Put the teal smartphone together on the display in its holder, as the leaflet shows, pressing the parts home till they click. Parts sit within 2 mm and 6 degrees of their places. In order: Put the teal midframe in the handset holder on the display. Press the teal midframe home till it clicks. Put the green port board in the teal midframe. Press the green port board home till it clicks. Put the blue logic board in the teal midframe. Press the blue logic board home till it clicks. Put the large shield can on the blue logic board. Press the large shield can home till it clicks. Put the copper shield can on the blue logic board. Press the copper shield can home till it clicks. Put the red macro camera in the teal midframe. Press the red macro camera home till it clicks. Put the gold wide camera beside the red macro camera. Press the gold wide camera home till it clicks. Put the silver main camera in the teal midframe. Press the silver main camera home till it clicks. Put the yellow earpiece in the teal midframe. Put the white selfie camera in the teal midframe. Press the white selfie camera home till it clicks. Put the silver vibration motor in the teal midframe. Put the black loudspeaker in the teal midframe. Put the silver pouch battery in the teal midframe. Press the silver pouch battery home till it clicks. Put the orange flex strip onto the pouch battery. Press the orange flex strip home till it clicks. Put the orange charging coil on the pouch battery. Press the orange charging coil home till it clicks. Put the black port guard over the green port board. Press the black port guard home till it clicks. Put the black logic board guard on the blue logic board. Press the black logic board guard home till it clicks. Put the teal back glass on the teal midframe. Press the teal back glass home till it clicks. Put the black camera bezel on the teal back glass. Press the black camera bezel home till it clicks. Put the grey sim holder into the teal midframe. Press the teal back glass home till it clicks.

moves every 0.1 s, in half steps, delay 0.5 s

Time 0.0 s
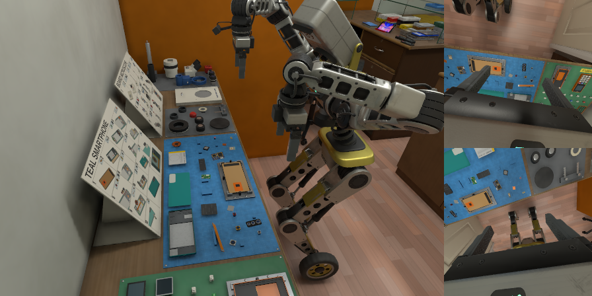C536 R517596500500600500494500600110e555554559 L543613406500600500506500400110e610574385

hold
R500494500 L500494500
R500482500e500482500 L500482500e500482500
R500464500e500464500 L500466500e500464500
R500452500e501456498 L500452500e499454502
R500450500e501458498 L500450500e499454502
R500454500e501458498 L500454500e499456502
R500460500e500460500 L500460500e500460500
R500466500e499460502 L500466500e501464498
R500478500e498464504 L500478500e500472496
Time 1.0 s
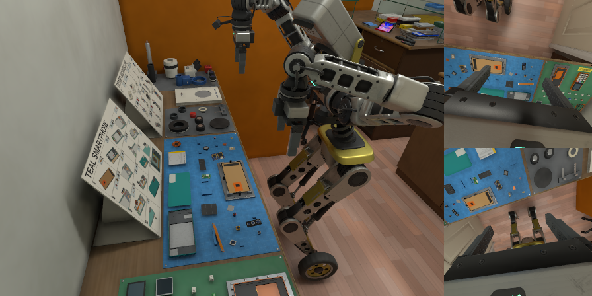C536 R517590500500600500494500600110e556550559 L543607405500600500506500400110e610570385

hold
hold
hold
hold
hold
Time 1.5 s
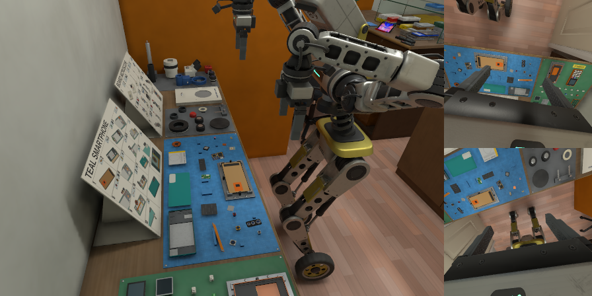C536 R517578500500600500494500600110e556537559 L543595406500600500506500400110e610557385

hold
L497500501
L496500503500504504500
L495502502503506508500e510504498
L490502502504508511500
L487500505504510515500e512508497
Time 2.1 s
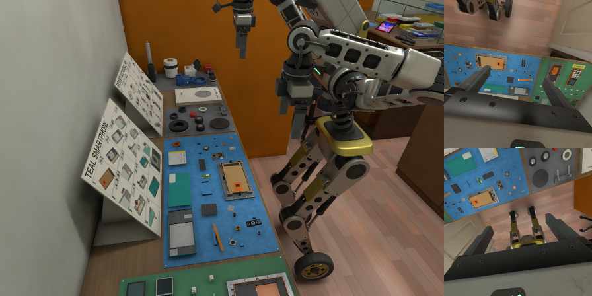C536 R517578500500600500494500600110e556536559 L543595406500600500506500400110e610556384

L483502508505512518500e515510496
L481500509505514522500e518512495
L478498509504518524500e519514493
L474498512504522529500e519518491
L470494517505524531500e521520492
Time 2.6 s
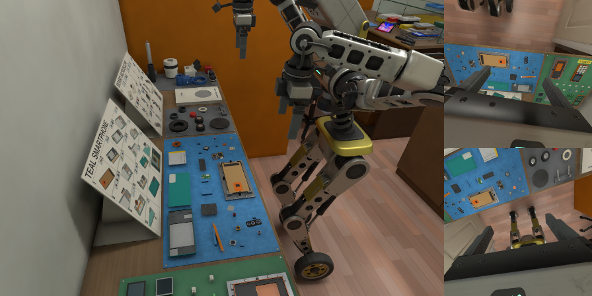C536 R517578500500600500494500600110e556537559 L541596406492600502500502400110e613558384

L468490520504524535500e519524491
L468486527502526538500e519526491
L467480533502530543500e519528491
L466474535501532545500e518532491
L466466539499534548500e514536489
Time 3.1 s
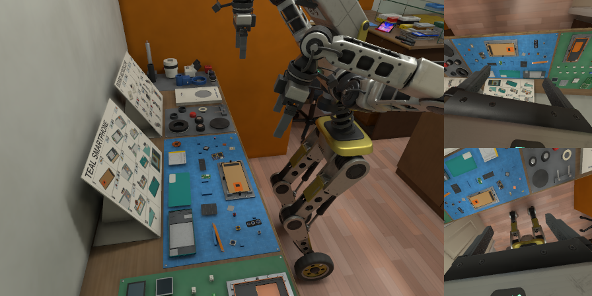C536 R517578500500600500494500600110e556536559 L535595409472595510483505402110e617561382

L462462544496532556500e509542486
L453466540494526559500e495554482
L443480526491516551500e476558480
L441496512493506539500e462556482
L445506505496500531500e460554486
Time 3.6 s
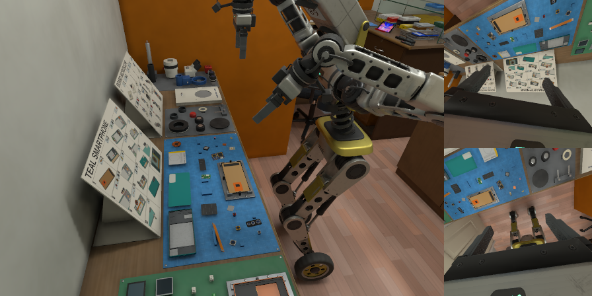C536 R517578500500600500494500600110e556537559 L525589419439575525454492412110e623570379

L448508507498496528500
L449504514498496528500
L450500521497500530500
L455492530495504533500
L459482536488508539500e450548503
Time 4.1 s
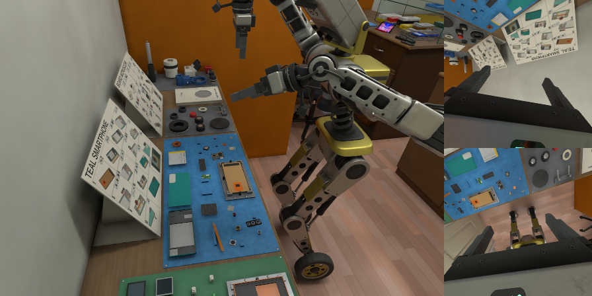C536 R517578500500600500494500600110e556537559 L512585425417547531451466420110e618582375

L463468542474514552500e458540505
L468452549453522566500e459534507
L476444555433524581500e461524508
L487442556420522591500e466514506
L501452558415516592500e468508507
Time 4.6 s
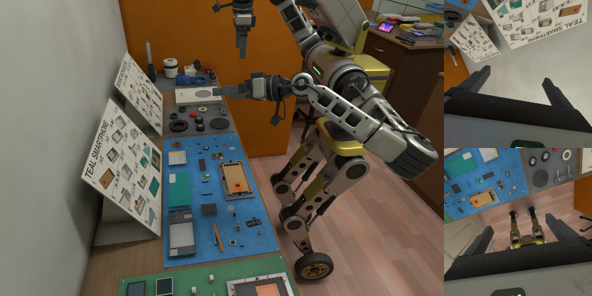C536 R517578500500600500494500600110e556536559 L498584432407519532463448423110e603599374

L510464562415514592500
L519480568414514594500
L528498573415514597500e462498511
L533516571415514597500e464488510
L537526568416518598500e461482513
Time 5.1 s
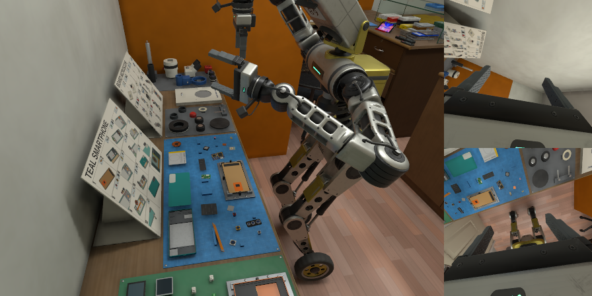C536 R517578500500600500494500600110e556536559 L493570447419477553513403478110e592605376

L544534571420524595500e461476513
L556544577425532589500e457466515
L574558583428542583500e456466519
L589576579429552577500e456464519
L592592563429558571500e458458524
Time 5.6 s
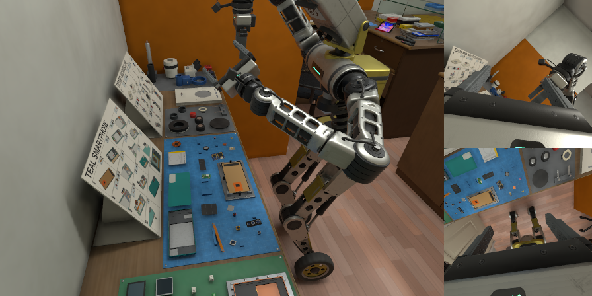C536 R517578500500600500494500600110e556537559 L499570464451473583581451532110e584604378

L583600539429560566500e462452524
L567600514432558561500e466452526
L549592490437554554500e473452525
L535582472438552548500e478452523
L520572458440548543500e480456524
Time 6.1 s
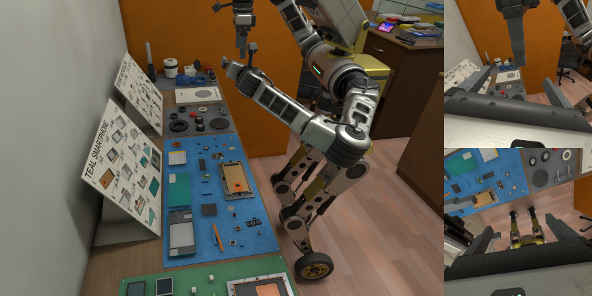C536 R517578500500600500494500600110e556536559 L518586485496517599591542496110e573595383

L507558448445542536500e485462522
L500544445448538531500e491460520
L494530446452532526500e492460521
L491520449457528522500e494466517
L489512453463524518500e497468516
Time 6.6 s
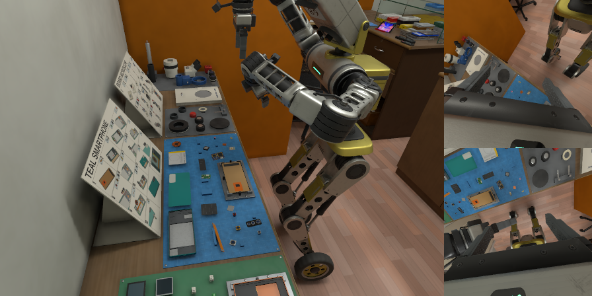C536 R517578500500600500494500600110e556536559 L533611485517575564540554426110e564583390

L488506459469518514500
L489502466474514512500
L492500474481512509500
L494498484487506505500
L497500492
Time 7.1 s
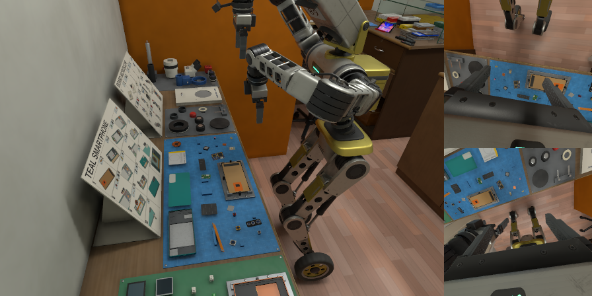C536 R517578500500600500494500600110e556536559 L531621469506598516499517401110e561571396

hold
L500500500500502500500
hold
L500500500500500500500
R500502500
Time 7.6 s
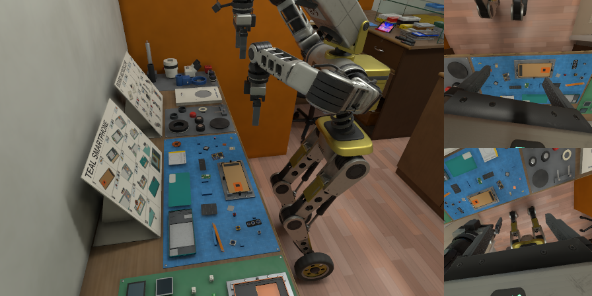C536 R517578500500600500494500600110e556536559 L529621462500600500490500401110e561568398

R499508506
R498520519501498498500
R495536535503498495500e479520536
R493552548504496495500e469530552
R495564557504494495500e470536563
R502574563502492496500e474544574
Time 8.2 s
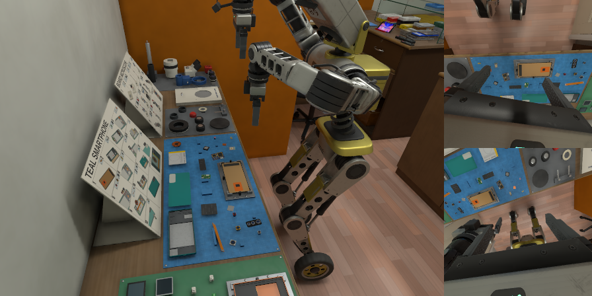C536 R517578500500600500494500600110e556536559 L529621462500600500489500401110e561568398

R509580566502492496500e476552579
R515580567501490498500e481558582
R519578564499490502500e489560581
R522574557498490504500e497560576
R526564548496492503500e504554566
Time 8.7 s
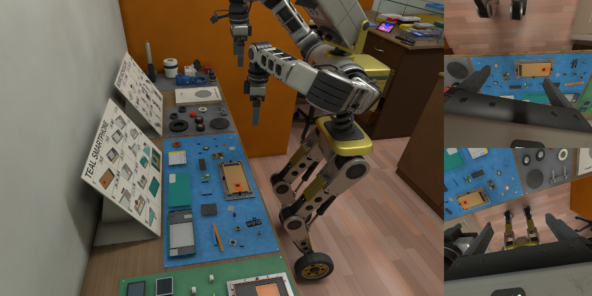C536 R516592512504600503490498599110e549545575 L529621462500600500489500401110e561568398

R526554539496494503500e508548554
R521540530496494503500e508538544
R517528521499496502500e506528529
R508514511499498502500
R503506504
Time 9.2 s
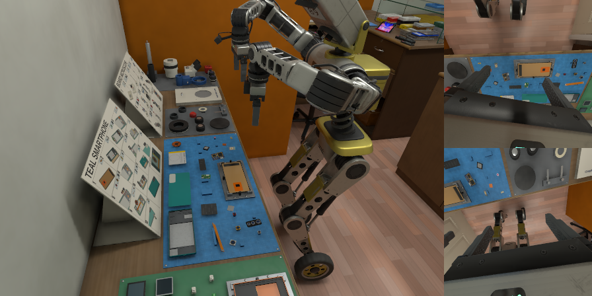C536 R520613529502600502481498598110e547561596 L529621462500600500489500401110e561568398

hold
hold
hold
B500500502
B500500508
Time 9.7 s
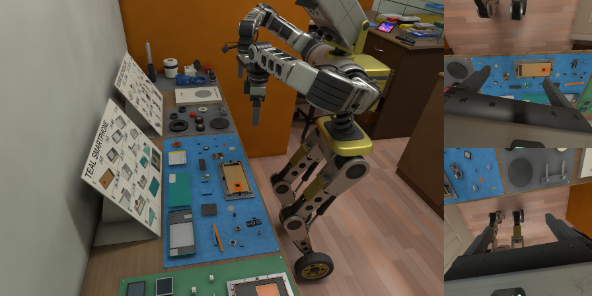C536 R525621535500600500477500597110e548567603 L529621462500600500489500401110e561568398

B500500517
B500500525
B500500533
B500500540
R499500497 L501500498 B500500547
B500500554
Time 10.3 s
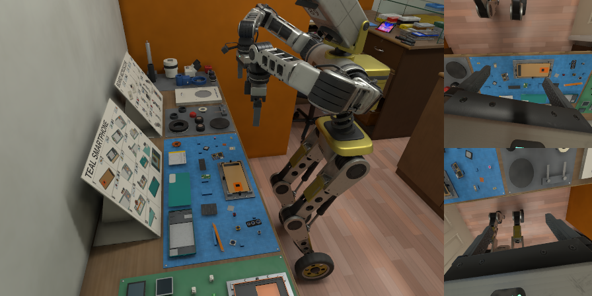C536 R524621533500600500475500597110e546567601 L530621460500600500492500400110e564568396

B500500560
B500500566
R500500500500498500500 B500500570
B500500574
B500500577
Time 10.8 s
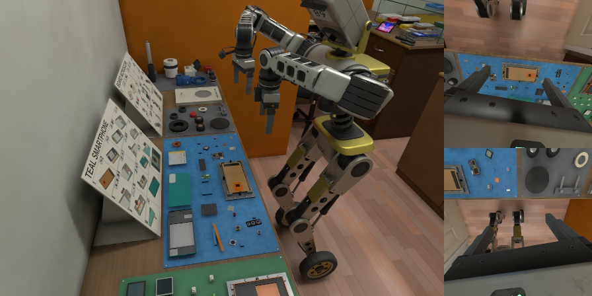C536 R521621517500600500459500591110e531567588 L539621446500600500508500400110e582568389

L501500499 B500500579
B500500581
B500500582
B500500581
B500500580
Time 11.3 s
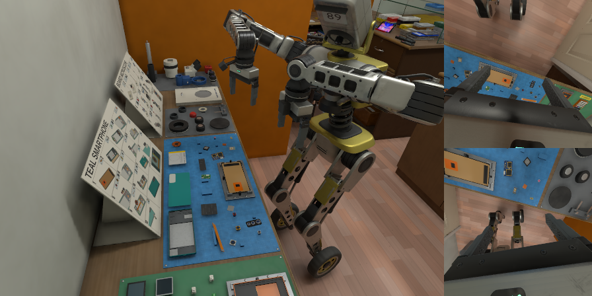C536 R521621493500600500438500578110e515567568 L555621429500600500532500405110e608568384

B500500578
B500500575
B500500572
B500500568
B500500562
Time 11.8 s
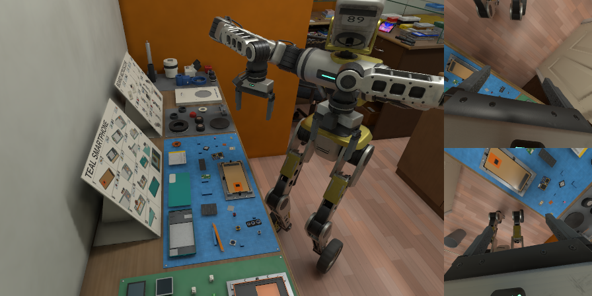C536 R529621464500600500417500555110e501567533 L582621414500600500559500420110e645568387

B500500556
L498500500 B500500550
B500500544
B500500537
B500500529
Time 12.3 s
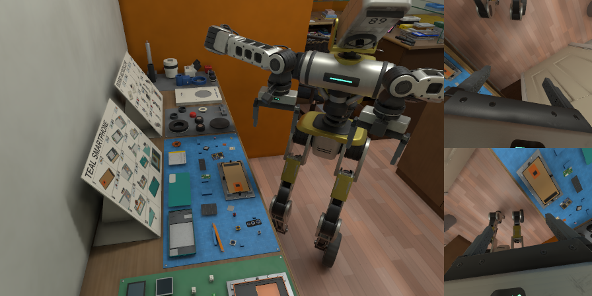C536 R545621439500600500404500528110e498567493 L610621407500600500581500441110e682568402

R498500502 B500500520
L498500502 B500500512
R498500502500502500500 B501500505
L498500500 B509500500
R500500500 B521500499
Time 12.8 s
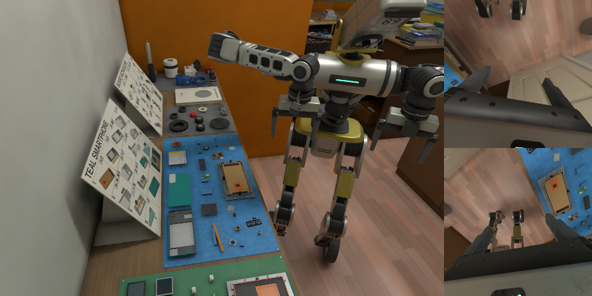C536 R556621429500600500401500514110e500567477 L625621407500600500589500454110e696568412

B535500500
B547500500
B555500500
B559500500
B559500500
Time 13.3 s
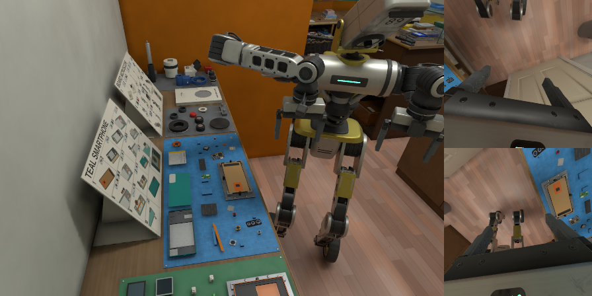C536 R557621424500600500401500512110e500567469 L626621404500600500590500456110e698568411

B556500500
B549500500
B538500500
B525500500
B511500500
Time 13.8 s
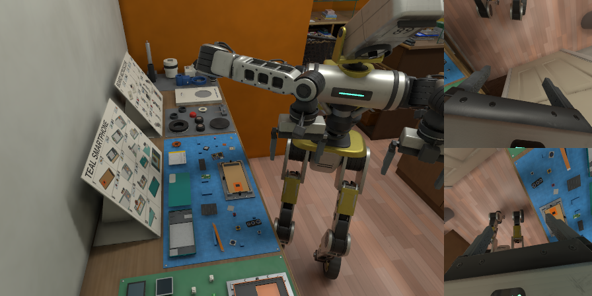C536 R549621398500600500401500512110e494567447 L619621378500600500590500456110e691568389

B502500497
B498500490
B499500481
B500500472
R498500500 B501500464
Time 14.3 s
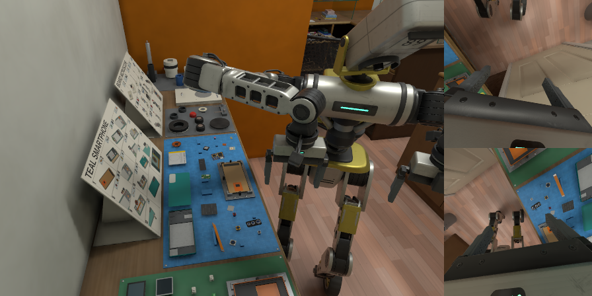C536 R543622377500600501401500512110e487567422 L613622357500600500590500456110e684568365

L498500500 B501500456
B500500448
B500500442
B500500437
B500500432
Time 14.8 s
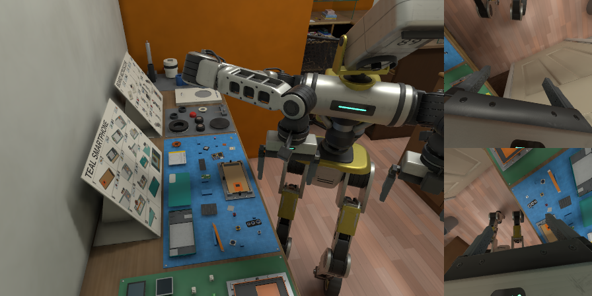C536 R537621383500600500402500520110e485567433 L605621357500600500586500449110e677568359

B500500427
R498500502 B500500423
B500500421
B500500420
B500500420
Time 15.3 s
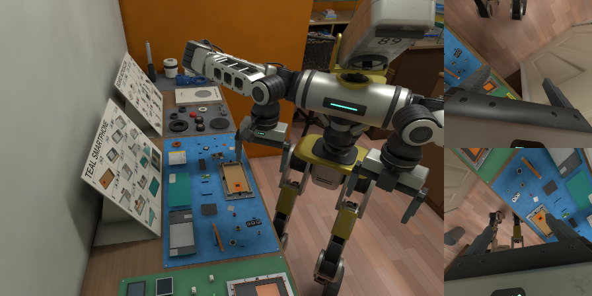C536 R522621400500600500409500541110e483567460 L582621359500600500572500431110e653568345

B500500420
B500500421
B500500423
B500500427
B500500431
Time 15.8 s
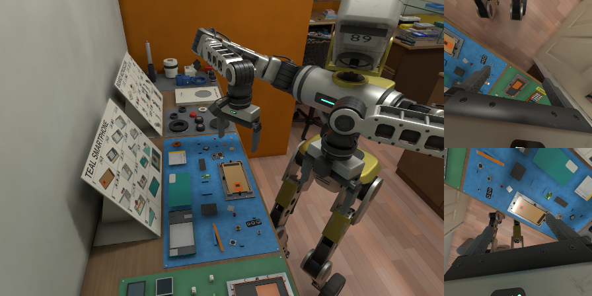C536 R510621427500600500426500567110e490567497 L555621370500600500548500412110e618568335

B500500436
B500500442
B500500449
R500500497 B500500456
B500500463
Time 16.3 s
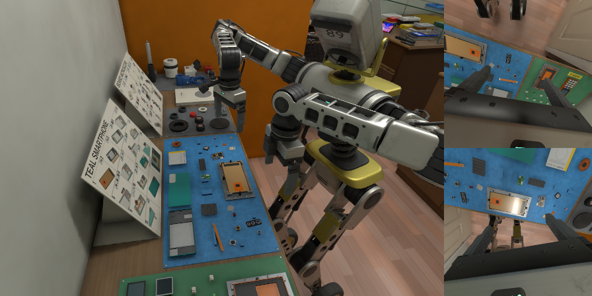C536 R506621453500600500446500584110e503567522 L534621386500600500524500403110e589568335

B500500471
B500500480
L501500498 B500500489
R501500498
hold
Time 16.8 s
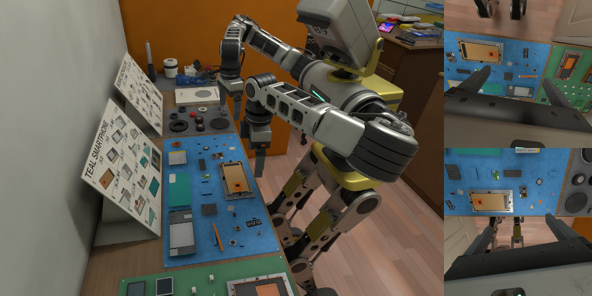C536 R507621473500600500465500594110e522567544 L521621402500600500502500400110e561568342

hold
hold
E499500
E486502
E460506
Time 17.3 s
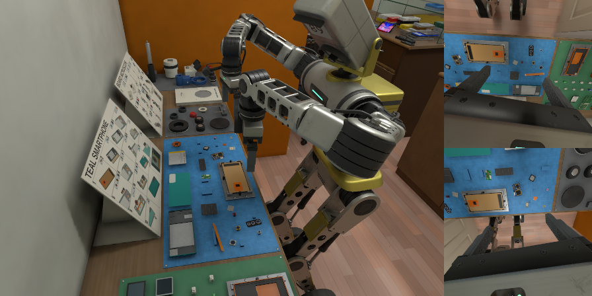C536 R508621477500600500468500595110e525567547 L519621405500600500498500400110e556568343

E434511
E422513
E432511
hold
hold
hold
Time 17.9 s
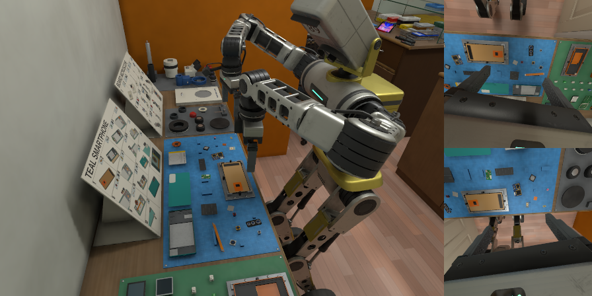C536 R508621477500600500468500595110e525567547 L519621405500600500498500400110e556568343

hold
hold
hold
hold
R496508510 L490508496500492500475
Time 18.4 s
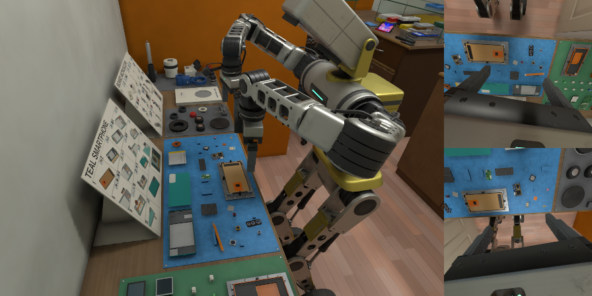C536 R508621477500600500468500595110e525567547 L519621405500600500498500400110e556568343

R492518525 L479518493500480500500
R487532546 L462532486500462500500
R481546568 L445546479500444500500
R475558583 L429560475500430500500
R473564591 L420568471500420500500e471522516
R474560587 L416572468500416502500e468522521
R478552575 L414572466500414502500e463526527
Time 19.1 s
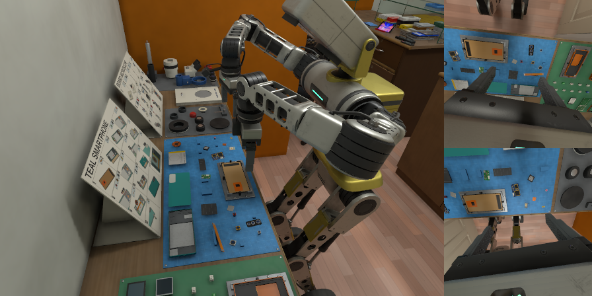C536 R507623479500600500468500595110e526569549 L517623404500600500505500400085e556569343

R483536554 L414572466500414502500
R491522533 L414572468500416502500
R496510515 L418570471500418502500
L424564472500424502500
L439554478500440502500
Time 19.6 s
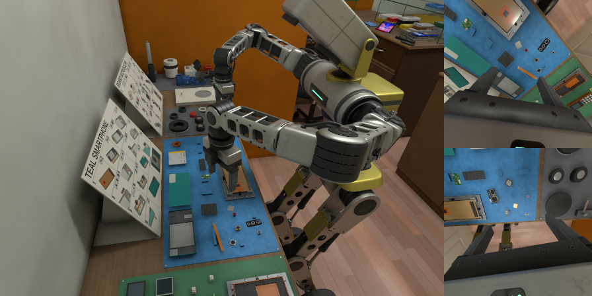C536 R500640503500600500468500595110e538583566 L495642396500600500572500431085e547576349

L456542485502458502500
L475532492502476502500
L490524496500490500500
L496518499
L498510502
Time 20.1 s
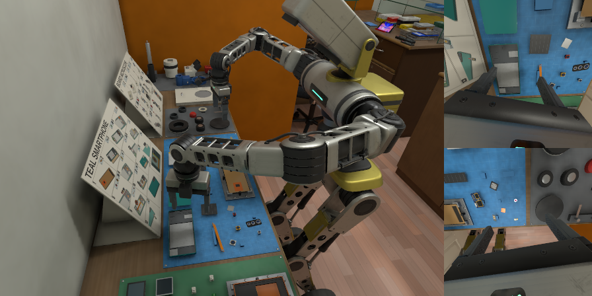C536 R499644509500600500468500595110e540585568 L474660388500600500600500499085e536588359

L500506502
L500502500
hold
hold
hold
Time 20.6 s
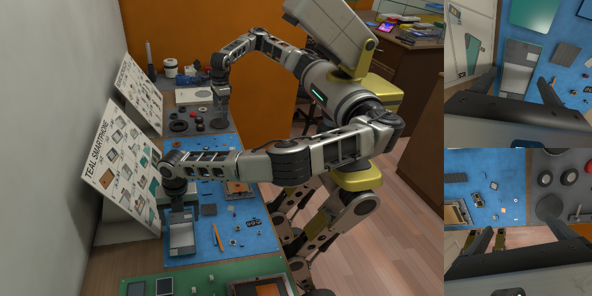C536 R499644509500600500468500595110e540585568 L469668386500600500599500515085e534592363

L500510498
L503520496
L502524498
L500522500
L500518500
L500510500
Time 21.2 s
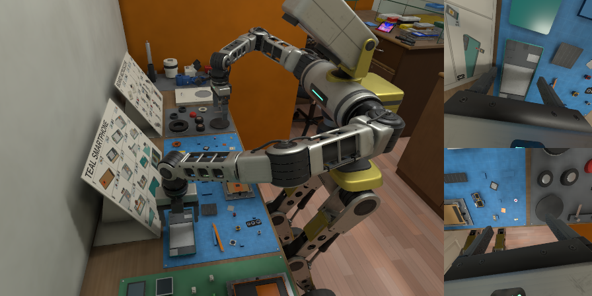C536 R499644509500600500468500595110e540585568 L469669386500600500599500515085e534593363

hold
L500500500
L500500500500500502497
hold
L500500500500500500497
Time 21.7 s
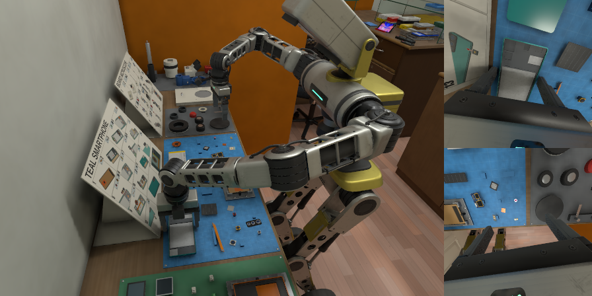C536 R499644509500600500468500595110e540585568 L469674386500600500599500515085e533596363

hold
L500500500500500500497
hold
L500500500500500500497
L500500500
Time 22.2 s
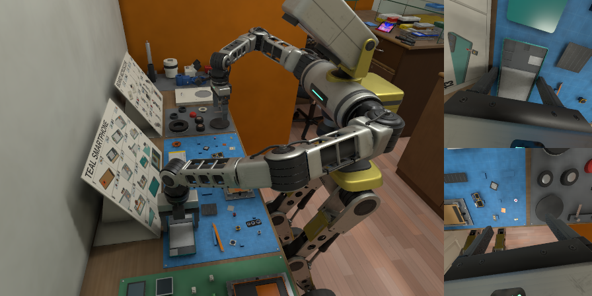C536 R499644509500600500468500595110e540585568 L469674386499600500599501515079e534596363

L500500500500500500497
L500500500500500500497
L500500500500500500497
hold
L500500500500500500497
L500498500
L502488502
L505474507
L517458523
L530452541
L543466560e505462495
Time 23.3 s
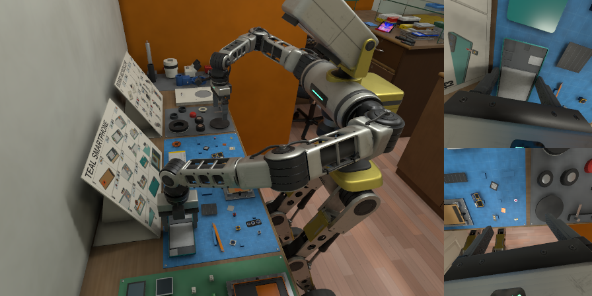C536 R499644509500600500468500595110e540585568 L469674386499600500599501515075e534596363

L555484576e502468502
L561496587e499476508
L564500591
L566500592
L564500591
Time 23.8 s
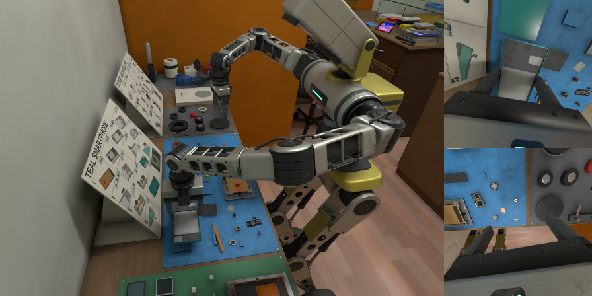C536 R499644509500600500468500595110e540585568 L475665394499600500599501515075e535588360

L564500591500498498500
L564500591
L563500587
L558500580e484490552
L546502564e486492548
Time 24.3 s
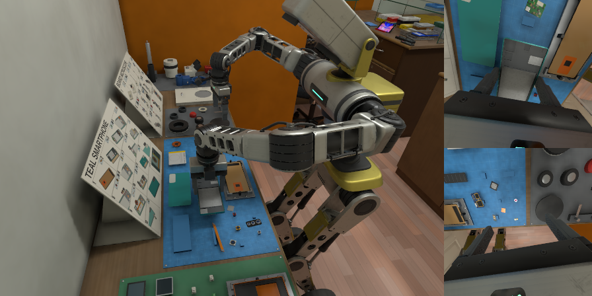C536 R499644509500600500468500595110e540584568 L493664419499600500599501515075e533583365

L533506546e490498535
L518512525
L508516511
L502514502
L500510500
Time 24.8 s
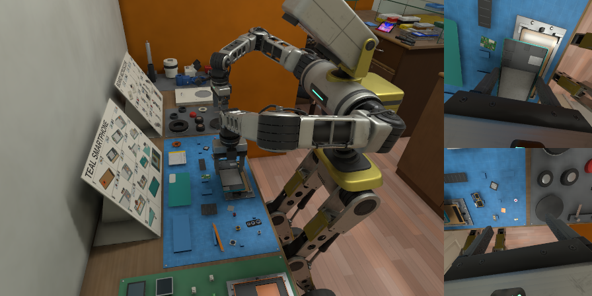C536 R499644509500600500468500595110e540584568 L509664441500600499599500516075e529580378

hold
hold
hold
hold
hold
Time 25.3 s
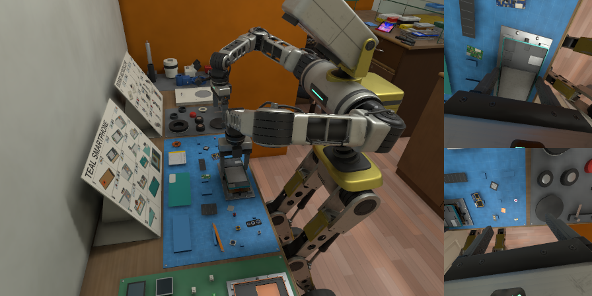C536 R499644509500600500468500595110e540585568 L511668445500600500599500516075e528582382

L502508502502500500500
L503516505
L504516503
L500512500
L497506495
L495508493
L493508491
L495506491500500500510
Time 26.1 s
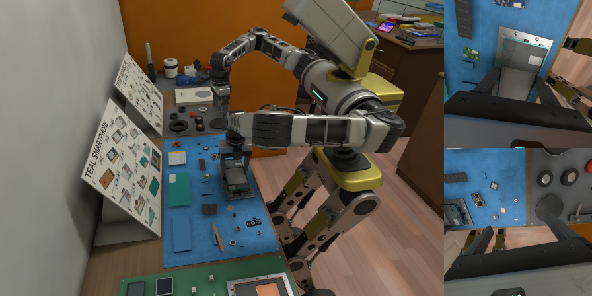C536 R499644509500600500468500595110e540585568 L512670445500600501599500516075e527584382

L495504495500500500504
hold
hold
hold
hold
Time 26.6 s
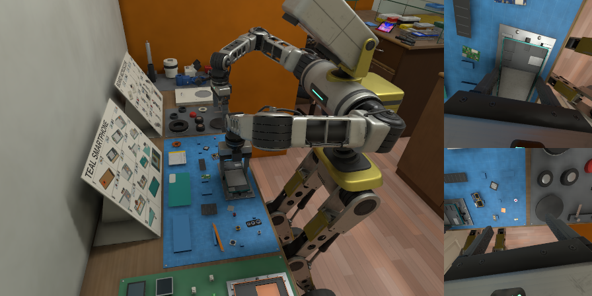C536 R499644509500600500468500595110e540585568 L511671444500600501599500516084e527584381

L498490500
L501484496
L502488486
L506496477
L508500473
L508500475
hold
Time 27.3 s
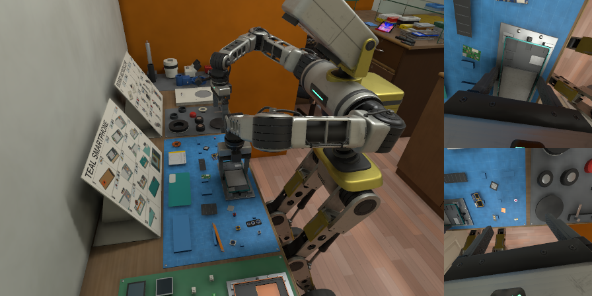C536 R499644509500600500468500595110e540585568 L511670444500600501599500516080e528583380

L503500496
hold
L500500500498500500460
L500500500498500500460
L500500500500500500460
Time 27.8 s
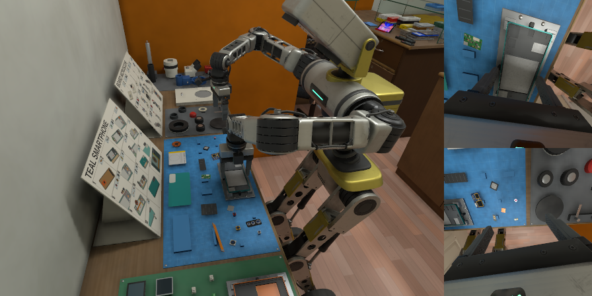C536 R499644509500600500468500595110e540585568 L513669438500600501599500516080e529582375

L500500500500500500460
hold
hold
L500504500
L500510500
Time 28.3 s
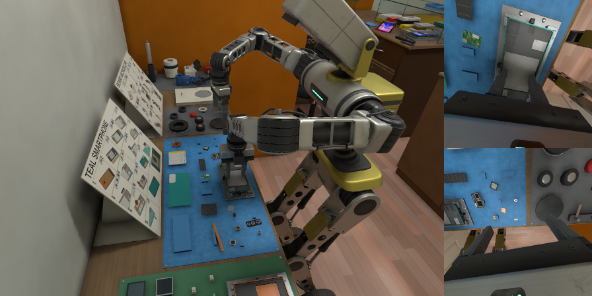C536 R499644509500600500468500595110e540585568 L513669438500600500599500516025e529582375

L500516500
L500516500
L500512500
hold
hold
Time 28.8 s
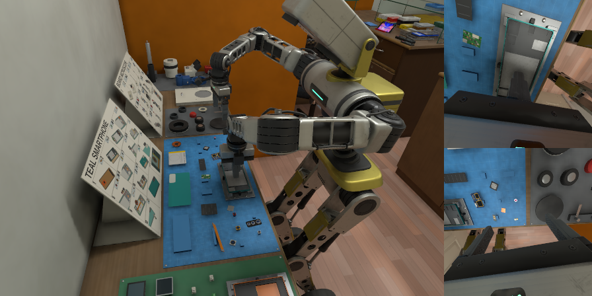C536 R499644509500600500468500595110e540585568 L513670438500600500599500516000e529583375

L500518500
L500526500
L500532500
L500536500
hold
hold
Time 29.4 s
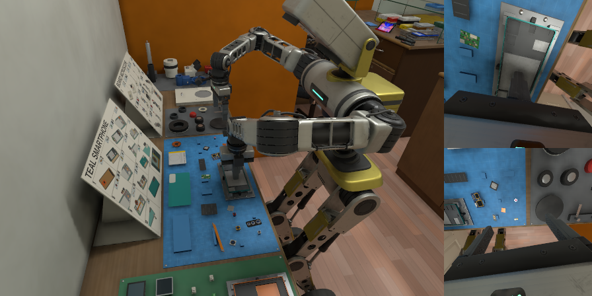C536 R499644509500600500468500595110e540584568 L513671438500600500599500516000e529583376

L500522500
L498506500
L489482502502502500500
L477460504502504500500
L454462511500506500500e497486516
L431480515500510500517e491500529
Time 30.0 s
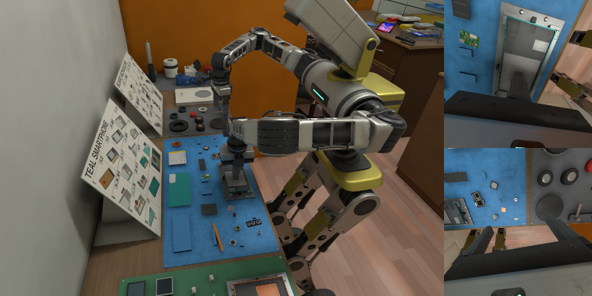C536 R499644509500600500468500595110e540585568 L513671438499600500599501516000e529584376

L412492520500514500500
L403498523500516500500
L416502521500514502500
L435504516500510502500
L460510510500506502500
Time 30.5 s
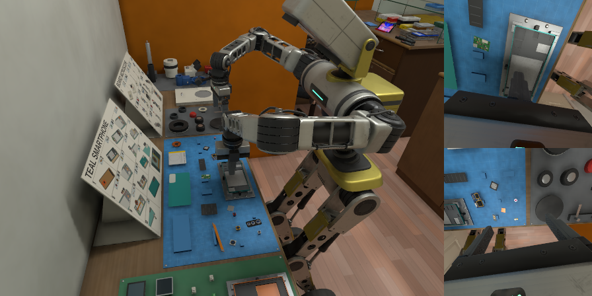C536 R499644509500600500468500595110e540585568 L505665439500600500599500512000e528582378

L481516505
L492514501
L498510500
L500506500
hold
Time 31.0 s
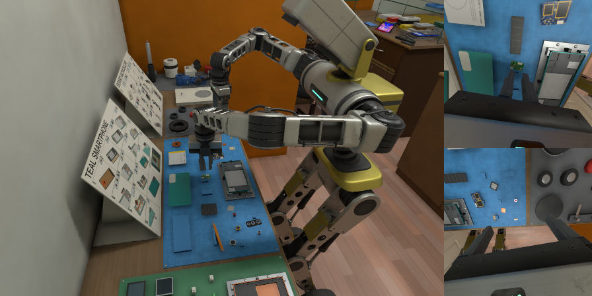C536 R499644509500600500468500595110e540585568 L484665444500600500600500500017e525589390

hold
hold
hold
L500514500
L500528498
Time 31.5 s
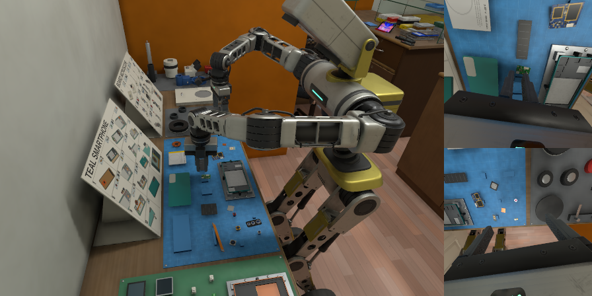C536 R499644509500600500468500595110e540585568 L482668445500600500600500500017e525591391

L502534498502502498500
L502532500
L500524500500500500500
L500514500
hold
L500502500500500500497
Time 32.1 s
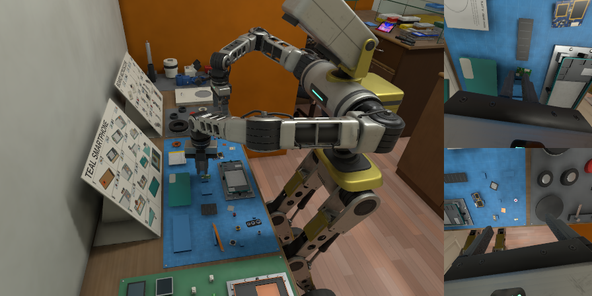C536 R499644509500600500468500595110e540585568 L482672445500600500600500500017e525592391

L500502500500500500496
L500504500500500500497
hold
L500504498500500500497
hold
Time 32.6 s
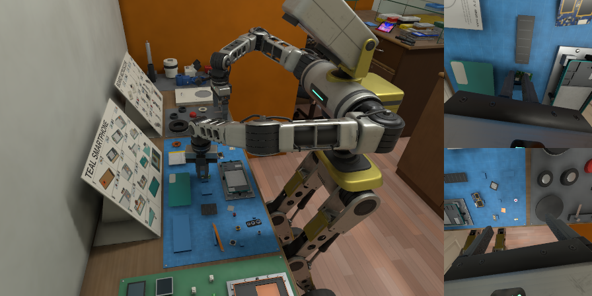C536 R499644509500600500468500595110e540585568 L482676445500600501600500499014e525596392

hold
hold
L500488498
L503472496
L518452489500496500500
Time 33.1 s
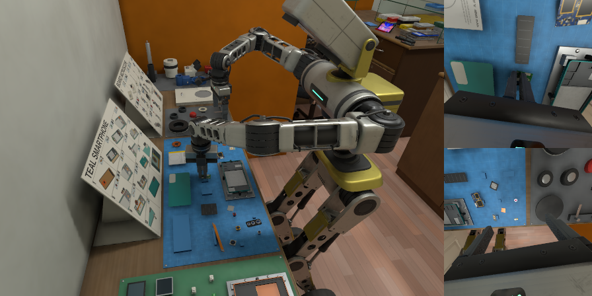C536 R499644509500600500468500595110e540585568 L483676445500600501600500499007e525596392

L538446478500494500500
L561460461500492500500
L581482450500490498500e524454425
L592494442500488498500e528462425
L597498440500486500500
L585502449500488498500
L567504460498492498500
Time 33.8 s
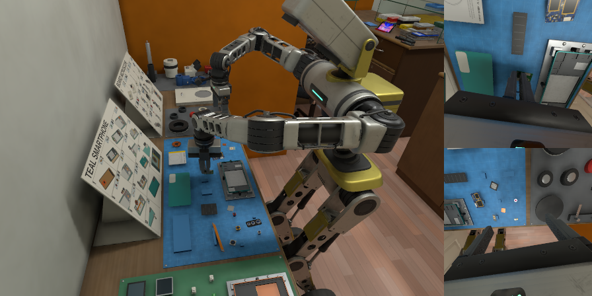C536 R499644509500600500468500595110e540585568 L487667442500600500600500502007e526589386

L543508474498494498500
L522514487
L509514495
L502512498
hold
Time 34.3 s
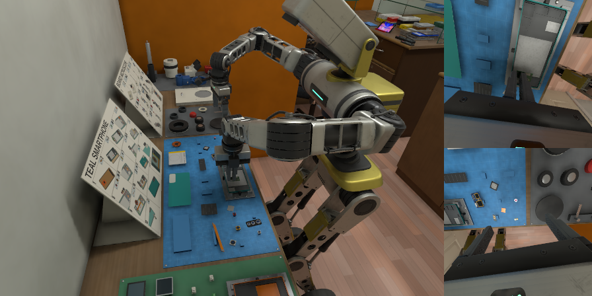C536 R499644509500600500468500595110e540585568 L512664426500600501599500513007e535579364

hold
hold
hold
hold
L500508500500500502497
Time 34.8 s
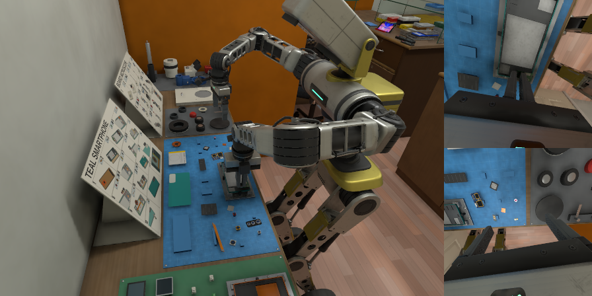C536 R499644509500600500468500595110e540585568 L516667424501600500599499515007e536580362

L500514502500502502500
L500514502
L498510500500500500506
hold
hold
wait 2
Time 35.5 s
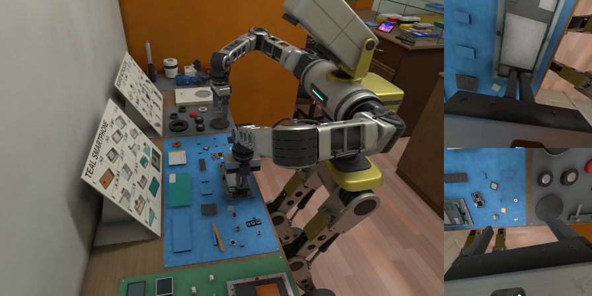C536 R499644509500600500468500595110e540585568 L516669424500600500599500515007e535581363

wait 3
L500496500
L502492500
L508492501
L516496503
L518500503500498500500
L515500504
L510500504
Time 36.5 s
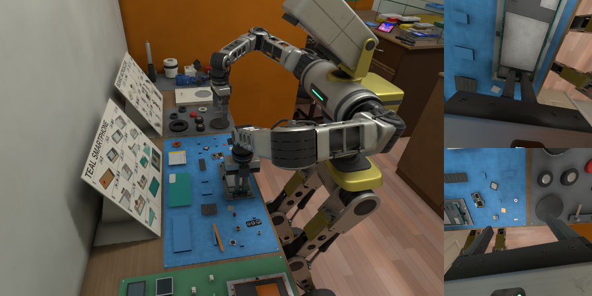C536 R499644509500600500468500595110e540585568 L516670424500600500599500515013e535581363

hold
hold
L500500500500500500487
hold
hold
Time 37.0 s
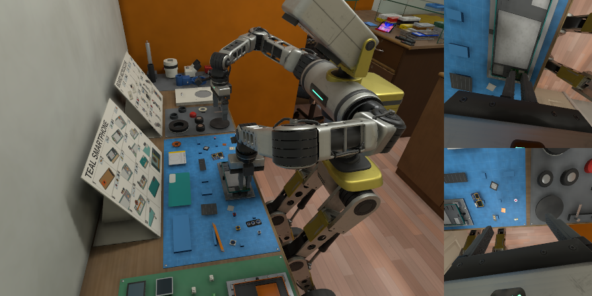C536 R499644509500600500468500595110e540585568 L520669424500600500599500516013e535580362

hold
L500502500
L500510500
L500520500
L500524500
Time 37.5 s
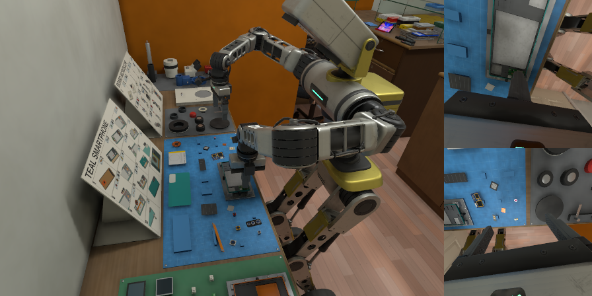C536 R499644509500600500468500595110e540585568 L520669425500600500599500515000e535580362

L500528498e495508507
L500530498e495508507
Le495512503
hold
hold
R495506491500510502460 L500512500
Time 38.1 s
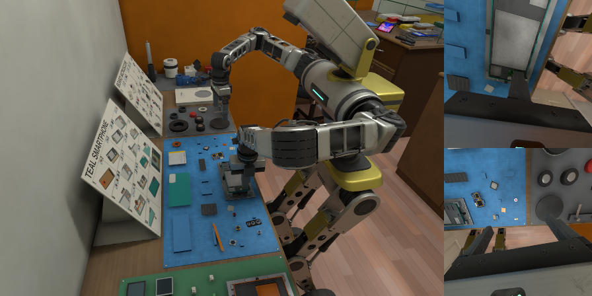C536 R499644509500600500468500595110e540585568 L520671425499600500599501516000e535581363

R495510481499522504460e489492490 L501494496
R495518465501540506466 L500460486
R496524451500560510500 L501426470
R496534437502576512500 L501410441
R493540430504588513500 L499412415
R494540426508594513500e428490416 L501424395
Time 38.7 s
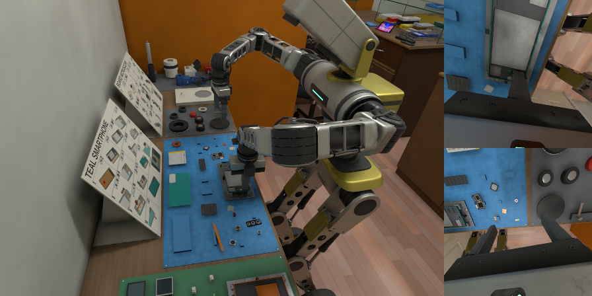C536 R498645507499600500476500597070e539584567 L520670424500600500599500515000e535580363

R496540426510594514500 L502438385
R497540431511592510500 L503464379498500500500e594508430
R498538435511586508500 L501486381e586522441
R499532445509572506500 L499498391e574526455
R500526460508554503500 L501502407
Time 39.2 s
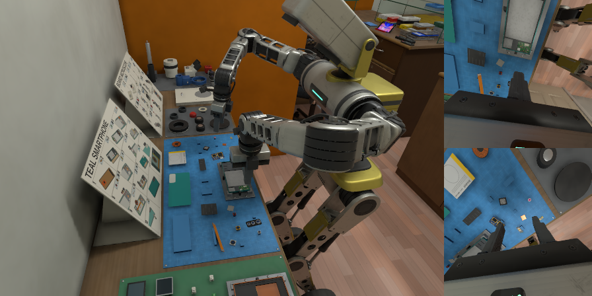C536 R497653492491599507539497592058e528583557 L520650409500600500599500516000e547572350

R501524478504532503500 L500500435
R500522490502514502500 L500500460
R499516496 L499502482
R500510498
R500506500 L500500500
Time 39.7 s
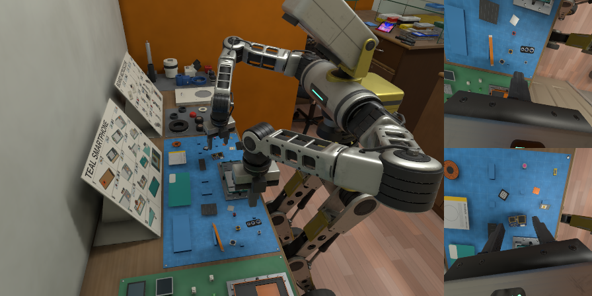C536 R496664474496597525593495535058e511586527 L521643376499600500599500515000e575576330

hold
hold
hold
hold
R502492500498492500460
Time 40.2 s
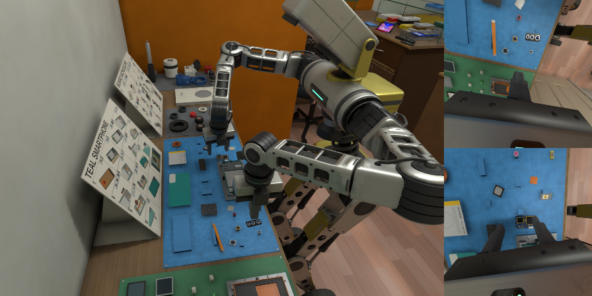C536 R496668473497597526596495529058e510588525 L521644371500600500599500516000e578578328

R504484501496478499460
R504488499492458497460
R507496497489440494487
R511500496485422494500
R515500496485412490500
R517500497488408488500e513498532
R517500497490408486500
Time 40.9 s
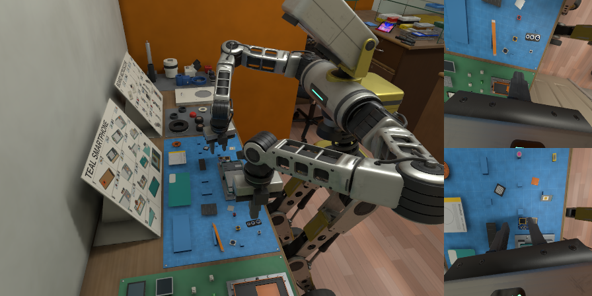C536 R497666473494597523591496541014e511587528 L521643371500600500599500516000e578578328

R517500497492420487500
R514502498496436487500
R508506499497456491500
R504510501499476494500
R502510500500490498500
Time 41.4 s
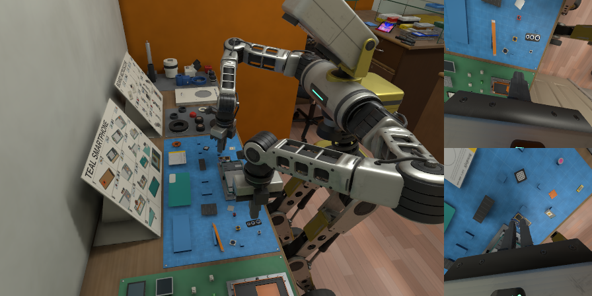C536 R500666472492599506544498590010e514587536 L521643371500600500599500516000e578578328

R502510500
hold
hold
hold
hold
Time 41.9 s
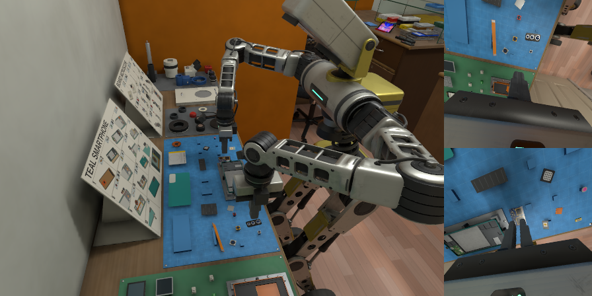C536 R503667471500600500492500600010e515589539 L521643371500600500599500516000e578578328

hold
R498514500
R498528500500500498500
R498534500
R500532500
R500524500
R502514500500498500500
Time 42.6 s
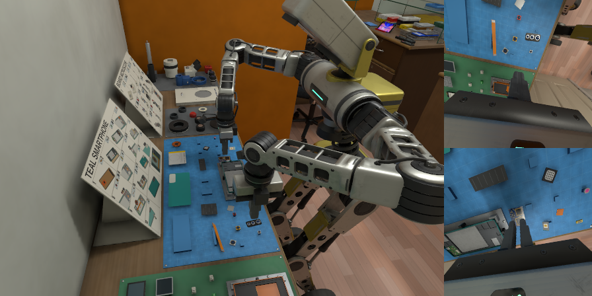C536 R503668471500600500492500600010e515589539 L521643371500600500599500516000e578578328

R514506502500492500500
R528504504500486500500
R537504508500488500500
R541504511500492500500e505496509
R540504516e506494511
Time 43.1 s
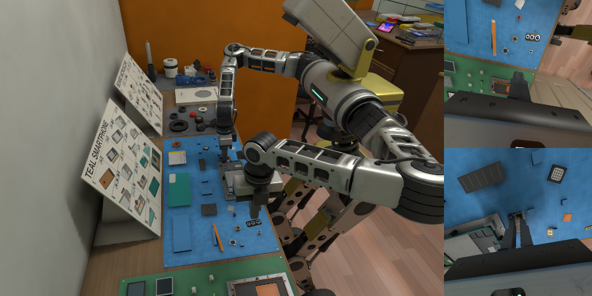C536 R503676471501600500492500600010e514594537 L521643371500600500599500516000e578578328

R539504520500500498500
R539504520
R540504516
R541504513
R537504510
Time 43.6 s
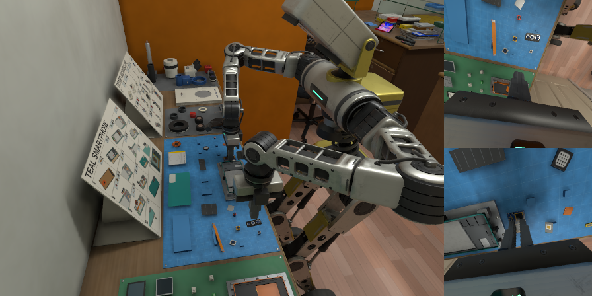C536 R511676473499600500482500598009e515593540 L521644371500600500599500516000e578578328

R527504506
R517504505
hold
hold
R504504501
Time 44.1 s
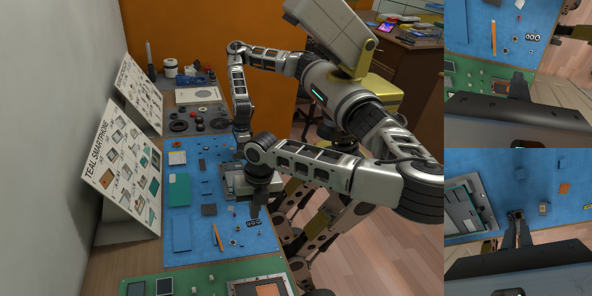C536 R521676477500600500483500598010e517593544 L521644371500600500599500516000e578578328

hold
hold
hold
R512492502500500498533
R520478503500502498500
R516462501
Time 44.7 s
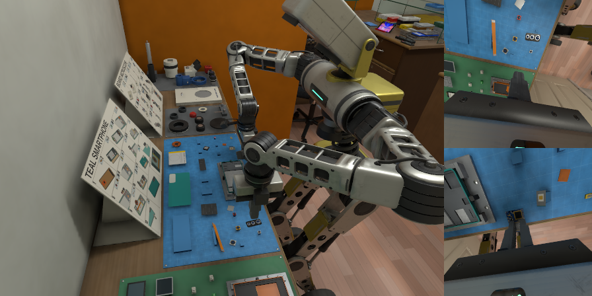C536 R524676478500600500483500599010e517593544 L521643371500600500599500516000e578578328

R512456500500502500500
R506468501
R502486500
R500500500
R500506500
hold
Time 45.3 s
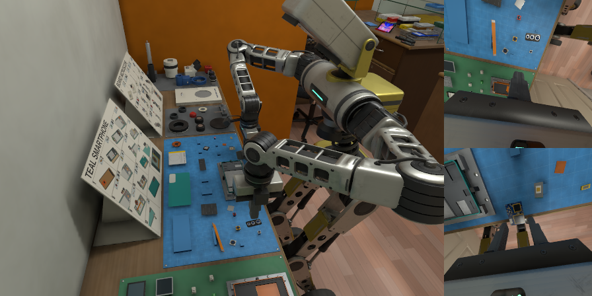C536 R527670478501600500484500599043e518590546 L521643371500600500599500516000e578578328

hold
hold
hold
hold
R500514500
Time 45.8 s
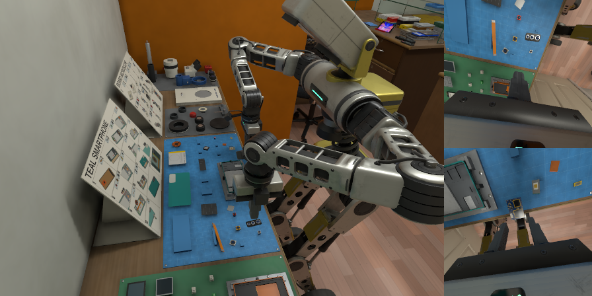C536 R527668478501600500484500599043e518589546 L521643371500600500599500516000e578578328

R500530500500500502500
R500536500
R500532498e494512489
R500524500
R500514500
R500506500
hold
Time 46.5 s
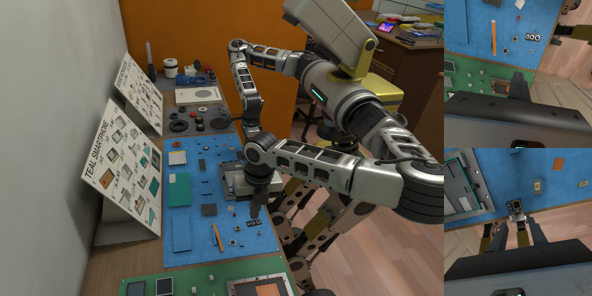C536 R527673478500600500484500599043e518593545 L521643371500600500599500516000e578578328

hold
R500500500500500500497
R500500500500500500496
hold
R500500500500500500497
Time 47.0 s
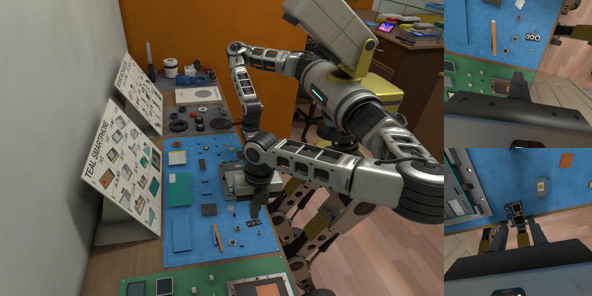C536 R527677478500600500484500599043e517594544 L521643371500600500599500516000e578578328

hold
R500500500500500500497
hold
hold
hold
hold
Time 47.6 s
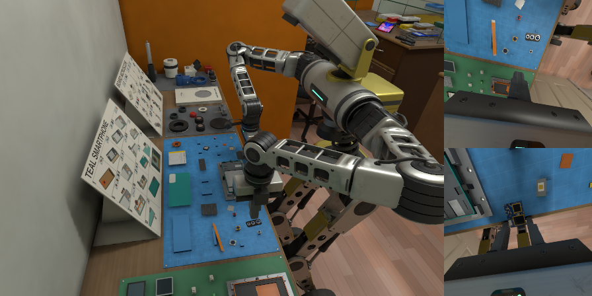C536 R527676478500600500484500599036e517594544 L521643371500600500599500516000e578578328

R500486500
R499470496
R495454483
R485446465
R475460441
R468480422
R468494420
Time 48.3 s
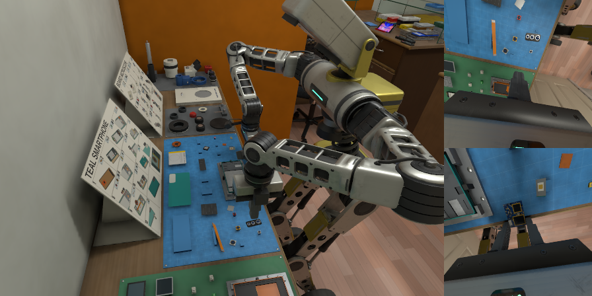C536 R527675478500600500484500599034e517593544 L521644371500600500599500516000e578578328

R473500431
R481506452
R490510474
R496512489
R498510498
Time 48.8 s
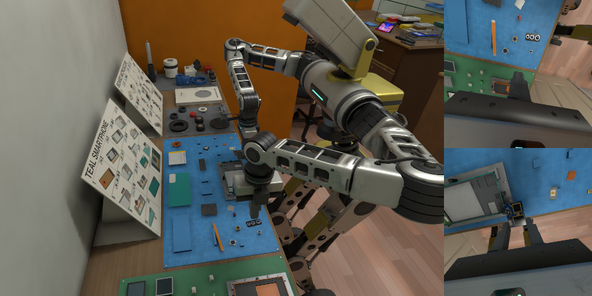C536 R521665463500600500484500599034e511588529 L521644371500600500599500516000e578578328

hold
hold
hold
hold
hold
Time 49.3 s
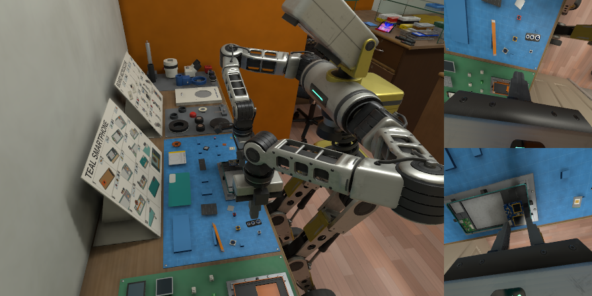C536 R518667454500600500484500599034e509590522 L521643371500600500599500516000e578578328

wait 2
R500508502
R500514502
R500514502
R500508500502502500504
R500504500e499492496
R500502500500500500500
hold
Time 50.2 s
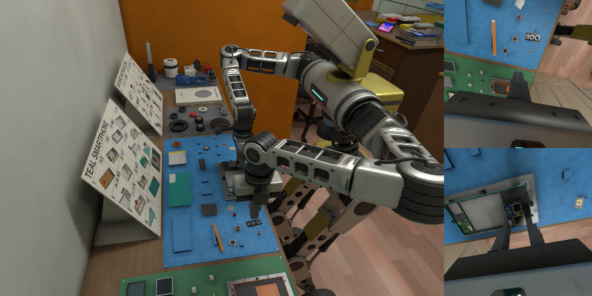C536 R518669454500600500484500599034e509591523 L521643371500600500599500516000e578578328

hold
hold
hold
R500498500
R498496500
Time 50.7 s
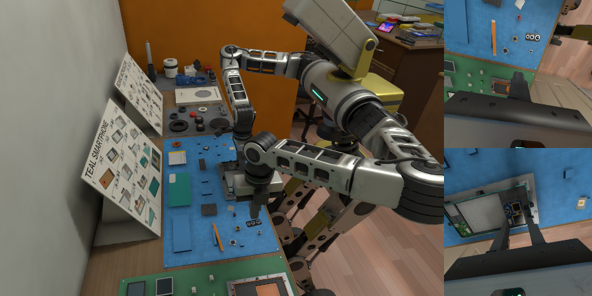C536 R518670454500600500485500599038e509591522 L521643371500600500599500516000e578578328

R488496498
R480498497
R478498497
R478500497
R486500498
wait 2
R500500500500498500462
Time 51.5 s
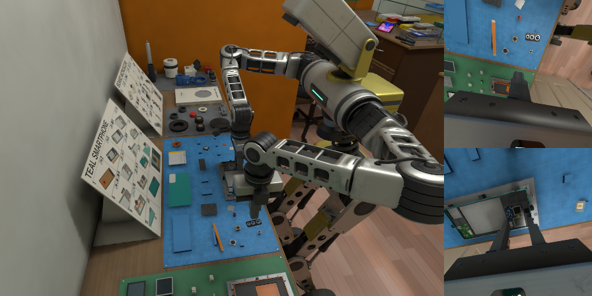C536 R515669454500600500485500599038e509590522 L521643371500600500599500516000e578578328

hold
hold
hold
R500502500
R500510500
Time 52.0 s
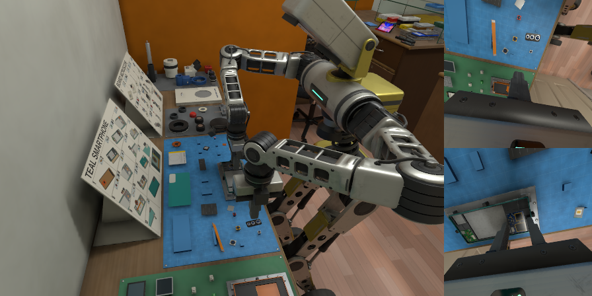C536 R513669454500600500484500599029e509591522 L521643371500600500599500516000e578578328

R502516500
R500512500
hold
hold
R500518500
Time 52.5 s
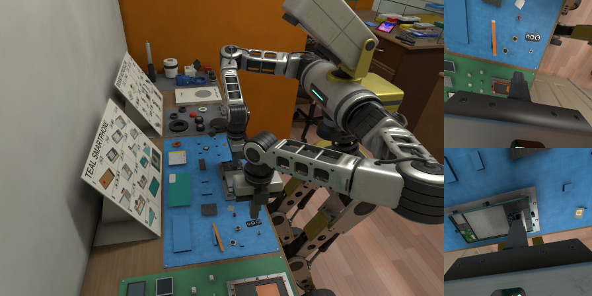C536 R513670454500600500484500599000e509591522 L521643371500600500599500516000e578578328

R500526500
R500526500
hold
hold
hold
R500514500 L494506509500490500528
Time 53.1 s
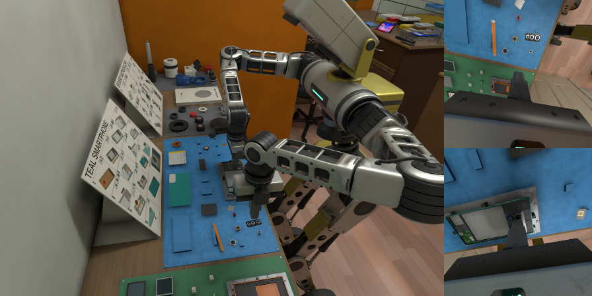C536 R513671454499600500484500599000e509592521 L521643371499600500599501516000e578578328

R500498502 L488514522500478500500
R498468510 L481524542500460498500
R495436521 L474534561500442500500e436480530
R489420543 L469544578500426500500
R484418564 L466550588502416500500
R479424584 L463552591502414500500
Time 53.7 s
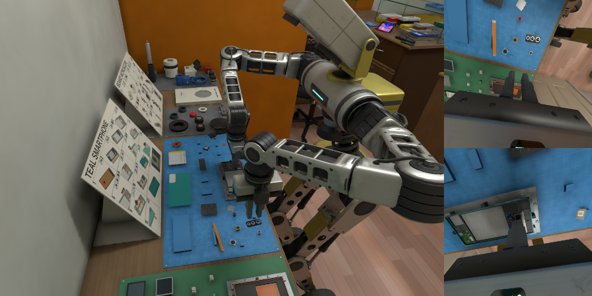C536 R513670454500600500484500599000e509592522 L520645373500600500597500523028e576578329

R476432597e552470595 L466550586500416500500
R475454605e558484594 L473542571500432502500
R475476605 L480534551502450502500
R473490605 L487528530502470500500
R473498603 L494524513500486500500
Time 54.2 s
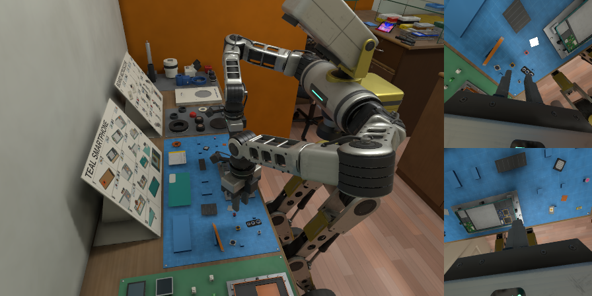C536 R510652465500600500484500599000e513583533 L512656391501600500566500575028e559575339

R478500590 L497516504
R482500574 L500510500
R486500552 L500506498
R491500531
R496500514
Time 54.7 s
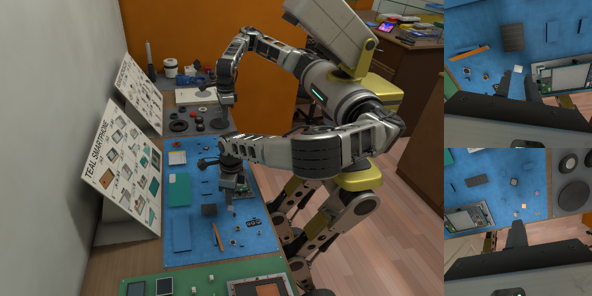C536 R502643497500600500484500599000e532583562 L506666406500600500523500597028e542579353

hold
hold
hold
hold
L500514500
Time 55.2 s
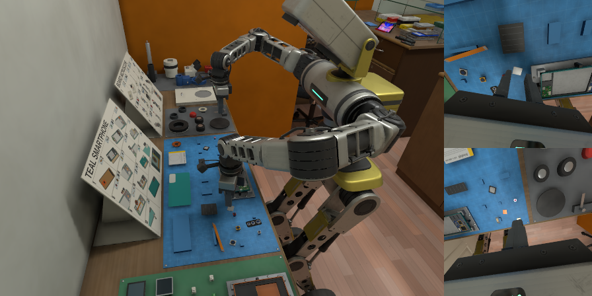C536 R499643509500600500484500599000e540586568 L506668406500600500523500597028e542580353

L500528500
L502536498
L502534498500498500500e493514505
L500524500e495504505
L500514502
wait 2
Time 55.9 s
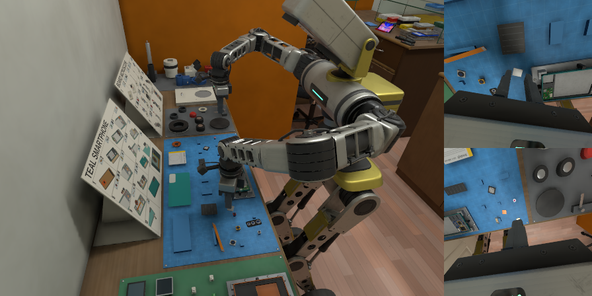C536 R499643509500600500484500599000e540586569 L506672406500600500523500597028e541582354

L500502500502500500497
hold
L500502500500500500497
hold
L500502500500500500497
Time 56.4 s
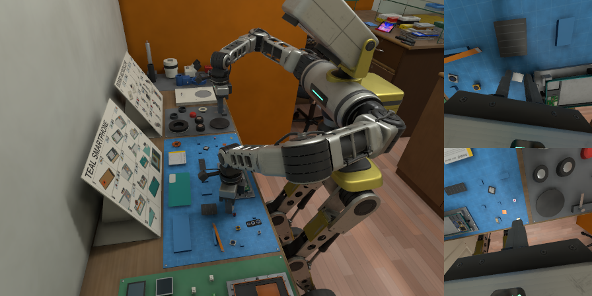C536 R499643509500600500484500599000e540586568 L507676406500600500522500598028e540583355

hold
hold
L500502500500500500496
L500502500500500500509
hold
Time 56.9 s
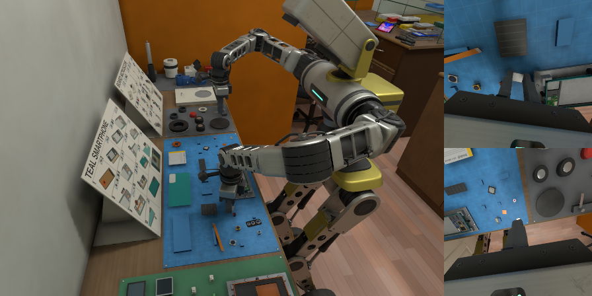C536 R499643509500600500484500599000e540586569 L507676406500600500522500598021e540583354

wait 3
L500490502
L501474504
L503452519500496500500
L506442539500492500500
L512458567500486500500
L514478587500480500500
L516492604500476500500
L519498612500474500500e460492589
L519500612500474498500e464494596
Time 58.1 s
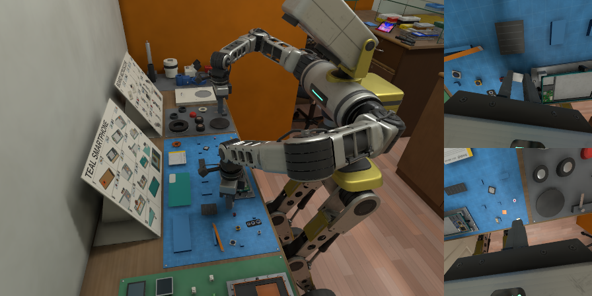C536 R499643509500600500484500599000e540586568 L507669409500600500520500598022e540579356

L517500608502476500500e472504589
L516502590502480500500e480508576
L511502569500484500500
L506508541500490500500
R500502500 L503514519502496500500
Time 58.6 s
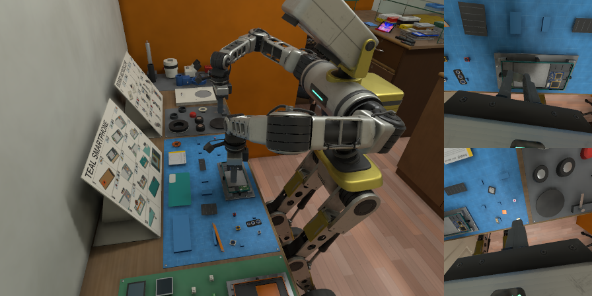C536 R499643509500600500484500599000e540586568 L511664432500600500502500600022e532576372

L501514506502498500500
L500510502
hold
hold
hold
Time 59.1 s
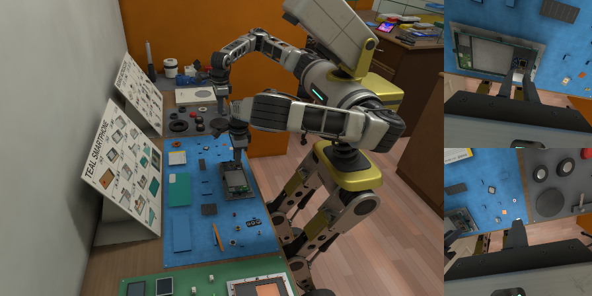C536 R499643509500600500484500599000e540586568 L514665454500600500485500599022e527578391

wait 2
L500510498498500500506
L500516498498502498500
L500516498
L500510498500500500510
L500504500500500500504
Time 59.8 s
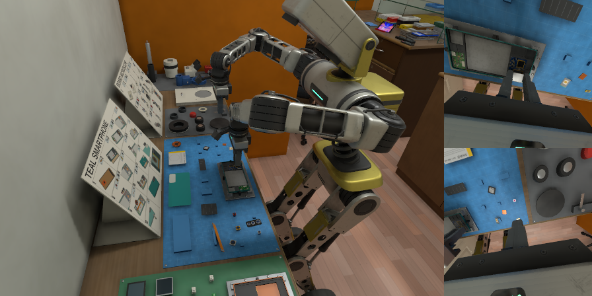C536 R499644509500600500484500599000e540586569 L515667455500600500484500599022e527579392

hold
hold
hold
hold
hold
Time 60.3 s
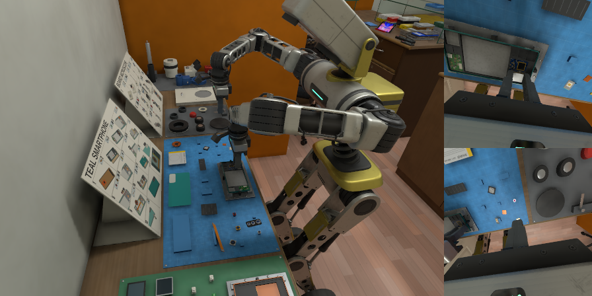C536 R499644509500600500484500599000e540586569 L515670454501600500485500599031e526581392

hold
L500496500
L500492500
L502494500
L504498501500498502500
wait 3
L500500500500500500475
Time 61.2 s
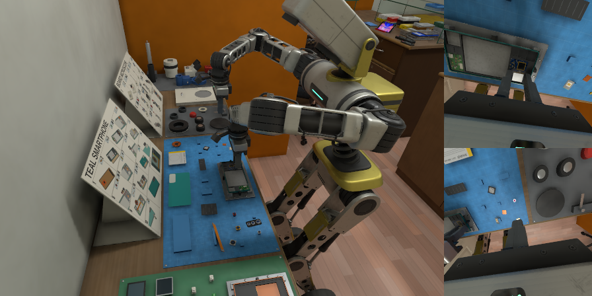C536 R499644509500600500484500599000e540586569 L515669455501600500485500599025e526581392

hold
hold
hold
L500504500
L500510500
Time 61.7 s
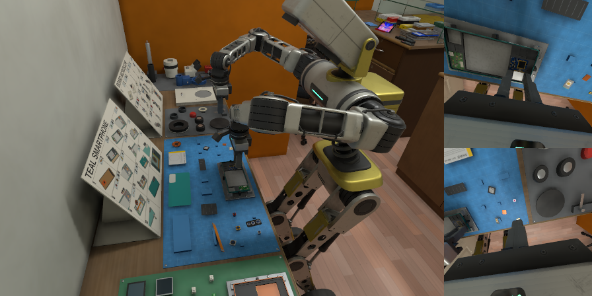C536 R499644509500600500484500599000e540586569 L515669455500600499484500599023e526580392

L500514500
L500516500
L500518500
hold
hold
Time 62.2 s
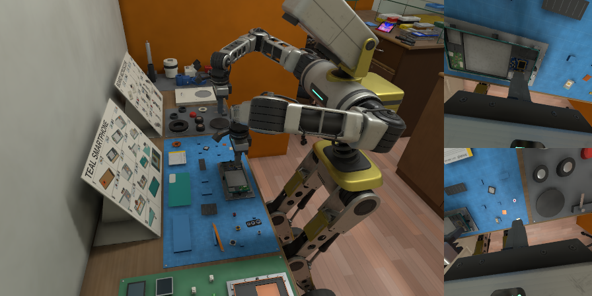C536 R499644509500600500484500599000e540586569 L515670455500600500484500599000e526581392

L502502498
R498502500500502500524 L501484496
R501510494500504500500 L501450480
R506524485500508500500 L502420460
R511548469500516500500e480500485 L505410430
R515568458500522500500 L505412406
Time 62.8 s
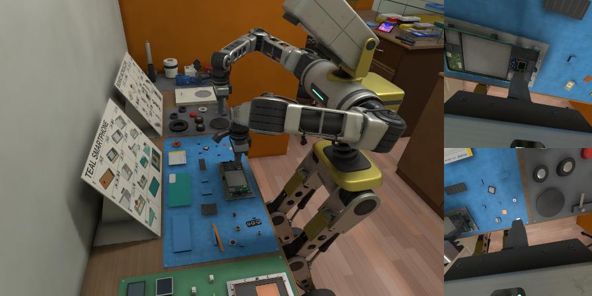C536 R499644509500600500484500599000e540586569 L515670455500600499484500599000e526581392

R515574454500524500500 L508428388e556456391
R515572458500524500500 L509448380e564472391
R511556471500516502500 L507474378e567492395
R506538485498510502500 L507492378
R503522492498504500500 L507500378
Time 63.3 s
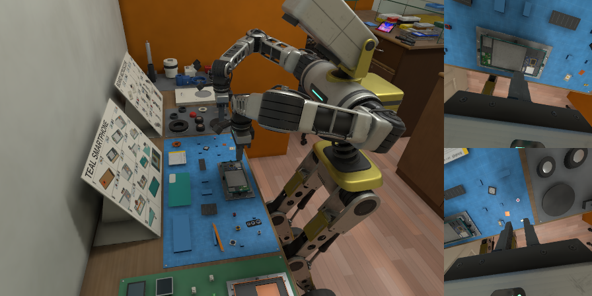C536 R501654503500600500496500600024e535587565 L516651440500600500484500599000e533569375

R500512498 L507500378
R498506500 L508500376
L509500380e587528435
L507502390e579524452
L505502406
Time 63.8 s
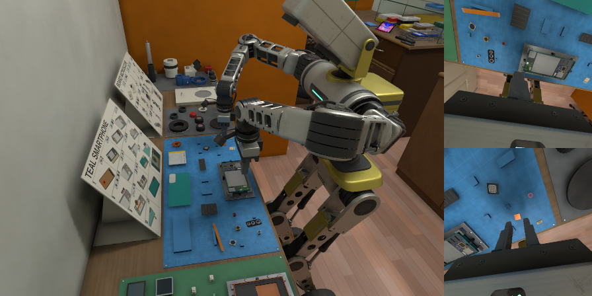C536 R503667496500600500509500600024e529590560 L518643407500600500484500599000e552568347

L503500432
L502500460
L501500482
hold
hold
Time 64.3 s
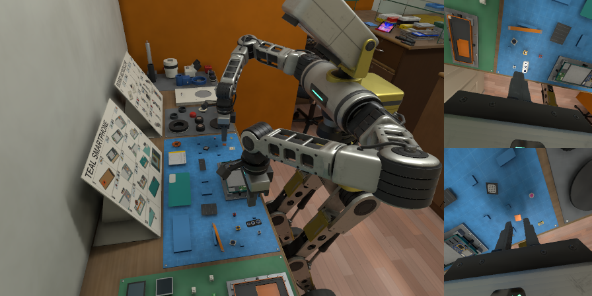C536 R503668496500600500509500600024e529591560 L520644376500600500484500599000e575576330

hold
R502514500
R502528500
R500534500
R500532500
R502524500
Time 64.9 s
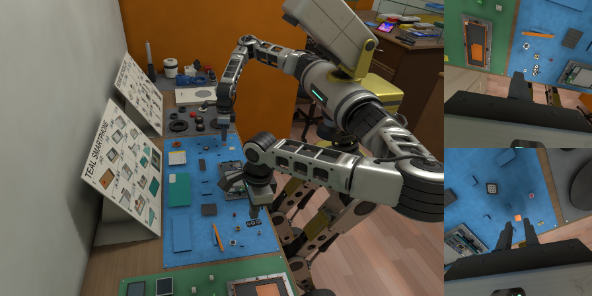C536 R503668496500600500509500600024e529591560 L520643371500600500484500599000e578577329

R500514500
hold
R500502500500500500497
hold
hold
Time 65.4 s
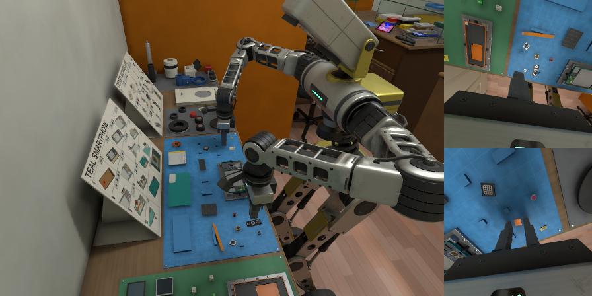C536 R503675497500600500509500600024e528594559 L520643371500600500484500599000e578577329

R500502500500500500497
hold
R500502500500500500497
hold
R500502500500500500497
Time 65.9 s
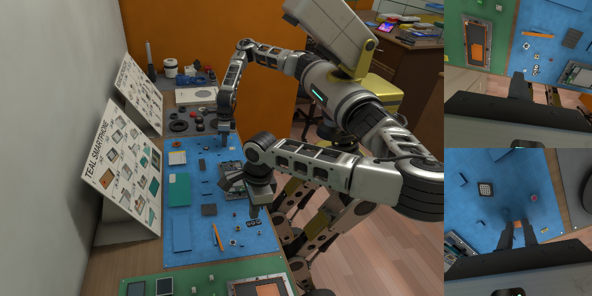C536 R503676497500600500509500600021e528594559 L520643371500600500484500599000e578577329

hold
hold
R500502500500500500496
R500502500500500500509
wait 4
R500488500
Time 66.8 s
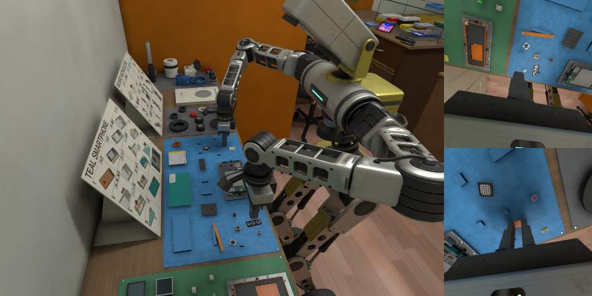C536 R503676496500600500509500600014e528594559 L520643371500600500484500599000e578577329

R501470494500498500500
R504450476500496500500
R508444453502492500500
R510460425502488500500
R514482401500484500500
R516496387498480500500e441492401
R517500383498480500500
R514502397500484500500
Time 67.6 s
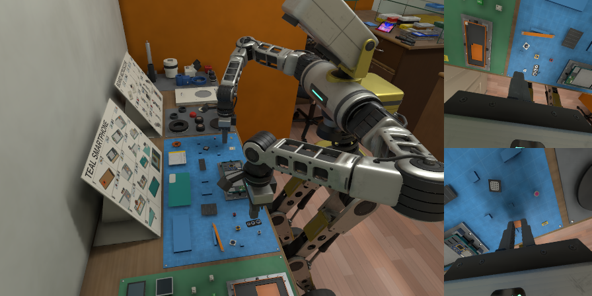C536 R504667491500600500506500600015e526591556 L520643371500600500484500599000e578577329

R511504417500486500500
R507506446498490500500
R504512474
R500514490
R498512498
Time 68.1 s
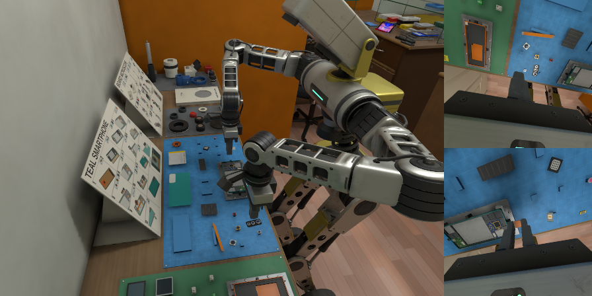C536 R508665462500600501489499599015e512589531 L520644371500600500484500599000e578577329

hold
hold
hold
hold
hold
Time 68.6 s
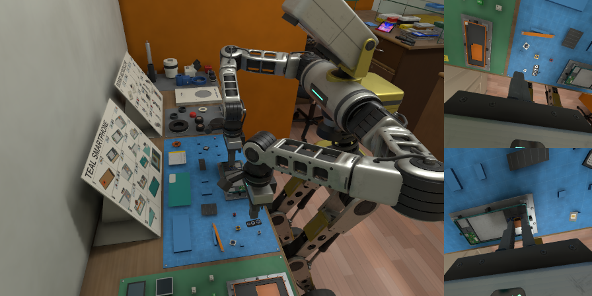C536 R509667454500600500485500599015e509592523 L520643371500600500484500599000e578577329

R502508500500500500506
R504514501
R502514500
R500508500500498500510
R500504500500500500504
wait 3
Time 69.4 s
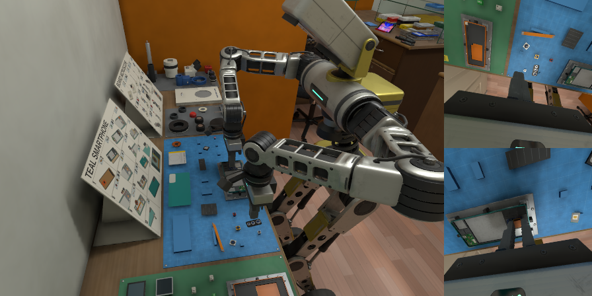C536 R510669455500600500485500599014e509593523 L520643371500600500484500599000e578577329

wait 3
R500494500
R500490500
R500494500500498500500
R498498500
hold
R500500500
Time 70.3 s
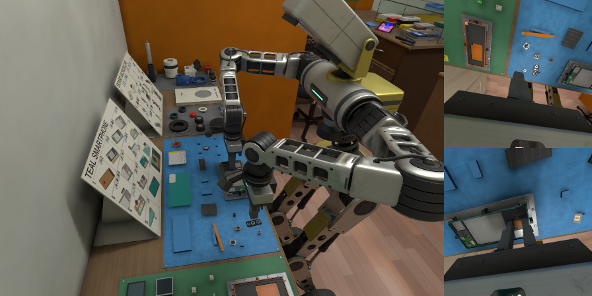C536 R510670455500600500485500599018e509593523 L520643371500600500484500599000e578577329

R500500500500500500482
hold
hold
hold
R500502500
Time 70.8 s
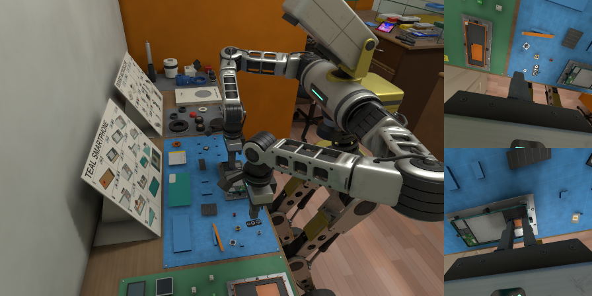C536 R509669455500600500484500599018e509593523 L520643371500600500484500599000e578577329

R500508500
R500514500
R500514500
R500518500
hold
hold
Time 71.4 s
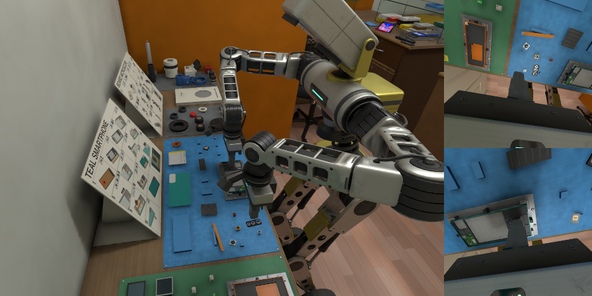C536 R509669455500600500484500599000e509593523 L520643371500600500484500599000e578577329

R500502502 L494508509500500500519
R499484504 L490518523
R497450520 L483532544500502500500
R494420539 L478546563
R487412567e529448573 L471560578500502500500
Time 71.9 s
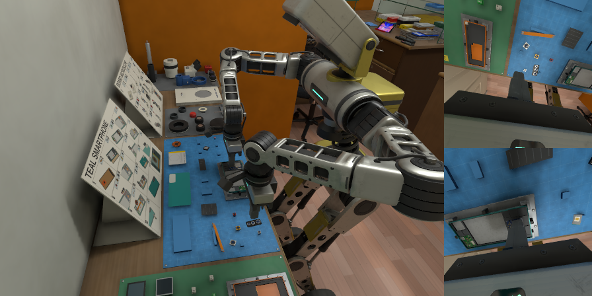C536 R509670454500600500484500599000e509594523 L521643371500600500484500599000e578577329

R482414590e542452590 L468566584502504500500
R479428606 L474558577
R480448614 L478546561
R479472618 L486536538e460508532
R477490616 L493528519
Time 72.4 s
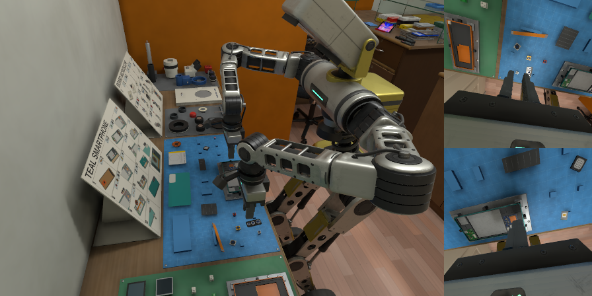C536 R508658461500600500484500599000e513585534 L516652382500600499485501599019e563577335

R479498606 L497518506
R482500590 L500512500
R488502565
R494502538
R497500518
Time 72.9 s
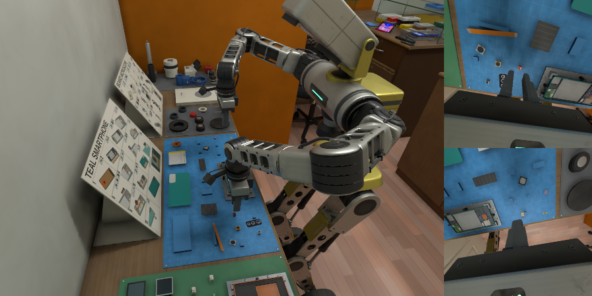C536 R503644488500600499484500599000e527582556 L511665398500600500487500599019e549579345

hold
hold
hold
hold
L500512500500496500500
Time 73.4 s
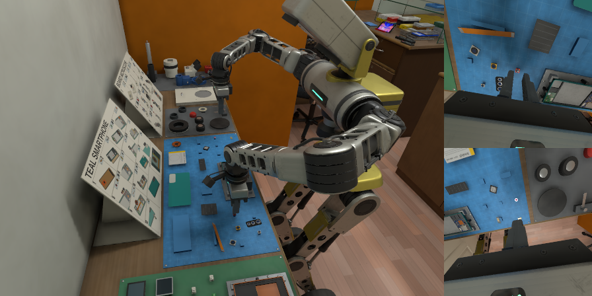C536 R499644509500600500484500599000e540587569 L510668398500600500487500599019e548581346

L500522498498490500500
L500526498498492500500
L498524500500496500500
L500518500
L500510500
hold
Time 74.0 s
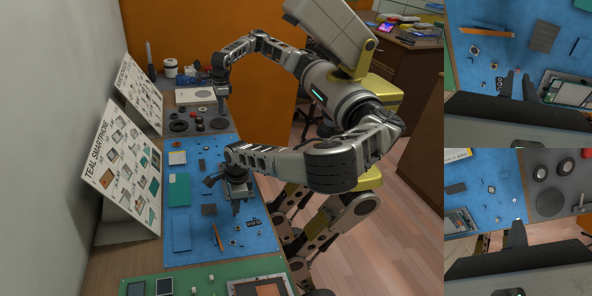C536 R499643509500600500484500599000e540587569 L510670398500600500484500599019e547582346

hold
L500500500500500500497
hold
L500500500500500500497
hold
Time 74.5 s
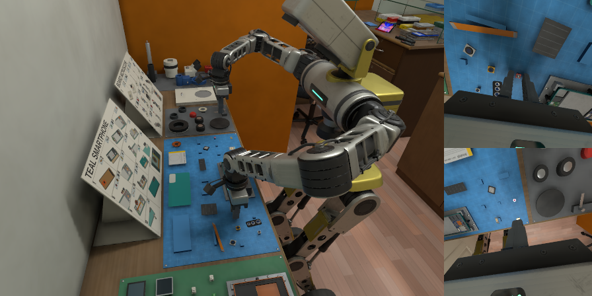C536 R499643509500600500484500599000e540587569 L510674398500600500481500598019e546584347

L500500500500500500497
hold
L500500500500500500497
hold
hold
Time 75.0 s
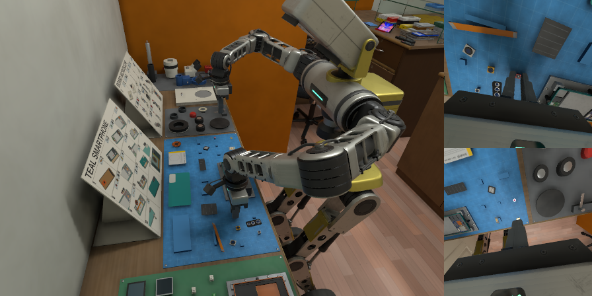C536 R499643509500600500484500599000e540587569 L510674398500600500481500598013e546584347

hold
L499488504
L500472510
L497458530
L494454552500502500500
L490468575
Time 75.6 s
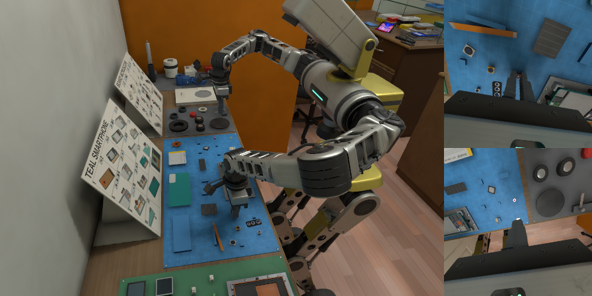C536 R499643509500600500484500599000e540587569 L510674398500600500481500598009e546584347

L489486595500502500500e448490573
L489498608e446494583
L486500611500502500500
L487500609
L489500606502502500500
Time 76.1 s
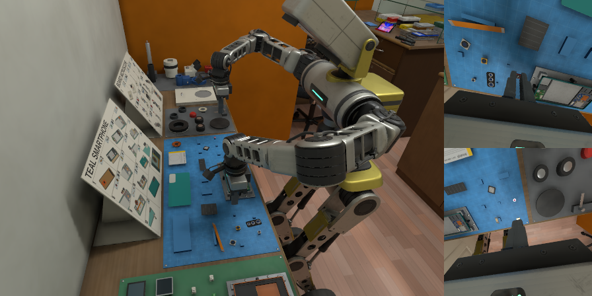C536 R499643509500600500484500599000e540587569 L509665409500600499482500598009e542579353

L490502588
L492504565500502500500
L496508540
L499512520
L499512506
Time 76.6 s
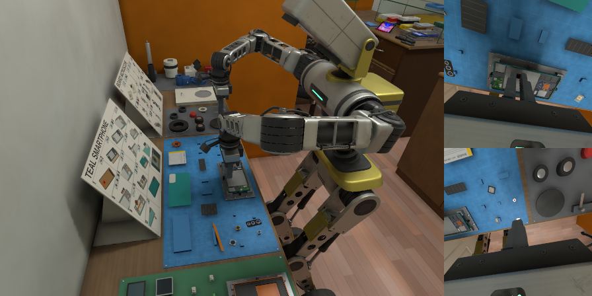C536 R499644509500600500484500599000e540587569 L506664439500600499484501599009e529581377

L498510500
hold
hold
L500500500
hold
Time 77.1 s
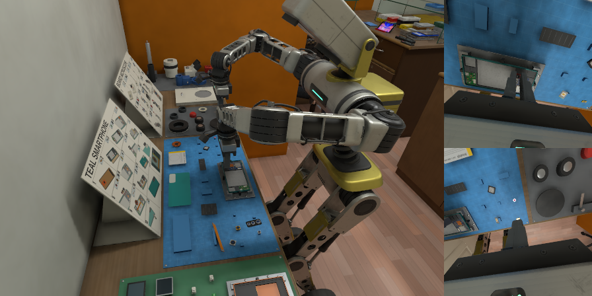C536 R499643509500600500484500599000e540587569 L505667449501600499485501599009e526584387

hold
L500506500502500500500
L502512500
L502512500
L500508500500500500505
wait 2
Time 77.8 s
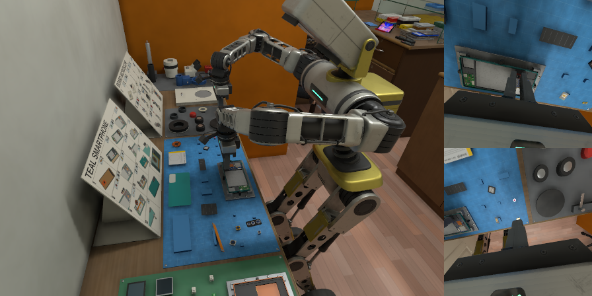C536 R499643509500600500484500599000e540587569 L504668449500600500485500599009e526584387

hold
hold
hold
L500496500
L500494500
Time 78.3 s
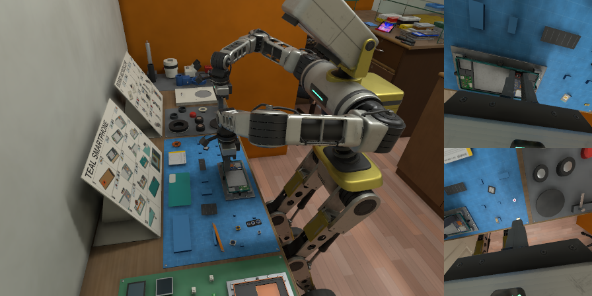C536 R499643509500600500484500599000e540587569 L505670449500600500485500599014e526586387

L502494500
L504498501
L504500501
hold
hold
L500500500500500500486
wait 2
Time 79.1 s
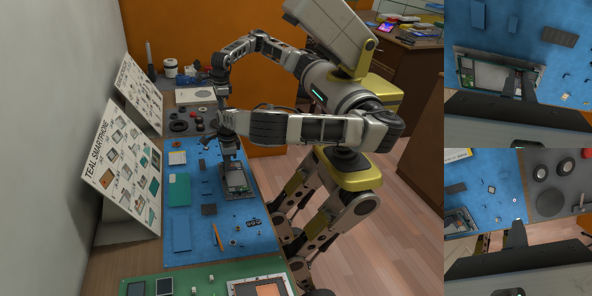C536 R499643509500600500484500599000e540587569 L505669449500600500485500599014e526585386

hold
hold
L500506500
L500514500
L500516500
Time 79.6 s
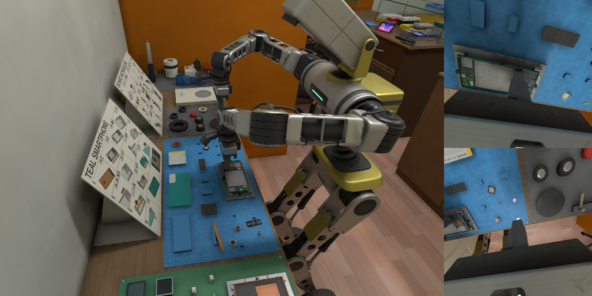C536 R499643509500600500484500599000e540587569 L505669449500600500485500599000e526585386

L500516500
L500516500500500500500
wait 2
L500502498
L501486492
L504468472
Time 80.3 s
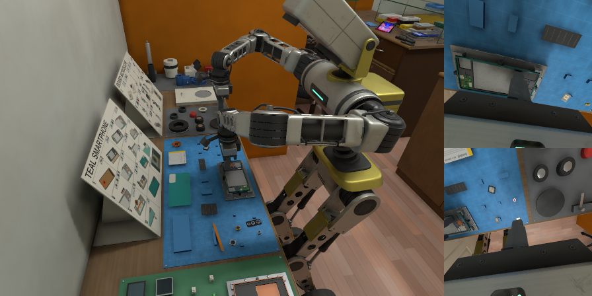C536 R499643509500600500484500599000e540587569 L505670449500600500485500599000e526586387

L506460450500500500522
L508474422
L510490398e534478412
L512498385e543484406
L513500383500500500500e552490405
L513502381
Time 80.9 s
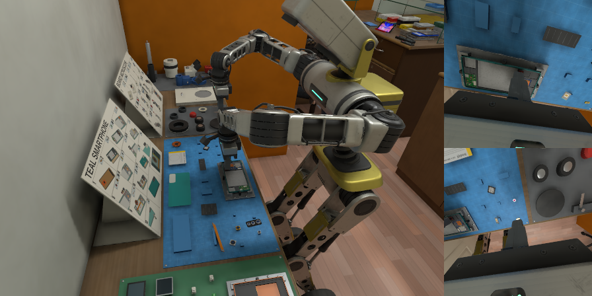C536 R499644510500600500484500599000e540587569 L506666445500600500485500599000e528582380

L513502381
L515502383
L513500391
L510504412
L506508438
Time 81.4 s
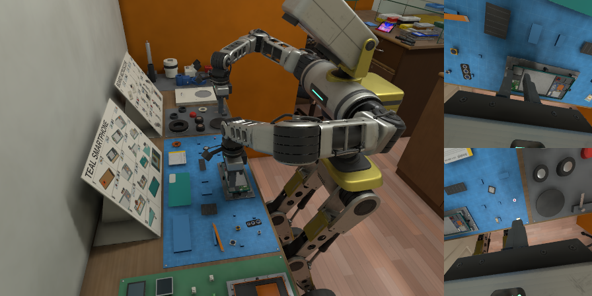C536 R499643509500600500484500599000e540587569 L509663416500600501485499599022e541578355

L503514466e521518481
L500520486e505520493
Re500492498 L499518496e498514498
L500512500
hold
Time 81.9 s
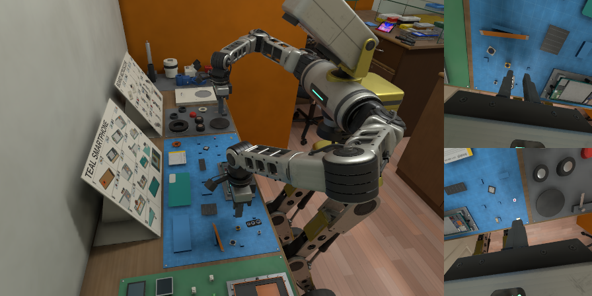C536 R499643509500600500484500599000e540587569 L512664388500600501485499599022e558581338

L500502502
hold
hold
hold
L500510500
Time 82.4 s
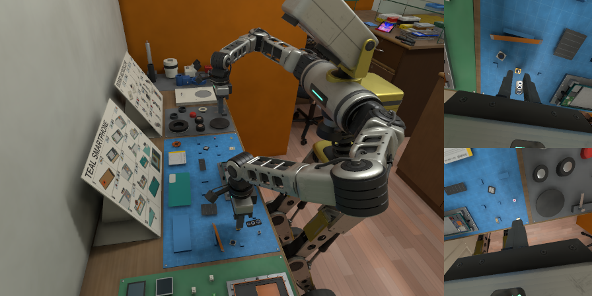C536 R499643509500600500484500599000e540586569 L512668385500600500485500599022e558584337

L500520500
L500526500500502500500
L500524500
L500516498
L500508500
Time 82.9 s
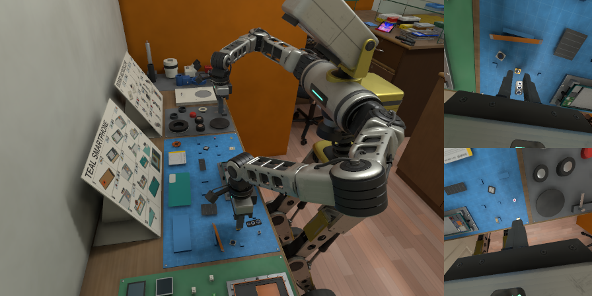C536 R499643509500600500484500599000e540586569 L512669385500600500485500599022e558585337

L500504500
hold
hold
L500500500500500500497
hold
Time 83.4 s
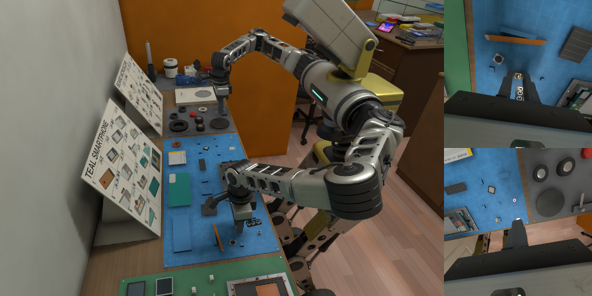C536 R499643509500600500484500599000e540586569 L512674385500600500486500599022e557587337

L500500500500500500497
hold
L500498500500500500497
hold
L500500500500500500497
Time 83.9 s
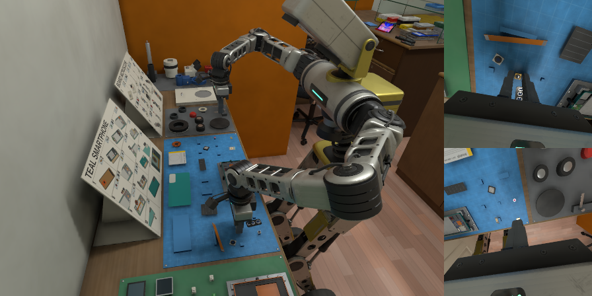C536 R499643509500600500484500599000e540586569 L512674385500600500486500599019e557587337

hold
hold
L500500500500500500496
L500500500500500500509
hold
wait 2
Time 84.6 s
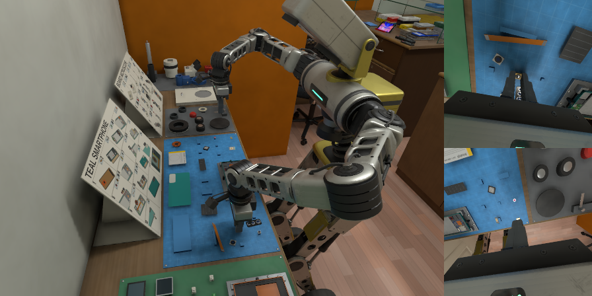C536 R499643509500600500484500599000e540586569 L512674385500600500486500599012e557587337

hold
L499486504
L498470512
L497458532
L493454556
L489468583e448480546
L487486605e433484564
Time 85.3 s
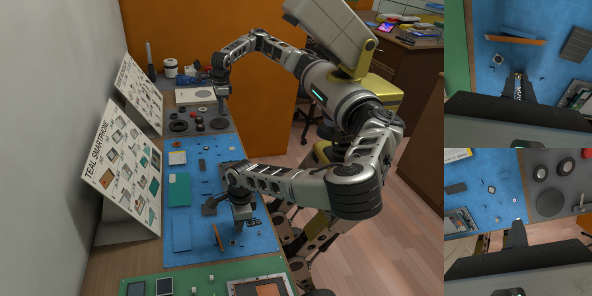C536 R499643509500600500484500599000e540586569 L512673385500600500486500599013e557587337

L486498615e429492576
L487500617e432500586
L485500619500498500500
L485500619
L486500615
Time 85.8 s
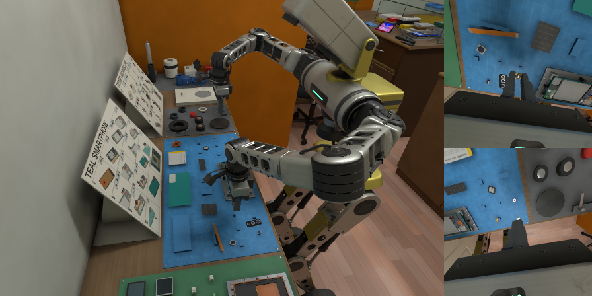C536 R499643509500600500484500599000e540586569 L510664403500600500486500599013e546581347

L487500609
L489500593502500500500
L491502571
L495508542
L499514520
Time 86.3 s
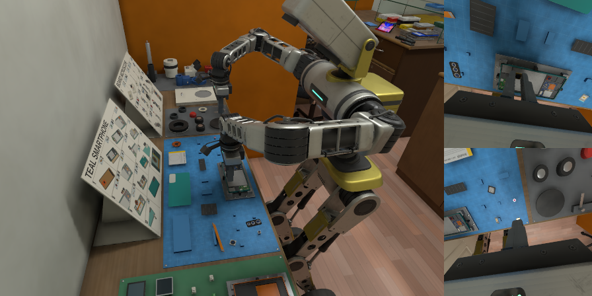C536 R499643509500600500484500599000e540586569 L506664435500600499485501599013e530583373

L499514506
L498512502
hold
hold
L500500498
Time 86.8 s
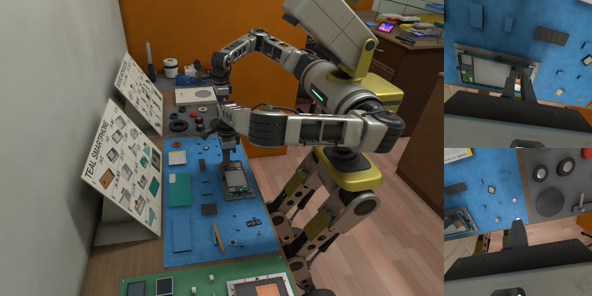C536 R499643509500600500484500599000e540586569 L504666452500600500485500599013e526586388

hold
hold
hold
L500506500
L500514500
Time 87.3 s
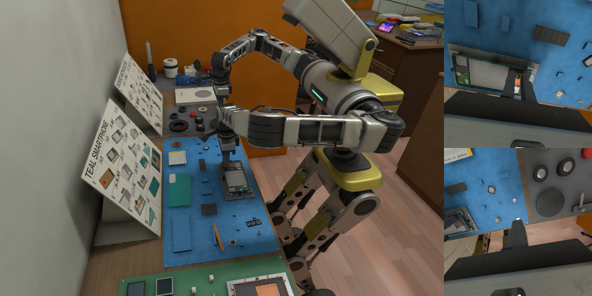C536 R499643509500600500484500599000e540586569 L504667452500600500485500599013e526587388

L500514500
L500508500500500500510
L500504500500500500504
hold
hold
hold
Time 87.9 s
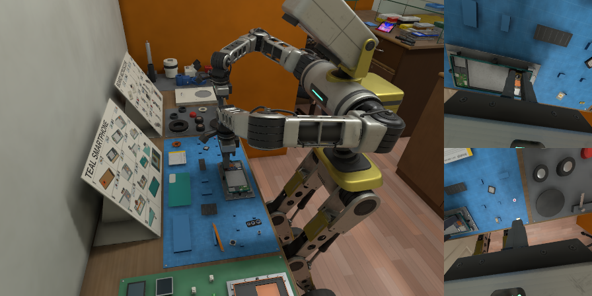C536 R499643509500600500484500599000e540586569 L504669452500600500485500599013e526589388

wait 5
L500494500
L500492500
L504494501
L508498503
hold
L502500500
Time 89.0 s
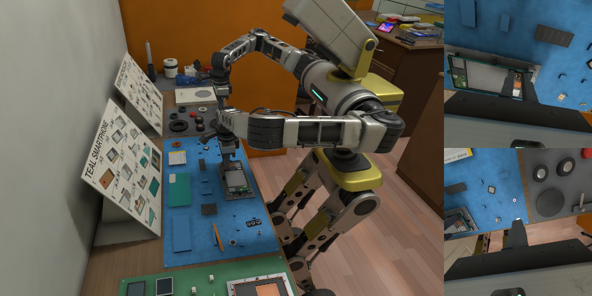C536 R499643509500600500484500599000e540586569 L504670452500600500485500599017e526589388

L500500500500500500483
hold
L500500500
hold
hold
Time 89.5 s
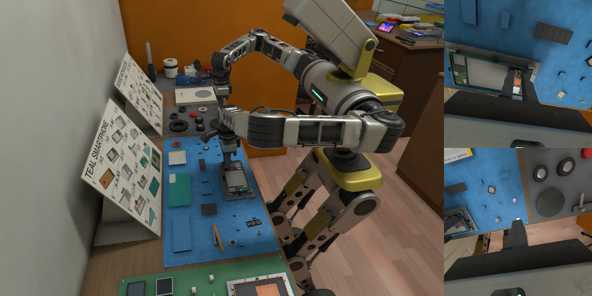C536 R499643509500600500484500599000e540586569 L505669453500600500485500599017e526588388

L500504500
L500508500
L500508500
hold
hold
L498504502
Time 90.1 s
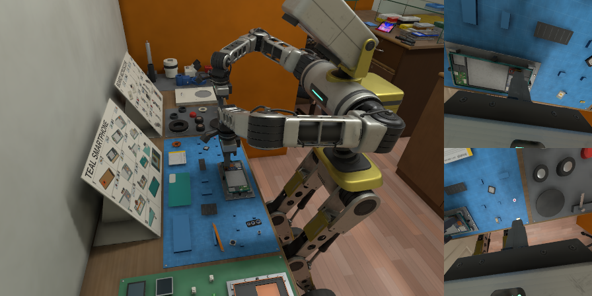C536 R499643509500600500484500599000e540586569 L505669453500600500485500599000e526588388

hold
L498504502
hold
L498502500
L498496500
L498490500
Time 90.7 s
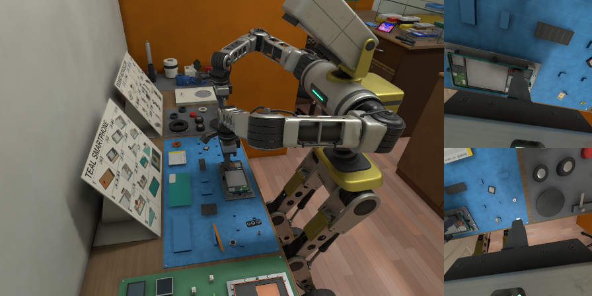C536 R499643509500600500484500599000e540586569 L505669453500600500484500599000e525589389

L500484500
L502484500500500500526
hold
hold
hold
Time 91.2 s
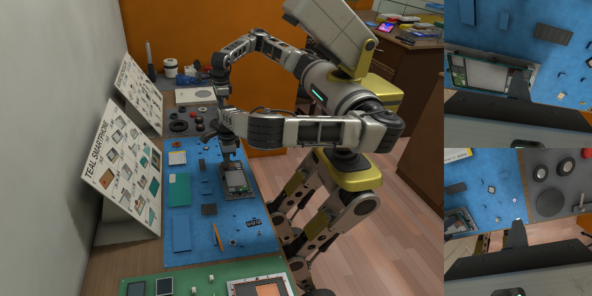C536 R499644509500600500484500599000e540586569 L504669453500600500485500599000e526588389

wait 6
L500498500
hold
L498506500
L498516500500500500474
L500514500
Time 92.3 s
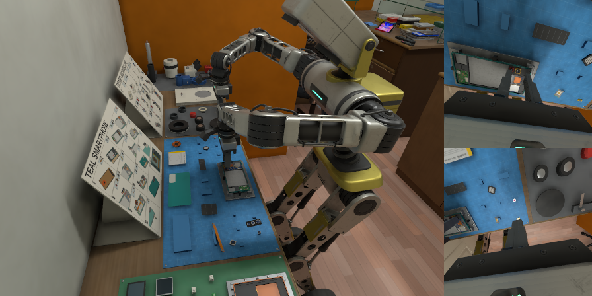C536 R499643509500600500484500599000e540586569 L505667453500600500484500599026e526587388

hold
hold
hold
L500506500
L500512500e499500506
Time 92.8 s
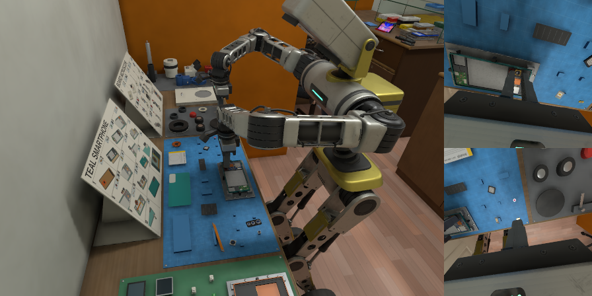C536 R499643509500600500484500599000e540586569 L504669453500600500485500599000e526588389

L500516500
L500516500
L500516500
hold
hold
L500516500500500500500
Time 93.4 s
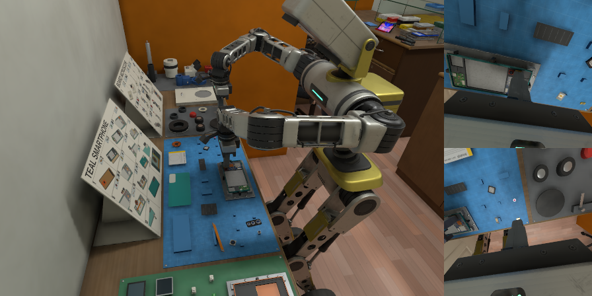C536 R499643509500600500484500599000e540586569 L505670453500600500484500599000e525588389

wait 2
L500504498
L499490494
L500470478500504500500
L503454458500508500500
L503468432500510500500
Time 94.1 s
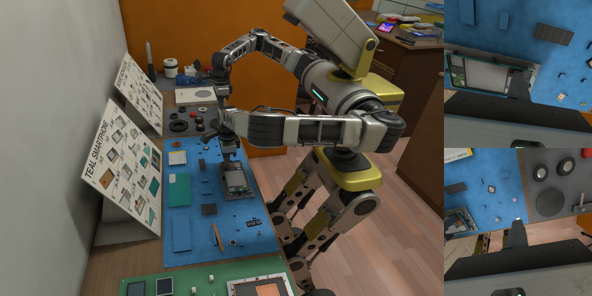C536 R499643509500600500484500599000e540586569 L505670453499600500484500599000e525588389

L504488412500514500526
L504496397500518500500
L503498389500518500500
L504500387500518498500
L504502387498518498500e551496419
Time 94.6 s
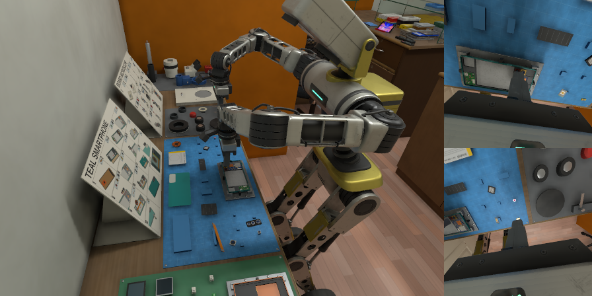C536 R499643509500600500484500599000e540586569 L505664448500600500487500599000e527584384

L506502388498518500500e556492426
L506500388498518500500e562500427
L504500387500518500500e568506430
L503500389500518500500
L504500397498518500500
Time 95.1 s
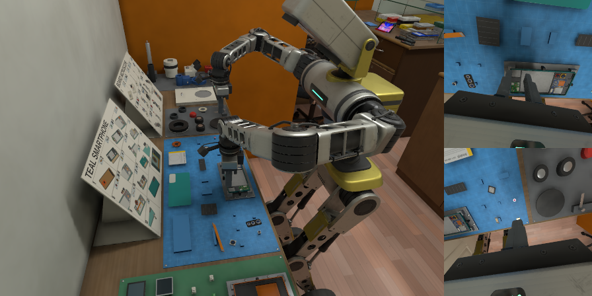C536 R499643509500600500484500599000e540586569 L506663417500600501505499600026e540582355

L504502410498516500500
L503506434500510500500
L501512458500506500500
L499518480498504500500
L499522494
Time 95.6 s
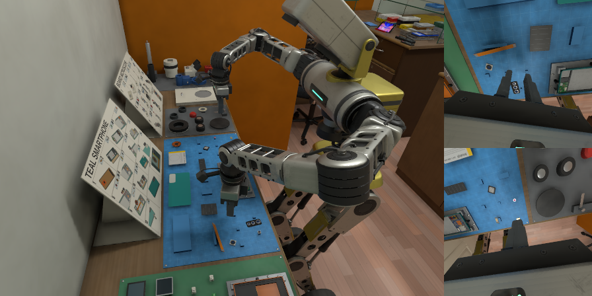C536 R499643509500600500484500599000e540586569 L507663389500600501520499598026e554583340

L500518500
L500512500
hold
hold
hold
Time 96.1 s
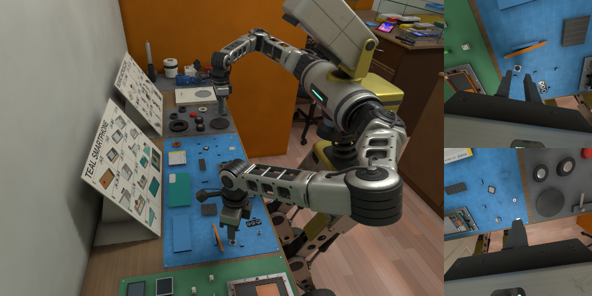C536 R499643509500600500484500599000e540586569 L508665373500600500529500596026e563586333

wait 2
L500514500
L502528500
L502532500502498500500
L500530500e491508505
L500522500
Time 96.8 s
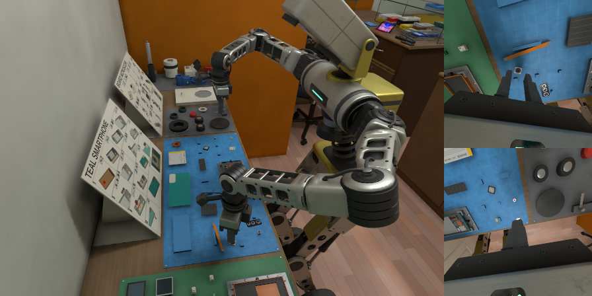C536 R499643509500600500484500599000e540586569 L508668373500600500529500596026e562587334

L500512500
hold
hold
L500500500500500500497
L500500500500500500496
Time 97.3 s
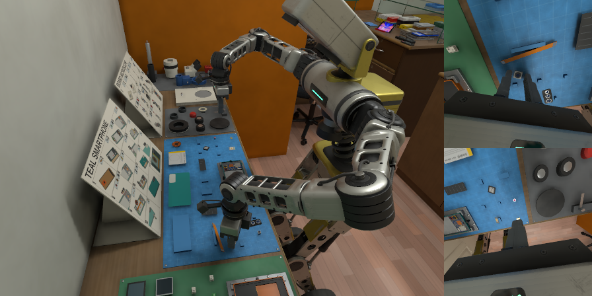C536 R499643509500600500484500599000e540586569 L508675373500600501528500596026e561589334

L500500500500500500497
hold
L500500500500500500497
hold
L500500500500500500497
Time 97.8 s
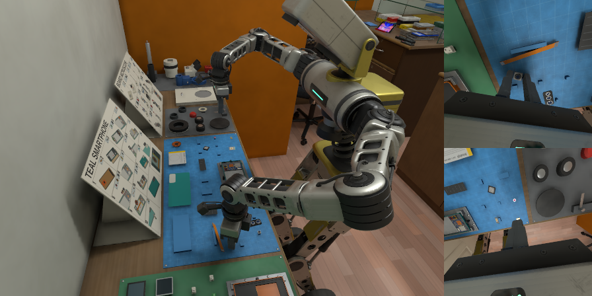C536 R499643509500600500484500599000e540586569 L508676373500600501528500596022e561589334

hold
hold
L500500500500500500496
L500500500500500500509
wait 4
L500488502
L499472506
L499454520500496500500
L498444538500494498500
L496456564498490498500
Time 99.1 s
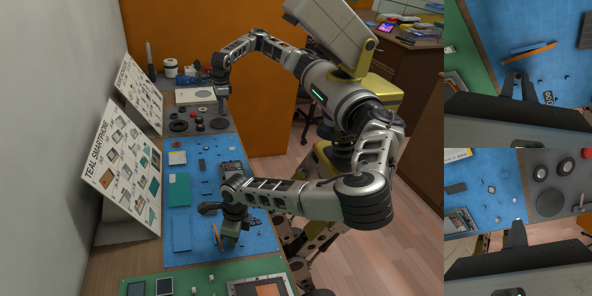C536 R499643509500600500484500599000e540586569 L508676373500600501528500596017e561589334

L496478588498488500500e449480538
L493490604500486500500e440484549
L495496611502482500500e436488559
L494502612502482500500
L494502614500484500500
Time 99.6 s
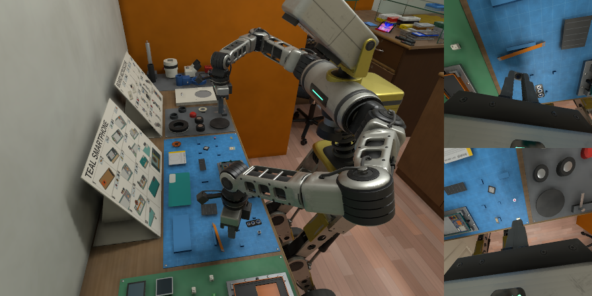C536 R499643509500600500484500599000e540586569 L508667377500600501526499597017e560586335

L494500614500482500500
L494498612502482500500
L492498612502482500500
L492500612500484500500
L495500609500484500500e466504596
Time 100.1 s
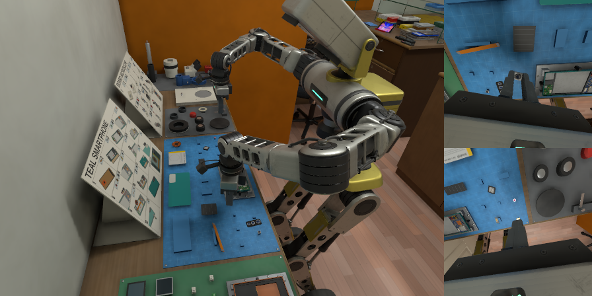C536 R499643509500600500484500599000e540586569 L506664405500600500512500599017e544582350

L494500600502484500500e476504589
L495502580502488500500
L497504558500492500500
L499510534500496502500
L500516514
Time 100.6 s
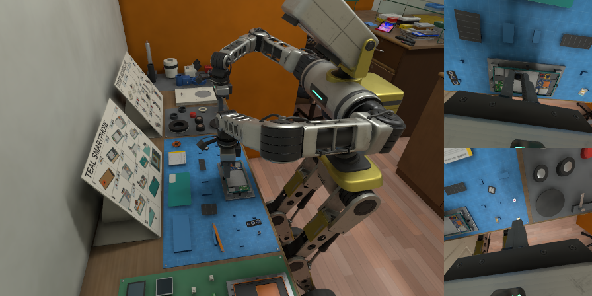C536 R499643509500600500484500599000e540586569 L504664440501600500494500600017e528584379

L500516502
L498510500
hold
L500502500500498500500
hold
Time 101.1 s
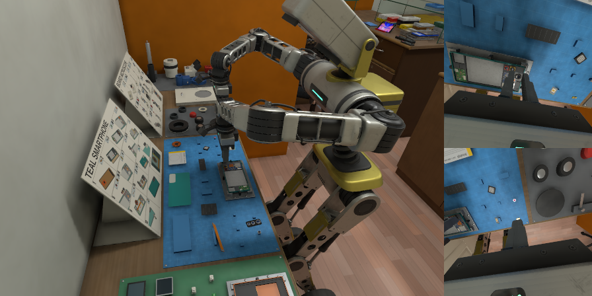C536 R499643509500600500484500599000e540586569 L503665457500600500485500599017e525586392

hold
hold
L500508500
L500514500500502498500
L500514500
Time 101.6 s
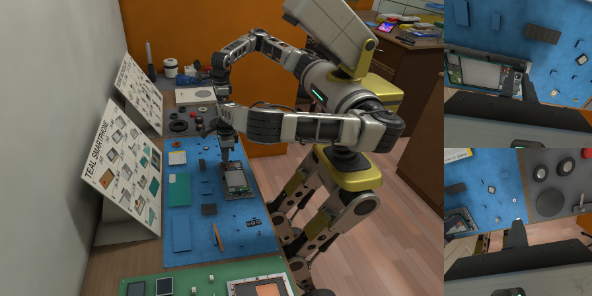C536 R499643509500600500484500599000e540586569 L503667457500600500485500599017e525587392

L498508500500500500510
L500504500500500500504
hold
hold
hold
hold
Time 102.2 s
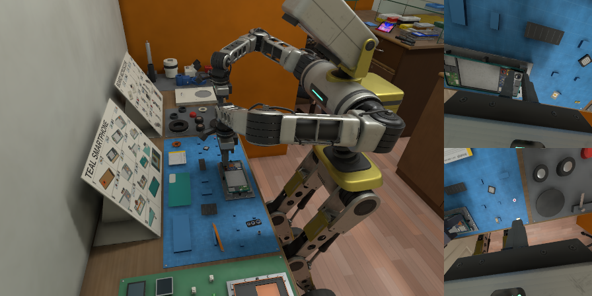C536 R499643509500600500484500599000e540586569 L503669457501600500485500599017e525589393

L500496500
L500492498
hold
L503498496
L503500496500498500479
hold
L500500500
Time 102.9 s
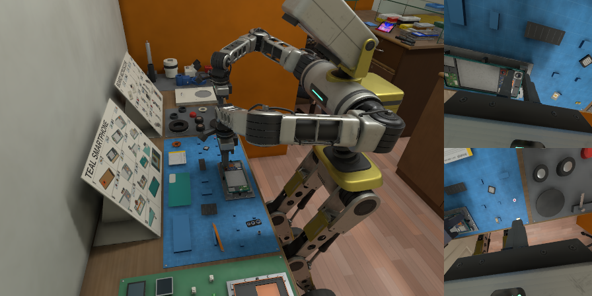C536 R499643509500600500484500599000e540586569 L503669457501600500485500599021e525589393

hold
hold
L500506500
L500514500
L500518500
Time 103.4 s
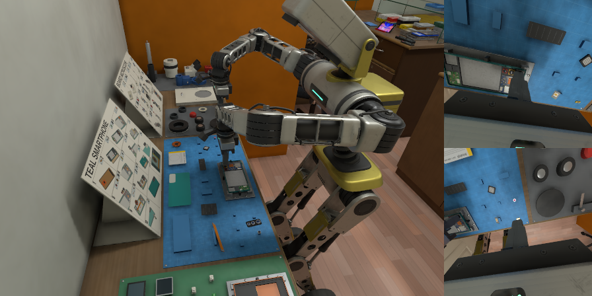C536 R499643509500600500484500599000e540586569 L504669456501600500484500599000e525588392

L500520500
hold
hold
R504514501500500500523 L500506500
R512528500500498500500 L500490498
R527550498500496500500 L502460486
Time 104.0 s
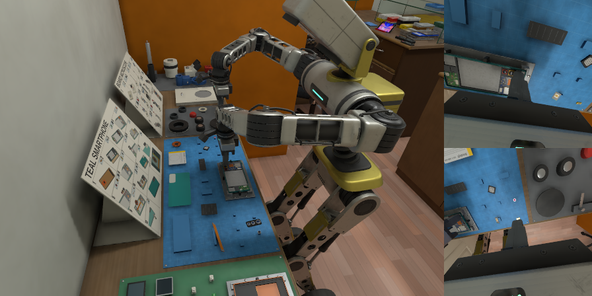C536 R499643509500600500484500599000e540586569 L504670456500600500484500599000e525589392

R539566498500494500500 L507430469
R543574499500492500500 L511418443
R541570498500494500500 L515418421
R529554498500496500500 L519426406
R514536500 L521440394
R506522499 L522462388
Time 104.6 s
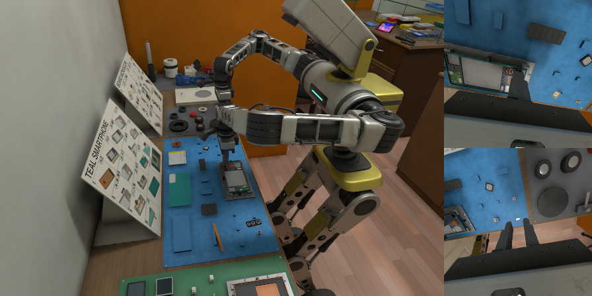C536 R503652509500600500482500598023e542589570 L504664454501600500484500599000e526584388

R502514500 L524484388e562488405
R500506500 L524496388
L522500388
L522502388
L522502390
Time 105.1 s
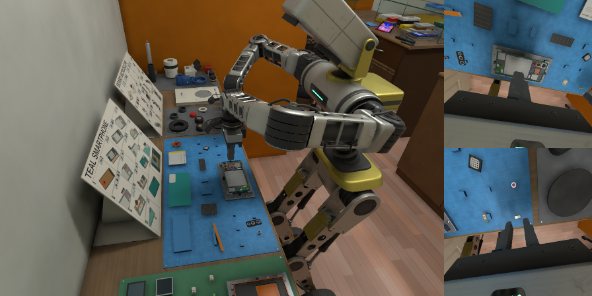C536 R511666509500600500478500598023e543593571 L508646433500600501484499599000e534574367

L522500390
L521500392e586518445
L519500404e575516459
L517500422e561516471
L511502445
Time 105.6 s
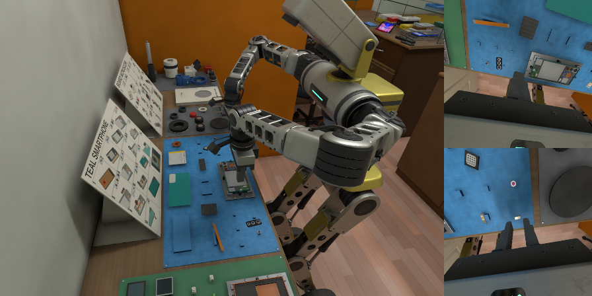C536 R511668509500600500478500598023e543594571 L515644399501600501484499599000e558577339

L505500466
L503500484
hold
hold
hold
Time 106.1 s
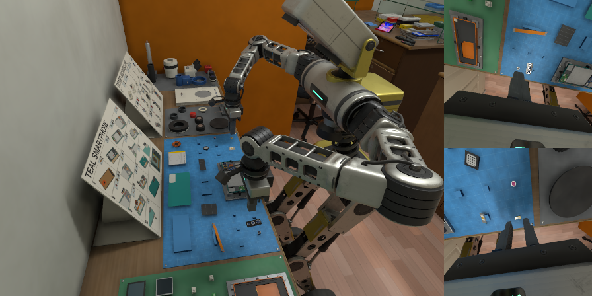C536 R511668509500600500478500598023e543594571 L520644375501600501484499599000e575581329

R500514500498498500500
R500528498
R500534500
R500530500
R500522500
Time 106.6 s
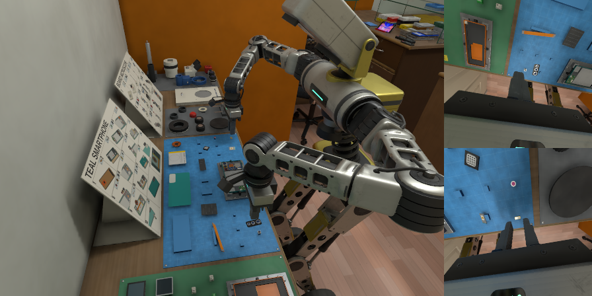C536 R511668509500600500478500598023e543594571 L521644370501600500484500599000e578582328

R500512500
R500506500
hold
hold
R500500500500500500497
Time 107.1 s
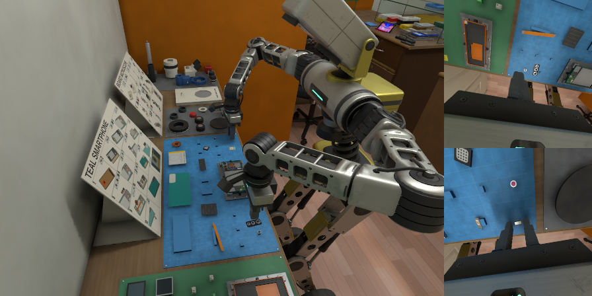C536 R511675509500600500477500597023e541596570 L521644370501600500484500599000e578582328

hold
R500500500500500500497
hold
R500500500500500500497
hold
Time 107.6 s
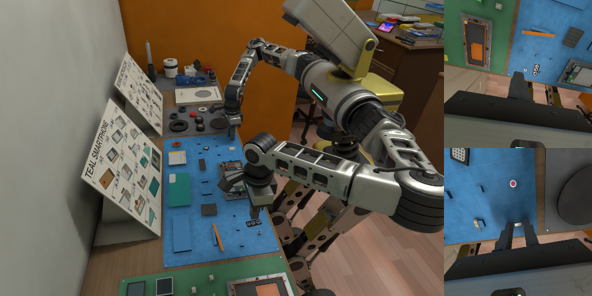C536 R511676509500600500477500597020e541596570 L521644370501600500484500599000e578582328

R500500500500500500497
hold
hold
R500500500500500500496
R500500500500500500509
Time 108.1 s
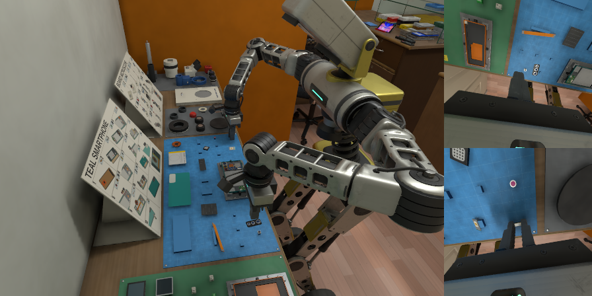C536 R511676509500600500477500597014e541596570 L521644370501600500484500599000e578582328

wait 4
R498486500
R499472496500502500500
R503456484500514500500e495480495 Le500500500
R503448470500530500500
R504460448500550498500
R505480430500568498500
R507492418500580500500
R506498410500588500500
R507500408500590500500e433496423
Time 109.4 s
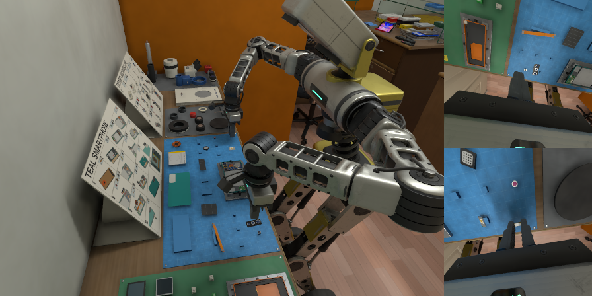C536 R511670507500600499481501598014e541594570 L521644371501600500484500599000e578582328

R507500408500590500500
R508500410498590500500
R508500414498586500500
R505500430500572500500
R505502446500554500500
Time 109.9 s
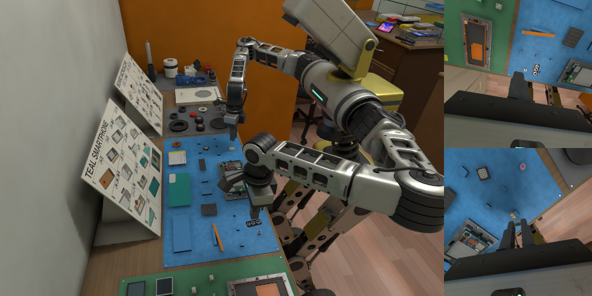C536 R513664485500600500552499585014e522592552 L521644370501600500484500599000e578582328

R503508466498534502500
R501512484500516502500
R499512496500506500500
R500510500
R500506500
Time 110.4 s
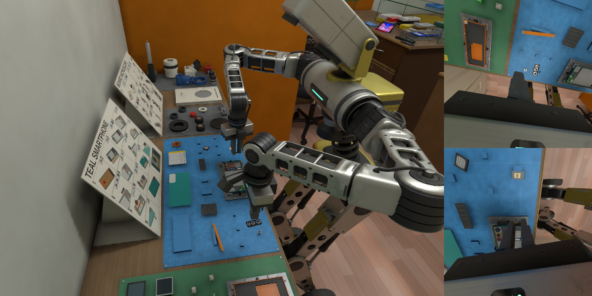C536 R515664463501600500596499527014e512594532 L521644370501600500484500599000e578582328

hold
hold
hold
hold
R500508502
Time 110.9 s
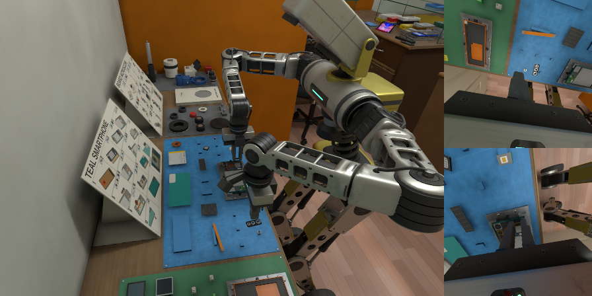C536 R515667460500600500599500515014e511596530 L521644370501600500484500599000e578582328

R498514500e499500496
R498512500
R500506500
R500504500
hold
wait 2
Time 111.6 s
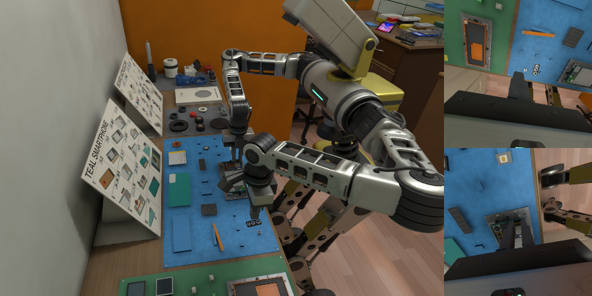C536 R515669460500600500599500516014e511596530 L521644370501600500484500599000e578582328

R500500500500500500510
R500500500500500500504
hold
hold
hold
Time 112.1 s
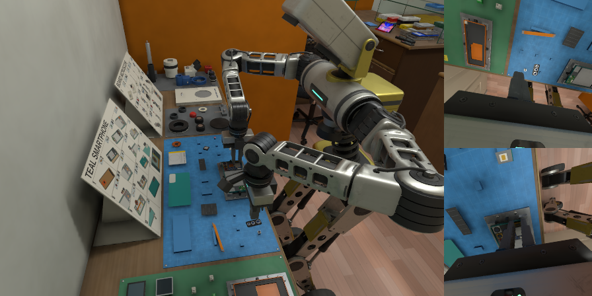C536 R515670460500600500599500516014e511596530 L521644370501600500484500599000e578582328

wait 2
R500496500
R500494500
R499496494
R500498488
R502500490
hold
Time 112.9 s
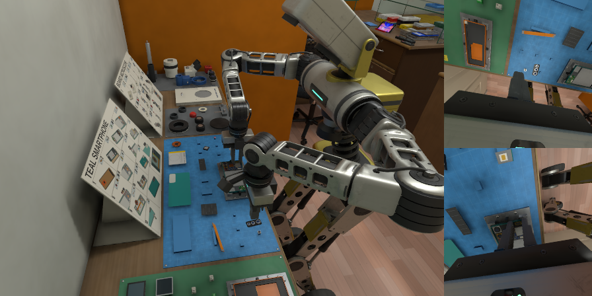C536 R515670460500600500599500516018e511596530 L521644370501600500484500599000e578582328

hold
R500500500500500500482
hold
hold
hold
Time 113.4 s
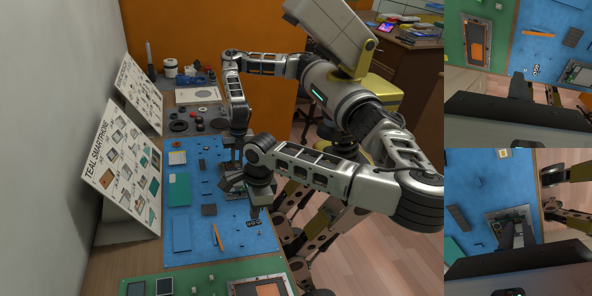C536 R515669458500600500599500515018e510596528 L521644370501600500484500599000e578582328

hold
R498506500
R498512500
hold
hold
hold
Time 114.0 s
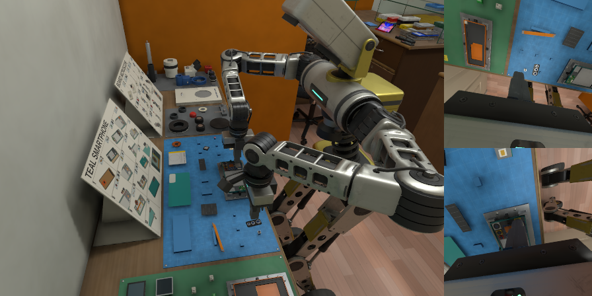C536 R515669458500600500599500515000e510596528 L521644370501600500484500599000e578582328

R500490502 L503512507500500500518
R499474506 L510526514
R494448523 L519548523500498502500
R487428543 L527568533
R479418568 L531574537500496500500
R472420589 L529570537500496500500
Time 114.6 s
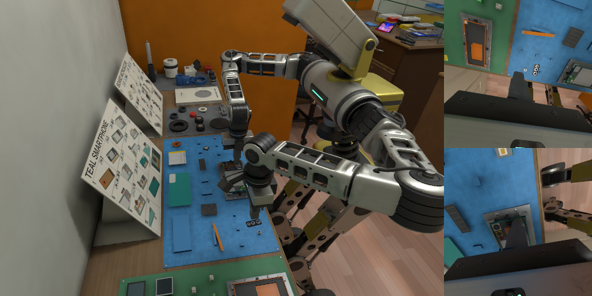C536 R514670458500600500599500515000e510597528 L521644370501600500484500599000e578582328

R468434600 L520554526
R469450606 L510536514e485504506
R469472608 L503522505
R467490604 L500512502
R469500592e556504554 L500506500
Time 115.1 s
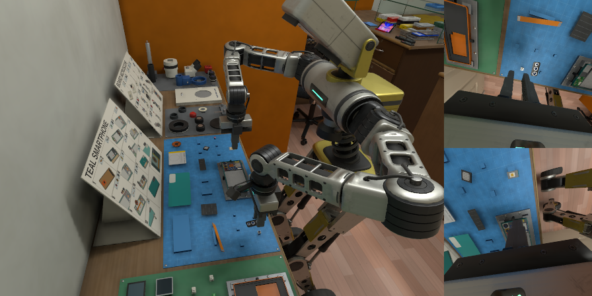C536 R511653470500600500599500515000e518587544 L527660378500600500482500598018e574587328

R475500579
R483500554
R489500533
R494500515
hold
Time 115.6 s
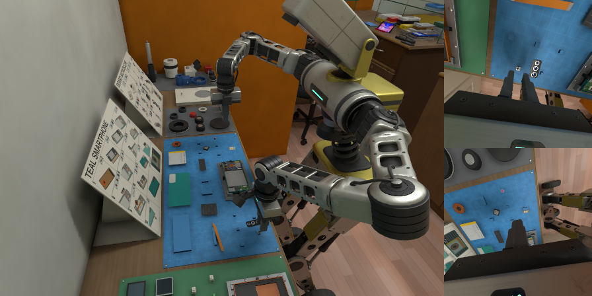C536 R503644496500600499599500516000e532587562 L529668381500600500482500598018e572588329

hold
hold
L500512500
L502522498500502500500
L502526498
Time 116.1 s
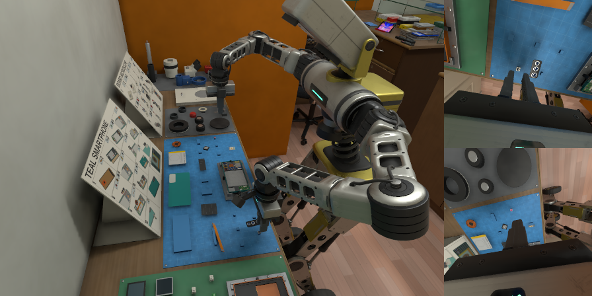C536 R499644509500600500599500516000e540588569 L529668381500600500482500598018e572588329

L500524500500502500500
L500518500
L500510500
L500504500
hold
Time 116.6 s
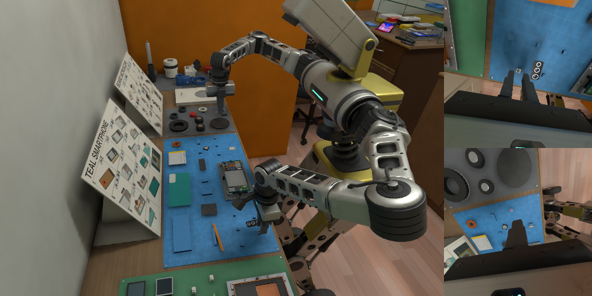C536 R499644509500600500599500515000e540588569 L530671381500600500482500598018e572589329

L498500500500500500497
L500500500500500500496
L500500500500500500497
hold
L500500500500500500497
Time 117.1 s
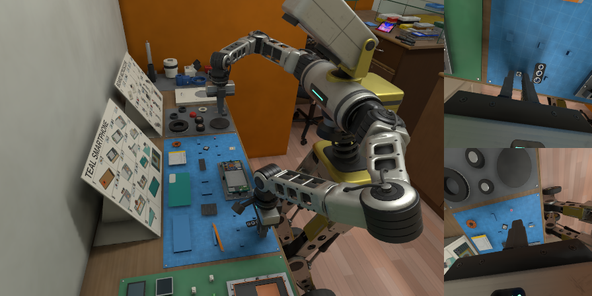C536 R499644509500600500599500515000e540588569 L530674381500600500483500599018e571591329

hold
hold
hold
L499486504500502500500
L496470510500506500500
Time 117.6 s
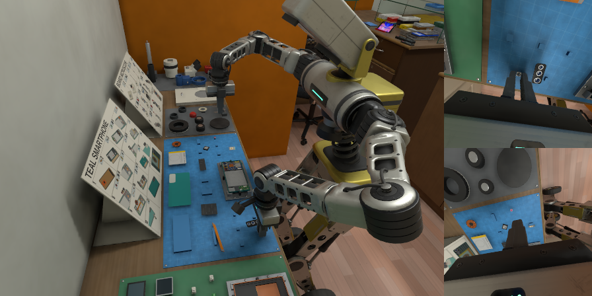C536 R499644509500600500599500515000e540588569 L529674381500600500483500599008e571591329

L491456529500518500500
L488452553500532500500
L479466580500546500500e426472543
L474486599500558500500e405476562
L470496611500564500500
L472500615500568500500
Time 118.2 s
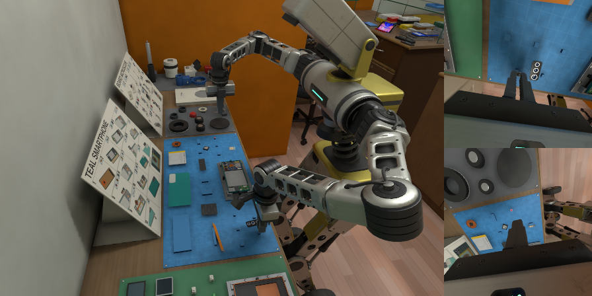C536 R499644509500600500599500515000e540588569 L529670383500600500487500599009e571590329

L472500615500568500500
L472500613502568500500
L470500615502568500500e438502597
L470500615502568500500
L472500613500566500500
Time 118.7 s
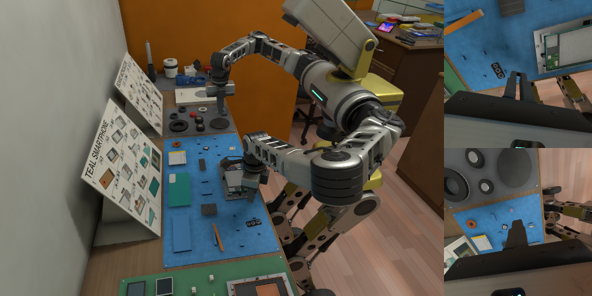C536 R499644509500600500599500515000e540588569 L522664411500600499543501590009e545584348

L473500605500562500500
L478500586502552500500
L484504562502538502500
L490512537502522502500
L496516515500510500500
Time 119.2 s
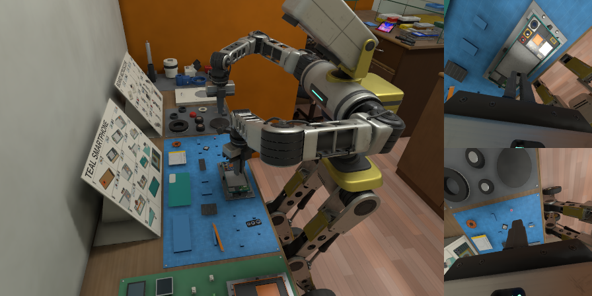C536 R499644509500600500599500515000e540588569 L514664442500600499589500546009e529586376

L497516504
L498512500
hold
hold
hold
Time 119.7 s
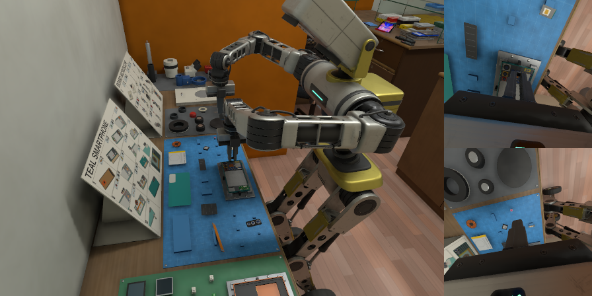C536 R499644509500600500599500515000e540588569 L510666457500600500599500517009e525590390

hold
hold
L502506500502502500500
L502512500
L502514500500502500500
L502510500500502500504
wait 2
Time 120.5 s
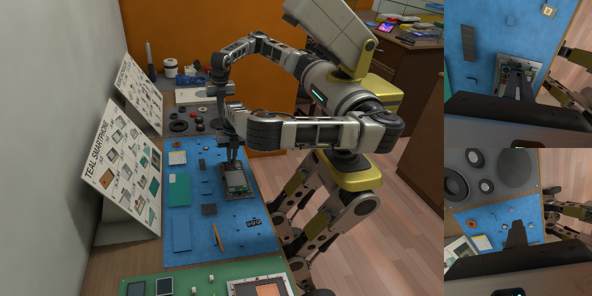C536 R499644509500600500599500515000e540588569 L510668457500600500599500516009e525591390

hold
hold
hold
L498496500
L498492500
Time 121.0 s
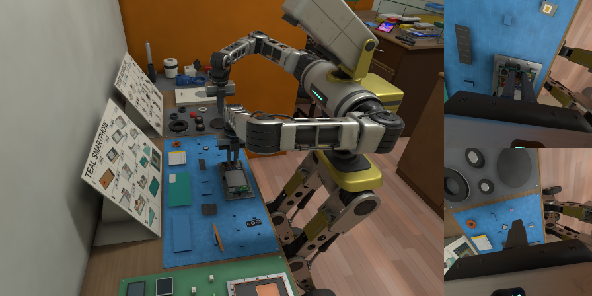C536 R499644509500600500599500515000e540588569 L510670457500600501599500515013e525593390

hold
L502498498500498500500
L502500498500498500487
L500500500
hold
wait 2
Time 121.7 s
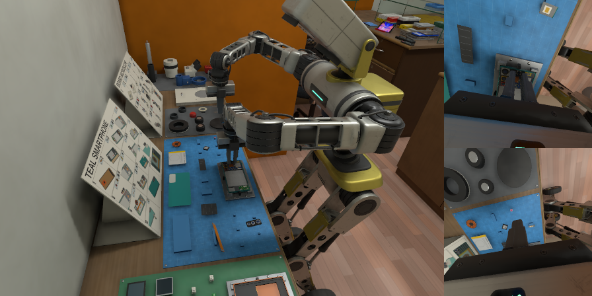C536 R499644509500600500599500515000e540588569 L510669457500600501599500515013e525592390

L500506500
L500514500
L500516500
L500516500
L500516500
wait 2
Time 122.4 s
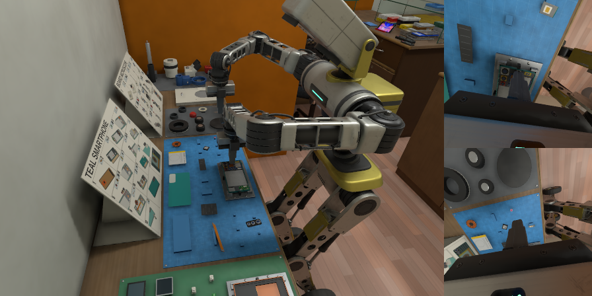C536 R499644509500600500599500515000e540588569 L510669457500600501599500516000e525592390

R496512499500500500519 L500504500
R492528499 L501488496
R485550496 L503458484
R481568495 L503428468
R481576495 L507418444
R481572495 L511418421e529442420
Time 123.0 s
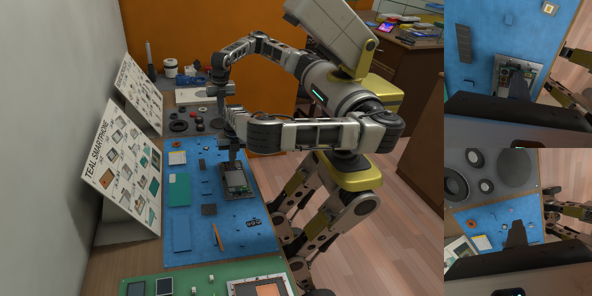C536 R499644509500600500599500515000e540589569 L510670457500600500599500516000e525593390

R486554496 L511426403e539450407
R492534497 L513440393
R496522499 L514464389
R500514500 L514484387
L514496387498500500500
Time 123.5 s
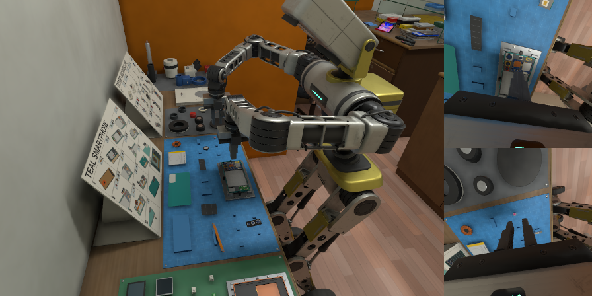C536 R494660508501600500599499515019e535594566 L511655448500600501599500516000e529582377

L514500387
L514502389e579512423
L514502389e584510432
L514502389e584514443
L511500390
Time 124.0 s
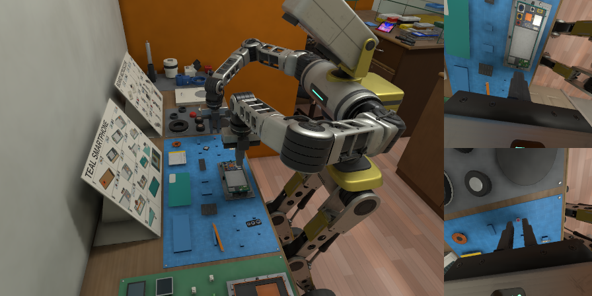C536 R493668508500600500599500516019e534596564 L515644418500600501599500516000e545578349

L511500403
L509500418
L505500444
L503500468
L503500484
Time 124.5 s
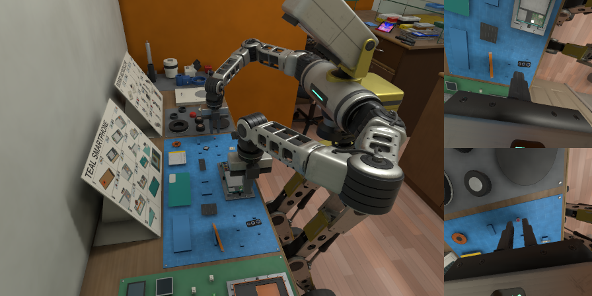C536 R493668508500600500599500515019e534596565 L518644390499600501599501516000e564581334

hold
hold
hold
R500512500500498500500
R500522500
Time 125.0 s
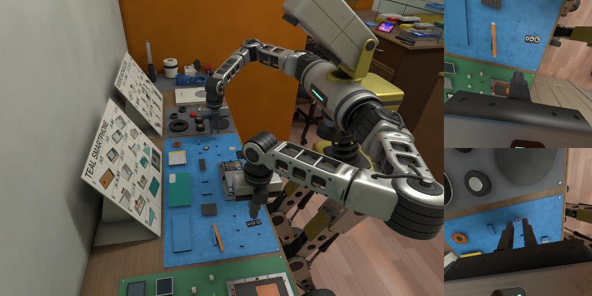C536 R493668508500600500599500515019e534596565 L521644371500600501599500515000e579586327

R500526500
R500524498
R500516498
R500510500
hold
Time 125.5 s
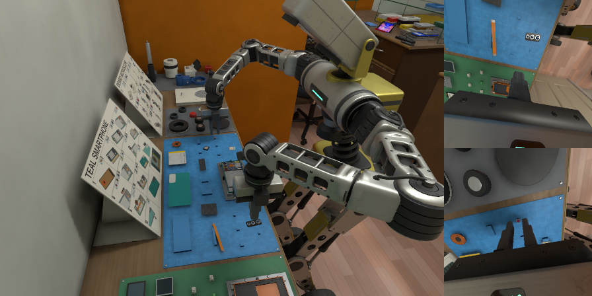C536 R493670508500600500599500516019e533597564 L521644370500600500599500516000e578586327

hold
R500500500500500500497
R500500500500500500496
hold
R500500500500500500497
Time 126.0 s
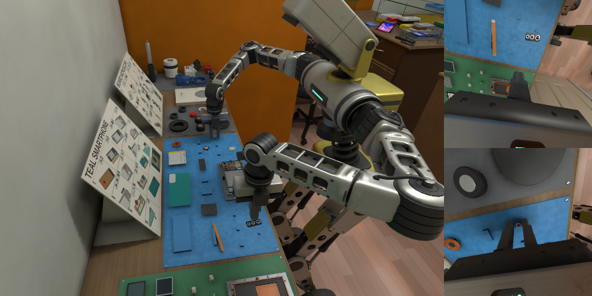C536 R493674508500600500599500516019e533598564 L521644371500600500599500516000e578586327

hold
R500500500500500500497
hold
hold
hold
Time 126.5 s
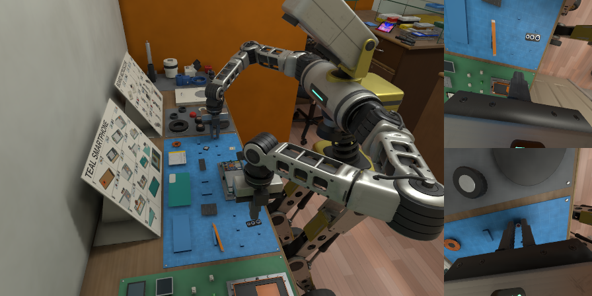C536 R493674508500600500599500516012e533598564 L521644371500600500599500516000e578586327

hold
R501486496
R502472490e498484500
R506458473e489480492
R512452453e481480481
R517464430
R523484408
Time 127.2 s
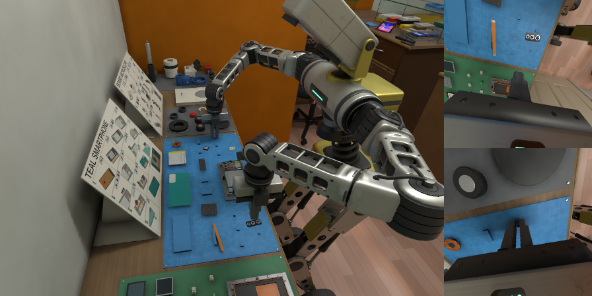C536 R493674508500600500599500516009e533598564 L521644371500600500599500516000e578586327

R527496397
R528500391
R528500391
R528500391e452498405
R528500391
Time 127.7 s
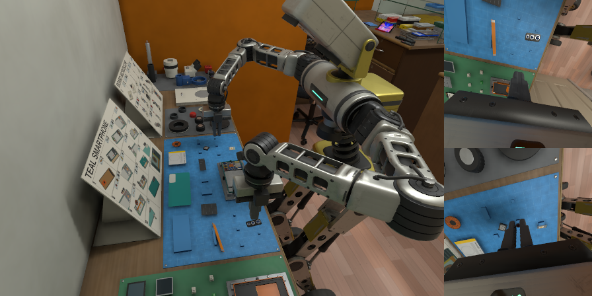C536 R496664492500600500599500516009e525594556 L521644371500600500599500516000e578586327

R526500391
R528502391
R527500393
R525500397
R523500404
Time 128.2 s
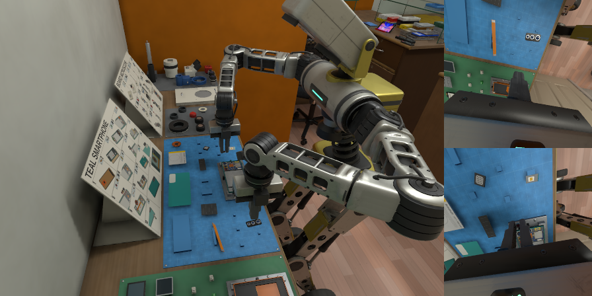C536 R504664462500600500599500516009e512594532 L521644371500600500599500516000e578586327

R520502424
R514506448
R507512471
R502518488
R500516498
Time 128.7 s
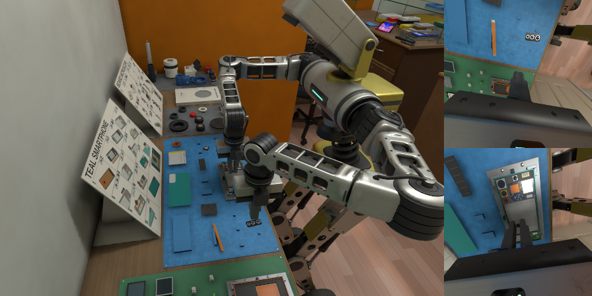C536 R511664433500600500599500516009e508597504 L521644370500600500599500516000e578586327

R500510500500500500500
hold
hold
hold
hold
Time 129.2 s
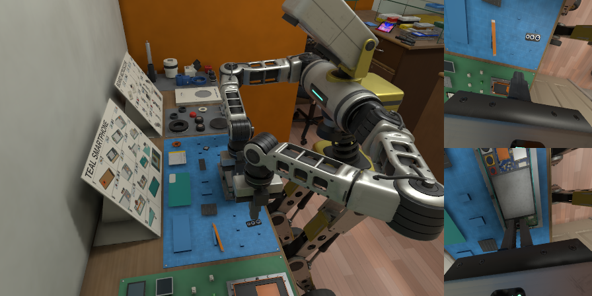C536 R513667425500600500599500516009e509599496 L521644371500600500599500516000e578586327

hold
R498508500500502500500
R496516499
R498514500
R500508500
hold
R500502500
hold
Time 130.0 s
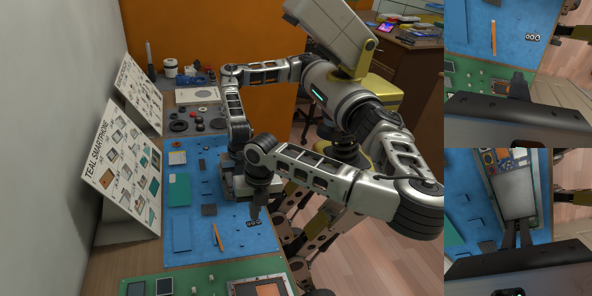C536 R513669425500600500599500515009e509600496 L521644371500600500599500516000e578586327

hold
R502498500
R502496500
R500498500
R500502500500500500504
R500504500
hold
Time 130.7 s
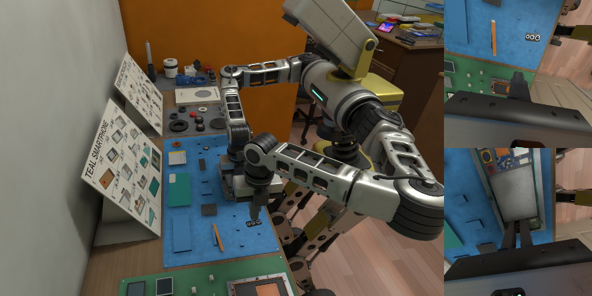C536 R513670425500600500599500515009e509601495 L521644371500600500599500516000e578586327

hold
hold
hold
R500494500
R500488500
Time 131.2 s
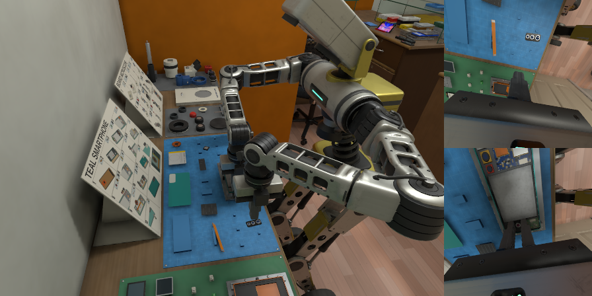C536 R513671425500600500599500515013e509601495 L521644371500600500599500516000e578586327

R496492499
R492498499
hold
hold
R500500500500500502487
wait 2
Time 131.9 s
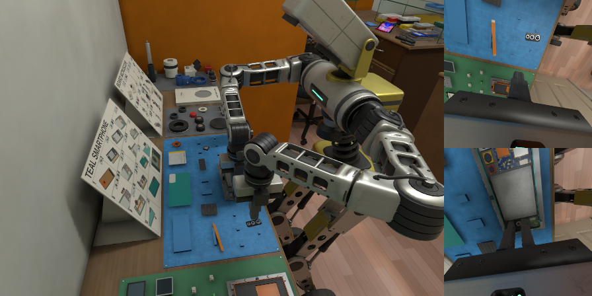C536 R512669425500600500599500515013e509600496 L521644371500600500599500516000e578586327

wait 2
R500506500
R500510500
R500508500
R500504500
hold
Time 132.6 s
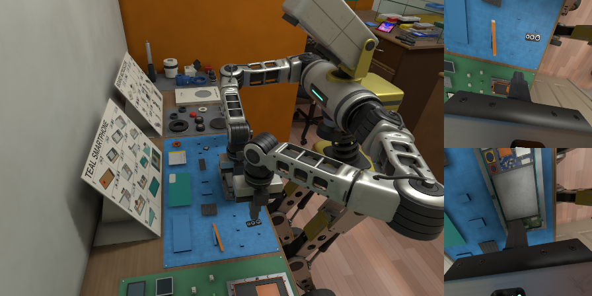C536 R512669425499600500599501515000e509600496 L521644371500600500599500516000e578586327

hold
R499490504
R496478512500502500500
R488466526500506500500
R479464545500512500530
R469478570498516500500
R461492589500520498500
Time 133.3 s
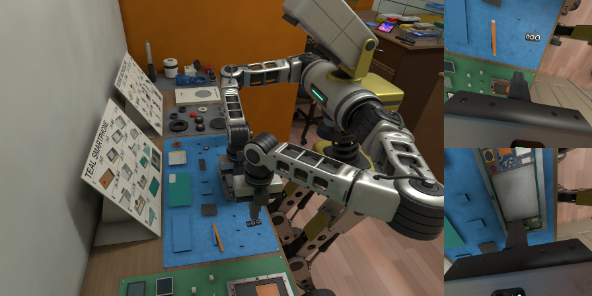C536 R512670425499600500599501515000e509600496 L521644371500600500599500516000e578586327

R458500599500524498500
R458500601500524500500e511492595
R455500602500524500500e520488592
R455500602500524500500
R455502602502524500500
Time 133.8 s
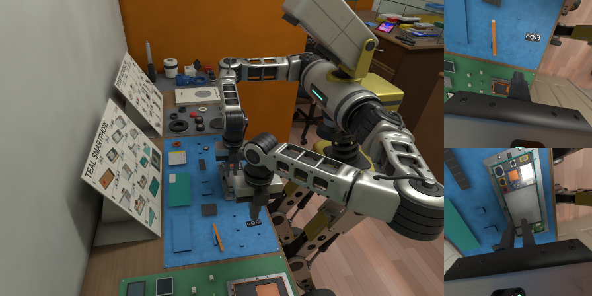C536 R507663435499600500600501507030e508596507 L521644370500600500599500516000e578586327

R456500600502524500500
R459500595500522500500
R464500583500518500500
R472506562502514500500
R481510542502510500500
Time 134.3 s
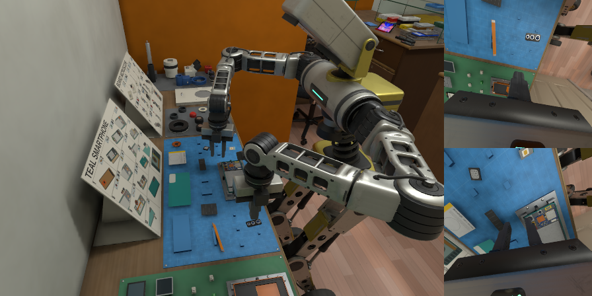C536 R495663463500600499599500484030e512594532 L521644371500600500599500516000e578586327

R491516521
R497520508500502500500
R500518500
R500512498
hold
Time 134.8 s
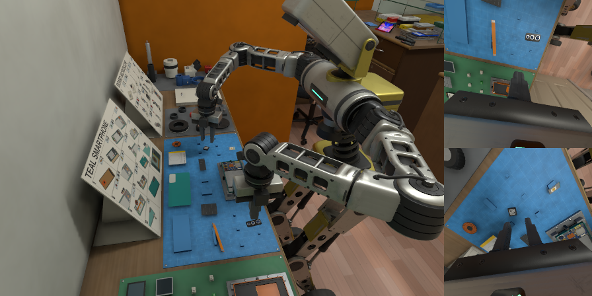C536 R485663487500600500594500466030e520595549 L521644371500600500599500516000e578586327

hold
hold
hold
hold
R500512500
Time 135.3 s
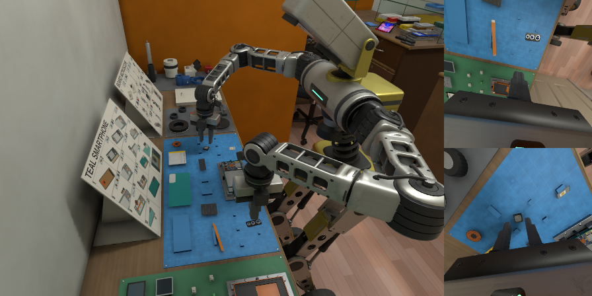C536 R484668489500600500593500464030e521597550 L521644370500600500599500516000e578586327

R498526498
R500532498500502498500
R500530500
R500520500
R500512500
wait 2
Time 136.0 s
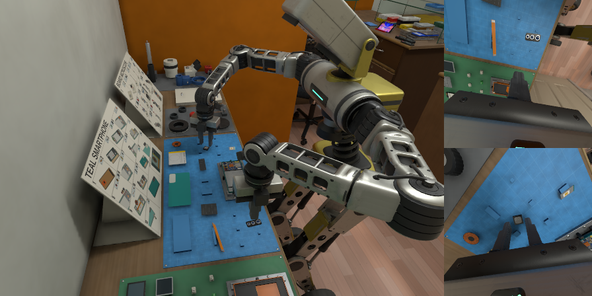C536 R484671489500600500593500464030e520598549 L521644371500600500599500516000e578586327

R500500500500500500497
R500500500500500500496
hold
R500500500500500500497
hold
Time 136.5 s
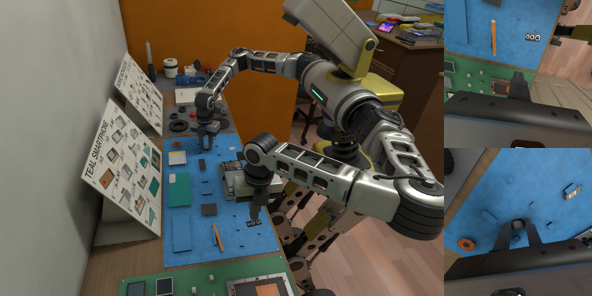C536 R484675489500600500593500463030e520600548 L521644371500600500599500516000e578586327

R500500500500500500497
hold
R500500500500500500497
hold
hold
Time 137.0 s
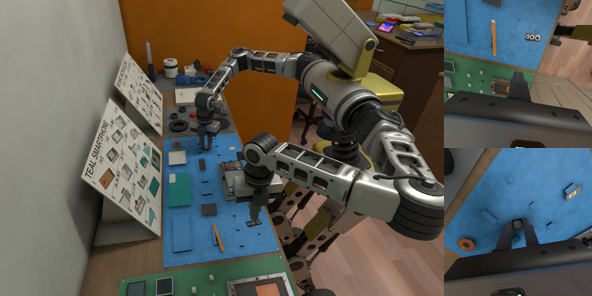C536 R484675489500600500593500463023e520600548 L521644371500600500599500516000e578586327

R500500500500500500496
R500500500500500500509
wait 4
R500486498
R501472494500498500500e500478502
R507456481500496500500
R514448464500492500500
R524458439500486500500
R531478420500480500500
R536492404500478500500
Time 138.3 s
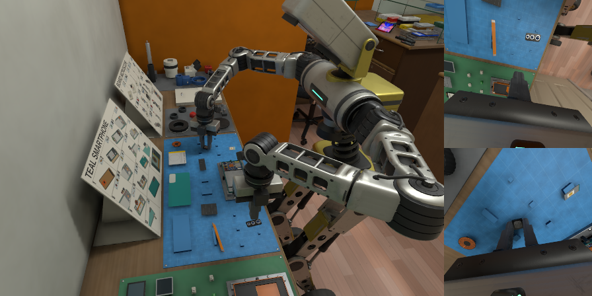C536 R484672489500600500593500463021e520598548 L521644371500600500599500516000e578586327

R539498397500478500500
R539500395500476500500
R539500397500476500500
R541500395498476500500
R539500395498476500500e489502407
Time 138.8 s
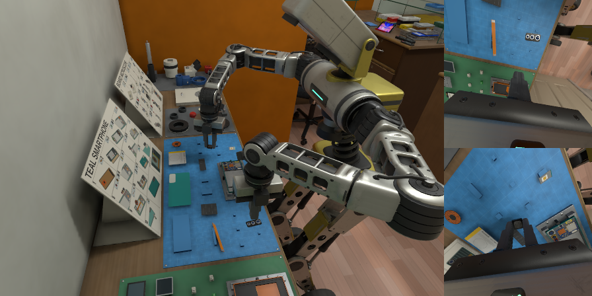C536 R490664474500600500597500475021e516595542 L521644371500600500599500516000e578586327

R538500399500476500500e495500404
R535500406500478500500e500500409
R528502424498482500500 Le500500500
R521504445498488500500
R511510469498492500500
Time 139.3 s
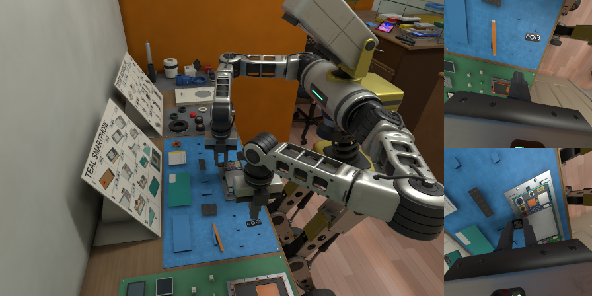C536 R502664442500600500600500500021e508596512 L521644371500600500599500516000e578586327

R506516487500496500500
R501514496
R500510498
hold
R500502502
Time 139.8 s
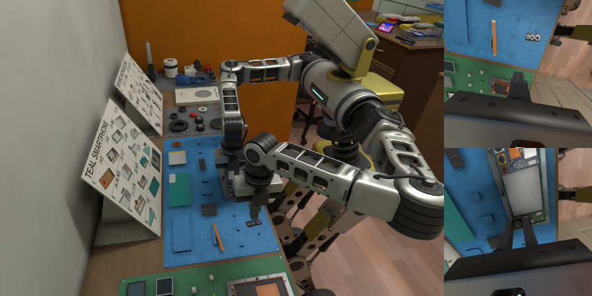C536 R509665423500600500599500515021e509597494 L521644371500600500599500516000e578585327

hold
hold
hold
hold
hold
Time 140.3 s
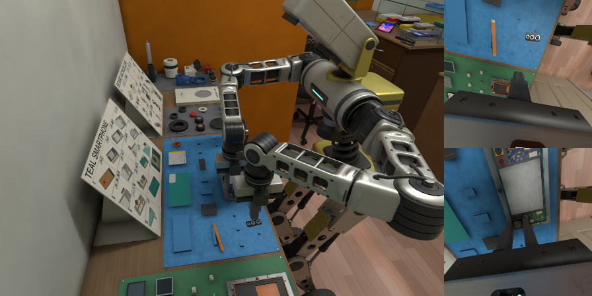C536 R509667423500600500599500515021e509598493 L521644371500600500599500516000e578586327

R500506500
R500512500
R500512500
R498508500
hold
R500502498
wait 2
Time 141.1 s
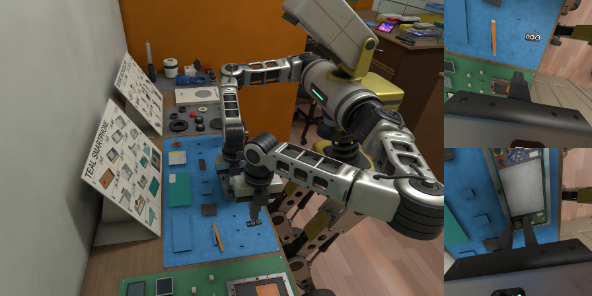C536 R509669423500600500599500515021e509599493 L521644370500600500599500516000e578586327

R500500500500500502510
R500500500500500502504
hold
hold
hold
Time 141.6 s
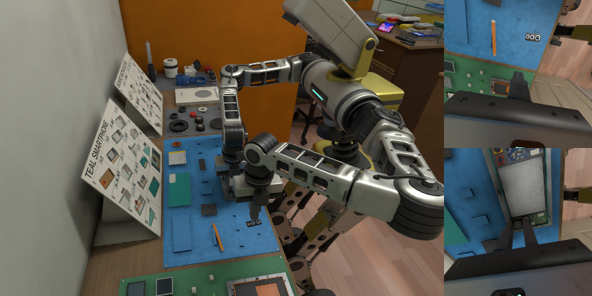C536 R509670423500600500599500515021e509599493 L521644370500600500599500516000e578586327

hold
R500496500
R502494500
R508496503
R514498504
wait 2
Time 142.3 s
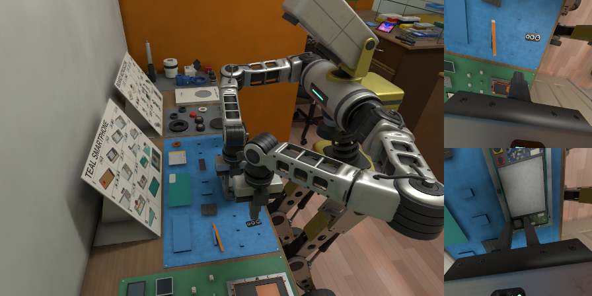C536 R509670423499600500599501515025e509599493 L521644371500600500599500516000e578586327

hold
R500500500500500500475
hold
hold
hold
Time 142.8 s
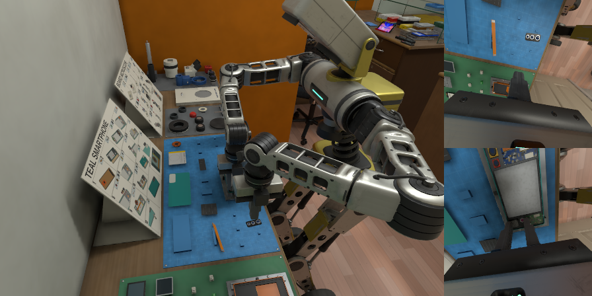C536 R510669423499600500599501515025e509599494 L521644371500600500599500516000e578586327

R500504500
R500510500
R502510500
hold
R500502500
hold
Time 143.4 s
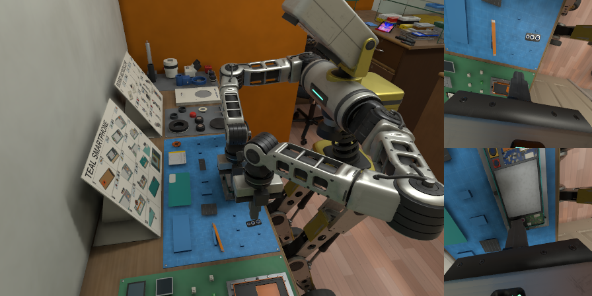C536 R510669423499600500599501515000e509599494 L521644371500600500599500516000e578586327

hold
R496490501500496500500
R491476507500492500500
R478466521500482500500
R462464536500468498540
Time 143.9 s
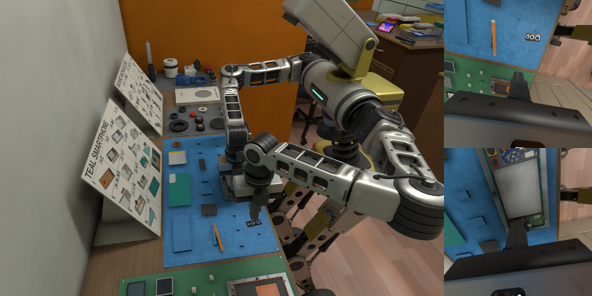C536 R511670423499600500599501515000e509599494 L521644371500600500599500516000e578586327

R443478554500452498540
R427492565500438500540
R420500572500432500540
R417500574500428500540
R417500576500428500517
R417500576500428500500
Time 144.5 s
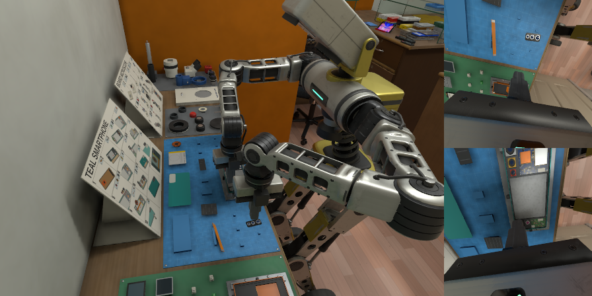C536 R506664428500600500596500530006e508596499 L521644370500600500599500516000e578586327

R417500576500426502500
R419500574500428502500
R424500571502434500500
R431502562502440500500
R448506546500454502500
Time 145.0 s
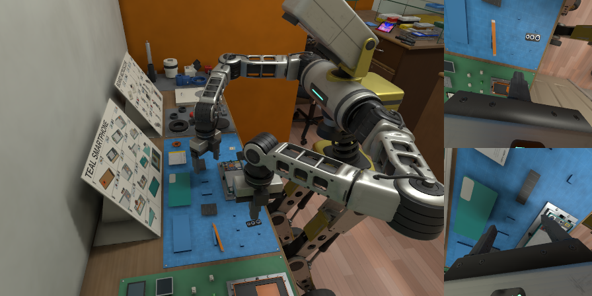C536 R482663450500600500554500584092e508596517 L521644371500600500599500516000e578586327

R465510531500468502500
R481516515502482500500
R493520505
R500516500
R500510500
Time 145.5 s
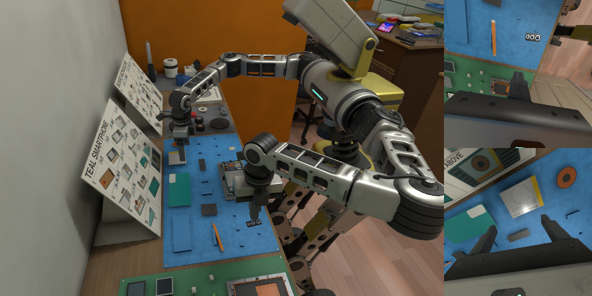C536 R461663468500600500496500600092e509597522 L521644370500600500599500516000e578586327

hold
R500502500
hold
hold
hold
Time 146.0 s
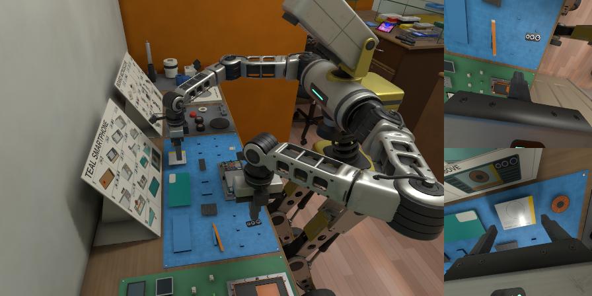C536 R458667471500600500485500599092e509600521 L521644371500600500599500516000e578586327

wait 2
R500512500
R500522500
R500526498498498500500
R500524498
R500518500
R500510500
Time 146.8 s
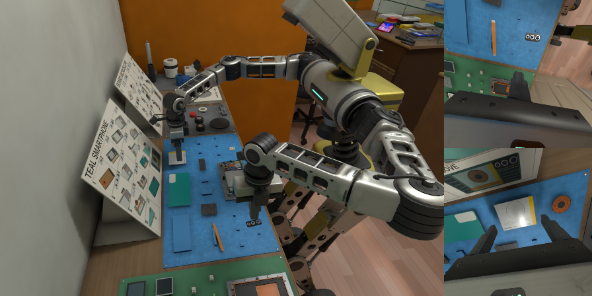C536 R458668471500600500485500599092e509600521 L521644371500600500599500516000e578586327

hold
hold
R500500500502500500497
R500500500500500500496
R500500500500500500497
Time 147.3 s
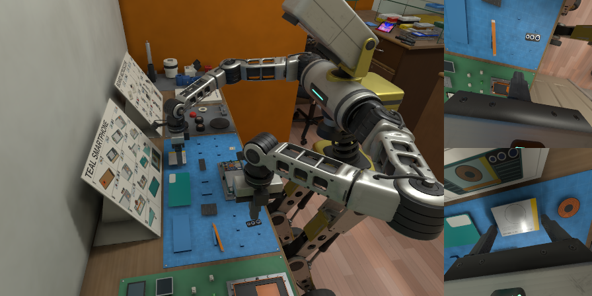C536 R458674471500600499484501599092e509603520 L521644371500600500599500516000e578586327

hold
R500500500500500500497
hold
R500500500500500500497
hold
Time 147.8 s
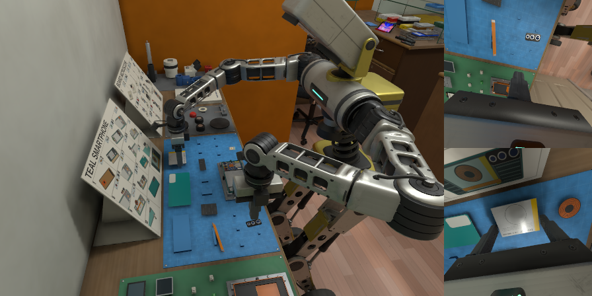C536 R458674471500600499484500599086e509603520 L521644370500600500599500516000e578586327

hold
R500500500500500500496
R500500500500500500508
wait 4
R502486498
R509470495
R527456484
R549454473
R571466461
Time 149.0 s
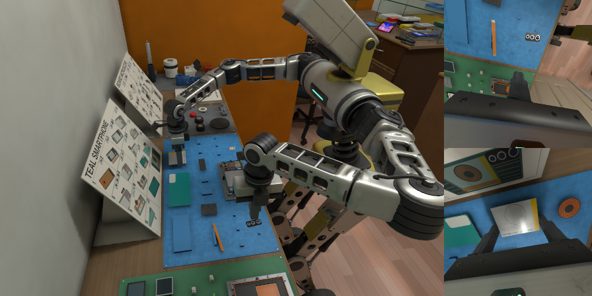C536 R458674471500600500484500599083e509603520 L521644371500600500599500516000e578586327

R587486449
R598498443
R603500441
R603500441
R601500441
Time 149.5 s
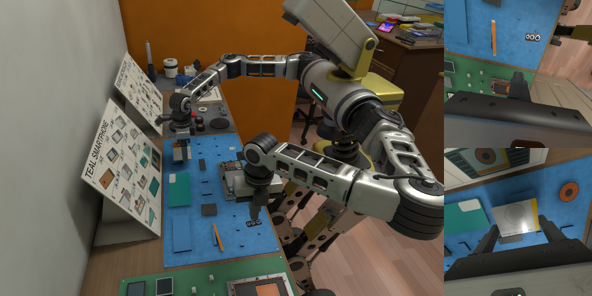C536 R468664465500600500484500599083e509597524 L521644371500600500599500516000e578586327

R598500443e493494456
R594500446 Le500500500
R578500456
R558504465
R534512479
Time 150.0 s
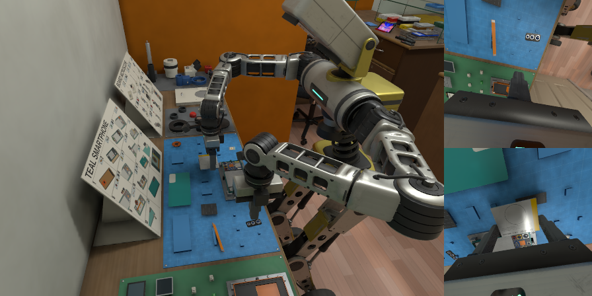C536 R496664449500600500484500599083e509597519 L521644371500600500599500516000e578586327

R516514490
R504514499
R500510500
hold
R500502500
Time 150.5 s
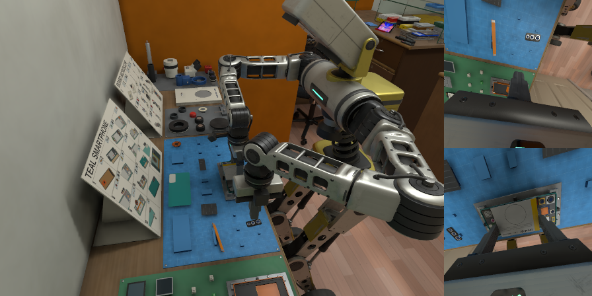C536 R514665438500600500484500599083e508596509 L521644370500600500599500516000e578586327

R500500500
hold
hold
hold
hold
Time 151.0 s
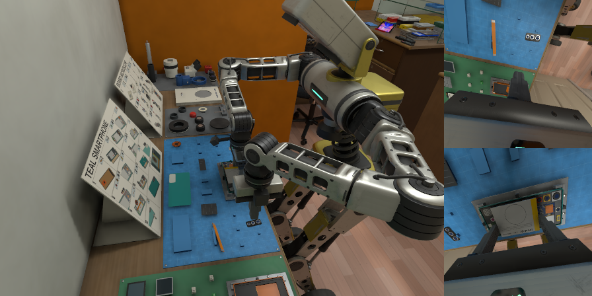C536 R515667438500600500484500599083e508598509 L521644371500600500599500516000e578586327

R500508500500502500500
R500516500
R500514500
R500510500500500500510
R500506500500500500504
hold
R500502500
hold
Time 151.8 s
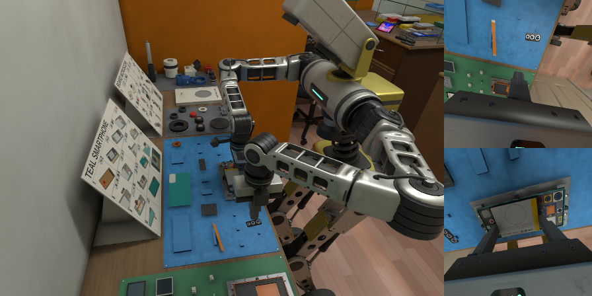C536 R515670438500600500485500599083e508599508 L521644370500600500599500516000e578586327

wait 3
R500494500
R498490500
R490492498
R484496497
R488498498
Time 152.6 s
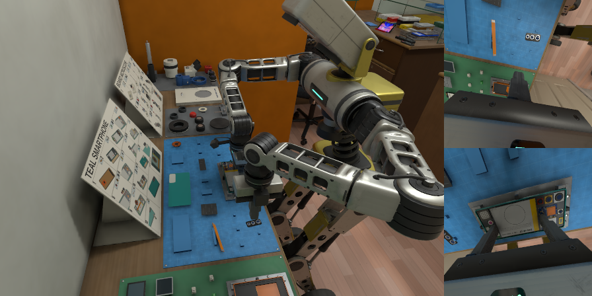C536 R515670438500600500485500599087e508599508 L521644371500600500599500516000e578586327

R494500499
hold
R500500500500498500460
R500500500500498500460
R500500500500500500460
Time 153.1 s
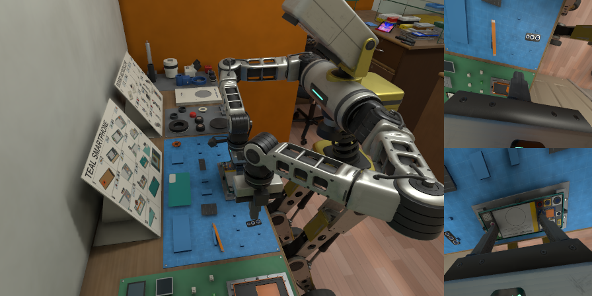C536 R513669438500600500485500599087e508599508 L521644371500600500599500516000e578586327

R500500500500500500460
R500500500500500500460
R500500500500500500484
R500502500
R500508500
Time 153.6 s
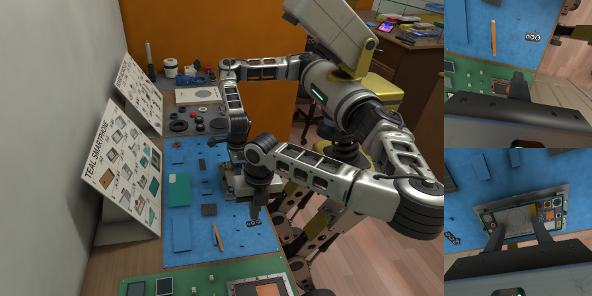C536 R512669438500600500485500599046e508599508 L521644371500600500599500516000e578586327

R500516500
R500520500
R502524498
R502524498 L498502500
hold
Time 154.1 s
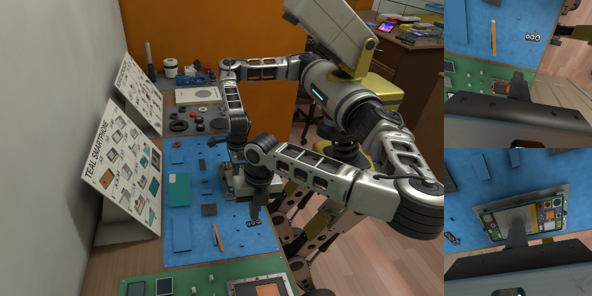C536 R512670438500600500485500599000e508599508 L521644371500600500599500516000e578586327

hold
hold
R502512498 L490508500
R502496500 L479518505500498500500
R500466510 L464534510500494500500
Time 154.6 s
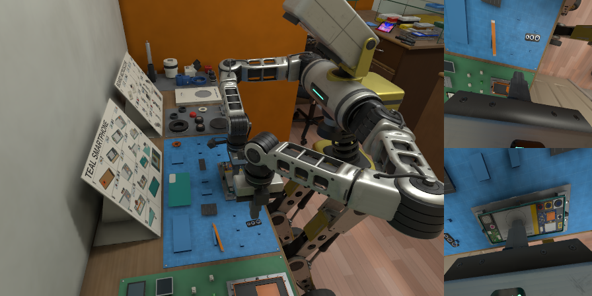C536 R512670438500600500485500599000e508600508 L521644371499600500599501516000e578585327

R496432526 L449546516500490500500
R490418549 L436558520500490500500
R485418570 L430566521500490500500
R482424590 L440560519500490500500e438510535
R481434604 L453548515500492500500e453510529
R480456610 L470534509500496502500
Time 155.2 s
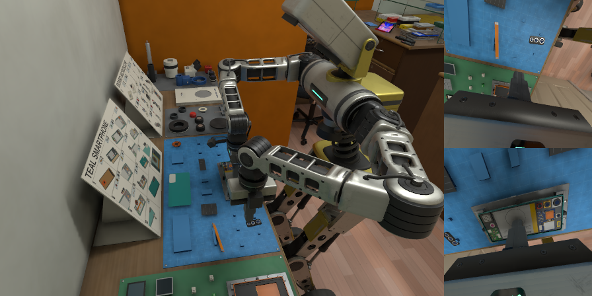C536 R512665439500600500485500599000e508596512 L515649372500600500598500519000e570586330

R480480612 L487526506500498502500
R480494612 L496518501
R478498610 L498510500
R478500610
R479502608e566506571
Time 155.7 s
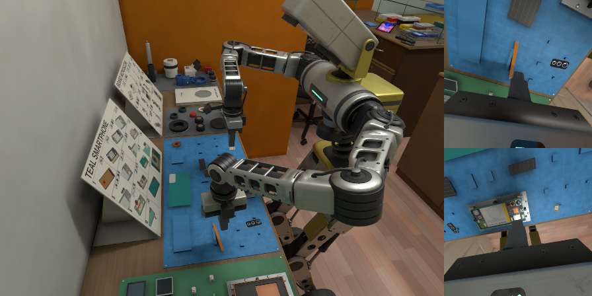C536 R508645462500600499485501599000e514587538 L499664377501600500596499527000e556590338

R483502596e562502558
R485500579
R489500555
R493500533
R498500514
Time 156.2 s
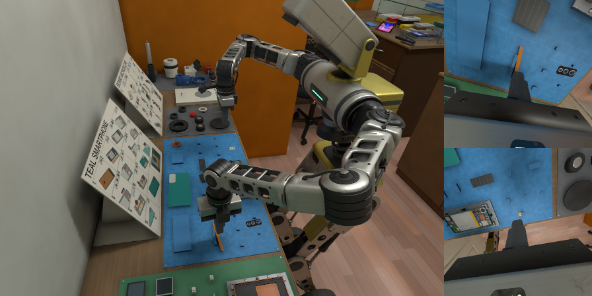C536 R502643493500600499485501599000e531589562 L498668377500600500596500528000e555591338

R499500504
hold
hold
L502516498500498500500
L502528498
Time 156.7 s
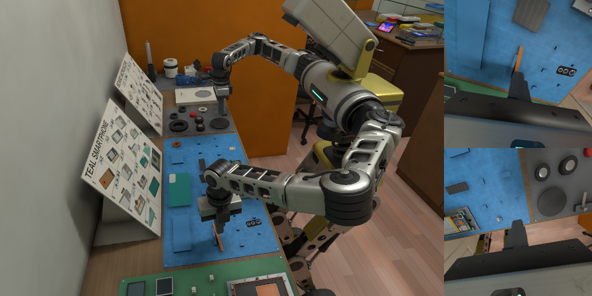C536 R499644509500600500485500599000e540590569 L498668377500600500596500528000e555591338

L502530498
L500524498500498500520
L502518498
L504514501
L508512503
L512514504
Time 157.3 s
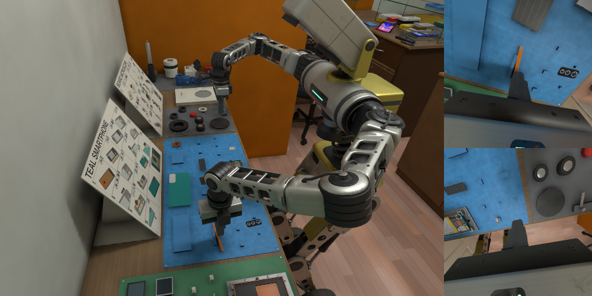C536 R499644509500600500485500599000e540590569 L499672377500600500596500528000e555593338

L519514505
L527514506
L529514507
L525514506
L516504503
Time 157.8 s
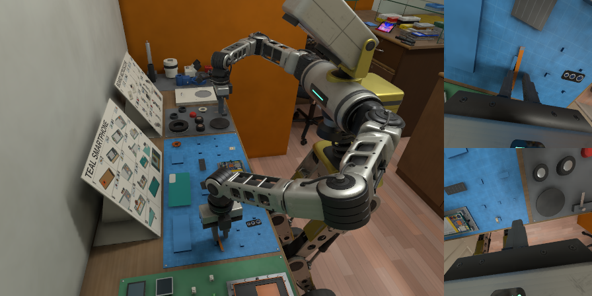C536 R499644509500600500485500599000e540590569 L499674377499600500596501529021e555594338

L504488501
L495478503
L491470505
L489468504
L491472505
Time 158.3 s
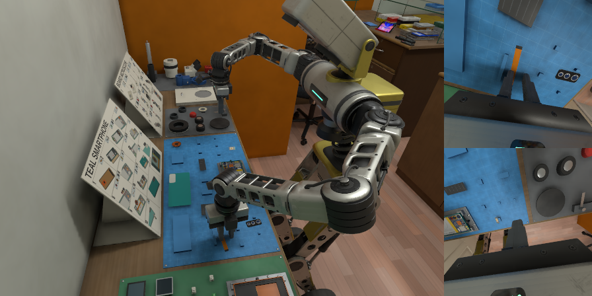C536 R499644509500600500485500599000e540590569 L503676378499600500596501529020e557595337

L493484503
hold
L500500500
hold
hold
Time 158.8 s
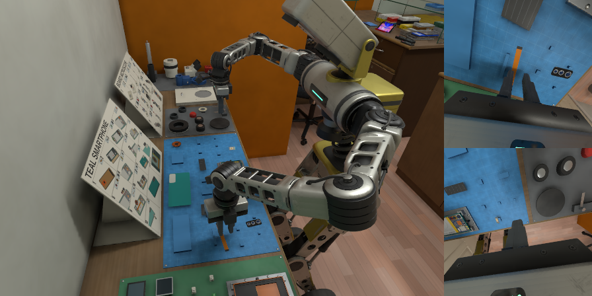C536 R499644509500600500485500599000e540590569 L502669379500600500596500529020e556592337

hold
L500514490500502500497
L497528481500504500496e500502500
L497534481e500506500
L498532488500502500500
L501526494
L500514498
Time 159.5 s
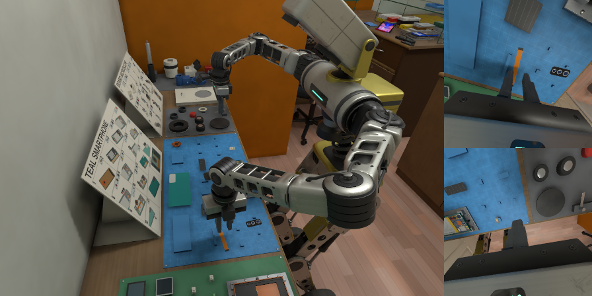C536 R499644509500600500485500599000e540590569 L502668379500600500596500529020e556592337

L500506500
L500504500500500500497
hold
L500504500500500500497
hold
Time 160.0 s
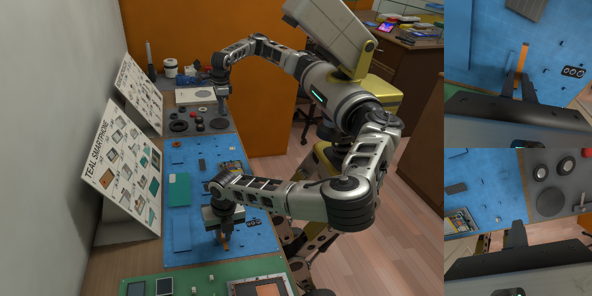C536 R499643509500600500485500599000e540591569 L501676376500600500596500527016e556594337

L502504500500500500497
hold
hold
hold
L500490500
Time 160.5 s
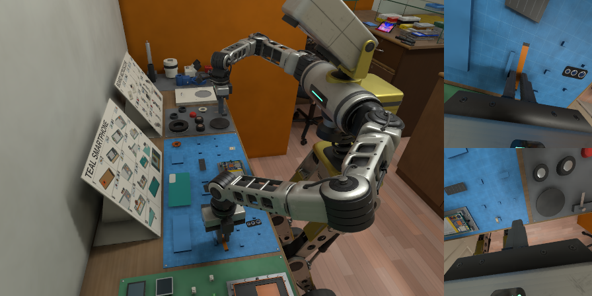C536 R499644509500600500485500599000e540591569 L501676376500600500596500527011e556595337

L501474504
L505456519500502500497
L505462519
L503484509
hold
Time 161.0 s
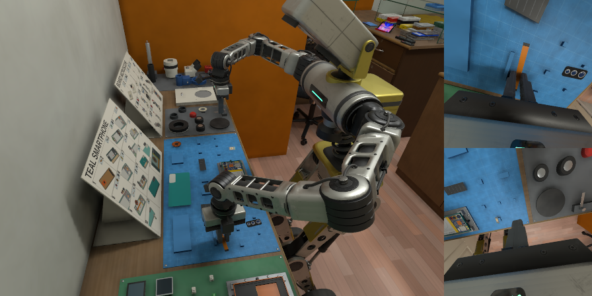C536 R499644509500600500485500599000e540591569 L501675376500600500596500527005e556594337

L500500500500500500516
L496496499
L492490497500498500500
L493490495
L496496497
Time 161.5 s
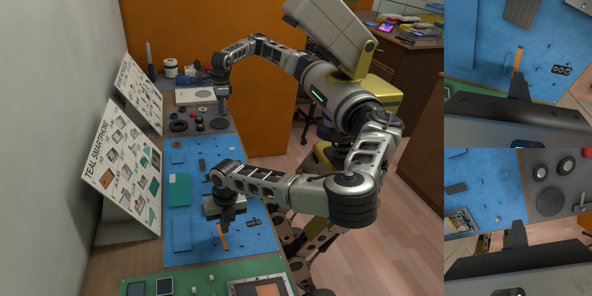C536 R499644509500600500485500599000e540591569 L502669378500600500596500526000e557592337

L498502500
L500506500
L500506500
hold
hold
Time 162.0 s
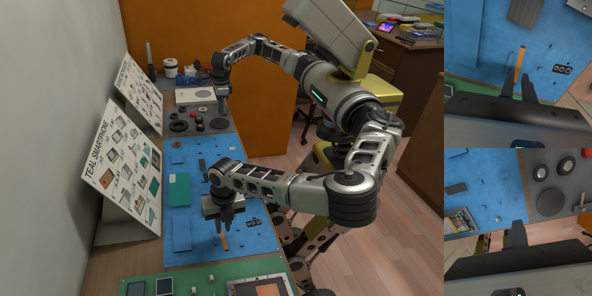C536 R499644509500600500485500599000e540591569 L501667378500600500596500527016e556591337

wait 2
L500514502
L499528504500502500500
L499534504
L500532502
L500524500
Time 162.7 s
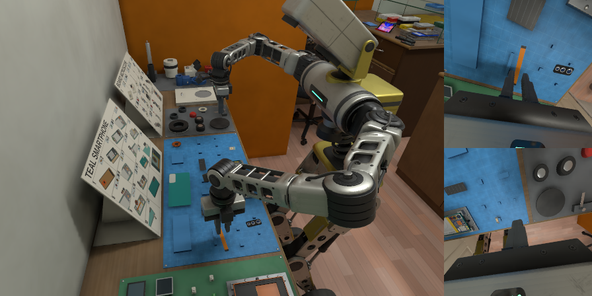C536 R499644509500600500485500599000e540591569 L501668378500600500596500527016e556591337

L500514500
L498506500
L500502500502500500497
hold
L500502500500500500497
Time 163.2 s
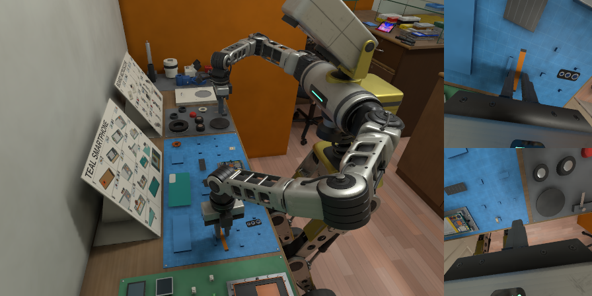C536 R499644509500600500485500599000e540591569 L500675378500600500596500526016e554595338

hold
L500504500500500500497
hold
L500504500500500500497
hold
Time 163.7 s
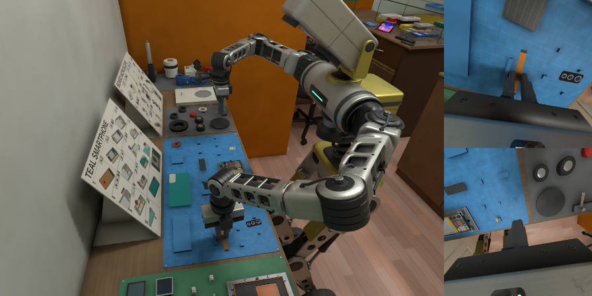C536 R499644509500600500485500599000e540591569 L500676378500600501596500526010e555595338

hold
L500490498500502500500
L500476498500506500500
L500460500500518500500
L502456502500534500500
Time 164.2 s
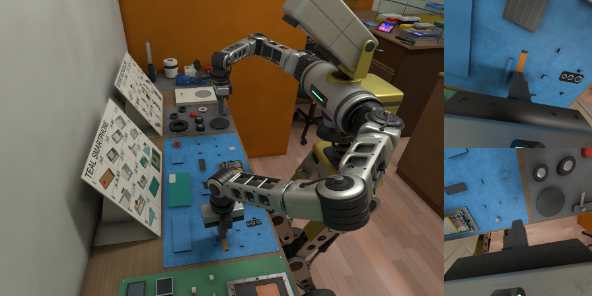C536 R499644509500600500485500599000e540591569 L500676379500600500596500526000e554595338

L500470502500554500500
L500488500500570500540
L498496500500582500540e498496502
L500500502500588500540
L500500502500590500540
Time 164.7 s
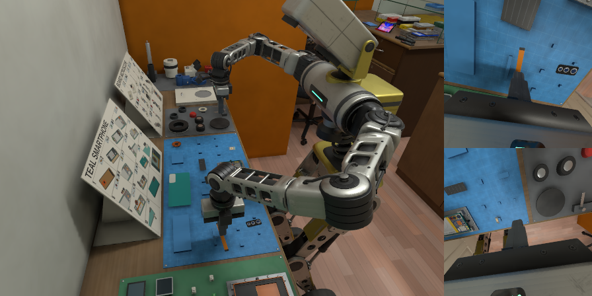C536 R499644509500600500485500599000e540591569 L500669378500600500599500512000e556592337

L500500502500590500540
L500500500500584500531
L500502500500576500500e498498502
L500500500500558500500
L500500502500540500500
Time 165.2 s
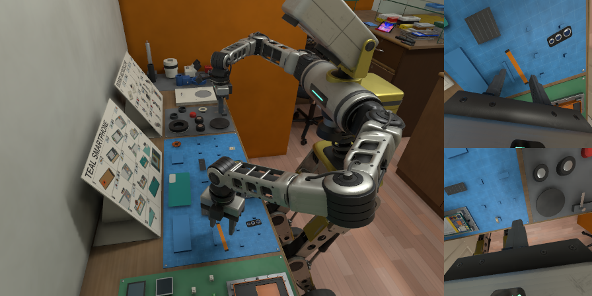C536 R499644509500600500485500599000e540590569 L500667379500600500585500447063e556592337

L500504500500522500500
L500506500500508500500
hold
hold
hold
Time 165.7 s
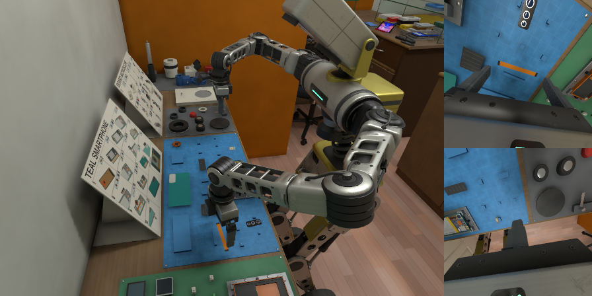C536 R499644509500600500485500599000e540590569 L500667379500600501533500406109e556592337

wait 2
L500516500
L500530500498500502500
L500536500
L500532500
L500524498
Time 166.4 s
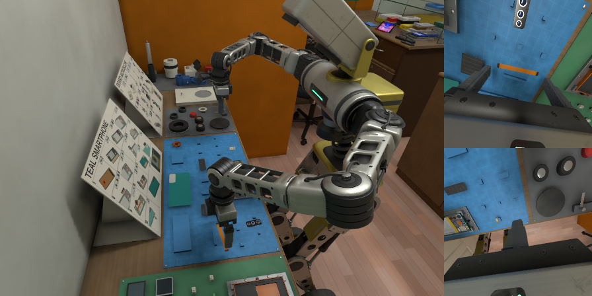C536 R499644509500600500485500599000e540590569 L500668379500600501527500404109e556592338

L500514498
hold
L500504500
L500504500500500500497
hold
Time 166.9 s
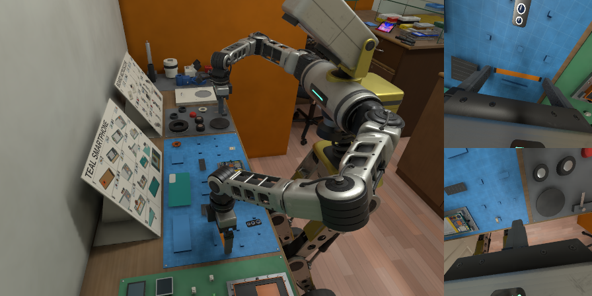C536 R499644509500600500485500599000e540590569 L500676379500600500527500404109e554596338

L500504500500500500497
hold
L500504500500500500497
hold
hold
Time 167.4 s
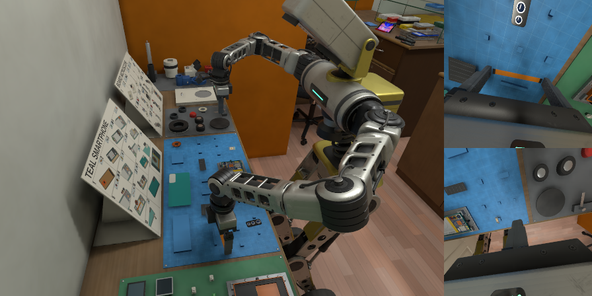C536 R499644509500600500485500599000e540590569 L500676379499600500526500404106e554596338

hold
R501500494501504496500 L500500500
R501500484502510488500 L500492500
R503500470503522478500 L500478500
R505500458505532470524 L500466500
R507502442507540459500 L499454504504496499500
R507500428510548451500 L501446508511492496500e507478497
R506498422510554447500 L501440516520486491500e509480495
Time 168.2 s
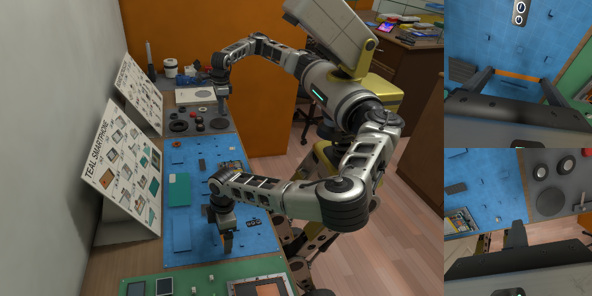C536 R499644509502600500487500599000e538590567 L500676379500600500526500404103e555596338

R507496418509556445500 L504436525530478487500e513488492
R507494416509556445500 L505434535541470482500
R505496416509554445500 L505440543548466479500
R501494415509554445500 L503448545552462478500
R500492413509556445500 L501456547554460478500
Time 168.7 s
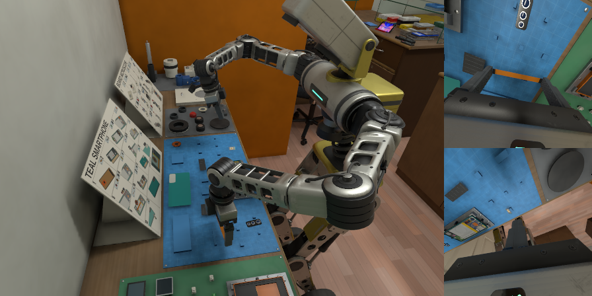C536 R501644496534594500518494598000e524590554 L500666380501600504529503404103e556592337

R498492413509556447500e486532459 L501466545556460479500
R496492412509556447500 L501476545556460479500e527528484
R494492412511556445500 L497482542556460479500
R492492412509556445500 L495486542556462479500
R490494411509556445500 L496490540554462476500
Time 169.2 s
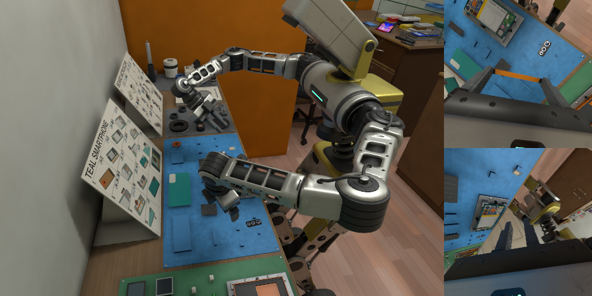C536 R502642470575562475556461573024e512599532 L501648391510587548561533428103e561593334

R490494413509556445500 L496488538554460476500
R487494417509556445500 L496486536554460478500
R484496421508554449500 L495488534552464480500
R486498433509546457500 L494490525545468483500
R490498448508536465500 L495492519534474487500
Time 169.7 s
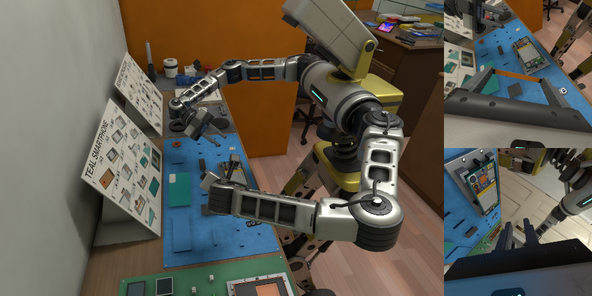C536 R500640446574525438556425537024e511609527 L501642403498549587588542478103e569603330

R494498465504526476500 L496494514524482492500
R495500479502516486500 L497496508515490494500
R497500491501508494500 L499498504507496497500
hold
R500500500
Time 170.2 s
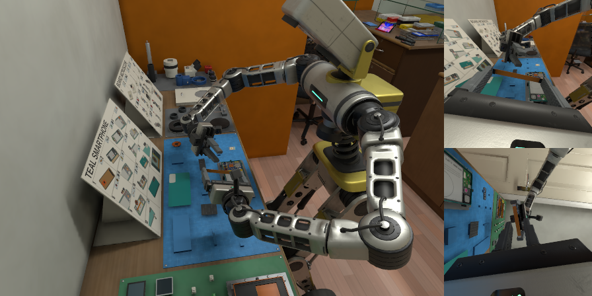C536 R497639425544503410524403509024e514617530 L499639411472508596594524525103e577613329

hold
hold
hold
R506500487e495494491
R510500473
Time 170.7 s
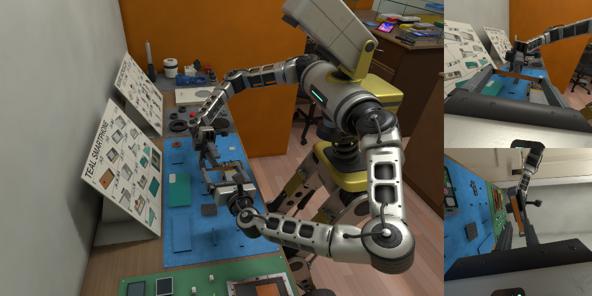C536 R496639421534500406516401506024e515618530 L499639413466501594593517534103e578615329

R514498466
R511500467
R508500477
R504500486
hold
hold
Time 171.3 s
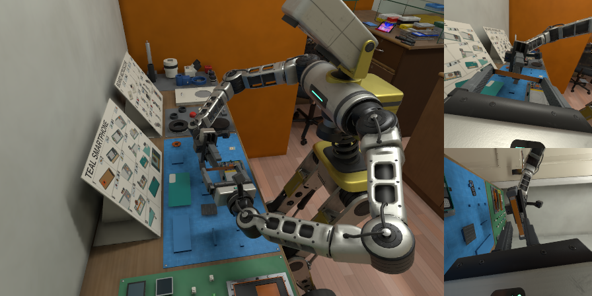C536 R498639416535500406516401506024e513618527 L499639413466501594593517534103e578615329

R500500500500500500497
R502500500500500500496
hold
R500500500498500500497
hold
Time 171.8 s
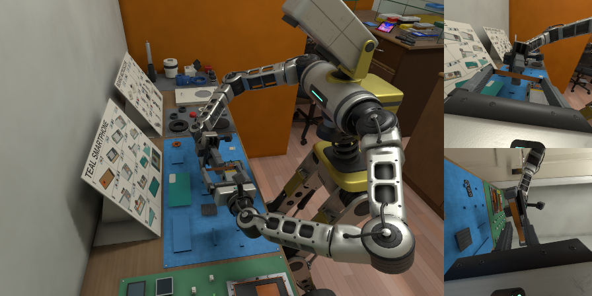C536 R499639412535500406516401506024e513618525 L499639413466501594593517534103e578615329

R500498500500500500497
hold
R500500500500500500497
hold
R500500500500500500497
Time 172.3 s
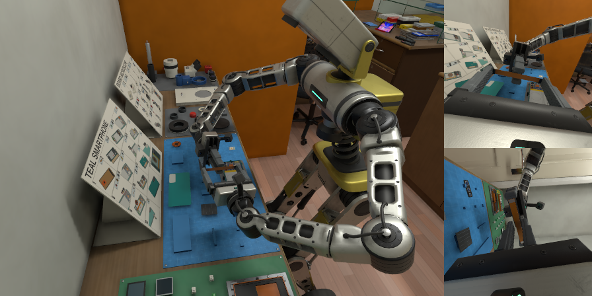C536 R499639412535499406516401507017e513619525 L499639413466501594593517534103e578615329

hold
hold
hold
hold
L500502500500500500507
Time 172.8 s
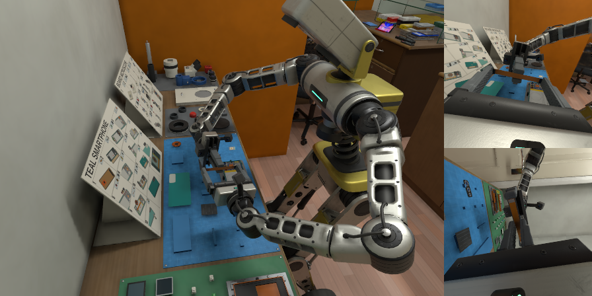C536 R499639412535500406516401506010e513619525 L499639413466501594593517534103e578615329

hold
L500500500
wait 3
L501500496
L503500492
L506500487
R499500504 L510500477498500500500
R497500508 L513500470491504503500e514476490
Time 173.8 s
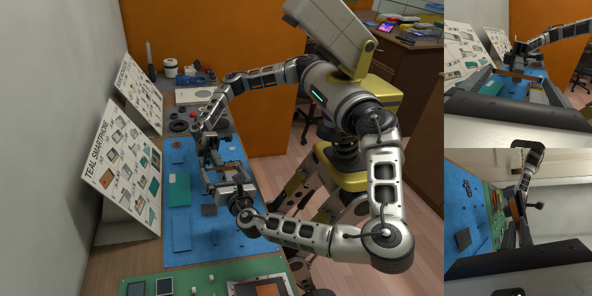C536 R499639412535500406516401506010e513618525 L499639413466501594593517534110e578615329

R496500512502498502500 L518502464481510503500
R499502516505494509500 L520506463467516505500
R507504521512488516500 L524508463454522507500
R519508523520482527500 L529510460444528509500
R526512524528474539500 L531512456436532510500
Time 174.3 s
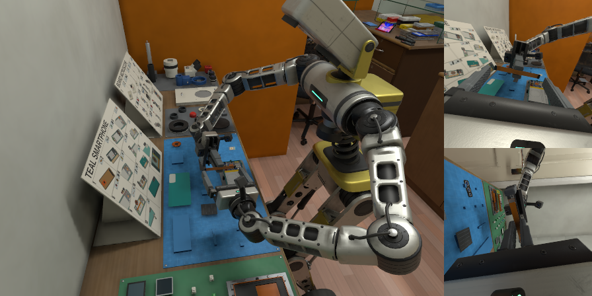C536 R499639413535500406516401506010e513618525 L501639409466502594593518533110e580614328

R534518526535466548500 L530512450430532509500
R538522530538462555500 L529512446428532509500
R535528534541460557500e493396470 L529512446427534511500
R533534536541460559500 L527508444429534511500
R531538535541460559500 L528506442430534509500
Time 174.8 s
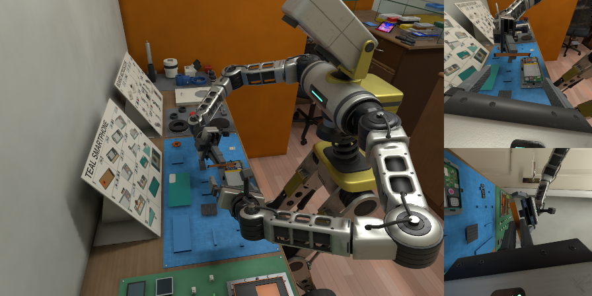C536 R501640418543517411532405498010e512612527 L507641398484538591595532504110e583604326

R529542537543460558500 L525504443432534509500e487472504
R527544537543460558500 L520502449438530508500e487476504
R525542536542460557500 L517500456448524508500e487482506
R519540531537464550500 L513500468463518506500
R516536527530470543500 L507500479477512502500
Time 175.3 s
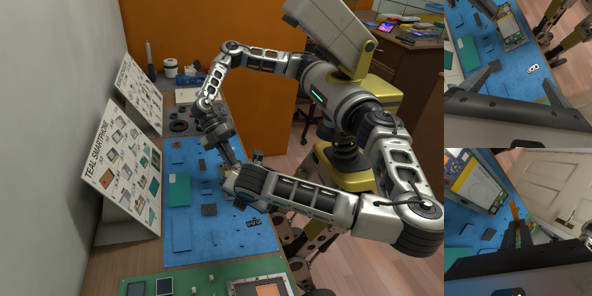C536 R511649428544574450582444489010e510582519 L516643382501590544583523450110e580594326

R511534520521478532500 L504500488488506500500
R506530511515486521500 L501500496494502501500
R503526507509494509500
R502522502
R502516500500500500500 L500500502
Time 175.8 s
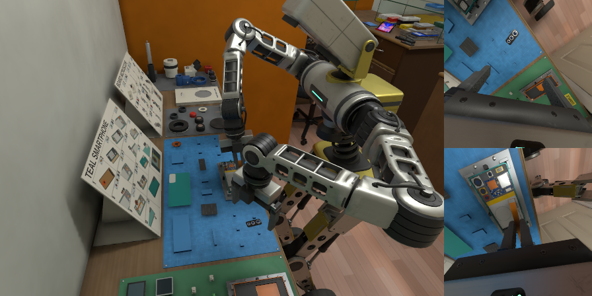C536 R518660437510599492599491509010e518560497 L520643371500600502569502428110e578590327

R500510498
R500506498
R500502500
hold
hold
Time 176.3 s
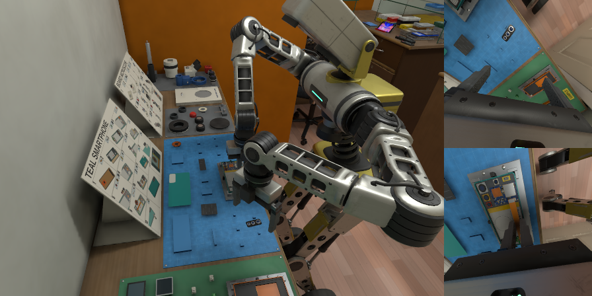C536 R518667439500600500599500515010e520559489 L520643371499600499569500427110e578590327

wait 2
R500506498
R501512496e494512497
R502512498e491516503
R502508500500500500505e491512507
R500504500
hold
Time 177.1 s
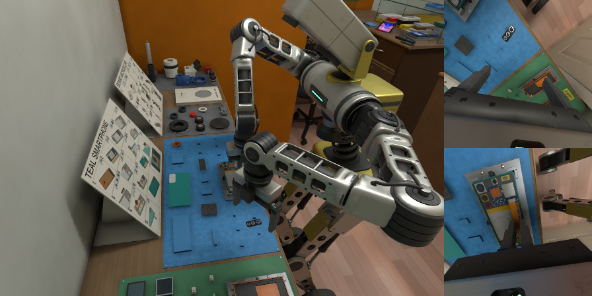C536 R518667439500600500599500515010e520560488 L520643371499600499569500427110e578590327

hold
hold
hold
R500498500
R500494500
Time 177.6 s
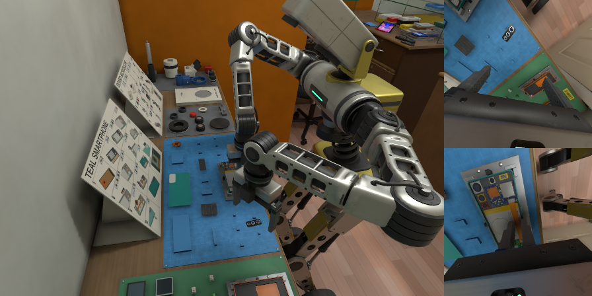C536 R519670438500600500599500515015e518563489 L520643371499600499569500427110e578590327

hold
R498498502
R498500502500500500485
hold
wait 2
R500502500
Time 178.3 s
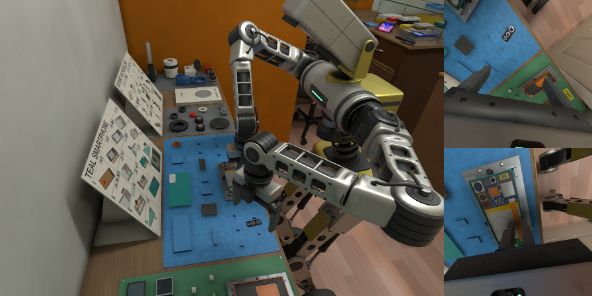C536 R519669438500600500599500515015e518562489 L520643371499600499569500427110e578590327

R500508500
R500512500
R500514500
R500518500
R500518500
hold
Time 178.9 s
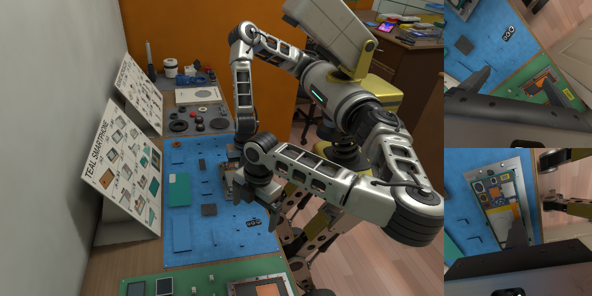C536 R518669439500600500599500515000e518563489 L520643371499600499569500427110e578590327

hold
R498502500
R495486503
R479464517
R464452533
R443466550e488498575
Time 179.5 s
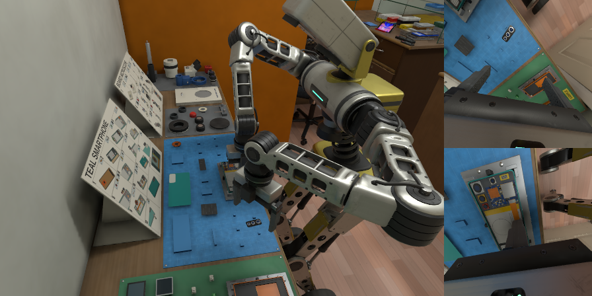C536 R518670439500600500599500515000e518563488 L521643371499600499569500427110e578590327

R425488563500498500540e475532595
R414498571500498500540e473552605
R409500577500500500540e480560600
R408500579500502500515e491548580
R408502579e500536563
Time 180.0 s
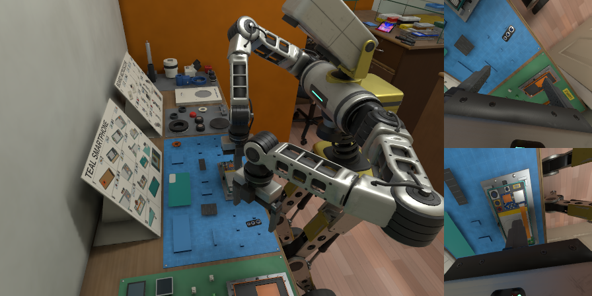C536 R513663444500600500599500515000e518560496 L521643371499600499569500427110e578590327

R409500577e501540555
R409500577e501536543
R408502579e502528529
R409500577
R414500571
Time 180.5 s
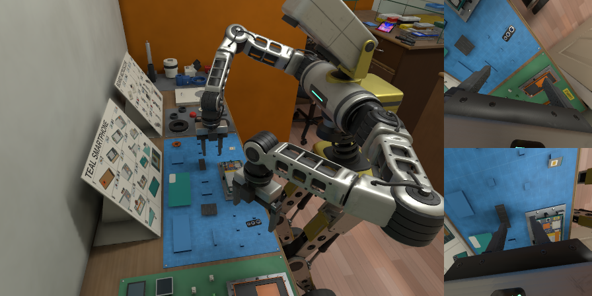C536 R488662464500600499599500515048e513572521 L520643371499600499569500427110e578590327

R423502565
R441506549
R460512534
R479518517
R491522505
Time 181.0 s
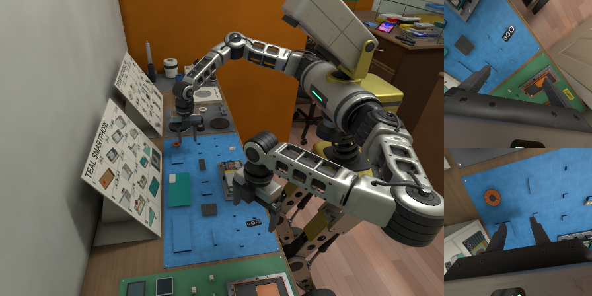C536 R461662487501600499599500515048e513583532 L520643371499600499569500427110e578590327

R498518500
R500512498
R500506500
hold
hold
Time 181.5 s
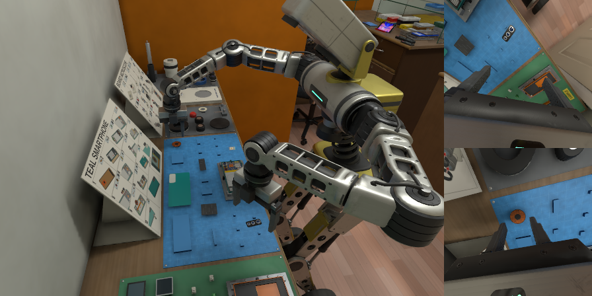C536 R452665496500600499599500515048e511588530 L520643371499600499569500427110e578590327

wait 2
R500512498
R500524498
R502530498502498500500
R500526500
R500520500500500500500
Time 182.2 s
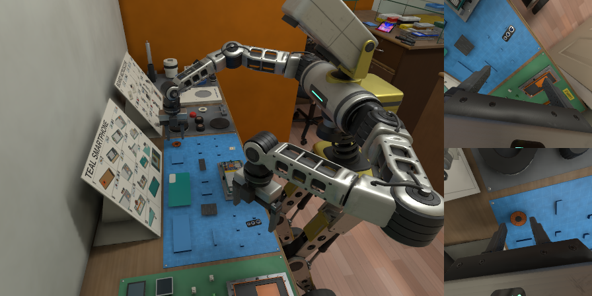C536 R451668496500600500599500515048e511590529 L520643371499600499569500427110e578590327

R500512500
hold
hold
R500500500500500500497
R500500500500500500496
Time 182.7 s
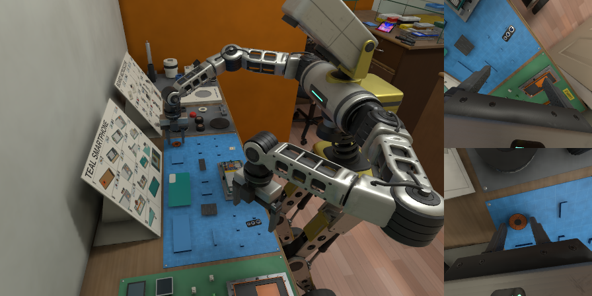C536 R452674495500600501599500516048e510593528 L520643371499600499569500427110e578590327

hold
R500500500500500500497
hold
R500500500500500500497
hold
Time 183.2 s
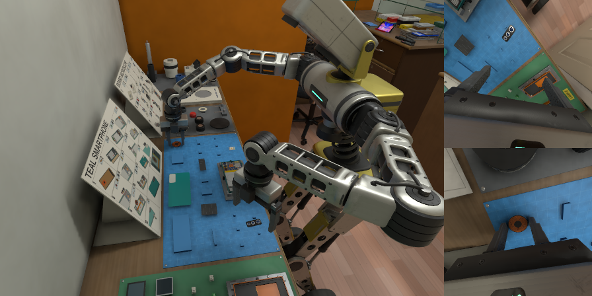C536 R452675495500600500599500516044e510593528 L520643371499600499569500427110e578590327

hold
hold
hold
R502484498500498500500
R507468495500494500500
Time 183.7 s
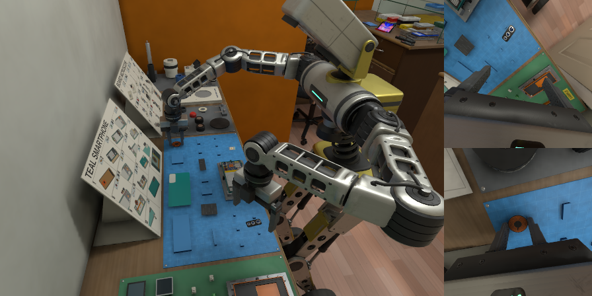C536 R452675495500600500599500516039e510593528 L520643371499600499569500427110e578590327

R522452479500484500500
R539448462500472500500
R558464440500456500500e507460505
R574486427500442500500e505466497
R584498418500436498500e500480488
R587500415500434498500
R589500413500432500500
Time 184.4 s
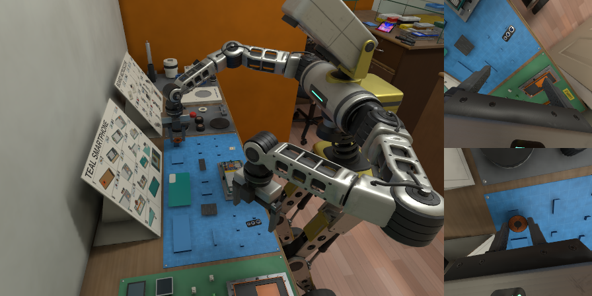C536 R456666491500600500596500528039e512587531 L520643371499600499569500427110e578590327

R589500413500432500500
R587500413500434498500
R587500415500434498500
R586502417500434498500e493494440
R582502420498438500500e495496430
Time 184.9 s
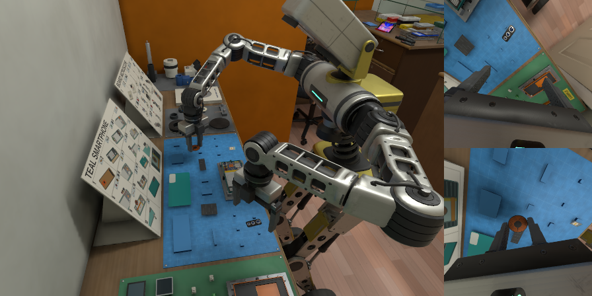C536 R479664468499600500563500578039e512581527 L520643371499600499569500427110e578590327

R570502432498448500500
R553504450500460498500
R531510471500476498500
R512516486500490500500
R503516494
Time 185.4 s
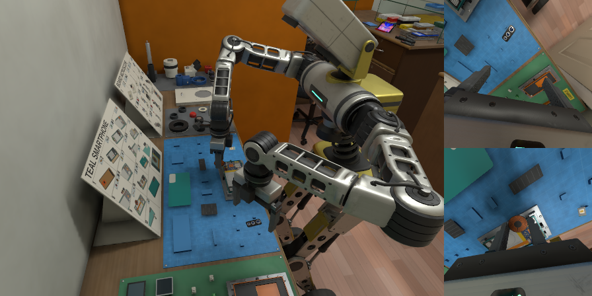C536 R502664445499600500505500600039e509580511 L520643371499600499569500427110e578590327

R500512498498500500500
hold
R500502502
hold
hold
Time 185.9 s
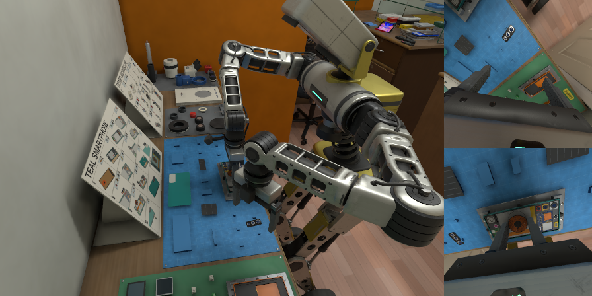C536 R510667437500600501484499599039e509582503 L520643371499600499569500427110e578590327

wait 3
R498506500
R496514499
R498514500502500500500
R500508500502500500504
hold
hold
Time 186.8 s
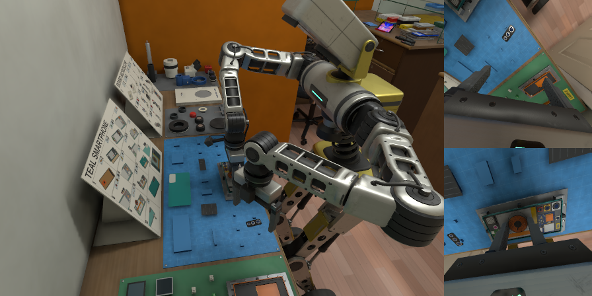C536 R510668437500600500484500599039e509583503 L520643371499600499569500427110e578590327

hold
hold
hold
R500496500
R500492500
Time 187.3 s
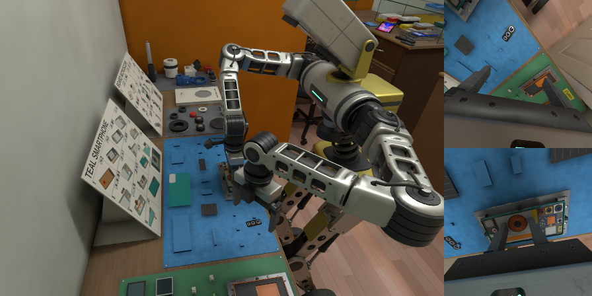C536 R510670437500600501484499599043e509584502 L520643371499600499569500427110e578590327

R498492500
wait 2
R500500500500500500460
R500500500500500500460
R500500500500500500460
R500500500500500500489
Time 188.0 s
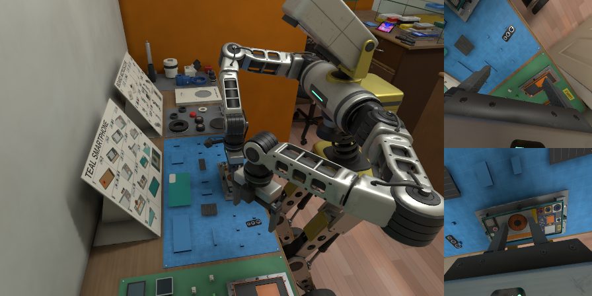C536 R510669437500600501484499599043e509583502 L520643371499600499569500427110e578590327

R500502500
R500508500
R500514500
R500516500
R500518500
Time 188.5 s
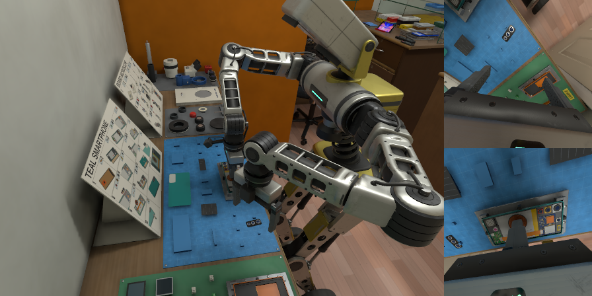C536 R510669437500600501484499599000e509583502 L520643371499600499569500427110e578590327

hold
R500518500
hold
hold
R500524500
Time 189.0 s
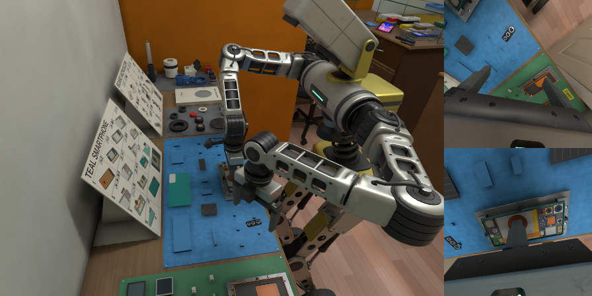C536 R510670437499600500484499599000e509584502 L521643371499600499569500427110e578590327

R500530500
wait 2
R500514500
R498498502
R486478512
R470460524
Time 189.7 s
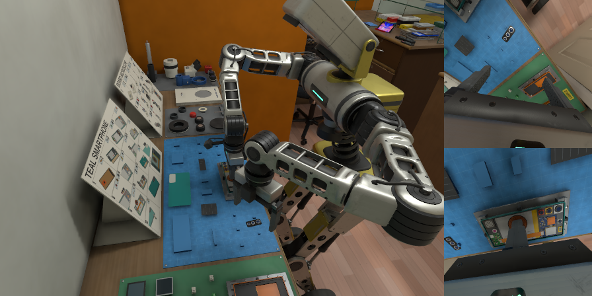C536 R510670437499600501484499599000e509584502 L521643371499600499569500427110e578590327

R449468540
R430488558500500500540
R418500568500500500540e503502557
R416500570500500500540e504504549
R428500559500502500540e504506539
R444504548500502500536
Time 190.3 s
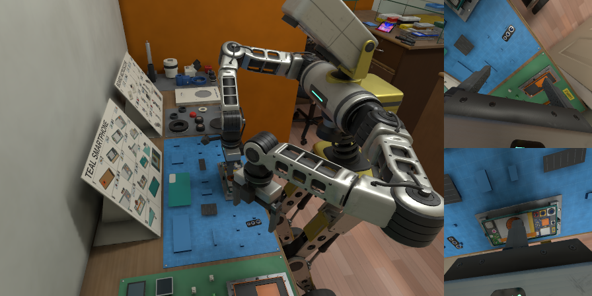C536 R505665441500600501484499599000e509582508 L521643371499600499569500427110e578590327

R465510529
R484516514
R495516503
R500512500
R500506500
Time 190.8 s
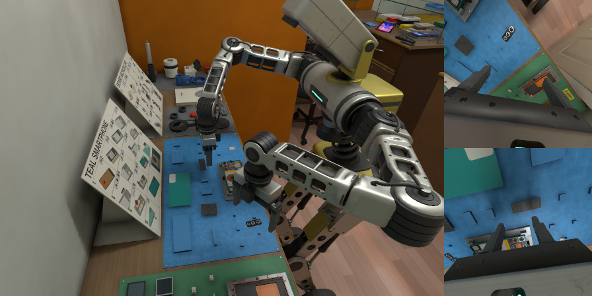C536 R484664458500600500485500599079e510583521 L520643371499600499569500427110e578590327

hold
hold
hold
hold
hold
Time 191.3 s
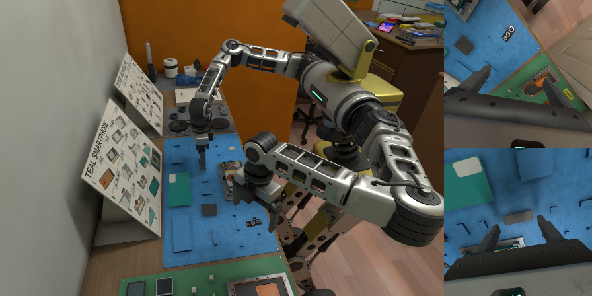C536 R481668461500600500485500599078e510586521 L520643371499600499569500427110e578590327

hold
R500512498500498500500
R500524498
R500530500
R500526500
R500518500
R500512500
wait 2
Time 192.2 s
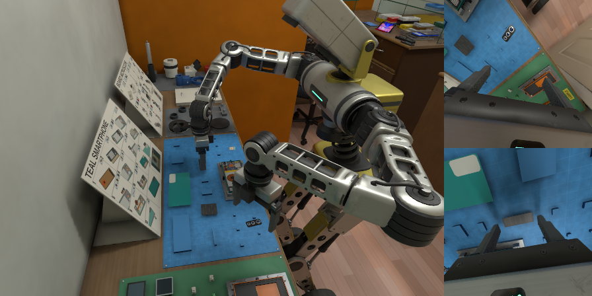C536 R481671461500600500484500599078e509588520 L520643371499600499569500427110e578590327

R500500498498500500497
R500500500498500500496
hold
R500500500500500500497
hold
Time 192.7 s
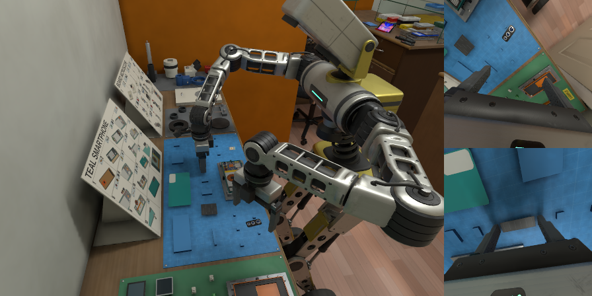C536 R481675461500600500484500599078e509590520 L520643371499600499569500427110e578590327

R500500500500500500497
hold
hold
hold
hold
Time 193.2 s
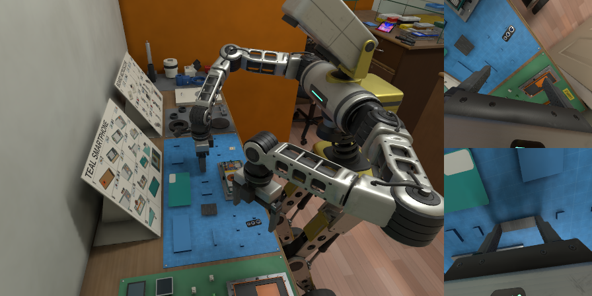C536 R481675461500600500484500599071e509590520 L520643371499600499569500427110e578590327

R502484498500502500500
R507468493500508500500
R518454479500524500500
R532452465500542500500
R549468445502566500500e500466460
R562488431500584500500e499472443
R569498424500592500500e501478433
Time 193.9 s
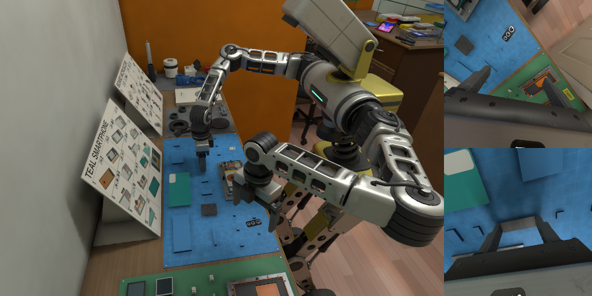C536 R481674461500600500485500599070e509589521 L520643371499600499569500427110e578590327

R571498424500596498500e503482430
R571500422500598500500
R571500424500594500500
R561500435498582500500
R547502447498566500500
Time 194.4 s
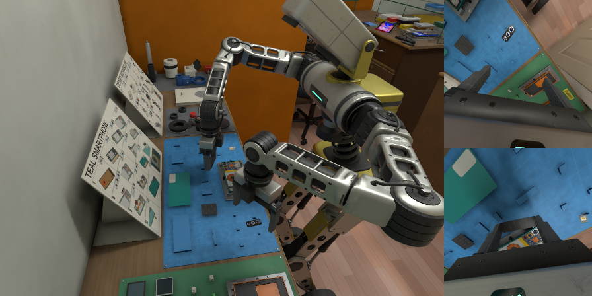C536 R494664447500600500541500591070e509580509 L520643371499600499569500427110e578590327

R530508466500542500500
R515512482500522500500
R505512495498510500500
R502510498
R500506500
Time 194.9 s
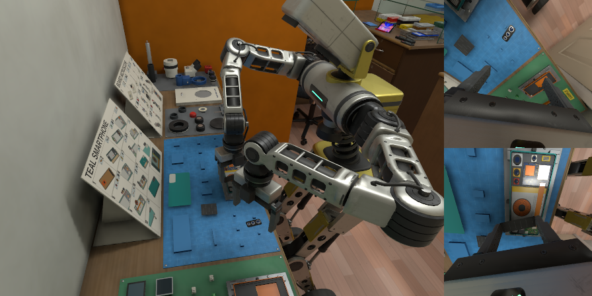C536 R510664429500600500593500537070e512577493 L520643371499600499569500427110e578590327

hold
hold
R500500502
hold
hold
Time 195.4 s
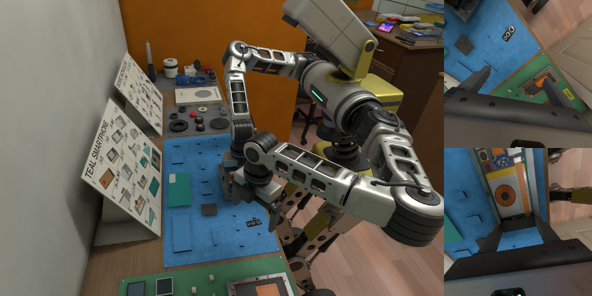C536 R515667424500600500599500515070e513578487 L520643371499600499569500427110e578590327

hold
R500508500502500500500
R500514500
R500514500
R498508500500502498504
hold
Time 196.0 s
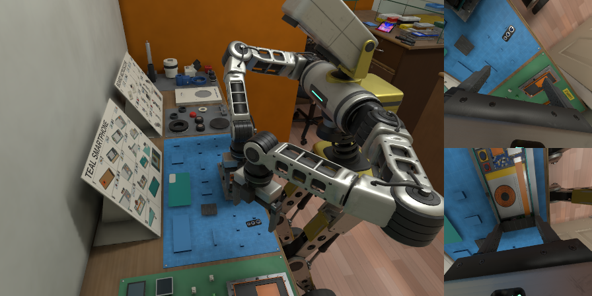C536 R515667424500600500599500516070e513578488 L520643371499600499569500427110e578590327

R500500500500500500500
hold
R500500500
hold
hold
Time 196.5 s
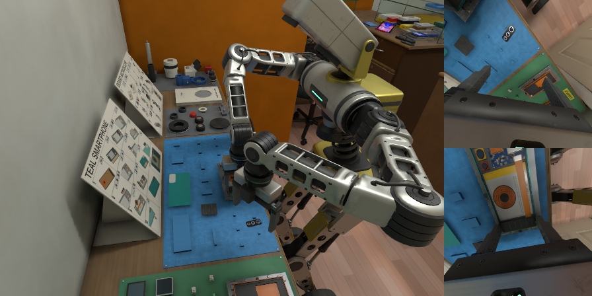C536 R515670424501600501599499515074e513580487 L520643371499600499569500427110e578590327

R500496500
R500494500
R500494500
hold
R500500500500498500500
R500500500500498500460
R500500500500500500460
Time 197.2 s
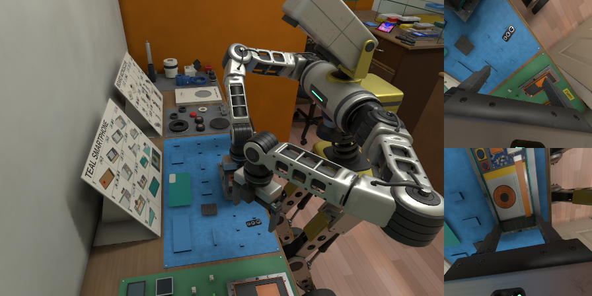C536 R515669424500600501599500515074e513579487 L520643371499600499569500427110e578590327

R500500500500500500460
R500500500500500500460
hold
hold
R500502500
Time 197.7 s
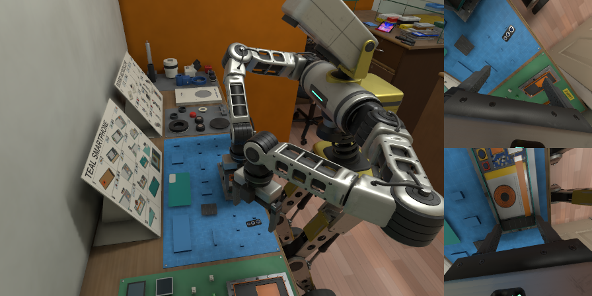C536 R515669424500600501599500516041e513579487 L520643371499600499569500427110e578590327

R500508500
R500514500
R500518500e501506492
R500522500e501506492
hold
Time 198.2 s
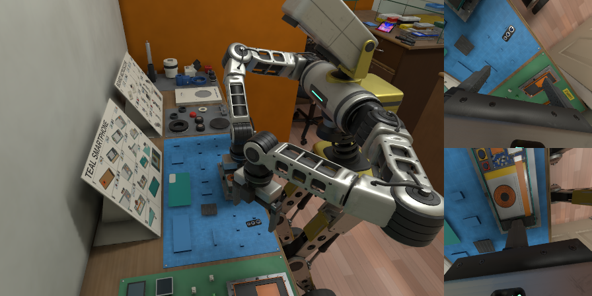C536 R515669424500600501599500516000e513579487 L520643371499600499569500427110e578590327

hold
hold
hold
R500508500
R500492502 L496502499500502500497
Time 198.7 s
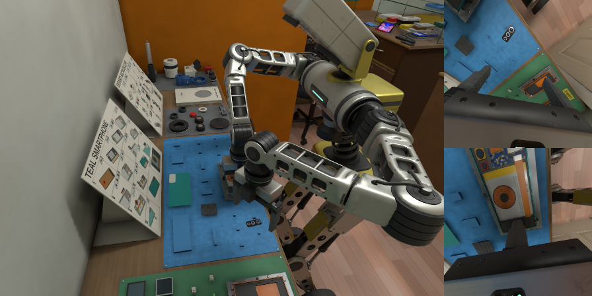C536 R515670424500600500599500516000e513579486 L521643371499600499569500427110e578590327

R498462514 L491506509500506500500
R493430529 L482512521500512500500
R489416555 L465524541500522500500
R486418577 L446536556500532498500
R483426596 L434544572500540500497
R481438606 L427548579502544500500
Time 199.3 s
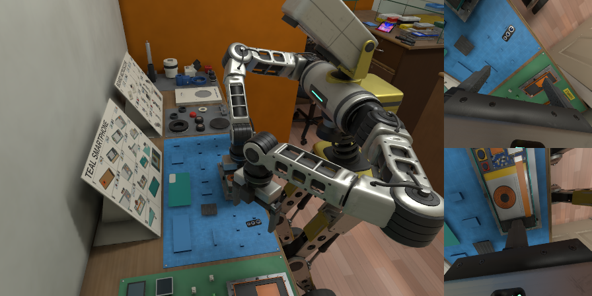C536 R514667425500600501599500516000e513577488 L520644371499600500567500426110e577590327

R480462610e523474611 L424550581502546500497e408514566
R480484612 L429550580500544500500
R480494610 L441542567500538502497
R478498610 L453534551500530502500
R478500612 L471530530500518500497
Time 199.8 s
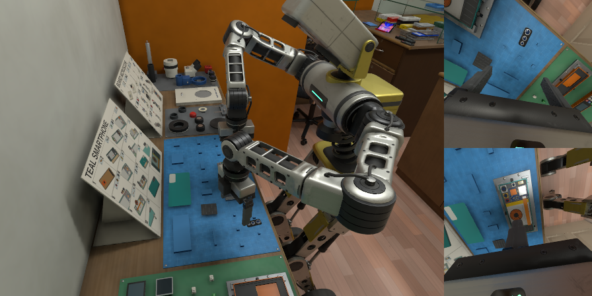C536 R510646447500600500599500516000e515564514 L505654388500600500541500409103e556592337

R480500610e550516595 L486526514502508500500
R480502610e552530591 L495518503502502502497
R481500606e553546587 L500512498
R483500596 L500506500500500500497
R485500581
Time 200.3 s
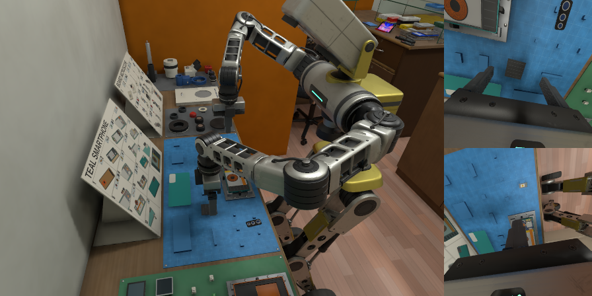C536 R505643477500600500599500516000e524566543 L490665404501600500511500401094e540597353

R489500555e529532535 L500500498500500500497
R493500533
R496502515 L500502500500500500497
hold
L500500500500500500497
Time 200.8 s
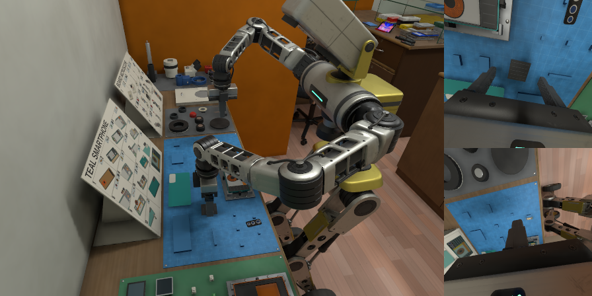C536 R500643503500600500599500516000e536574562 L490668404500600500510500400088e539598354

hold
L500500500500500500497
hold
L500500500500500500497
hold
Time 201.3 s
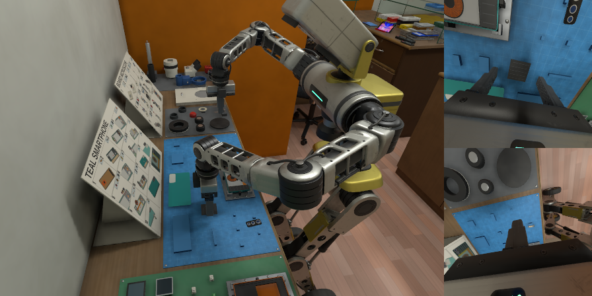C536 R499643509500600501599500516000e540578567 L490668404500600500510500400079e539598354

L500500500500500500497
hold
L500500500500500500497
hold
L500500500500500500497
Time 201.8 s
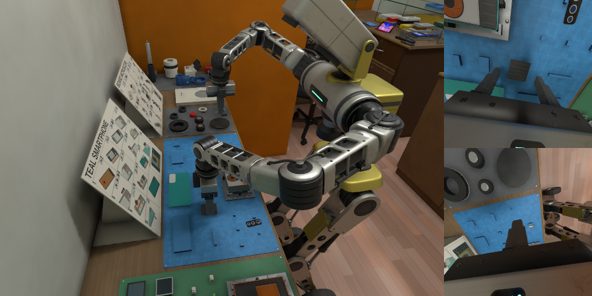C536 R499643509500600501599500516000e540578567 L490668404500600500509500400073e539598354

hold
L500500500500500500497
hold
L500500500500500500497
hold
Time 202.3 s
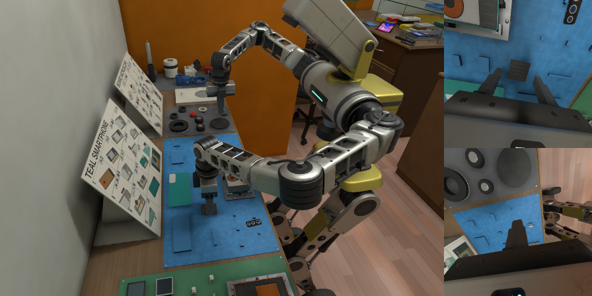C536 R499643509500600501599500516000e540578567 L490668404500600500509500400064e539598354

L500502500500500500497
L498510498
L498520498
L500526498498498500500
L500526500
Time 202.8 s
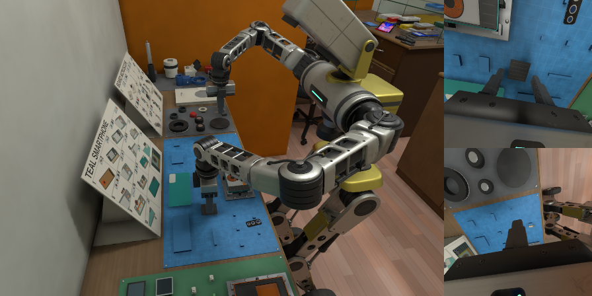C536 R499643509500600501599500516000e540578567 L490668404500600500509500400058e539598354

L500520500
L500512500
hold
hold
L500500500500500500497
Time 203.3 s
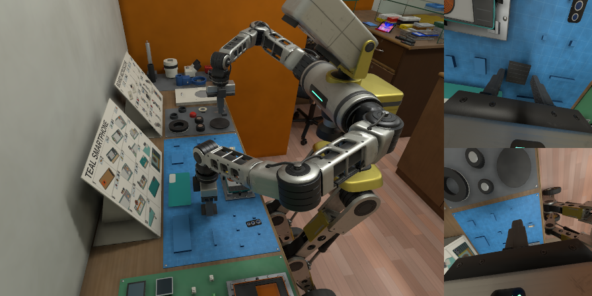C536 R499643509500600501599500516000e540578567 L490673404501600500510499401055e539601354

L500500500500500500496
hold
L500500500500500500497
hold
L500500500500500500497
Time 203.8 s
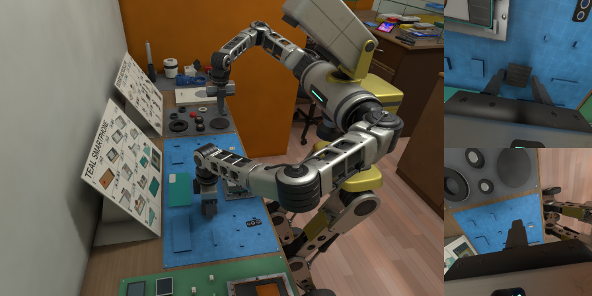C536 R499643509500600501599500516000e540578567 L490675404501600500510499401052e539602355

hold
L500500500500500500497
hold
hold
L500500500500500500496
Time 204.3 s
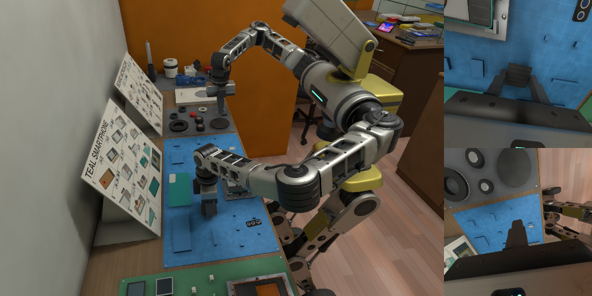C536 R499643509500600501599500516000e540578567 L490675404501600500510499401046e539602355

L500500500500500500509
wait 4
L502484502
L505468509
L512456528
L522452550
L532466576500498500500
L542486594500496500500
L546496605500496500500e467492555
L547500609
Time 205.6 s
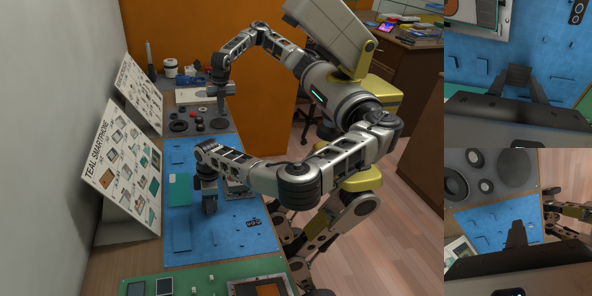C536 R499643509500600501599500516000e540578567 L491669406500600500510500401046e539599355

L549502611502496500500
L548502607
L540500589500498500500
L531502570500498500500
L519508544
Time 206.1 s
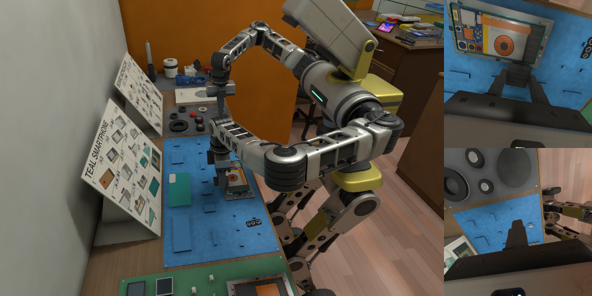C536 R499643509500600501599500516000e540578567 L502664432500600499513499401046e531596368

L511512522
L503514509
L500512502
hold
hold
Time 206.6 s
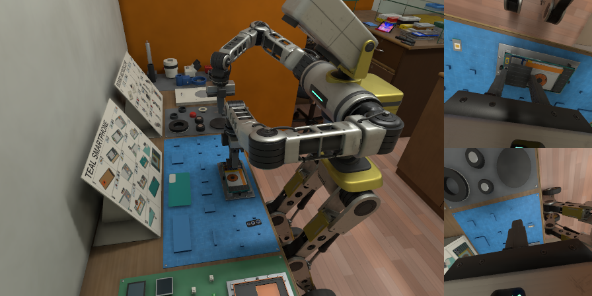C536 R499643509500600501599500516000e540578567 L512665453500600499515499401046e526597383

hold
hold
hold
L500506498
L502512498
L502514498
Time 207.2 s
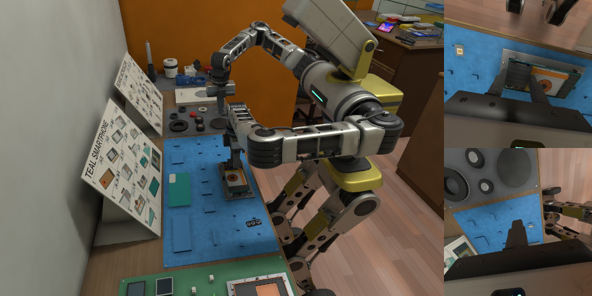C536 R499643509500600501599500516000e540578567 L512667455500600500515500401046e526599385

L500508500500500500510
L500504500500500500503
L500502500500500500497
L500500500
hold
L500500500500500500497
hold
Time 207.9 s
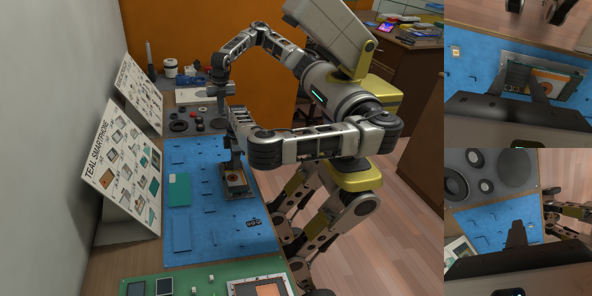C536 R499643509500600501599500516000e540578567 L513670454500600500515500401056e526600385

hold
hold
hold
L500496500
L500492500
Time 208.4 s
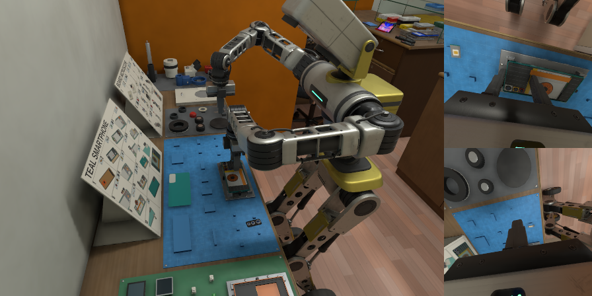C536 R499643509500600501599500516000e540578567 L513670454500600500515500401050e526600385

hold
L500498500500498498500
L500500500500498498460
L500500500500500500460
L500500500500500500460
L500500500500500500483
hold
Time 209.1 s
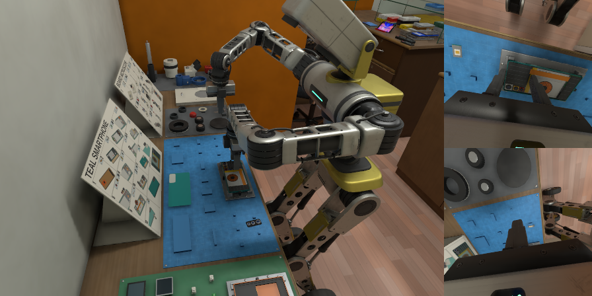C536 R499643509500600501599500516000e540578567 L513669455500600500516500401050e526600385

hold
L500502500
L500510500
L500520500
L500526500
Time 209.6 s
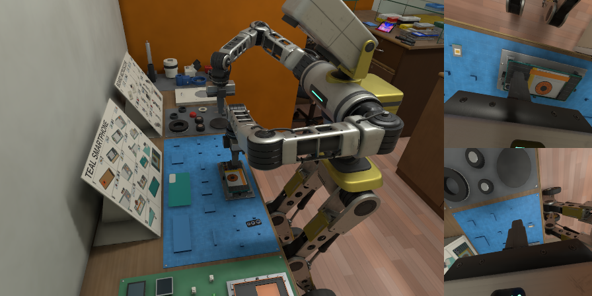C536 R499643509500600501599500516000e540578567 L513669455501600500516500401000e526600385

L500532500
L500532500
hold
hold
hold
L500520500
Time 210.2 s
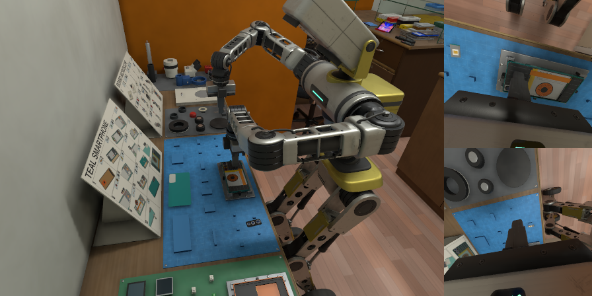C536 R500643509500600501599500516000e540578567 L513670454500600500516500401000e526601385

L498504500500498500500
L487482494500488500500
L472460485502476500500
R500498500 L450464474502456500500
L429482462500438500540
L413496452500422500540
L403498448500414500540
L399500445500410500540
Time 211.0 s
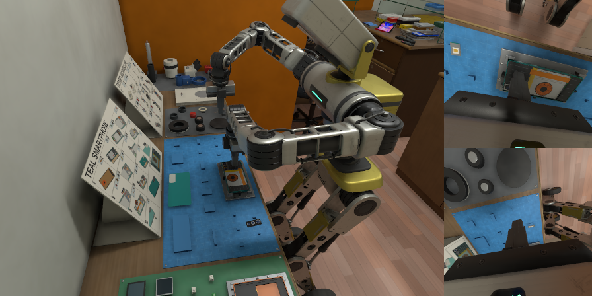C536 R499643509500600501599500516000e540578567 L511667454500600500522500402000e526599384

L399502445500410500530
L403502448500414500500
L410502453500422502500
L427504462498438502500
L450506474498456502500
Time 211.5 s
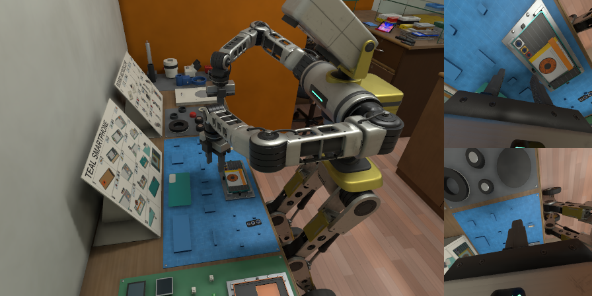C536 R499643509500600501599500516000e540578567 L489663442501600500578500438069e527598381

L472514487500474502500
L488520496
L496518499
L498510500
L500506500500500500500
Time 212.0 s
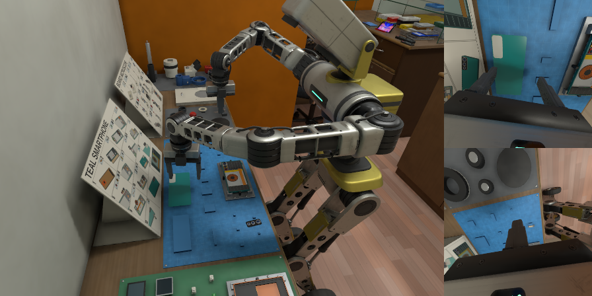C536 R499643509500600501599500516000e540578567 L465664429501600500600499505085e525601391

hold
hold
hold
hold
L500510500
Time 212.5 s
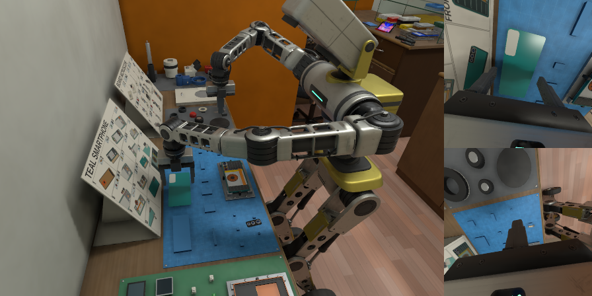C536 R499643509500600501599500516000e540578567 L463668428500600500599500512085e525603393

L500522500
L500528500
L500526500498500502500
L500518500
L500512502500500500500
hold
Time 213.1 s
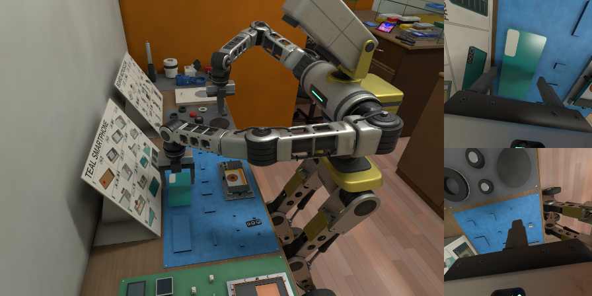C536 R499643509500600501599500516000e540578567 L463670428500600500599500513085e525603393

hold
hold
L500500498500500500497
hold
L500500500500500500497
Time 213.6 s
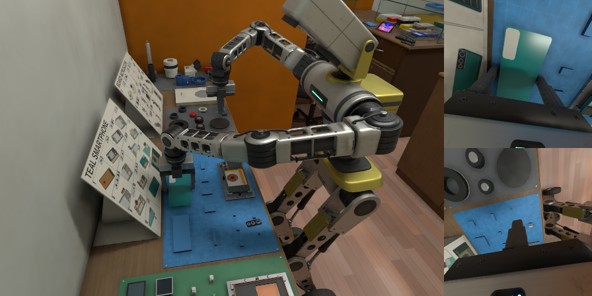C536 R499643509500600501599500516000e540578567 L463675428500600500599500513085e525606395

hold
L500500500500500500497
hold
L500500500500500500497
hold
L500500500500500500497
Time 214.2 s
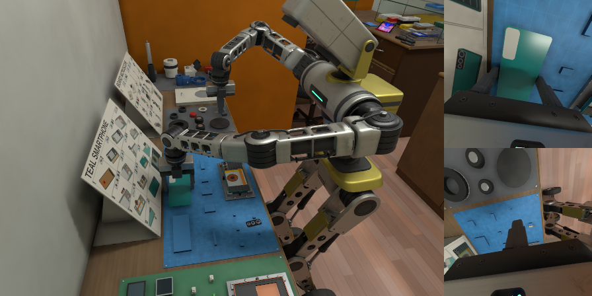C536 R499643509500600501599500516000e540578567 L463675428500600500599500513081e525606394

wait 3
L502486500
L508470503
L525456508
L547452512
L572464516500498500500
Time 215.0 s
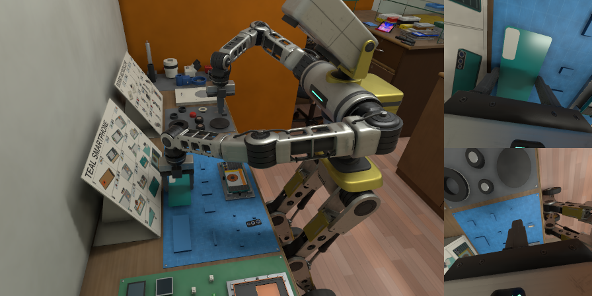C536 R499643509500600501599500516000e540578567 L463675428500600500599500513075e525606394

L592484523
L605496527500498498500
L609500528e510484461
L611502528500498498500
L605502527
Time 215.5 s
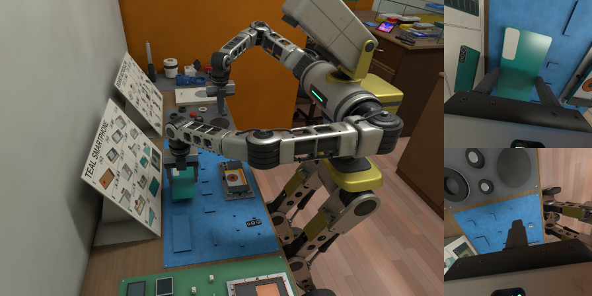C536 R499643509500600501599500516000e540578567 L468666429500600500599500513075e526601387

L587502524
L568504519
L543510511
L521514505500498498500
L508514501
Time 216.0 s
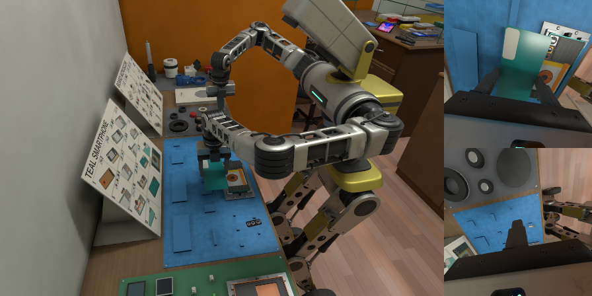C536 R499643509500600501599500516000e540579567 L499664437499600500599501515075e529596372

L502510500
hold
hold
hold
hold
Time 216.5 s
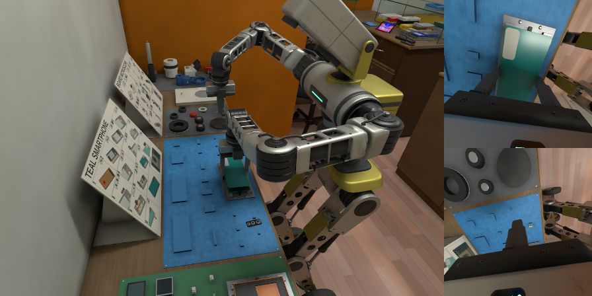C536 R499643509500600501599500516000e540579567 L512666440500600500599500516075e529597372

hold
L498508502
L498514502500502500500
L500514500
L500508500500500500504
L500504500
hold
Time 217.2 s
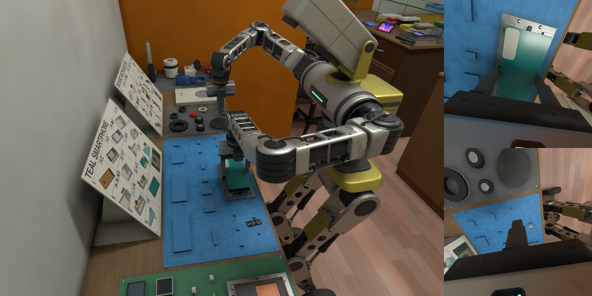C536 R499643509500600501599500516000e540579567 L512668440500600500599500516075e529598372

hold
hold
L500494500
L500490500
hold
hold
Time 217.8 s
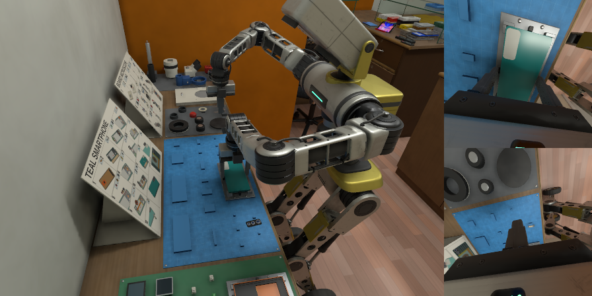C536 R499643509500600501599500516000e540579567 L512670440500600500599500515079e529599372

L500500500500500502460
L500500500500500502460
L500500500500500500460
L500500500500498500461
hold
hold
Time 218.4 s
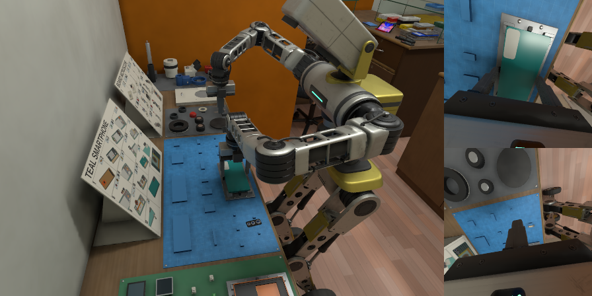C536 R499643509500600501599500516000e540579567 L512669440500600500599500515077e529599372

hold
L500510500
L500520500
L500526500
L500534500
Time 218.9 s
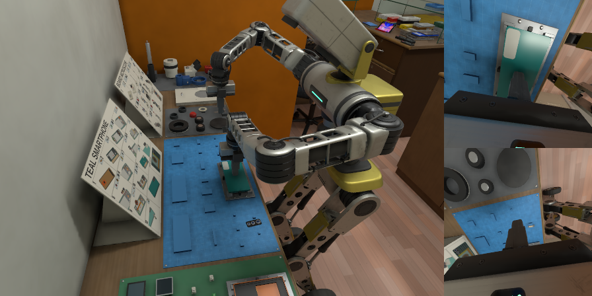C536 R499643509500600501599500516000e540579567 L512669440499600500599501516000e529598372

L500534500
hold
hold
hold
L500520498
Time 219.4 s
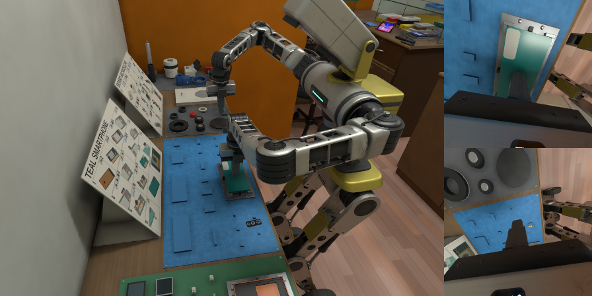C536 R499643509500600501599500516000e540579567 L512670440499600500599501516000e529599372

L501502496
L505482481
L511462459500498500500
L519466432502496500500
L525486407500494500540
L528498391500492500540
L528500385500492500540
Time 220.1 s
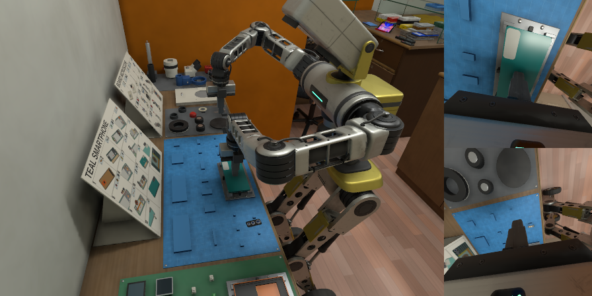C536 R499644509500600501599499516000e540579567 L512669440500600499599500516000e530598370

L528500385500492498518e585490412
L528502391498492498500
L524504411498494500500
L519506432498496500500
L511512459
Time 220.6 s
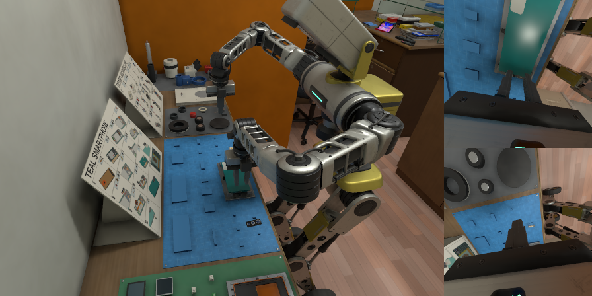C536 R499643509500600501599500516000e540579567 L518664416499600500598501521049e545595347

L503518482500498500500
L499516496
L500512498
L500508500
hold
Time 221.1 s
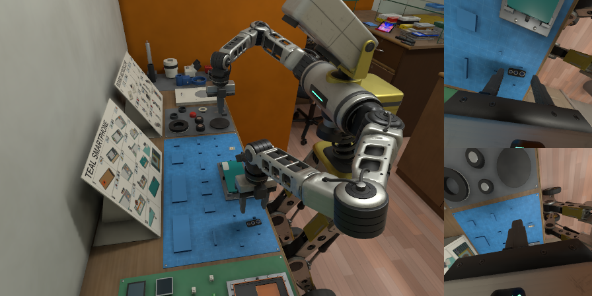C536 R499643509500600501599500516000e540578567 L524664393500600500596500526057e562595333

hold
hold
hold
L502514500
L502528500
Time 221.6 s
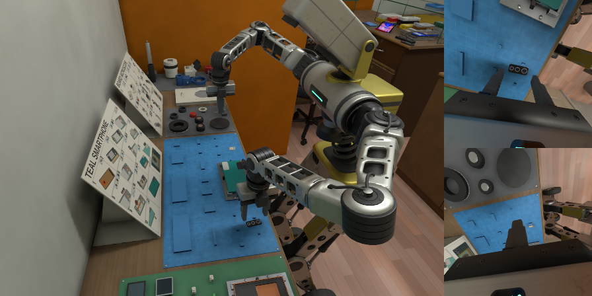C536 R499643509500600501599500516000e540578567 L525668391500600500596500527057e564596332

L502534500500498498500
L500532500
L500524500
L500514500
hold
hold
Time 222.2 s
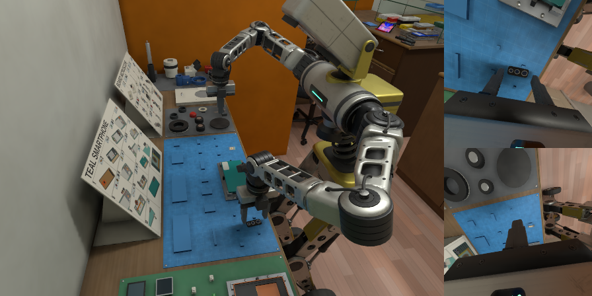C536 R499643509500600501599500516000e540578567 L525673391500600500596500528057e563598333

L500502500500500500497
hold
L500502500500500500497
hold
L500502500500500500497
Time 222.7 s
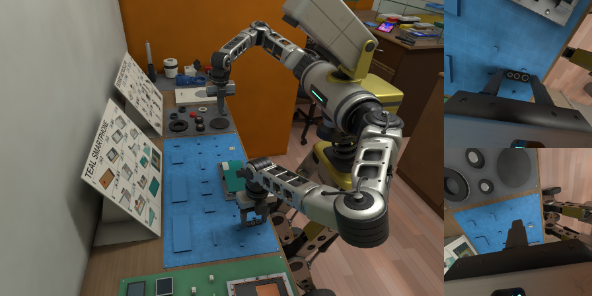C536 R499643509500600501599500516000e540578567 L525676391500600500596500528057e562600333

hold
L502502500500500500497
hold
hold
L500502498500500500496
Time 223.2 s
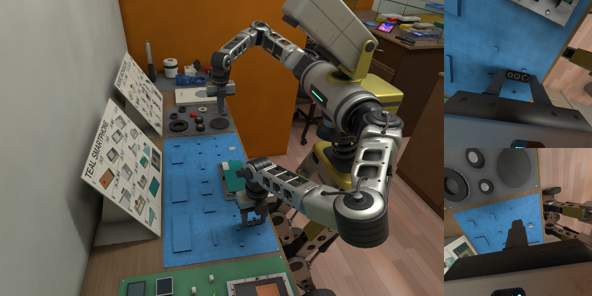C536 R499643509500600501599500516000e540578567 L525676391500600500596500528048e562600333

L500502498500500500509
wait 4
L500490500
L499472504500498500500
L493448521500486500500e485476508
L485436540500474500500e469466519
L477446565500458500500e443474538
L470468586500442500500
L466486602500432500500
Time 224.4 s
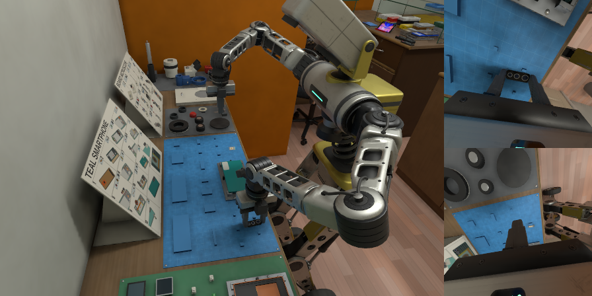C536 R499643509500600501599500516000e540578567 L525675391500600500596500528048e563600333

L463496607500428500500
L462500609500426500500
L462502609500426500500
L462500611502426502500e443504600
L465500608502428502500e454502600
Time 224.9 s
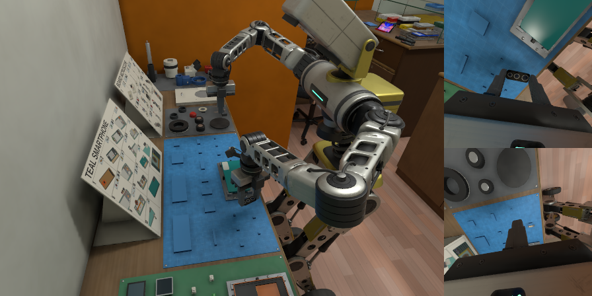C536 R499643509500600501599500516000e540578567 L519662408500600500579500562048e546594346

L469500592500436500500e467504590
L474502575500448500500
L482504550502466502500
L492508527502480502500
L496510512
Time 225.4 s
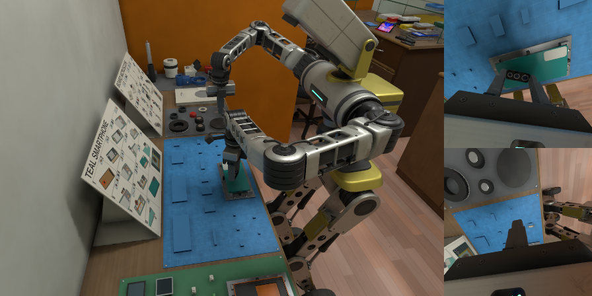C536 R499643509500600501599500516000e540578567 L510662435501600499527500596048e531596367

L499510504
hold
L498502498
hold
hold
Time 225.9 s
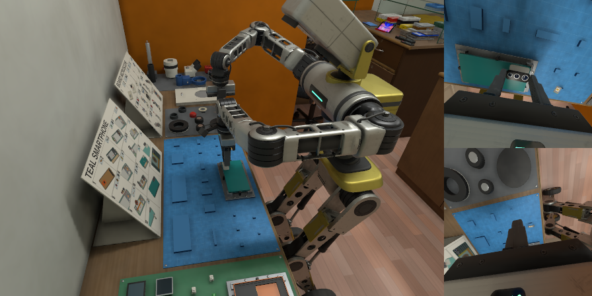C536 R499643509500600501599500516000e540578567 L504663453500600500485500599048e526598385

hold
L500508498
L498518498500500498500
L498520498
L500516498
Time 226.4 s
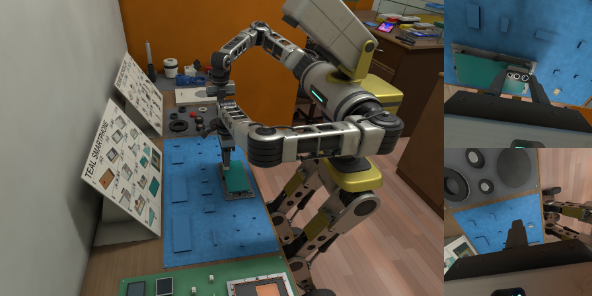C536 R499643509500600501599500516000e540578567 L504664453500600500485500599048e526598385

L500512500
L500508500500500500510
L500504500500500500504
hold
hold
hold
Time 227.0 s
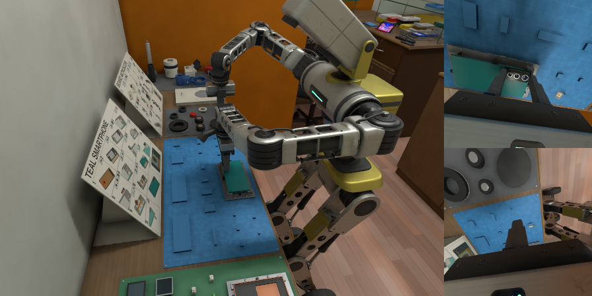C536 R499643509500600501599500516000e540578567 L504668452501600500485500599048e526600385

hold
hold
hold
hold
hold
L500496500
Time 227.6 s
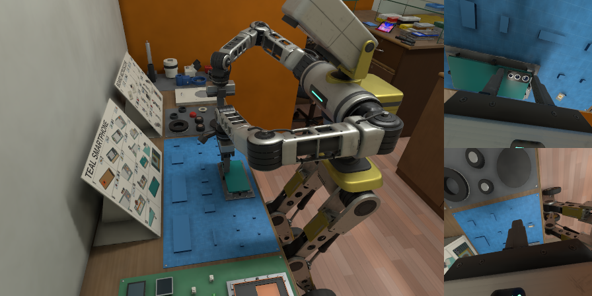C536 R499643509500600501599500516000e540578567 L503669452501600500485500599052e526601385

L500492500
L502494500
L504498503500498502500
hold
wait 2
L500500500500500500460
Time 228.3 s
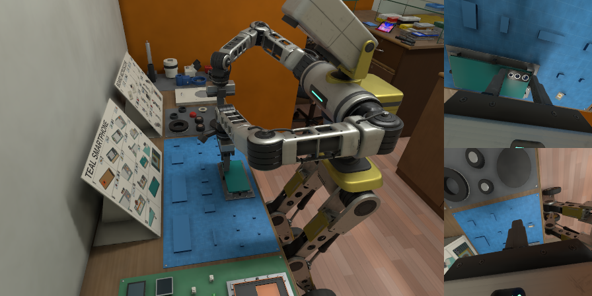C536 R499643509500600501599500516000e540578567 L504668452501600500485500599052e526600385

L500500500500500500460
L500500500500500500460
L500500500500500500481
hold
hold
L500504500
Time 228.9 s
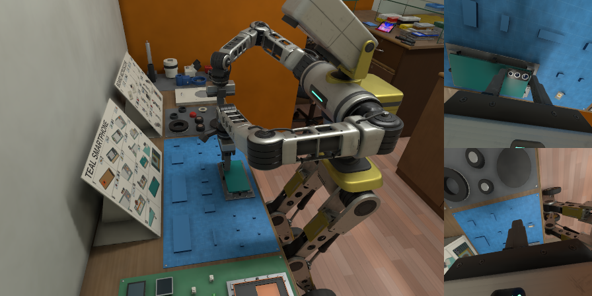C536 R499643509500600501599500516000e540578567 L504668453500600500484500599050e526600385

L500512500
L500518500
L500520498
L500524498
hold
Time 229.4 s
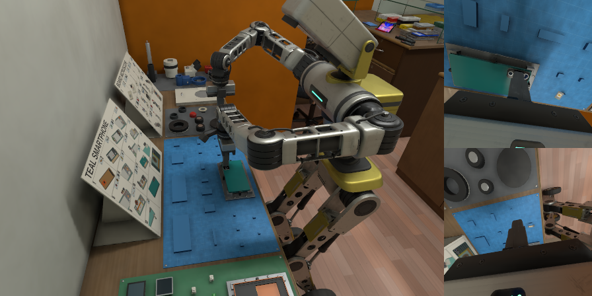C536 R499643509500600501599500516000e540578567 L504668453500600500484500599000e526600385

hold
L502508498
R498502500500500500535 L503490492
R503506492504500501500 L506456477
R511514480512502502500 L507422457
R520534463524504504500 L514412427
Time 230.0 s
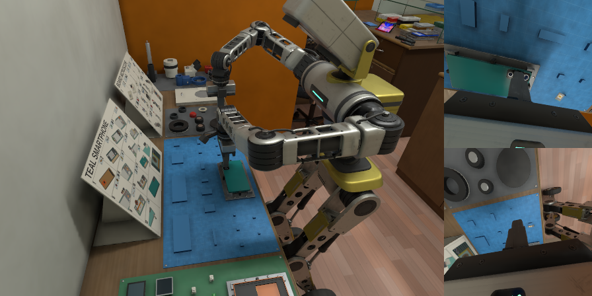C536 R499643509500600501599500516000e540578567 L504669453499600500484500599000e526601385

R527550448534504505500 L517414404
R533560432540504506500 L522428390
R538562427544504505500 L523448382
R534556437540504504500 L523472380
R528546450530504505500 L523490380
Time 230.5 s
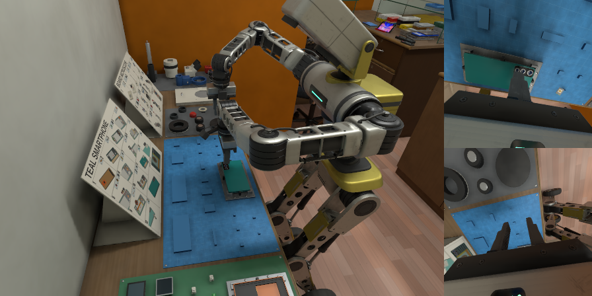C536 R501646506499600507599500515035e534576561 L505658446500600500484500599000e528593375

R517536468518504503500 L523498382e580502416
R509528483510502502500 L523500382e587504423
R503520494 L523502382e592506432
R500512498 L523502384
R500506500 L521500394
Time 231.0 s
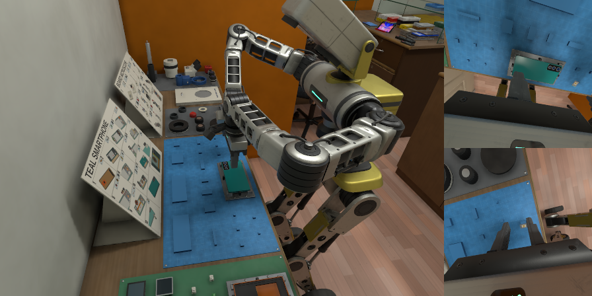C536 R509660490496591540599499511035e515575531 L510644418500600500484500599000e541588352

R500502500 L518500410
L512500437
L506500462
L503500482
hold
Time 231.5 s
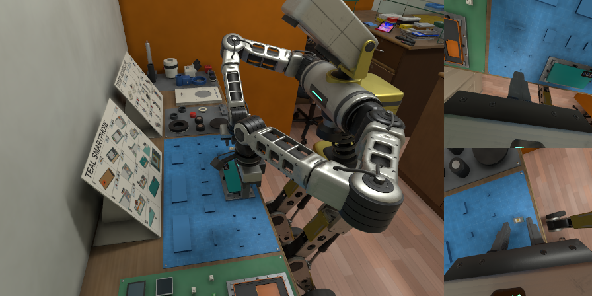C536 R511667486495587549600500509035e510580519 L517643383500600500484500599000e570590330

hold
hold
R499512508498500498500
R499524516496500497500
R499528518494500497500
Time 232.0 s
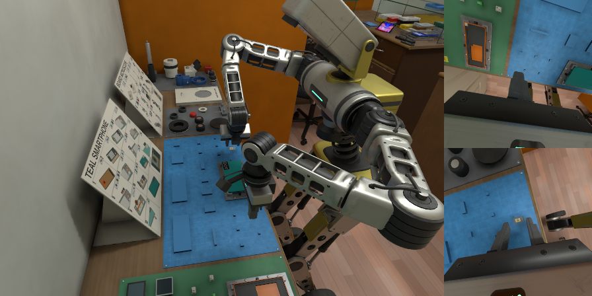C536 R511668486495587549600500510035e510580519 L520643370500600500484500599000e577591327

R499526516
R500520510
R499512506
hold
R500502500
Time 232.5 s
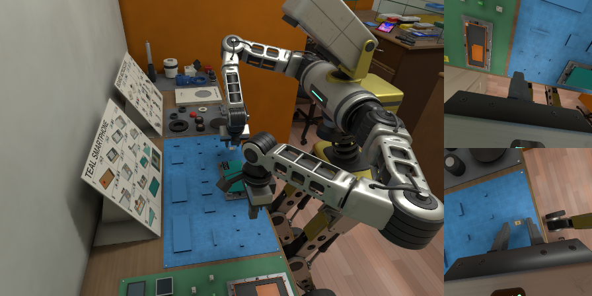C536 R511671488497588547600499510035e510581521 L520643370500600500484500599000e577591327

R500500500500500500497
R500500500500500500496
hold
R500500500500500500497
hold
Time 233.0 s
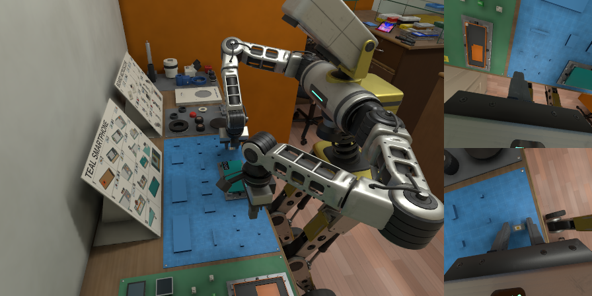C536 R511675490497589546600498510035e510584523 L520643370500600500484500599000e577591327

R500500500500500500497
hold
R500500500500500500497
hold
hold
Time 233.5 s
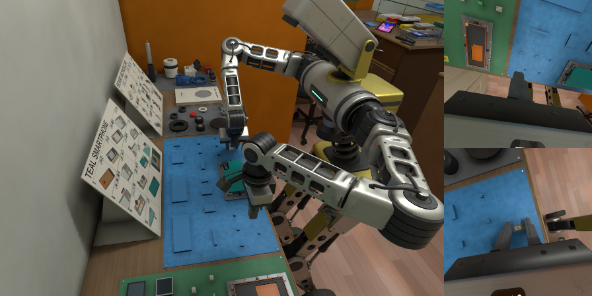C536 R511675490497589546600498510028e510584523 L520643370500600500484500599000e577591327

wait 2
R500498500496500499500
R500494500490500498500
R500492500484498499500
R500494502476496498500
R499496504470496497500e527508575
R499498504466496497500
R497500506464496496500
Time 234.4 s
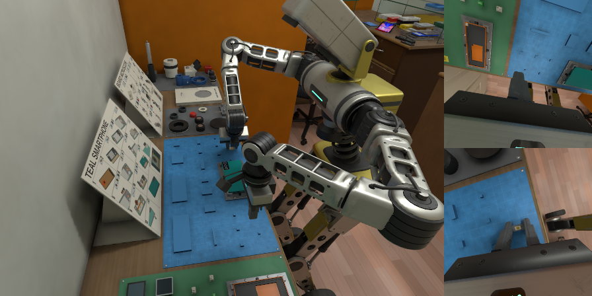C536 R511674490497590543600498510025e511583526 L520643370500600500484500599000e577591327

R497502506464496496500
R499504506472496498500
R499506506480498499500
R497506506
R499506504
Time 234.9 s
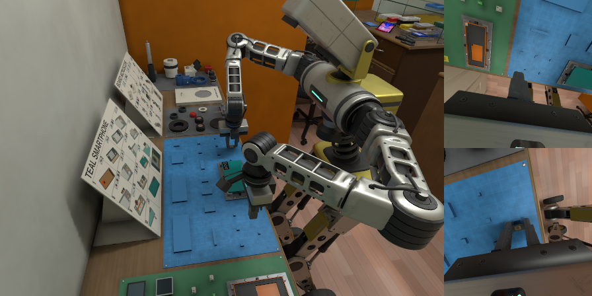C536 R511673491499599516599499514025e519585545 L520643370500600500484500599000e577592327

R500504502
R500502500500500500508
R500502500
hold
hold
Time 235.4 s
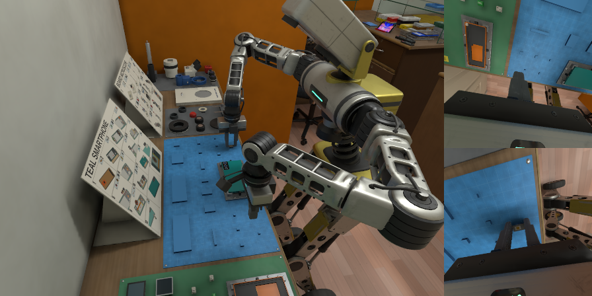C536 R510674492500600500599500516025e525588555 L520643370500600500484500599000e577592327

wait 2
R500486500
R500474500500504500500
R502466500500518500500
R502464498500536498497
R504476499500556498500
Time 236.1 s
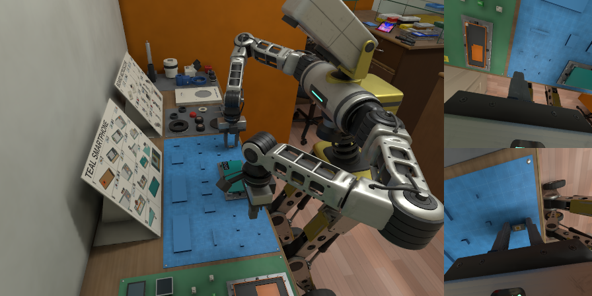C536 R510675492500600500599500516033e525588555 L520643370500600500484500599000e577592327

R505492497500572500497
R507500497500582500500
R507502497500586500497
R507500497500590500500e498498498
R506500499500590500500
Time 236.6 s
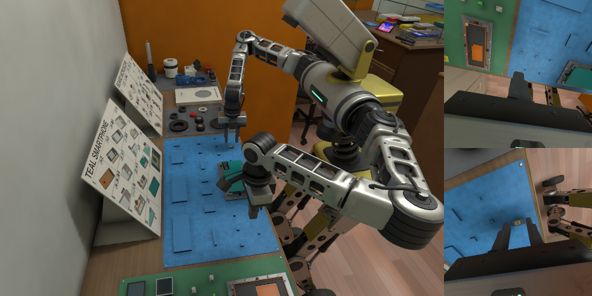C536 R511668492500600500600500501030e527585557 L520643370500600500484500599000e577592327

R505500497500584500500
R505500497500576500500
R504500499500558500500
R504502501500540500500
R502504500500522500500e499496496
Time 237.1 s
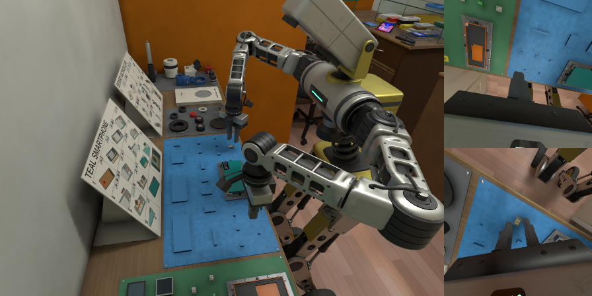C536 R512667492500600500573500431024e527586557 L520643370500600500484500599000e577591327

R500504500
R500502498
R500502500500500500500
hold
R500500500
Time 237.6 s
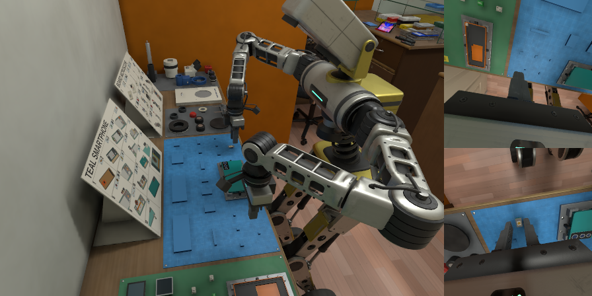C536 R514667491500600500517500401024e527587557 L520643370500600500484500599000e577592327

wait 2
R500512500
R500522500
R498528500
R498526500
R500518500
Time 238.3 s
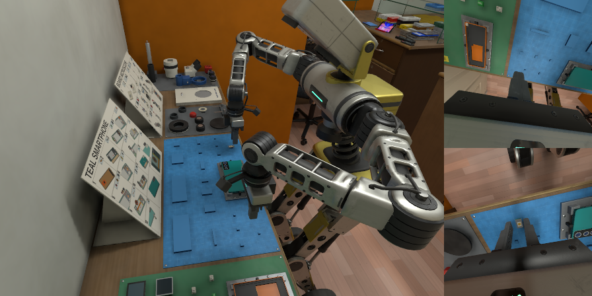C536 R514668491500600500516500401024e527587557 L520643370500600500484500599000e577592327

R500510500
hold
hold
R500500500500500500497
R500500500500500500496
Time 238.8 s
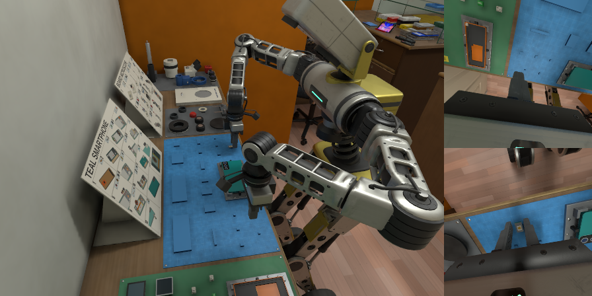C536 R513673491500600500516500401024e526589556 L520643370500600500484500599000e577592327

hold
R500500500500500500497
hold
R500500500500500500497
hold
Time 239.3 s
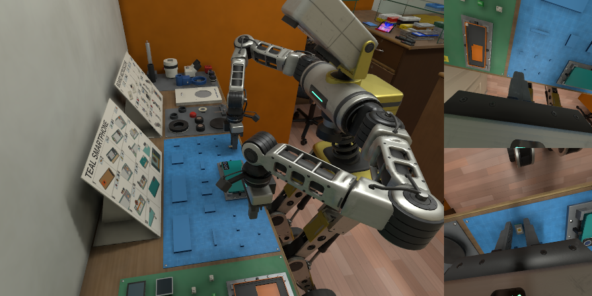C536 R513675491500600500516500401020e525590556 L520643370500600500484500599000e577592327

R500500500500500500497
hold
hold
hold
hold
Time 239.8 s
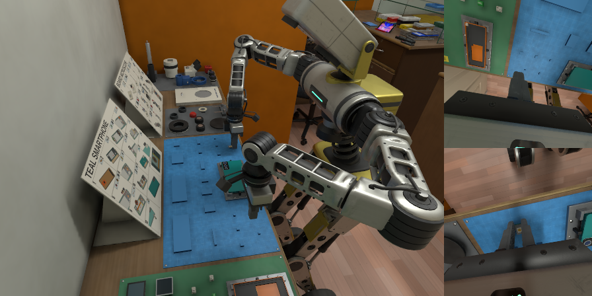C536 R513675491500600500516500401014e525590556 L520643370500600500484500599000e577592327

R502486498502500500495
R505472493
R512458476
R521454457
R535468435e464478448
R544486416e450484421
R549496407e447492400
R549500407498502500500e456500398
R541502421e469504412
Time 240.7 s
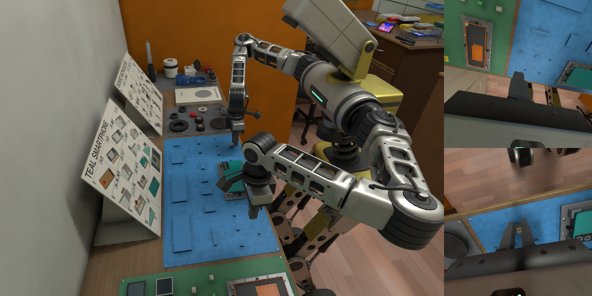C536 R515668487500600501516501401014e523586553 L520643370500600500484500599000e577592327

R532502440
R520508465
R509514483
R503520494
R500524498
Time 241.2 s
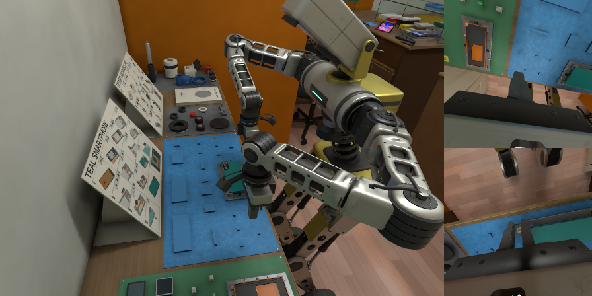C536 R526665466500600501515501401014e513584532 L520643370500600500484500599000e577591327

R496522499
R492518501
R488510498
R486504498
R488502498
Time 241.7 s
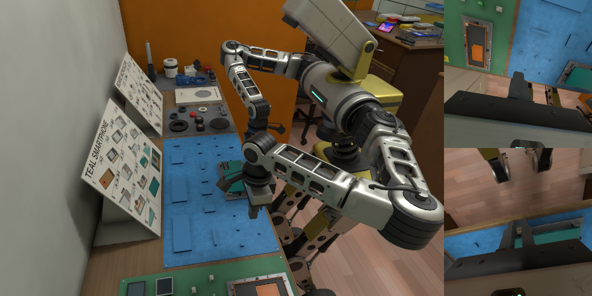C536 R531668457500600500515500401014e509588521 L520643370500600500484500599000e577592327

R490500498
hold
hold
hold
hold
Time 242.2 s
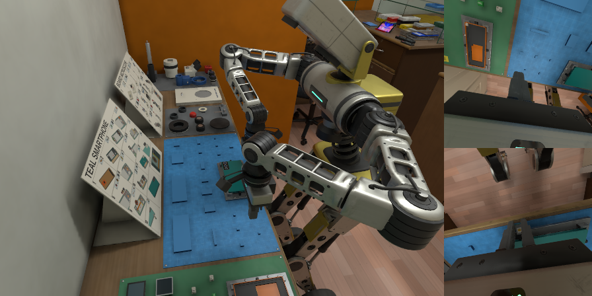C536 R529672457500600500515500401014e509589521 L520643370500600500484500599000e577592327

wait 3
R492502499500500498500
R486502498
R486500498
R488500498
hold
hold
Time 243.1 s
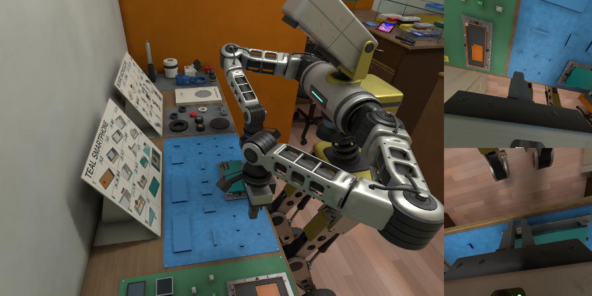C536 R528671457500600500515500401014e509589521 L520643370500600500484500599000e577592327

hold
R496500499
R494500499
hold
hold
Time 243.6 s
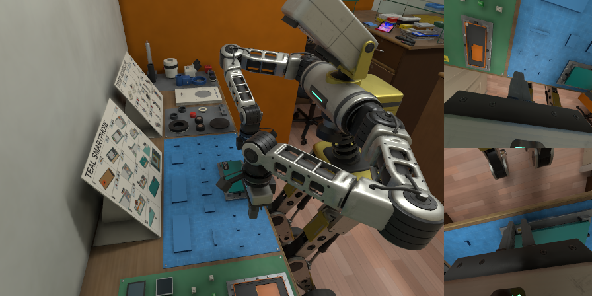C536 R525672456501600500515500401014e509590521 L520643370500600500484500599000e577592327

hold
R500500500500500500510
R500500500500500500506
hold
hold
R504500501
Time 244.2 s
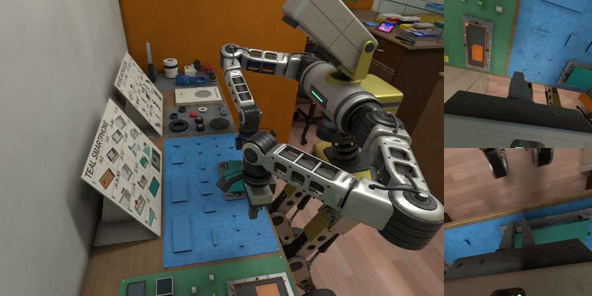C536 R524672456501600500515500401014e509590521 L520643370500600500484500599000e577592327

R510502502500498502500
R514502502
R516502503499500504500
R512500502
R506500501
hold
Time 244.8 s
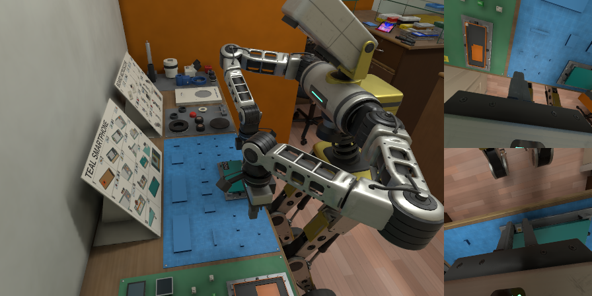C536 R524672456501600500515500401020e509590521 L520643370500600500484500599000e577592327

hold
R500500500500500500480
hold
hold
hold
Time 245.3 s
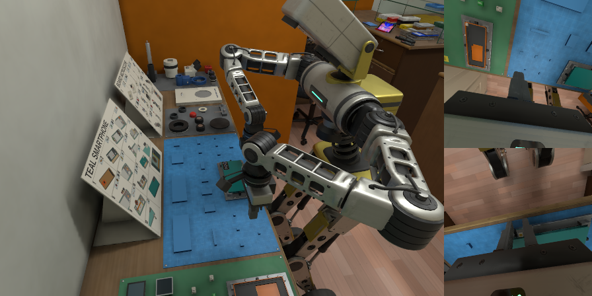C536 R527672456498600500516500401020e509590521 L520643370500600500484500599000e577592327

R498500500
R490500498
R482500497
R476500496
R470500495e500490498
R482500497e500492498
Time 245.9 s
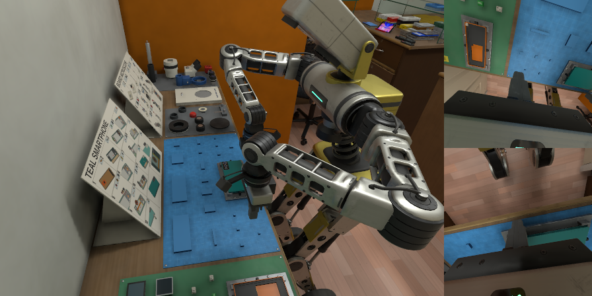C536 R527672456498600500516500401000e509590521 L520643370500600500484500599000e577592327

R486500498
R488500498
R484500497
R482500497
hold
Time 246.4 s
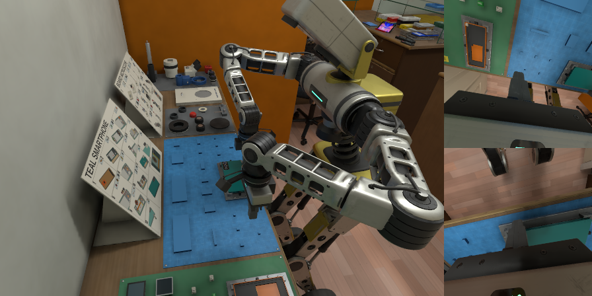C536 R522672456498600500516500401000e509589521 L520643370500600500484500599000e577591327

hold
R492500499 L498502500500500500540
R500500500 L498500500500500500540
R508500501 L498500500500500498540
R516498503 L500500500500500500540
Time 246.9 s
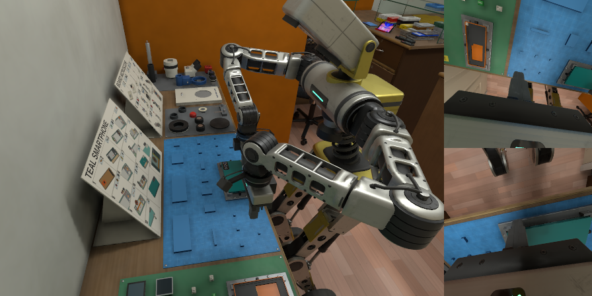C536 R522672456500600500516500401000e509589521 L520643370500600500484500599000e577592327

R512486504 L500500500500500500540
R501468506 L500500500500500500532
R491442521
R481422542
R467412570
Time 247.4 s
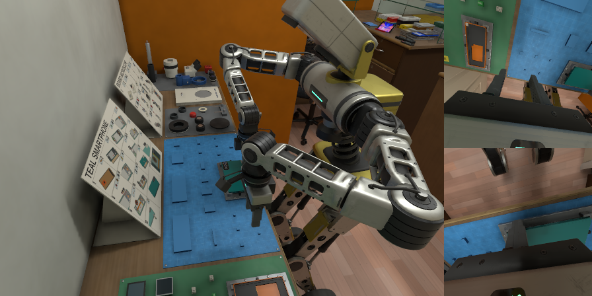C536 R523672456499600500516500401000e509589521 L520643370500600500484500599063e577592327

R457414590500500498540
R453430602500500498540e564476607
R450452608502500498540
R448476611502500498540
R448494611502500498540
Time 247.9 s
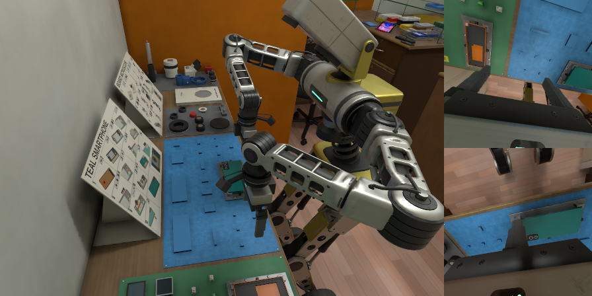C536 R521658463498600500516500401000e512582529 L520643370500600500484500599110e577592327

R454500600502500498530
R460502585
R470502560
R482502538
R491500517
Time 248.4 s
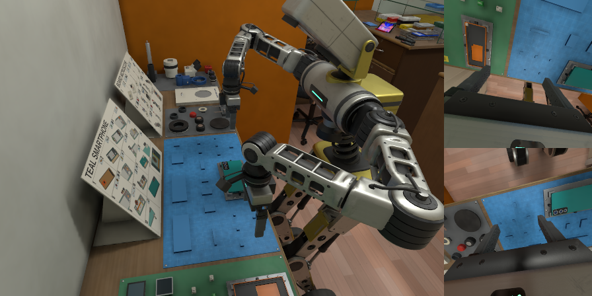C536 R506643494500600500516500401098e533580561 L520643370500600500484500599110e577592327

R497500506
R498500500500500500500
hold
hold
hold
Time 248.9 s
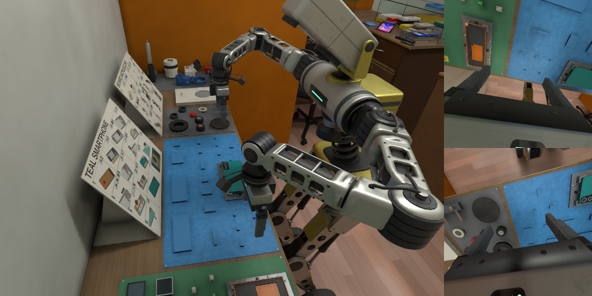C536 R499644509500600500516500401110e540584568 L520643370500600500484500599110e577592327

hold
hold
hold
hold
hold
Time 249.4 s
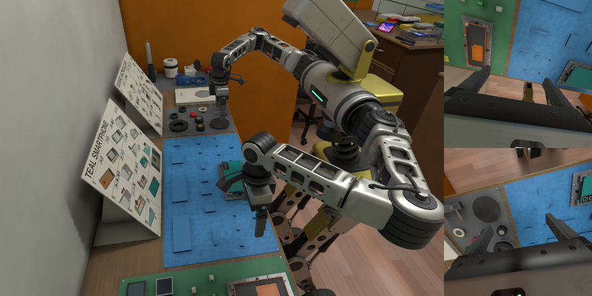C536 R499644509500600500516500401110e540584568 L520643370500600500484500599110e577592327

hold
hold
hold
hold
hold
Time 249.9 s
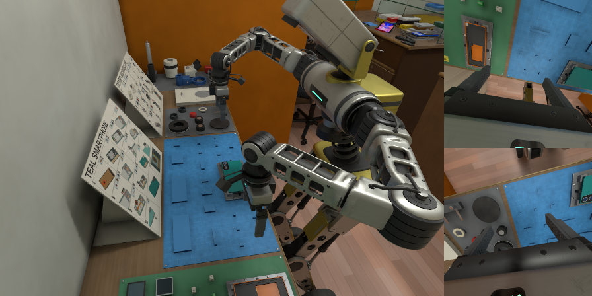C536 R499644509500600500516500401110e540584568 L520643370500600500484500599110e577592327

done
